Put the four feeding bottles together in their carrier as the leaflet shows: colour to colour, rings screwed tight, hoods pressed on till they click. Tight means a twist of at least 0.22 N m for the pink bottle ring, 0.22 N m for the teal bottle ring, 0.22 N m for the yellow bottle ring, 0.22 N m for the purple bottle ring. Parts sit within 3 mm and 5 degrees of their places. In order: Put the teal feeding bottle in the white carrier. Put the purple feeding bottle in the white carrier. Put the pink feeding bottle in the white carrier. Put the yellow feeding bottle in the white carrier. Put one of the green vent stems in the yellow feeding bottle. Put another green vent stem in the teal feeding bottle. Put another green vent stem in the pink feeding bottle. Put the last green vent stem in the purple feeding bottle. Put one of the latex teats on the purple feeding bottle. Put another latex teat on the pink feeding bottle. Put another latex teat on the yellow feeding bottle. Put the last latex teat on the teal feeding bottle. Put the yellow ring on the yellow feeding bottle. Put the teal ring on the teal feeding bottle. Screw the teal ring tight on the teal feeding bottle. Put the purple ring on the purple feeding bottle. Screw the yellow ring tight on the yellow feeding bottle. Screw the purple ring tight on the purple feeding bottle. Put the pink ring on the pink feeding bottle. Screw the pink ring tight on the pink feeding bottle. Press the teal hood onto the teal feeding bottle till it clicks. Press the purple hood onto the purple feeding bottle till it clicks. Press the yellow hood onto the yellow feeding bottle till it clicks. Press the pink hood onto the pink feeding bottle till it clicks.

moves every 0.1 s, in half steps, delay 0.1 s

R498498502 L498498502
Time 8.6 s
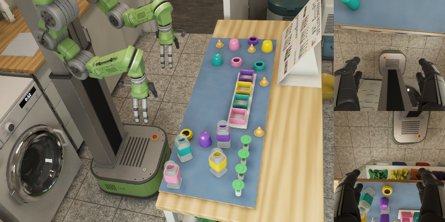C545 R437737495500600500523500597126t518426647i518574647m482574647r482426647e374700532 L461737577500600500477500403126t518574647i518426647m482426647r482574647e404701621

B502498500
B505491499
B510482498
B516473497
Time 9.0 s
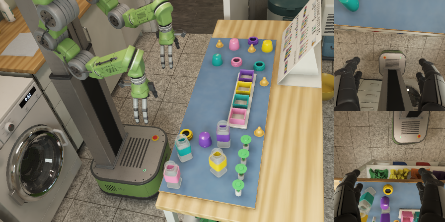C545 R437736493500600499523501597126t518426647i518574647m482574647r482426647e375700527 L462736574500600499476499403126t518574647i518426647m482426647r482574647e406701617

B522465496
B526458495
B529453495
B531449495
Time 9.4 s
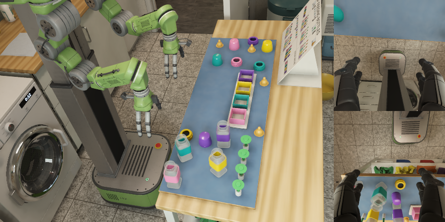C545 R443737470500600500524500597126t518426647i518574647m482574647r482426647e381700507 L469737551500600500475500403126t518574647i518426647m482426647r482574647e413701597

B533445494
B533444494
B534443494
B534444494
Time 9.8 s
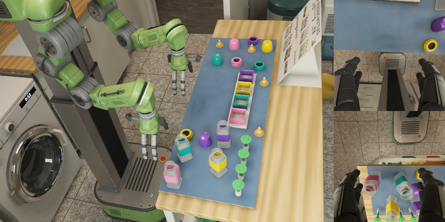C545 R449737442500600500526500597126t518426647i518574647m482574647r482426647e388700480 L477737522500600500473500404126t518574647i518426647m482426647r482574647e422701568

L498500500 B532446494
B529451495
B527457495
B523462496
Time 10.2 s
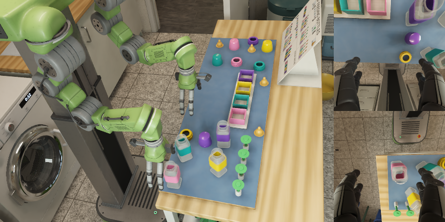C545 R455737415500600501528499596126t518426647i518574647m482574647r482426647e394700455 L484737495500600500472500404126t518574647i518426647m482426647r482574647e429701543

B518469497
B513478498
B509487498
hold
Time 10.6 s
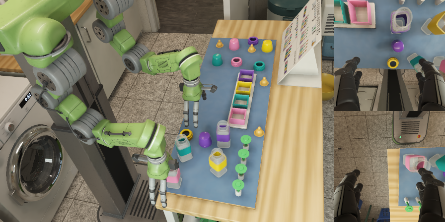C545 R457737403500600501529500596126t518426647i518574647m482574647r482426647e396700443 L487737482500600500471500404126t518574647i518426647m482426647r482574647e432701531

hold
hold
hold
hold
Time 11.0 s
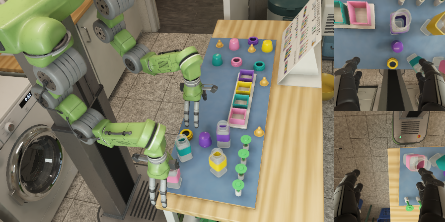C545 R457736404500600500529500596126t518426647i518574647m482574647r482426647e397700443 L487737484500600500471500404126t518574647i518426647m482426647r482574647e432701531

hold
hold
hold
hold
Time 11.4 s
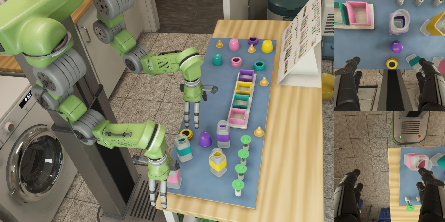C545 R457737403500600500529500596126t518426647i518574647m482574647r482426647e397700443 L487737482500600500471500404126t518574647i518426647m482426647r482574647e433701531

L499498506
L508498514500496500500
L520500526500490500500e501492504
L537498547500482500500
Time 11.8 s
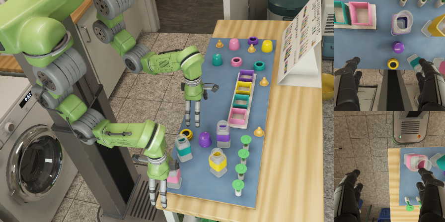C545 R457737403500600500529500596126t518426647i518574647m482574647r482426647e397700443 L489737486500600500474500403126t518574647i518426647m482426647r482574647e433700531

L550498565500474500500
L556498578500470500500
L557498585500468498500
L554498590500468498500
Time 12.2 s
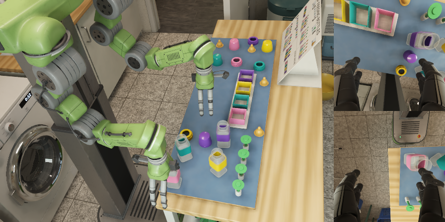C545 R457737403500600500529500596126t518426647i518574647m482574647r482426647e397700443 L501736501499600499496499400126t518574647i518426647m482426647r482574647e436699533

L547498595502468498500
L538496598502466498500
L530496600502466498500
L519498603502466498500
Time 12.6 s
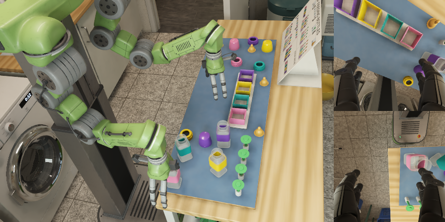C545 R457737403500600500529500596126t518426647i518574647m482574647r482426647e397700443 L511736523500600499521499402126t518574647i518426647m482426647r482574647e439699536

L509498603502466500500
L501498604502466500500
L494496605502468498500
L489496600502470498500
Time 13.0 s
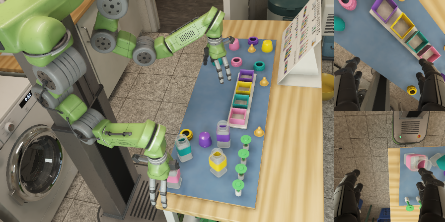C545 R457737403500600500529500596126t518426647i518574647m482574647r482426647e397700443 L512736546500600499545499411126t518574647i518426647m482426647r482574647e439698540

L487498591502472500500
L488500571502478500500
L492498547502486500500
L494498525502492500500
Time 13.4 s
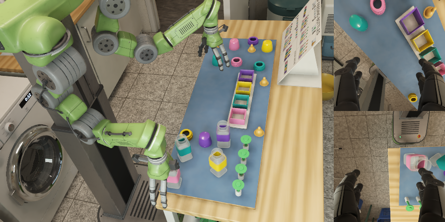C545 R457737403500600500529500596126t518426647i518574647m482574647r482426647e397700443 L510736562500600499560499420126t518574647i518426647m482426647r482574647e440698543

L496498510
hold
hold
hold
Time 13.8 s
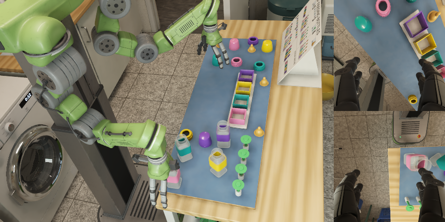C545 R457737403500600500529500596126t518426647i518574647m482574647r482426647e397700443 L510736563500600500561500421126t518574647i518426647m482426647r482574647e440698543

L496500501
R498494500 L498494502
R498480500e500482500 L498480500e500482500
R498466500e500466500 L498464500e500468500
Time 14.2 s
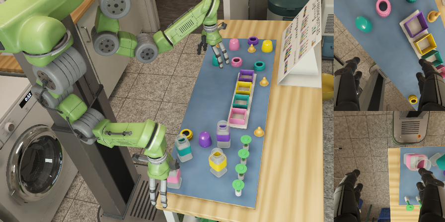C545 R458735403500600500529500596126t518426647i518574647m482574647r482426647e397698443 L510734563500600500561500420126t518574647i518426647m482426647r482574647e440696543

R498458500e500460500 L498456502e500460500
R496460501e500462500 L498460502e500460500
R498472502e500472500 L498472500e498470500
hold
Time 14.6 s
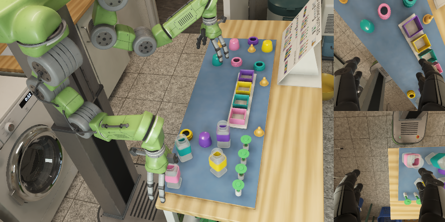C545 R457727403500600500529500596126t518426647i518574647m482574647r482426647e397691443 L510726563500600500561500420126t518574647i518426647m482426647r482574647e440688543

R498498500
hold
hold
hold
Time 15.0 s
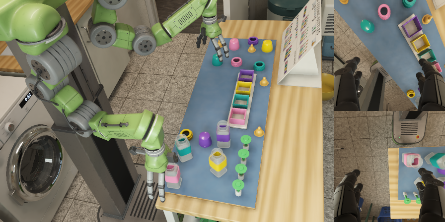C545 R458727403500600500529500596126t518426647i518574647m482574647r482426647e397690443 L510726563500600500561500420126t518574647i518426647m482426647r482574647e440688543

R504506489 L498498486t500496500i500504500m500504500r500496500
R515514474e518502487 L502500466t500490500i500510500m500510500r500490500e493494493
R528526452e532498477 L506502438500504500500t500488500i500512500m500512500r500488500e492488486
R537536437e542506467 L510502415500506500500t500490500i500511500m500511500r500489500e492486485
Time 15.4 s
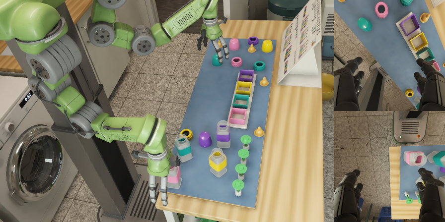C545 R461730398499600500528500596126t518426647i518574647m482574647r482426647e401690440 L511726556500600500560500420113t518564647i518436647m482436647r482564647e439686541

R532532445e538512470 L511504400500506500500t500493500i500511500m500511500r500489500e497494483
R523520459e526508478 L508502394498506500500t500495500i500511500m500511500r500489500e501502484
R510510477 L504504395498508500500t500495500i500511500m500511500r500489500
R501504492 L499502398498508498500t500494500i500511500m500511500r500489500
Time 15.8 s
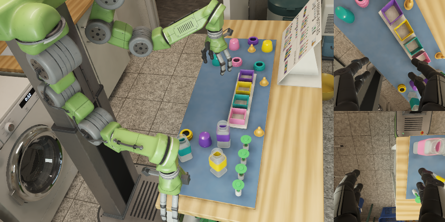C545 R467736388499600501528499596126t518426647i518574647m482574647r482426647e408692434 L513727533499600501555501417090t518556647i518449647m482449647r482551647e439686537

L493502399498506498500t500493500i500511500m500511500r500489500
R498498502 L487504398498506500500t500492500i500504500m500504500r500496500
L479504397498508500500t500491500i500505500m500505500r500495500
L473504398498508500500t500491500i500504500m500504500r500496500
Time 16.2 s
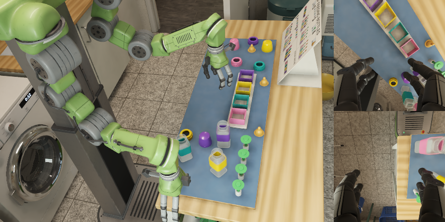C545 R467736388500600500529500596126t518426647i518574647m482574647r482426647e408692434 L510728510500600501551501414072t518546647i518458647m482458647r482542647e440688533

L462504400498508500500t500500499i500505500m500505500r500495500
L455502405498508500500t500487498i500524495m500524495r500476495e493500483
L446504410498508502500t500496500i500501500m500501500r500499500e489500484
L439504415498506502500e488504486
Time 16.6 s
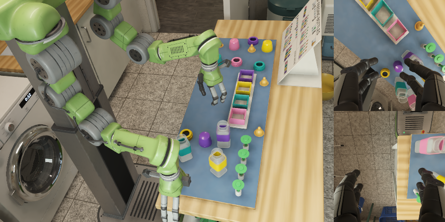C545 R467736388500600500529500596126t518426647i518574647m482574647r482426647e408692434 L501729488500600501545501411047t518535646i518473645m482473645r482527645e439688529

L433504418498506500500
L430502421498508500500i500495500m500495500r500505500
L427504427498508502500
L425506430498506502500
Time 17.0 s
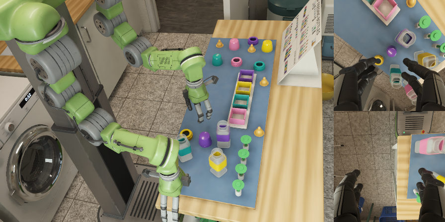C545 R467736388500600500529500596126t518426647i518574647m482574647r482426647e408692434 L485731471500600501541501409060t518538647i518462647m482462647r482538647e436690525

L426510433498506500500
L431518440498506502500
L452526461498504502500
L475528482
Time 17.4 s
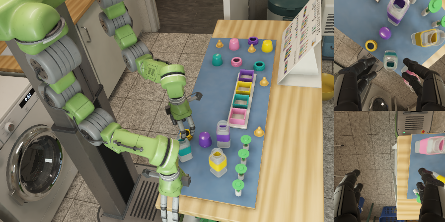C545 R467736388500600500529500596126t518426647i518574647m482574647r482426647e408692434 L471735458501600501537501407060t518538647i518462647m482462647r482538647e434693522

R500498502 L489520494
L496510499
L498502502
hold
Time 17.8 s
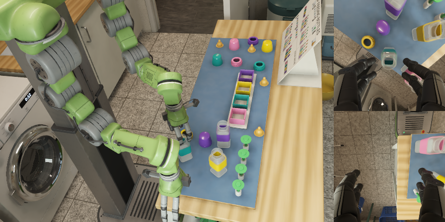C545 R467736388500600500529500596126t518426647i518574647m482574647r482426647e408692434 L470738457500600500537500407060t518538647i518462647m482462647r482538647e433694522

hold
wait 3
R497496504 L497498504
hold
hold
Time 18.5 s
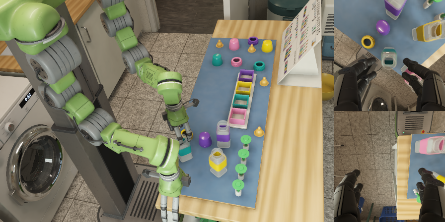C545 R467735388500600500529500596126t518426647i518574647m482574647r482426647e408692434 L470737457500600500537500407060t518538647i518462647m482462647r482538647e433694522

hold
L499514504
L499532504
L499550504
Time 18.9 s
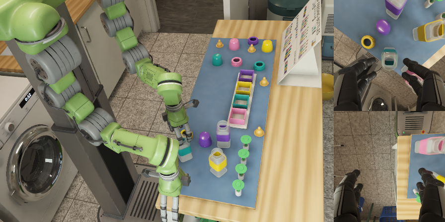C545 R467735388500600500529500596126t518426647i518574647m482574647r482426647e408692434 L470741457500600500537500407060t518538647i518462647m482462647r482538647e433696522

L499560504
L497552504
L498534502
L498518502
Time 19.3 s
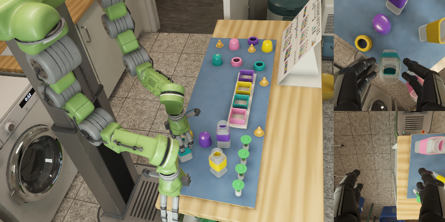C545 R467735388500600500529500596126t518426647i518574647m482574647r482426647e408692434 L470752457500600501537501407060t518538647i518462647m482462647r482538647e432700524

L500508502
hold
L498500502
hold
hold
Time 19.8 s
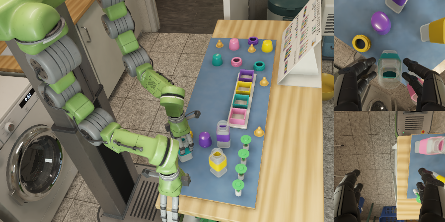C545 R467735388500600500529500596126t518426647i518574647m482574647r482426647e408692434 L470753457500600500537500407060t518538647i518462647m482462647r482538647e432700524

Lt500497500i500503500m500503500r500497500
Lt500495500i500505500m500505500r500495500
Lt500495500i500505500m500505500r500495500
Lt500495500i500505500m500505500r500495500
Lt500495500i500505500m500505500r500495500
Lt500495500i500505500m500505500r500495500
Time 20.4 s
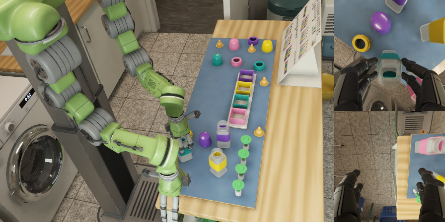C545 R467735388500600500529500596126t518426647i518574647m482574647r482426647e408692434 L470753457500600500537500407048t518532647i518467647m482467647r482533647e432700524

Lt500499500i500501500m500505500r500495500
Lt500497499i500504499m500504499r500497499
Lt500492498i500511498m500510498r500490498
Lt500487497i500517496m500516496r500484496
Li500518495m500517495r500483495
L499494504t500488497
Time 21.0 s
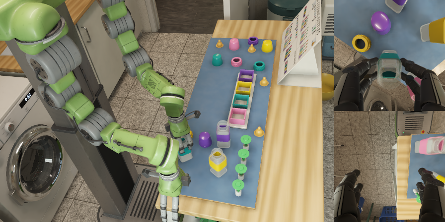C545 R467735388500600500529500596126t518426647i518574647m482574647r482426647e408692434 L470753457500600500537500407044t519529647i518470646m482470646r482529646e432700524

L501486504r500484496
L503468509500498500500i500517496
L509450520500494500500
L525438543500486500500
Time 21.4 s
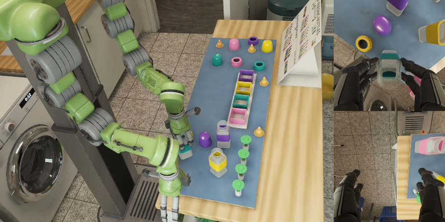C545 R467736388500600500529500596126t518426647i518574647m482574647r482426647e408692434 L471747459500600500539500408044t519530647i518470646m482470646r482529646e432698525

L542438564500478500500
L553456580500474500500
L562474590502470500500
L568486591502468500500
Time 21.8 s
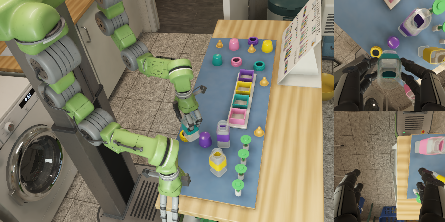C545 R467735388500600500529500596126t518426647i518574647m482574647r482426647e408692434 L483737475500600499556499417044t519530647i518470646m482470646r482529646e432695530

L570492589502468500500
L573496585502468500500
L575496582502468498500
L580494579502468498500
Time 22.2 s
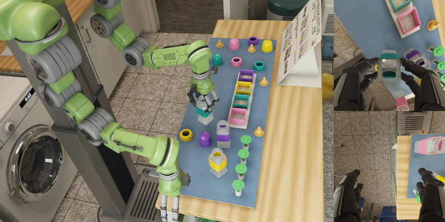C545 R467735388500600500529500596126t518426647i518574647m482574647r482426647e408692434 L499736493500600499574500433044t519530647i518470646m482470646r482529646e435694532

L584494577502466498500
L587494572502466498500
L590494568502468498500
L592496566500468498500
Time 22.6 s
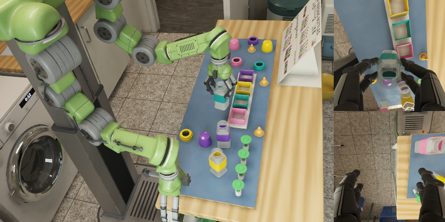C545 R467735388500600500529500596126t518426647i518574647m482574647r482426647e408692434 L518734509500600500588500453044t519530647i518470646m482470646r482529646e448692531

L587500561500470498500
L567514548502476498500
L544526530500484498500
L522524516500492498500
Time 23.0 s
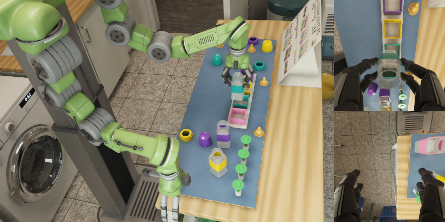C545 R467735388500600500529500596126t518426647i518574647m482574647r482426647e408692434 L534738519499600499595501470044t519530647i518470646m482470646r482529646e460691532

L507514507
hold
hold
hold
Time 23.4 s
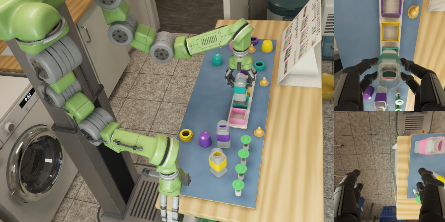C545 R467735388500600500529500596126t518426647i518574647m482574647r482426647e408692434 L535740520500600500596500471044t519530647i518470646m482470646r482529646e460692532

hold
hold
L500512500
L502524498
L503534496
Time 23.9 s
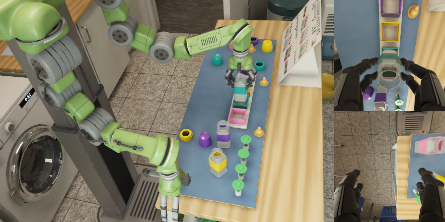C545 R467735388500600500529500596126t518426647i518574647m482574647r482426647e408692434 L535742519500600500596500471044t519530647i518470646m482470646r482529646e460693532

L500538500
L498534502
L498524500
L498514500
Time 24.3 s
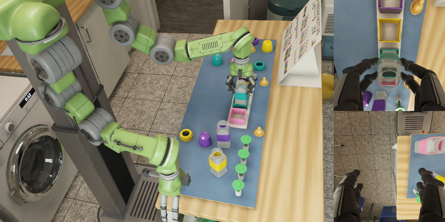C545 R467735388500600500529500596126t518426647i518574647m482574647r482426647e408692434 L536750519499600500596501471044t519530647i518470646m482470646r482529646e460695532

L498506502
hold
hold
hold
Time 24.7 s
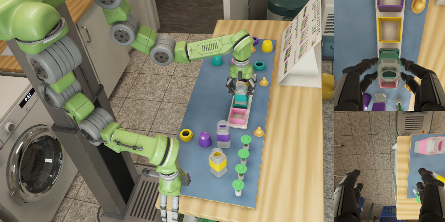C545 R467735388500600500529500596126t518426647i518574647m482574647r482426647e408692434 L536751519500600500596500471044t519530647i518470646m482470646r482529646e460695532

hold
R510498514t500503500i500497500m500497500r500502500 Lt500491497i500513497m500512497r500488497
R526496529t500508500i500492500m500492500r500508500 L498498500t500497499i500504499m500504499r500496499
R544494550500498500500t500512500i500488500m500488500r500512500 L498496500t500501500i500499500m500499500r500501500
R557494571t500510500i500489500m500489500r500511500 L500492502t500501500i500499500m500499500r500501500
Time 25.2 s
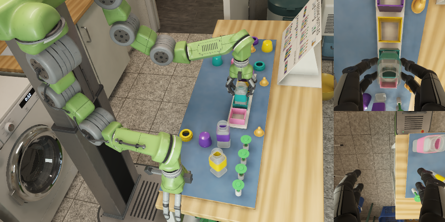C545 R471735392500600500528500596119t518432647i518567647m482567647r482432647e410692435 L535751519500600500596500471045t519530646i518469646m482469646r482530646e460695532

R550490588500498498500t500507500i500489500m500489500r500511500 L500484502t500502500i500499500m500499500r500502500
R530488598500496498500t500505500i500489500m500489500r500511500 L498472500t500502500i500498500m500498500r500502500
R488488595t500505500i500489500m500489500r500511500 L494444497t500506500i500494500m500494500r500505500
R445490586t500506500i500489500m500489500r500511500 L490424490t500506500i500494500m500494500r500506500
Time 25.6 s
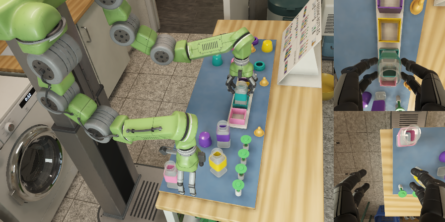C545 R480733412500600499526501597095t518443647i518553647m482553647r482447647e408692439 L536746519500600500596500471050t519533647i518467646m482467646r482532646e460693532

R415494569502498498500t500508500i500489500m500489500r500511500e411494532 L480432464500498500500i500496500e505486495
R406502551502496500500t500508500i500490500m500490500r500510500 L468452438500496500500
R428518530t500509500i500496500m500496500r500504500 L459474420500496500500
R457530517t500509500i500497500m500497500r500504500 L456488411500496502500e482492473
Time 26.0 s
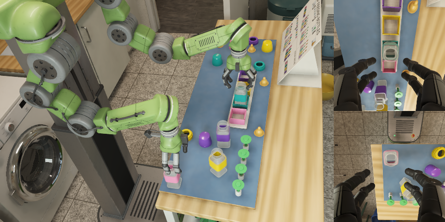C545 R463733426501600499524501597073t518452647i518541647m482541647r482459647e390693445 L530733510501600500596499473060t519538647i518462646m482462646r482538646e458692528

R479524507t500499500r500501500 L457494406500496502500
R491514503t500506499i500484497m500484497r500516497 L455498405500494502500
Rt500502500i500499500m500499500r500501500 L453496409500494500500
Rt500505500 L452494411498496500500
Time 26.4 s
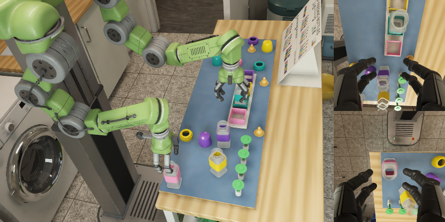C545 R459738427500600500524500597058t518459647i518532646m482532646r482468646e387694446 L521733489500600501597500477060t519538647i518462646m482462646r482538646e454691522

Rt500502500i500507501m500507501 L454500413498496500500
Rr500497500 L458510422498496502500
L473520447
L486526473498498500500
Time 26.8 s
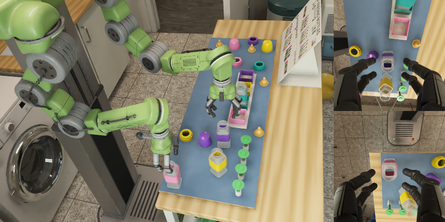C545 R459737427500600500524500597061t518462647i518538647m482538647r482462647e387694446 L511734471500600500598500480060t519538647i518462646m482462646r482538646e453692516

L493520491
L496508499
L498500502
L498500502500500500500
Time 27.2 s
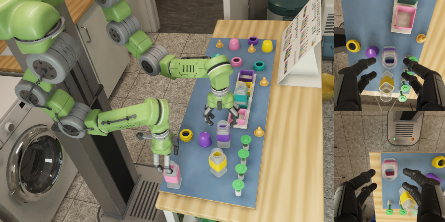C545 R459737427500600500524500597061t518462647i518538647m482538647r482462647e387694446 L510737468500600500598500480060t519538647i518462646m482462646r482538646e452694516

hold
hold
hold
hold
R500514502500498500500 L499512506500498500500
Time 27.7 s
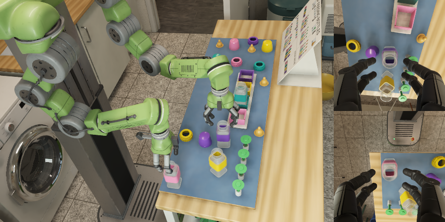C545 R459737427500600500524500597061t518462647i518538647m482538647r482462647e387694446 L510738468500600500598500480060t519538647i518462646m482462646r482538646e452694516

R500532502 L501528508500496500500
R500550502 L501548506
R498562502 L500560502
R498552502 L500552502
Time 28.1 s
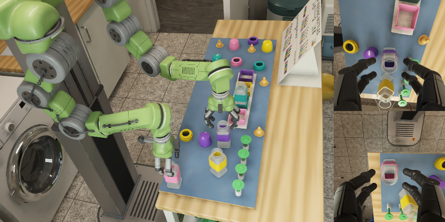C545 R459746427499600500523500597061t518462647i518538647m482538647r482462647e386698446 L511746469500600500598500482060t519538647i518462646m482462646r482538646e451697517

R498534500 L500534502
R498518502 L498518502
R498508502 L496508501
hold
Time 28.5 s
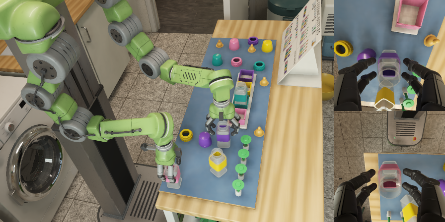C545 R459753427500600500523500597061t518462647i518538647m482538647r482462647e385699446 L511753469500600500598500482060t519538647i518462646m482462646r482538646e451698517

L498500502
hold
hold
Lt500497500i500503500m500503500r500497500
Lt500495500i500505500m500505500r500495500
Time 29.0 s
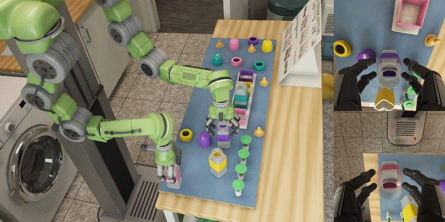C545 R459753427500600500523500597061t518462647i518538647m482538647r482462647e385699446 L511753469500600500598500482059t519538647i518462646m482462646r482537646e451698517

Lt500495500
Lt500495500i500505500m500505500r500495500
Lt500495500i500505500m500505500r500495500
Lt500495500i500505500r500495500
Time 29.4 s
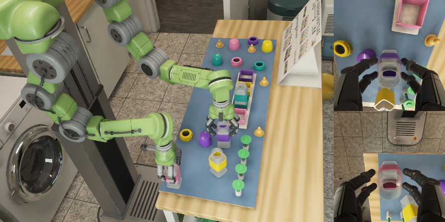C545 R459753427500600500523500597061t518462647i518538647m482538647r482462647e385699446 L511753469500600500598500482047t519531647i518468646m482468646r482532646e451698517

Lt499500500i500499500m500505500r500495500
Lt500497499i500505499r500496499
Lt500492498i500512498m500511498r500490498
Lt500487497i500518496m500517496r500483496
Lr500483496
L499494504
L499486504
L501468508
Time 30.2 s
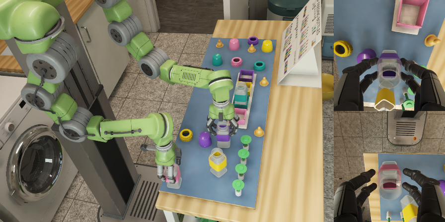C545 R459753427500600500523500597061t518462647i518538647m482538647r482462647e385699446 L511752469500600500598500482044t518530647i518470646m482470647r482529646e451698517

L505450519
L515434543
L523428567500502500500
L531430580
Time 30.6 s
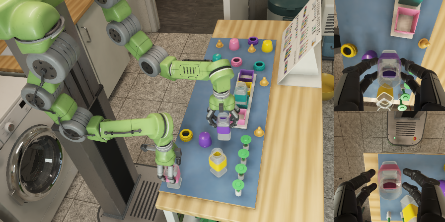C545 R459753427500600500523500597061t518462647i518538647m482538647r482462647e385699446 L513741476501600500598499482044t518530647i518470646m482470647r482529646e451695520

L532434585502504502500
L532436585
L532438585502502500500
L534438589502504500500
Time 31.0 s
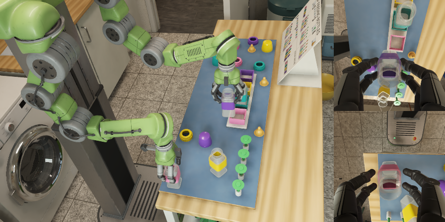C545 R459753427500600500523500597061t518462647i518538647m482538647r482462647e385699446 L521726494500600499598500480044t518530647i518470646m482470647r482529646e454688525

L535444591
L536460597502504500500
L537478602
L539492604500504500500
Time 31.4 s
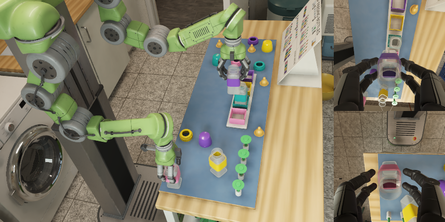C545 R459753427500600500523500597061t518462647i518538647m482538647r482462647e385699446 L529716515500600500597500477044t518530647i518470646m482470647r482529646e459680532

L537502602
L536516599502504498500
L537532595502504498500
L535544593
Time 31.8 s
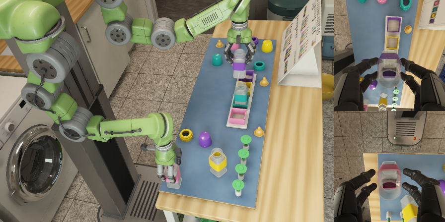C545 R459753427500600500523500597061t518462647i518538647m482538647r482462647e385699446 L538719537499600499597500474044t518530647i518470646m482470647r482529646e466680539

L532552589502502498500
L529560582500504498500
L526562571
L518554548
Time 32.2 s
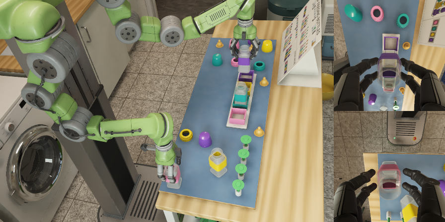C545 R459753427500600500523500597061t518462647i518538647m482538647r482462647e385699446 L545731556499600499596501472044t518530647i518470646m482470647r482529646e472683546

L508542524503500496500
L501526508
L498512500
hold
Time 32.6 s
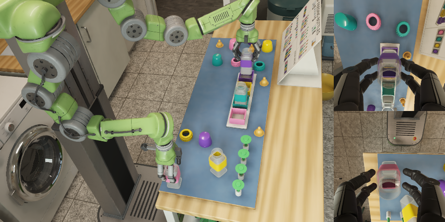C545 R459753428500600500523500597061t518462647i518538647m482538647r482462647e385699446 L548739561499600500596500472044t518530647i518470646m482470647r482529646e472685547

hold
hold
hold
hold
hold
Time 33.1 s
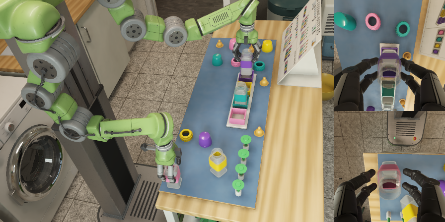C545 R459753428500600500523500597061t518462647i518538647m482538647r482462647e385699446 L548740561500600500596500472044t518530647i518470646m482470647r482529646e472685547

L497496495
hold
L496498497
hold
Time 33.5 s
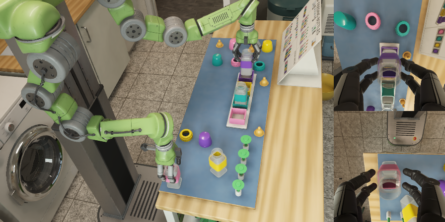C545 R459753427500600500523500597061t518462647i518538647m482538647r482462647e385699446 L548740560500600500596500472044t518530647i518470646m482470647r482529646e472685547

hold
L498508500500502500500
L496522499
L496534499m499517495
L498538500
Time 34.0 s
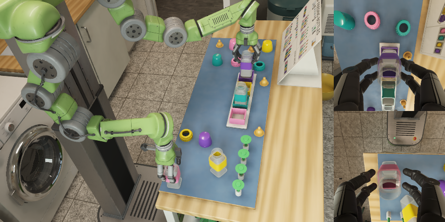C545 R459753427500600500523500597061t518462647i518538647m482538647r482462647e385699446 L547743560500600500596500471044t518530647i518470646m482470647r482529646e472687547

L498532500
L496522499
L496512499
L498504500
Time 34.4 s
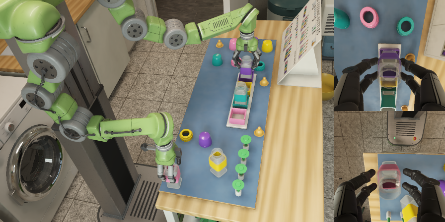C545 R459753427500600500523500597061t518462647i518538647m482538647r482462647e385699446 L547750561500600500596500471044t518530647i518470646m482470646r482530646e471688547

L498500500
hold
hold
Rt500505500i500495500m500495500r500505500 Lt500494499i500509498m500508498r500492498
Lt500500501i500501500m500501500r500499500
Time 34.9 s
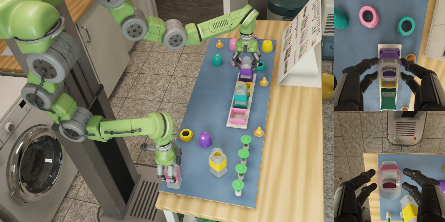C545 R459753427500600500523500597061t518462647i518538647m482538647r482462647e385699446 L547751560500600500596500471044t518530647i518470646m482470646r482530646e471688547

Rt500505500i500495500m500495500r500505500 Lt500501500i500499500m500499500r500501500
Rt500505500i500495500m500495500r500505500 Lt500501500i500499500m500499500r500501500
Rt500505500i500495500m500495500r500505500 Lt500502499i500498500m500498500r500502500
Rt500505500i500495500m500495500r500505500 Lt500503500i500497500m500498500r500503500
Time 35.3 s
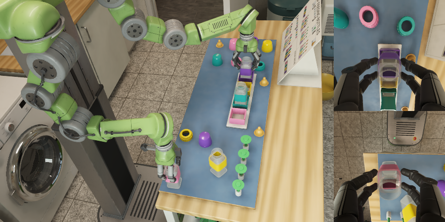C545 R459753427500600500523500597048t518468647i518532647m482532647r482468647e385699446 L547751560500600500596500471048t518532647i518468646m482468646r482531647e471688547

Rt500501500i500499500m500499500r500501500 Lt500507500i500493500m500494500r500507500
Rt500505498i500492498m500492498r500507498 Lt500505500i500495500
Rt500510497i500486496m500486496r500514496 Lr500504500
Rt500513497i500481495m500481495r500518495 Lt500501500
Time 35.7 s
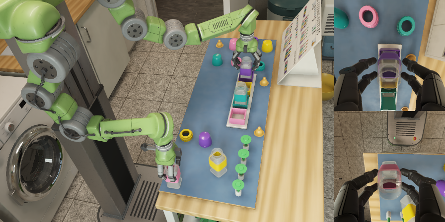C545 R459753427500600500523500597045t518470646i518531647m482531647r482470647e385699446 L547751561500600500596500471059t518538647i518462646m482463646r482537647e471688547

R498496500m500482495 L498490500m500499500
R498492500500498500500 L498478500
R500478500500496500500 L496456499
R504458501500494500500i500483496m500483496 L492430501
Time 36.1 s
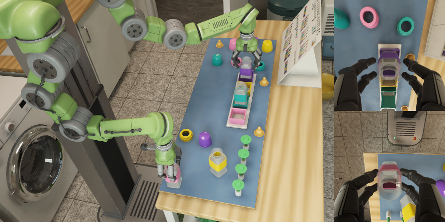C545 R459752428500600500522500597044t519470646i518530646m482530646r482470646e385699446 L547748561500600500596500471060t518538647i518462646m482462646r482538647e471687547

R515444505500486500500 L472428507500498500500
R529442509500474500500 L446448517500496500500
R539446511500466500500 L425472524500496502500
R543450511500464500500 L410492529500494502500
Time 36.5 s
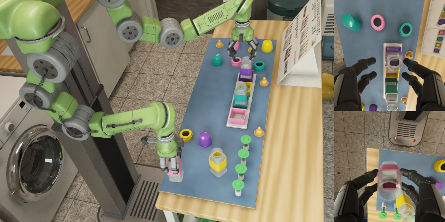C545 R465741429500600500508500600044t519470646i518530646m482530646r482470646e392695444 L540735563501600500596499473060t518538647i518462646m482462646r482538647e463687547

R545454512500462500500 L401502534500494502500
R545454512502462500500 L399506534499494504500
R543456511502464500500 L405512533499494504500
R543456511500464498500 L410520529500494502500
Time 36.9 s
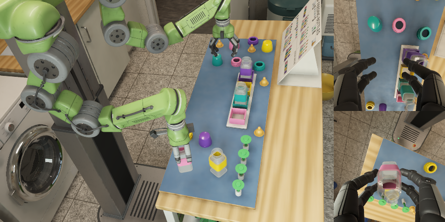C545 R475730432499600500479500598044t519470646i518530646m482530646r482470646e403689443 L519735571501600500597499477060t518538647i518462646m482462646r482538647e446691546

R543456511500462498500e541458497 L429526524
R545454512500462498500e543452497 L457530515502498502500
R543462511500464498500 L479526507
R545470512500464498500 L490516500
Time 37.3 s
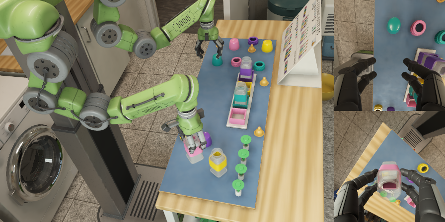C545 R485721434500600500452500588044t519470646i518530646m482530646r482470646e413680442 L506741575500600500598500480060t518538647i518462646m482462646r482538647e437694544

R545476512500462500500 L496506501
R543482511500462500500
R541486511500464498500
R541486511500464498500
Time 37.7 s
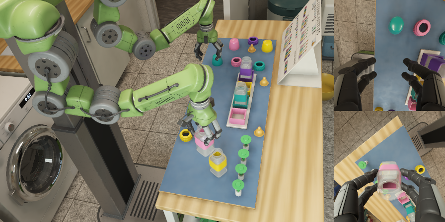C545 R495717437499600500429499571044t519470646i518530646m482530646r482470646e422675442 L506742575500600500598500480060t518538647i518462646m482462646r482538647e437694544

R543486511500462498500
R543486511500462498500
R543488511500464498500
R541492511500466498500
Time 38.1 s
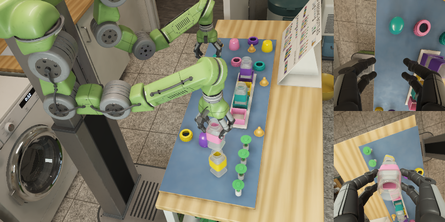C545 R505714439499600500412499548044t519470646i518530646m482530646r482470646e432670442 L506742575500600500598500480060t518538647i518462646m482462646r482538647e437694544

R533506508500472498500
R519522505500480498500
R508524501500490498500
R502514500500496498500
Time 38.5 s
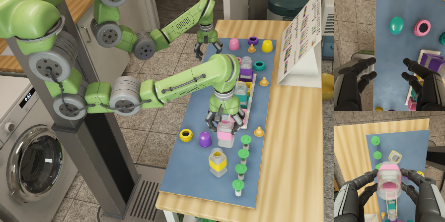C545 R512717441499600500405499530044t519470646i518530646m482530646r482470646e437671443 L506742576500600500598500480060t518538647i518462646m482462646r482538647e437694544

R498504498 L496498497
R496502499500500498500
hold
hold
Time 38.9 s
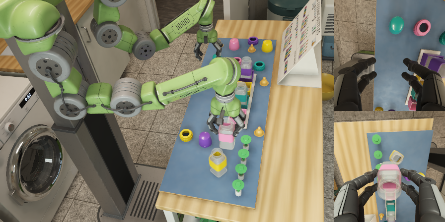C545 R512718441500600500404500529044t519470646i518530646m482530646r482470646e436672443 L506742575500600500598500480060t518538647i518462646m482462646r482538647e437694544

hold
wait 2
R497498495
hold
hold
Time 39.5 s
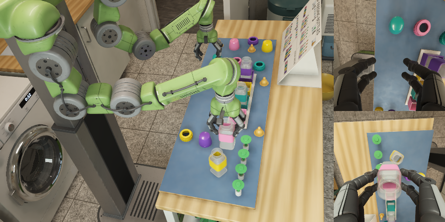C545 R512718441500600500404500529044t519470646i518530646m482530646r482470646e436672443 L506742575500600500598500480060t518538647i518462646m482462646r482538647e437694544

hold
B500502500
R496498499 B500510500
B500520500
B500531500
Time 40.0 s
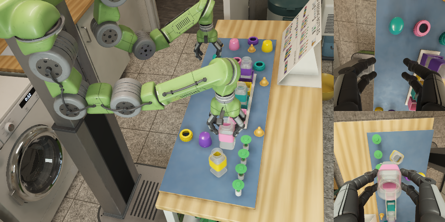C545 R513718442500600501404500529044t519470646i518530646m482530646r482470646e437672447 L507742577500600501598500480060t518538647i518462646m482462646r482538647e438694548

B500540500
B500547499
B500551499
B500554500
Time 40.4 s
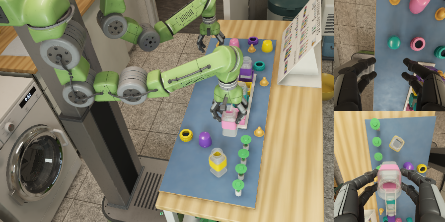C545 R518718461500600500404500529044t519470646i518530646m482530646r482470646e443672466 L512742596500600500598500480060t518538647i518462646m482462646r482538647e444694567

B500554500
B500553500
R497500495500500500500 B500549499
B500543499
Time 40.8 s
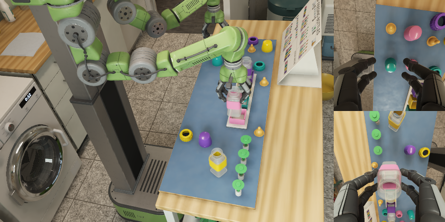C545 R525718484500600500404500529044t519470646i518530646m482530646r482470646e450672488 L519742618500600500598500480060t518538647i518462646m482462646r482538647e450694589

B500536500
B500527500
B500516500
hold
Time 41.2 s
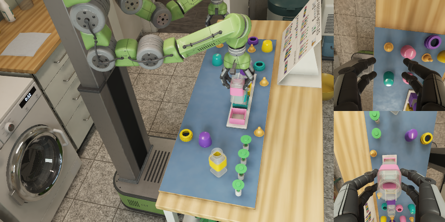C545 R529718498500600500404500529044t519470646i518530646m482530646r482470646e453672500 L524743633500600500598500479060t518538647i518462646m482462646r482538647e454694601

hold
hold
hold
hold
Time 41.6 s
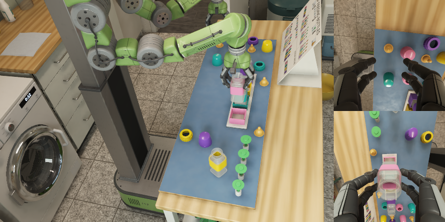C545 R529719497500600500404500529044t519470646i518530646m482530646r482470646e453672500 L523742631500600501598500479060t518538647i518462646m482462646r482538647e454694601

hold
hold
hold
hold
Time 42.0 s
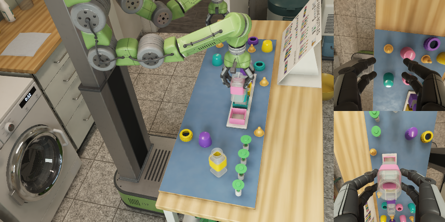C545 R529718498500600500404500529044t519470646i518530646m482530646r482470646e453672500 L524742633500600500598500479060t518538647i518462646m482462646r482538647e454694601

hold
R496500497 L496500497
R498510500e502510500 L498510500e502512500
R498526502e502528500 L498526502e502528500
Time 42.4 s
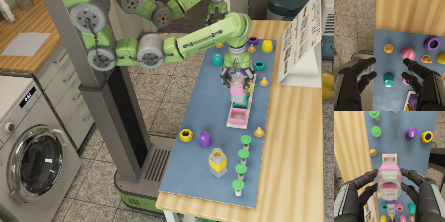C545 R529719498500600500404500529044t519470646i518530646m482530646r482470646e453673500 L523743632500600500598500479060t518538647i518462646m482462646r482538647e454695601

R498540502e502540500 L500540502e502540500
R498548500e502546500 L500548500e502544500
R498550498e502548500 L498550498e500546500
R498544498e502546500 L496544497e500546500
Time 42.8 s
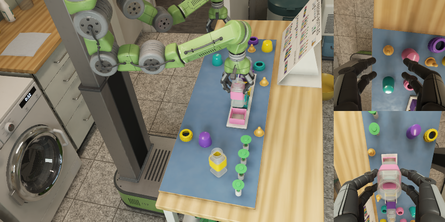C545 R529729498500600500404500529044t519470646i518530646m482530646r482470646e453683500 L524753632500600500598500480060t518538647i518462646m482462646r482538647e454705601

R496534497e502540500 L496532497e502542500
R496516499e502524500 L498516500e502526500
hold
R498498500
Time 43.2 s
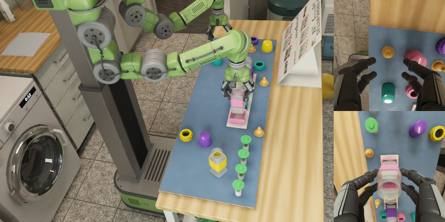C545 R529735498500600500404500529044t519470646i518530646m482530646r482470646e453688500 L523759632500600500598500479060t518538647i518462646m482462646r482538647e454711601

hold
hold
R498500500
R497510506
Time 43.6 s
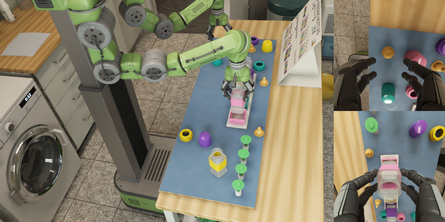C545 R529735498500600500404500529044t519470646i518530646m482530646r482470646e453688500 L523759632500600500598500479060t518538647i518462646m482462646r482538647e454711601

R496520510500498500500
R497536506
R498546502
R498548500
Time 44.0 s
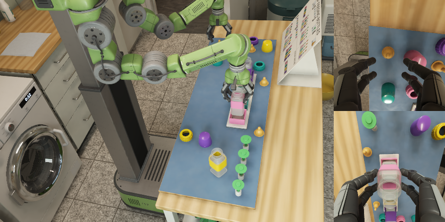C545 R529743499500600500404500528044t519470646i518530646m482530646r482470646e453692500 L523759632500600500598500479060t518538647i518462646m482462646r482538647e454711601

R498542500
R496534499
R496524499
R496512499
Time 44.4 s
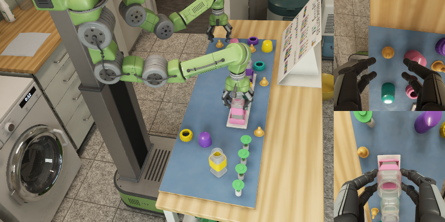C545 R529750499500600500404500528044t519470646i518530646m482530646r482470646e452696500 L524759632500600500598500479060t518538647i518462646m482462646r482538647e454711601

R498504500
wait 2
Rt500509497i500487497m500487497r500513497
R496498497t500503499i500495499m500496499r500504499
R496496497t500499500i500501500m500501500r500499500
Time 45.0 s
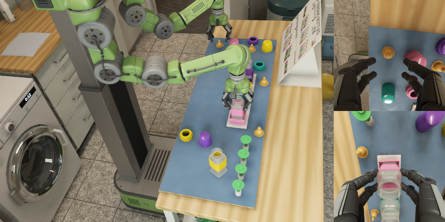C545 R529751499500600500404500528044t519470646i518530646m482530646r482470646e452696500 L523759632500600500598500479060t518538647i518462646m482462646r482538647e454711601

R498492500t500499500i500501500m500501500r500499500
R498482500t500498500i500502500m500502500r500498500
R496468497t500498500i500502500m500502500r500498500
R495440491500502500500t500495500i500505500m500505500r500495500
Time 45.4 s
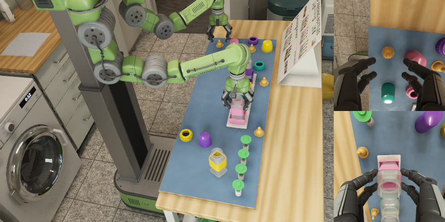C545 R529748499500600500404500528049t519468646i518532647m482532646r482468646e452695500 L523759632500600500598500479060t518538647i518462646m482462646r482538647e454711601

R489422482500506500500t500494500i500506500m500506500r500494500
R477436454500512500500
R464462423500520500500
R458480404500526502500
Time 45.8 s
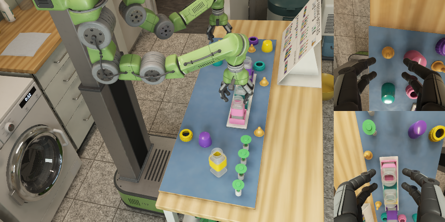C545 R526735492501600500406501535060t519462646i518538647m482538646r482462646e449690497 L523759632500600500598500479060t518538647i518462646m482462646r482538647e454711601

R455490395500528502500
R453494395500528502500
R453496397500528502500
R455496395500528500500
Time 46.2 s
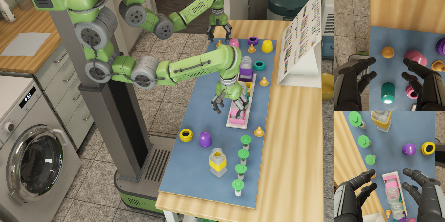C545 R516733470500600500416500554061t519462646i518538647m482538646r482462646e444689490 L523759632500600500598500479060t518538647i518462646m482462646r482538647e454711601

R455496397500528500500
R453496397498528502500
R456500401498526502500
R466516423498520502500e496502475
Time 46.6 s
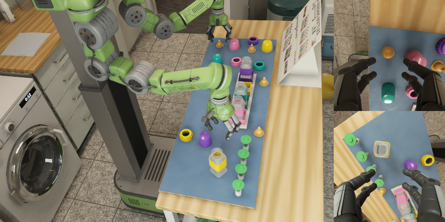C545 R506732447500600501429500570061t519462646i518538647m482538646r482462646e441689483 L523759632500600500598500479060t518538647i518462646m482462646r482538647e454711601

R475530447498514500500e495508483
R486526473498508500500e497512491
R493514491
hold
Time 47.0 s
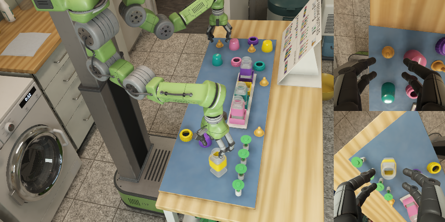C545 R502737437500600500436500576061t519462646i518538647m482538646r482462646e441691481 L523759632500600500598500479060t518538647i518462646m482462646r482538647e454711601

hold
hold
hold
hold
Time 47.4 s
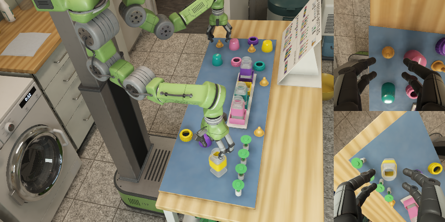C545 R502738437500600500436500576061t519462646i518538647m482538646r482462646e440691481 L523759632500600500598500479060t518538647i518462646m482462646r482538647e454711601

hold
hold
R499498504
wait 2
R498500500
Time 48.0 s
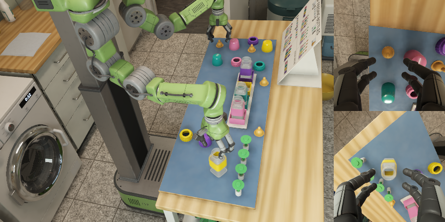C545 R502738438500600500436500576061t519462646i518538647m482538646r482462646e440691481 L523759632500600500598500479060t518538647i518462646m482462646r482538647e454711601

hold
R498506500
R498520498
R498540498
R496558499
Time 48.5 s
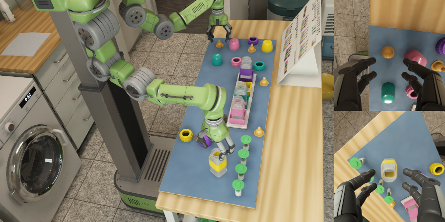C545 R502743437500600500436500576061t519462646i518538647m482538646r482462646e440694481 L523759632500600500598500479060t518538647i518462646m482462646r482538647e454711601

R498558500
R498544500
R498526500
R498512502
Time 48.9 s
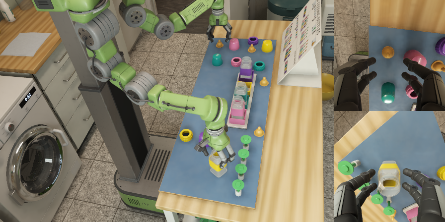C545 R502753437500600500436500576061t519462646i518538647m482538646r482462646e440698482 L523759632500600500598500479060t518538647i518462646m482462646r482538647e454711601

R498504502
hold
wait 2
Rt500505500i500495500m500495500r500505500
hold
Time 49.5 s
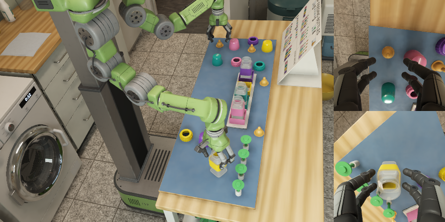C545 R502753437500600500436500576061t519462646i518538647m482538646r482462646e439699482 L523759632500600500598500479060t518538647i518462646m482462646r482538647e454711601

Rt500505500i500495500m500495500r500505500
Rt500505500i500495500m500495500r500505500
Rt500505500i500495500m500495500r500505500
Rt500505500i500495500m500495500r500505500
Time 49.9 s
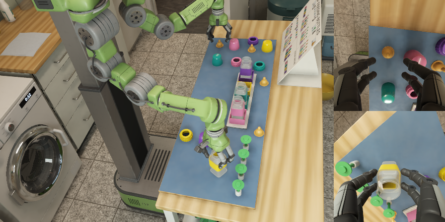C545 R502753437500600500436500576048t519468647i518532647m482532646r482468646e439699482 L523759632500600500598500479060t518538647i518462646m482462646r482538647e454711601

Rt500501500i500498500m500499500r500501500
Rt500505498i500492498m500492498r500507498
Rt500510497i500485496m500486496r500514496
Rt500512497i500482495m500482495r500517495
R498496500m500483496r500516496
R498492500
R499478504m500484496
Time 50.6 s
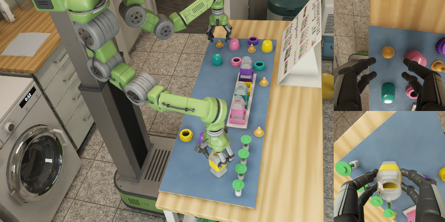C545 R502753437500600500436500576044t519470646i518530646m482530646r482470646e440699482 L523759632500600500598500479060t518538647i518462646m482462646r482538647e454711601

R501460508
R506442523500496500500
R516432549500492500500
R524432571502488500500
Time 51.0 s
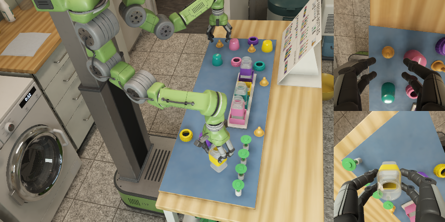C545 R504743441501600500434501575044t519470646i518530646m482530646r482470646e440694484 L523759632500600500598500479060t518538647i518462646m482462646r482538647e454711601

R530438584502486500500
R532444589500486502500
R531448591500486502500
R531446591502484500500
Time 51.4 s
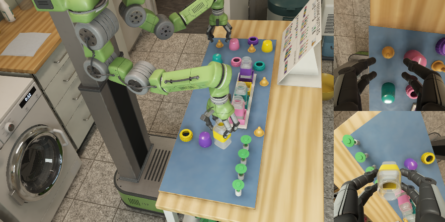C545 R511730459500600499427501568044t519470646i518530646m482530646r482470646e442688489 L523759632500600500598500479060t518538647i518462646m482462646r482538647e454711601

R532446589502484500500
R532448589502486500500
R531450591502486500500
R531458592502484500500
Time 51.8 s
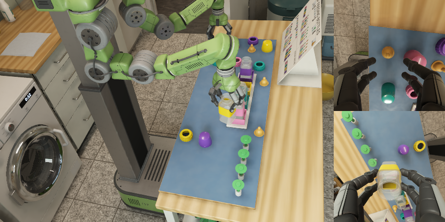C545 R518719479500600499419500559044t519470646i518530646m482530646r482470646e447680495 L523759632500600500598500479060t518538647i518462646m482462646r482538647e454711601

R534472597502484498500
R536486599502484498500
R534494601500484500500
R534498601500484500500
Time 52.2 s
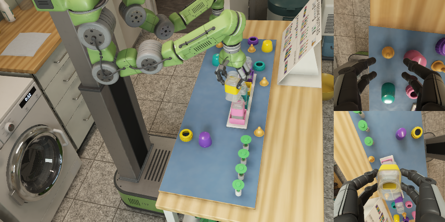C545 R526714501500600500413500549044t519470646i518530646m482530646r482470646e455676502 L523759632500600500598500479060t518538647i518462646m482462646r482538647e454711601

R536498599502484498500e540490539
R536500599502484498500e538480541
R534504601502484498500e537480543
R531522592503484496500e534498540
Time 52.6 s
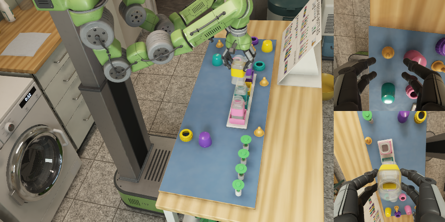C545 R535714523499600499407499538044t519470646i518530646m482530646r482470646e464672511 L523759632500600500598500479060t518538647i518462646m482462646r482538647e454711601

R526550575503486496500
R519576554502492498500
R511590530502496498500
R504586513503496496500
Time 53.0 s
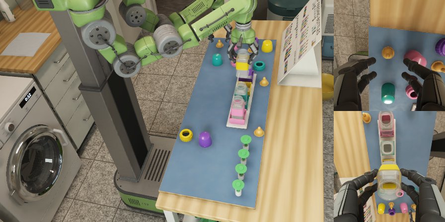C545 R540727539498600499404499529044t519470646i518530646m482530646r482470646e468679518 L524759632500600500598500479060t518538647i518462646m482462646r482538647e454711601

R499566504
R498542500
R498520498
R498508498
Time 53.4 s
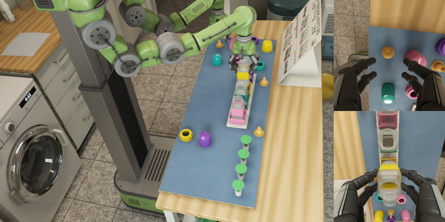C545 R541739540499600500404499528044t519470646i518530646m482530646r482470646e468685518 L523759632500600500598500479060t518538647i518462646m482462646r482538647e454711601

hold
hold
hold
hold
hold
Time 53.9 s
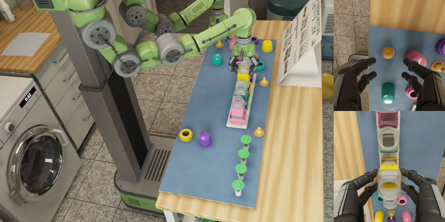C545 R541740540500600501404500528044t519470646i518530646m482530646r482470646e468685518 L523759632500600500598500479060t518538647i518462646m482462646r482538647e454711601

R496496497
hold
R496498497
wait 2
R498510500
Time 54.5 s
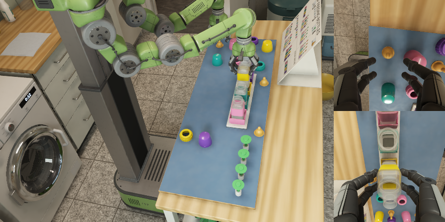C545 R541740540500600500404500528044t519470646i518530646m482530646r482470646e467685517 L523759632500600500598500479060t518538647i518462646m482462646r482538647e454711601

R498524500
R498536500
R498538500
R498534500
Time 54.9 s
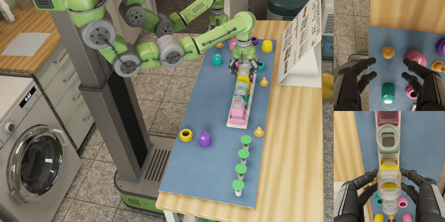C545 R541746540500600500404500528044t519470646i518530646m482530646r482470646e467688518 L523759632500600500598500479060t518538647i518462646m482462646r482538647e454711601

R498524500
R496514497
R496506497
hold
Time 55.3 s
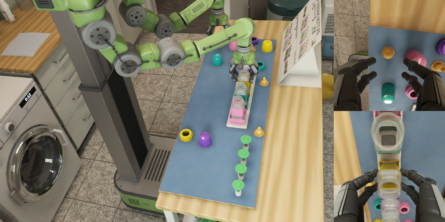C545 R541751540500600500404500528044t519470646i518530646m482530646r482470646e467690517 L524759632500600500598500479060t518538647i518462646m482462646r482538647e454711601

hold
Rt500506499i500492499m500492499r500508499
R498498500t500501500i500499500m500499500r500501500
R498496500t500499500i500501500m500501500r500499500
R498492498t500498500i500501500m500501500r500499500
R496482497t500498500i500502500m500502500r500498500
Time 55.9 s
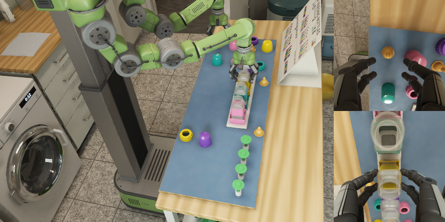C545 R541751540500600500404500528047t519469646i518532646m482532646r482468646e467690517 L524759632500600500598500479060t518538647i518462646m482462646r482538647e454711601

R496470497t500497500i500502500m500502500r500497500
R497442493t500494500i500506500m500506500r500494500
R495424483
R492436454
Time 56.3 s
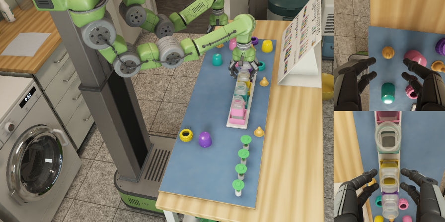C545 R541741539501600501404500528056t519464646i518535647m482535646r482464646e467686517 L523759632500600500598500479060t518538647i518462646m482462646r482538647e454711601

R489462423
R486484402
R486496394
R484500392
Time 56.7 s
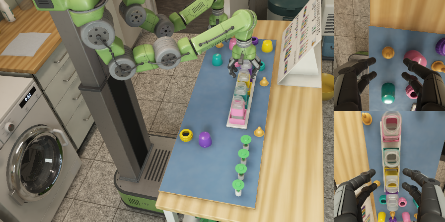C545 R539734523501600501404500528060t519462646i518538646m482538646r482462646e463685508 L523759632500600500598500479060t518538647i518462646m482462646r482538647e454711601

R486500390498500502500
R486500392
R486502392
R484508392
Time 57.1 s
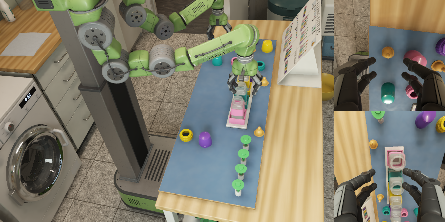C545 R536734499500600501404500528060t519462646i518538646m482538646r482462646e460686499 L523759632500600500598500479060t518538647i518462646m482462646r482538647e454711601

R486514394
R485524398
R486534400
R487544407498498500500
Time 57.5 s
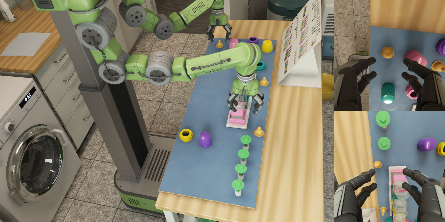C545 R533739476500600501404499528060t519462646i518538646m482538646r482462646e459688490 L523759632500600500598500479060t518538647i518462646m482462646r482538647e454711601

R487548419
R491544448
R494538473
R498522489
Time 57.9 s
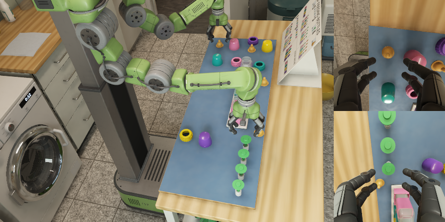C545 R532749461499600500404499527060t519462646i518538646m482538646r482462646e459691485 L523759632500600500598500479060t518538647i518462646m482462646r482538647e454711601

R496510497
hold
hold
hold
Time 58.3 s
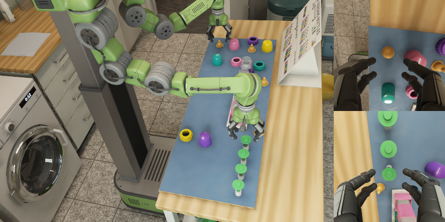C545 R531751460500600500404500527060t519462646i518538646m482538646r482462646e458692485 L523759632500600500598500479060t518538647i518462646m482462646r482538647e454711601

hold
hold
R500498502
hold
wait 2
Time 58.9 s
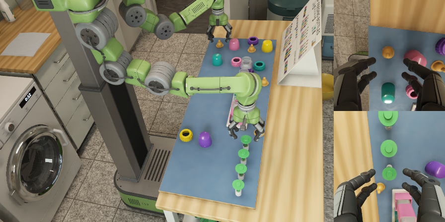C545 R532751460500600500404500527060t519462646i518538646m482538646r482462646e458692485 L523759632500600500598500479060t518538647i518462646m482462646r482538647e454711601

R498512502t500506500i500494500m500495500r500505500
R500526502t500511500i500489500m500489500r500511500
R500528502t500501500i500498500m500498500r500502500
R498524500t500505499i500492499m500492499r500508499
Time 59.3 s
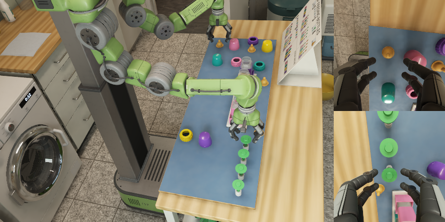C545 R532756461500600500404500527046t519469646i518531647m482531646r482469646e459694485 L523759632500600500598500479060t518538647i518462646m482462646r482538647e454711601

R498518500t500504500i500496500m500497500r500503500
R498512500t500504500i500495500m500496500r500504500
R498506500t500500501i500499500m500500501r500500501
Rt500504500i500493499m500492499r500508499
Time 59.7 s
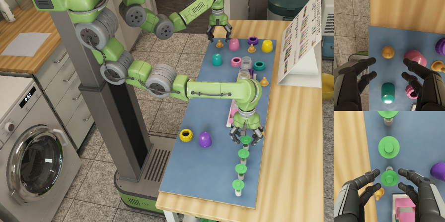C545 R532759461500600500404500527039t519472646i518527646m482528646r482472646e459695485 L523759632500600500598500479060t518538647i518462646m482462646r482538647e454711601

Rt500502500i500499500m500498500r500502500
Rt500504499i500495499m500495499r500505499
Rt499500500i500502501m500502501r500498501
hold
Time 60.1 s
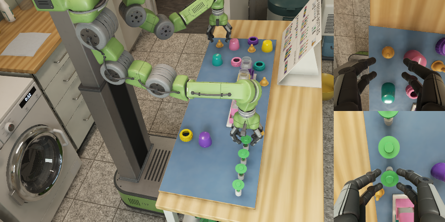C545 R532759460500600500404500527032t519475646i518523646m482524646r482476646e459695485 L523759632500600500598500479060t518538647i518462646m482462646r482538647e454711601

Rt500499501
Rm500501500r500499500
hold
R496498499
R496498497
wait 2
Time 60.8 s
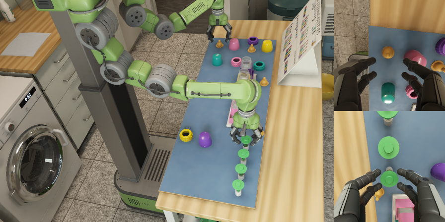C545 R532759460500600500404500527035t518474647i518525647m482526647r482474647e459695485 L523759632500600500598500479060t518538647i518462646m482462646r482538647e454711601

R496500499
hold
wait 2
Rt500506500i500494500m500495500r500505500
hold
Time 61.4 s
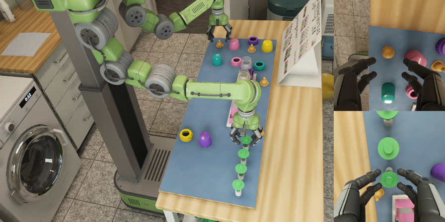C545 R531759460500600500404500527035t518475647i518525647m482526647r482474647e458695485 L523759632500600500598500479060t518538647i518462646m482462646r482538647e454711601

Rt500506500i500494500m500495500r500505500
Rt500502499i500498499m500498499r500502499
Rt500504498i500494498m500494498r500506498
hold
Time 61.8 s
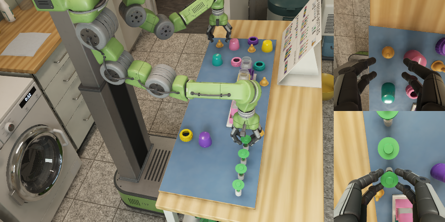C545 R531759460500600500404500527023t518481647i518520647m482521646r482479646e458695485 L523759632500600500598500479060t518538647i518462646m482462646r482538647e454711601

R498496500
R498492500
R498484502i500497499
R498474502
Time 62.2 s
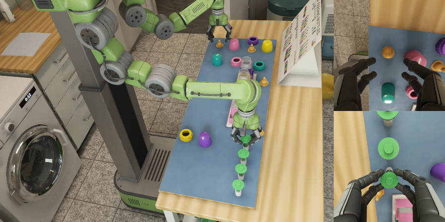C545 R531758460500600500404500527021t519482646i518518646m482520646r482480646e458695485 L523759632500600500598500479060t518538647i518462646m482462646r482538647e454711601

R498464502
R497456504
R499442516e503470505 Le502502500
R503428539
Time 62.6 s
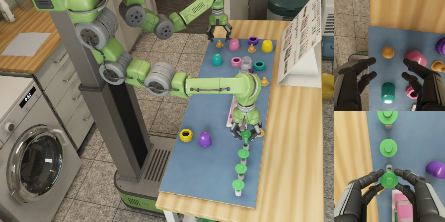C545 R531750461500600500404500527020t519482646i518518646m482520646r482480646e458691486 L523759632500600500598500479060t518538647i518462646m482462646r482538647e454711601

R506424560
R507428578
R507430588502502500500
R509434593
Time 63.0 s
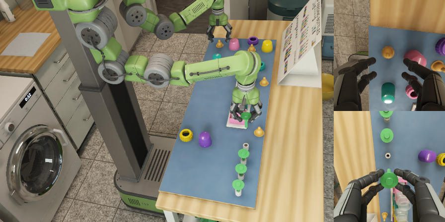C545 R533734475501600499404501527020t519482646i518518646m482520646r482480646e459684492 L523759632500600500598500479060t518538647i518462646m482462646r482538647e454711601

R508442595
R510452599
R511466603
R511478605
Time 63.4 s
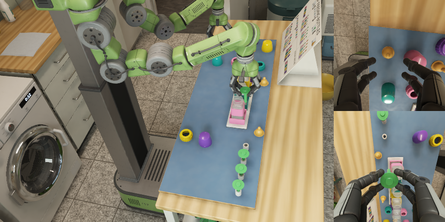C545 R536722497501600500404501528020t519482646i518518646m482520646r482480646e461679500 L523759632500600500598500479060t518538647i518462646m482462646r482538647e454711601

R510484609
R510486609
R510490607
R510492607
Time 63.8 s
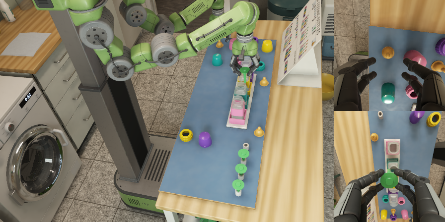C545 R539719521500600500404500528020t519482646i518518646m482520646r482480646e466677511 L523759632500600500598500479060t518538647i518462646m482462646r482538647e454711601

R509502593
R503518563
R500524535
R500518512
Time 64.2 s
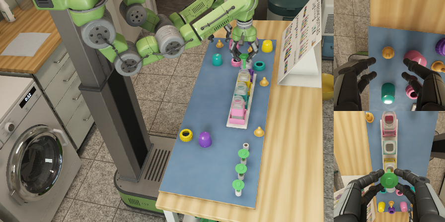C545 R541721539499600500404500528020t519482646i518518646m482520646r482480646e469678518 L524759632500600500598500479060t518538647i518462646m482462646r482538647e454711601

R498508502
hold
hold
hold
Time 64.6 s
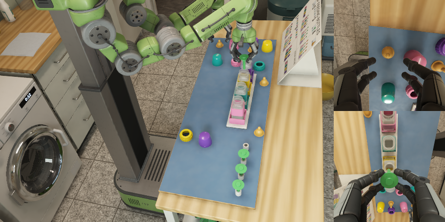C545 R541723540500600500404500528020t519482646i518518646m482520646r482480646e469679518 L523759632500600500598500479060t518538647i518462646m482462646r482538647e454711601

R498500500500502500500
R498502498
R496510497
R496524497
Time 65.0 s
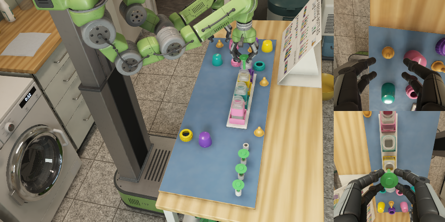C545 R542724540500600500404500529020t519482646i518518646m482520646r482480646e469679518 L523759632500600500598500479060t518538647i518462646m482462646r482538647e454711601

R496540497
R496550499
R496554499
R498550500
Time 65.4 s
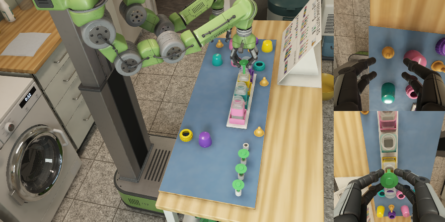C545 R541733540500600500404500529020t519482646i518518646m482520646r482480646e469685518 L523759632500600500598500479060t518538647i518462646m482462646r482538647e454711601

R498538498
R496524497
R496514497
hold
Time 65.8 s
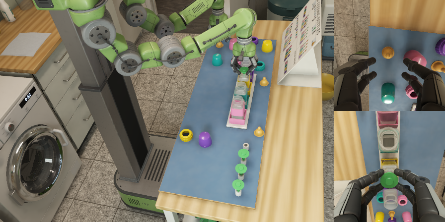C545 R541741540500600500404500529020t519482646i518518646m482520646r482480646e468689518 L524759632500600500598500479060t518538647i518462646m482462646r482538647e454711601

hold
hold
Rt500501500m500496499r500504499
Ri500499500m500499500r500501500
Rt500499500i500501500m500501500r500499500
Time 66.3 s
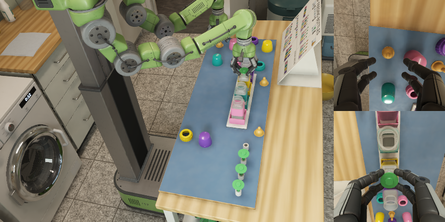C545 R541741540500600500404500529020t519482646i518518646m482520646r482480646e468689518 L523759632500600500598500479060t518538647i518462646m482462646r482538647e454711601

R496498499t500499500i500502500r500499500
Rt500498500i500502500m500502500r500498500
R498494498t500497500i500503500m500503500r500497500
R498484498t500496500i500503500m500504500r500496500
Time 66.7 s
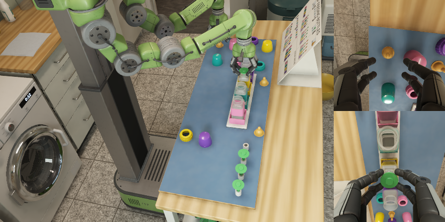C545 R541741540500600500404500529024t519480646i518520646m482522646r482478646e468688518 L524759632500600500598500479060t518538647i518462646m482462646r482538647e454711601

R497472495t500496500i500504500
R493458481t500497500
R491450458i500503500
R488466429500502500500t500499500
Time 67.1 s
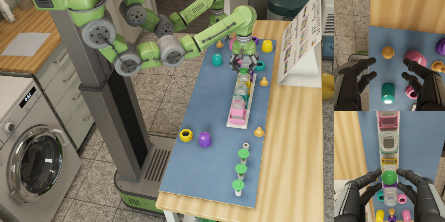C545 R541734537500600500404500529033t519475646i518524646m482525646r482474646e467686516 L524759632500600500598500479060t518538647i518462646m482462646r482538647e454711601

R484490406
R481504395500504502500
R484506394
R484508394
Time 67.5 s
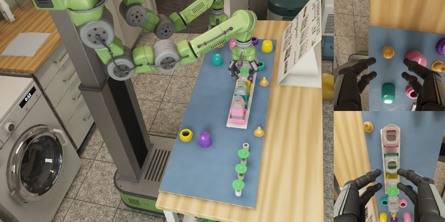C545 R538732517500600501405500531035t519475646i518525646m482525646r482474646e462687506 L523759632500600500598500479060t518538647i518462646m482462646r482538647e454711601

R481508395498504500500
R481510397
R483510396500504500500
R483514396
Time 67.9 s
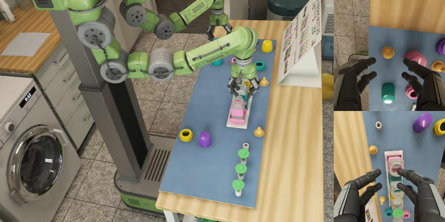C545 R534734494501600501406500533035t519475646i518526646m482525646r482474646e459689497 L523759632500600500598500479060t518538647i518462646m482462646r482538647e454711601

R483518396498502502500
R483520398498504502500
R483522398e494494462 Le502502500
R483524400498502498500e496494463
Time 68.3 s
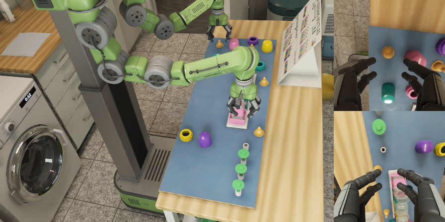C545 R531739471500600501406499535035t519475646i518526646m482525646r482474646e457689488 L523759632500600500598500479060t518538647i518462646m482462646r482538647e454712601

R483524400498504498500
R484530406
R486536416498502500500
R489538445
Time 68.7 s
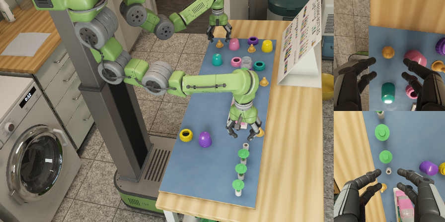C545 R528745450500600501407500537035t519475646i518526646m482525646r482474646e457690480 L523759632500600500598500479060t518538647i518462646m482462646r482538647e454712601

R495534471
R496520489
R496508497
hold
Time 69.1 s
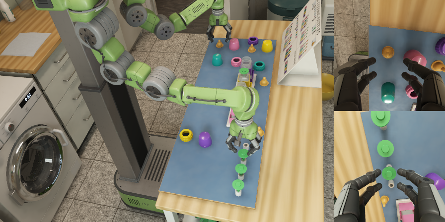C545 R527751444500600500407500537035t519475646i518526646m482525646r482474646e457692478 L523759632500600500598500479060t518538647i518462646m482462646r482538647e454712601

hold
hold
hold
R500512500
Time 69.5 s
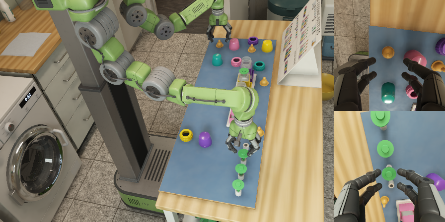C545 R527752444500600500407500537035t519475646i518526646m482525646r482474646e457692478 L523759632500600500598500479060t518538647i518462646m482462646r482538647e454712601

R500524500
R500526502
R498524502
R498518500
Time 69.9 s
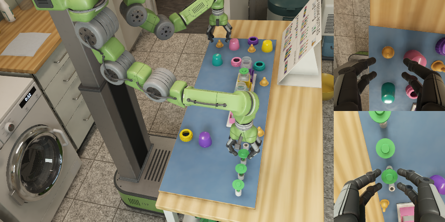C545 R527757444500600500407500537035t519475646i518526646m482525646r482474646e458694478 L523759632500600500598500479060t518538647i518462646m482462646r482538647e454712601

R498512500
R498506500
hold
hold
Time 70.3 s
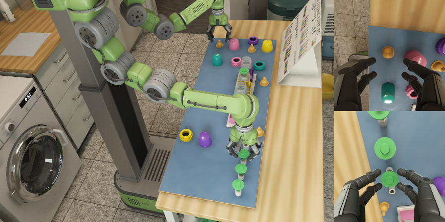C545 R527759444500600500407500537035t519475646i518526646m482525646r482474646e458695478 L523759632500600500598500479060t518538647i518462646m482462646r482538647e454712601

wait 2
Rt500504500i500496500m500496500r500504500
hold
Rm500496500r500504500
Rt500504500i500496500m500496500r500504500
Rm500496500r500504500
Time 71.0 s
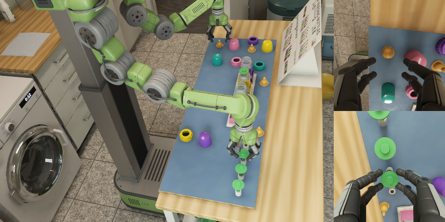C545 R527759444500600500407500537027t519479646i518522646m482521646r482478646e458695478 L523759632500600500598500479060t518538647i518462646m482462646r482538647e454712601

Rt500501500i500499500m500498500r500502500
Rt500501499i500497499m500496499r500503499
hold
R498498502t500504499i500495499m500495499r500504499
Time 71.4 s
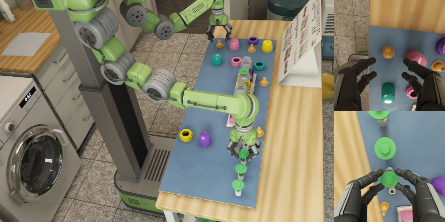C545 R527759444500600500407500537025t519480646i518520646m482520646r482481646e458695478 L523759632500600500598500479060t518538647i518462646m482462646r482538647e454712601

R498492502
R498484500r500504499
R498478500
R498468502
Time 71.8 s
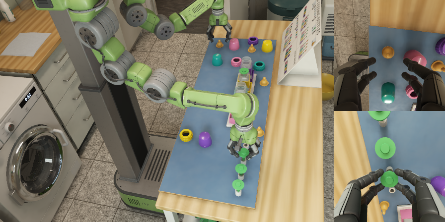C545 R527757444500600500407500537023t519481646i518519646m482519646r482481646e458694478 L523759632500600500598500479060t518538647i518462646m482462646r482538647e454712601

R497458504
R499446518
R502436539
R504434561500498502500
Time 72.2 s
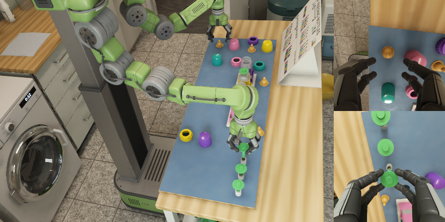C545 R527747447501600500407501538023t519481646i518519646m482519646r482481646e457691480 L523759632500600500598500479060t518538647i518462646m482462646r482538647e454712601

R506440582
R509448593502496500500
R510450597502496500500
R510450597502496502500
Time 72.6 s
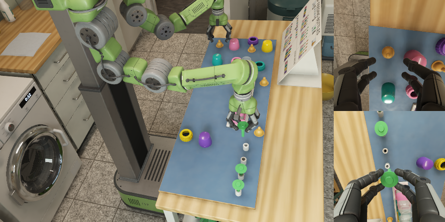C545 R529735465501600500406501535023t519481646i518519646m482519646r482481646e456687488 L523759632500600500598500479060t518538647i518462646m482462646r482538647e454712601

R508452597502496502500
R508454599502496500500
R507458601502496500500
R509464601
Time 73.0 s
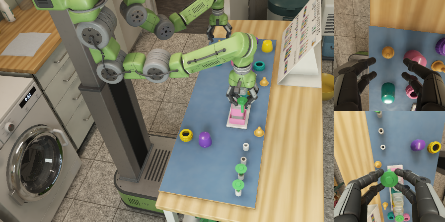C545 R532724486500600500405500533023t519481646i518519646m482519646r482481646e458682496 L523759632500600500598500479060t518538647i518462646m482462646r482538647e454712601

R509472603500496500500
R509482603
R509490601502496500500
R507502580502496500500
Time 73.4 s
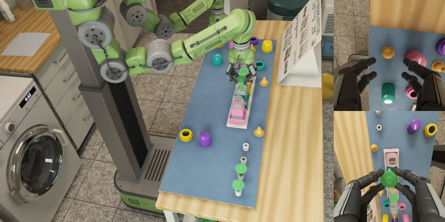C545 R534719509500600499405500530023t519481646i518519646m482519646r482481646e461679505 L523759632500600500598500479060t518538647i518462646m482462646r482538647e454712601

R502518549
R498522524
R499514508
R498506500
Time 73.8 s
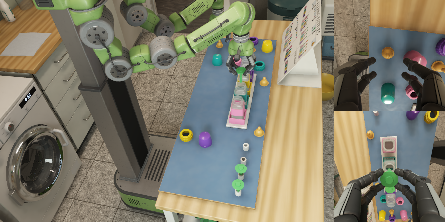C545 R535723520500600500404500529023t519481646i518519646m482519646r482481646e462682508 L524759632500600500598500479060t518538647i518462646m482462646r482538647e454712601

hold
hold
hold
hold
hold
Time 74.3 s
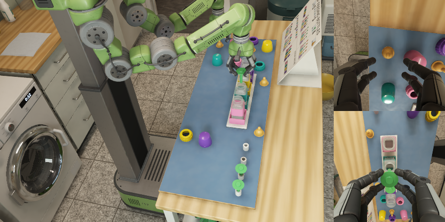C545 R536723520500600500404500529023t519481646i518519646m482519646r482481646e462682508 L523759632500600500598500479060t518538647i518462646m482462646r482538647e454712601

R496498497
hold
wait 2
R496512499e496502499 Le502502500
R494526501
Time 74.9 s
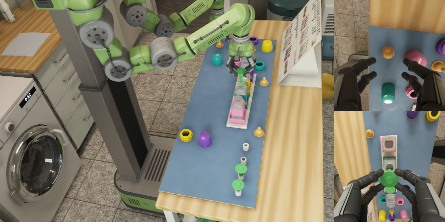C545 R536723519500600500404500529023t519481646i518519646m482519646r482481646e462682508 L523759632500600500598500479060t518538647i518462646m482462646r482538647e454712601

R494540501
R496550499
R498552500
R498548498
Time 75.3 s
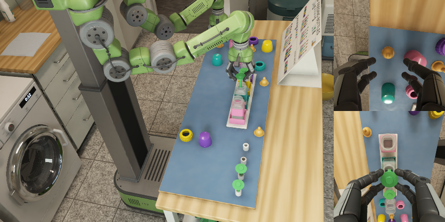C545 R535733520499600500404500529023t519481646i518519646m482519646r482481646e461689508 L523759632500600500598500479060t518538647i518462646m482462646r482538647e454712601

R498538498
R496526499
R496512499t500502500m500495498
R498504498500498498500
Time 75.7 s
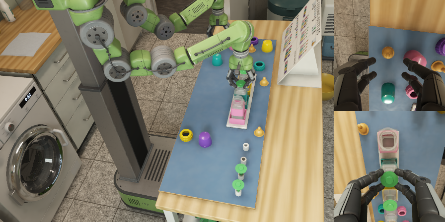C545 R535741520500600500404500529023t519481646i518519646m482519646r482481646e460692508 L524759632500600500598500479060t518538647i518462646m482462646r482538647e454712601

hold
R496500499
hold
hold
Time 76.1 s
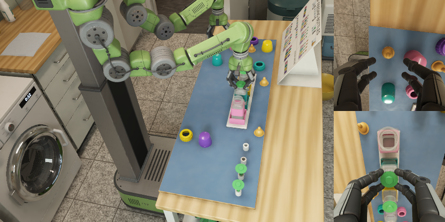C545 R535741520500600500404500528023t519480647i518519646m482518646r482481646e460692508 L523759632500600500598500479060t518538647i518462646m482462646r482538647e454712601

Ri500498499m500498499r500503499
R496498497t500501500i500499500m500499500r500501500
Rt500499500i500501500m500501500r500499500
R498498498t500498500i500501500m500501500r500499500
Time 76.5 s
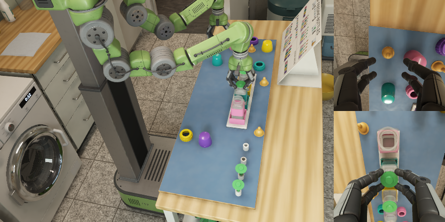C545 R535741520500600500404500528024t519480647i518520646m482519646r482480646e460692508 L523759632500600500598500479060t518538647i518462646m482462646r482538647e454712601

R498496500t500498500i500502500m500502500r500498500
R498494500t500497500i500503500m500502500r500497500
R496482497t500496500i500504500m500504500r500496500
R497470491
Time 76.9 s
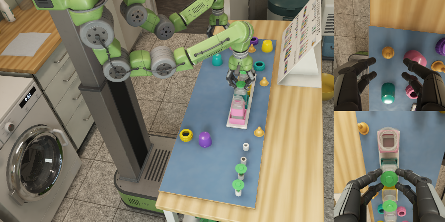C545 R535739520500600500404500528031t519476647i518523646m482522646r482477646e460691508 L524759632500600500598500479060t518538647i518462646m482462646r482538647e454712601

R494458475500502500500i500503500m500503500r500497500
R490456452m500502500
R487476423500502500500
R485498400500504500500
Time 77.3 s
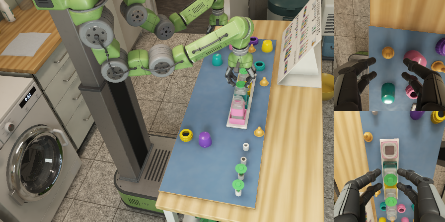C545 R534732509501600500404501530035t519474647i518526646m482525646r482474646e458688504 L523759632500600500598500479060t518538647i518462646m482462646r482538647e454712601

R482510391500504502500
R482514389500504502500m500501500
R484518392500504500500
R484518390498504500500
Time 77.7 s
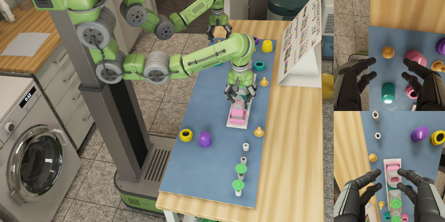C545 R530735485500600501405500533035t519474647i518526646m482526646r482474646e455690495 L523759632500600500598500479060t518538647i518462646m482462646r482538647e454712601

R482518391498504500500
R482516391498504500500
R482516391498504500500
R482518391500504500500
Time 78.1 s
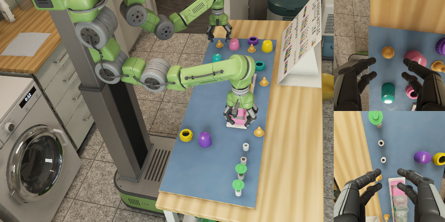C545 R527739461500600501407500535035t519474647i518526646m482526646r482474646e455691486 L523759632500600500598500479060t518538647i518462646m482462646r482538647e454712601

R484518390498504500500
R484520394498504500500
R483524396498504500500
R485528406498504500500
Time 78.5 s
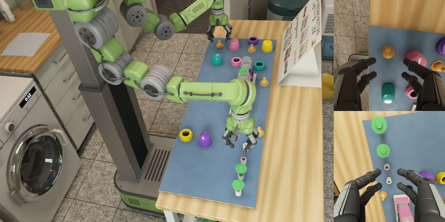C545 R523744437499600501408499538036t519474647i518526646m482526646r482474646e457690475 L523759632500600500598500479060t518538647i518462646m482462646r482538647e454712601

R489532435
R494534464498502498500
R496524485
R499510496
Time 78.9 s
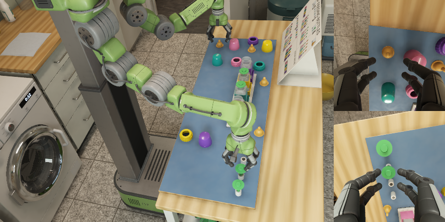C545 R522751427500600501408499540036t519474647i518526646m482526646r482474646e458691470 L523759632500600500598500479060t518538647i518462646m482462646r482538647e454712601

hold
hold
hold
hold
hold
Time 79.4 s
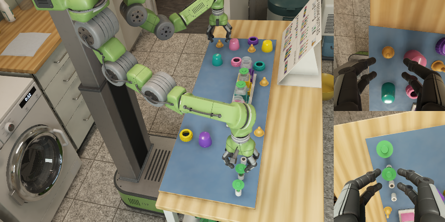C545 R522752427500600500408500540036t519474647i518526646m482526646r482474646e458691470 L523759632500600500598500479060t518538647i518462646m482462646r482538647e454712601

R498498502
R497498504
hold
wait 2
R500510500
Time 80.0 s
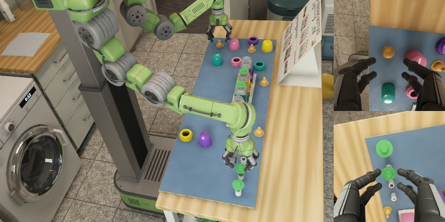C545 R522752428500600500408500540036t519474647i518526646m482526646r482474646e457691471 L523759632500600500598500479060t518538647i518462646m482462646r482538647e454712601

R500522500
R500528502
R500526502
R498518502
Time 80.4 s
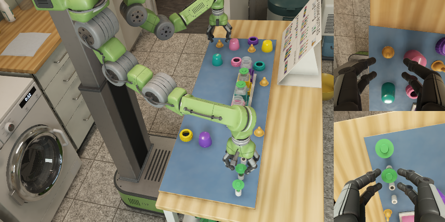C545 R522757428500600500408500540036t519474647i518526646m482526646r482474646e458693470 L523759632500600500598500479060t518538647i518462646m482462646r482538647e454712601

R498510502
R498506500
hold
hold
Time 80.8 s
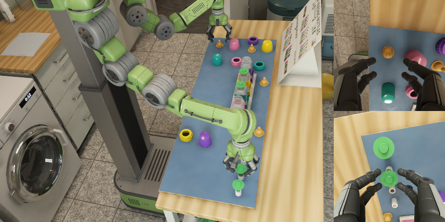C545 R522759428500600500408500540036t519474647i518526646m482526646r482474646e458694470 L523759632500600500598500479060t518538647i518462646m482462646r482538647e454712601

hold
hold
hold
R496498499
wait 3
Rt499505500i500496500m500496500r500505500
hold
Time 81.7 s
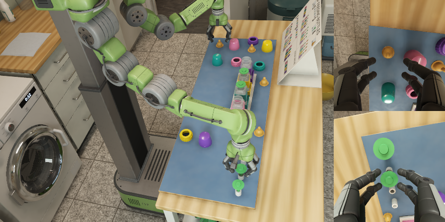C545 R522759427500600500408500540034t519476647i518525646m482525646r482475646e458694470 L523759632500600500598500479060t518538647i518462646m482462646r482538647e454712601

Rt500506500i500496500m500496500
Ri500496500m500496500r500504500
Ri500496500m500496500
Rt500503499i500497499m500497499r500503499
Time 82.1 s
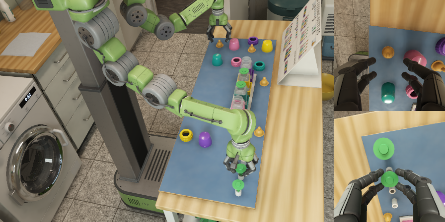C545 R522759427500600500408500540024t519481647i518520646m482521646r482480647e458694470 L523759632500600500598500479060t518538647i518462646m482462646r482538647e454712601

Rt500504499i500497499m500497499r500504499
hold
R498496500t500503499r500503499
R498492500i500497499m500497499
R498484502
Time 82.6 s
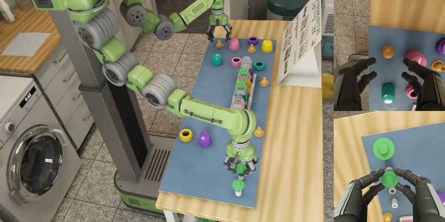C545 R522758427500600500408500540022t519482647i518520646m482521646r482481646e458694470 L523759632500600500598500479060t518538647i518462646m482462646r482538647e454712601

R498476502
R499466504
R499454506
R500446522500498500500
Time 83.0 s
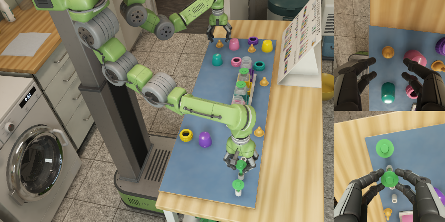C545 R522751428500600500408500540022t519482647i518520646m482521646r482481646e458691471 L523759632500600500598500479060t518538647i518462646m482462646r482538647e454712601

R502438549
R503440576500496502500
R506448594500494502500
R507456605502494502500
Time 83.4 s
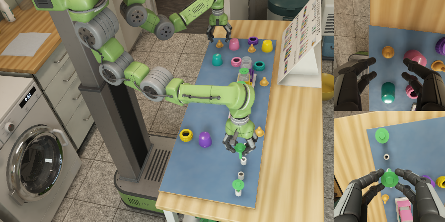C545 R524739443501600499407501537022t519482647i518520646m482521646r482481646e456689478 L523759632500600500598500479060t518538647i518462646m482462646r482538647e454712601

R508458607502496502500
R509460605502496500500
R507460605502494500500
R506460607502494502500
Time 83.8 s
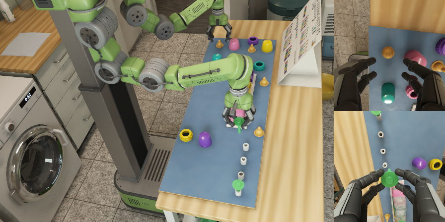C545 R526730466501600499406501534022t519482647i518520646m482521646r482481646e454687488 L523759632500600500598500479060t518538647i518462646m482462646r482538647e454712601

R508458607502494502500
R507460605
R507462603502496500500
R505478588502496500500
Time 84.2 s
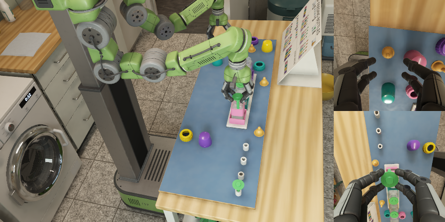C545 R528721489500600499405500530022t519482647i518520646m482521646r482481646e455683497 L523759632500600500598500479060t518538647i518462646m482462646r482538647e454712601

R503502563502496500500
R502516539
R499514516
R497506504
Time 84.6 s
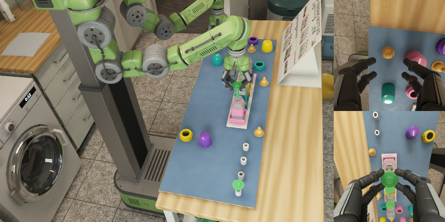C545 R529723499500600500404500529022t519482647i518520646m482521646r482481646e455684500 L524759632500600500598500479060t518538647i518462646m482462646r482538647e454712601

R496502499
hold
hold
hold
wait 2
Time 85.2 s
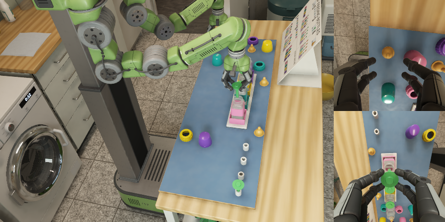C545 R529723499500600500404500529022t519482647i518520646m482521646r482481646e455684500 L523759632500600500598500479060t518538647i518462646m482462646r482538647e454712601

R496500497
hold
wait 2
R500510500
R500526500e502510502
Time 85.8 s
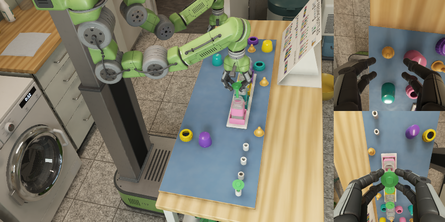C545 R529724499500600500404500529022t519482647i518520646m482521646r482481646e455685500 L523759632500600500598500479060t518538647i518462646m482462646r482538647e454712601

R500540500e494514501
R498550500e494526501
R496552499
R496548499
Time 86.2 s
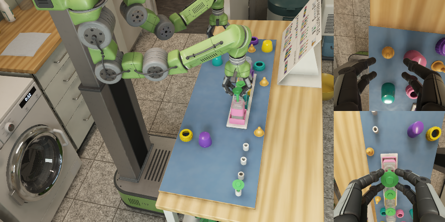C545 R529734499500600500404500529022t519482647i518520646m482521646r482481646e454690500 L523759632500600500598500479060t518538647i518462646m482462646r482538647e454713601

R498536500
R498526500
R498512500
R496504497
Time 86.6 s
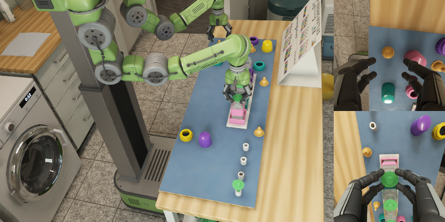C545 R529741499500600500404500529022t519482647i518520646m482521646r482481646e454694500 L523759632500600500598500479060t518538647i518462646m482462646r482538647e454713601

R496502497
hold
hold
Rt500501500i500499500m500498500r500501500
R498498498t500499500i500500501m500500501r500501500
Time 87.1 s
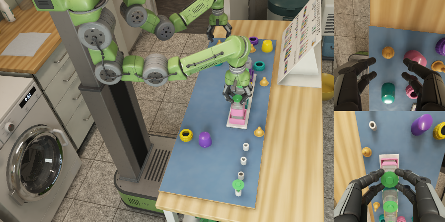C545 R529741499500600500404500529023t519482647i518520646m482521646r482481646e453694500 L523759632500600500598500479060t518538647i518462646m482462646r482538647e455713601

Ri500501500m500501500r500499500
R496498499t500498500i500502500m500502500r500498500
R496496499t500498500m500502500r500497500
R498494500t500497500i500503500m500503500r500497500
R498484498t500495500i500504500m500504500r500495500
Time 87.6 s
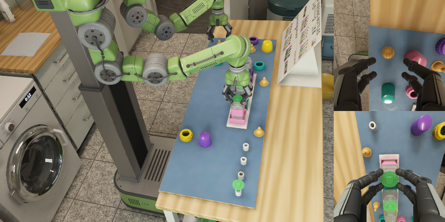C545 R529741499500600500404500529028t519479647i518522646m482523646r482478646e453694500 L523759632500600500598500479060t518538647i518462646m482462646r482538647e455713601

R497472493i500503500m500503500
R493460479m500501500
R491456458
R490474429
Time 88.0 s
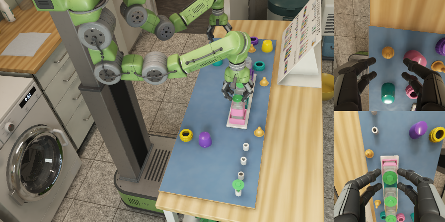C545 R528733494500600500404500529035t519475647i518525647m482526646r482474646e453689498 L523759632500600500598500479060t518538647i518462646m482462646r482538647e454713601

R488500405
R486514394
R484516392498502500500
R484516394
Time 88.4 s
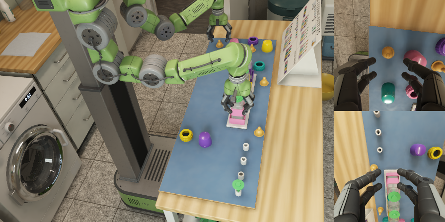C545 R526735472500600500404500529035t519475647i518525647m482526646r482474646e453689491 L523759632500600500598500479060t518538647i518462646m482462646r482538647e455713601

R483516396
R485516396
R485516396
R485518396498502500500
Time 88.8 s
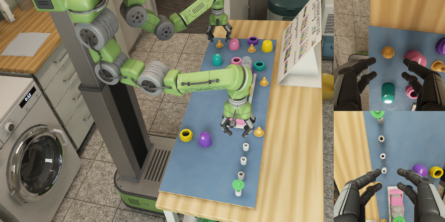C545 R523739449500600500404500529035t519475647i518525647m482526646r482474646e454689481 L523759632500600500598500479060t518538647i518462646m482462646r482538647e454713601

R484518394
R484516394
R485516396
R486522402498502500500
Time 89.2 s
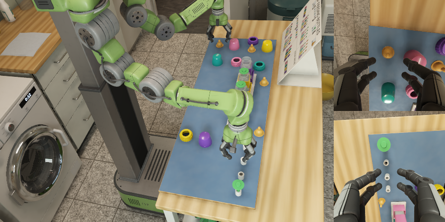C545 R519743425499600500405499530035t519475647i518525647m482526646r482474646e457687470 L523759632500600500598500479060t518538647i518462646m482462646r482538647e454713601

R488528413
R492532442
R495532471
R496522489
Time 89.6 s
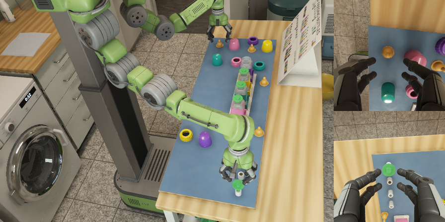C545 R517750411499600501405499531035t519475647i518525647m482526646r482474646e459687461 L523759632500600500598500479060t518538647i518462646m482462646r482538647e454713601

R498508498498500498500
hold
hold
hold
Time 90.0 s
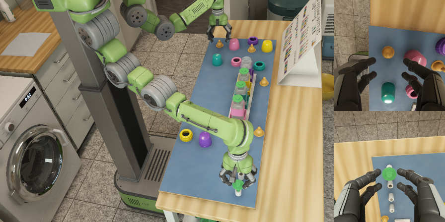C545 R517751411500600500405500531035t519475647i518525647m482526646r482474646e459687461 L523759632500600500598500479060t518538647i518462646m482462646r482538647e454713601

hold
hold
R500498502
R499498504
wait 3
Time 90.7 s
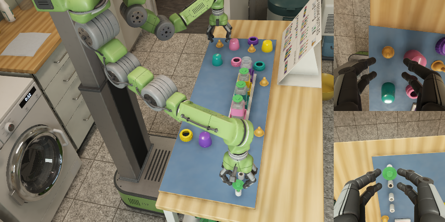C545 R518751411500600500405500531035t519475647i518525647m482526646r482474646e459687461 L523759632500600500598500479060t518538647i518462646m482462646r482538647e454713601

R498510502 L495512505t500494500i500506500m500506500r500494500
R498524502 L492524511500498500500t500489500i500511500m500511500r500489500
R498528502 L492530509t500488500i500512500m500512500r500488500
R498526502 L495530503t500488500i500512500m500512500r500488500
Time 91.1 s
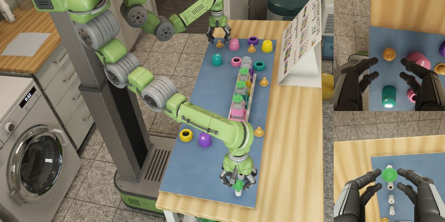C545 R518756411500600500405500531035t519475647i518525647m482526646r482474646e459689461 L522763634500600500598500480042t518528647i518471647m482471647r482529647e454714601

R498520502 L498522500t500498500i500502500m500502500r500498500
R498512502 L498512500t500494498i500508498m500508498r500492498
Lt500496500i500504500m500504500r500496500
R498502502 Lr500496500
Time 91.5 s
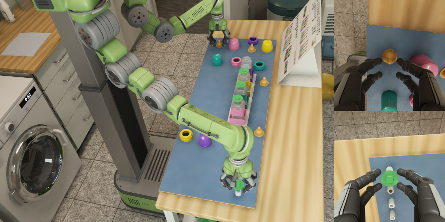C545 R518759411500600500405500531035t519475647i518525647m482526646r482474646e459690461 L522767633500600500598500480026t518521646i518479646m482479646r482521646e453715601

Lt500499500i500502500m500502500r500498500
R498498502 Lt500494498i500510497m500510497r500490497
Lt500499500i500501500m500501500r500499500
Lt500501501
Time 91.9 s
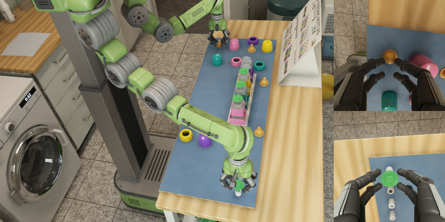C545 R518759411500600500405500531035t519475647i518525647m482526646r482474646e459690461 L522767633500600500598500480016t518516645i518485645m482485645r482515645e453715601

hold
Lm500498501r500502501
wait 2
L500500502
L499500504
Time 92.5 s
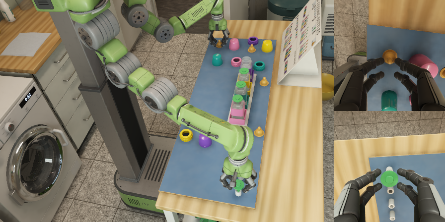C545 R518759411500600500405500531035t519475647i518525647m482526646r482474646e459690461 L522767633500600500598500480022t518519647i518481646m482481647r482519647e453715601

hold
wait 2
R498498500
R496498499
hold
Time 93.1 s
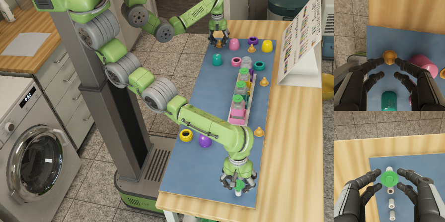C545 R517759411500600500405500531035t519475647i518525647m482526646r482474646e459690461 L522767634500600500598500480022t518519647i518481646m482481647r482519647e453715601

R498500500
hold
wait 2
Rt500505500i500495500m500495500r500504500
hold
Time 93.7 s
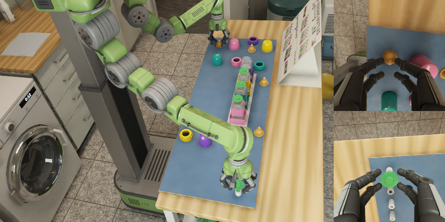C545 R517759411500600500405500531035t519475647i518525647m482525646r482474646e459690461 L522767634500600500598500480022t518519647i518481646m482481647r482519647e453715601

Rt500506500i500495500m500495500r500504500
Ri500496500m500496500r500504500
Rr500504500
Rt500504499i500495499m500495499r500504499
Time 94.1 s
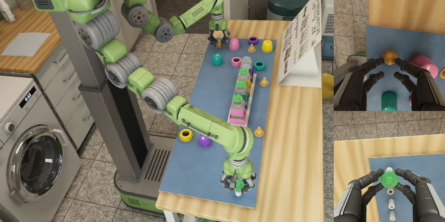C545 R517759411500600500405500531024t519481647i518520647m482520647r482479646e459690461 L522767634500600500598500480022t518519647i518481646m482481647r482519647e453715601

R498496502
R498492502m500496498
R498484502
R498476502
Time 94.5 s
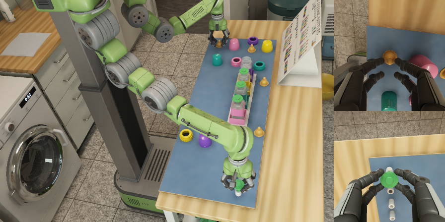C545 R517758411500600500405500531022t519481647i518519647m482520646r482480646e459690461 L522767634500600500598500480022t518519647i518481646m482481647r482519647e453715601

R497466504
R499454506
R503446521
R508442546e500482524
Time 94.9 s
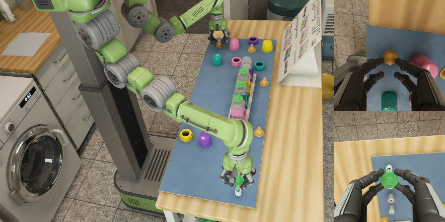C545 R518750412500600500405500531021t519482647i518519647m482520646r482480646e458687463 L522767634500600500598500480022t518519647i518481646m482481647r482519647e453715601

R512444571e498486538 Le500494500
R515456592e496494546 Le502502500
R517466604
R519468605
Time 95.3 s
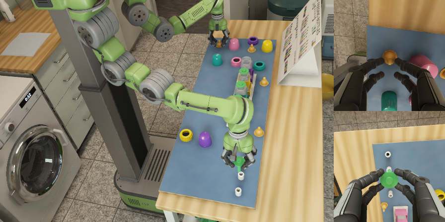C545 R521739429500600499405501531021t519482647i518519647m482520646r482480646e456686473 L522767634500600500598500480022t518519647i518481646m482481647r482519647e453715601

R519470605
R519470603
R519468605
R518468607
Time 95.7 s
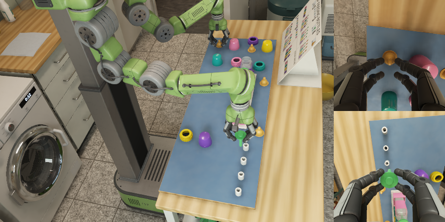C545 R526733451500600499405501531021t519482647i518519647m482520646r482480646e456686483 L522767634500600500598500480022t518519647i518481646m482481647r482519647e453715601

R519468605502498500500
R519468603
R517468604
R517470604
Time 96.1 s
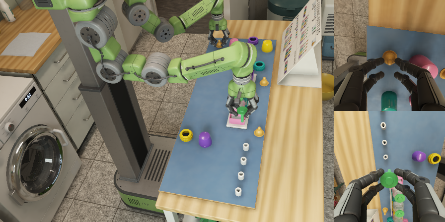C545 R530726474500600499405501530021t519482647i518519647m482520646r482480646e458683492 L522767634500600500598500480022t518519647i518481646m482481647r482519647e453715601

R517472602
R519476603e518476538 Le502502500
R519484605502498500500e520476540
R518488607e523486542
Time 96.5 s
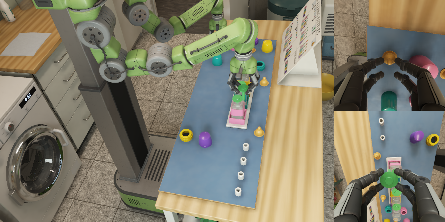C545 R535720497500600499405500530021t519482647i518519647m482520646r482480646e461679501 L523767634500600500598500480022t518519647i518481646m482481647r482519647e453715601

R516492606e527494543
R517494604e527496545 Le500498500
R519494605e528492547
R519492605
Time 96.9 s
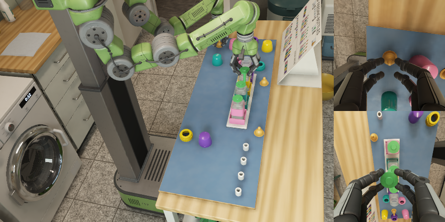C545 R540719521499600499404500529021t519482647i518519647m482520646r482480646e467677511 L523767634500600500598500480022t518519647i518481646m482481647r482519647e453715601

R517494604
R519492605500498498500
R517496602
R517502600
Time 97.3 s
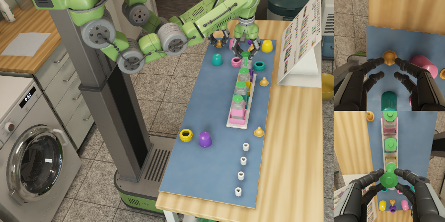C545 R544718545499600499404500529021t519482647i518519647m482520646r482480646e475673523 L523767634500600500598500480022t518519647i518481646m482481647r482519647e453715601

R513514579
R508524548
R502524523
R499514506
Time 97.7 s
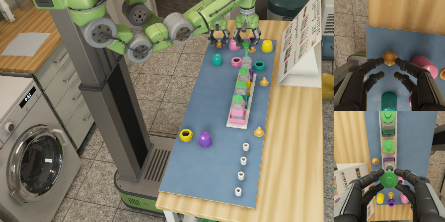C545 R547722561499600499404499529021t519482647i518519647m482520646r482480646e478672530 L523767634500600500598500480022t518519647i518481646m482481647r482519647e453715601

R498506500
R498502498502500498500
R498500498
hold
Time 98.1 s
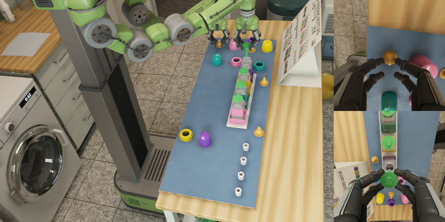C545 R548723561500600500404500529021t519482647i518519647m482520646r482480646e478673530 L522767634500600500598500480022t518519647i518481646m482481647r482519647e453715601

hold
hold
hold
R495496495
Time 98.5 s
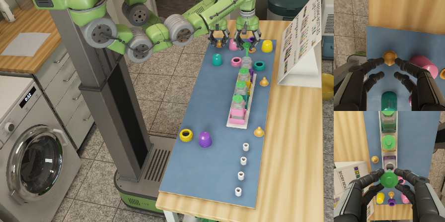C545 R548723561500600500404500529021t519482647i518519647m482520646r482480646e478673530 L523767634500600500598500480022t518519647i518481646m482481647r482519647e453715601

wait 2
R496498497
hold
R496500497
R496510499
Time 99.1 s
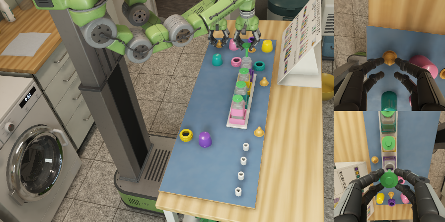C545 R547723561500600500404500529021t519482647i518519647m482520646r482480646e477674530 L523767634500600500598500480022t518519647i518481646m482481647r482519647e453715601

R494524499
R494538499
R496550499
R496554499
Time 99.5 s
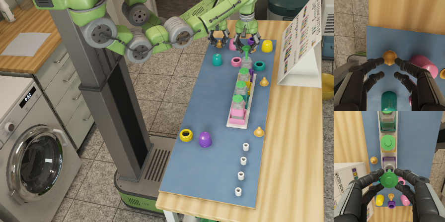C545 R547730561500600500404500529021t519482647i518519647m482520646r482480646e477678529 L523767634500600500598500480022t518519647i518481646m482481647r482519647e453715601

R498550498
R496538497
R496526497
R496514497
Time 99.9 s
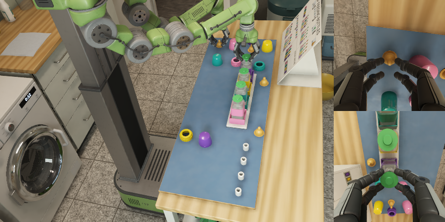C545 R547740561500600500404500529021t519482647i518519647m482520646r482480646e476682529 L523767634500600500598500480022t518519647i518481646m482481647r482519647e453715601

hold
R496500497
hold
R498500500
hold
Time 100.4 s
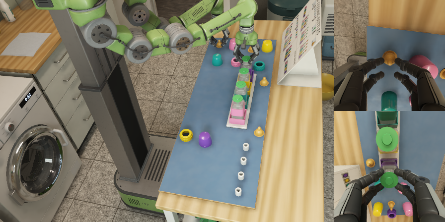C545 R547741561500600500404500529021t519482647i518519647m482519646r482480646e476682529 L522767634500600500598500480022t518519647i518481646m482481647r482519647e453715601

Rm500498500 Lt500497500i500501500m500502500r500498500
Rt500501500i500499500m500499500r500501500 Lt500495500i500504500m500505500r500495500
Rt500499500i500501500m500501500r500499500 Lt500495500m500505500r500495500
Lt500495500i500504500m500505500r500495500
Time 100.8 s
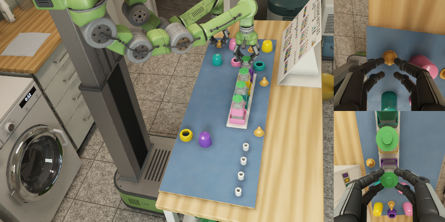C545 R547741561500600500404500529022t519481647i518519647m482520646r482480646e476682529 L523767634500600500598500480016t518515647i518483646m482484647r482516647e453715601

Rt500498500i500502500m500502500r500498500 Lt500495500i500504500m500505500r500495500
Rt500497500i500503500m500502500r500497500 Lt500495500i500504500m500505500r500495500
Rt500494500i500506500m500505500r500495500 Lt500499500i500501500m500505500r500495500
Li500499500m500505500r500494500
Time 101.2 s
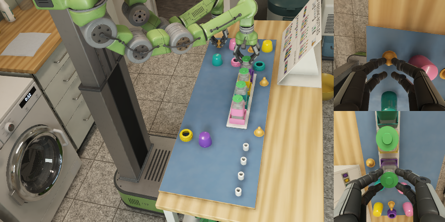C545 R547742561500600500404500529028t519478647i518522647m482522646r482477646e476682529 L523767634500600500598500480009t518511647i518486647m482489647r482511647e453715601

R496498497i500503500m500502500r500498500 Lm500506500r500494500
Rt499499500 Lt500496498i500504498m500503498r500497498
Lt500492497i500510497m500507496r500493496
Rm500500501 Lt500493497i500509497m500506496r500494496
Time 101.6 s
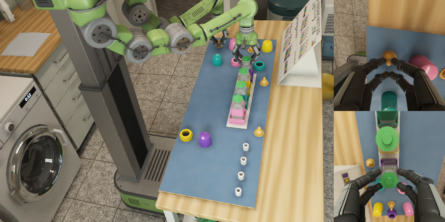C545 R547742561500600500404500529036t519474647i518525647m482525646r482474646e476682529 L523767634500600500598500480008t518510647i518486646m482493646r482507646e453715601

R498496498 Lt500494498
R498484498 L498494498
R497470495500498500500 L498488498i500509497
R495456481500496500500 L499472492m500506497r500494497
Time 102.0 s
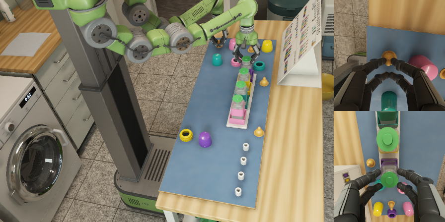C545 R547739561500600500404500529036t518474647i518525647m482525647r482474646e476681529 L523766634500600500598500480007t518509647i518486646m482494645r482506646e453715601

R497448461500494500500 L503454482t500494497m500507497
R498462431500488500500 L512442455500502500500t500493497i500510496r500493497
R496486404500482502500 L520440428i500511495m500509496r500492496
R496500392500480502500 L525446411500502500500t500491497i500513495m500510496r500490496
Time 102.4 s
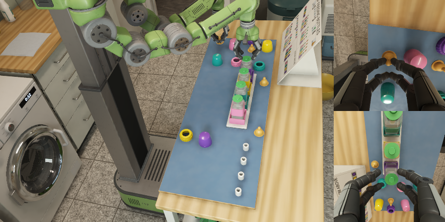C545 R547731550501600500402501521036t518474647i518525647m482525647r482474646e474681522 L525756627500600500598500479007t518509646i518487646m482494645r482506645e454712600

R498504392500480500500 L528452405500504500500t500490496i500515495m500512495r500488495
R498506392498482500500 L529454403t500489495i500516494m500513494r500487494
R498506394498482502500 L528454405498504500500i500517492m500514493r500486493
R498508394498480502500 L528454407i500517492
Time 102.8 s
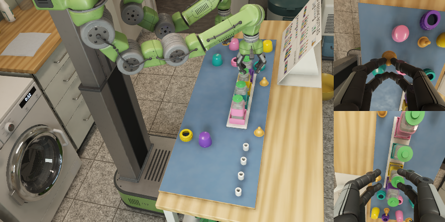C545 R547732526500600500400500507036t518474647i518525647m482525647r482474646e472684511 L531746606500600501597500477006t518509647i518487647m482494645r482506645e459707597

R497510396500480500500 L528454407498504500500
R497516396500482500500 L527454403
R497524396498482500500 L527454403498504500500
R496540402498482500500 L527454403
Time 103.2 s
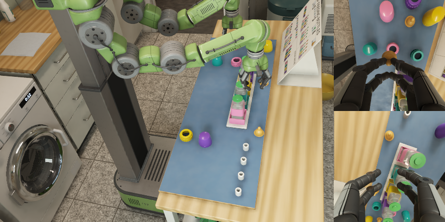C545 R547735503500600500400500492036t518474647i518525647m482525647r482474646e470686500 L537736585500600501597500475006t518509647i518487646m482494645r482506645e467700592

R496554414500484500500 L528454405498502500500
R497570433500488500500e501516472 L528458409498504500500
R498578453498492500500 L525468415
R498566473498496498500 L517490436498502500500
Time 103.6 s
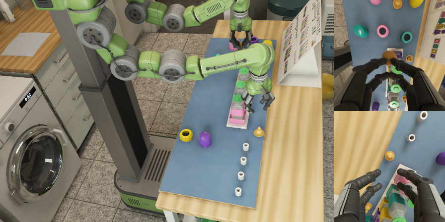C545 R547749486499600501402499481036t518474647i518526647m482525647r482474646e470689494 L544727565500600501596500472006t518509647i518487646m482494645r482506645e476691584

R498546487 L511512461
R497526495 L503514482
R496510501 L499508494
hold
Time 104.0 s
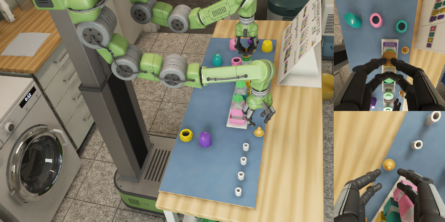C545 R547758483500600500402500480036t518474647i518526647m482525647r482474646e470692493 L546729557499600500596501472006t518509647i518487646m482494645r482506645e478693582

R498498502500498500500
hold
hold
hold
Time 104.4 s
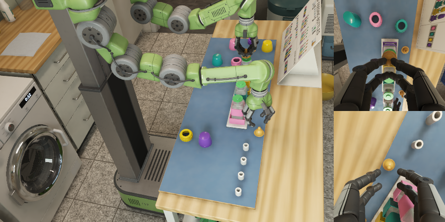C545 R547759483500600500402500479036t518474647i518526647m482525647r482474646e470692493 L546729557500600500596500472006t518509647i518487646m482494645r482506645e478694582

hold
R498498502
R497498504
hold
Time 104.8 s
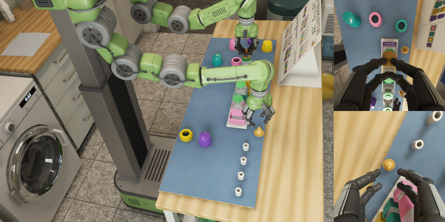C545 R547759483500600500402500479036t518474647i518526647m482525647r482474646e470692493 L546729557500600500596500472006t518509647i518487646m482494645r482506645e478694582

hold
hold
R500514500t500506500i500495500m500494500r500504501 L498508502
R500528500 L499516504
R498532502i500495500r500505500 L499518504
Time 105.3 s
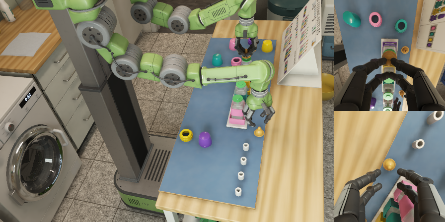C545 R547761483499600500402499479030t518477647i518523647m482523647r482476647e471692493 L546730557500600500596500472006t518509647i518487646m482494645r482506645e478695582

R498528502t500503499i500497499m500496499r500504499 L498516502e500506500
R498518502t500501500i500498500m500499500 L496510501e500500500
R496508499r500502500 Le502498500
R496502499 L498502500
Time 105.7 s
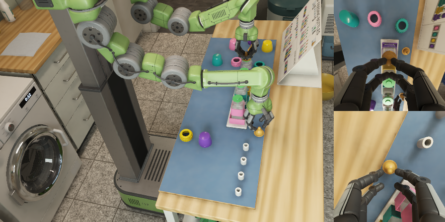C545 R547766484499600500402499479023t518481647i518520646m482519647r482480646e471693493 L546733557500600500596500472006t518509647i518487646m482494645r482506645e478696582

L498502500
Lt500488494i500515493
hold
Rt500504500i500497500m500496500r500503500 Lt500491496i500512495m500510495r500490495
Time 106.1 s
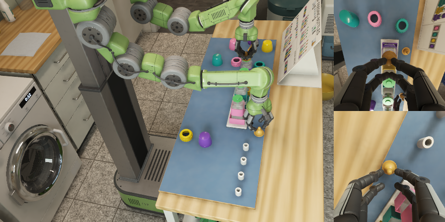C545 R547767483500600500402500479023t518481647i518519647m482519647r482481647e471693493 L546733557500600500596500472006t519509646i518487646m482494645r482506645e478696582

Rt500506500i500495500m500494500r500505500 Lt500497499i500504499m500504499r500496499
Rt500506500i500495500m500494500r500505500 Lt500501500i500500501m500499500r500501500
Rt500506500i500495500m500494500r500505500 Lt500501500i500499500m500499500r500501500
Rt500506500i500495500m500494500r500505500 Lt500502500i500498500m500498500r500502500
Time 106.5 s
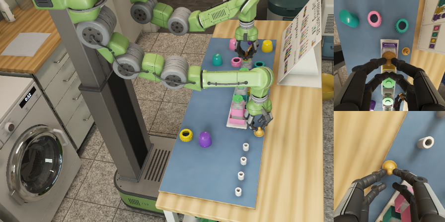C545 R547767483500600500402500479011t518488647i518514647m482513647r482486647e471693493 L546733557500600500596500472009t519511647i518486646m482493646r482507646e478696582

Rt500501500i500499500m500494500r500505500 Lt500502500i500498500m500498500r500502500
Rm500494499r500505500 Lt500506500i500494500m500493500r500507500
Rm500495499r500505500 Lt500509499i500493500m500490500r500510500
Rr500505500 Lt500506499i500495500
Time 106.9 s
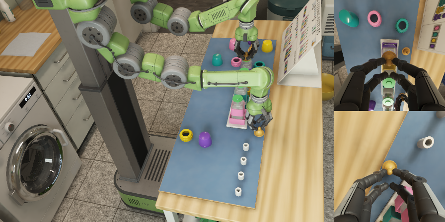C545 R547767483500600500402500479011t518488647i518514647m482506647r482492647e471693493 L546734557500600500596500472020t519517647i518481646m482487646r482513646e478696582

Rt500505498i500494498m500496498r500504498 Lt500502500i500499500m500494501r500506501
Rt500510496i500487495m500489495r500510495 Li500501500
Rt500513494i500482492m500484491r500515491
Ri500482492m500484492 L498496502
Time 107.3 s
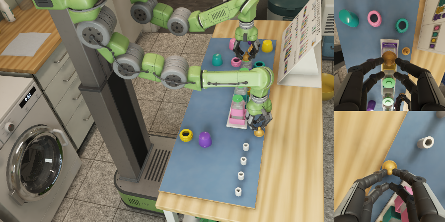C545 R547767483500600500402500479007t518490647i518513647m482505646r482494646e471693493 L546734557500600500596500472023t519519647i518480646m482481647r482519647e478696582

R498494500e504500499 L498482502e502480498
R498488500t500512495 L499466504
R496470501 L501456518
R493452505 L506460538
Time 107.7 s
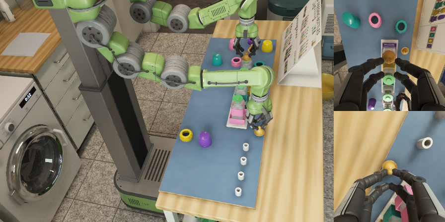C545 R547764483500600500402500479007t518490647i518513647m482504646r482494646e470694493 L547727559500600500596500472023t519519647i518480646m482481647r482519647e478691583

R490426510 L514486563
R483408515 L520520585
R478400525 L522542595500498500500
R470402531 L524550595
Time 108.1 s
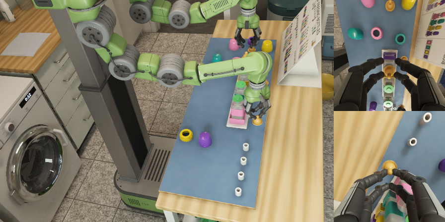C545 R544745487501600500402501479007t518490647i518513647m482504646r482494646e467690495 L551730576499600499596500472023t519519647i518480646m482481647r482519647e479692589

R461412540500498502500 L523552593502498498500
R453420547 L523552593502498498500
R446438556500498502500 L523550593500498498500
R446460558 L521552593500498498500
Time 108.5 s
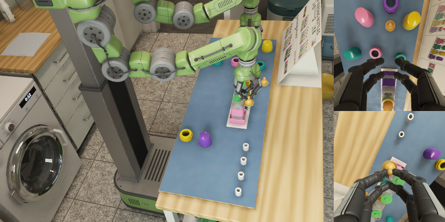C545 R535728497502600500402502478007t518490647i518513647m482504646r482494646e459686499 L557742596499600499596501473023t519519647i518480646m482481647r482519647e482697596

R458492544501498504500e471490515 L520556587
R473514526 L519558578502498498500
R486518512500498502500 L514552551
R493510503 L508542526
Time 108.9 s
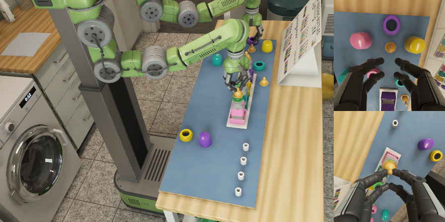C545 R529729504501600499403500477007t518490647i518513647m482504646r482494646e454687502 L562755613499600499597501474023t519519647i518480646m482481647r482519647e486700602

L501526508
L498510502
R496498499
hold
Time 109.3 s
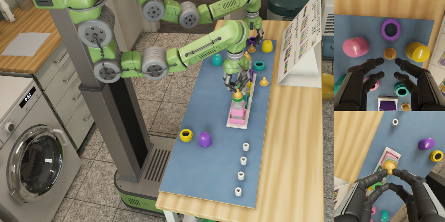C545 R528729504500600499403500477007t518490647i518513647m482504646r482494646e453687502 L562758614499600500597501475023t519519647i518480646m482481647r482519647e486701603

L498498498500500498500
hold
hold
hold
hold
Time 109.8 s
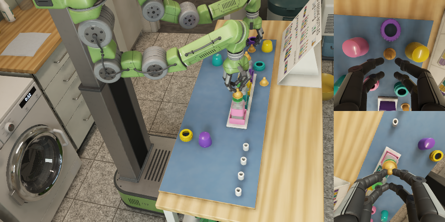C545 R528729504500600499403500477007t518490647i518513647m482504646r482494646e453687502 L562758614500600500597500475023t519519647i518480646m482481647r482519647e486701602

R496498497
L496496497
R496500497
hold
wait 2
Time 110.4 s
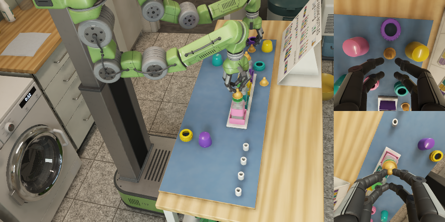C545 R528729504500600499403500477007t518490647i518513647m482504646r482494646e453687502 L562758614500600500597500475023t519519647i518480646m482481647r482519647e486701602

R496506499 L498512500
R496514499 L498528500
R498518498 L498532500
R498514498 L498528500
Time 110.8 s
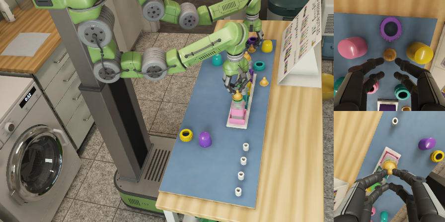C545 R528732504500600499403500477007t518490647i518513647m482504646r482494646e453689502 L562763614500600500597500475023t519519647i518480646m482481647r482519647e486703602

R498508500 L496520499
R496502499 L496508499
R496500499
hold
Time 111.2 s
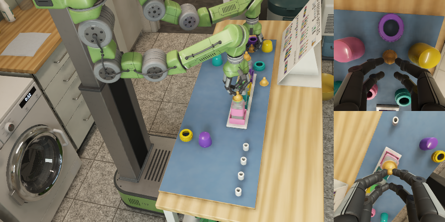C545 R528733504500600499403500477007t518490647i518513647m482504646r482494646e453689502 L562766614500600500597500475023t519519647i518480646m482481647r482519647e485704602

L498498498
hold
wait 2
Rt500506498i500491497m500492497r500508497 Lt500495500i500504500m500505500r500494500
Rt500501500i500499500m500499500r500501500
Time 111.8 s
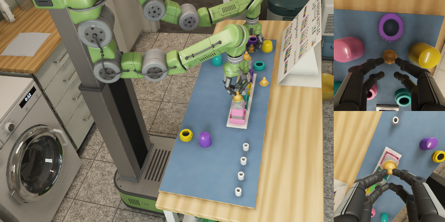C545 R528733504500600499403500477007t518490647i518513647m482505646r482493646e453689502 L562766614500600500597500475021t519518647i518481646m482482647r482518647e485704602

Rt500499500i500501500m500501500r500499500 Lt500495500i500504500m500506500r500494500
Rt500499500i500502500m500501500r500499500 Lt500495500i500504500m500506500r500494500
Rt500498499m500502499r500498499 Lt500495500i500504500m500506500r500494500
Rt500497499i500502499m500503499r500498499 Lt500495500i500504501m500506500r500494500
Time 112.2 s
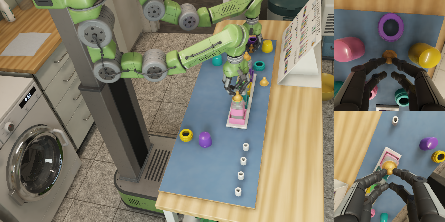C545 R528733504500600499403500477012t518488647i518515647m482507646r482491646e453689502 L562766614500600500597500475010t519512647i518486647m482489647r482510647e485704602

Rt500492500i500508500m500512500r500491500 Lt500500499i500499500m500506500r500494500
Rt500487500i500513500m500517501r500485501 Lt500497498i500504498m500503498r500497498
Rt500484500i500517500m500520501r500481501 Lt500492496i500510495m500508495r500492495
Rt500486500i500515500m500518501r500482501 Lt500488495i500516493m500514492r500486492
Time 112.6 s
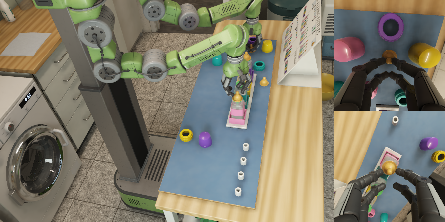C545 R528733504500600499403500477037t518474647i518527647m482522647r482478646e453689502 L562766614500600500597500475008t519511646i518486646m482493646r482506646e485704602

Ri500509500m500512500r500488500 Lt500488495i500517493m500515493r500485492
Ri500502500 Lr500486493
hold
hold
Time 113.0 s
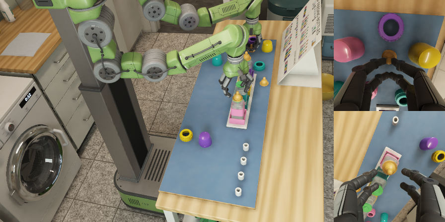C545 R528733504500600499403500477053t518466647i518535647m482534647r482466647e453689502 L562766614500600500597500475007t519510646i518487646m482494645r482505645e485704602

R496490497 L498496500
R496474497 L496492497
R485462493500498500500 L497480495
R467454488500494500500 L496462489
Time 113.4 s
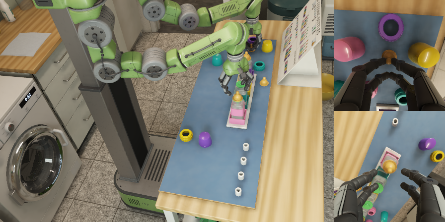C545 R527728503501600499403500476052t518466647i518534647m482534647r482466647e452687502 L562765614500600500597500475007t519510646i518487646m482494645r482505645e485703602

R443470480500490500500 L490444474
R418504470502486502500 L482430450
R407534464502484502500 L477426431
R407552464500484502500e416542494 L477428421
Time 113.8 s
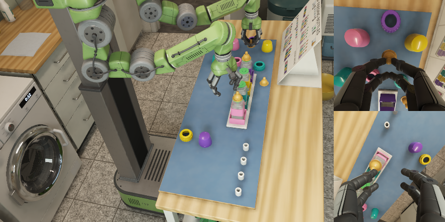C545 R512728498501600500406501467052t518466647i518534647m482534647r482466647e437688500 L559751604501600500597499475007t519510646i518487646m482494645r482505645e482701599

R408560466500484502500e415548498 L477432419
R410564468500484502500 L477436419500502502500
R412566467500484502500 L478436417
R410566467500484502500 L478436417
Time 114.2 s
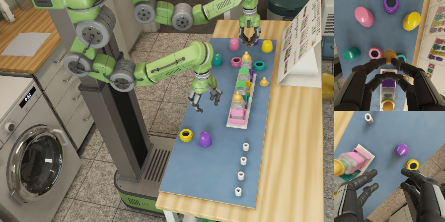C545 R493742490501600500410501456052t518466647i518534647m482534647r482466647e418697500 L554736586501600501597499474007t519510646i518487646m482494645r482505645e480696592

R412564469500484502500 L476436417
R416566471498484502500 L476436417
R433564476498488500500e440526518 L476442415500502502500
R458558485500494500500e463528514 L475454409
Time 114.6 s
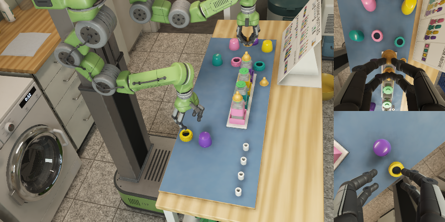C545 R475756484501600500416501446052t518466647i518534647m482534647r482466647e401702504 L549723568501600501596500473007t519510646i518487646m482494645r482505645e479687586

R479542492500496502500 L474472404
R490522496e498506502 L472490402498502502500e487460467
R496510499 L472510404e487474469
L473526410e493502468
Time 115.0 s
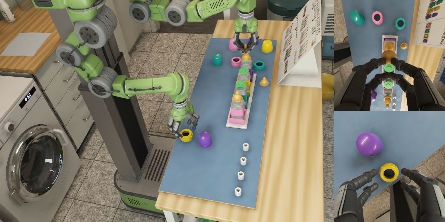C545 R473762483500600500417500444052t518466647i518534647m482534647r482466647e399705505 L543720546500600501596501472007t519510646i518487646m482494645r482505645e477681578

Re500502500 L479538432e496522475
L487536459
L493530483
L497516495
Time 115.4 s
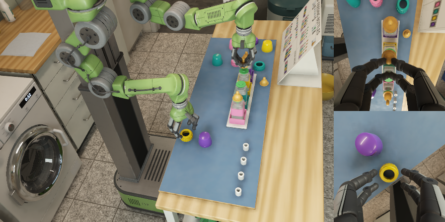C545 R472763483500600500417500444052t518466647i518534647m482534647r482466647e399705505 L540728536500600500596501472007t519510646i518487646m482494645r482505645e477685574

L498506502
hold
hold
hold
hold
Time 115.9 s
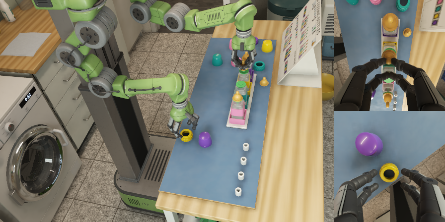C545 R472763483500600500417500444052t518466647i518534647m482534647r482466647e399705505 L540729536500600500596500472007t519510646i518487646m482494645r482505645e476686574

hold
R499500504 L501500504
hold
R500498502
hold
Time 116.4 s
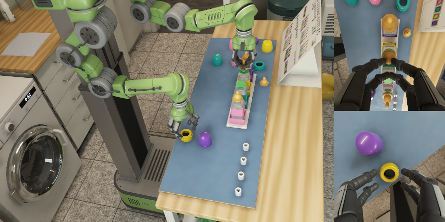C545 R473763483500600500417500444052t518466647i518534647m482534647r482466647e399705505 L540729536500600500596500472007t519510646i518487646m482494645r482505645e477686574

hold
L498508500
L498518500
L498518500
L498514502500502498500
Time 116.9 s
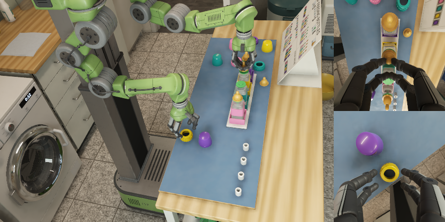C545 R472763483500600500417500444052t518466647i518534647m482534647r482466647e399705505 L540732536500600500596500472007t519510646i518487646m482494645r482505645e476688574

L498508502
L498504502500500500500
hold
hold
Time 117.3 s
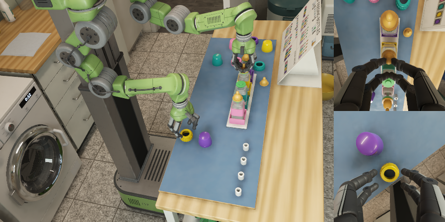C545 R472763483500600500417500444052t518466647i518534647m482534647r482466647e399705505 L540733536500600500596500471007t519510646i518487646m482494645r482506645e476689574

Lt500495498i500509497m500507497r500493497
L498498502t500501500i500501500m500501500r500499500
L498496502i500499500m500499500r500501500
L498494500t500501500i500498500m500499500r500501500
L498484500t500501499i500498499m500498499r500502499
L500472502500498500500t500502500i500497500m500497500r500502500
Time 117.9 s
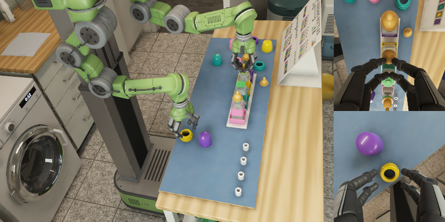C545 R473763483500600500417500444052t518466647i518534647m482534647r482466647e399705505 L540732536500600500596500472011t519512646i518485646m482492646r482508646e476688574

L509460506500494500500t500507500i500493500m500490500r500510500
L520456512500488500500i500494501m500490501r500510501
L537478519500480500500i500497501r500508501
L552510527500472500500i500501500
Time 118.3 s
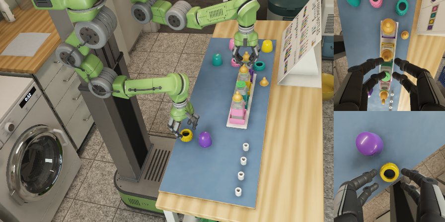C545 R472762483500600500417500444052t518466647i518534647m482534647r482466647e399705505 L545725538500600500598500481024t519519646i518479647m482483646r482517646e481683574

L560542530500468500500i500502500m500498500r500502500
L562562531500466498500
L558574528498466498500r500501500
L552582527498468498500
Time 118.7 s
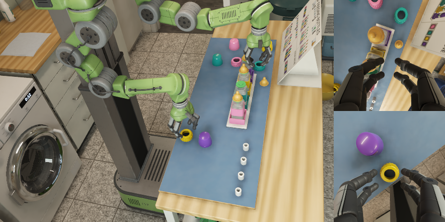C545 R473763483500600500417500444052t518466647i518534647m482534647r482466647e399705505 L559737544499600500600501506023t519519646i518481647m482481646r482519646e490688574

L545586524501474496500
L535584518501480496500
L522568512499486496500
L509546506
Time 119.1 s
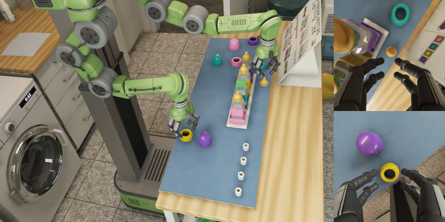C545 R473763484500600500417500444052t518466647i518534647m482534647r482466647e399705505 L567755548499600501598501521022t519519646i518481647m482481646r482519646e495693575

L502526502498498498500
L498512502
hold
hold
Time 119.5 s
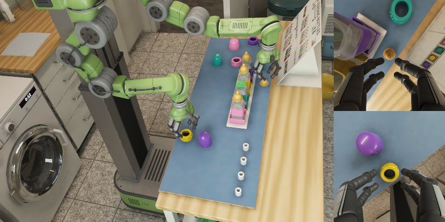C545 R472762484500600500417500444052t518466647i518534647m482534647r482466647e399705505 L568759548500600500597500522022t519519646i518481647m482481646r482519646e495694575

hold
L498514500
L498528500
L498532500
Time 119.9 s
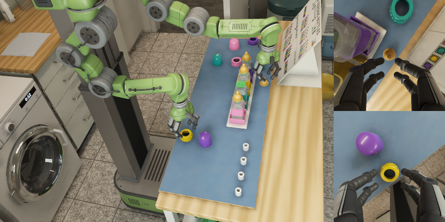C545 R473763484500600500417500444052t518466647i518534647m482534647r482466647e399705505 L568762548500600500597500522022t519519646i518481647m482481646r482519646e496695575

L498528502
L498520502
L498510502
hold
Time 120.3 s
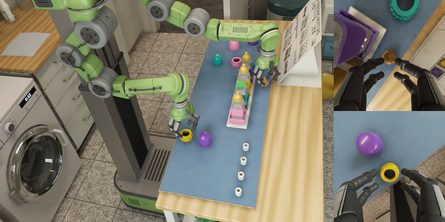C545 R473763484500600500417500444052t518466647i518534647m482534647r482466647e399705505 L568767548500600500597500522022t519519646i518481647m482481646r482519646e496696575

hold
hold
Lt500496500i500505500m500504500r500495500
hold
Lt500496500i500505500m500504500r500495500
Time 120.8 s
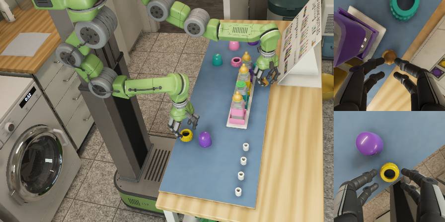C545 R473763484500600500417500444052t518466647i518534647m482534647r482466647e399705505 L568767548500600500597500522016t519516646i518484647m482483646r482516647e496696575

Lt500496500i500505500m500504500r500495500
Lt500496500i500505500m500504500r500495500
Lt500496500i500505500m500504500r500495500
Lt500501500i500500499m500504500r500495500
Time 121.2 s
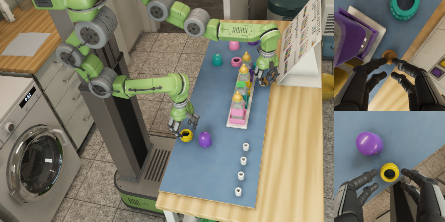C545 R473762484500600500417500444052t518466647i518534647m482534647r482466647e399705505 L568767548500600500597500522009t519513647i518487647m482488646r482510647e496696575

Lt500501500i500500499m500504500r500495500
L498496500m500504500r500495500
L498492500m500505500
L498478502m500505500
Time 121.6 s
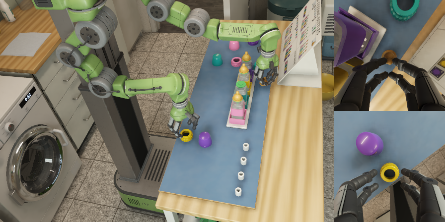C545 R473763483500600500417500444052t518466647i518534647m482534647r482466647e399705505 L568766548500600500597500522011t519514647i518487647m482492647r482506647e496696575

L498454502t500495498i500506498m500505497r500494497
L493430495t500490496i500513495m500511494r500487493
L484408485t500487495i500518492m500516491r500482490
L474400475r500483491
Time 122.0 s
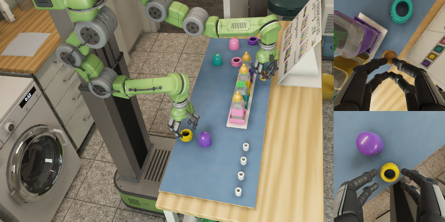C545 R473763484500600500417500444052t518466647i518534647m482534647r482466647e399705505 L566752547501600500597499522007t519511646i518488646m482493646r482504646e494693575

L462402463t500489496
Re502502500 L455408454e483460479
L451410451
L444420446
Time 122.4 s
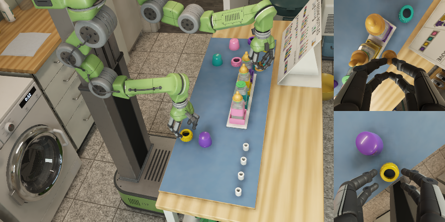C545 R473762483500600500417500444052t518466647i518534647m482534647r482466647e399705505 L557731537501600500597499522007t519511646i518488646m482493646r482504646e489686571

L436436436
L431462429502498502500
L426490424
L434514434500500502500
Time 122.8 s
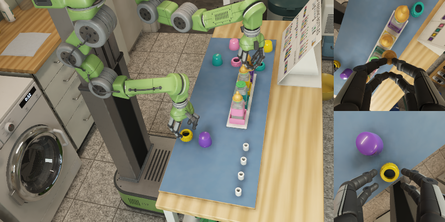C545 R472763483500600500417500444052t518466647i518534647m482534647r482466647e399705505 L543723522501600500597499523007t519511646i518488646m482493646r482504646e483683565

L455530456
L474532475
L488522490
L494510499
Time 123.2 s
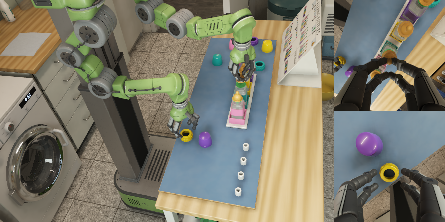C545 R472763483500600500417500444052t518466647i518534647m482534647r482466647e399705505 L536729515500600500597500523007t519511646i518488646m482493646r482504646e479688563

hold
hold
hold
L498506502
L500516502
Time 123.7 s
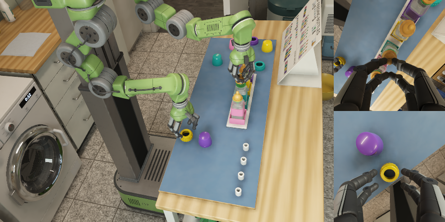C545 R472763483500600500417500444052t518466647i518534647m482534647r482466647e399705505 L536729515500600500597500523007t519511646i518488646m482493646r482504646e479688563

L500518502
L500514502
L498508502
L498502502
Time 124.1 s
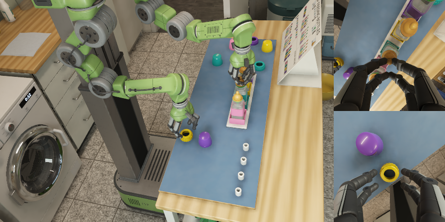C545 R473763483500600500417500444052t518466647i518534647m482534647r482466647e399705505 L536733515500600500597500523007t519511646i518488646m482493646r482504646e479690564

hold
hold
Lt500492497i500513495m500512495r500488494
L498496502t500497499i500504498m500504498r500496498
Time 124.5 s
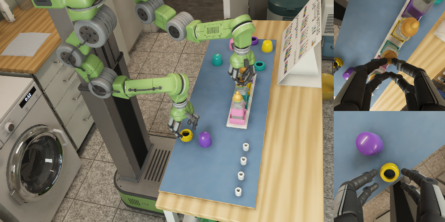C545 R472763483500600500417500444052t518466647i518534647m482534647r482466647e399705505 L536733515500600500597500523007t519511646i518488646m482493646r482504646e479691564

Lt500501500i500499500m500499500r500501500
L498494502t500501500i500499500m500499500r500501500
L500482502t500502500i500499500m500498500r500501500
L501468506500498500500t500502500i500498500m500498500r500502500
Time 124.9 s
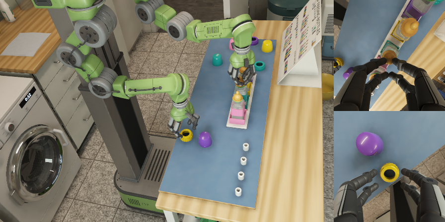C545 R473763483500600500417500444052t518466647i518534647m482534647r482466647e399705505 L536731515500600500597500523011t519513647i518486647m482491646r482506646e479689564

L507452519500494500500t500505500i500495500m500493500r500507500
L514442537500488500500t500510500i500489500m500487500r500516500
L525460565500476500500t500515500i500485500m500483500r500520500
L537486592500468500500t500517500i500482500m500481500r500521500
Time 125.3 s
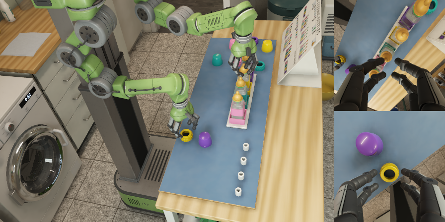C545 R472763483500600500417500444052t518466647i518534647m482534647r482466647e399705505 L539721523501600500594500533032t519524647i518476647m482480646r482520646e480684567

L543500603500464500500t500510500i500488500
L545504605502462500500i500495500m500492500r500508500
L545504603502464500500
L544506601500464500500
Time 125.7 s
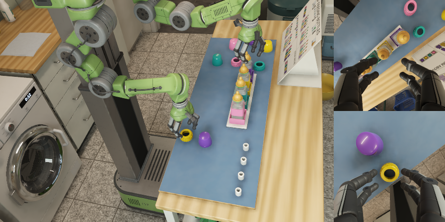C545 R473762484500600500417500444052t518466647i518534647m482534647r482466647e399705505 L550722546500600500582500558052t519534647i518466647m482466646r482534647e484685576

L544508601500464500500
L542516600502464500500
L538538590502468498500
L532562576502474498500
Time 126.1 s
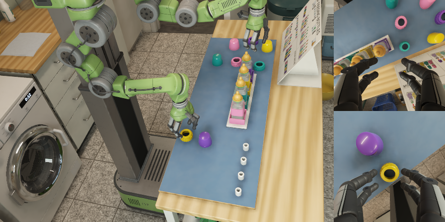C545 R473762484500600500417500444052t518466647i518534647m482534647r482466647e399705505 L560727567500600500563500577052t519534647i518466647m482466646r482534647e489689584

L526582563500478498500
L522594550500482498500
L516598539500486498500
L511598530500488498500
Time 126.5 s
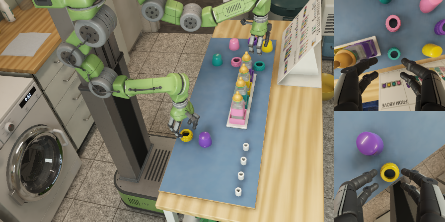C545 R473762484500600500417500444052t518466647i518534647m482534647r482466647e399705505 L565747579499600500551501586052t519534647i518466647m482466646r482534647e490699589

L505582517500492498500
L501562506
L500536502
L496518499
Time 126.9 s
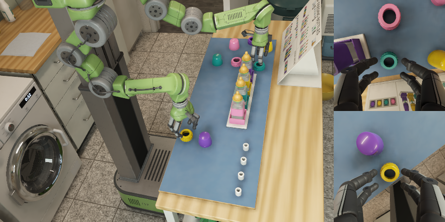C545 R473762484500600500417500444052t518466647i518534647m482534647r482466647e399705505 L566761582499600500548501588052t519534647i518466647m482466646r482534647e490703590

hold
L498500498500500498500
hold
hold
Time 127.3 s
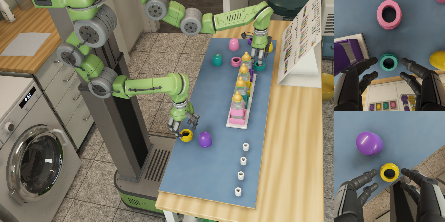C545 R473762484500600500417500444052t518466647i518534647m482534647r482466647e399705505 L567762582500600500548500588052t519534647i518466647m482466646r482534647e490703590

hold
hold
L496498499
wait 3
R498516500 L498514498
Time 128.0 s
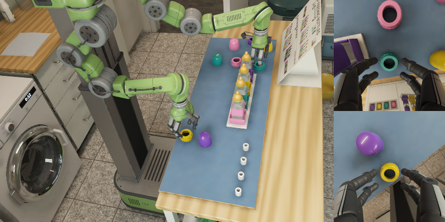C545 R473762484500600500417500444052t518466647i518534647m482534647r482466647e399705505 L566762582500600500548500588052t519534647i518466647m482466646r482534647e489703590

R498532498 L498532498
R498538498 L498538500
R498534500 L500534500
R498524502 L498524502
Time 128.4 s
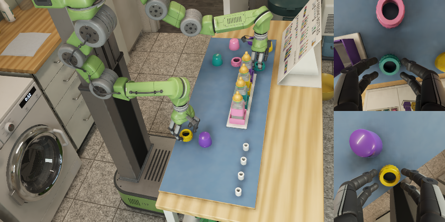C545 R473769483499600500417499444052t518466647i518534647m482534647r482466647e399708505 L566769581500600500548500588052t519534647i518466647m482466646r482534647e490705590

R496514501 L498512502
hold
hold
hold
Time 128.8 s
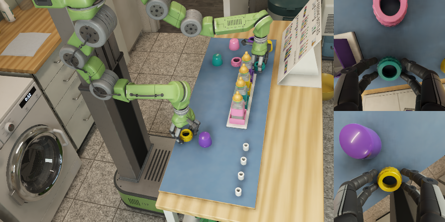C545 R472772483500600500417500444052t518466647i518534647m482534647r482465646e398708505 L566772582500600500548500588052t519534647i518466647m482466646r482534647e490705590

hold
Ri500501500 Lt500494500i500505500m500505500r500495500
hold
Lt500494500i500505500r500495500
Lt500494500i500505500m500505500r500495500
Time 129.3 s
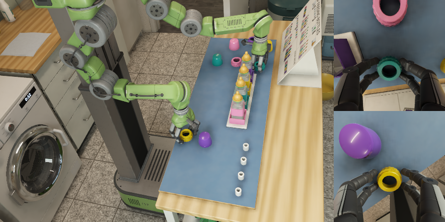C545 R472772483500600500417500444052t518466647i518534647m482534647r482465646e398708505 L566772582500600500548500588042t519528647i518470647m482470646r482530647e490705590

Lt500499500i500505500m500501500r500495500
Li500501500m500499500r500499500
L498496500t500494498i500507498m500506499r500494499
L498492500t500488497i500513496m500514497r500488497
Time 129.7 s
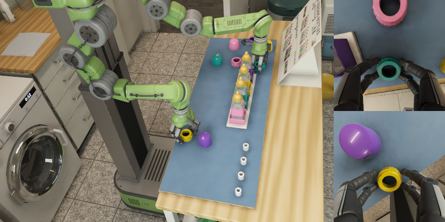C545 R472772483500600500417500444052t518466647i518534647m482534647r482465646e398708505 L566771582500600500548500588040t519527647i518471647m482470647r482528647e490705590

L496478497t500486496i500518495m500519495r500483495
L496458497
L495434493500496500500m500517495
L492410486500492500500i500517495
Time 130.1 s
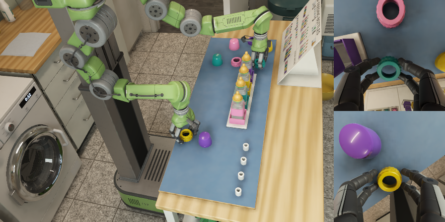C545 R472772483500600500417500444053t518466647i518534647m482534647r482466646e398708505 L566763581501600500547500588037t519526647i518473646m482472646r482526646e489704590

L487398480500488502500
L483396471500484502500
L480400462500478502500
L477402454500474502500
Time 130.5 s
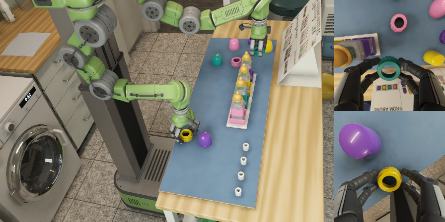C545 R472772483500600500417500444053t518466647i518534647m482534647r482465646e398708505 L563740575501600500536500593037t519526647i518473646m482472646r482526646e489699588

Rr500501501 L475412447502470502500
L470428440502466502500
L466450435500464502500
L466472435500464502500
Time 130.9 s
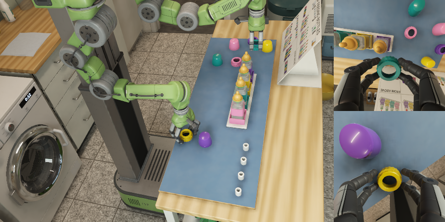C545 R472772483500600500417500444053t518466647i518535647m482534647r482466647e398708505 L557725562501600500512500599037t519526647i518473646m482472646r482526646e487691582

L466486435500462502500
L466490435500462502500
L466492435500464500500
Rr500500499 L466492437498464500500
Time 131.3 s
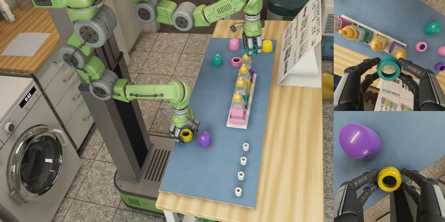C545 R472772483500600500417500444053t518466647i518535647m482534647r482466647e398708505 L549723548501600501483499599037t519526647i518473646m482472646r482526646e483688577

L466492437498464502500
L466492437500464502500
L466492437500462500500
L466492435498462500500
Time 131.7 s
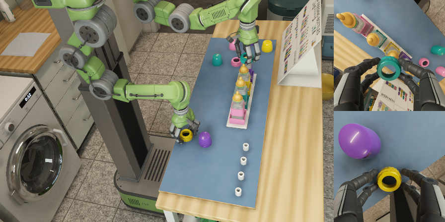C545 R472772483500600500417500444053t518466647i518534647m482534647r482466646e398708505 L542721534500600501456499590037t519526647i518473646m482472646r482526646e481686571

L468494438498464500500
L469500442500466500500
L474510453500472500500
L483524471498482500500
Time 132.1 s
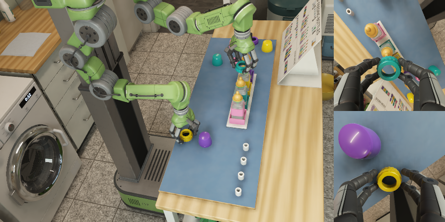C545 R472772483500600500417500444053t518466647i518534647m482534647r482466646e398708505 L536722521500600501435499576037t519526647i518473646m482472646r482526646e479687565

L490526486498490500500
L495516495
hold
hold
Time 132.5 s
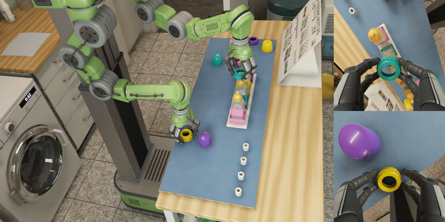C545 R472772483500600500417500444053t518466647i518535646m482534647r482466646e398708505 L535726519500600500431500573037t519526647i518473646m482472646r482526646e479691565

hold
L500500502
Rt500503500i500497500m500497500r500502500
Rt500505500i500495500m500495500r500505500
Rt500505500 L498498502
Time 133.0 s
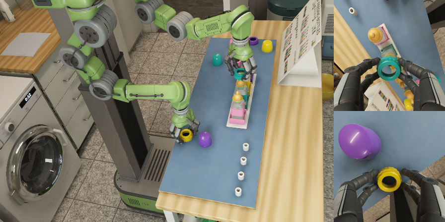C545 R472772483500600500417500444051t518468647i518534647m482533647r482467646e398708505 L535726519500600500432500573037t519526647i518473646m482472646r482526646e479691565

Rt500505500i500495500m500495500r500505500
Rt500505500i500495500m500495500r500504500 L498502502
R500496502t500501500i500495500m500499500r500504500 L497514504
R500490502t500503499i500496499m500495499 L499528506e495516505
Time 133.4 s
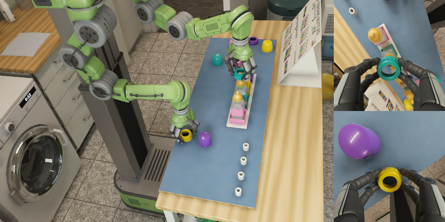C545 R472772483500600500417500444042t518472647i518530647m482530647r482471646e399708505 L535727519500600500432500573037t519526647i518473646m482472646r482526646e479692565

R500476502500498498500t500508497i500490497m500489497r500510497 L499544506e493520507
R500458502500496498500t500513496i500484495m500483495r500516495 L497552504e493524507
R503432507500488500500i500484495m500483495r500517495 L498546502
R509412510500478500500i500484496 L498534502
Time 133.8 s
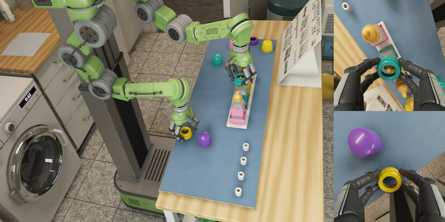C545 R473765483501600500419501442039t518474646i518528646m482529646r482472646e398705505 L535737520500600501432499573037t519526647i518473646m482472646r482526646e477697566

R510404512500472502500 L500520502
R512404512500468502500 L500508502498504500500
R512408512500466500500 L498502502500524500500
R512418512500470500500e524462492 L497502504500548500500e500500500
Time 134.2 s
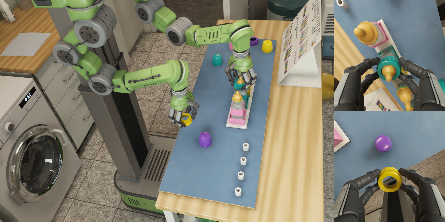C545 R475744486501600500433500426038t518474646i518528646m482528646r482472646e402697503 L535740520500600500434500575037t519526647i518473646m482472646r482526646e477698566

R510436510500478502500e523476494 L497502504500574500500e500504502
R507458507500486502500 L500502502500596500500
R501478504500492500500 L500502502500604500500
R500490502500496500500 L497502504500606500500
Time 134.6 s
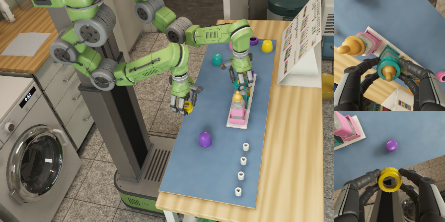C545 R477732487501600500445500417038t518474646i518528646m482528646r482472646e405693502 L535740520500600500489500599037t519526647i518473646m482472646r482526646e477697567

Re508506499 L497502504500606500500
L500502502500606500500
L500502502500604500500
L500502502500604500500
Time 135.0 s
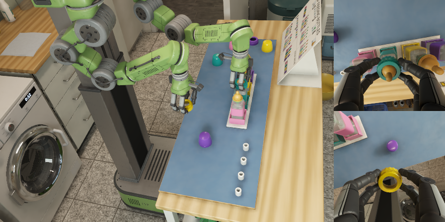C545 R477731487501600500446500416038t518474646i518528646m482528646r482472646e406693502 L535740520500600500564500577037t519526647i518473646m482472646r482526646e476694567

L498502502502604500500
L497502504502606500500
L500502502500606500500i501517495m501516495r501484495
L500502502500604500500
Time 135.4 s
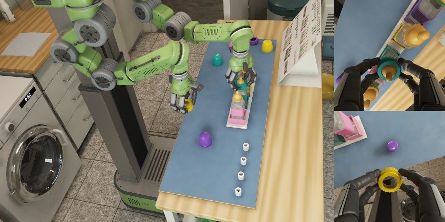C545 R477731487500600500446500416038t518474646i518528646m482528646r482472646e406693502 L535741520500600500600500508037t519526647i518473646m482472646r482526646e476691567

L498502502500604500500
L498502502500606500500
L498502502500604500500i501517495m501517495r501484495
L498502502500604500500i501517495m501516495r501484495
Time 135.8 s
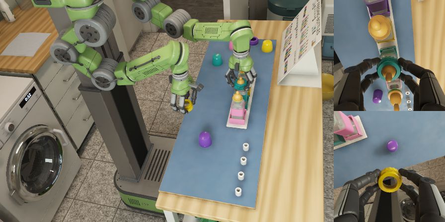C545 R477731487500600500446500416038t518474646i518528646m482528646r482472646e406693502 L535741520500600500575500434037t519526647i518473646m482472646r482526646e476688568

L498502502500604500500i501517495m501516496r501484495
L498502502500606500500i501517495m501516496r501484495
L498502502500604500500i501517495m501516496r501484495
L498502502500602500500i501517495m501517495r501484495
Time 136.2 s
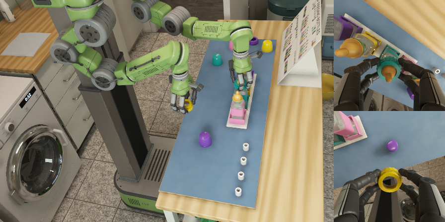C545 R477731487500600500446500416038t518474646i518528646m482528646r482472646e406693502 L535741519500600500505500400037t519526647i518473646m482472646r482526646e475685568

L498502502500592500500i501517495m501517495r501484495
L498502502500576500500i501517495m501517495r501484495
L498502502500544500500i501517495m501516495r501484495
L498502502500516500500i501517495m501516496r501484495
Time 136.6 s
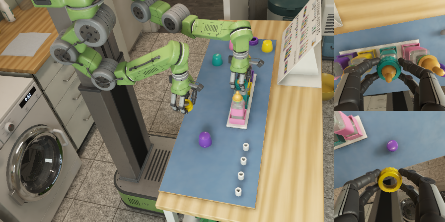C545 R477731487500600500446500416038t518474646i518528646m482528646r482472646e406693502 L535741519500600500446500416037t519526647i518473646m482472646r482526646e475683568

Li501517495m501516496r501484495
Li501517495m501516496r501484495
Lt499491498i501513497m501513497r501488497
L500502502500496500500t500497499i500504499m500504499r500496499
L499500504500494500500t500501500i500499500m500499500r500501500
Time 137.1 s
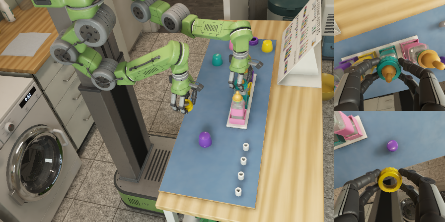C545 R477731487500600500446500416038t518474646i518528646m482528646r482472646e406693502 L535741519500600500443500418037t519526647i518472646m482472646r482526646e475683568

L497500504502492500500t500501500i500499500m500499500r500501500
L497500504502492500500t500501500i500498500m500499500r500501500
L498498502500492500500t500502500i500498500m500498500r500502500
L500498502500486500500t500504500i500496500m500496500r500504500
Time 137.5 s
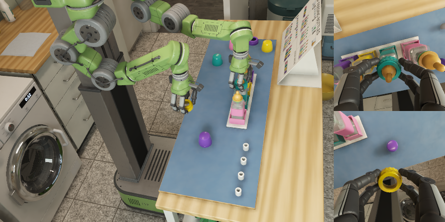C545 R477731487500600500446500416038t518474646i518528646m482528646r482472646e406693502 L535741520500600500447500415042t519528647i518470647m482470646r482528646e475683568

L500498502500466500500t500504500r500504500
L498498502500442498500t500503500i500498500m500498500r500502500
L498498502500418498500m500501500r500501500
L498500502498402500500m500501501
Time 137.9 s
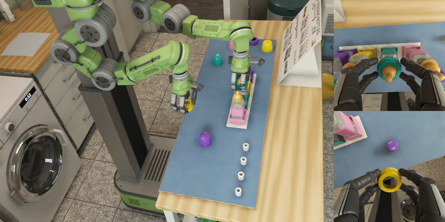C545 R477731487500600500446500416038t518474646i518528646m482528646r482472646e405693502 L535741520500600501478501402049t519532647i518467646m482467646r482532646e475685568

L500498502498396500500r500501500
L498498502500394500500
L498498502500392500500
L498500502500392500500
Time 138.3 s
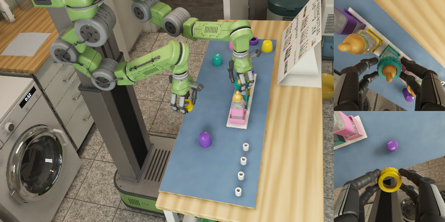C545 R477731487500600500446500416038t518474646i518528646m482528646r482472646e405693502 L535741520500600500555500416049t519532647i518467646m482467647r482532646e475689568

L498500502500394500500
L498498502500394500500
L498498500500394500500
L500500502500394500500
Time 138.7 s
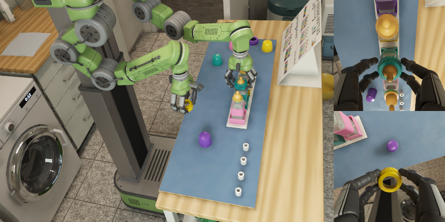C545 R477731487500600500446500416038t518474646i518528646m482528646r482472646e405693502 L535741520500600500599500483049t519532647i518467646m482468647r482532646e476693567

L500500502500394500500
L498498502500392500500
L498498500500394500500
L500498502500394500500
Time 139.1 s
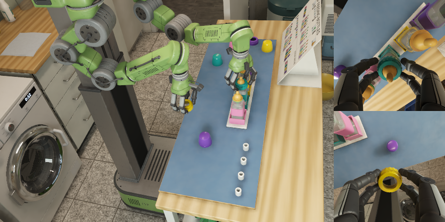C545 R477731487500600500446500416038t518474646i518528646m482528646r482472646e405693502 L535741520500600500579500561049t519532647i518467646m482468647r482532646e477696567

L498500502500394500500
L498500502500394500500
L498500502500394500500
L500498502500392500500
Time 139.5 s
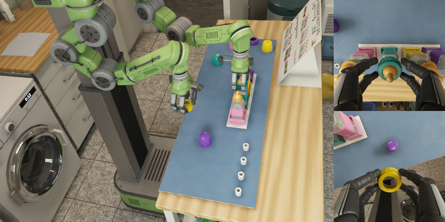C545 R477731487500600500446500416038t518474646i518528646m482528646r482472646e405693502 L535741520500600500510500599049t519532647i518467646m482468647r482532646e477699566

L498498502500394500500e503506496
L498498502500394500500
L498498502500394500500
L498498502500396498500
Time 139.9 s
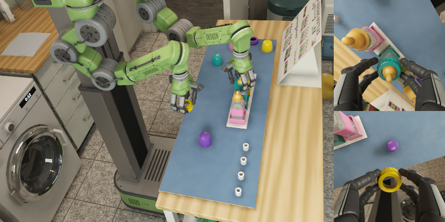C545 R477731487500600500446500416038t518474646i518528646m482528646r482472646e405693502 L535741520500600500434499575049t519532647i518467646m482468647r482532646e478701566

L500498502500406498500
L500500502498422500500
L498498502498456500500
L498498502500486500500
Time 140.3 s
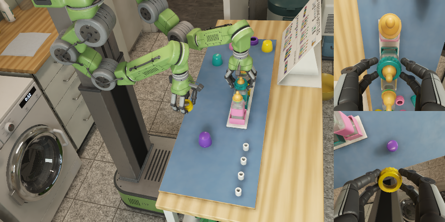C545 R477731487500600500446500416038t518474646i518528646m482528646r482472646e405693502 L535741520500600500402500520049t519532647i518467646m482468647r482532646e478703566

hold
hold
Lt500495500i500505500m500505500r500496500
Ri501485496m501484496r501517495
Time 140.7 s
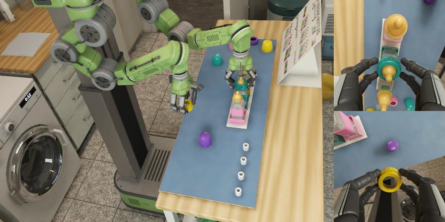C545 R477731487500600500446500416038t518474646i518528646m482528646r482472646e405693502 L535741520500600500402500518047t519531647i518468646m482469647r482532646e478703566

Lt500495500i500505500m500505500r500496500
Lt500494500i500505500m500501500r500496500
Lt500498499i500501500m500502499r500499500
Lt500495498i500508498m500509497r500493498
Lt500491497i500515496m500516496r500487497
Lt499490497i500515496m500516496r500486497
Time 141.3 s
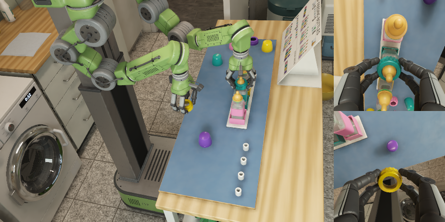C545 R477731487500600500446500416038t518474646i518528646m482528646r482472646e405693502 L535741520500600500402500518038t519527646i518473646m482472646r482528646e478703566

L498498502500512500500t499489497i500515496m500516496r500485496
L498498502500534500500
L498498502500560500500t500489497r500485496
Ri501485496m501484496r501517495 L498500502500584500500i500515496m500516496r500484496
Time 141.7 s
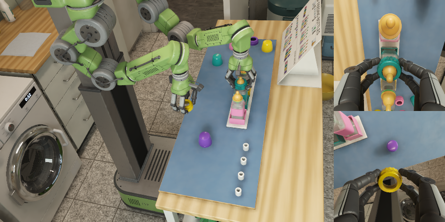C545 R477731487500600500446500416038t518474646i518528646m482528646r482472646e405693502 L535741520500600500409500542037t519526646i518473646m482473646r482528646e478702566

Ri501485496m501484496r501517495 L498500502500598500500
Ri501485496m501484496r501517495 L500498502500602500500
Ri501485496m501484496r501517495 L500498502500602500500
Ri501485496m501484496r501517495 L500498502500602500500
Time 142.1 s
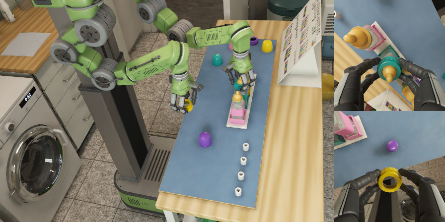C545 R477731487500600500446500416038t518474646i518528646m482528646r482473646e405693502 L535741520500600500463500593037t519526646i518473646m482473646r482528646e478700566

Ri501485496m501484496r501517495 L498500502500602500500
Ri501485496m501484496r501517495 L498500502500602500500
Ri501485496m501484496r501517495 L498498502500602500500
Ri501485496m501484496r501517495 L498498502500602500500
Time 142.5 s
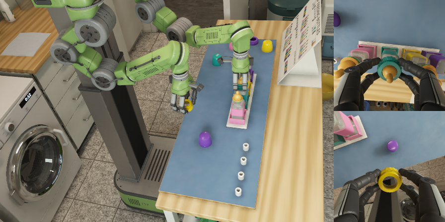C545 R477731487500600500446500416038t518474646i518528646m482528646r482473646e405693502 L535741520500600500540500592037t519526646i518473646m482473646r482528646e477698567

Ri501485496m501484496r501517495 L498498502500602500500
Ri501485496m501484496r501517495 L498500502500600500500
Ri501485496m501484496r501517495 L498498502500602500500
Ri501485496m501484496r501517495 L498498502500602500500
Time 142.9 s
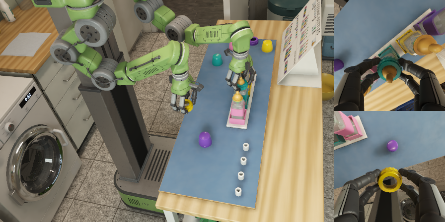C545 R477731487500600500446500416038t518474646i518528646m482528646r482473646e405693502 L535741520500600500593500537037t519526646i518473646m482473646r482528646e476695567

Ri501485496m501484496r501517495 L498498502500602500500
Ri501485496m501484496r501517495 L498498502500602500500
Ri501485496m501484496r501517495 L498500502500602500500
Ri501485496m501484496r501517495 L498500502500602500500
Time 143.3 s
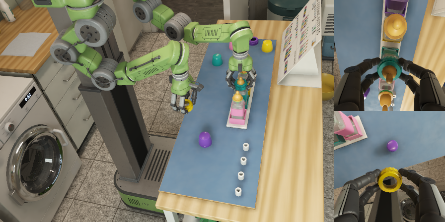C545 R477731487500600500446500416038t518474646i518528646m482528646r482473646e405693502 L535741520501600500592500461037t519526646i518473646m482473646r482528646e476693568

Ri502485496m502484496r501517495 L498498502500602502500
Ri502485496m502484496r502517495 L500500502500602500500
Ri502485496m502484496r502517495 L498500502500602500500
Ri502485496m502484496r502517495 L498498502500602500500
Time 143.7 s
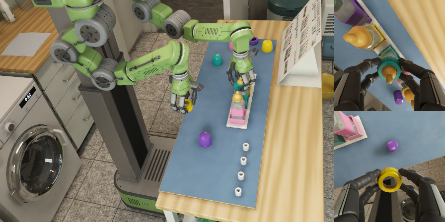C545 R477731487500600500446500416038t518474646i518528646m482528646r482473646e405693502 L535741520500600500538500408037t519526646i518473646m482473646r482528646e475689568

Ri502485496m502484496r502517495 L498498502500602500500
Ri502485496m502484496r502517495 L498500502500602500500
Ri502485496m502484496r502517495 L498500502500602500500
Ri502485496m502484496r502517495 L498498502500600500500
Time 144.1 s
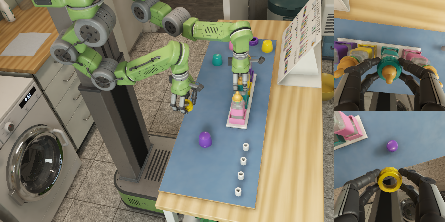C545 R477731487500600500446500416038t518474646i518528646m482528646r482473646e405693502 L535741519500600500462500407037t519526646i518473646m482473646r482528646e475686568

Ri502485496m502484496r502517495 L498500502500596500500
Ri502485496m502484496r502517495 L498500502500584500500
Ri502485496m502484496r502517495 L498498502500560500500
Ri502485496m502484496r502517495 L500498502500528500500
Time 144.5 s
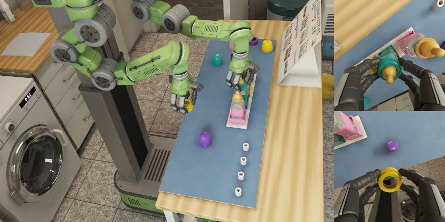C545 R477731487500600500446500416038t518474646i518528646m482528646r482473646e405693502 L535742519500600500416500446037t519526646i518473646m482473646r482528646e475684568

Ri502485496m502484496r502517495
Ri502485496m502484496r502517495 Le498480502
Ri502484496m502484496r502517495 L498498502e500482500
Ri502484496m502484496r502517495 Le500490500
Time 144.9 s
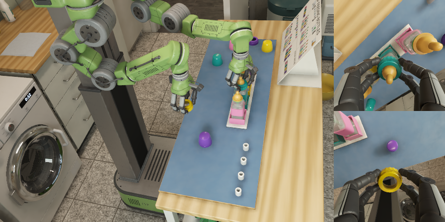C545 R477731487500600500446500416038t518474646i518528646m482528646r482472646e405693502 L535742520500600500414500449037t519526646i518473646m482473646r482528646e475682568

Ri502485496m502484496r502517495
Ri502485496m502484496r502517495
Ri502485496m502484496r502517495
R498498502i502484496m502484496r502517495 L498498502500498500500t500494499i500508498m500508498r500492498
Ri502484496m502484496r502517495 L498498502500496500500t500499500i500501500m500501500r500499500
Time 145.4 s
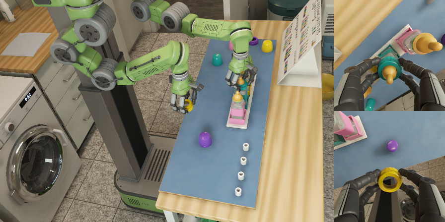C545 R477731487500600500446500416038t518474646i518528646m482528646r482473646e405693502 L535742519500600500415500448037t519526646i518473646m482473646r482528646e475681568

Ri502485496m502484496r502517495 L498498502500494500500t500501500i500499500m500499500r500501500
Ri502485496m502484496r502517495 L498500502500494500500t500502500i500499500m500499500r500501500
Ri502485496m502484496r502517495 L500500502500494500500t500502500i500498500m500498500r500502500
Ri502484496m502484496r502517495 L500498502500492500500t500503500i500497500m500498500r500503500
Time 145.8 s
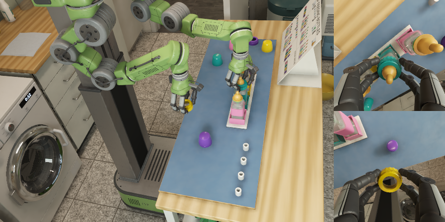C545 R477731487500600500446500416038t518474646i518528646m482528646r482473646e405693502 L535742520500600500417500444042t519529647i518471647m482470647r482530646e475682568

Ri502484496m502484496r502517495 L498498502500478500500t500503500i500496500m500497500r500504500
Ri502485496m502484496r502517495 L498498502500458498500i500498500r500501500
Rt499510497i502485496m502484496r502517495 L498500502500436498500t500502500i500499500
Ri502484496m502484496r502517495 L498500502500416500500r500500501
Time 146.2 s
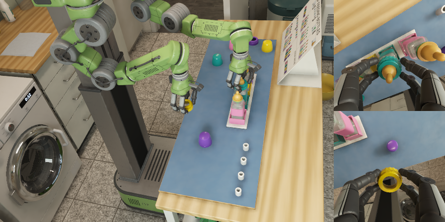C545 R477731487500600500446500416038t518474646i518528646m482528646r482473646e405693502 L535742520500600500438500422048t519532647i518468646m482468647r482532646e475683568

Ri502484496m502484496r502517495 L500498502500406500500r500501500
Ri502485496m502484496r502517495 L500498502500404500500i500499500
Ri502485496m502484496r502517495 L498498502500402500500t499500500
Ri502485496m502484496r502517495 L498498502500400498500
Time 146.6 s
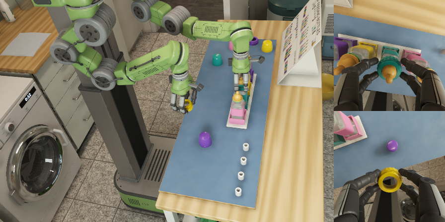C545 R477731487500600500446500416038t518474646i518528646m482529646r482473646e405693502 L535741520500600500506500400049t519532647i518468646m482468647r482533646e475686568

Ri502485496m502484496r502517495 L498500502500400498500
Ri502485496m502484496r502517495 L498500502500402500500
Ri502485496m502484496r502517495 L498498502500402500500
Ri502485496m502484496r502517495 L500498500500402500500
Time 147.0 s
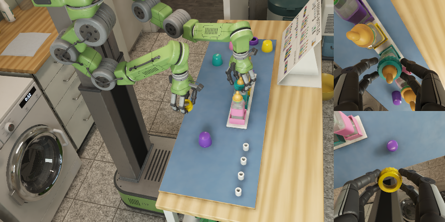C545 R477731487500600500446500416038t518474646i518528646m482529646r482473646e405693502 L535741520500600500573500432049t518532647i518467646m482468647r482533646e476690568

Ri502485496m502484496r502517495 L498500500500400500500
Ri502485496m502484496r502517495 L498500502500400500500
Ri502485496m502484496r502517495 L498498502500402498500
Ri502485496m502484496r502517495 L498498502500402500500
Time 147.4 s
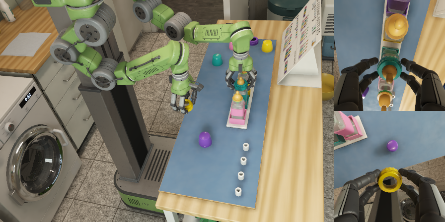C545 R477731487500600500446500416038t518474646i518528646m482529646r482473646e405693502 L535741520500600500600500501049t518532647i518467646m482468647r482533646e476693567

Ri502485496m502484496r502517495 L498500502500402500500e502508498
Ri502485496m502484496r502517495 L500500502500402500500
Ri502485496m502484496r502517495 L500498502500408500500
Ri502485496m502484496r502517495 L498498502500418500500
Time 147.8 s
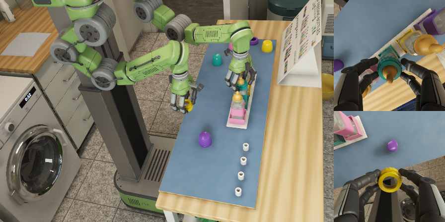C545 R477731487500600500446500416038t518474646i518528646m482529646r482473646e405693502 L535741520500600500573500568049t518532647i518467646m482468647r482533646e477696567

Ri502485496m502484496r502517495 L498500502500444500500
Ri502485496m502484496r502517495 L498498502500474500500
Ri502485496m502484496r502517495 L500498502
Ri502485496m502484496r502517495
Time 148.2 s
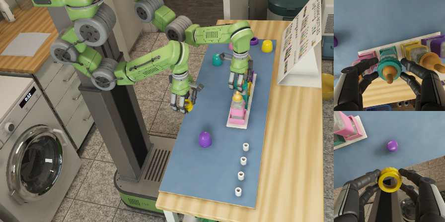C545 R477731487500600500446500416038t518474646i518528646m482529646r482473646e405693502 L535742520500600500553500585049t518532647i518467646m482468647r482533646e477697567

Ri502485496m502484496r502517495
Ri502485496m502484496r502517495
Ri502485496m502484496r502517495
Ri502485496m502484496r502517495
Ri502485496m502484496r502517495
Ri502485496m502484496r502517495 L499498504
Ri502485496m502484496r502517495
Ri502485496m502484497r502517495
Ri502485496m502484497r502517495 Lt500497500i500503500m500503500r500498500
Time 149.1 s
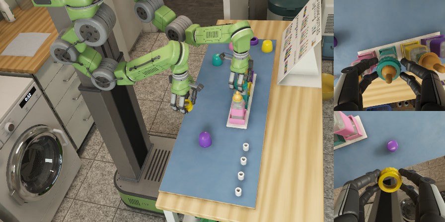C545 R477731487500600500446500416038t518474646i518528646m482529646r482473646e405693502 L535742520500600500553500585049t518532647i518467646m482468647r482533646e477697567

Ri502484496m502484496r502517495 Lt500495500i500505500m500505500r500495500
Ri502484496m502484496r502517495 Lt500495500m500505500
Ri502485496m502484496r502517495 Lt500495500i500505500m500505500r500495500
Ri502484496m502484496r502517495 L498500502500504500500t500499500i500501500m500501500r500499500
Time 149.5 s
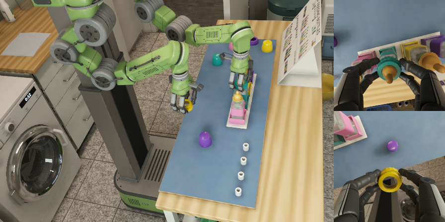C545 R477731487500600500446500416038t518474646i518528646m482529646r482473646e405693502 L535742520500600500553500585042t518528647i518470647m482471647r482530646e477697567

Ri502484496m502484496r502517495 L498500502500524500500t500495498i500507498m500507498r500494498
Ri502484496m502484496r502517495 L498500502500548500500t500491497i500514496m500514496r500487497
Ri502484496m502484496r502517495 L498500502500576500500t500488497i500518495m500518495r500483496
Ri502484496m502484496r502517495 L498498502498596500500
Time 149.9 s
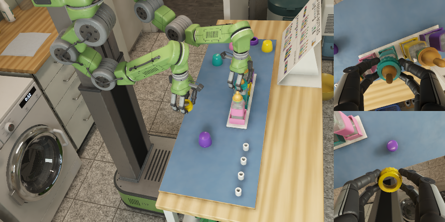C545 R477731487500600500446500416038t518474646i518528646m482529646r482473646e405693502 L535742520500600501573500568039t518527646i518472646m482472646r482528646e476696567

Ri502484496m502484496r502517495 L498498502498604500500t500489497r500484496
Ri502484496m502484496r501517495 L498498502500606500500
Ri502484496m502484496r501517495 L498498502500606500500
Ri501484496m502484496r501517495 L498498502500604500500
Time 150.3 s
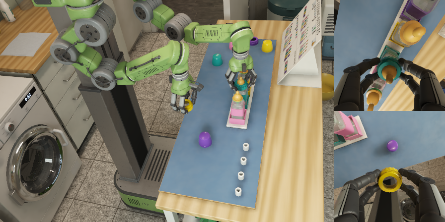C545 R477731487500600500446500416038t518474646i518528646m482529646r482473646e405693502 L535742520500600500600500496038t518527646i518472646m482473646r482528646e476693568

Ri501484496m501484496r501517495 L498498502500604500500
Rt500510498i501484496m501484496r501517495 L498498502500606500500
Ri501484496m501484496r501517495 L498500502500606500500
Ri501484496m501484496r501517495 L498500502500604500500
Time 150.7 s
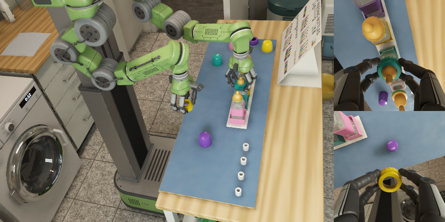C545 R477731487500600500446500416038t518474646i518528646m482529646r482473646e405693502 L535742520500600500566500425038t518527646i518472646m482473646r482528646e475690568

Ri501484496m501484496r501517495 L498498502500604500500
Ri501484496m501484496r501517495 L497498504502606500500
Ri501484496m501484496r501517495 L499498504502606500500
Ri501484496m501484496r501517495 L498498502500602502500
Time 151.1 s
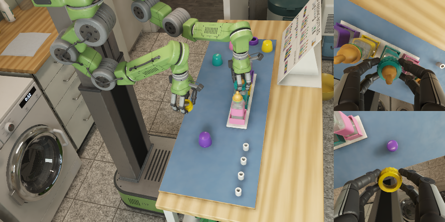C545 R477731487500600500446500416038t518474646i518528646m482529646r482473646e405693502 L535742520500600500492500400038t519527646i518472646m482473646r482528646e475687568

Ri501484496m501484496r501517495 L498498502500586500500
Ri501484496m501484496r501517495 L500500502500568500500
Ri501484496m501484496r501517495 L500498502500546500500
Ri501484496m501484496r501517495 L497498504502528500500
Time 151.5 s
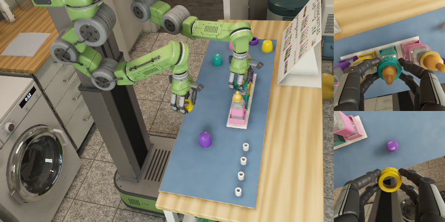C545 R477731487500600500446500416038t518474647i518528646m482529646r482473646e405693502 L535742520500600500438500422038t519526646i518472646m482474646r482528646e475684568

Ri501484495m501484495r501517495
Ri501484495m501484495r501517495 L500498502500506500500
Ri501484496m501484496r501517495 Le498486502
Ri501485496m501484496r501517495
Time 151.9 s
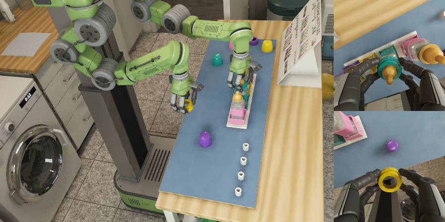C545 R477731487500600500446500416038t518474647i518528646m482528646r482472646e405693502 L535742520500600500432500427038t520526646i518473646m482474646r482528646e475684568

Ri502485496m502484496r501517495
Ri502485496m502484496r501517495
Ri502485496m502484496r501517495 Lt499492498i501512497m501511497r501488497
Ri502485496m502484496r501517495 L498498502t499497499i500504499m500504499r500496499
Ri502485496m502484496r502517495 L498496502t500501500i500499500m500499500r500501500
Ri502485496m502484496r502517495 L498494502t500501500i500499500m500499500r500501500
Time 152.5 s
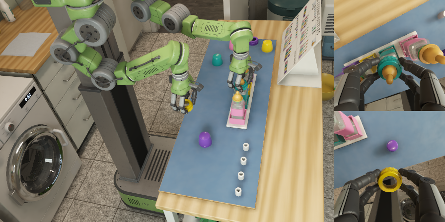C545 R477731487500600500446500416038t518474647i518528646m482528646r482472646e405693502 L535742520500600500432500427040t521527646i518471646m482473646r482529646e475683568

Ri502485496m502484496r502517495 L498492502t500502500i500499500m500498500r500501500
Ri502485496m502484496r502517495 L498482502t499502500i500498500m500498500r500502500
Ri502485496m502484496r502517495 L499466504500500498500t499505500i500495500m500494500r500505500
Ri502485496m502484496r502517495 L502440514500494500500t498506500i500495500m500494500r500505500
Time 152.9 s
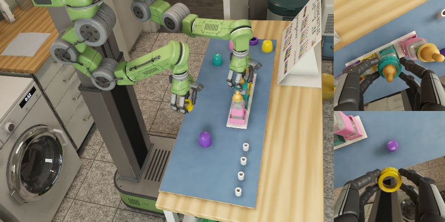C545 R477731487500600500446500416038t518474647i518528646m482528646r482472646e405693502 L535738520500600500431500427046t520531646i518469646m482469647r482532646e475682568

Ri502485496m502484496r502517495 L505424529500486500500t499504500i500497500m500496500r500503500
Ri502485496m502484496r502517495 L512438549500474500500
Ri502485496m502484496r502517495 L515462565502466502500
Ri502485496m502484496r502517495 L518482572502464502500
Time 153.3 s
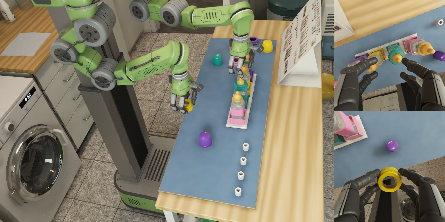C545 R477731487500600500446500416038t518474647i518528646m482528646r482472646e405693502 L538725530500600500445500416052t519534646i518466646m482466647r482535646e475676573

R501498504i502485496m502484496r502517495 L518494574500462500500
R510496512500498500500i502485496m502484496r502517495 L518500574500462500500
R524494524500496500500i502485496m502484496r502517495 L518500574502462500500
R548490543500494500500i502485496m502484496r502517495 L518500572502462500500e506518523
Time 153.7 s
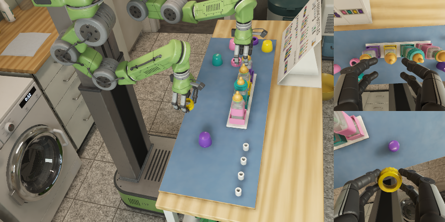C545 R480731490500600500447500415038t518474647i518528646m482528646r482472646e408693502 L542724546500600499471499404052t519534646i518466646m482466647r482535646e474678579

R569486558500492500500i502485496m502484496r502517495 L518500572502462500500e508520522
R580484568500490500500i502485496m502484496r502517495 L518500572502462500500e507512521
R583482571500488498500i502485496m502484496r502517495 L520498572500462500500
R583482573502488498500i502485496m502484496r502517495 L518500572500462500500
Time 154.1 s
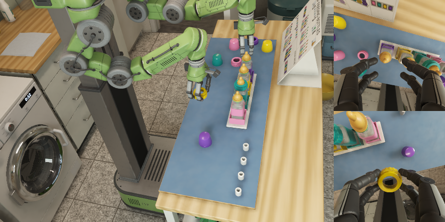C545 R497728504499600499454499411038t518474647i518528646m482528646r482472646e425691501 L547725561500600499501499400052t519534646i518466646m482466647r482535646e476681585

R583482573502490498500i502485496m502484496r502517495 L516502572502464500500
R583482571501490496500i502485496m502484496r502517495e583476524 L516510572502464500500
R583480571501490496500i502485496m502484496r502517495e580466528 L516518572500462500500
R583482571503490496500i502485496m502484496r502517495e580462532 L516528572500462500500
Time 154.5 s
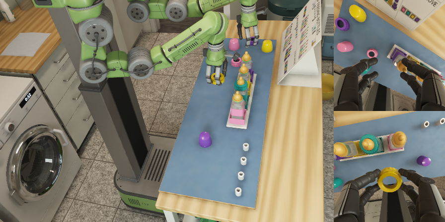C545 R516724519499600499461499408038t518474647i518528646m482528646r482472646e444685507 L552727577500600499529499404052t519534646i518466646m482466647r482535646e477683590

R583484571503488496500i502485496m502484496r502517495e583468534 L518532572502462500500e508512512
R583484571503488496500i502485496m502484496r502517495 L519534570502462498500
R580486568503490496500i502485496m502484496r502517495 L517534570500462498500
R564504553501492496500i502485496m502484496r502517495 L517534570500464500500
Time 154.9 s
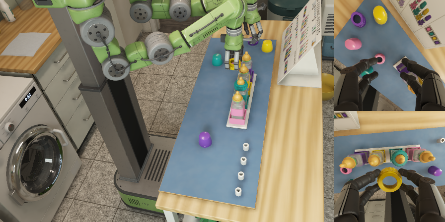C545 R535722535499600499469499405038t518474647i518528646m482528646r482472646e463677515 L556735593500600499556500417052t519534646i518466646m482466647r482535646e480686595

R544520538501494496500i502485496m502484496r502517495 L517534570502464500500
R523522518i502485496m502484496r502517495 L515534569502462498500
R507514505t500511497i502485496m502484496r502517495 L515532569502462498500
Ri502485496m502484496r502517495 L517530570502464498500
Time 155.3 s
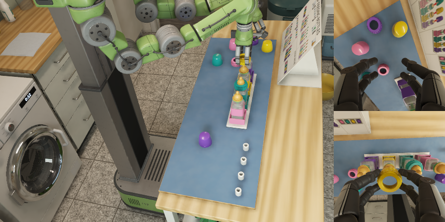C545 R542726541499600499471499404038t518474647i518528646m482528646r482472646e469677518 L561743609499600500577501436052t519534646i518466646m482466647r482535646e484690601

R498500498i502485496m502484496r502517495 L517532570500464498500
R498500498502500498500i502485496m502484496r502517495 L517534570500462498500
Ri502484496m502484496r502517495 L519536570502462498500
Ri502484496m502484496r502517495 L517540568502464498500
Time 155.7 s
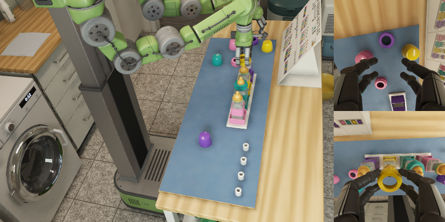C545 R542726541500600500471500404038t519474647i518528646m482528646r482472646e469678518 L565751625499600500592501461052t519534646i518466646m482466647r482535646e490691607

Ri502485496m502484496r502517495 L514542561500466498500
Ri502484496m502484496r502517495 L509542544500476498500
Ri502484496m502484496r502517495 L504538523503488496500
Ri502484496m502484496r502517495 L501524508
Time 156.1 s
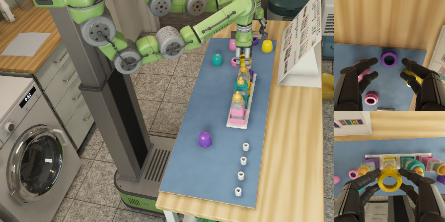C545 R542726541500600500471500404038t519474647i518528646m482528646r482472646e468678518 L568761636499600499598500479052t519534646i518466646m482466647r482535646e494692612

Ri502484496m502484496r502517495 L498510500500498498500
Ri502484496m502484496r502517495
Ri502484495m502484496r502517495
Ri502484495m502484496r502517495
Ri502484496m502484496r502517495
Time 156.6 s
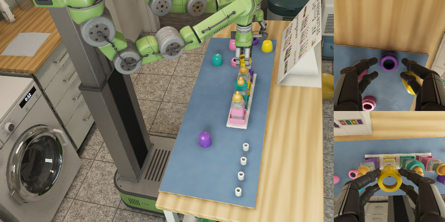C545 R542726541500600500471500404038t519474647i518528646m482528646r482472646e469678518 L568763636500600500598500480052t519534646i518466646m482466647r482535646e494693613

Ri502485496m502484496r502517495
Ri502485496m502484496r502517495
R496498497i502484496m502484496r502517495 L496496497
R495496495i502484496m502484496r502517495 L495496495
Ri502484496m502484496r502517495
Ri502484495m502484496r502517495
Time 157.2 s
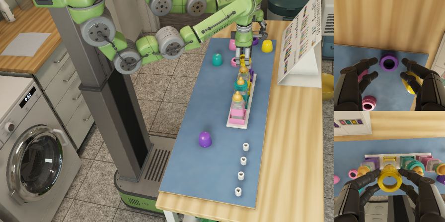C545 R542726540500600500471500404038t519474647i518528646m482528646r482472646e468678518 L568763635500600499598500480052t519534646i518466646m482466647r482535646e494693612

Ri502484495m502484496r502517495
Ri502484495m502484496r502517495
R498506500i502485496m502484496r502517495 L498504498
R498520502i502485496m502484496r502517495 L498520498
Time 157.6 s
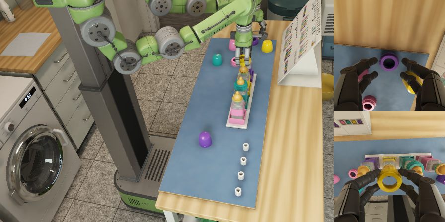C545 R542727540500600500471500404038t519474647i518528646m482528646r482472646e468678518 L568763635500600500598500480052t519534646i518466646m482466647r482535646e494693612

R496536501i502485496m502484496r502517495 L496532497
R496548499i502485496m502484496r502517495 L496534497
R498550498i502485495m502484496r502517495 L496528499
R498542498i502485495m502484496r502517495 L496518499
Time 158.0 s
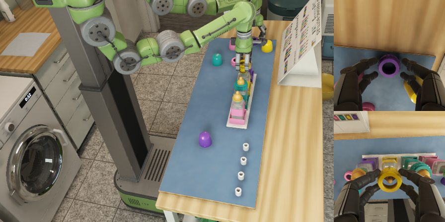C545 R542736541500600500471500404038t519474647i518528646m482528646r482472646e468683518 L568770635500600499598500480052t519534646i518466646m482466647r482535646e495695612

R496530497i502485496m502484496r502517495 L496508499
R496516497i502485496m502484496r502517495
R496504497500510500500i502485496m502484496r502517495
R496502497500530500500i502484496m502484496r502517495
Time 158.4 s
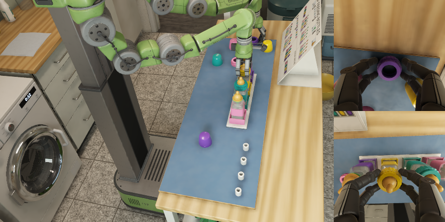C545 R542741541500600500468500405038t519474647i518528646m482528646r482472646e468685518 L568772635500600500598500480052t519534646i518466646m482466647r482535646e495695613

R496502497500556500500i502485496m502484496r502517495
R496502497500580500500i502485496m502484496r502517495
R496502497500596500500i502485496m502484496r502517495
R496502497500600500500i502485496m502484496r502517495
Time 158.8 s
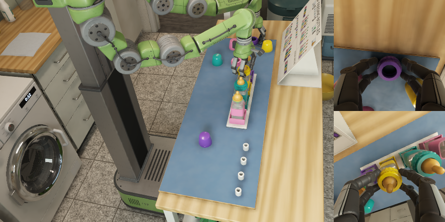C545 R542741541500600500423500437038t519474646i518528646m482528646r482472646e468688518 L568772635500600500598500480052t519534646i518466646m482465647r482535646e495695613

R496502497500600500500i502485496m503484496r502517495
R496502497500600500500i503485496m503484496r502517495
R496502497500602500500i503485496m503484496r503517495
R496502497500600500500t499511497i503485496m503484496r503517495
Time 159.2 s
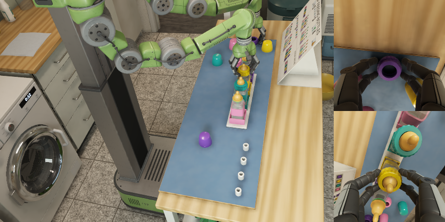C545 R541741540500600500400500507038t519474646i518528646m482528646r482472646e468690518 L568772635500600500598500480052t519534646i518466646m482465647r482535646e495695613

R496502497500600500500i503485496m503484496r503517495
R496502497500602500500i503485496m503484496r503517495
R496502499500602500500i503485496m503484496r503517495
R494502499500602500500i503485496m503484496r503517495
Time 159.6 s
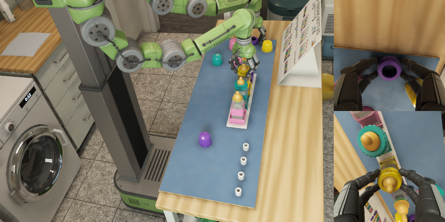C545 R541741540500600500433500574038t518474647i518528646m482528646r482472646e468693518 L568772635500600500598500480052t519534646i518466646m482465647r482535646e495695613

R496502499500600500500i503485496m503484496r503517495
R496502499502600500500i503485496m503484496r503517495
R496502499502602500500i503485496m503484496r503517495
R496502499500602500500i503485496m503484496r503517495
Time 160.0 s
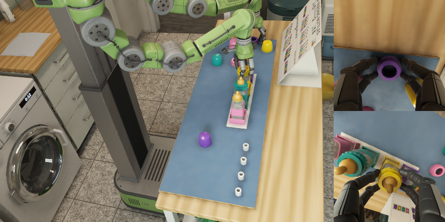C545 R541741540500600500503500600038t518474647i518528646m482528646r482472646e469695518 L568772635500600500598500480052t519534646i518466646m482465647r482535646e495695613

R496502499500600500500i503485496m503484496r503517495
R496502499500600500500i503485496m503484496r503516495
R496502499500600500500i503485496m503484496r503516495
R498502500500600500500i503485496m503484496r503517495
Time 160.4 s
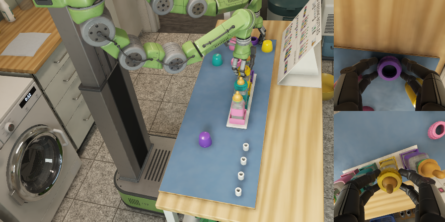C545 R541741541500600500571500570038t518474647i518528646m482528646r482472646e469696518 L568772635500600500598500480052t519534646i518466646m482465647r482535646e495695613

R498502500502600500500i503485496m503484496r503516495
R496502499502602500500i503485496m503484496r503516495
R496502499500596500500i503485496m503484496r503516495
R498502500500584500500i503485496m503484496r503516495
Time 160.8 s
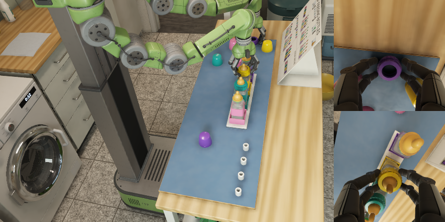C545 R541741541500600500600500503038t518474647i518528646m482528646r482473646e469697518 L568772635500600500598500480052t519534646i518466646m482465647r482535646e495695613

R498502500500562500500i503485496m503484496r503516495
R496502497500532500500i503485496m503484496r503516496
Ri503485496m503484496r503516496
Ri503485496m503484496r503516496
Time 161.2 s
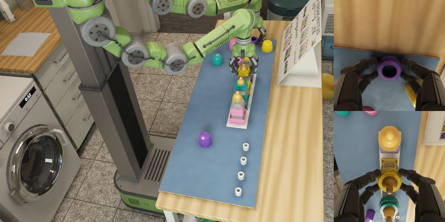C545 R541741541500600500597500475038t518474647i518528646m482528646r482472646e469697518 L568772635500600500598500480052t519534646i518466646m482465647r482535646e495695613

Ri503485496m503484496r503517495
Rt500506498i501491498m501491498r501509498 Lt500495500i500505500m500505500r500495500
Rt500501500i500499500m500499500r500501500
Rt500499500i500501500m500501500r500499500 Lt500495500m500505500r500495500
Rt500499500i500501500m500501500r500499500 Lt500495500i500504500m500505500r500495500
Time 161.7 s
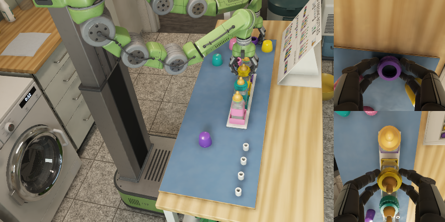C545 R541741541500600500597500475041t518473647i518529646m482530646r482471646e469698518 L568772635500600500598500480044t519530646i518470646m482470647r482530647e495695613

Rt500498500i500502500m500502500r500498500 Lt500495500i500504500m500505500r500495500
Rt500498500i500502500m500502500r500498500 Lt499500500i500500501m500501500r500499500
Rt500497500i500503500m500503500r500497500 Lt500497499i500507498m500507498r500494498
Rr500499500 Lt500492497i500514496m500514496r500487496
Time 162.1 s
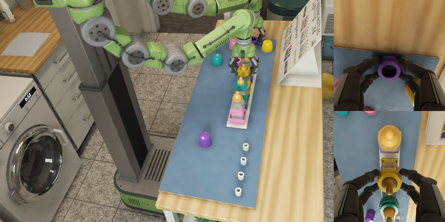C545 R541742541500600500597500475046t518470647i518531646m482532646r482469646e469698518 L568772635500600500598500480041t518528647i518471647m482471647r482528647e495695613

Rt500497500i500501500m500501500 Lt500488497i500518495m500518495r500483495
Li500516496
R496496499500498500500t500499500 L498494498
R496496497500496500500r500499501 L498490498
R498496498500494500500 L496480497502498500500
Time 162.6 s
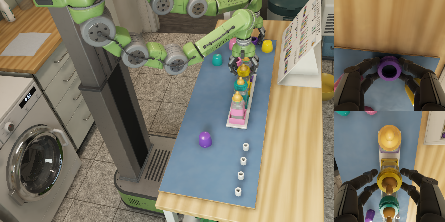C545 R541741541500600500597500476049t518467647i518532646m482533646r482468646e469698518 L568771635500600499598500480038t519527646i518473646m482473646r482528646e495695612

R498496498500494500500 L495462495502496500500
R496496497500494500500 L494452489500488500500
R496496497500492500500 L493454483500478500500
R496498497500478498500 L492460478500470500500
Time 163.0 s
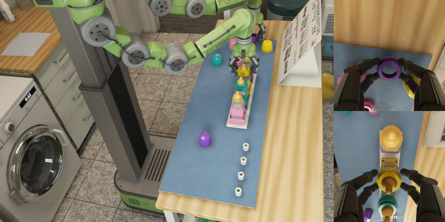C545 R541741541500600500598500481049t518467647i518532646m482533646r482467647e470697518 L568763634501600500599500487038t519527646i518473646m482473646r482528646e493694611

R496498499500456498500 L490464474500466500500
R496498499500434500500 L491468472500464502500
R498496498500412500500 L491470472500464502500
R498498498500398500500 L491472472500464500500
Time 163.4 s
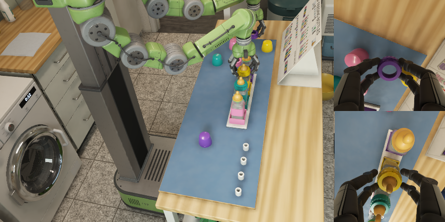C545 R541741541500600500598500520049t518467647i518532646m482533646r482467647e469697518 L566756628500600501599500513038t519527646i518473646m482473646r482528646e490695608

R496500499500392500500 L491472472500462500500
R496498499500392500500 L491470472498462500500
R498498498500392500500 L491470472498464500500
R496498497500392500500 L491470472500464502500
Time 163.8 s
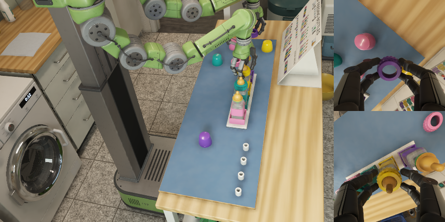C545 R541741541500600500552500585049t518467647i518532646m482533646r482467647e469696518 L564750622501600500591499541038t519527646i518473646m482473646r482528646e488695605

R496498499500394500500 L491470472500464502500
R498498500500394500500 L490470474500464500500
R496498499500392500500 L489470472500464500500
R496498497500392500500 L491470472500464502500
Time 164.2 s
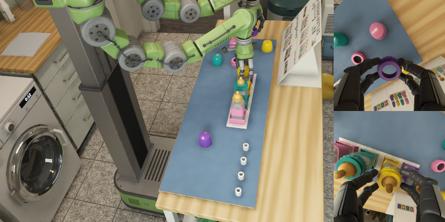C545 R541741541500600500473500596049t518467647i518532646m482533646r482467647e469694518 L563744616501600500576499564038t519527646i518473646m482473646r482528646e487695603

R498498498500392500500 L491470472500464502500
R498498498500394500500 L491470472500464500500
R496498499500394498500 L491470472500464500500
R496498499500392498500 L491470472500464500500
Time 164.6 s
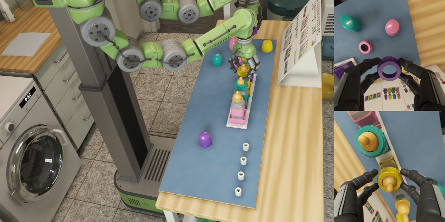C545 R541741540500600500411500545049t518467647i518532646m482533646r482467647e468692518 L561737611501600501555499583038t519527646i518473646m482473646r482528646e486694601

R496498499500392500500 L490472474500466502500
R496498497500394500500 L492474478498470502500
R498498498500394500500 L493482483500478500500
R498500500500392500500e500480500 L494488489500486500500
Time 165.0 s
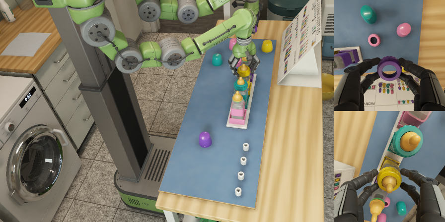C545 R541741540500600500406500466049t518467647i518532646m482533646r482467647e468689518 L560732605500600500534500594038t519527646i518473646m482473646r482528646e486693599

R496498499500392498500 L495492493
R496498499500392498500 L496496497500498500500
R496500497500392500500
R498498498500392500500
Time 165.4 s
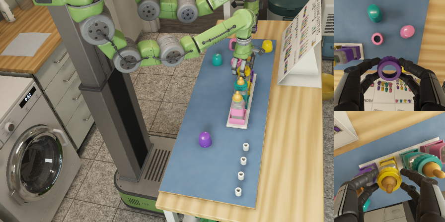C545 R541741541500600500462500408049t518467647i518532646m482533646r482467647e467686518 L559731604500600500529500596038t519527646i518473646m482473646r482528646e485692599

R498498498500394500500
R496498499500400500500
R496498499500410500500
R496498497500434500500
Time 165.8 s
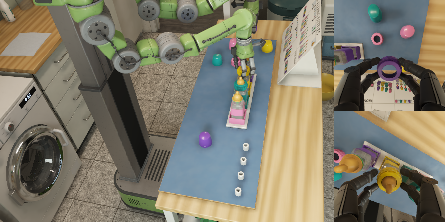C545 R541741541500600500538500408049t518467647i518532646m482533646r482467647e467683518 L559731604500600500529500596038t519527646i518473646m482473646r482528646e486692599

R498498498500468500500
hold
hold
hold
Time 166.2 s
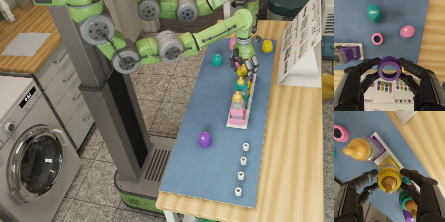C545 R541741540500600499558500418049t518467647i518532646m482533646r482467647e467682518 L559731604500600500529500596038t519527646i518473646m482473646r482528646e486692599

Rt500505500i500496501m500496501r500505500
hold
Rt500505500i500495500m500495500r500505500
Rt500505500i500495500m500494500r500506500
Rt501500500i500499500m500494500r500502500
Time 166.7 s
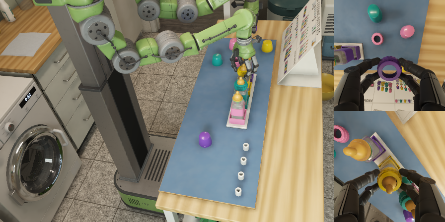C545 R541741541500600500557500418041t519472647i518529647m482528647r482472647e467682518 L559731604500600500529500596038t519527646i518473646m482473646r482528646e486692599

Rt500504498i500494498m500494498r500506498
Rt500509497i500487496m500488496r500513496
hold
R496496499500510498500
R496496499500532498500
R496498499500558500500
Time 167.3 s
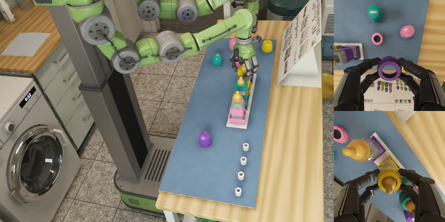C545 R541741541500600500552499415038t519473646i518527646m482527646r482473646e467683518 L559731604500600500529500596038t519527646i518473646m482473646r482528646e486692599

R498498498502582500500
R498498498502596500500t500509498i500487497m500487497r500514497
R496498497500602500500t500511497i500485496m500486496r500516495
R496498499500602500500t500512497i500484496m500484496r500517495
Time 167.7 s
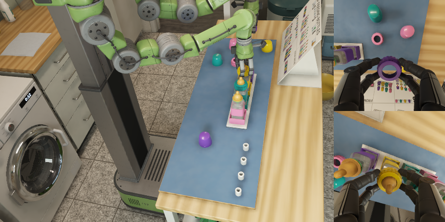C545 R541741540500600500490500400038t519473646i518527646m482527646r482473646e467685518 L559731604500600500529500596038t519527646i518473646m482473646r482528646e486692599

R496498499500600500500
R496498499500602500500
R498498500500602500500i500483495m500483495
R498498500500602500500
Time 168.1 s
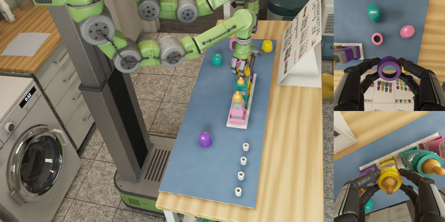C545 R541741541500600500423500436038t519474646i518527646m482527646r482473646e468688518 L559731604500600500529500596038t519527646i518473646m482473646r482528646e486692599

R496498497500602500500
R496498497500602500500 Le502492500
R496498499500602500500
R498498500500602500500
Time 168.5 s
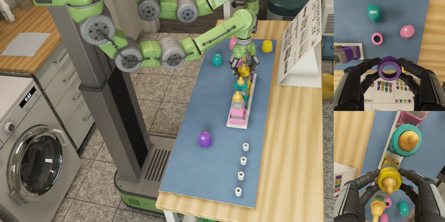C545 R541741540500600500400500508038t519474646i518527646m482527646r482473646e468691518 L559731604500600500529500596038t519527646i518473646m482473646r482528646e485691599

R498498500500602500500
R496498497500602500500
R496498497500600500500
R498498500500602500500
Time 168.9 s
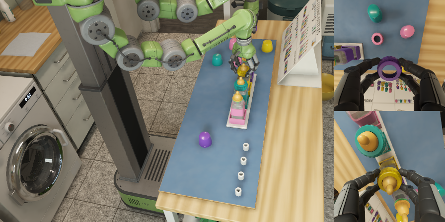C545 R541741540500600500435500576038t519474646i518527646m482527646r482473646e468693518 L559731604500600500529500596038t519527646i518473646m482473646r482528646e485691599

R498500500500602500500
R496500497500602500500
R496498497500602500500
R496498499500602498500
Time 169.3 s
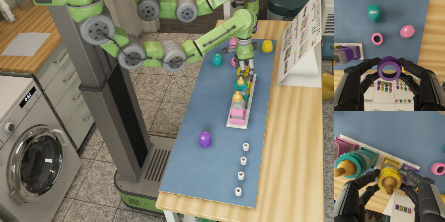C545 R541742540500600500507500600038t519474646i518527646m482527646r482473646e469694518 L559731604500600500529500596038t519527646i518473646m482473646r482528646e485691599

R498498500500602498500
R498498498502602500500 Lt500489497m500515496
R496498497502602500500
R496498499500602500500
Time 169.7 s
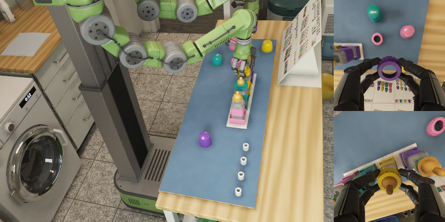C545 R541742540500600500575500566038t519474646i518527646m482527646r482473646e469696518 L559731604500600500529500596038t519527646i518473646m482473646r482528646e485691599

R498498500500600500500
R496498497500596500500
R496498497500586498500
R496498499500562498500
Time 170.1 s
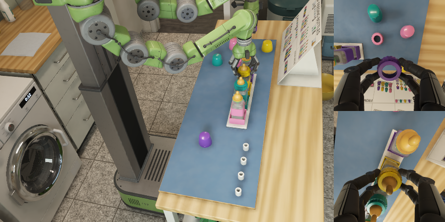C545 R541742540500600500600500497038t519474646i518527646m482527646r482473646e469696518 L559731604500600500529500596038t519526646i518473646m482473646r482528646e485691599

R496498499500530500500
hold
hold
R498498498500496500500t499509498i501487497m501487497r501513497
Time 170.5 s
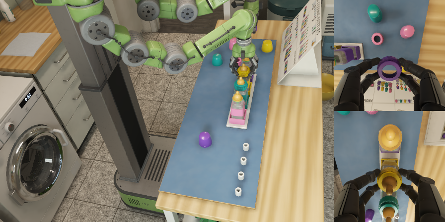C545 R541742541500600500597500476038t519474646i518527646m482527646r482473646e469697518 L559731604500600500529500596038t519526646i518473646m482473646r482528646e485691599

R498498498500494500500t500503499i500495499m500495499r500505499
R496496499500494500500t500499500i500501500m500501500r500499500
R496496499500494498500t500499500i500501500m500501500r500499500
R496498499500492498500t500499500i500502500m500502500r500499500
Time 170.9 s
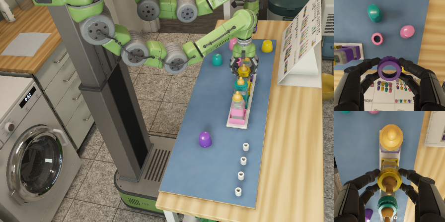C545 R541742541500600500598500480041t519472646i518529646m482529647r482472647e469697518 L559731604500600500529500596038t519526646i518473646m482473646r482528646e485691599

R496498497500486500500t500498500i500502500m500502500r500498500
R496498497500466500500t500496500i500503500m500503500r500496500
R498498498500444500500t500497500i500503500m500503500r500497500
R498498500500420500500i500502500m500502500
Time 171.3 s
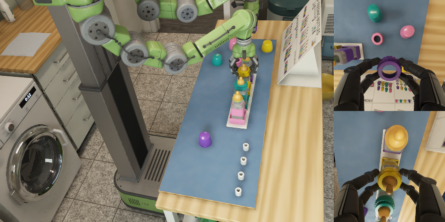C545 R541742540500600500600500500047t519469646i518531646m482531647r482469647e469696518 L559731604500600500529500596038t519526646i518473646m482473646r482528646e485691599

R496498499500402500500
R496498499500396500500t500499500
R496498497500394500500
R496498497500394500500r500499500
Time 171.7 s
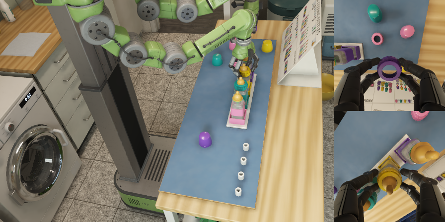C545 R541742541500600500574500567049t519468646i518533646m482532647r482468647e469695518 L559731604500600500529500596038t519526646i518473646m482473646r482528646e485691599

R498498498500394500500
R498500500500394500500
R496498499500394500500
R496498499500394500500
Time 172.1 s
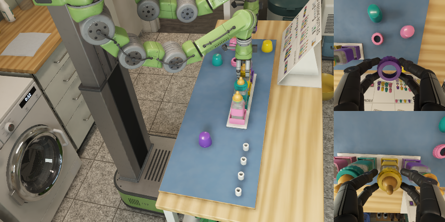C545 R541742541500600500501500600049t519468646i518533646m482532647r482467647e469694518 L559731604500600500529500596038t519526646i518473646m482473646r482528646e485691599

R496498497500394500500
R496498497500394500500
R498498498500394498500
R498498500500394498500
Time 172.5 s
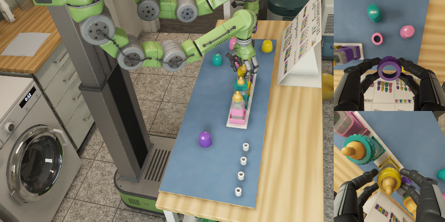C545 R541742540500600500428500570049t519468646i518533646m482532647r482467647e468692518 L559731604500600500529500596038t519526646i518473646m482473646r482528646e485691599

R496498499500396500500
R498498500500406500500
R496498497500424500500
R496498497500456500500
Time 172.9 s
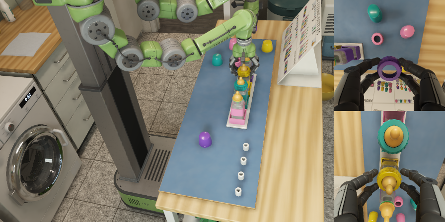C545 R541742541500600500400500503049t519468646i518533646m482532647r482467647e468690518 L559731604500600500529500596038t519526646i518473646m482473646r482528646e485691599

hold
R498498500500498498500
hold
hold
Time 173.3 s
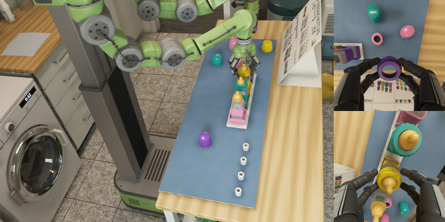C545 R541742541500600500401500490049t519468646i518533646m482532647r482467647e468691518 L559731604500600500529500596038t519526646i518473646m482473646r482528646e485691599

Rt500503500i500497500m500497500r500503500
R496498497t500505500i500495500m500495500r500505500
Rm500495500r500505500
Rt500501500i500495500m500495500r500505500
Rt500502499i500497499m500496499
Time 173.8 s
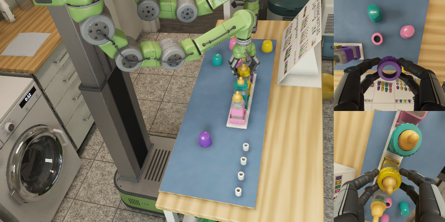C545 R541742541500600500400500490043t519470647i518529647m482529647r482471647e468691518 L559731604500600500529500596038t519526646i518473646m482473646r482528646e485691599

Rt500507499i500491498m500490498r500510498
Rt500512497i500485496m500484496r500516495
Rt500512497i500484496m500483495r500517495
R498498500500504500500
R498498500500522500500t499511497
R496498497500546500500
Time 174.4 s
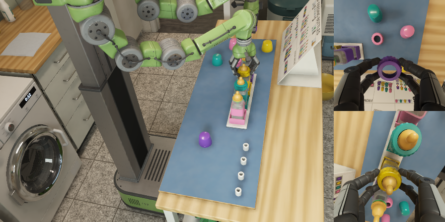C545 R541742541500600500400500497039t519472646i518527646m482527646r482473646e468691518 L559731604500600500529500596038t519526646i518473646m482473646r482528646e485691599

R496498497500572500500
R498498500500590500500
R498498500500598500500
R496498499500600500500
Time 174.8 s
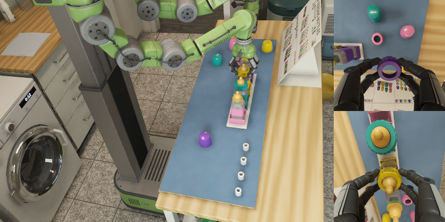C545 R541742541500600500418500557039t519472646i518527646m482527646r482473646e468692518 L559731604500600500529500596038t519526646i518473646m482473646r482528646e485691599

R496498497500600500500
R496498497500600500500
R498498498500598498500
R498498500500598498500
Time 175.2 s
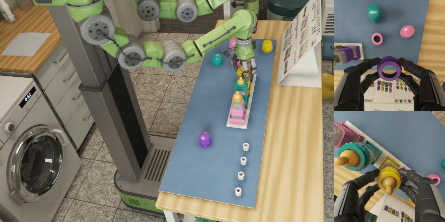C545 R541742540500600500480500598039t519472646i518527646m482527646r482473646e468694518 L559731604500600500529500596038t519526646i518473646m482473646r482528646e485691599

R496498499500600500500
R496498497500600500500
R498498498500600500500
R498498500500600500500
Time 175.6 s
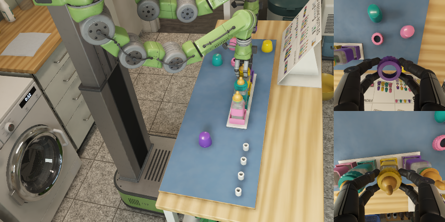C545 R541742540500600500554500584039t519472646i518527646m482527646r482473646e469695518 L559731604500600500529500596038t519526646i518473646m482473646r482528646e485691599

R496498499500600500500
R496498497500596500500
R496498497500582498500
R496498497500564498500
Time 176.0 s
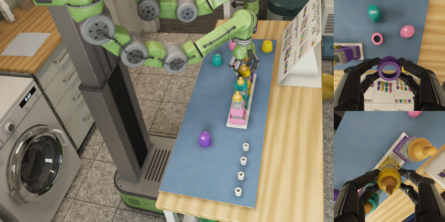C545 R541742540500600500596500529039t519472646i518527646m482527646r482473646e469696518 L559731604500600500529500596038t519526646i518473646m482473646r482528646e485691599

R496498499500542500500
R498498500500526500500
hold
R496498497500506500500
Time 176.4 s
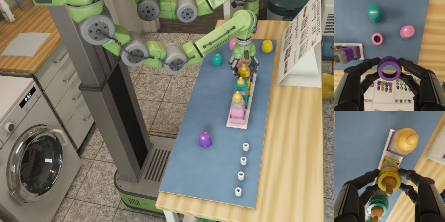C545 R541742541500600500600500509039t519472646i518527646m482527646r482473646e469696518 L559731604500600500529500596038t519526646i518473646m482473646r482528646e485691599

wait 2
R496496497t500506498i500492498m500492498r500508498
Rt500501500i500500501m500500501r500501500
R496494499t500499500i500501500m500501500r500499500
R496490499t500499500i500501500m500501500r500498500
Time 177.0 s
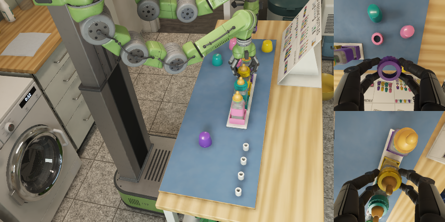C545 R541742540500600500600500508042t519471647i518529647m482529647r482472647e469696518 L559731604500600500529500596038t519526646i518473646m482473646r482528646e485691599

R496482499t500498500i500501500m500502500r500498500
R497468495t500498500i500502500m500502500r500498500 L497496495
R490444486t500495500i500505500m500504500r500495500 L493494483
R480426472t500496500m500504500 L488490465
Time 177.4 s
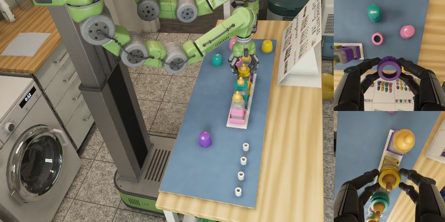C545 R541737540500600500600500507047t519469647i518531647m482531647r482469647e469695518 L559731604500600500529500596038t519526646i518473646m482473646r482528646e485691598

R464438447t500498500i500503500r500497500 L480482438
R450460423 L475474410
R442480409 L469470397
R439490404 L467470393
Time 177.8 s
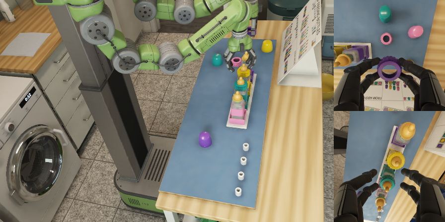C545 R533725528501600500600499507053t519466647i518534647m482534647r482466647e460691510 L555727589500600501529499596038t519526646i518473646m482473646r482528646e481689592

R441496407 L469474395
R442500409 L472480402
R443506407 L479498421
R443508407 L485516445
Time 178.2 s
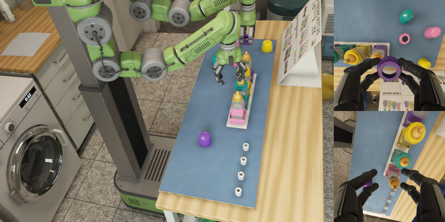C545 R520724507501600500600499507053t519466647i518535647m482534647r482466647e447691502 L549722566500600501529499596038t519526646i518473646m482473646r482527646e479688584

R442512409 L491518470
R440516409 L494512487
R440518409 L496506497
R442518409
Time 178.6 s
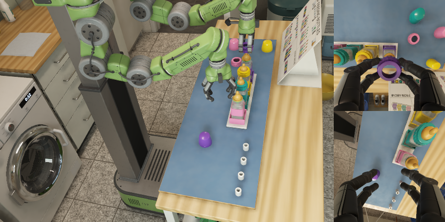C545 R508727487501600500600499507053t519466647i518535647m482534647r482466647e435693497 L547726560500600501529499596038t519526646i518473646m482473646r482527646e479691583

R442518409 L498498502
R443518407
R442518409
R442518409
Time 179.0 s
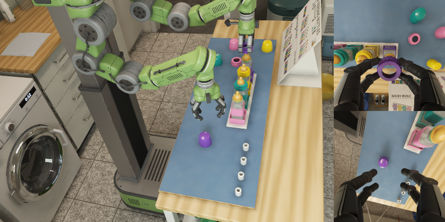C545 R496731467501600500600499507053t519466647i518535647m482534647r482466647e428695494 L547726560500600500529500596038t519526646i518473646m482473646r482527646e479691583

R442518411
R447516418 Lt499488496i500516495m500514497r500485497
R458512436
R471508458
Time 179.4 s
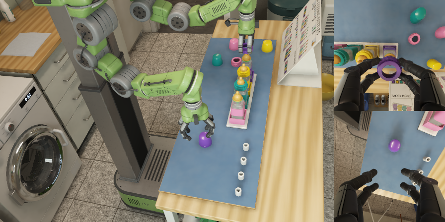C545 R485734449501600501600499507053t519466647i518535647m482534647r482466647e425697491 L547726560500600500529500596037t519526646i518473646m482473646r482527646e479691583

R482504477
R491502490
hold
hold
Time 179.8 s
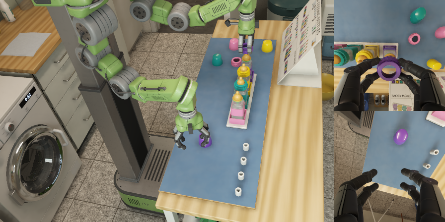C545 R482736444500600500600500507053t519466647i518535647m482534647r482466647e425697491 L547726560500600500529500596037t518526646i518473646m482473647r482527647e479691583

hold
hold
hold
R499500504 L499500504
hold
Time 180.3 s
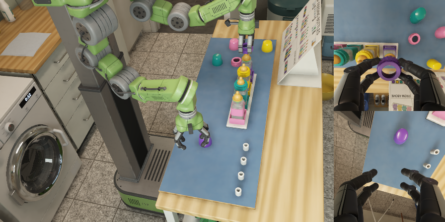C545 R482736445500600500600500507053t519466647i518535647m482534647r482466647e425697491 L547726560500600500529500596037t518526646i518473646m482473647r482527647e479691583

hold
hold
L497514504
L497530506e495516503
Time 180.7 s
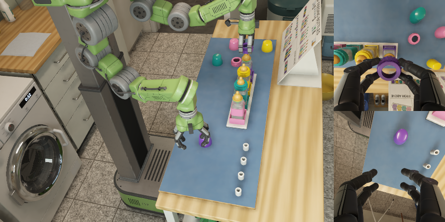C545 R482736445500600500600500507053t519466647i518535647m482534647r482466647e425697491 L547728561500600500529500596037t518526646i518473646m482473647r482527647e479692583

R498498502 L499544504e491518505
L498552502t500489497m500516496r500485496e489522502
L498546502
L498534502
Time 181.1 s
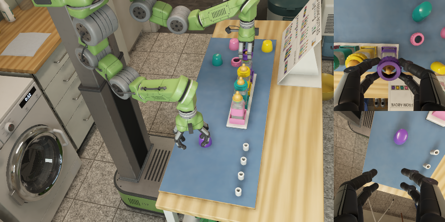C545 R482736445500600500600500507053t519466647i518535647m482534647r482466647e425697491 L547738561500600500529500596037t519526646i518473646m482473647r482527646e477696584

L498518500
L498508502500504498500
L498502502500522500500
L498502502500544500500
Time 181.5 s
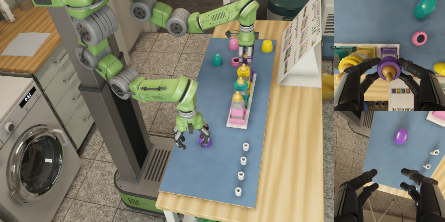C545 R482736445500600500600500507053t519466647i518535647m482534647r482466647e425697491 L547740561500600500536500593037t519526646i518473646m482473647r482527646e476698584

L498502502500570500500
L498502502500590500500
L500502502500596502500
L500502502500598500500
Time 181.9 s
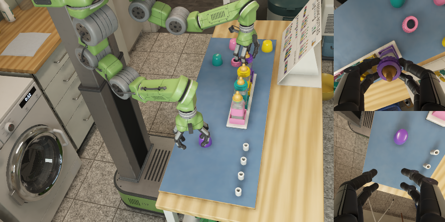C545 R482736445500600500600500507053t519466647i518535647m482534647r482466647e425697491 L547740561500600500583500556037t519526646i518473646m482473647r482527646e476695584

L498502502500600500500
L497502504502600500500
L498502502502598500500
L498502502500598500500
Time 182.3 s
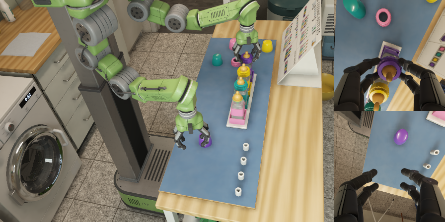C545 R482736445500600500600500507053t519466647i518535647m482534647r482466647e425697491 L547741561500600500599500484037t519526646i518473646m482473647r482527646e475692584

L500502502500600500500
L500502502500598500500
L498502502500598500500
L498502502500598500500
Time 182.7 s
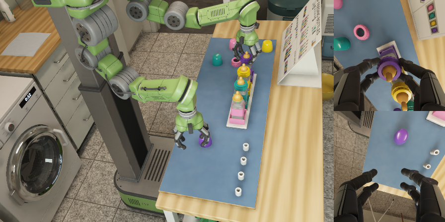C545 R482736445500600500600500507053t519466647i518535647m482534647r482466647e425697491 L547741561500600500561500421037t519526646i518473646m482473647r482527646e475689585

L498502502500598500500
L500502502500596500500
L500502502500586500500
L498502502500572500500
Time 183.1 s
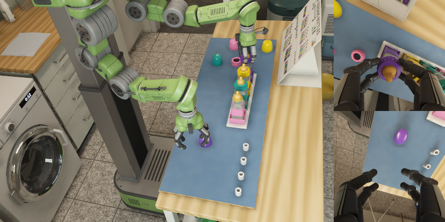C545 R482736445500600500600500507053t519466647i518535647m482534647r482466647e425697491 L548741561500600500494500400037t519526646i518473646m482473647r482527646e475686585

L498502502500542498500
hold
L500502502500502500500
hold
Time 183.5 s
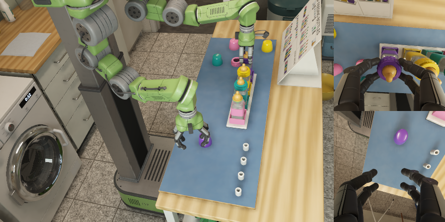C545 R482736445500600500600500507053t519466647i518535647m482534647r482466647e425697491 L548741561500600500476500403037t519526646i518473646m482473647r482527646e474685585

hold
L498502502500496500500t500492498i500512497m500512497r500488497
L497500504500494500500t500497499i500504499m500504499r500496499
L497500504500492500500t500501500i500499500m500499500r500501500
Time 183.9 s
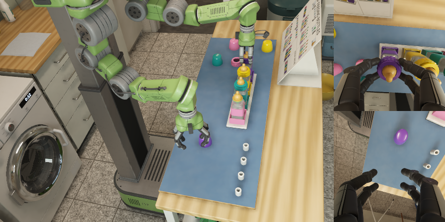C545 R482736445500600500600500507053t519466647i518535647m482534647r482466647e425697491 L547741561500600500477500403038t519527646i518472646m482473647r482528647e474685585

L498498502500492498500t500501500i500499500m500499500r500501500
L498498502500492498500t500502500i500498500m500498500r500501500
L498498502500486500500t500502500i500498500m500498500r500502500
L498498502500464500500t500503500i500497500m500497500r500503500
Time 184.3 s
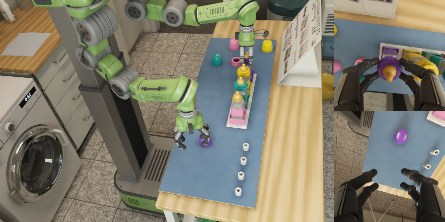C545 R482736445500600500600500507053t519466647i518535647m482534647r482466647e425697491 L547741561500600500485500401043t519530646i518470646m482470647r482530647e474685585

L498498502500442500500r500503500
L498500502500420500500i500499500
L500500502500402500500m500498500
L500498502500394500500m500499500
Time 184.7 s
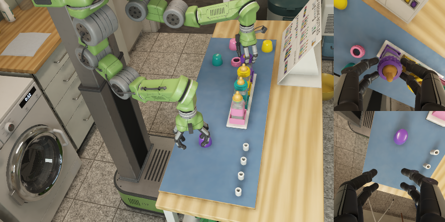C545 R482736445500600500600500507053t519466647i518535647m482534647r482466647e425697491 L547741561500600500542500409047t519532646i518468646m482468647r482532647e475688585

L498498500500392500500t500501500i500499500
L498498500500392500500
L498498500500392500500
L498498502500392498500
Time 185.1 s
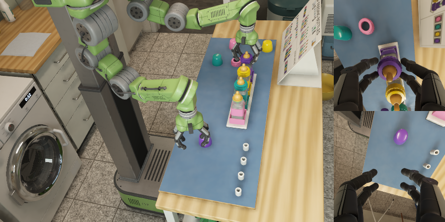C545 R482736445500600500600500507053t519466647i518535647m482534647r482466647e425697491 L547741561500600500595500470049t519532646i518468646m482467647r482532647e475692585

L498500502500392500500
L498500502500392500500
L500498500500392500500
L498500500500394500500
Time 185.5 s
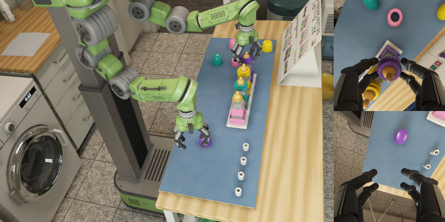C545 R482736445500600500600500507053t519466647i518535647m482534647r482466647e425697491 L547741561500600500587500550049t519532646i518468646m482467647r482532647e476696584

L498500502500392500500
L498498502500392500500
L498498502500392500500
L498500502500394500500
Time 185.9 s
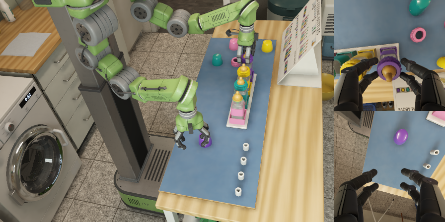C545 R482736445500600500600500507053t519466647i518535647m482534647r482466647e425697491 L547741561500600500522500598049t519532646i518468646m482467647r482532647e477700584

L500500502500394500500
L500498500500392500500e504502499
L498498500500392500500
L496500501500394500500e502502500
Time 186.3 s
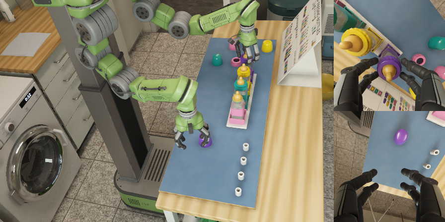C545 R482736445500600500600500507053t519466647i518535647m482534647r482466647e425697491 L547741561500600500443500582049t519532646i518468646m482467647r482532647e478702584

L498500502500392498500e502498502
L498498502500392498500
L498498502498394500500
L500498502498406500500
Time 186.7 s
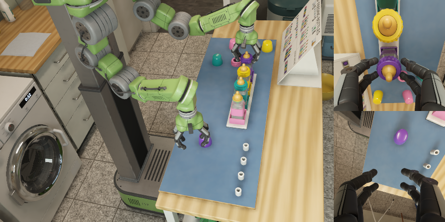C545 R482736445500600500600500507053t519466647i518535647m482534647r482466647e425697491 L547741561500600500401500515049t519532646i518468646m482467647r482532647e478703584

L500498502500422500500
L498498502500456500500
L498500502500486500500
hold
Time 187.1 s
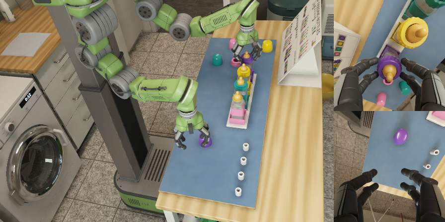C545 R482736445500600500600500507053t519466647i518535647m482534647r482466647e425697491 L547741561500600500403500477049t519532646i518468646m482467647r482532647e478704584

L498498500
Lt500498501i500502501m500503500r500497500
Lt500496501i500504501m500505500r500495500
Lt499495500i500504500m500505500r500495500
L498498502t499494500i500505500m500505500r500495500
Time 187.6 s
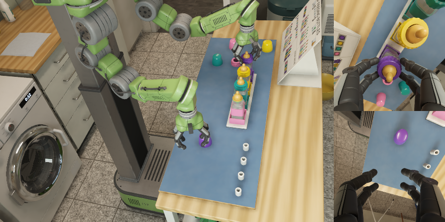C545 R482736445500600500600500507053t519466647i518535647m482534647r482466647e425697491 L547741561500600500403500478043t519529647i518470647m482471647r482529647e478704583

Lt500498499i500502499m500502499r500498499
Lt500494498i500509498m500509498r500492498
Lt500490497i500515496m500515496r500486496
Lt500488497i500518495m500518495r500483495
L498498502500504500500t500488497
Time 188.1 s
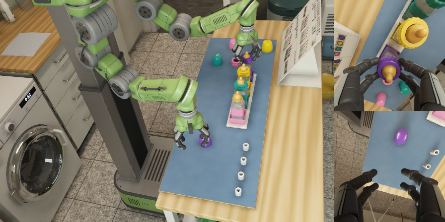C545 R482736445500600500600500507053t519466647i518535647m482534647r482466647e425697491 L547741561500600500402500478040t519527646i518472646m482473646r482528646e478704583

L498498502500522500500
L498498502500546500500
L498498502500574500500
L498498502500594500500
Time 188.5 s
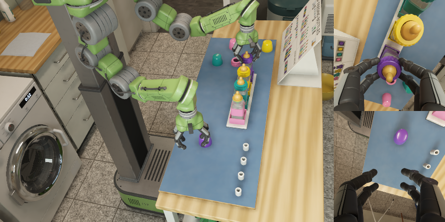C545 R482736445500600500600500507053t519466647i518535647m482534647r482466647e425697491 L547741561500600500400500503039t519527646i518472646m482473646r482527646e478703584

L498498502500600500500
L498500502500602500500
L498500500500602500500
L498498502500600500500
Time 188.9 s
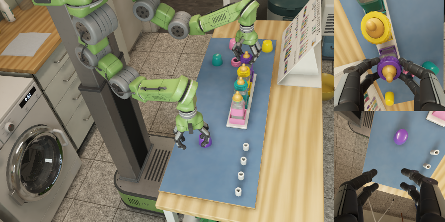C545 R482736445500600500600500507053t519466647i518535647m482534647r482466647e425697491 L547741561500600500430500571039t519527646i518472646m482473646r482528646e477701584

L498498502500602500500
L498498502500602500500
L498498502500602500500
L498498502500602500500
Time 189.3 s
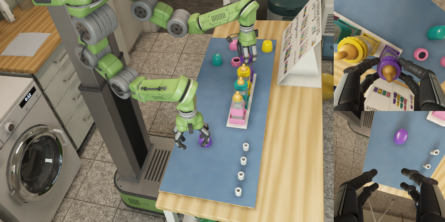C545 R482736445500600500600500507053t519466647i518535647m482534647r482466647e425697491 L547741561500600500500500600039t519527646i518472646m482473646r482528646e476698584

L498498502502602500500
L498500502502602500500
L498500502500602500500
L498498502500600500500
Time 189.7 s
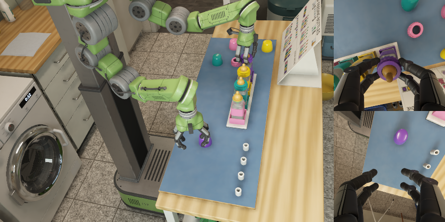C545 R482736445500600500600500507053t519466647i518535647m482534647r482466647e425697491 L547741561500600500571500571039t519527646i518472646m482473646r482527646e475695584

L500498502500602500500
L500498502500602500500
L498498502500600500500
L498498502500600500500
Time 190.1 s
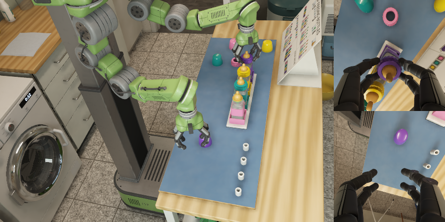C545 R482736445500600500600500507053t519466647i518535647m482534647r482466647e425697491 L548741561500600500600500501039t519527646i518472646m482473646r482527646e475692585

L498498502500602500500
L498498502500602500500
L498498502500602500500
L498498502500602500500
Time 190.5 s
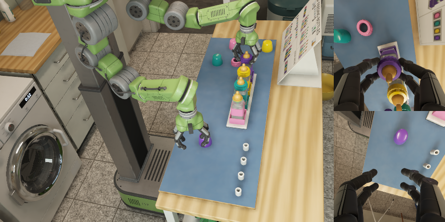C545 R482736445500600500600500507053t519466647i518535647m482534647r482466647e425697491 L547741561500600500572500430039t519527646i518472646m482473646r482527646e475688585

L498498502500602500500
L498498502500602500500
L498498502500602500500
L498500502500600500500
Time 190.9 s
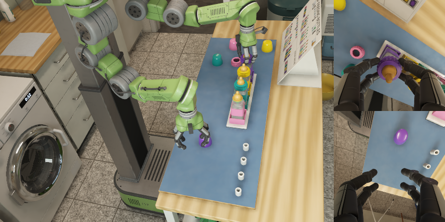C545 R482736445500600500600500507053t519466647i518535647m482534647r482466647e425697491 L547741561500600500502500400039t519527646i518472646m482473646r482527646e474685585

L498500502500590500500
L498500502500574500500
L498498502500542500500
L500498502
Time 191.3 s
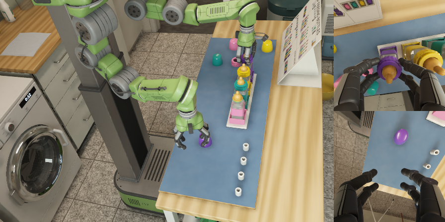C545 R482736445500600500600500507053t519466647i518535647m482534647r482466647e425697491 L547741561500600500444500417039t519527646i518472646m482473646r482527646e474683585

L500498502500502500500
hold
Le498486500
hold
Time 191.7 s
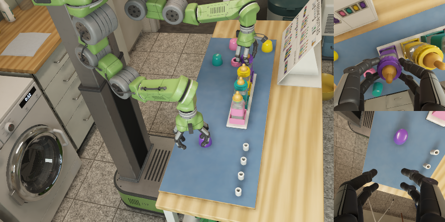C545 R482736445500600500600500507053t519466647i518535647m482534647r482466647e425697491 L547741561500600500441500419039t519527646i518472646m482473646r482527646e474682585

hold
L498498502500498498500t500492498i500513497m500512497r500488497
L498498502500494498500t500497499i500504499m500504499r500496499
L498498502500494500500t500501500i500499500m500499500r500501500
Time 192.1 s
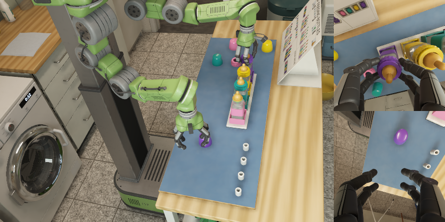C545 R482736445500600500600500507053t519466647i518535647m482534647r482466647e425697491 L547741561500600500443500418039t519527646i518472646m482473646r482528646e474682585

L498498502500494500500t500501500i500499500m500499500r500501500
L500498502500492500500t500502500i500498500m500499500r500502500
L498498500500486500500t500502500i500498500m500498500r500502500
L498498500500466500500t500503500i500497500m500497500r500503500
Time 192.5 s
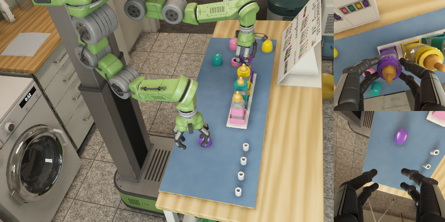C545 R482736445500600500600500507053t519466647i518535647m482534647r482466647e425697491 L547741561500600500448500415044t519530647i518470646m482471646r482530646e474682585

L498498502500444500500i500499500r500502500
L498500502500420500500i500499500m500498500e502506498
L498500502500404500500
L498498502500396500500m500499500
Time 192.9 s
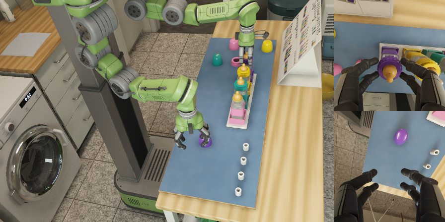C545 R482736445500600500600500507053t519466647i518535647m482534647r482466647e425697491 L547741561500600500495500400048t519532647i518468646m482468646r482532646e474684585

L498498502500394500500t499501500
L498500502502394500500
L498500502502394500500
L498498500500394498500
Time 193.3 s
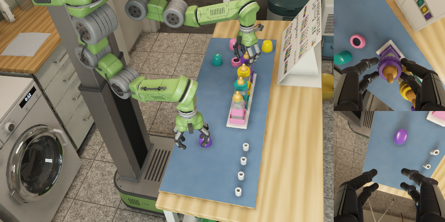C545 R482736445500600500600500507053t519466647i518535647m482534647r482466647e425697491 L547741561500600500569500427049t518533647i518468646m482468646r482532646e475688585

L500498500500394498500
L498500502500394500500
L498500502500394500500
L500498500500394500500
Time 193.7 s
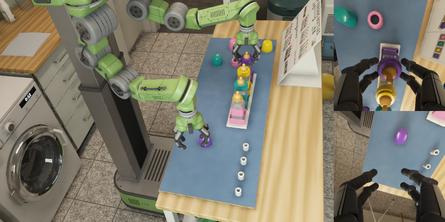C545 R482736445500600500600500507053t519466647i518535647m482534647r482466647e425697491 L547741561500600500600500500049t518533647i518468646m482468646r482532646e475692585

L498498500500394500500
L498498502500396500500
L498498502500396500500
L498500502500394500500
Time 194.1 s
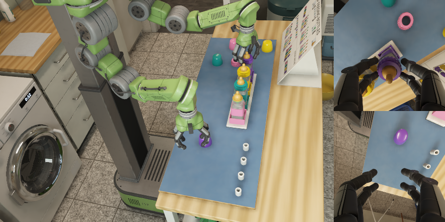C545 R482736445500600500600500507053t519466647i518535647m482534647r482466647e425697491 L547741561500600500569500572049t518533647i518468646m482468646r482532646e476696584

L498500500500394500500e504508499
L498500502500394500500
L498498502500396498500
L500498502500394498500
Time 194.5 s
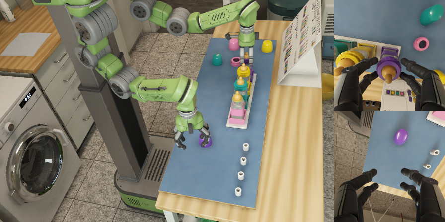C545 R482736445500600500600500507053t519466647i518535647m482534647r482466647e425697491 L547741561500600500495500600049t518533647i518468646m482468646r482532646e476699584

L498498500500394500500
L498498502500394500500
L498500502500398500500
L500498500498408500500
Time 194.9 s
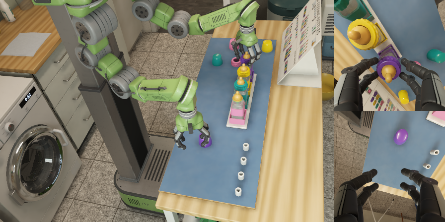C545 R482736445500600500600500507053t519466647i518535647m482534647r482466647e425697491 L547741561500600501424500565049t518533647i518468646m482468646r482532646e477702584

L498498500498422500500
L498498502500454500500
Le498496502
hold
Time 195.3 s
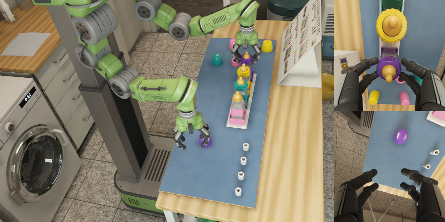C545 R482736445500600500600500507053t519466647i518535647m482534647r482466647e425697491 L547741561500600500403500524049t518533647i518468646m482468646r482532646e478703584

hold
Lt500497500i500503500m500503500r500498500
Lt500495500i500505500m500505500r500496500
Lt500495500
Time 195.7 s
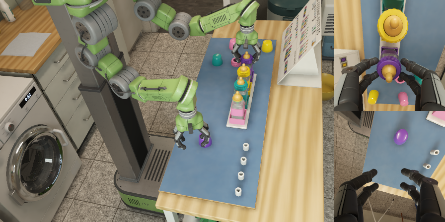C545 R482736445500600500600500507053t519466647i518535647m482534647r482466647e425697491 L547741561500600500403500524044t518530647i518470646m482470646r482531646e478703584

Lt500495500i500505500m500505500r500496500
L498500502500504500500t500501500i500499500m500499500r500496500
L498500502500522500500t500499500i500501500m500501500r500500501
L498500502500546500500t500494499i500508498m500508498r500494499
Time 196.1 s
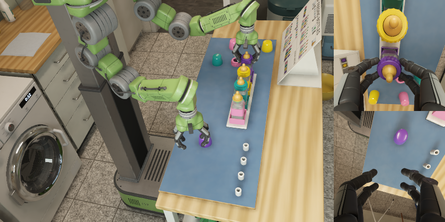C545 R482736445500600500600500507053t519466647i518535647m482534647r482466647e425697491 L547741561500600500405500531044t518530647i518470647m482470647r482528647e478703584

L498500502500572500500t500489497i500515496m500515496r500487496
L498498502500592500500t500488496i500518495m500518495r500483495
L498498502500600500500
L500498502500600500500m500516496
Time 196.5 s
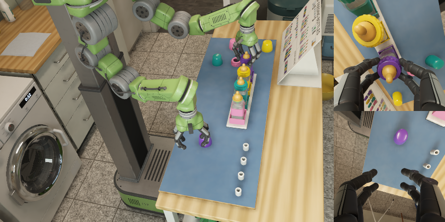C545 R482736445500600500600500507053t519466647i518535647m482534647r482466647e425697491 L547742561500600500443500582038t518527646i518473646m482473646r482526646e477701584

L498498502500600500500t500489497
L498498502500600500500
L498498502500600500500
L498498502500600500500
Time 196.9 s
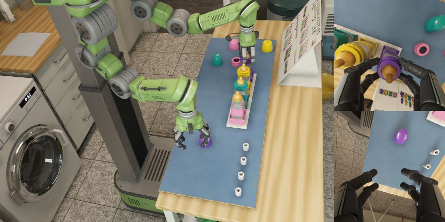C545 R482736445500600500600500507053t519466647i518535647m482534647r482466647e425697491 L547742561500600500516500599038t519527646i518473646m482473646r482526646e476698584

L498498502500602500500
L498498502500602500500
L498498502500600500500
L498498502500600500500
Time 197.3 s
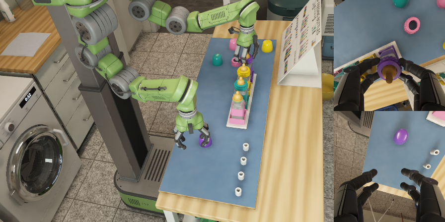C545 R482736445500600500600500507053t519466647i518535647m482534647r482466647e425697491 L547742561500600500581500559038t519527646i518473646m482473646r482526646e475695585

L498498502500602500500
L498500502500602500500
L498500502500600500500
L498498502502600500500
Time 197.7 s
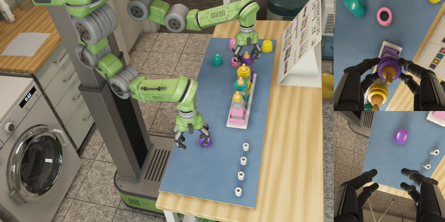C545 R482736445500600500600500507053t519466647i518535647m482534647r482466647e425697491 L547742561500600500599500486038t519527646i518473646m482473646r482526646e475692585

L498498502500600500500
L498498502500600500500
L498498502500600500500
L498498502500600500500
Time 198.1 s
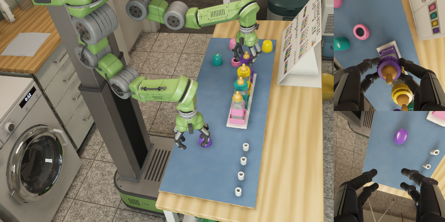C545 R482736445500600500600500507053t519466647i518535647m482534647r482466647e425697491 L547742561500600500561500421038t519527646i518473646m482473646r482526646e474689585

L498498502500602500500
L500498502500598500500
L500498502500584500500
L498498502500564500500
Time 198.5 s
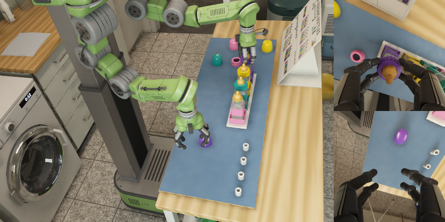C545 R482736445500600500600500507053t519466647i518535647m482534647r482466647e425697491 L547742561500600500494500400038t519527646i518473646m482473646r482526646e474686585

L498498502500544500500t499490497i501514496m501514496r501486496
L498498502500526498500t499489497i501516496m501515496r501485496
L498498502500512498500i501517495r501484495
L498498502500506500500i501516495r501484495
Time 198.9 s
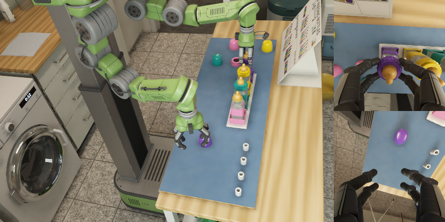C545 R482736445500600500600500507053t519466647i518535647m482534647r482466647e425697491 L547742561500600500473500404038t519527646i518473646m482474646r482527646e474685585

Li501517495r501484495
hold
hold
L500498502500512500500
L500498502500522500500
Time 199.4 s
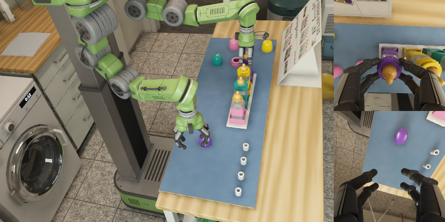C545 R482736445500600500600500507053t519466647i518535647m482534647r482466647e425697491 L547742561500600500472500404038t519527646i518473646m482474646r482527646e474685585

L498498502500522500500
L498498502500518500500
L498498502500512498500i501517495m501514495r501484495
Li501517495m501514495r501484495e500478498
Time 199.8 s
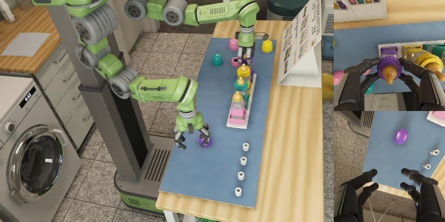C545 R482736445500600500600500507053t519466647i518535647m482534647r482466647e425697491 L547742561500600500460500408038t519526646i518473646m482474646r482527646e474684585

Li501517495m501514496r501484495e504478501
Li501517495m501514496r501484495e504480499
Li502517495m502514496r502484495e504486499
Li502517495m502514496r502484495e504488499
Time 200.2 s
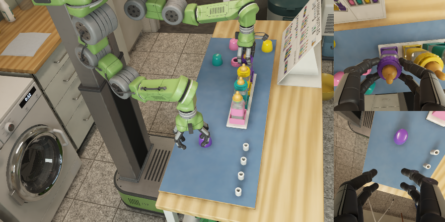C545 R482736445500600500600500507053t519466647i518535647m482534647r482466647e425697491 L547742561500600500460500408038t520526646i518473646m482475646r482527646e474683585

Li502517495m502514496r502484495e504488499
Li502517495m502514496r502484495e504488499
L498498502500500500500t499492498i501513497m501510497r501488497
L498498502500502500500t500497499i500504499m500504499r500496499
L498496502500506500500t500501500i500499500m500499500r500501500
Lt500501500i500499500m500499500r500501500
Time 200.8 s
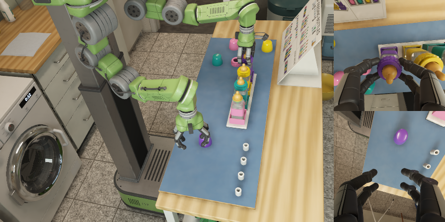C545 R482736445500600500600500507053t519466647i518535647m482534647r482466647e425697491 L547742561500600500460500408040t520528646i518471646m482474646r482528646e474683585

L498492502500504500500t499502500i500499500m500498500r500501500
L498482502t500502500i500498500m500498500r500502500
L497468504t500505500i500495500m500494500r500505500
L496444511502494500500t499505500m500494500e504486501
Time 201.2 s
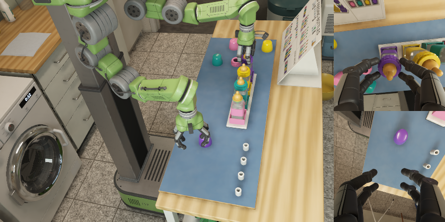C545 R482736445500600500600500507053t519466647i518535647m482534647r482466647e425697491 L547738561500600500459500409046t520531646i518469646m482470646r482531646e474681585

L494428521502486500500e503486505
L492438537500476500500e500494510
L487462553500468502500
L486492558500464502500
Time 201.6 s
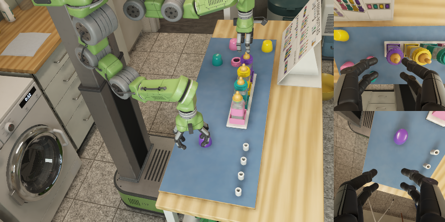C545 R482736445500600500600500507053t519466647i518535647m482534647r482466647e425697491 L546726569501600500475500403053t519534646i518466646m482466646r482534646e472680588

L486520558500462502500
L488548561500462500500
L488570561502462500500
L486582558502462500500
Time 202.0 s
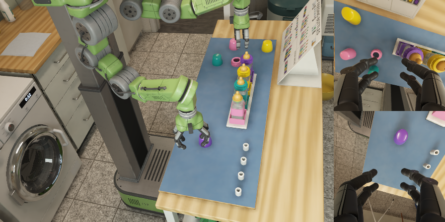C545 R482736445500600500600500507053t519466647i518535647m482534647r482466647e425697491 L544735582500600500503500400053t519534646i518466646m482466646r482534646e468687592

L486588557500464500500
L487590553500466500500
L488588547500470498500
L491570531500480498500
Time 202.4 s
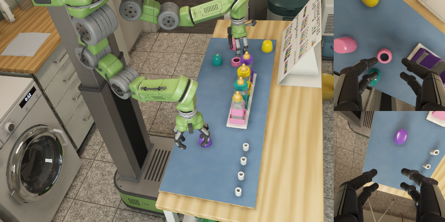C545 R482736445500600500600500507053t519466647i518535647m482534647r482466647e425697491 L541755593500600499529500404053t519534646i518466646m482466646r482534646e464697595

L495548517502490498500
L497526508502496498500
L498512502
hold
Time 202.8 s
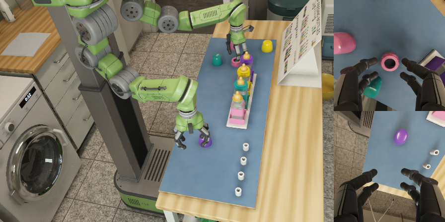C545 R482736445500600500600500507053t519466647i518535647m482534647r482466647e425697491 L541762596500600500534500406053t519534646i518466646m482466646r482534646e464700596

hold
hold
L498516500
L496532499
L496536499
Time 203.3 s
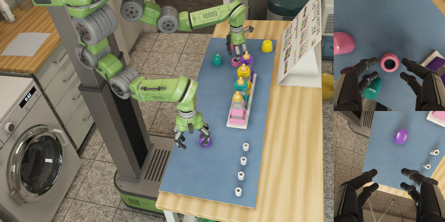C545 R482736445500600500600500507053t519466647i518535647m482534647r482466647e425697491 L541765595500600500534500406053t519534646i518466646m482466646r482534646e463701595

L498534500
L498524500
L498512500
L498504500
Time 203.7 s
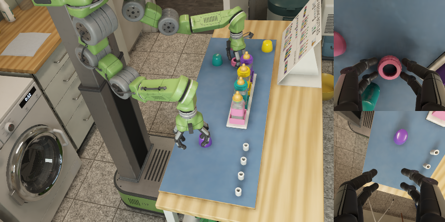C545 R482736445500600500600500507053t519466647i518535647m482534647r482466647e425697491 L541771595500600500534500406053t519534646i518466646m482466646r482534646e464703595

hold
hold
Lt500498500i500503500m500502500r500498500
Lt500495500i500505500m500505500r500496500
hold
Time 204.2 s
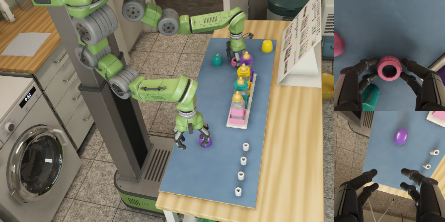C545 R482736445500600500600500507053t519466647i518535647m482534647r482466647e425697491 L541772595500600500534500406051t519533646i518467646m482467646r482533646e464703595

Lt500496500i500505500m500505500r500496500
Lt500496500i500505500m500504500r500496500
Lt500499500i500505500m500501500r500496500
Lt500501500i500505500m500499500r500496500
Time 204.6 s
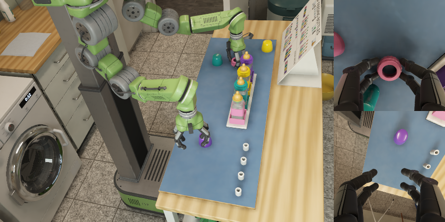C545 R482736445500600500600500507053t519466647i518535647m482534647r482466647e425697491 L541772595500600500534500406042t519529647i518471647m482471646r482529646e464703595

L498496500t500497499i500504499m500504499
L498488500t500492498i500511497m500511498r500491498
Re500498500 L499466496500498500500t500488497i500517495m500517496r500484496e500500500
L498444489500494500500t500488497i500517495m500517496r500483495
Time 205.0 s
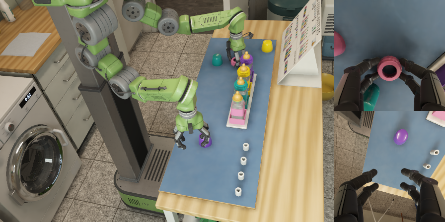C545 R482736445500600500600500507053t519466647i518535647m482534647r482466647e425697491 L540770595500600500534500406040t519528646i518473646m482472646r482528646e463703595

L496422475500486500500
L495404461500480500500
L492400450500474500500
L491402444500470502500
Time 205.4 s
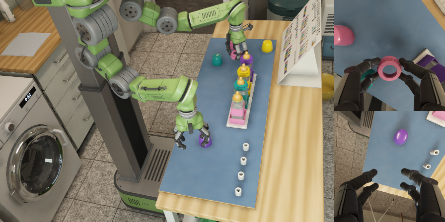C545 R482736445500600500600500507053t519466647i518535647m482534647r482466647e425697491 L540752589501600501545500410038t519528646i518473646m482473646r482527646e463698594

L492406438498468502500
L493412434498466502500
L492424430500464502500
L490438427500462502500
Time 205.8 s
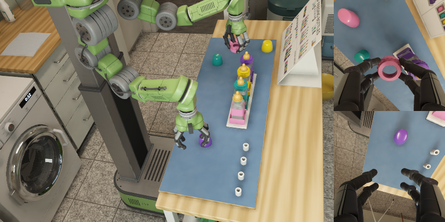C545 R482736445500600500600500507053t519466647i518535647m482534647r482466647e425697491 L538732575501600500565500424038t519528646i518473646m482473646r482527646e465690590

L490456427500462502500
L490474427500462502500e514478476
L490484427498462500500e512484476
L490490427498462500500e511490473
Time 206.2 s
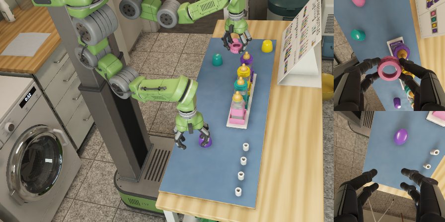C545 R482735445500600500600500507053t519466647i518535647m482534647r482466647e425696491 L536724558500600501584500446038t519528646i518473646m482473646r482527646e468685584

L488494427498462500500e513492472
L490492427498462500500e513490472
L490492429498462500500
L490494429498462500500
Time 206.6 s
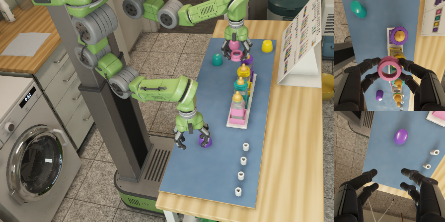C545 R482736445500600500600500507053t519466647i518535647m482534647r482466647e425696491 L534723542500600500596500473038t519528646i518473646m482473646r482527646e471684578

L490494429500462500500
L490492429500464500500
L490492427498464500500
L490492427498462500500
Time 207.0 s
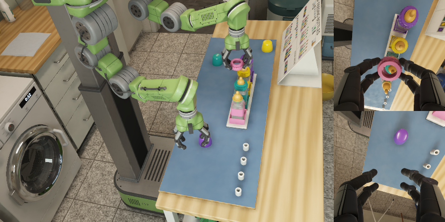C545 R482736445500600500600500507053t519466647i518535647m482534647r482466647e425696491 L532722526500600501600500502038t519528646i518473646m482473646r482527646e475684569

L490492429498462498500
L490494429498462498500
L489496431498464500500
L491500436498466500500
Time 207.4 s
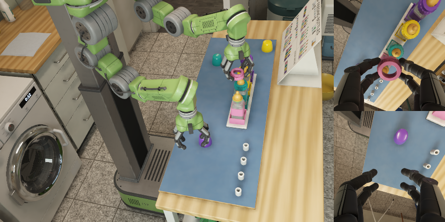C545 R482736445500600500600500507053t519466647i518535647m482534647r482466647e425696491 L530721509500600501595500531038t519528646i518473646m482473646r482527646e478683558

L492514452498474500500
L495528471498482500500
L496524489
L498512500
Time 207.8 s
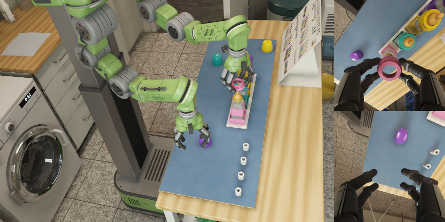C545 R482736444500600500600500507053t519466647i518535647m482534647r482466647e425696491 L529725499499600501588500547038t519528646i518473646m482473646r482527646e480686553

L499504504498500498500
L497500504
L497498504498500500500
L500498502
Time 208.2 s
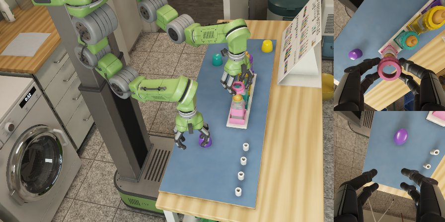C545 R482736445500600500600500507053t519466647i518535647m482534647r482466647e425696491 L529726499500600500588500547038t519528646i518473646m482473646r482527646e479687554

hold
L500500502
L497514504i501515496
L497530504
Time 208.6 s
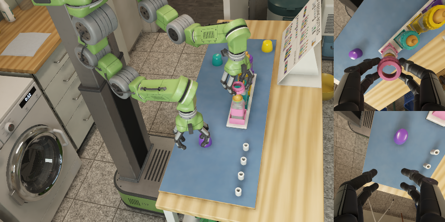C545 R482736445500600500600500507053t519466647i518535647m482534647r482466647e425696491 L529727499500600500588500547038t519528646i518473646m482473646r482527646e479688554

L498544502
L498550502
L497546504
L499534504
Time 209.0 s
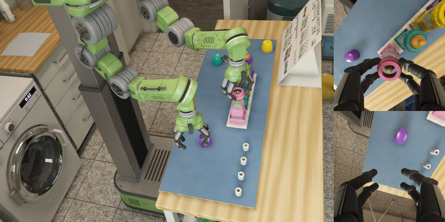C545 R482736445500600500600500507053t519466647i518535647m482534647r482466647e425696491 L529737499500600500588500547038t519528646i518473646m482473646r482527646e478694555

L499518504
L498508502500504500500
L498502502500524500500
L497502504500548500500
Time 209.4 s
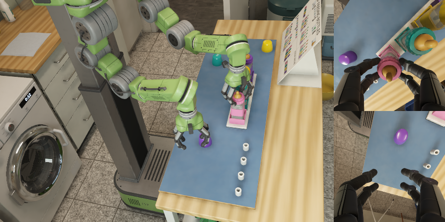C545 R482736445500600500600500507053t519466647i518535647m482534647r482466647e425696491 L529740499500600500590500544038t519528646i518473646m482473646r482527646e478694555

L499502504500576500500
L499502504500598500500
L497502504500606500500
L497502504500608500500
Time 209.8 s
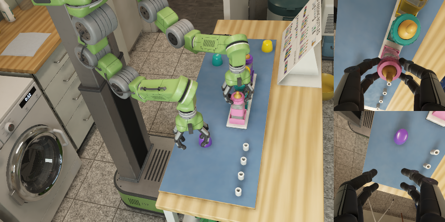C545 R482736445500600500600500507053t519466647i518535647m482534647r482466647e425696491 L529741499500600500599500484038t519528646i518473646m482473646r482527646e478693555

L499502504500608500500
L499502504500608500500
L498502502500608500500
L498502502500608500500
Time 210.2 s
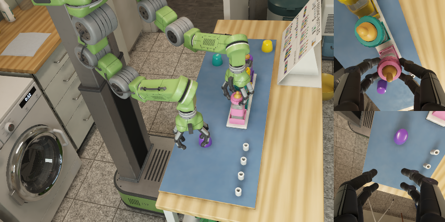C545 R482736445500600500600500507053t519466647i518535647m482534647r482466647e425696491 L529741499500600500556500417038t519528646i518473646m482473646r482527646e478690556

L497502504500606500500
L499502504500608500500
L500502502500608500500
L500502502500606500500
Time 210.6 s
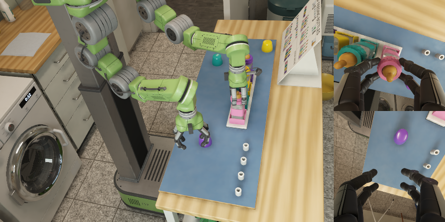C545 R482736445500600500600500507053t519466647i518535647m482534647r482466647e425696491 L529741499500600500478500402038t519527646i518473646m482473646r482527646e477687556

L497502504500596500500
L497502504500578500500
L498502502500546500500
hold
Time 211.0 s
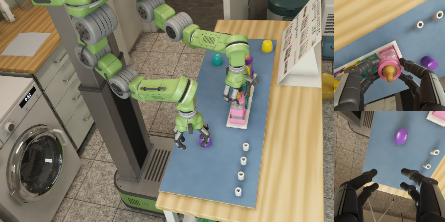C545 R482736445500600500600500507053t519466647i518535647m482534647r482466647e425696491 L529741499500600500424500436038t519527646i518473646m482473646r482527646e477685556

hold
L499500504500498500500t499492498i501511498m501512497r501488497
L497498504500496500500t500497499i500504499m500504499r500496499
L498498502500494500500t500501500i500499500m500499500r500501500
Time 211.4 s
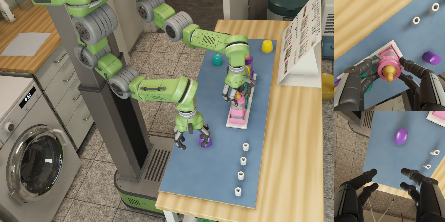C545 R482736445500600500600500507053t519466647i518535647m482534647r482466647e425696491 L529741499500600500422500437039t519528646i518473646m482472646r482527646e477685556

L498498502498494500500t500501500i500499500m500499500r500501500
L498498502498492500500t500502500i500499500m500499500r500502500
L499498504500486500500t500502500i500498500m500498500r500502500
L500498502500466500500t500503500i500498500m500498500r500503500
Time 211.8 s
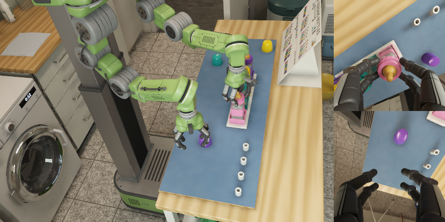C545 R482736445500600500600500507053t519466647i518535647m482534647r482466647e425696491 L529741499500600500426500433043t519530646i518471647m482470646r482529646e477686556

L500498502500444500500t500502500i500498500m500498500
L498498502500422500500t500501500r500501500
L498498502500406500500i500499500
L497498504500400500500i500499500m500499500r500501500
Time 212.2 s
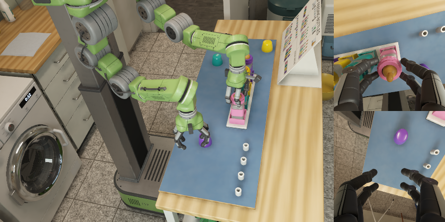C545 R482736445500600500600500507053t519466647i518535647m482534647r482466647e425696491 L529741499500600500466500406047t519532646i518469647m482468646r482531646e477688556

L499498504500398500500i500499500
L499498504500398500500i500499500
L500498502500398500500
L498500502500398498500
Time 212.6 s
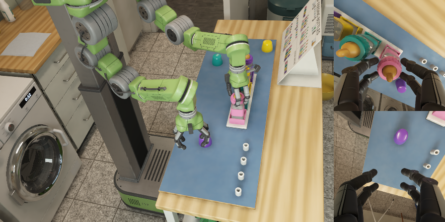C545 R482736445500600500600500507053t519466647i518535647m482534647r482466647e425696491 L529740499500600500542500409048t519532646i518468647m482468646r482532646e478690555

L498500502500398498500
L498498502500398500500
L497498504500398500500
L499498504500398500500
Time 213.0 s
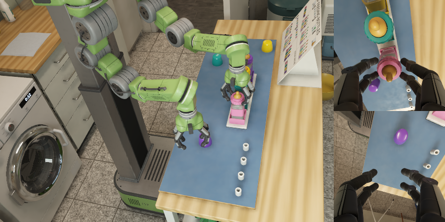C545 R482736445500600500600500507053t519466647i518535647m482534647r482466647e425696491 L529741499500600500594500465048t519532646i518468646m482468646r482532646e478693555

L500498502498398500500
L500498502500398500500
L497500504500398500500
L498498502500398500500
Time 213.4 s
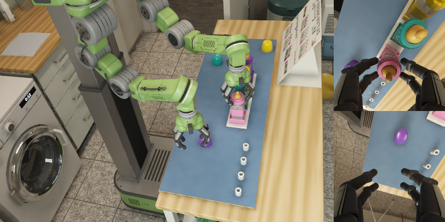C545 R482736445500600500600500507053t519466647i518535647m482534647r482466647e425696491 L529740499500600500591500542048t519532646i518468646m482468646r482532646e478695555

L497500504500396500500
L499498504500398500500
L500498502500398500500
L500498502500398500500
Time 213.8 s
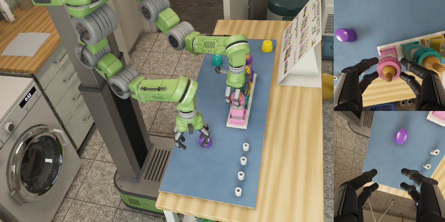C545 R482736445500600500600500507053t519466647i518535647m482534647r482466647e425696491 L529741499500600500535500594048t519532646i518468646m482468646r482532646e479697554

L498498502498398500500
L497498504498398500500
L499498504500398500500
L500498502500398500500
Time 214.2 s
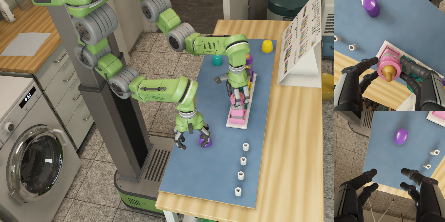C545 R482736445500600500600500507053t519466647i518535647m482534647r482466647e425696491 L529741499500600500458500591048t519532646i518468646m482468646r482532646e479698554

L498500502500400500500
L497498504500410500500
L497498504500424500500
L499498504500456500500
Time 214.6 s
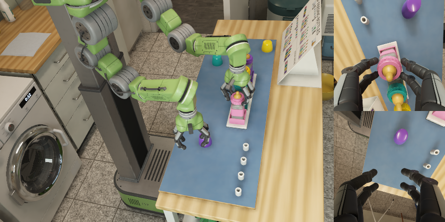C545 R482736445500600500600500507053t519466647i518535647m482534647r482466647e425696491 L529741499500600500409500541048t519532646i518468646m482468646r482532646e479699554

L500498502
hold
hold
Lt500498500i500503500m500502500r500498500
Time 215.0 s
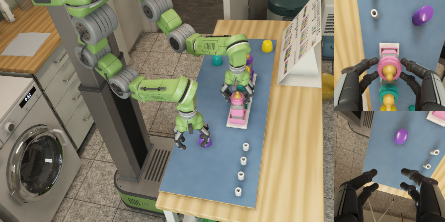C545 R482736445500600500600500507053t519466647i518535647m482534647r482466647e425696491 L529741499500600500405500530048t519532646i518468646m482468646r482532646e479699554

Lt500496500i500505500m500505500r500496500
hold
Lt500496500i500505500m500505500r500496500
L497498504500502500500t500501500i500501500m500499500r500496500
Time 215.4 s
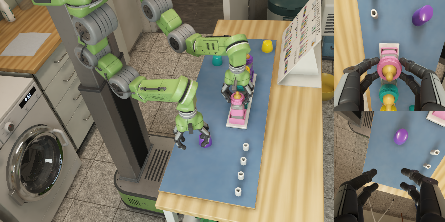C545 R482736445500600500600500507053t519466647i518535647m482534647r482466647e425696491 L529741499500600500405500530042t519529646i518472647m482471647r482529646e479699554

L497498504500522500500t500498500i500505499m500504499
L500500502500546500500t500493498i500511497m500511497r500490498
L500500502500572500500t500488497i500517495m500518495r500484495
L497498504500592500500i500517495m500516496r500483495
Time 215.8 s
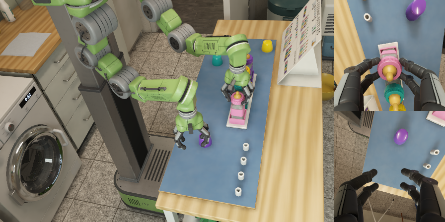C545 R482736445500600500600500507053t519466647i518535647m482534647r482466647e425696491 L529741499500600500420500560039t519528646i518473646m482473646r482528646e479698554

L497498504498600500500
L498498502498602500500
L498498502500602500500i500515496
L497498504500602500500
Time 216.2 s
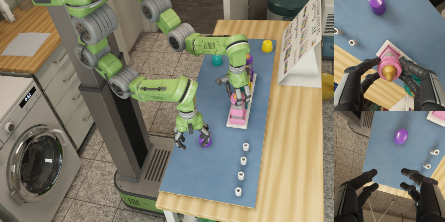C545 R482736445500600500600500507053t519466647i518535647m482534647r482466647e425696491 L529741499500600500484500599038t519528646i518474646m482473646r482527646e479698554

L499498504500602500500
L500498502500602500500
L498498502500602500500
L498498502500602500500
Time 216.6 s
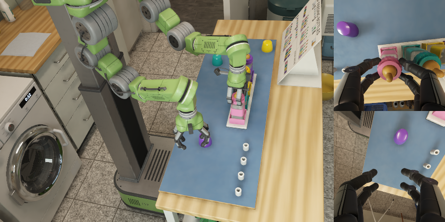C545 R482736445500600500600500507053t519466647i518535647m482534647r482466647e425696491 L529741499500600500558500581038t519528646i518474646m482473646r482527646e478696555

L499498504500602500500
L499498504500602500500
L498498502500602500500
L498498502500602500500
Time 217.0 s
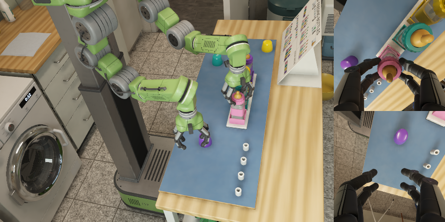C545 R482736445500600500600500507053t519466647i518535647m482534647r482466647e425696491 L529741499500600500599500516038t519528646i518474646m482473646r482527646e478694555

L497498504498602500500
L497498504498602500500
L499500504500602500500
L500498502500602500500
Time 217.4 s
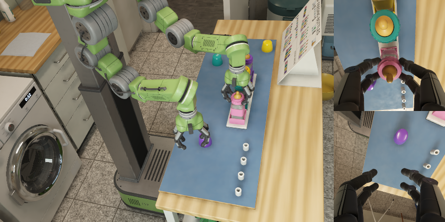C545 R482736445500600500600500507053t519466647i518535647m482534647r482466647e425696491 L529741499500600500582500442038t519528646i518474646m482473646r482527646e478693555

L498498502500600500500
L498498502500602500500
L497498504500602500500
L497498504500602500500
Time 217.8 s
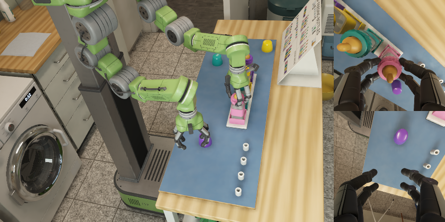C545 R482736445500600500600500507053t519466647i518535647m482534647r482466647e425696491 L529741499500600500518500402038t519528646i518474646m482473646r482527646e477690556

L499498504500602500500
L500498502500602500500
L500498502500602500500
L497498504500600500500
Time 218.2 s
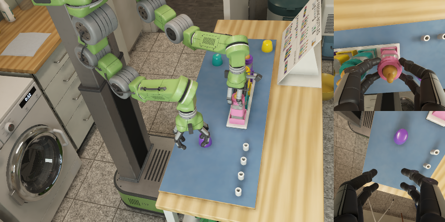C545 R482736445500600500600500507053t519466647i518535647m482534647r482466647e425696491 L529741499500600500443500418038t519528646i518474646m482473646r482527646e477687556

L497498504500590500500
L498498502500574500500
L500498502500544500500
hold
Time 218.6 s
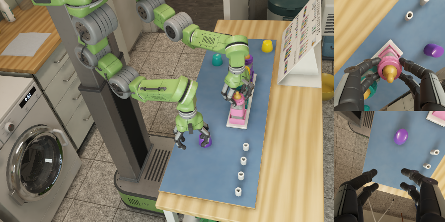C545 R482736445500600500600500507053t519466647i518535647m482534647r482466647e425696491 L529741499500600500409500458038t519528646i518474646m482473646r482527646e477685556

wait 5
L499498504
hold
hold
L497498504500498500500t499492498i500511497m500511497r500488497
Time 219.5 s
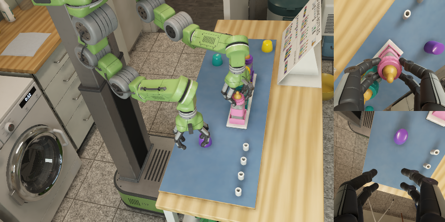C545 R482736445500600500600500507053t519466647i518535647m482534647r482466647e425696491 L529741499500600500409500459038t519528646i518474646m482473646r482527646e477685556

L497498504500494500500t500497499i500504499m500504499r500496499
L499498504500494500500t500501500i500499500m500499500r500501500
L500498502500496500500t500501500i500499500m500499500r500501500
L498498502500492500500t500502500i500498500m500498500r500502500
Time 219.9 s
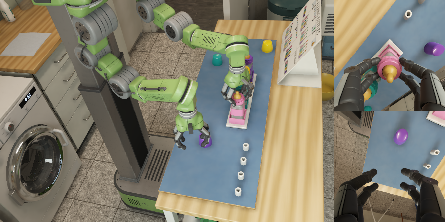C545 R482736445500600500600500507053t519466647i518535647m482534647r482466647e425696491 L529741499500600500410500456041t519529646i518472646m482472646r482529646e477685556

L498498502500486500500t500502500i500498500m500498500r500502500
L497498504498468500500t500503500i500498500m500498500r500502500
L499498504498446500500t500501500
L500498502500424500500
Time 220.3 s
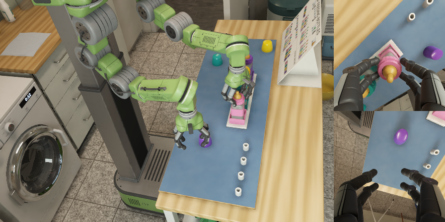C545 R482736445500600500600500507053t519466647i518535647m482534647r482466647e425696491 L529741499500600500420500439046t519532646i518470646m482470646r482531646e477687556

L498498502500408500500
L498498502500400500500i500498500m500499500
L497500504500398500500t500501500r500501500
L498498502500398500500m500499500
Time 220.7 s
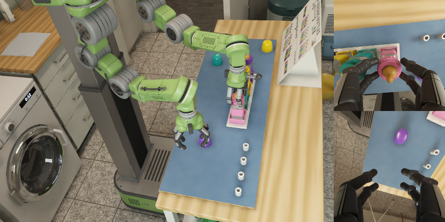C545 R482736445500600500600500507053t519466647i518535647m482534647r482466647e425696491 L529741499500600500479500402047t519532646i518469646m482469646r482531646e477689556

L500498502500398500500t499501500m500499500
L499498504500398500500
L497500504500398500500
L498500502500400500500
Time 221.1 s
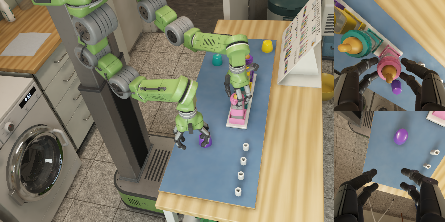C545 R482736445500600500600500507053t519466647i518535647m482534647r482466647e425696491 L529741499500600500554500416049t518533646i518468646m482468646r482532646e478692556

L500498502500400500500
L500498502500398500500
L498498502500398500500
L497498504500398500500
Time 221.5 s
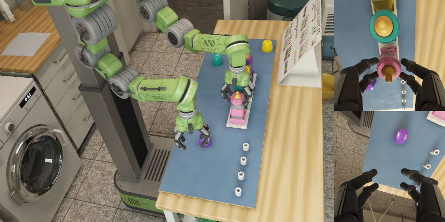C545 R482736445500600500600500507053t519466647i518535647m482534647r482466647e425696491 L529741499500600500597500477049t518533646i518468646m482468646r482532646e478694555

L499500504500398500500
L500498502500400500500
L498498502500400500500
L497500504500398500500
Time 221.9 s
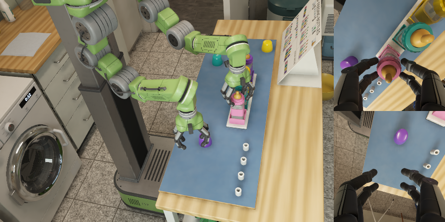C545 R482736445500600500600500507053t519466647i518535647m482534647r482466647e425696491 L529741499500600500585500552049t518533646i518468646m482468646r482532646e478696555

L497498504500398500500
L500498502500398500500
L500498502500400500500
L500498502500400500500
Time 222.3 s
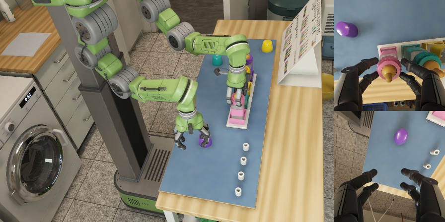C545 R482736445500600500600500507053t519466647i518535647m482534647r482466647e425696491 L529741499500600500524500597049t518533646i518468646m482468646r482532646e479697554

L497498504498398500500
L497498504498398500500
L499498504500400500500
L500498502500412500500
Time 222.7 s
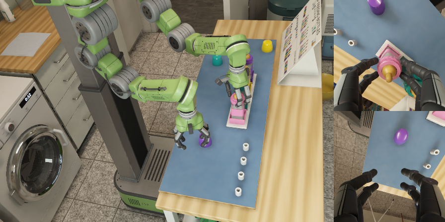C545 R482736445500600500600500507053t519466647i518535647m482534647r482466647e425696491 L529741499500600500449500586049t518533646i518468646m482468646r482532646e479698554

L498500502500426500500
L498498502500458500500
L497498504500486500500
hold
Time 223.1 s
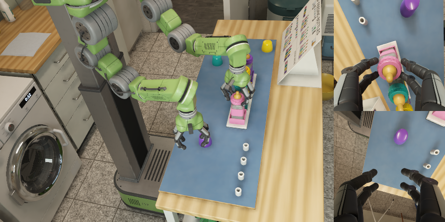C545 R482736445500600500600500507053t519466647i518535647m482534647r482466647e425696491 L529741499500600500417500556049t518533646i518468646m482468646r482532646e479699554

hold
Lt500498500i500502500m500502500r500498500
Lt500496500i500505500m500504500r500496500
Lm500504500
Lt500496500i500505500m500504500r500496500
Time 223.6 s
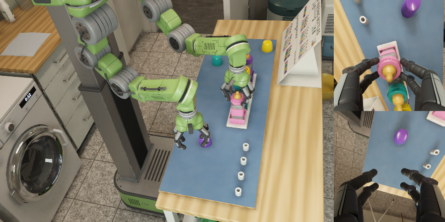C545 R482736445500600500600500507053t519466647i518535647m482534647r482466647e425696491 L529741499500600500417500556042t518529646i518471646m482471646r482529646e479699554

Lt500501500i500499500m500504500r500496500
Lt500499500i500503500m500502500r500498500
Lt500494499i500510498m500508498r500492498
Lt500489498i500516496m500515496r500485496
L500500502500504500500t500489497i500517495m500517495r500483495
L500498502500524500500
L497498504500548500500m500515496
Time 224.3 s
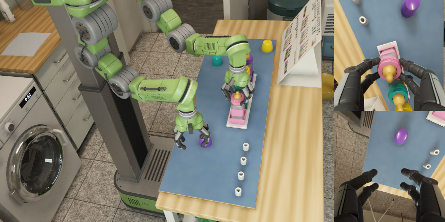C545 R482736445500600500600500507053t519466647i518535647m482534647r482466647e425696491 L529741499500600500421500562038t518528646i518473646m482473646r482527646e479699554

L497498504498574500500
L498498502500594500500
L500500502500602500500
L499500504500604500500
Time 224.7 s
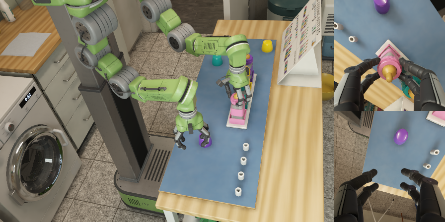C545 R482736445500600500600500507053t519466647i518535647m482534647r482466647e425696491 L529741499500600500476500597038t518528646i518473646m482473646r482527646e479698554

L499498504500604500500
L498498502500604500500
L497500504500604500500
L497498504500604500500
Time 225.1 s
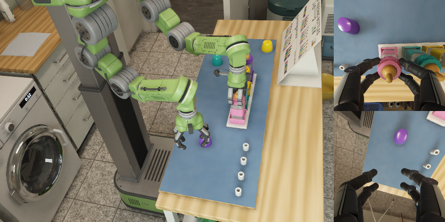C545 R482736445500600500600500507053t519466647i518535647m482534647r482466647e425696491 L529741499500600500552500585038t518527646i518473646m482473646r482527646e478697555

L499498504500604500500
L500500502500602500500
L498498502500604500500
L497498504500604500500
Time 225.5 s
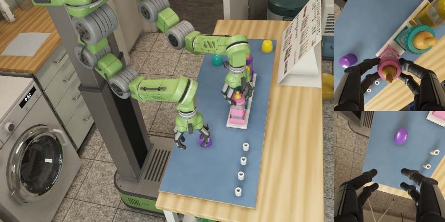C545 R482736445500600500600500507053t519466647i518535647m482534647r482466647e425696491 L529741499500600500597500522038t518527646i518473646m482473646r482527646e478695555

L499500504500604500500
L500500502500602500500
L498498502500604500500
L497498504500604500500
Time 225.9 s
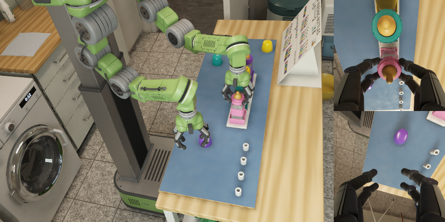C545 R482736445500600500600500507053t519466647i518535647m482534647r482466647e425696491 L529741499500600500584500446038t518527646i518473646m482473646r482527646e478693555

L499498504498604500500
L499498504498604500500
L497498504500604500500
L498500502500602500500
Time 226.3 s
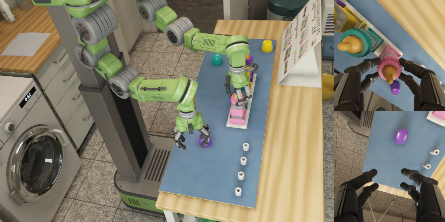C545 R482736445500600500600500507053t519466647i518535647m482534647r482466647e425696491 L529742499500600500521500402038t518527646i518473646m482473646r482527646e477691556

L500500502500604500500
L499498504500600500500
L497498504500586500500
L498498502500566500500
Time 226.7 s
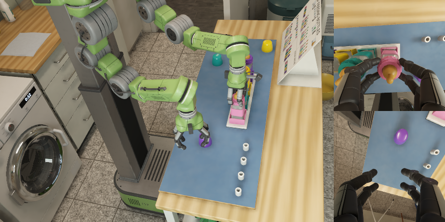C545 R482736445500600500600500507053t519466647i518535647m482534647r482466647e425696491 L529742499500600500450500413038t519527646i518473646m482474646r482527646e477688556

L500498502500544500500
L499498504500526500500
L497498504500514500500
hold
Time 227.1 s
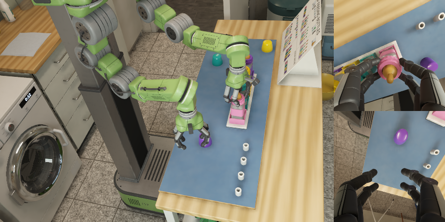C545 R482736445500600500600500507053t519466647i518535647m482534647r482466647e425696491 L529742499500600500432500427038t519527646i518473646m482474646r482527646e477687556

hold
L500498502498514500500
L500498502498528500500
L498498502500528498500
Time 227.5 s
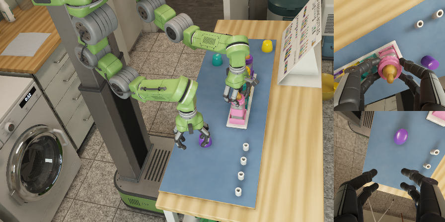C545 R482736445500600500600500507053t519466647i518535647m482534647r482466647e425696491 L529742499500600500426500433038t519527646i518473646m482475646r482527646e477687556

L498498502500524498500
L498498502500516500500
hold
hold
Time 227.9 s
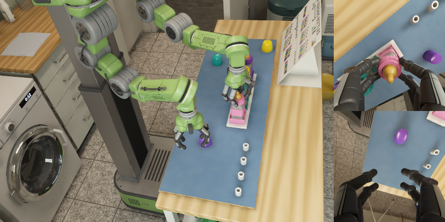C545 R482736445500600500600500507053t519466647i518535647m482534647r482466647e425696491 L529742499500600500420500440038t520527646i518473646m482475646r482527646e477687556

R501510506500498500500t500502500i500497500m500498500r500502500 Lt499493498i501513496m501510497r501488497
R506526513500496500500t500503499i500495499m500495499r500505499 L500496502t500498499i500504499m500503499r500496499
R509546518500492500500t500502500i500498500m500498500r500502500e497516508 L500494502t500501500i500499500m500499500r500501500
R511560520500492500500t500504500i500494499m500494499r500506499 L500492502t500501500i500499500m500499500r500501500
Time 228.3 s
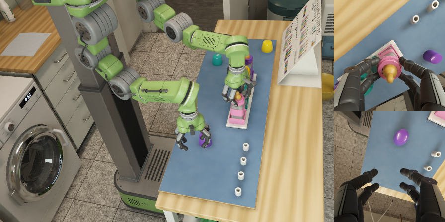C545 R483742447500600500599500510047t519468646i518531646m482531646r482469646e424699492 L529741499500600500420500440040t520528646i518472646m482474646r482529646e477687556

R508554515500494500500t500500501i500501500m500501500r500499500 L498482502t500502500i500499500m500498500r500501500
R503538509i500501500 L497468506t500502500i500498500m500498500r500502500
R499522506 L495444517500494500500t499505500i500495500m500494500r500505500
R499508504498500498500 L490426533500486500500m500494500r500504500
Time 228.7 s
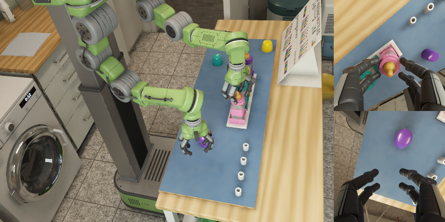C545 R485751448499600501599501513047t519469647i518531646m482531646r482469646e424703493 L529734500501600500420500440046t520531646i518469646m482470646r482531646e477684557

L484438556500478500500
L479462576502468502500
L478486583502464502500
L477502585502462502500
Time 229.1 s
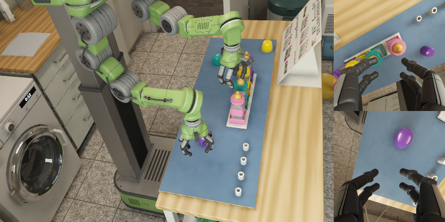C545 R485751448500600500599500513047t519468647i518531646m482531646r482468646e423703493 L525725514501600499435500424052t519534646i518466646m482466646r482534646e471684567

L477516585502462502500
L478524583502462502500
L475530585504462503500
R498498502 L475530585504462501500
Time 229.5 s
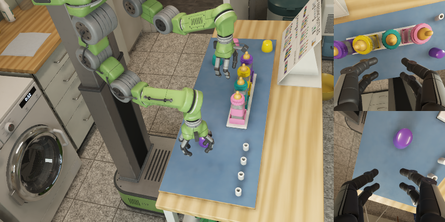C545 R485751448500600500599500513047t519468647i518531646m482531646r482468646e423703493 L521729533500600499458499409052t519534646i518466646m482466646r482534646e462690579

L477530585502462500500
L477532585502462500500
L475532585502462502500
L475530585502462502500
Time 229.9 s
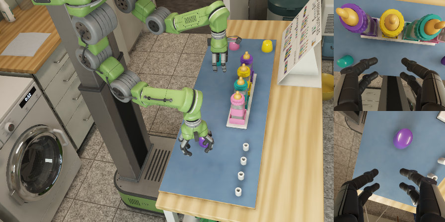C545 R485751449500600500599500513047t519468647i518531646m482531646r482468646e423703493 L516735551500600499486499401052t519534646i518466646m482466646r482534646e452695589

L476530583502462500500
L476532583502462500500
L478538581502464500500
L479542576502468502500
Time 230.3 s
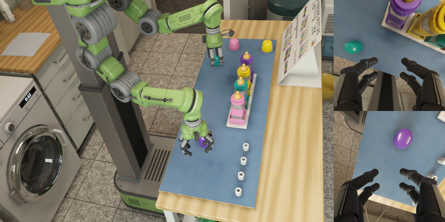C545 R485751449500600500599500513047t519468647i518531646m482531646r482468646e423703493 L512743569501600499514499401052t519534646i518466646m482466646r482534646e441700595

L483542552502476502500
L491538527502488500500
L496526511502496498500
L497512506502498498500
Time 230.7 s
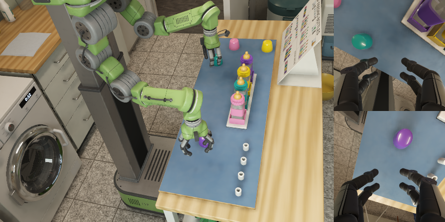C545 R485751449500600500599500513047t519468647i518531646m482531646r482468646e423703493 L510750576500600499525499403052t519534646i518466646m482466646r482534646e437704597

hold
hold
hold
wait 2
L498500500
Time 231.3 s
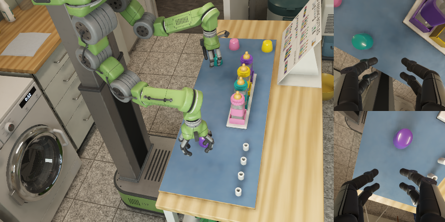C545 R485751449500600500599500513047t519468647i518531646m482531646r482468646e423703493 L510751576500600500526500403052t519534646i518466646m482466646r482534646e437704597

hold
L498500500
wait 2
Le500482500 B500501500
B500509500
Le500484500 B500523500
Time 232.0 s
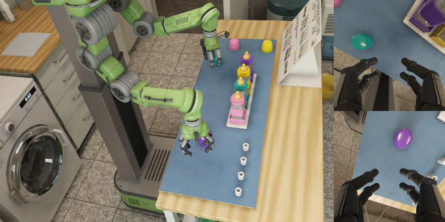C545 R485752449500600500599500513047t519468647i518531646m482531646r482468646e424703495 L510751577500600501526501403052t519534646i518466646m482466646r482534646e437703598

B500536500
B500544500
B500546500
B500539499
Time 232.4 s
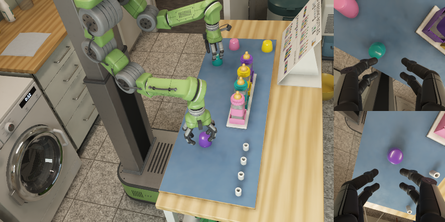C545 R490751468500600499599500513047t519468647i518531646m482531646r482468646e429703512 L515751595500600500526500403052t519534646i518466646m482466646r482534646e442702615

B500526499
hold
hold
hold
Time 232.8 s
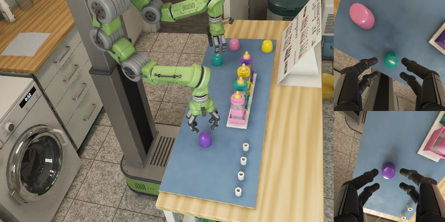C545 R492751474500600499599500513047t519468647i518531646m482531646r482468646e431703518 L517751601500600500526500403052t519534646i518466646m482466646r482534646e444702622

hold
hold
hold
hold
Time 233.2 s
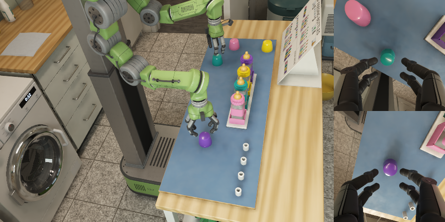C545 R492751473500600500599500513047t519468647i518531646m482531646r482468646e431703518 L517751600500600500526500403052t519534646i518466646m482466646r482534646e444702621

hold
hold
hold
R496502497 L496500497
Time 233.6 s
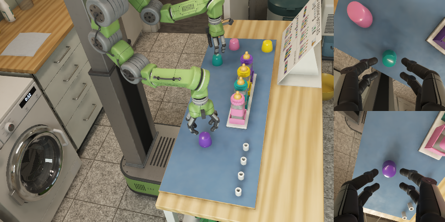C545 R492751473500600500599500513047t519468647i518531646m482531646r482468646e431703518 L517751601500600500526500403052t519534646i518466646m482466646r482534646e444702621

R498510502e500510500 L498510502e500510500
R499520504e500524500 L499522504e500524500
R499526504e500530500 L499528504e500530500
R500520502e500522500 L500520502e500522500
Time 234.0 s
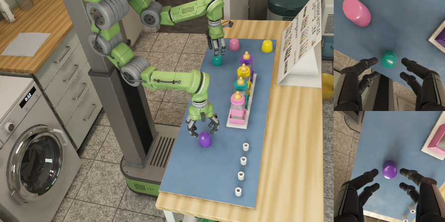C545 R492756473500600500599500513047t519468647i518531646m482531646r482468646e431708518 L517756601500600500526500403052t519534646i518466646m482466646r482534646e444706621

hold
hold
hold
hold
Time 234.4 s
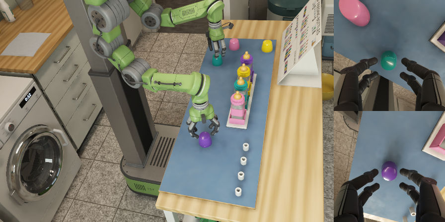C545 R492757473500600500599500513047t519468647i518531646m482531646r482468646e431709518 L517756601500600500526500403052t519534646i518466646m482466646r482534646e444707621

hold
R498510502 L497512504
R498522502 L497524504t499497500i500506499m500506499r500494499
R498534500 L498534502t499499500i500502500m500502500r500498500
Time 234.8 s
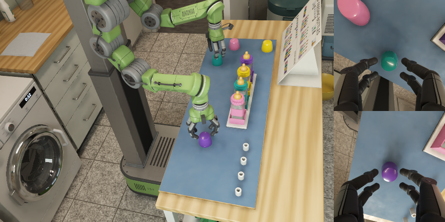C545 R492759473500600500599500513047t519468647i518531646m482531646r482468646e430710518 L517759601500600500526500403050t519533646i518467646m482467646r482533646e443708621

R498542500 L498542502t499498500i500504500m500504500r500496500
R498536502 L498536502t500493499i500510499m500509499r500491499
R498524502 L498524502t500500501i500499501m500499501r500501501
R498512502 L496514501
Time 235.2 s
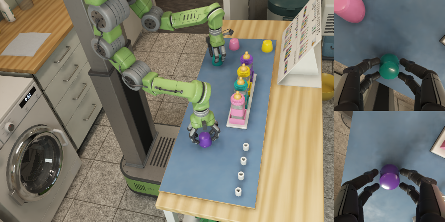C545 R492767473500600500599500513047t519468647i518531646m482531646r482468646e430712518 L517767601500600500526500403039t518529646i518474646m482473646r482527646e443711622

R498504502 L498506502t500503501i500494501r500506501
R498502502 Lr500502500
Lr500501500
L498500500
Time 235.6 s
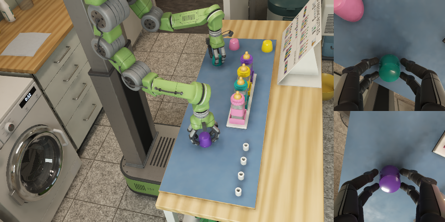C545 R492768473500600500599500513047t519468647i518531646m482531646r482468646e430713518 L517768601500600500526500403047t518532647i518468647m482469647r482532647e443711622

hold
Lt500497500i500503500m500503500r500497500
Lt500495500i500506500m500505500r500495500
Lt500495500m500505500r500495500
Lt500495500i500506500m500505500r500495500
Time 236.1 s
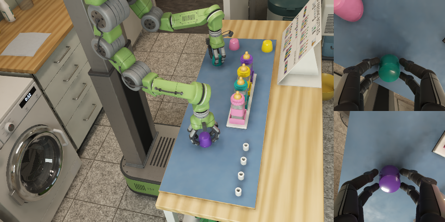C545 R492768473500600500599500513047t519468647i518531646m482531646r482468646e430713518 L517768601500600500526500403039t518527647i518472647m482473647r482528647e442711622

Lt500495500i500506500m500505500r500495500
Lt500499500i500502500m500501500r500499500
Lt500495498i500508497m500507498r500493498
Lt500491497i500515495m500514496r500486496
Lt500487496i500518494m500518494r500482494
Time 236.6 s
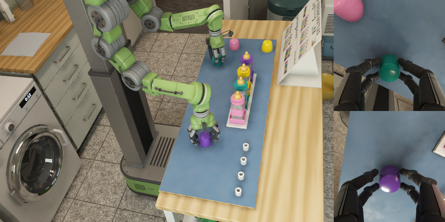C545 R492768473500600500599500513047t519468647i518531646m482531646r482468646e430713518 L517768601500600500526500403034t518525647i518475647m482475647r482526647e442711622

L498494502t500488496
L498488500500498500500m500516495
L501472494
L502456486500498500500
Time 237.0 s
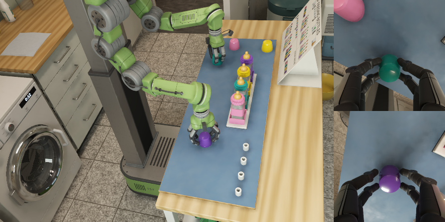C545 R492768473500600500599500513047t519468647i518531646m482531646r482468646e430713518 L517765601500600500526500404032t519524646i518475646m482476646r482525646e443710622

L508442463500494500500
L512434439500490500500
L517434424500486500500
L518438416500484502500
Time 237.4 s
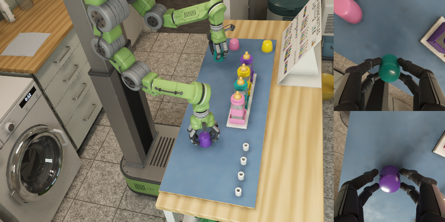C545 R492768473500600500599500513047t519468647i518531646m482531646r482468646e430713518 L520751588501600501533500406032t519524646i518475646m482476646r482525646e451707619

L519442414500486502500
Re500502500 L518442416498486500500e553462462
L518442416498484500500
L518442416498484500500
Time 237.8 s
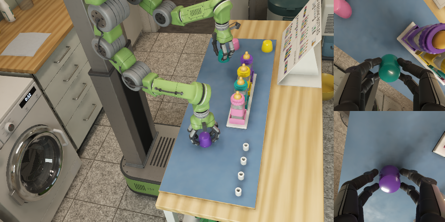C545 R492768473500600500599500513047t519468647i518531646m482531646r482468646e430713518 L524739569500600501544501410032t519524646i518475646m482476646r482525646e463699610

L518442416498486500500
L518442416498486500500
L519442414498484500500
L519446412498484500500
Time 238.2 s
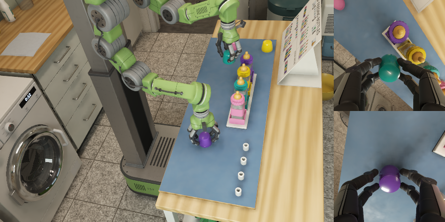C545 R492768473500600500599500513047t519468647i518531646m482531646r482468646e430713519 L528726550500600501554501416032t519524646i518475646m482476646r482525646e474690598

L521454410498484500500
L522464408498484498500
L519478410498484498500
L518490416498486498500
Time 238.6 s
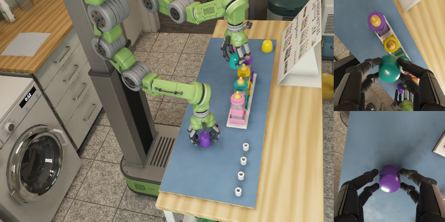C545 R492768473500600500599500513047t519468647i518531646m482531646r482468646e429713519 L533719529499600501564501424032t519524646i518475646m482476646r482525646e484682582

L514508440496490499500
L507520469496494499500
L502520490
L500510500
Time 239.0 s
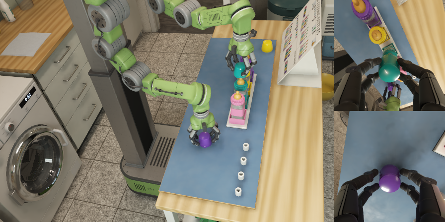C545 R492768473500600500599500513047t519468647i518531646m482531646r482468646e429713519 L535721519499600501568501427032t519524646i518475646m482476646r482525646e488683575

hold
hold
hold
hold
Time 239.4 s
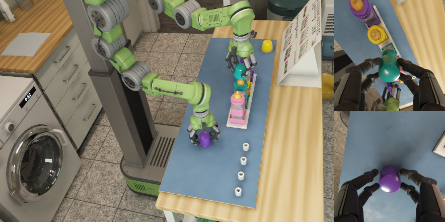C545 R492768473500600500599500513047t519468647i518531646m482531646r482468646e429713519 L535722519500600500568500427032t519524646i518475646m482476646r482525646e488684575

hold
L499500506
L499498508
hold
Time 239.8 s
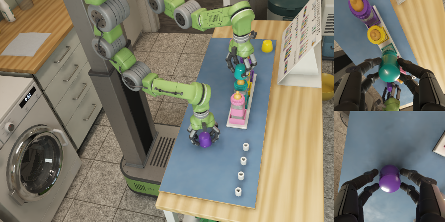C545 R492768473500600500599500513047t519468647i518531646m482531646r482468646e429713519 L535722520500600500568500427032t519524646i518475646m482476646r482525646e488684575

hold
hold
L498510500
L498524500
L498536502e495518503
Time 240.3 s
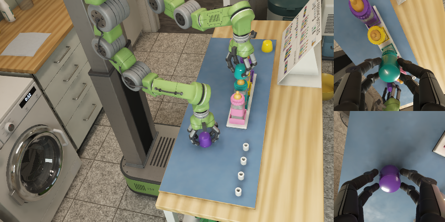C545 R492768473500600500599500513047t519468647i518531646m482531646r482468646e429713519 L535724519500600500568500427032t519524646i518475646m482476646r482525646e487686575

L497544504e495518507
L497544504e495522507
Re502502498 L498536502e497524504
L500520502
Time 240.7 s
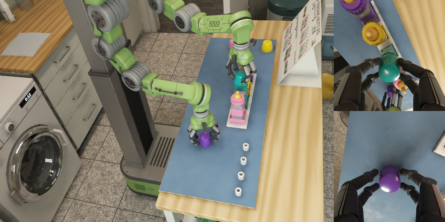C545 R492768473500600500599500513047t519468647i518531646m482531646r482468646e429713519 L535733519499600500568501427032t519524646i518475646m482476646r482525646e486690576

L499508504
L497508504
L498506502500498500500
L500500502
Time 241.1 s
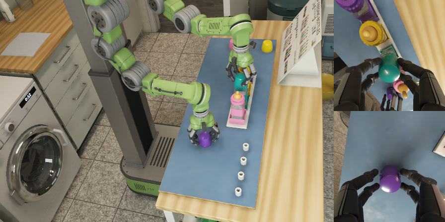C545 R491768473500600500599500513047t519468647i518531646m482531646r482468646e430713519 L535734519500600500569500427032t519524646i518475646m482476646r482525646e486691576

L500492502500498500500
L498486502500494500500
L497480504500492500500t499490497i501517495m501516495r501484495
L497484504500494500500
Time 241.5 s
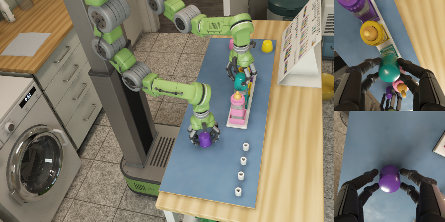C545 R492768473500600500599500513047t519468647i518531646m482531646r482468646e430713519 L535733519500600500571500430032t519524646i518475646m482476646r482525646e487690576

L497492504i501517495m501516495r501484496
L497494504498498498500i501517495m501516495r501484496
Li501517495m501516495r501484495
L500498502500500500500i501517495m501516495r501484495
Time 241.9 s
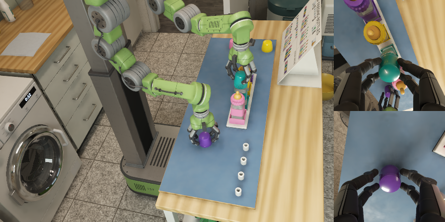C545 R492768473500600500599500513047t519468647i518531646m482531646r482468646e429713519 L535731519500600500573499431032t518524646i518475646m482476646r482525646e486690576

Li501517495m501516495r501484495
Li501517495m501516495r501484495
Li501517495m501516495r501484495
L497504504i501517495m501516495r501484495
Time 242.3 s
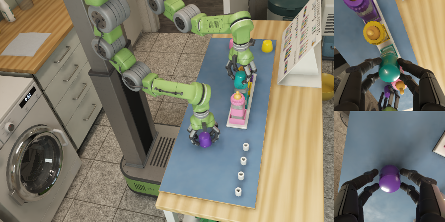C545 R492768473500600500599500513047t519468647i518531646m482531646r482468646e429713519 L535731519500600500573500431032t518524646i518475646m482476646r482525646e487689576

L497512504i501517495m501516495r501484495
L497512504i501516495m501516495r501484495
L500508502i501516495m501516495r501484495
L500504502i501517495m501516495r501484495
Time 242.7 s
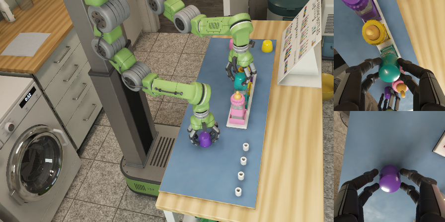C545 R492768473500600500599500513047t519468647i518531646m482531646r482468646e429713519 L535734519500600500573500431032t518524646i518475646m482476646r482525646e486691576

Li501517495m501516495r501484495
Li501517495m501516495r501484495
Li501516495m501516495r501484495
Rt500504499i500498500m500498500r500502500 Lt500492497i501513496m501512496r501488496
Rt500506499i500495500m500496500r500504500 Lt500497499i500504499m500504499r500496499
Lt500501500i500499500m500499500r500501500
Rt500504500i500495500m500496500r500504500 Lt500501500i500499500m500499500r500501500
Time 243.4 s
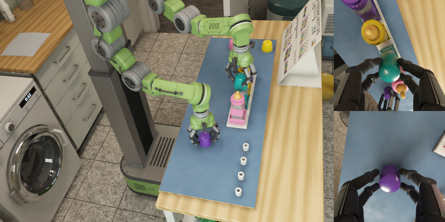C545 R492768473500600500599500513040t519473646i518528646m482529646r482471646e430713519 L535734519500600500573500431034t519525646i518475646m482475646r482526646e486691576

Rt500504500i500495500m500496500r500504500 Lt500502500i500499500m500498500r500502500
Rt500499500i500501500m500496500r500504500 Lt500502500i500498500m500498500r500502500
Ri500501500m500496500r500500501 Lt500505500i500495500m500494500r500505500
Rt500503500i500495499r500503500 Lt500505500i500494500m500494500r500505500
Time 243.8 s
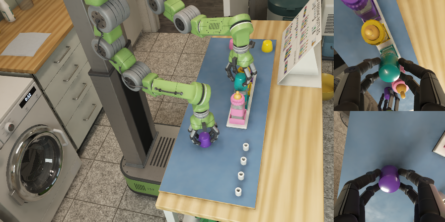C545 R492768473500600500599500513039t519473646i518528647m482526646r482473647e430713519 L535734519500600500573500431041t519528646i518471647m482472646r482529646e486691576

Rt500508499i500489498m500492498r500509498 Li500496500m500496500r500503500
Rt500508498i500488497m500491497r500510497 Li500499500m500499500
Rt500508498i500488497m500489497r500511497 L497496504
R500494502 L497482504
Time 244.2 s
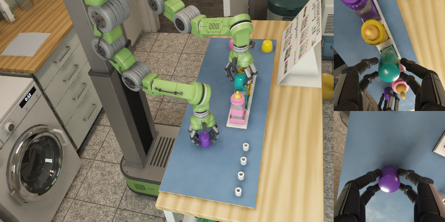C545 R492768473500600500599500513034t519476646i518525646m482524646r482475646e430713519 L535734519500600500573500431048t519532646i518468647m482468647r482532646e486691576

R501486504 L499464504
R502466511 L504440511
R507448517500498500500e502494498 L508428524e507440507
R522432538t499508497i500488496r500511497 L520448552500502500500
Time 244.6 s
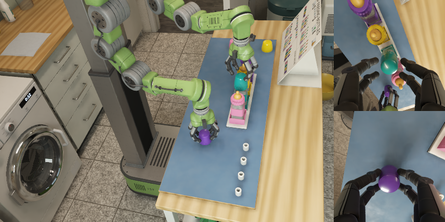C545 R493761475500600500599500513034t519476647i518525646m482524646r482475646e430712519 L536723521500600500573500431048t519532646i518468647m482468647r482532646e487683577

R536424561500498500500t499510497i500486496m500488496r500513496 L535478579500504500500
R543426572t500511496i500484495m500486495r500515495 L542500596
R546428577500498500500m500485495 L546508601502504502500
R546430577502496500500i500484495 L547512603502504500500
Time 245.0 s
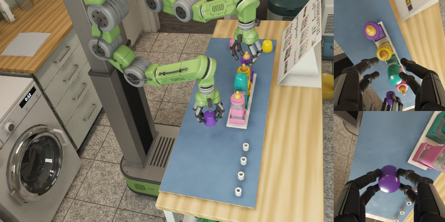C545 R502745489501600499599500515033t519476646i518525646m482523646r482475646e434706519 L545721541500600500571500429048t519532646i518468647m482468647r482532646e488682588

R546430575 L546512601500504500500
R544430574502498500500 L544516599500504500500
R544430576500498500500 L544522599
R544430576500498500500t499509498i500486496m500488497r500512497 L542530596502502498500
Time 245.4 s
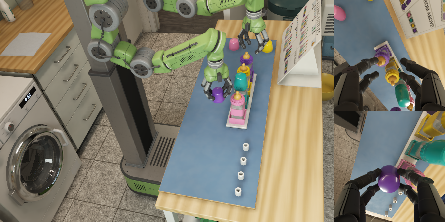C545 R512730505500600499599500517033t519476646i518525646m482523646r482476646e442695521 L556725563500600499569500427048t519532646i518468647m482468647r482532646e491684598

R546434577502496500500t499507498i500489497m500491498r500509498 L543538594502504498500
R549448583t499508497i500487496m500489497r500511497 L543542594502504500500
R552464588502498498500t499510497i500485496m500487496r500513497 L543542593500504500500
R555478593500496498500t500511497i500483495m500485496r500515496 L541542592500504498500
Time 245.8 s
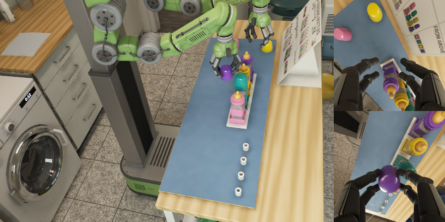C545 R524719524500600499598501519033t519476646i518525646m482524646r482475646e452684525 L566734583499600500566500425048t519532646i518468647m482468647r482532646e495688606

R557488593e559480532 L541542592
R557492595502496498500e559476534 L541542592500502498500e525496535
R557494595502496498500e558476538 L539544592500504498500e527496535
R557498593e558474540 L538546588
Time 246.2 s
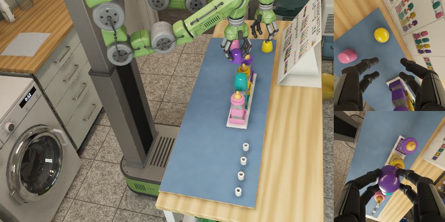C545 R537717545499600499598501521033t519476646i518525646m482523646r482475646e465678533 L576744604499600500565500424048t519532646i518468647m482468647r482532646e500689614

R554504588503498496500e556482542 L535550579500502498500e517508517
R541514568503496496500 L525544555
R527526543 L511540528500502498500
R513526520 L503524509
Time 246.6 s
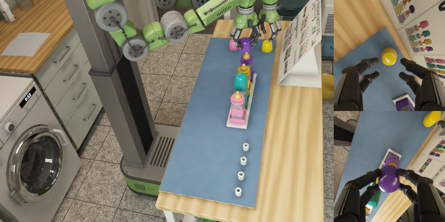C545 R547720560499600499597502523033t519476646i518525646m482523646r482475646e475676541 L582755617499600499563500423048t519532646i518468647m482468647r482532646e505690619

R501516504 L498510502502500498500
R496508497t499509497i501486496m501489496r501512497
Rt499508498i501489497m501491497r501509498
hold
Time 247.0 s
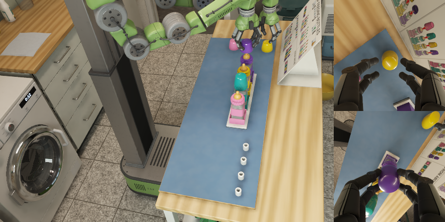C545 R547722561500600500597500523033t519476646i518525646m482523646r482475646e475678541 L582756617500600500563500423048t519532646i518468647m482468647r482532646e505691619

hold
Ri501489497m501491497r501510497
L496498497
R497498495 L495496493
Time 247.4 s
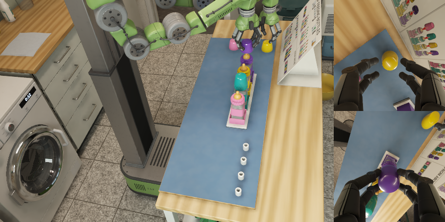C545 R548722561500600500597500523033t519476646i518525646m482523646r482475646e475678541 L583757617500600500563500423048t519532646i518468647m482468647r482532646e505691619

hold
hold
R496498497
hold
hold
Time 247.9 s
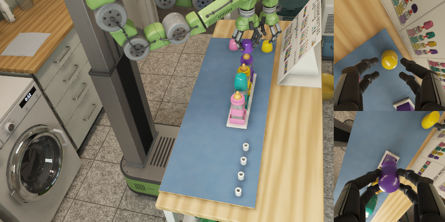C545 R548722561500600500597500523033t519476646i518525646m482523646r482475646e475678541 L582756617500600500563500423048t519532646i518468647m482468647r482532646e505691619

R496508499 L496508499
R496520497 L498520500
R496532497 L500532500
R498540500 L498540500
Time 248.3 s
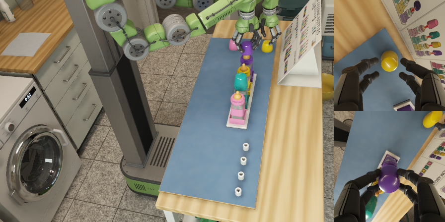C545 R547727561500600500597500523033t519476646i518525646m482523646r482475646e474681541 L583761617500600500563500423048t519532646i518468647m482468647r482532646e505692619

R498542500 L498536500
R496536499 L496526499
R496524497 L496514499
R496512497 L496506499
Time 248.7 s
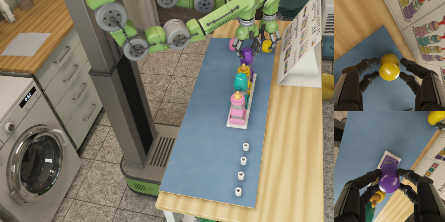C545 R548734561500600500597500523033t519476646i518525646m482523646r482475646e474685541 L582768617500600500563500423048t519532646i518468647m482468647r482532646e506694619

Rt499510497i501487496m501489497r501511497
R496506497t499511497i501485496m501488497r501513497
R496500497t500512496i501484495m501486496r501514496
R496492497500498500500i501484495m501486496r501514496
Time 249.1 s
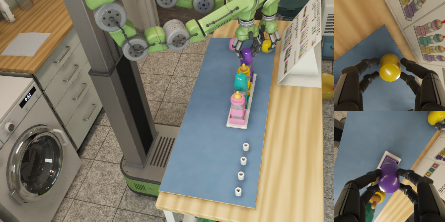C545 R547734561500600500597500523033t519476646i518525646m482524646r482476646e474685540 L582768617500600500563500423048t519532646i518468647m482468647r482532646e506694619

R496486497500496500500i501484495m501486496r501514496
R496480499500494500500t499508498i501488497m501491498r501509498
R496484499500494500500i501489497m501491498r501509498
R496490499i501489497m501491498r501509498
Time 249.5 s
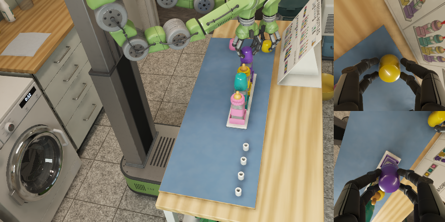C545 R547732561500600500596500527033t519476646i518525646m482524646r482475646e474684541 L583768617500600500563500423048t519532646i518468647m482468647r482532646e506694619

Rt499508497i501489497m501491497r501509498
hold
R498498498
hold
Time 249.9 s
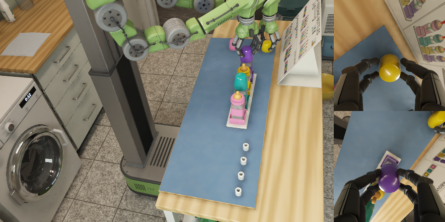C545 R548731561500600500596500527033t518476646i518525646m482524646r482475646e474683541 L583768617500600500563500423048t519532646i518468647m482468647r482532646e506694619

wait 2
R496496499
R496496499
hold
Rt500509497i501488496m501490497r501510497
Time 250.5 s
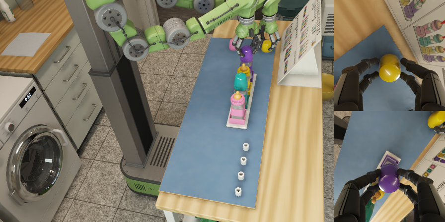C545 R547731561500600500596500527033t519476646i518525646m482524646r482475646e474683541 L583768617500600500563500423048t519532646i518468647m482468647r482532646e506694619

Rt500510497i501486496m501488497r501512497
Rt500512496i501484495m501487496r501513496
R496500499i501484495m501486496r501514496
R496506499i501484495m501486496r501514496
R496512497i501484495m501486496r501514496
R496512497i501484495m501486496r501514496
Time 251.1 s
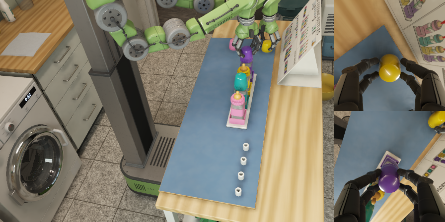C545 R547733561500600500596500527033t519476646i518525646m482523646r482476646e474684541 L583768617500600500563500423048t519532646i518468647m482468647r482532646e506694619

R496506499
R496502499
hold
hold
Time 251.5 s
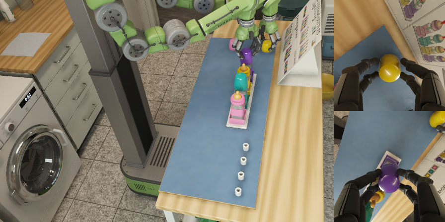C545 R547734561500600500596500527033t519476646i518525646m482523646r482476646e474685540 L583768617500600500563500423047t519532646i518468647m482468647r482532646e506694619

Rt499510497i501486496m501488497r501512497 Lt500499500i500502500m500501500r500499500
Rt500504499i500494499m500495499r500505499 Lt500495500i500505500m500505500r500495500
Rt500499500i500501500m500501500r500499500
Rt500499500i500501500r500499500 Lt500496500i500505500m500505500r500495500
Rt500499500i500501500m500502500r500498500 Lt500496500i500505500m500505500r500495500
Rt500498500i500502500m500502500r500498500 Lt500496500i500505500m500505500r500495500
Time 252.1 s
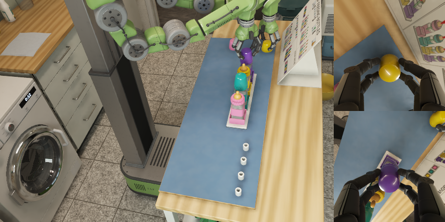C545 R547734561500600500596500527037t519474646i518527647m482525646r482474646e474685540 L583768617500600500563500423036t519526646i518474647m482474647r482526647e506694619

Rt500495500i500504500m500505500r500496500 Lt499500500i500501500m500501500r500499500
Rt500495500i500505500m500506500r500495500 Lt500496499i500508498m500507498r500493498
Lt500491497i500514495m500514495r500486495
Rt499499500i500502500r500498500 Lt500488496i500517494m500517494r500483494
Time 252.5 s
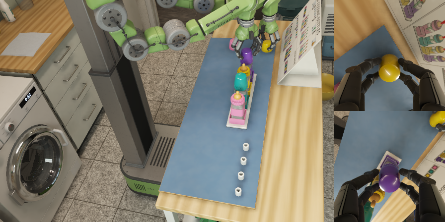C545 R547734561500600500596500527047t519469646i518531647m482531646r482469647e474685540 L583768617500600500563500423033t519525646i518476646m482476646r482525646e506694619

Rt499499500 Lm500516495
R496486497 L498494498i500515495r500484495
R496470497 L496488497
R493446493 L493470493
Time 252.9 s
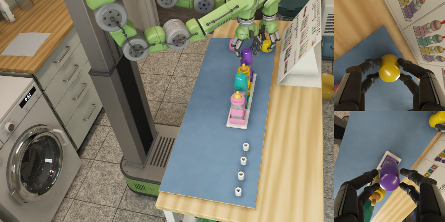C545 R547731561500600500596500527048t518468646i518532647m482532646r482468647e474683540 L583767617500600500563500423032t519524646i518476646m482476646r482524646e505694619

R491426484 L490450486
R479438458 L479434468
R463466429 L469424446
R455488407e458494458 L461422429500498500500e490492486
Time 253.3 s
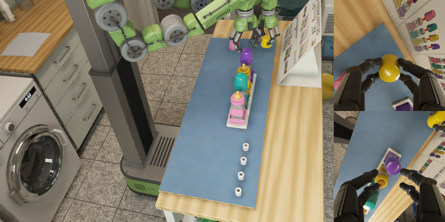C545 R543719552501600500596499527048t518468646i518532647m482532646r482468647e470678536 L579754610501600500563500423032t519524646i518476646m482476646r482524646e501692616

R452498401 L458426422
R450504400 L457430422500498502500
R450508400 L457432422
R448506402e457516466 L458428422500498502500
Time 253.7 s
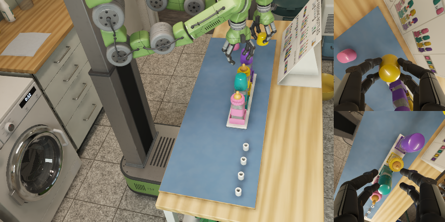C545 R533719531501600501596499527048t518468646i518532647m482532646r482468647e458680527 L570738593501600500565499424032t519524646i518476646m482476646r482524646e495690610

R445506403498500502500 L458430422
R443508405e460520473 L457432422500498502500
R441512405 L457432422500496502500
R441516407e463522478 L453442417
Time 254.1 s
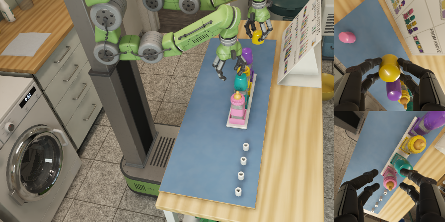C545 R521721510501600501596499527048t518468646i518532647m482532646r482468647e448684521 L561723577501600500566499425032t519524646i518476646m482476646r482524646e491683604

R438520410 L450458410500498502500
R438522412 L449474406500498502500
R435522414e466522486 L449484404500498502500
R431524415 L449496406500498502500
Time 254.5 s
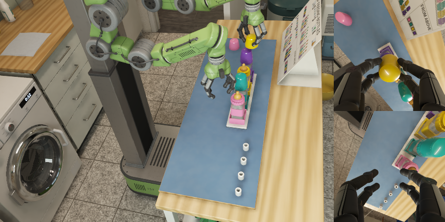C545 R507726491501600500596499527048t518468646i518532647m482532646r482468647e439689518 L550717556500600500567500426032t519524646i518476646m482476646r482524646e488679595

R431524417 L450502410500496500500
R431522419 L461514432
R429522419 L476526463
R430520423 L488524486
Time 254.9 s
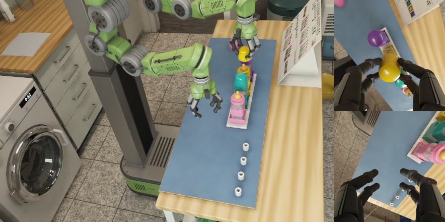C545 R492731472501600501596499528048t518468646i518532647m482532646r482468647e433692516 L542720541500600501569500427032t519524646i518476646m482476646r482524646e486682588

R431520427 L496512497
R445516442 L498504502
R460512461 L500500502498500500500
R475506478
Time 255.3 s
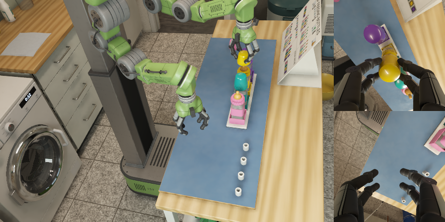C545 R480735459500600501596499527048t518468646i518532647m482532646r482468647e430694514 L541722540500600500569500427032t519524646i518476646m482476646r482524646e486684588

R490502490
R496500499
hold
hold
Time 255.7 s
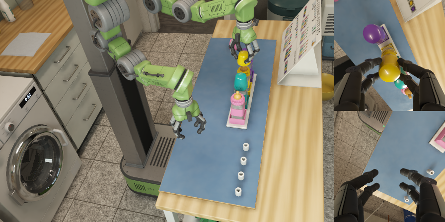C545 R479735458500600500596500527048t518468646i518532647m482532646r482468647e430694514 L541722540500600500569500427032t519524646i518476646m482476646r482524646e486684588

R498498502 L497498504
hold
L497508504
L497522506e498510502
L497536506e495514505
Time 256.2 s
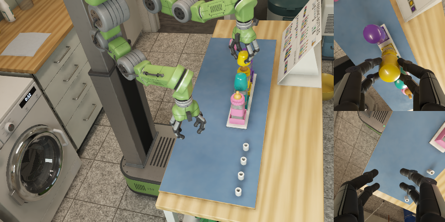C545 R479735458500600500596500527048t518468646i518532647m482532646r482468647e430694514 L541723540500600500569500427032t519524646i518476646m482476646r482524646e485685588

L499544504e497522506
L499544504
L499538504
L498524502
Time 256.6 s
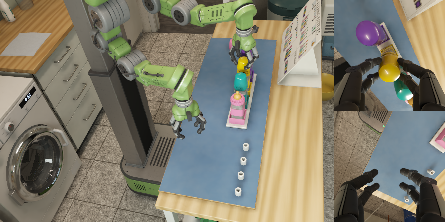C545 R479735458500600500596500527048t518468646i518532647m482532646r482468647e430694514 L541733541500600500569500427032t519524646i518476646m482476646r482524646e484690589

L498512502
L497508504
hold
L499502504
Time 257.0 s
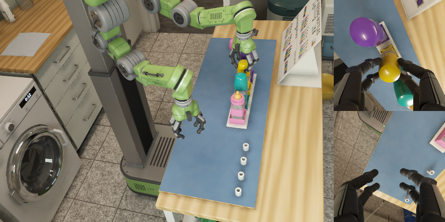C545 R479735458500600500596500527048t518468646i518532647m482532646r482468647e430694514 L541734540501600500569499427032t519524646i518476646m482476646r482524646e484691589

L497494504500498502500
L497488504500494500500
L498482502500492500500
L498482502500494500500
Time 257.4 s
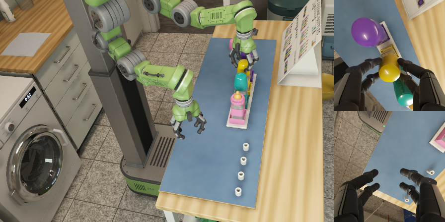C545 R479735458500600500596500527048t518468646i518532647m482532646r482468647e430694514 L541733540500600500571500429032t519524646i518476646m482476646r482524646e484690589

hold
hold
hold
hold
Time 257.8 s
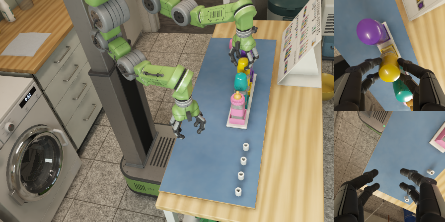C545 R479735458500600500596500527048t518468646i518532647m482532646r482468647e430694514 L541732540500600500572500431032t519524646i518476646m482476646r482524646e485689589

hold
L497496504
L499496506
L499498506
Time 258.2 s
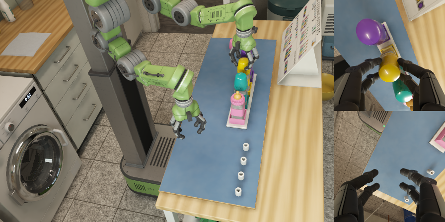C545 R479735458500600500596500527048t518468646i518532647m482532646r482468647e430694514 L541731541500600500572500431032t519524646i518476646m482476646r482524646e484689589

hold
hold
L499506504
L497512504
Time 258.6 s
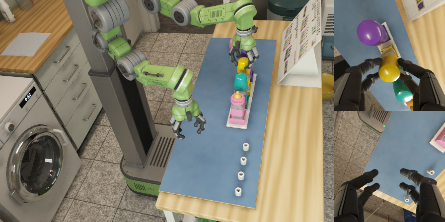C545 R479735458500600500596500527048t518468646i518532647m482532646r482468647e430694514 L541732541500600500572500431032t519524646i518476646m482476646r482524646e484690590

L498512502
L498508502
L499504504
hold
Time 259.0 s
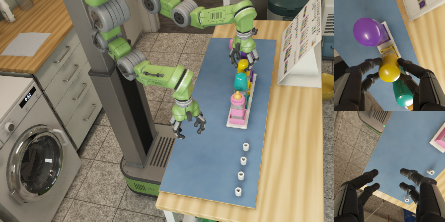C545 R479735458500600500596500527048t518468646i518532647m482532646r482468647e430694514 L541734541500600500572500431032t519524646i518476646m482476646r482524646e484691590

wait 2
Lt500495498i500508498m500508498r500492498
L498498502t500501500i500501500m500501500r500499500
Li500499500m500499500r500501500
L499494504t500501500i500498500m500498500r500501500
L499482504t500502500i500498500m500498500r500502500
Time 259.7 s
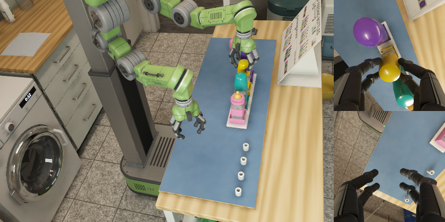C545 R479735458500600500596500527048t518468646i518532647m482532646r482468647e430694514 L541734541500600500572500431036t519526646i518475646m482474646r482526646e484691590

L497468504t500503500i500498500m500498500r500502500
L498444510t500504500i500495500m500496500r500504500
L498428522m500496500r500504500
L499444553t500502500
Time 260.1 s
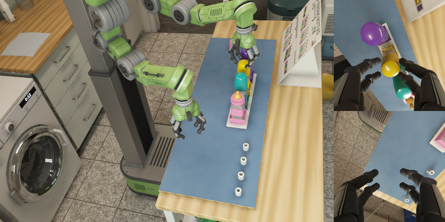C545 R479735458500600500596500527048t518468646i518532647m482532646r482468647e430694514 L541725542500600500572499431043t519530646i518471646m482471646r482529646e484684590

L498472583i500498500m500498500
Re502502498 L499494601502502502500e473484554
L500506609502504502500e471498554
L499512611e473516550
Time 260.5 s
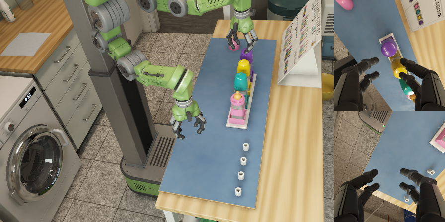C545 R479735458500600500596500527048t518468646i518532647m482532646r482468647e430695513 L541719560500600499571500430047t519531646i518469646m482469646r482531646e479682602

Re502500498 L498518609502502500500e476528547
L498528605502504500500
L499542603
L499548601502502500500
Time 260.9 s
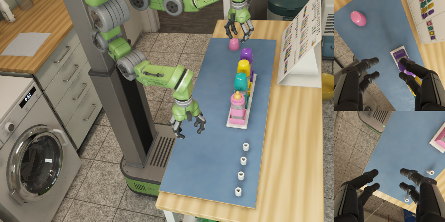C545 R479735458500600500596500527048t518468646i518532647m482532646r482468647e430695513 L542725583500600499570499428047t519531646i518468646m482469646r482531646e473688611

L499552599502502500500
L498552597502504500500
L498552595
L498552595500502500500
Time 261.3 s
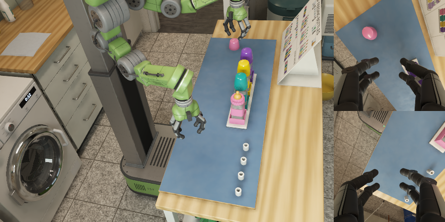C545 R479735458500600500596500527048t518468646i518532647m482532646r482468647e430695513 L542736605500600500568500427047t519531646i518468646m482469646r482531646e468695617

L498552595
L497556589502502498500
L499558577502502498500
L499552553
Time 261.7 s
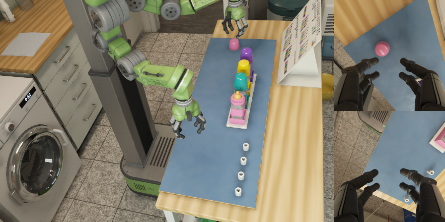C545 R479735458500600500596500527048t518468646i518532647m482532646r482468647e430695513 L542748625500600499567500426047t519531646i518468646m482469646r482531646e467700621

L497540528
L498524512
L497510504
L498502500
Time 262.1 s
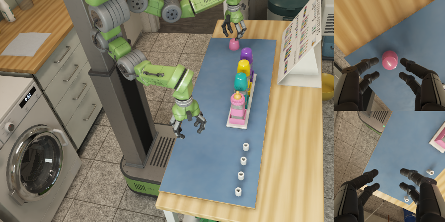C545 R479735458500600500596500527048t518468646i518532647m482532646r482468647e430695513 L542756631500600500567500426047t519531646i518468646m482469646r482531646e466703622

hold
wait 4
L498500500
hold
hold
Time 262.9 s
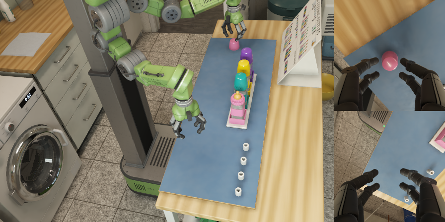C545 R479735458500600500596500527048t518468646i518532647m482532646r482468647e430695513 L542756630500600500567500426047t519531646i518468646m482469646r482531646e466703622

L498498500
hold
L498500500
L498510500
L498522498500502500500
L498536498
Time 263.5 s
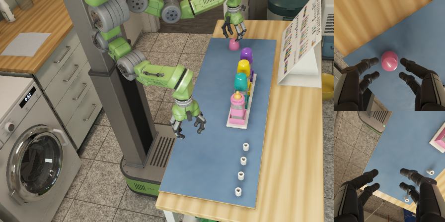C545 R479735458500600500596500527048t518468646i518532647m482532646r482468647e430695513 L542759630500600500567500425047t519531646i518468646m482469646r482531646e466704622

L498542500
L498536502
L498524502
L498512500
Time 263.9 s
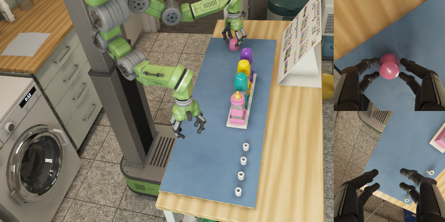C545 R479735458500600500596500527048t518468646i518532647m482532646r482468647e430695513 L542767630500600500566500425047t519531646i518468646m482469646r482531646e466707622

L498504500
hold
L498500502
hold
hold
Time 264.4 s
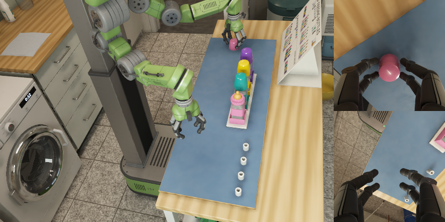C545 R479735458500600500596500527048t518468646i518532647m482532646r482468647e430695513 L542768630500600500566500425047t519531646i518468646m482469646r482531646e465707622

Lt500498500i500502500m500502500r500498500
Lt500496500i500505500m500504500r500496500
Lr500496500
Lt500496500i500505500m500504500r500496500
Lt500496500i500504500m500504500r500496500
Li500504500m500504500r500496500
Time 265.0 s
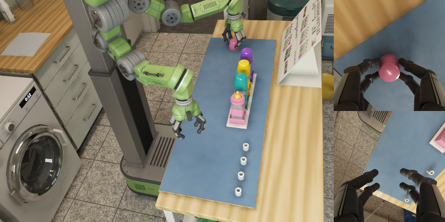C545 R479735458500600500596500527048t518468646i518532647m482532646r482468647e430695513 L542768630500600500566500425035t519525646i518474646m482474646r482526646e465707622

Lt500501500i500499500m500504500r500496500
L498496500t500498500i500504499m500504499r500496499
L498488498t500493498i500511497m500510497r500490497
L495468491t500492498i500512497m500511497r500488497
L493448479r500489497
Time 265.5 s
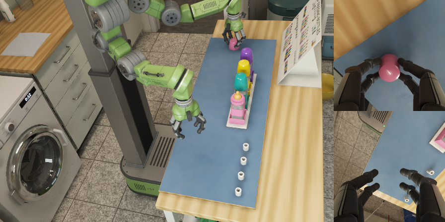C545 R479735458500600500596500527048t518468646i518532647m482532646r482468647e430695513 L542766629500600500566500425033t519525646i518476646m482476646r482525646e465706622

L486438451i500511497m500511497r500488497
L480438426t499492497i500513496m500513496r500487496
L477440411t499490497i500515495m500514495r500485495
L478442405500498502500m500515495r500484495
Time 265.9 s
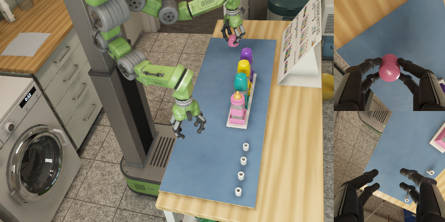C545 R479735458500600500596500527048t518468646i518532647m482532646r482468647e430695513 L539753617501600500566500425032t519524646i518476646m482476646r482524646e462702619

L478446405t500490497
L480446405
L480446405
L480446403
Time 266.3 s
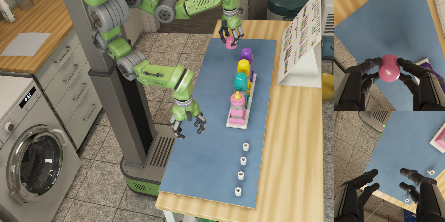C545 R479735458500600500596500527048t518468646i518532647m482532646r482468647e431695513 L534740596500600501567500426032t519524646i518476646m482476646r482524646e463697616

L482446404
L484446402
L486448402498498500500
L486450400
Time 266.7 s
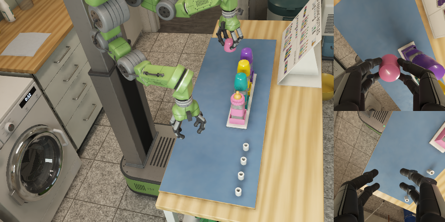C545 R479735458500600500596500527048t518468646i518532647m482532646r482468647e430695513 L530729574500600501567501426032t519524646i518476646m482476646r482524646e468690609

L489456399
L491462397
L493470395
L496476394
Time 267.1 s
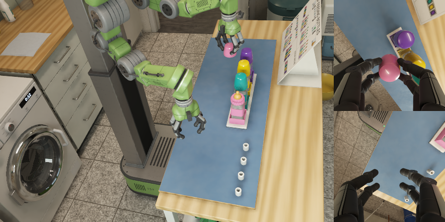C545 R479735458500600500596500527048t518468646i518532647m482532646r482468647e430695514 L528720551500600501568501426032t519524646i518476646m482476646r482524646e475683597

L498484392e532474432
L498490392e528468432
L500492392e527468427
L502494393e527468425
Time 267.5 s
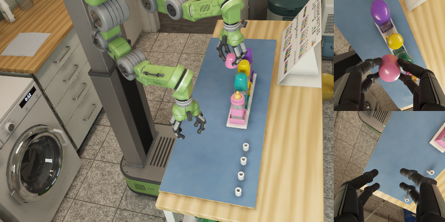C545 R479735458500600500596500527048t518468646i518532647m482532646r482468647e430694514 L528717527499600502568502426032t519524646i518476646m482476646r482524646e481676581

L504496391496498497500
L505502397
L505516424
L504528454
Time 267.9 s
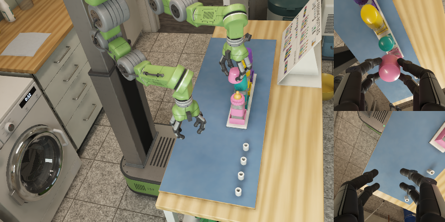C545 R479735457500600500596500527048t518468646i518532647m482532646r482468647e430694514 L528717504500600502568502427032t519524646i518476646m482476646r482524646e486670564

L501524480
L501514496496500499500
L500506502
hold
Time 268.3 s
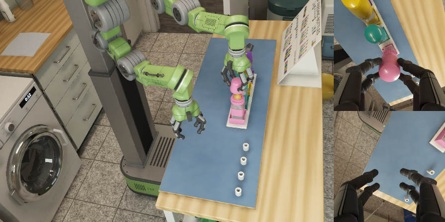C545 R479735458500600500596500527048t518468646i518532647m482532646r482468647e430694514 L529722499500600501568501427032t519524646i518476646m482476646r482524646e487672562

hold
hold
hold
L499498506
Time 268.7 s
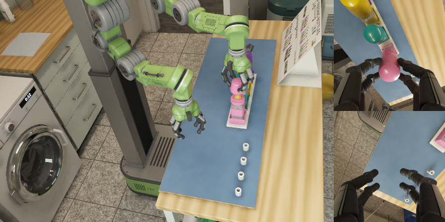C545 R479735457500600500596500527048t518468646i518532647m482532646r482468647e430694514 L529722499500600500568500427032t519524646i518476646m482476646r482524646e487672562

hold
L499500506
hold
hold
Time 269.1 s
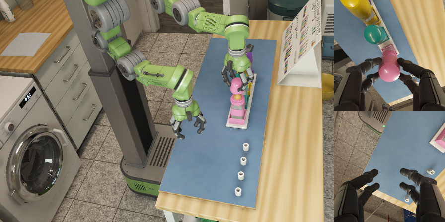C545 R479735458500600500596500527048t518468646i518532647m482532646r482468647e430694514 L529722499500600500568500427032t519524646i518476646m482476646r482524646e487672563

hold
L500508502
L498522502
L498536502
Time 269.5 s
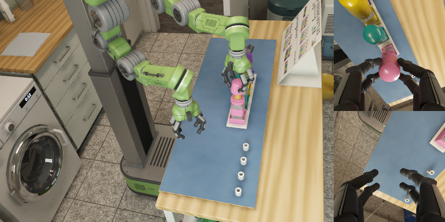C545 R479735458500600500596500527048t518468646i518532647m482532646r482468647e430694514 L529725499500600500568500427032t519524646i518476646m482476646r482524646e487674563

L498542502
L499542504
L499534504
L497520504
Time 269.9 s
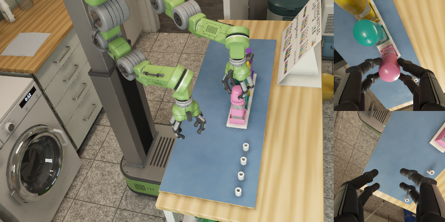C545 R479735458500600500596500527048t518468646i518532647m482532646r482468647e430694514 L529734499500600500568501427031t519524646i518476646m482476646r482524646e487678563

L498508502
L497508504
L499506504
L499500504500498500500
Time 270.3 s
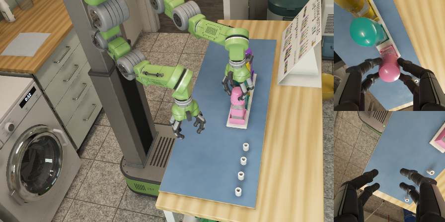C545 R479735458500600500596500527048t518468646i518532647m482532646r482468647e430694514 L529734499500600500568500427031t519524646i518476646m482476646r482524646e487678563

L500492502500496500500
L500486502500494500500
L497480504500492500500
L497484504500494500500
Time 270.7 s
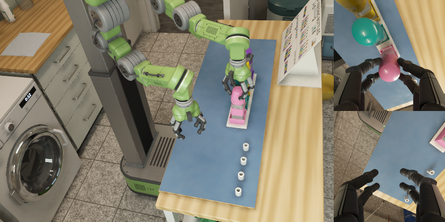C545 R479735457500600500596500527048t518468646i518532647m482532646r482468647e430694514 L529732499500600500572500430031t519524646i518476646m482476646r482524646e487678563

L497490504500496500500
hold
hold
hold
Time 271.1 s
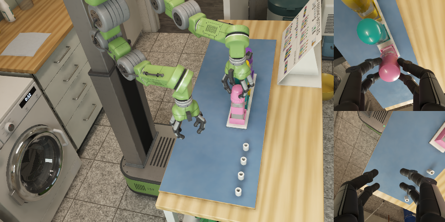C545 R479735458500600500596500527048t518468646i518532647m482532646r482468647e430694514 L529731499500600500573500432031t519524646i518476646m482476646r482524646e487677563

L497504504
L497510504
L497512504
L498508502
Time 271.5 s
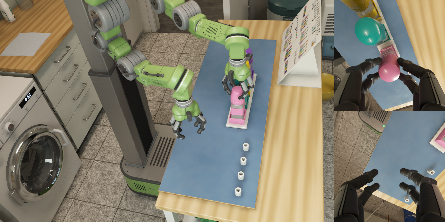C545 R479735458500600500596500527048t518468646i518532647m482532646r482468647e430694514 L529733499500600500573500431031t519524646i518476646m482476646r482524646e487678563

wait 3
Lt500495498i500508498m500507498r500492498
L499498504t500501500i500501500m500501500r500499500
L499496504i500499500m500499500r500501500
L499492504t500501500i500499500m500499500r500501500
L498484502t500502500i500498500m500498500r500502500
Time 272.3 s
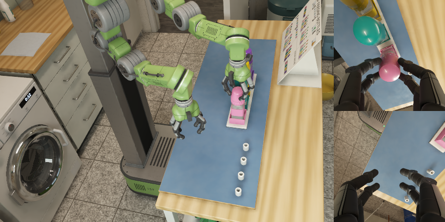C545 R479735458500600500596500527048t518468646i518532647m482532646r482468647e430694514 L529734499500600500573500431035t519526646i518475646m482475646r482526646e487678563

L497470504t500503500i500498500m500497500r500502500
L491444507t500504500i500495500m500495500r500505500
L481428515t500504500i500495500
L455442529
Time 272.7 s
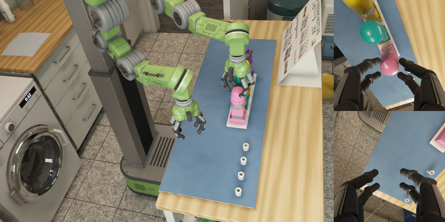C545 R479735457500600500596500527048t518468646i518532647m482532646r482468647e430694514 L528724499500600500573500432042t519529646i518471646m482471646r482529646e486674564

L429468545m500498500
L418488553
L418498553
Re502502498 L434502544e458504544
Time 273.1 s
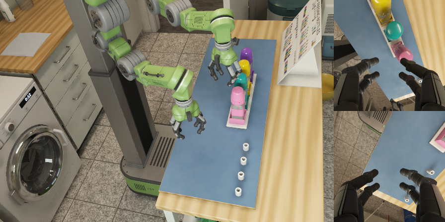C545 R479735458500600500596500527048t518468646i518532647m482532646r482468647e430694514 L514718509501600499573499432047t519531646i518469646m482469646r482531646e474679575

L455504529
L475504516
L489502506
L495500503
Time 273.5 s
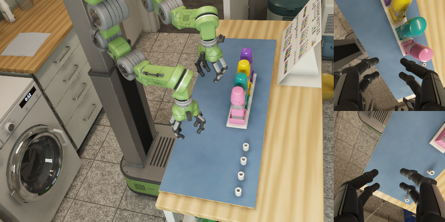C545 R479735458500600500596500527048t518468646i518532647m482532646r482468647e431694513 L505719514500600500573500432047t519531646i518469646m482469646r482531646e470679579

hold
hold
hold
hold
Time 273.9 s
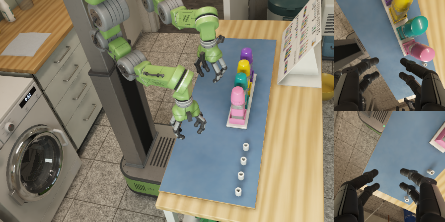C545 R479735458500600500596500527048t518468646i518532647m482532646r482468647e430694514 L505719514500600500573500432047t519531646i518469646m482469646r482531646e470679579

hold
hold
hold
hold
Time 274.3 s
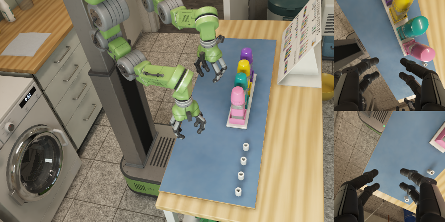C545 R479735458500600500596500527048t518468646i518532647m482532646r482468647e430694514 L505719514500600500573500431047t519531646i518469646m482469646r482531646e470679579

hold
hold
hold
hold
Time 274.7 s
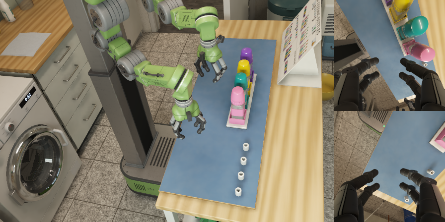C545 R479735458500600500596500527048t518468646i518532647m482532646r482468647e430694514 L505719514500600500573500431047t519531646i518469646m482469646r482531646e470679579

done
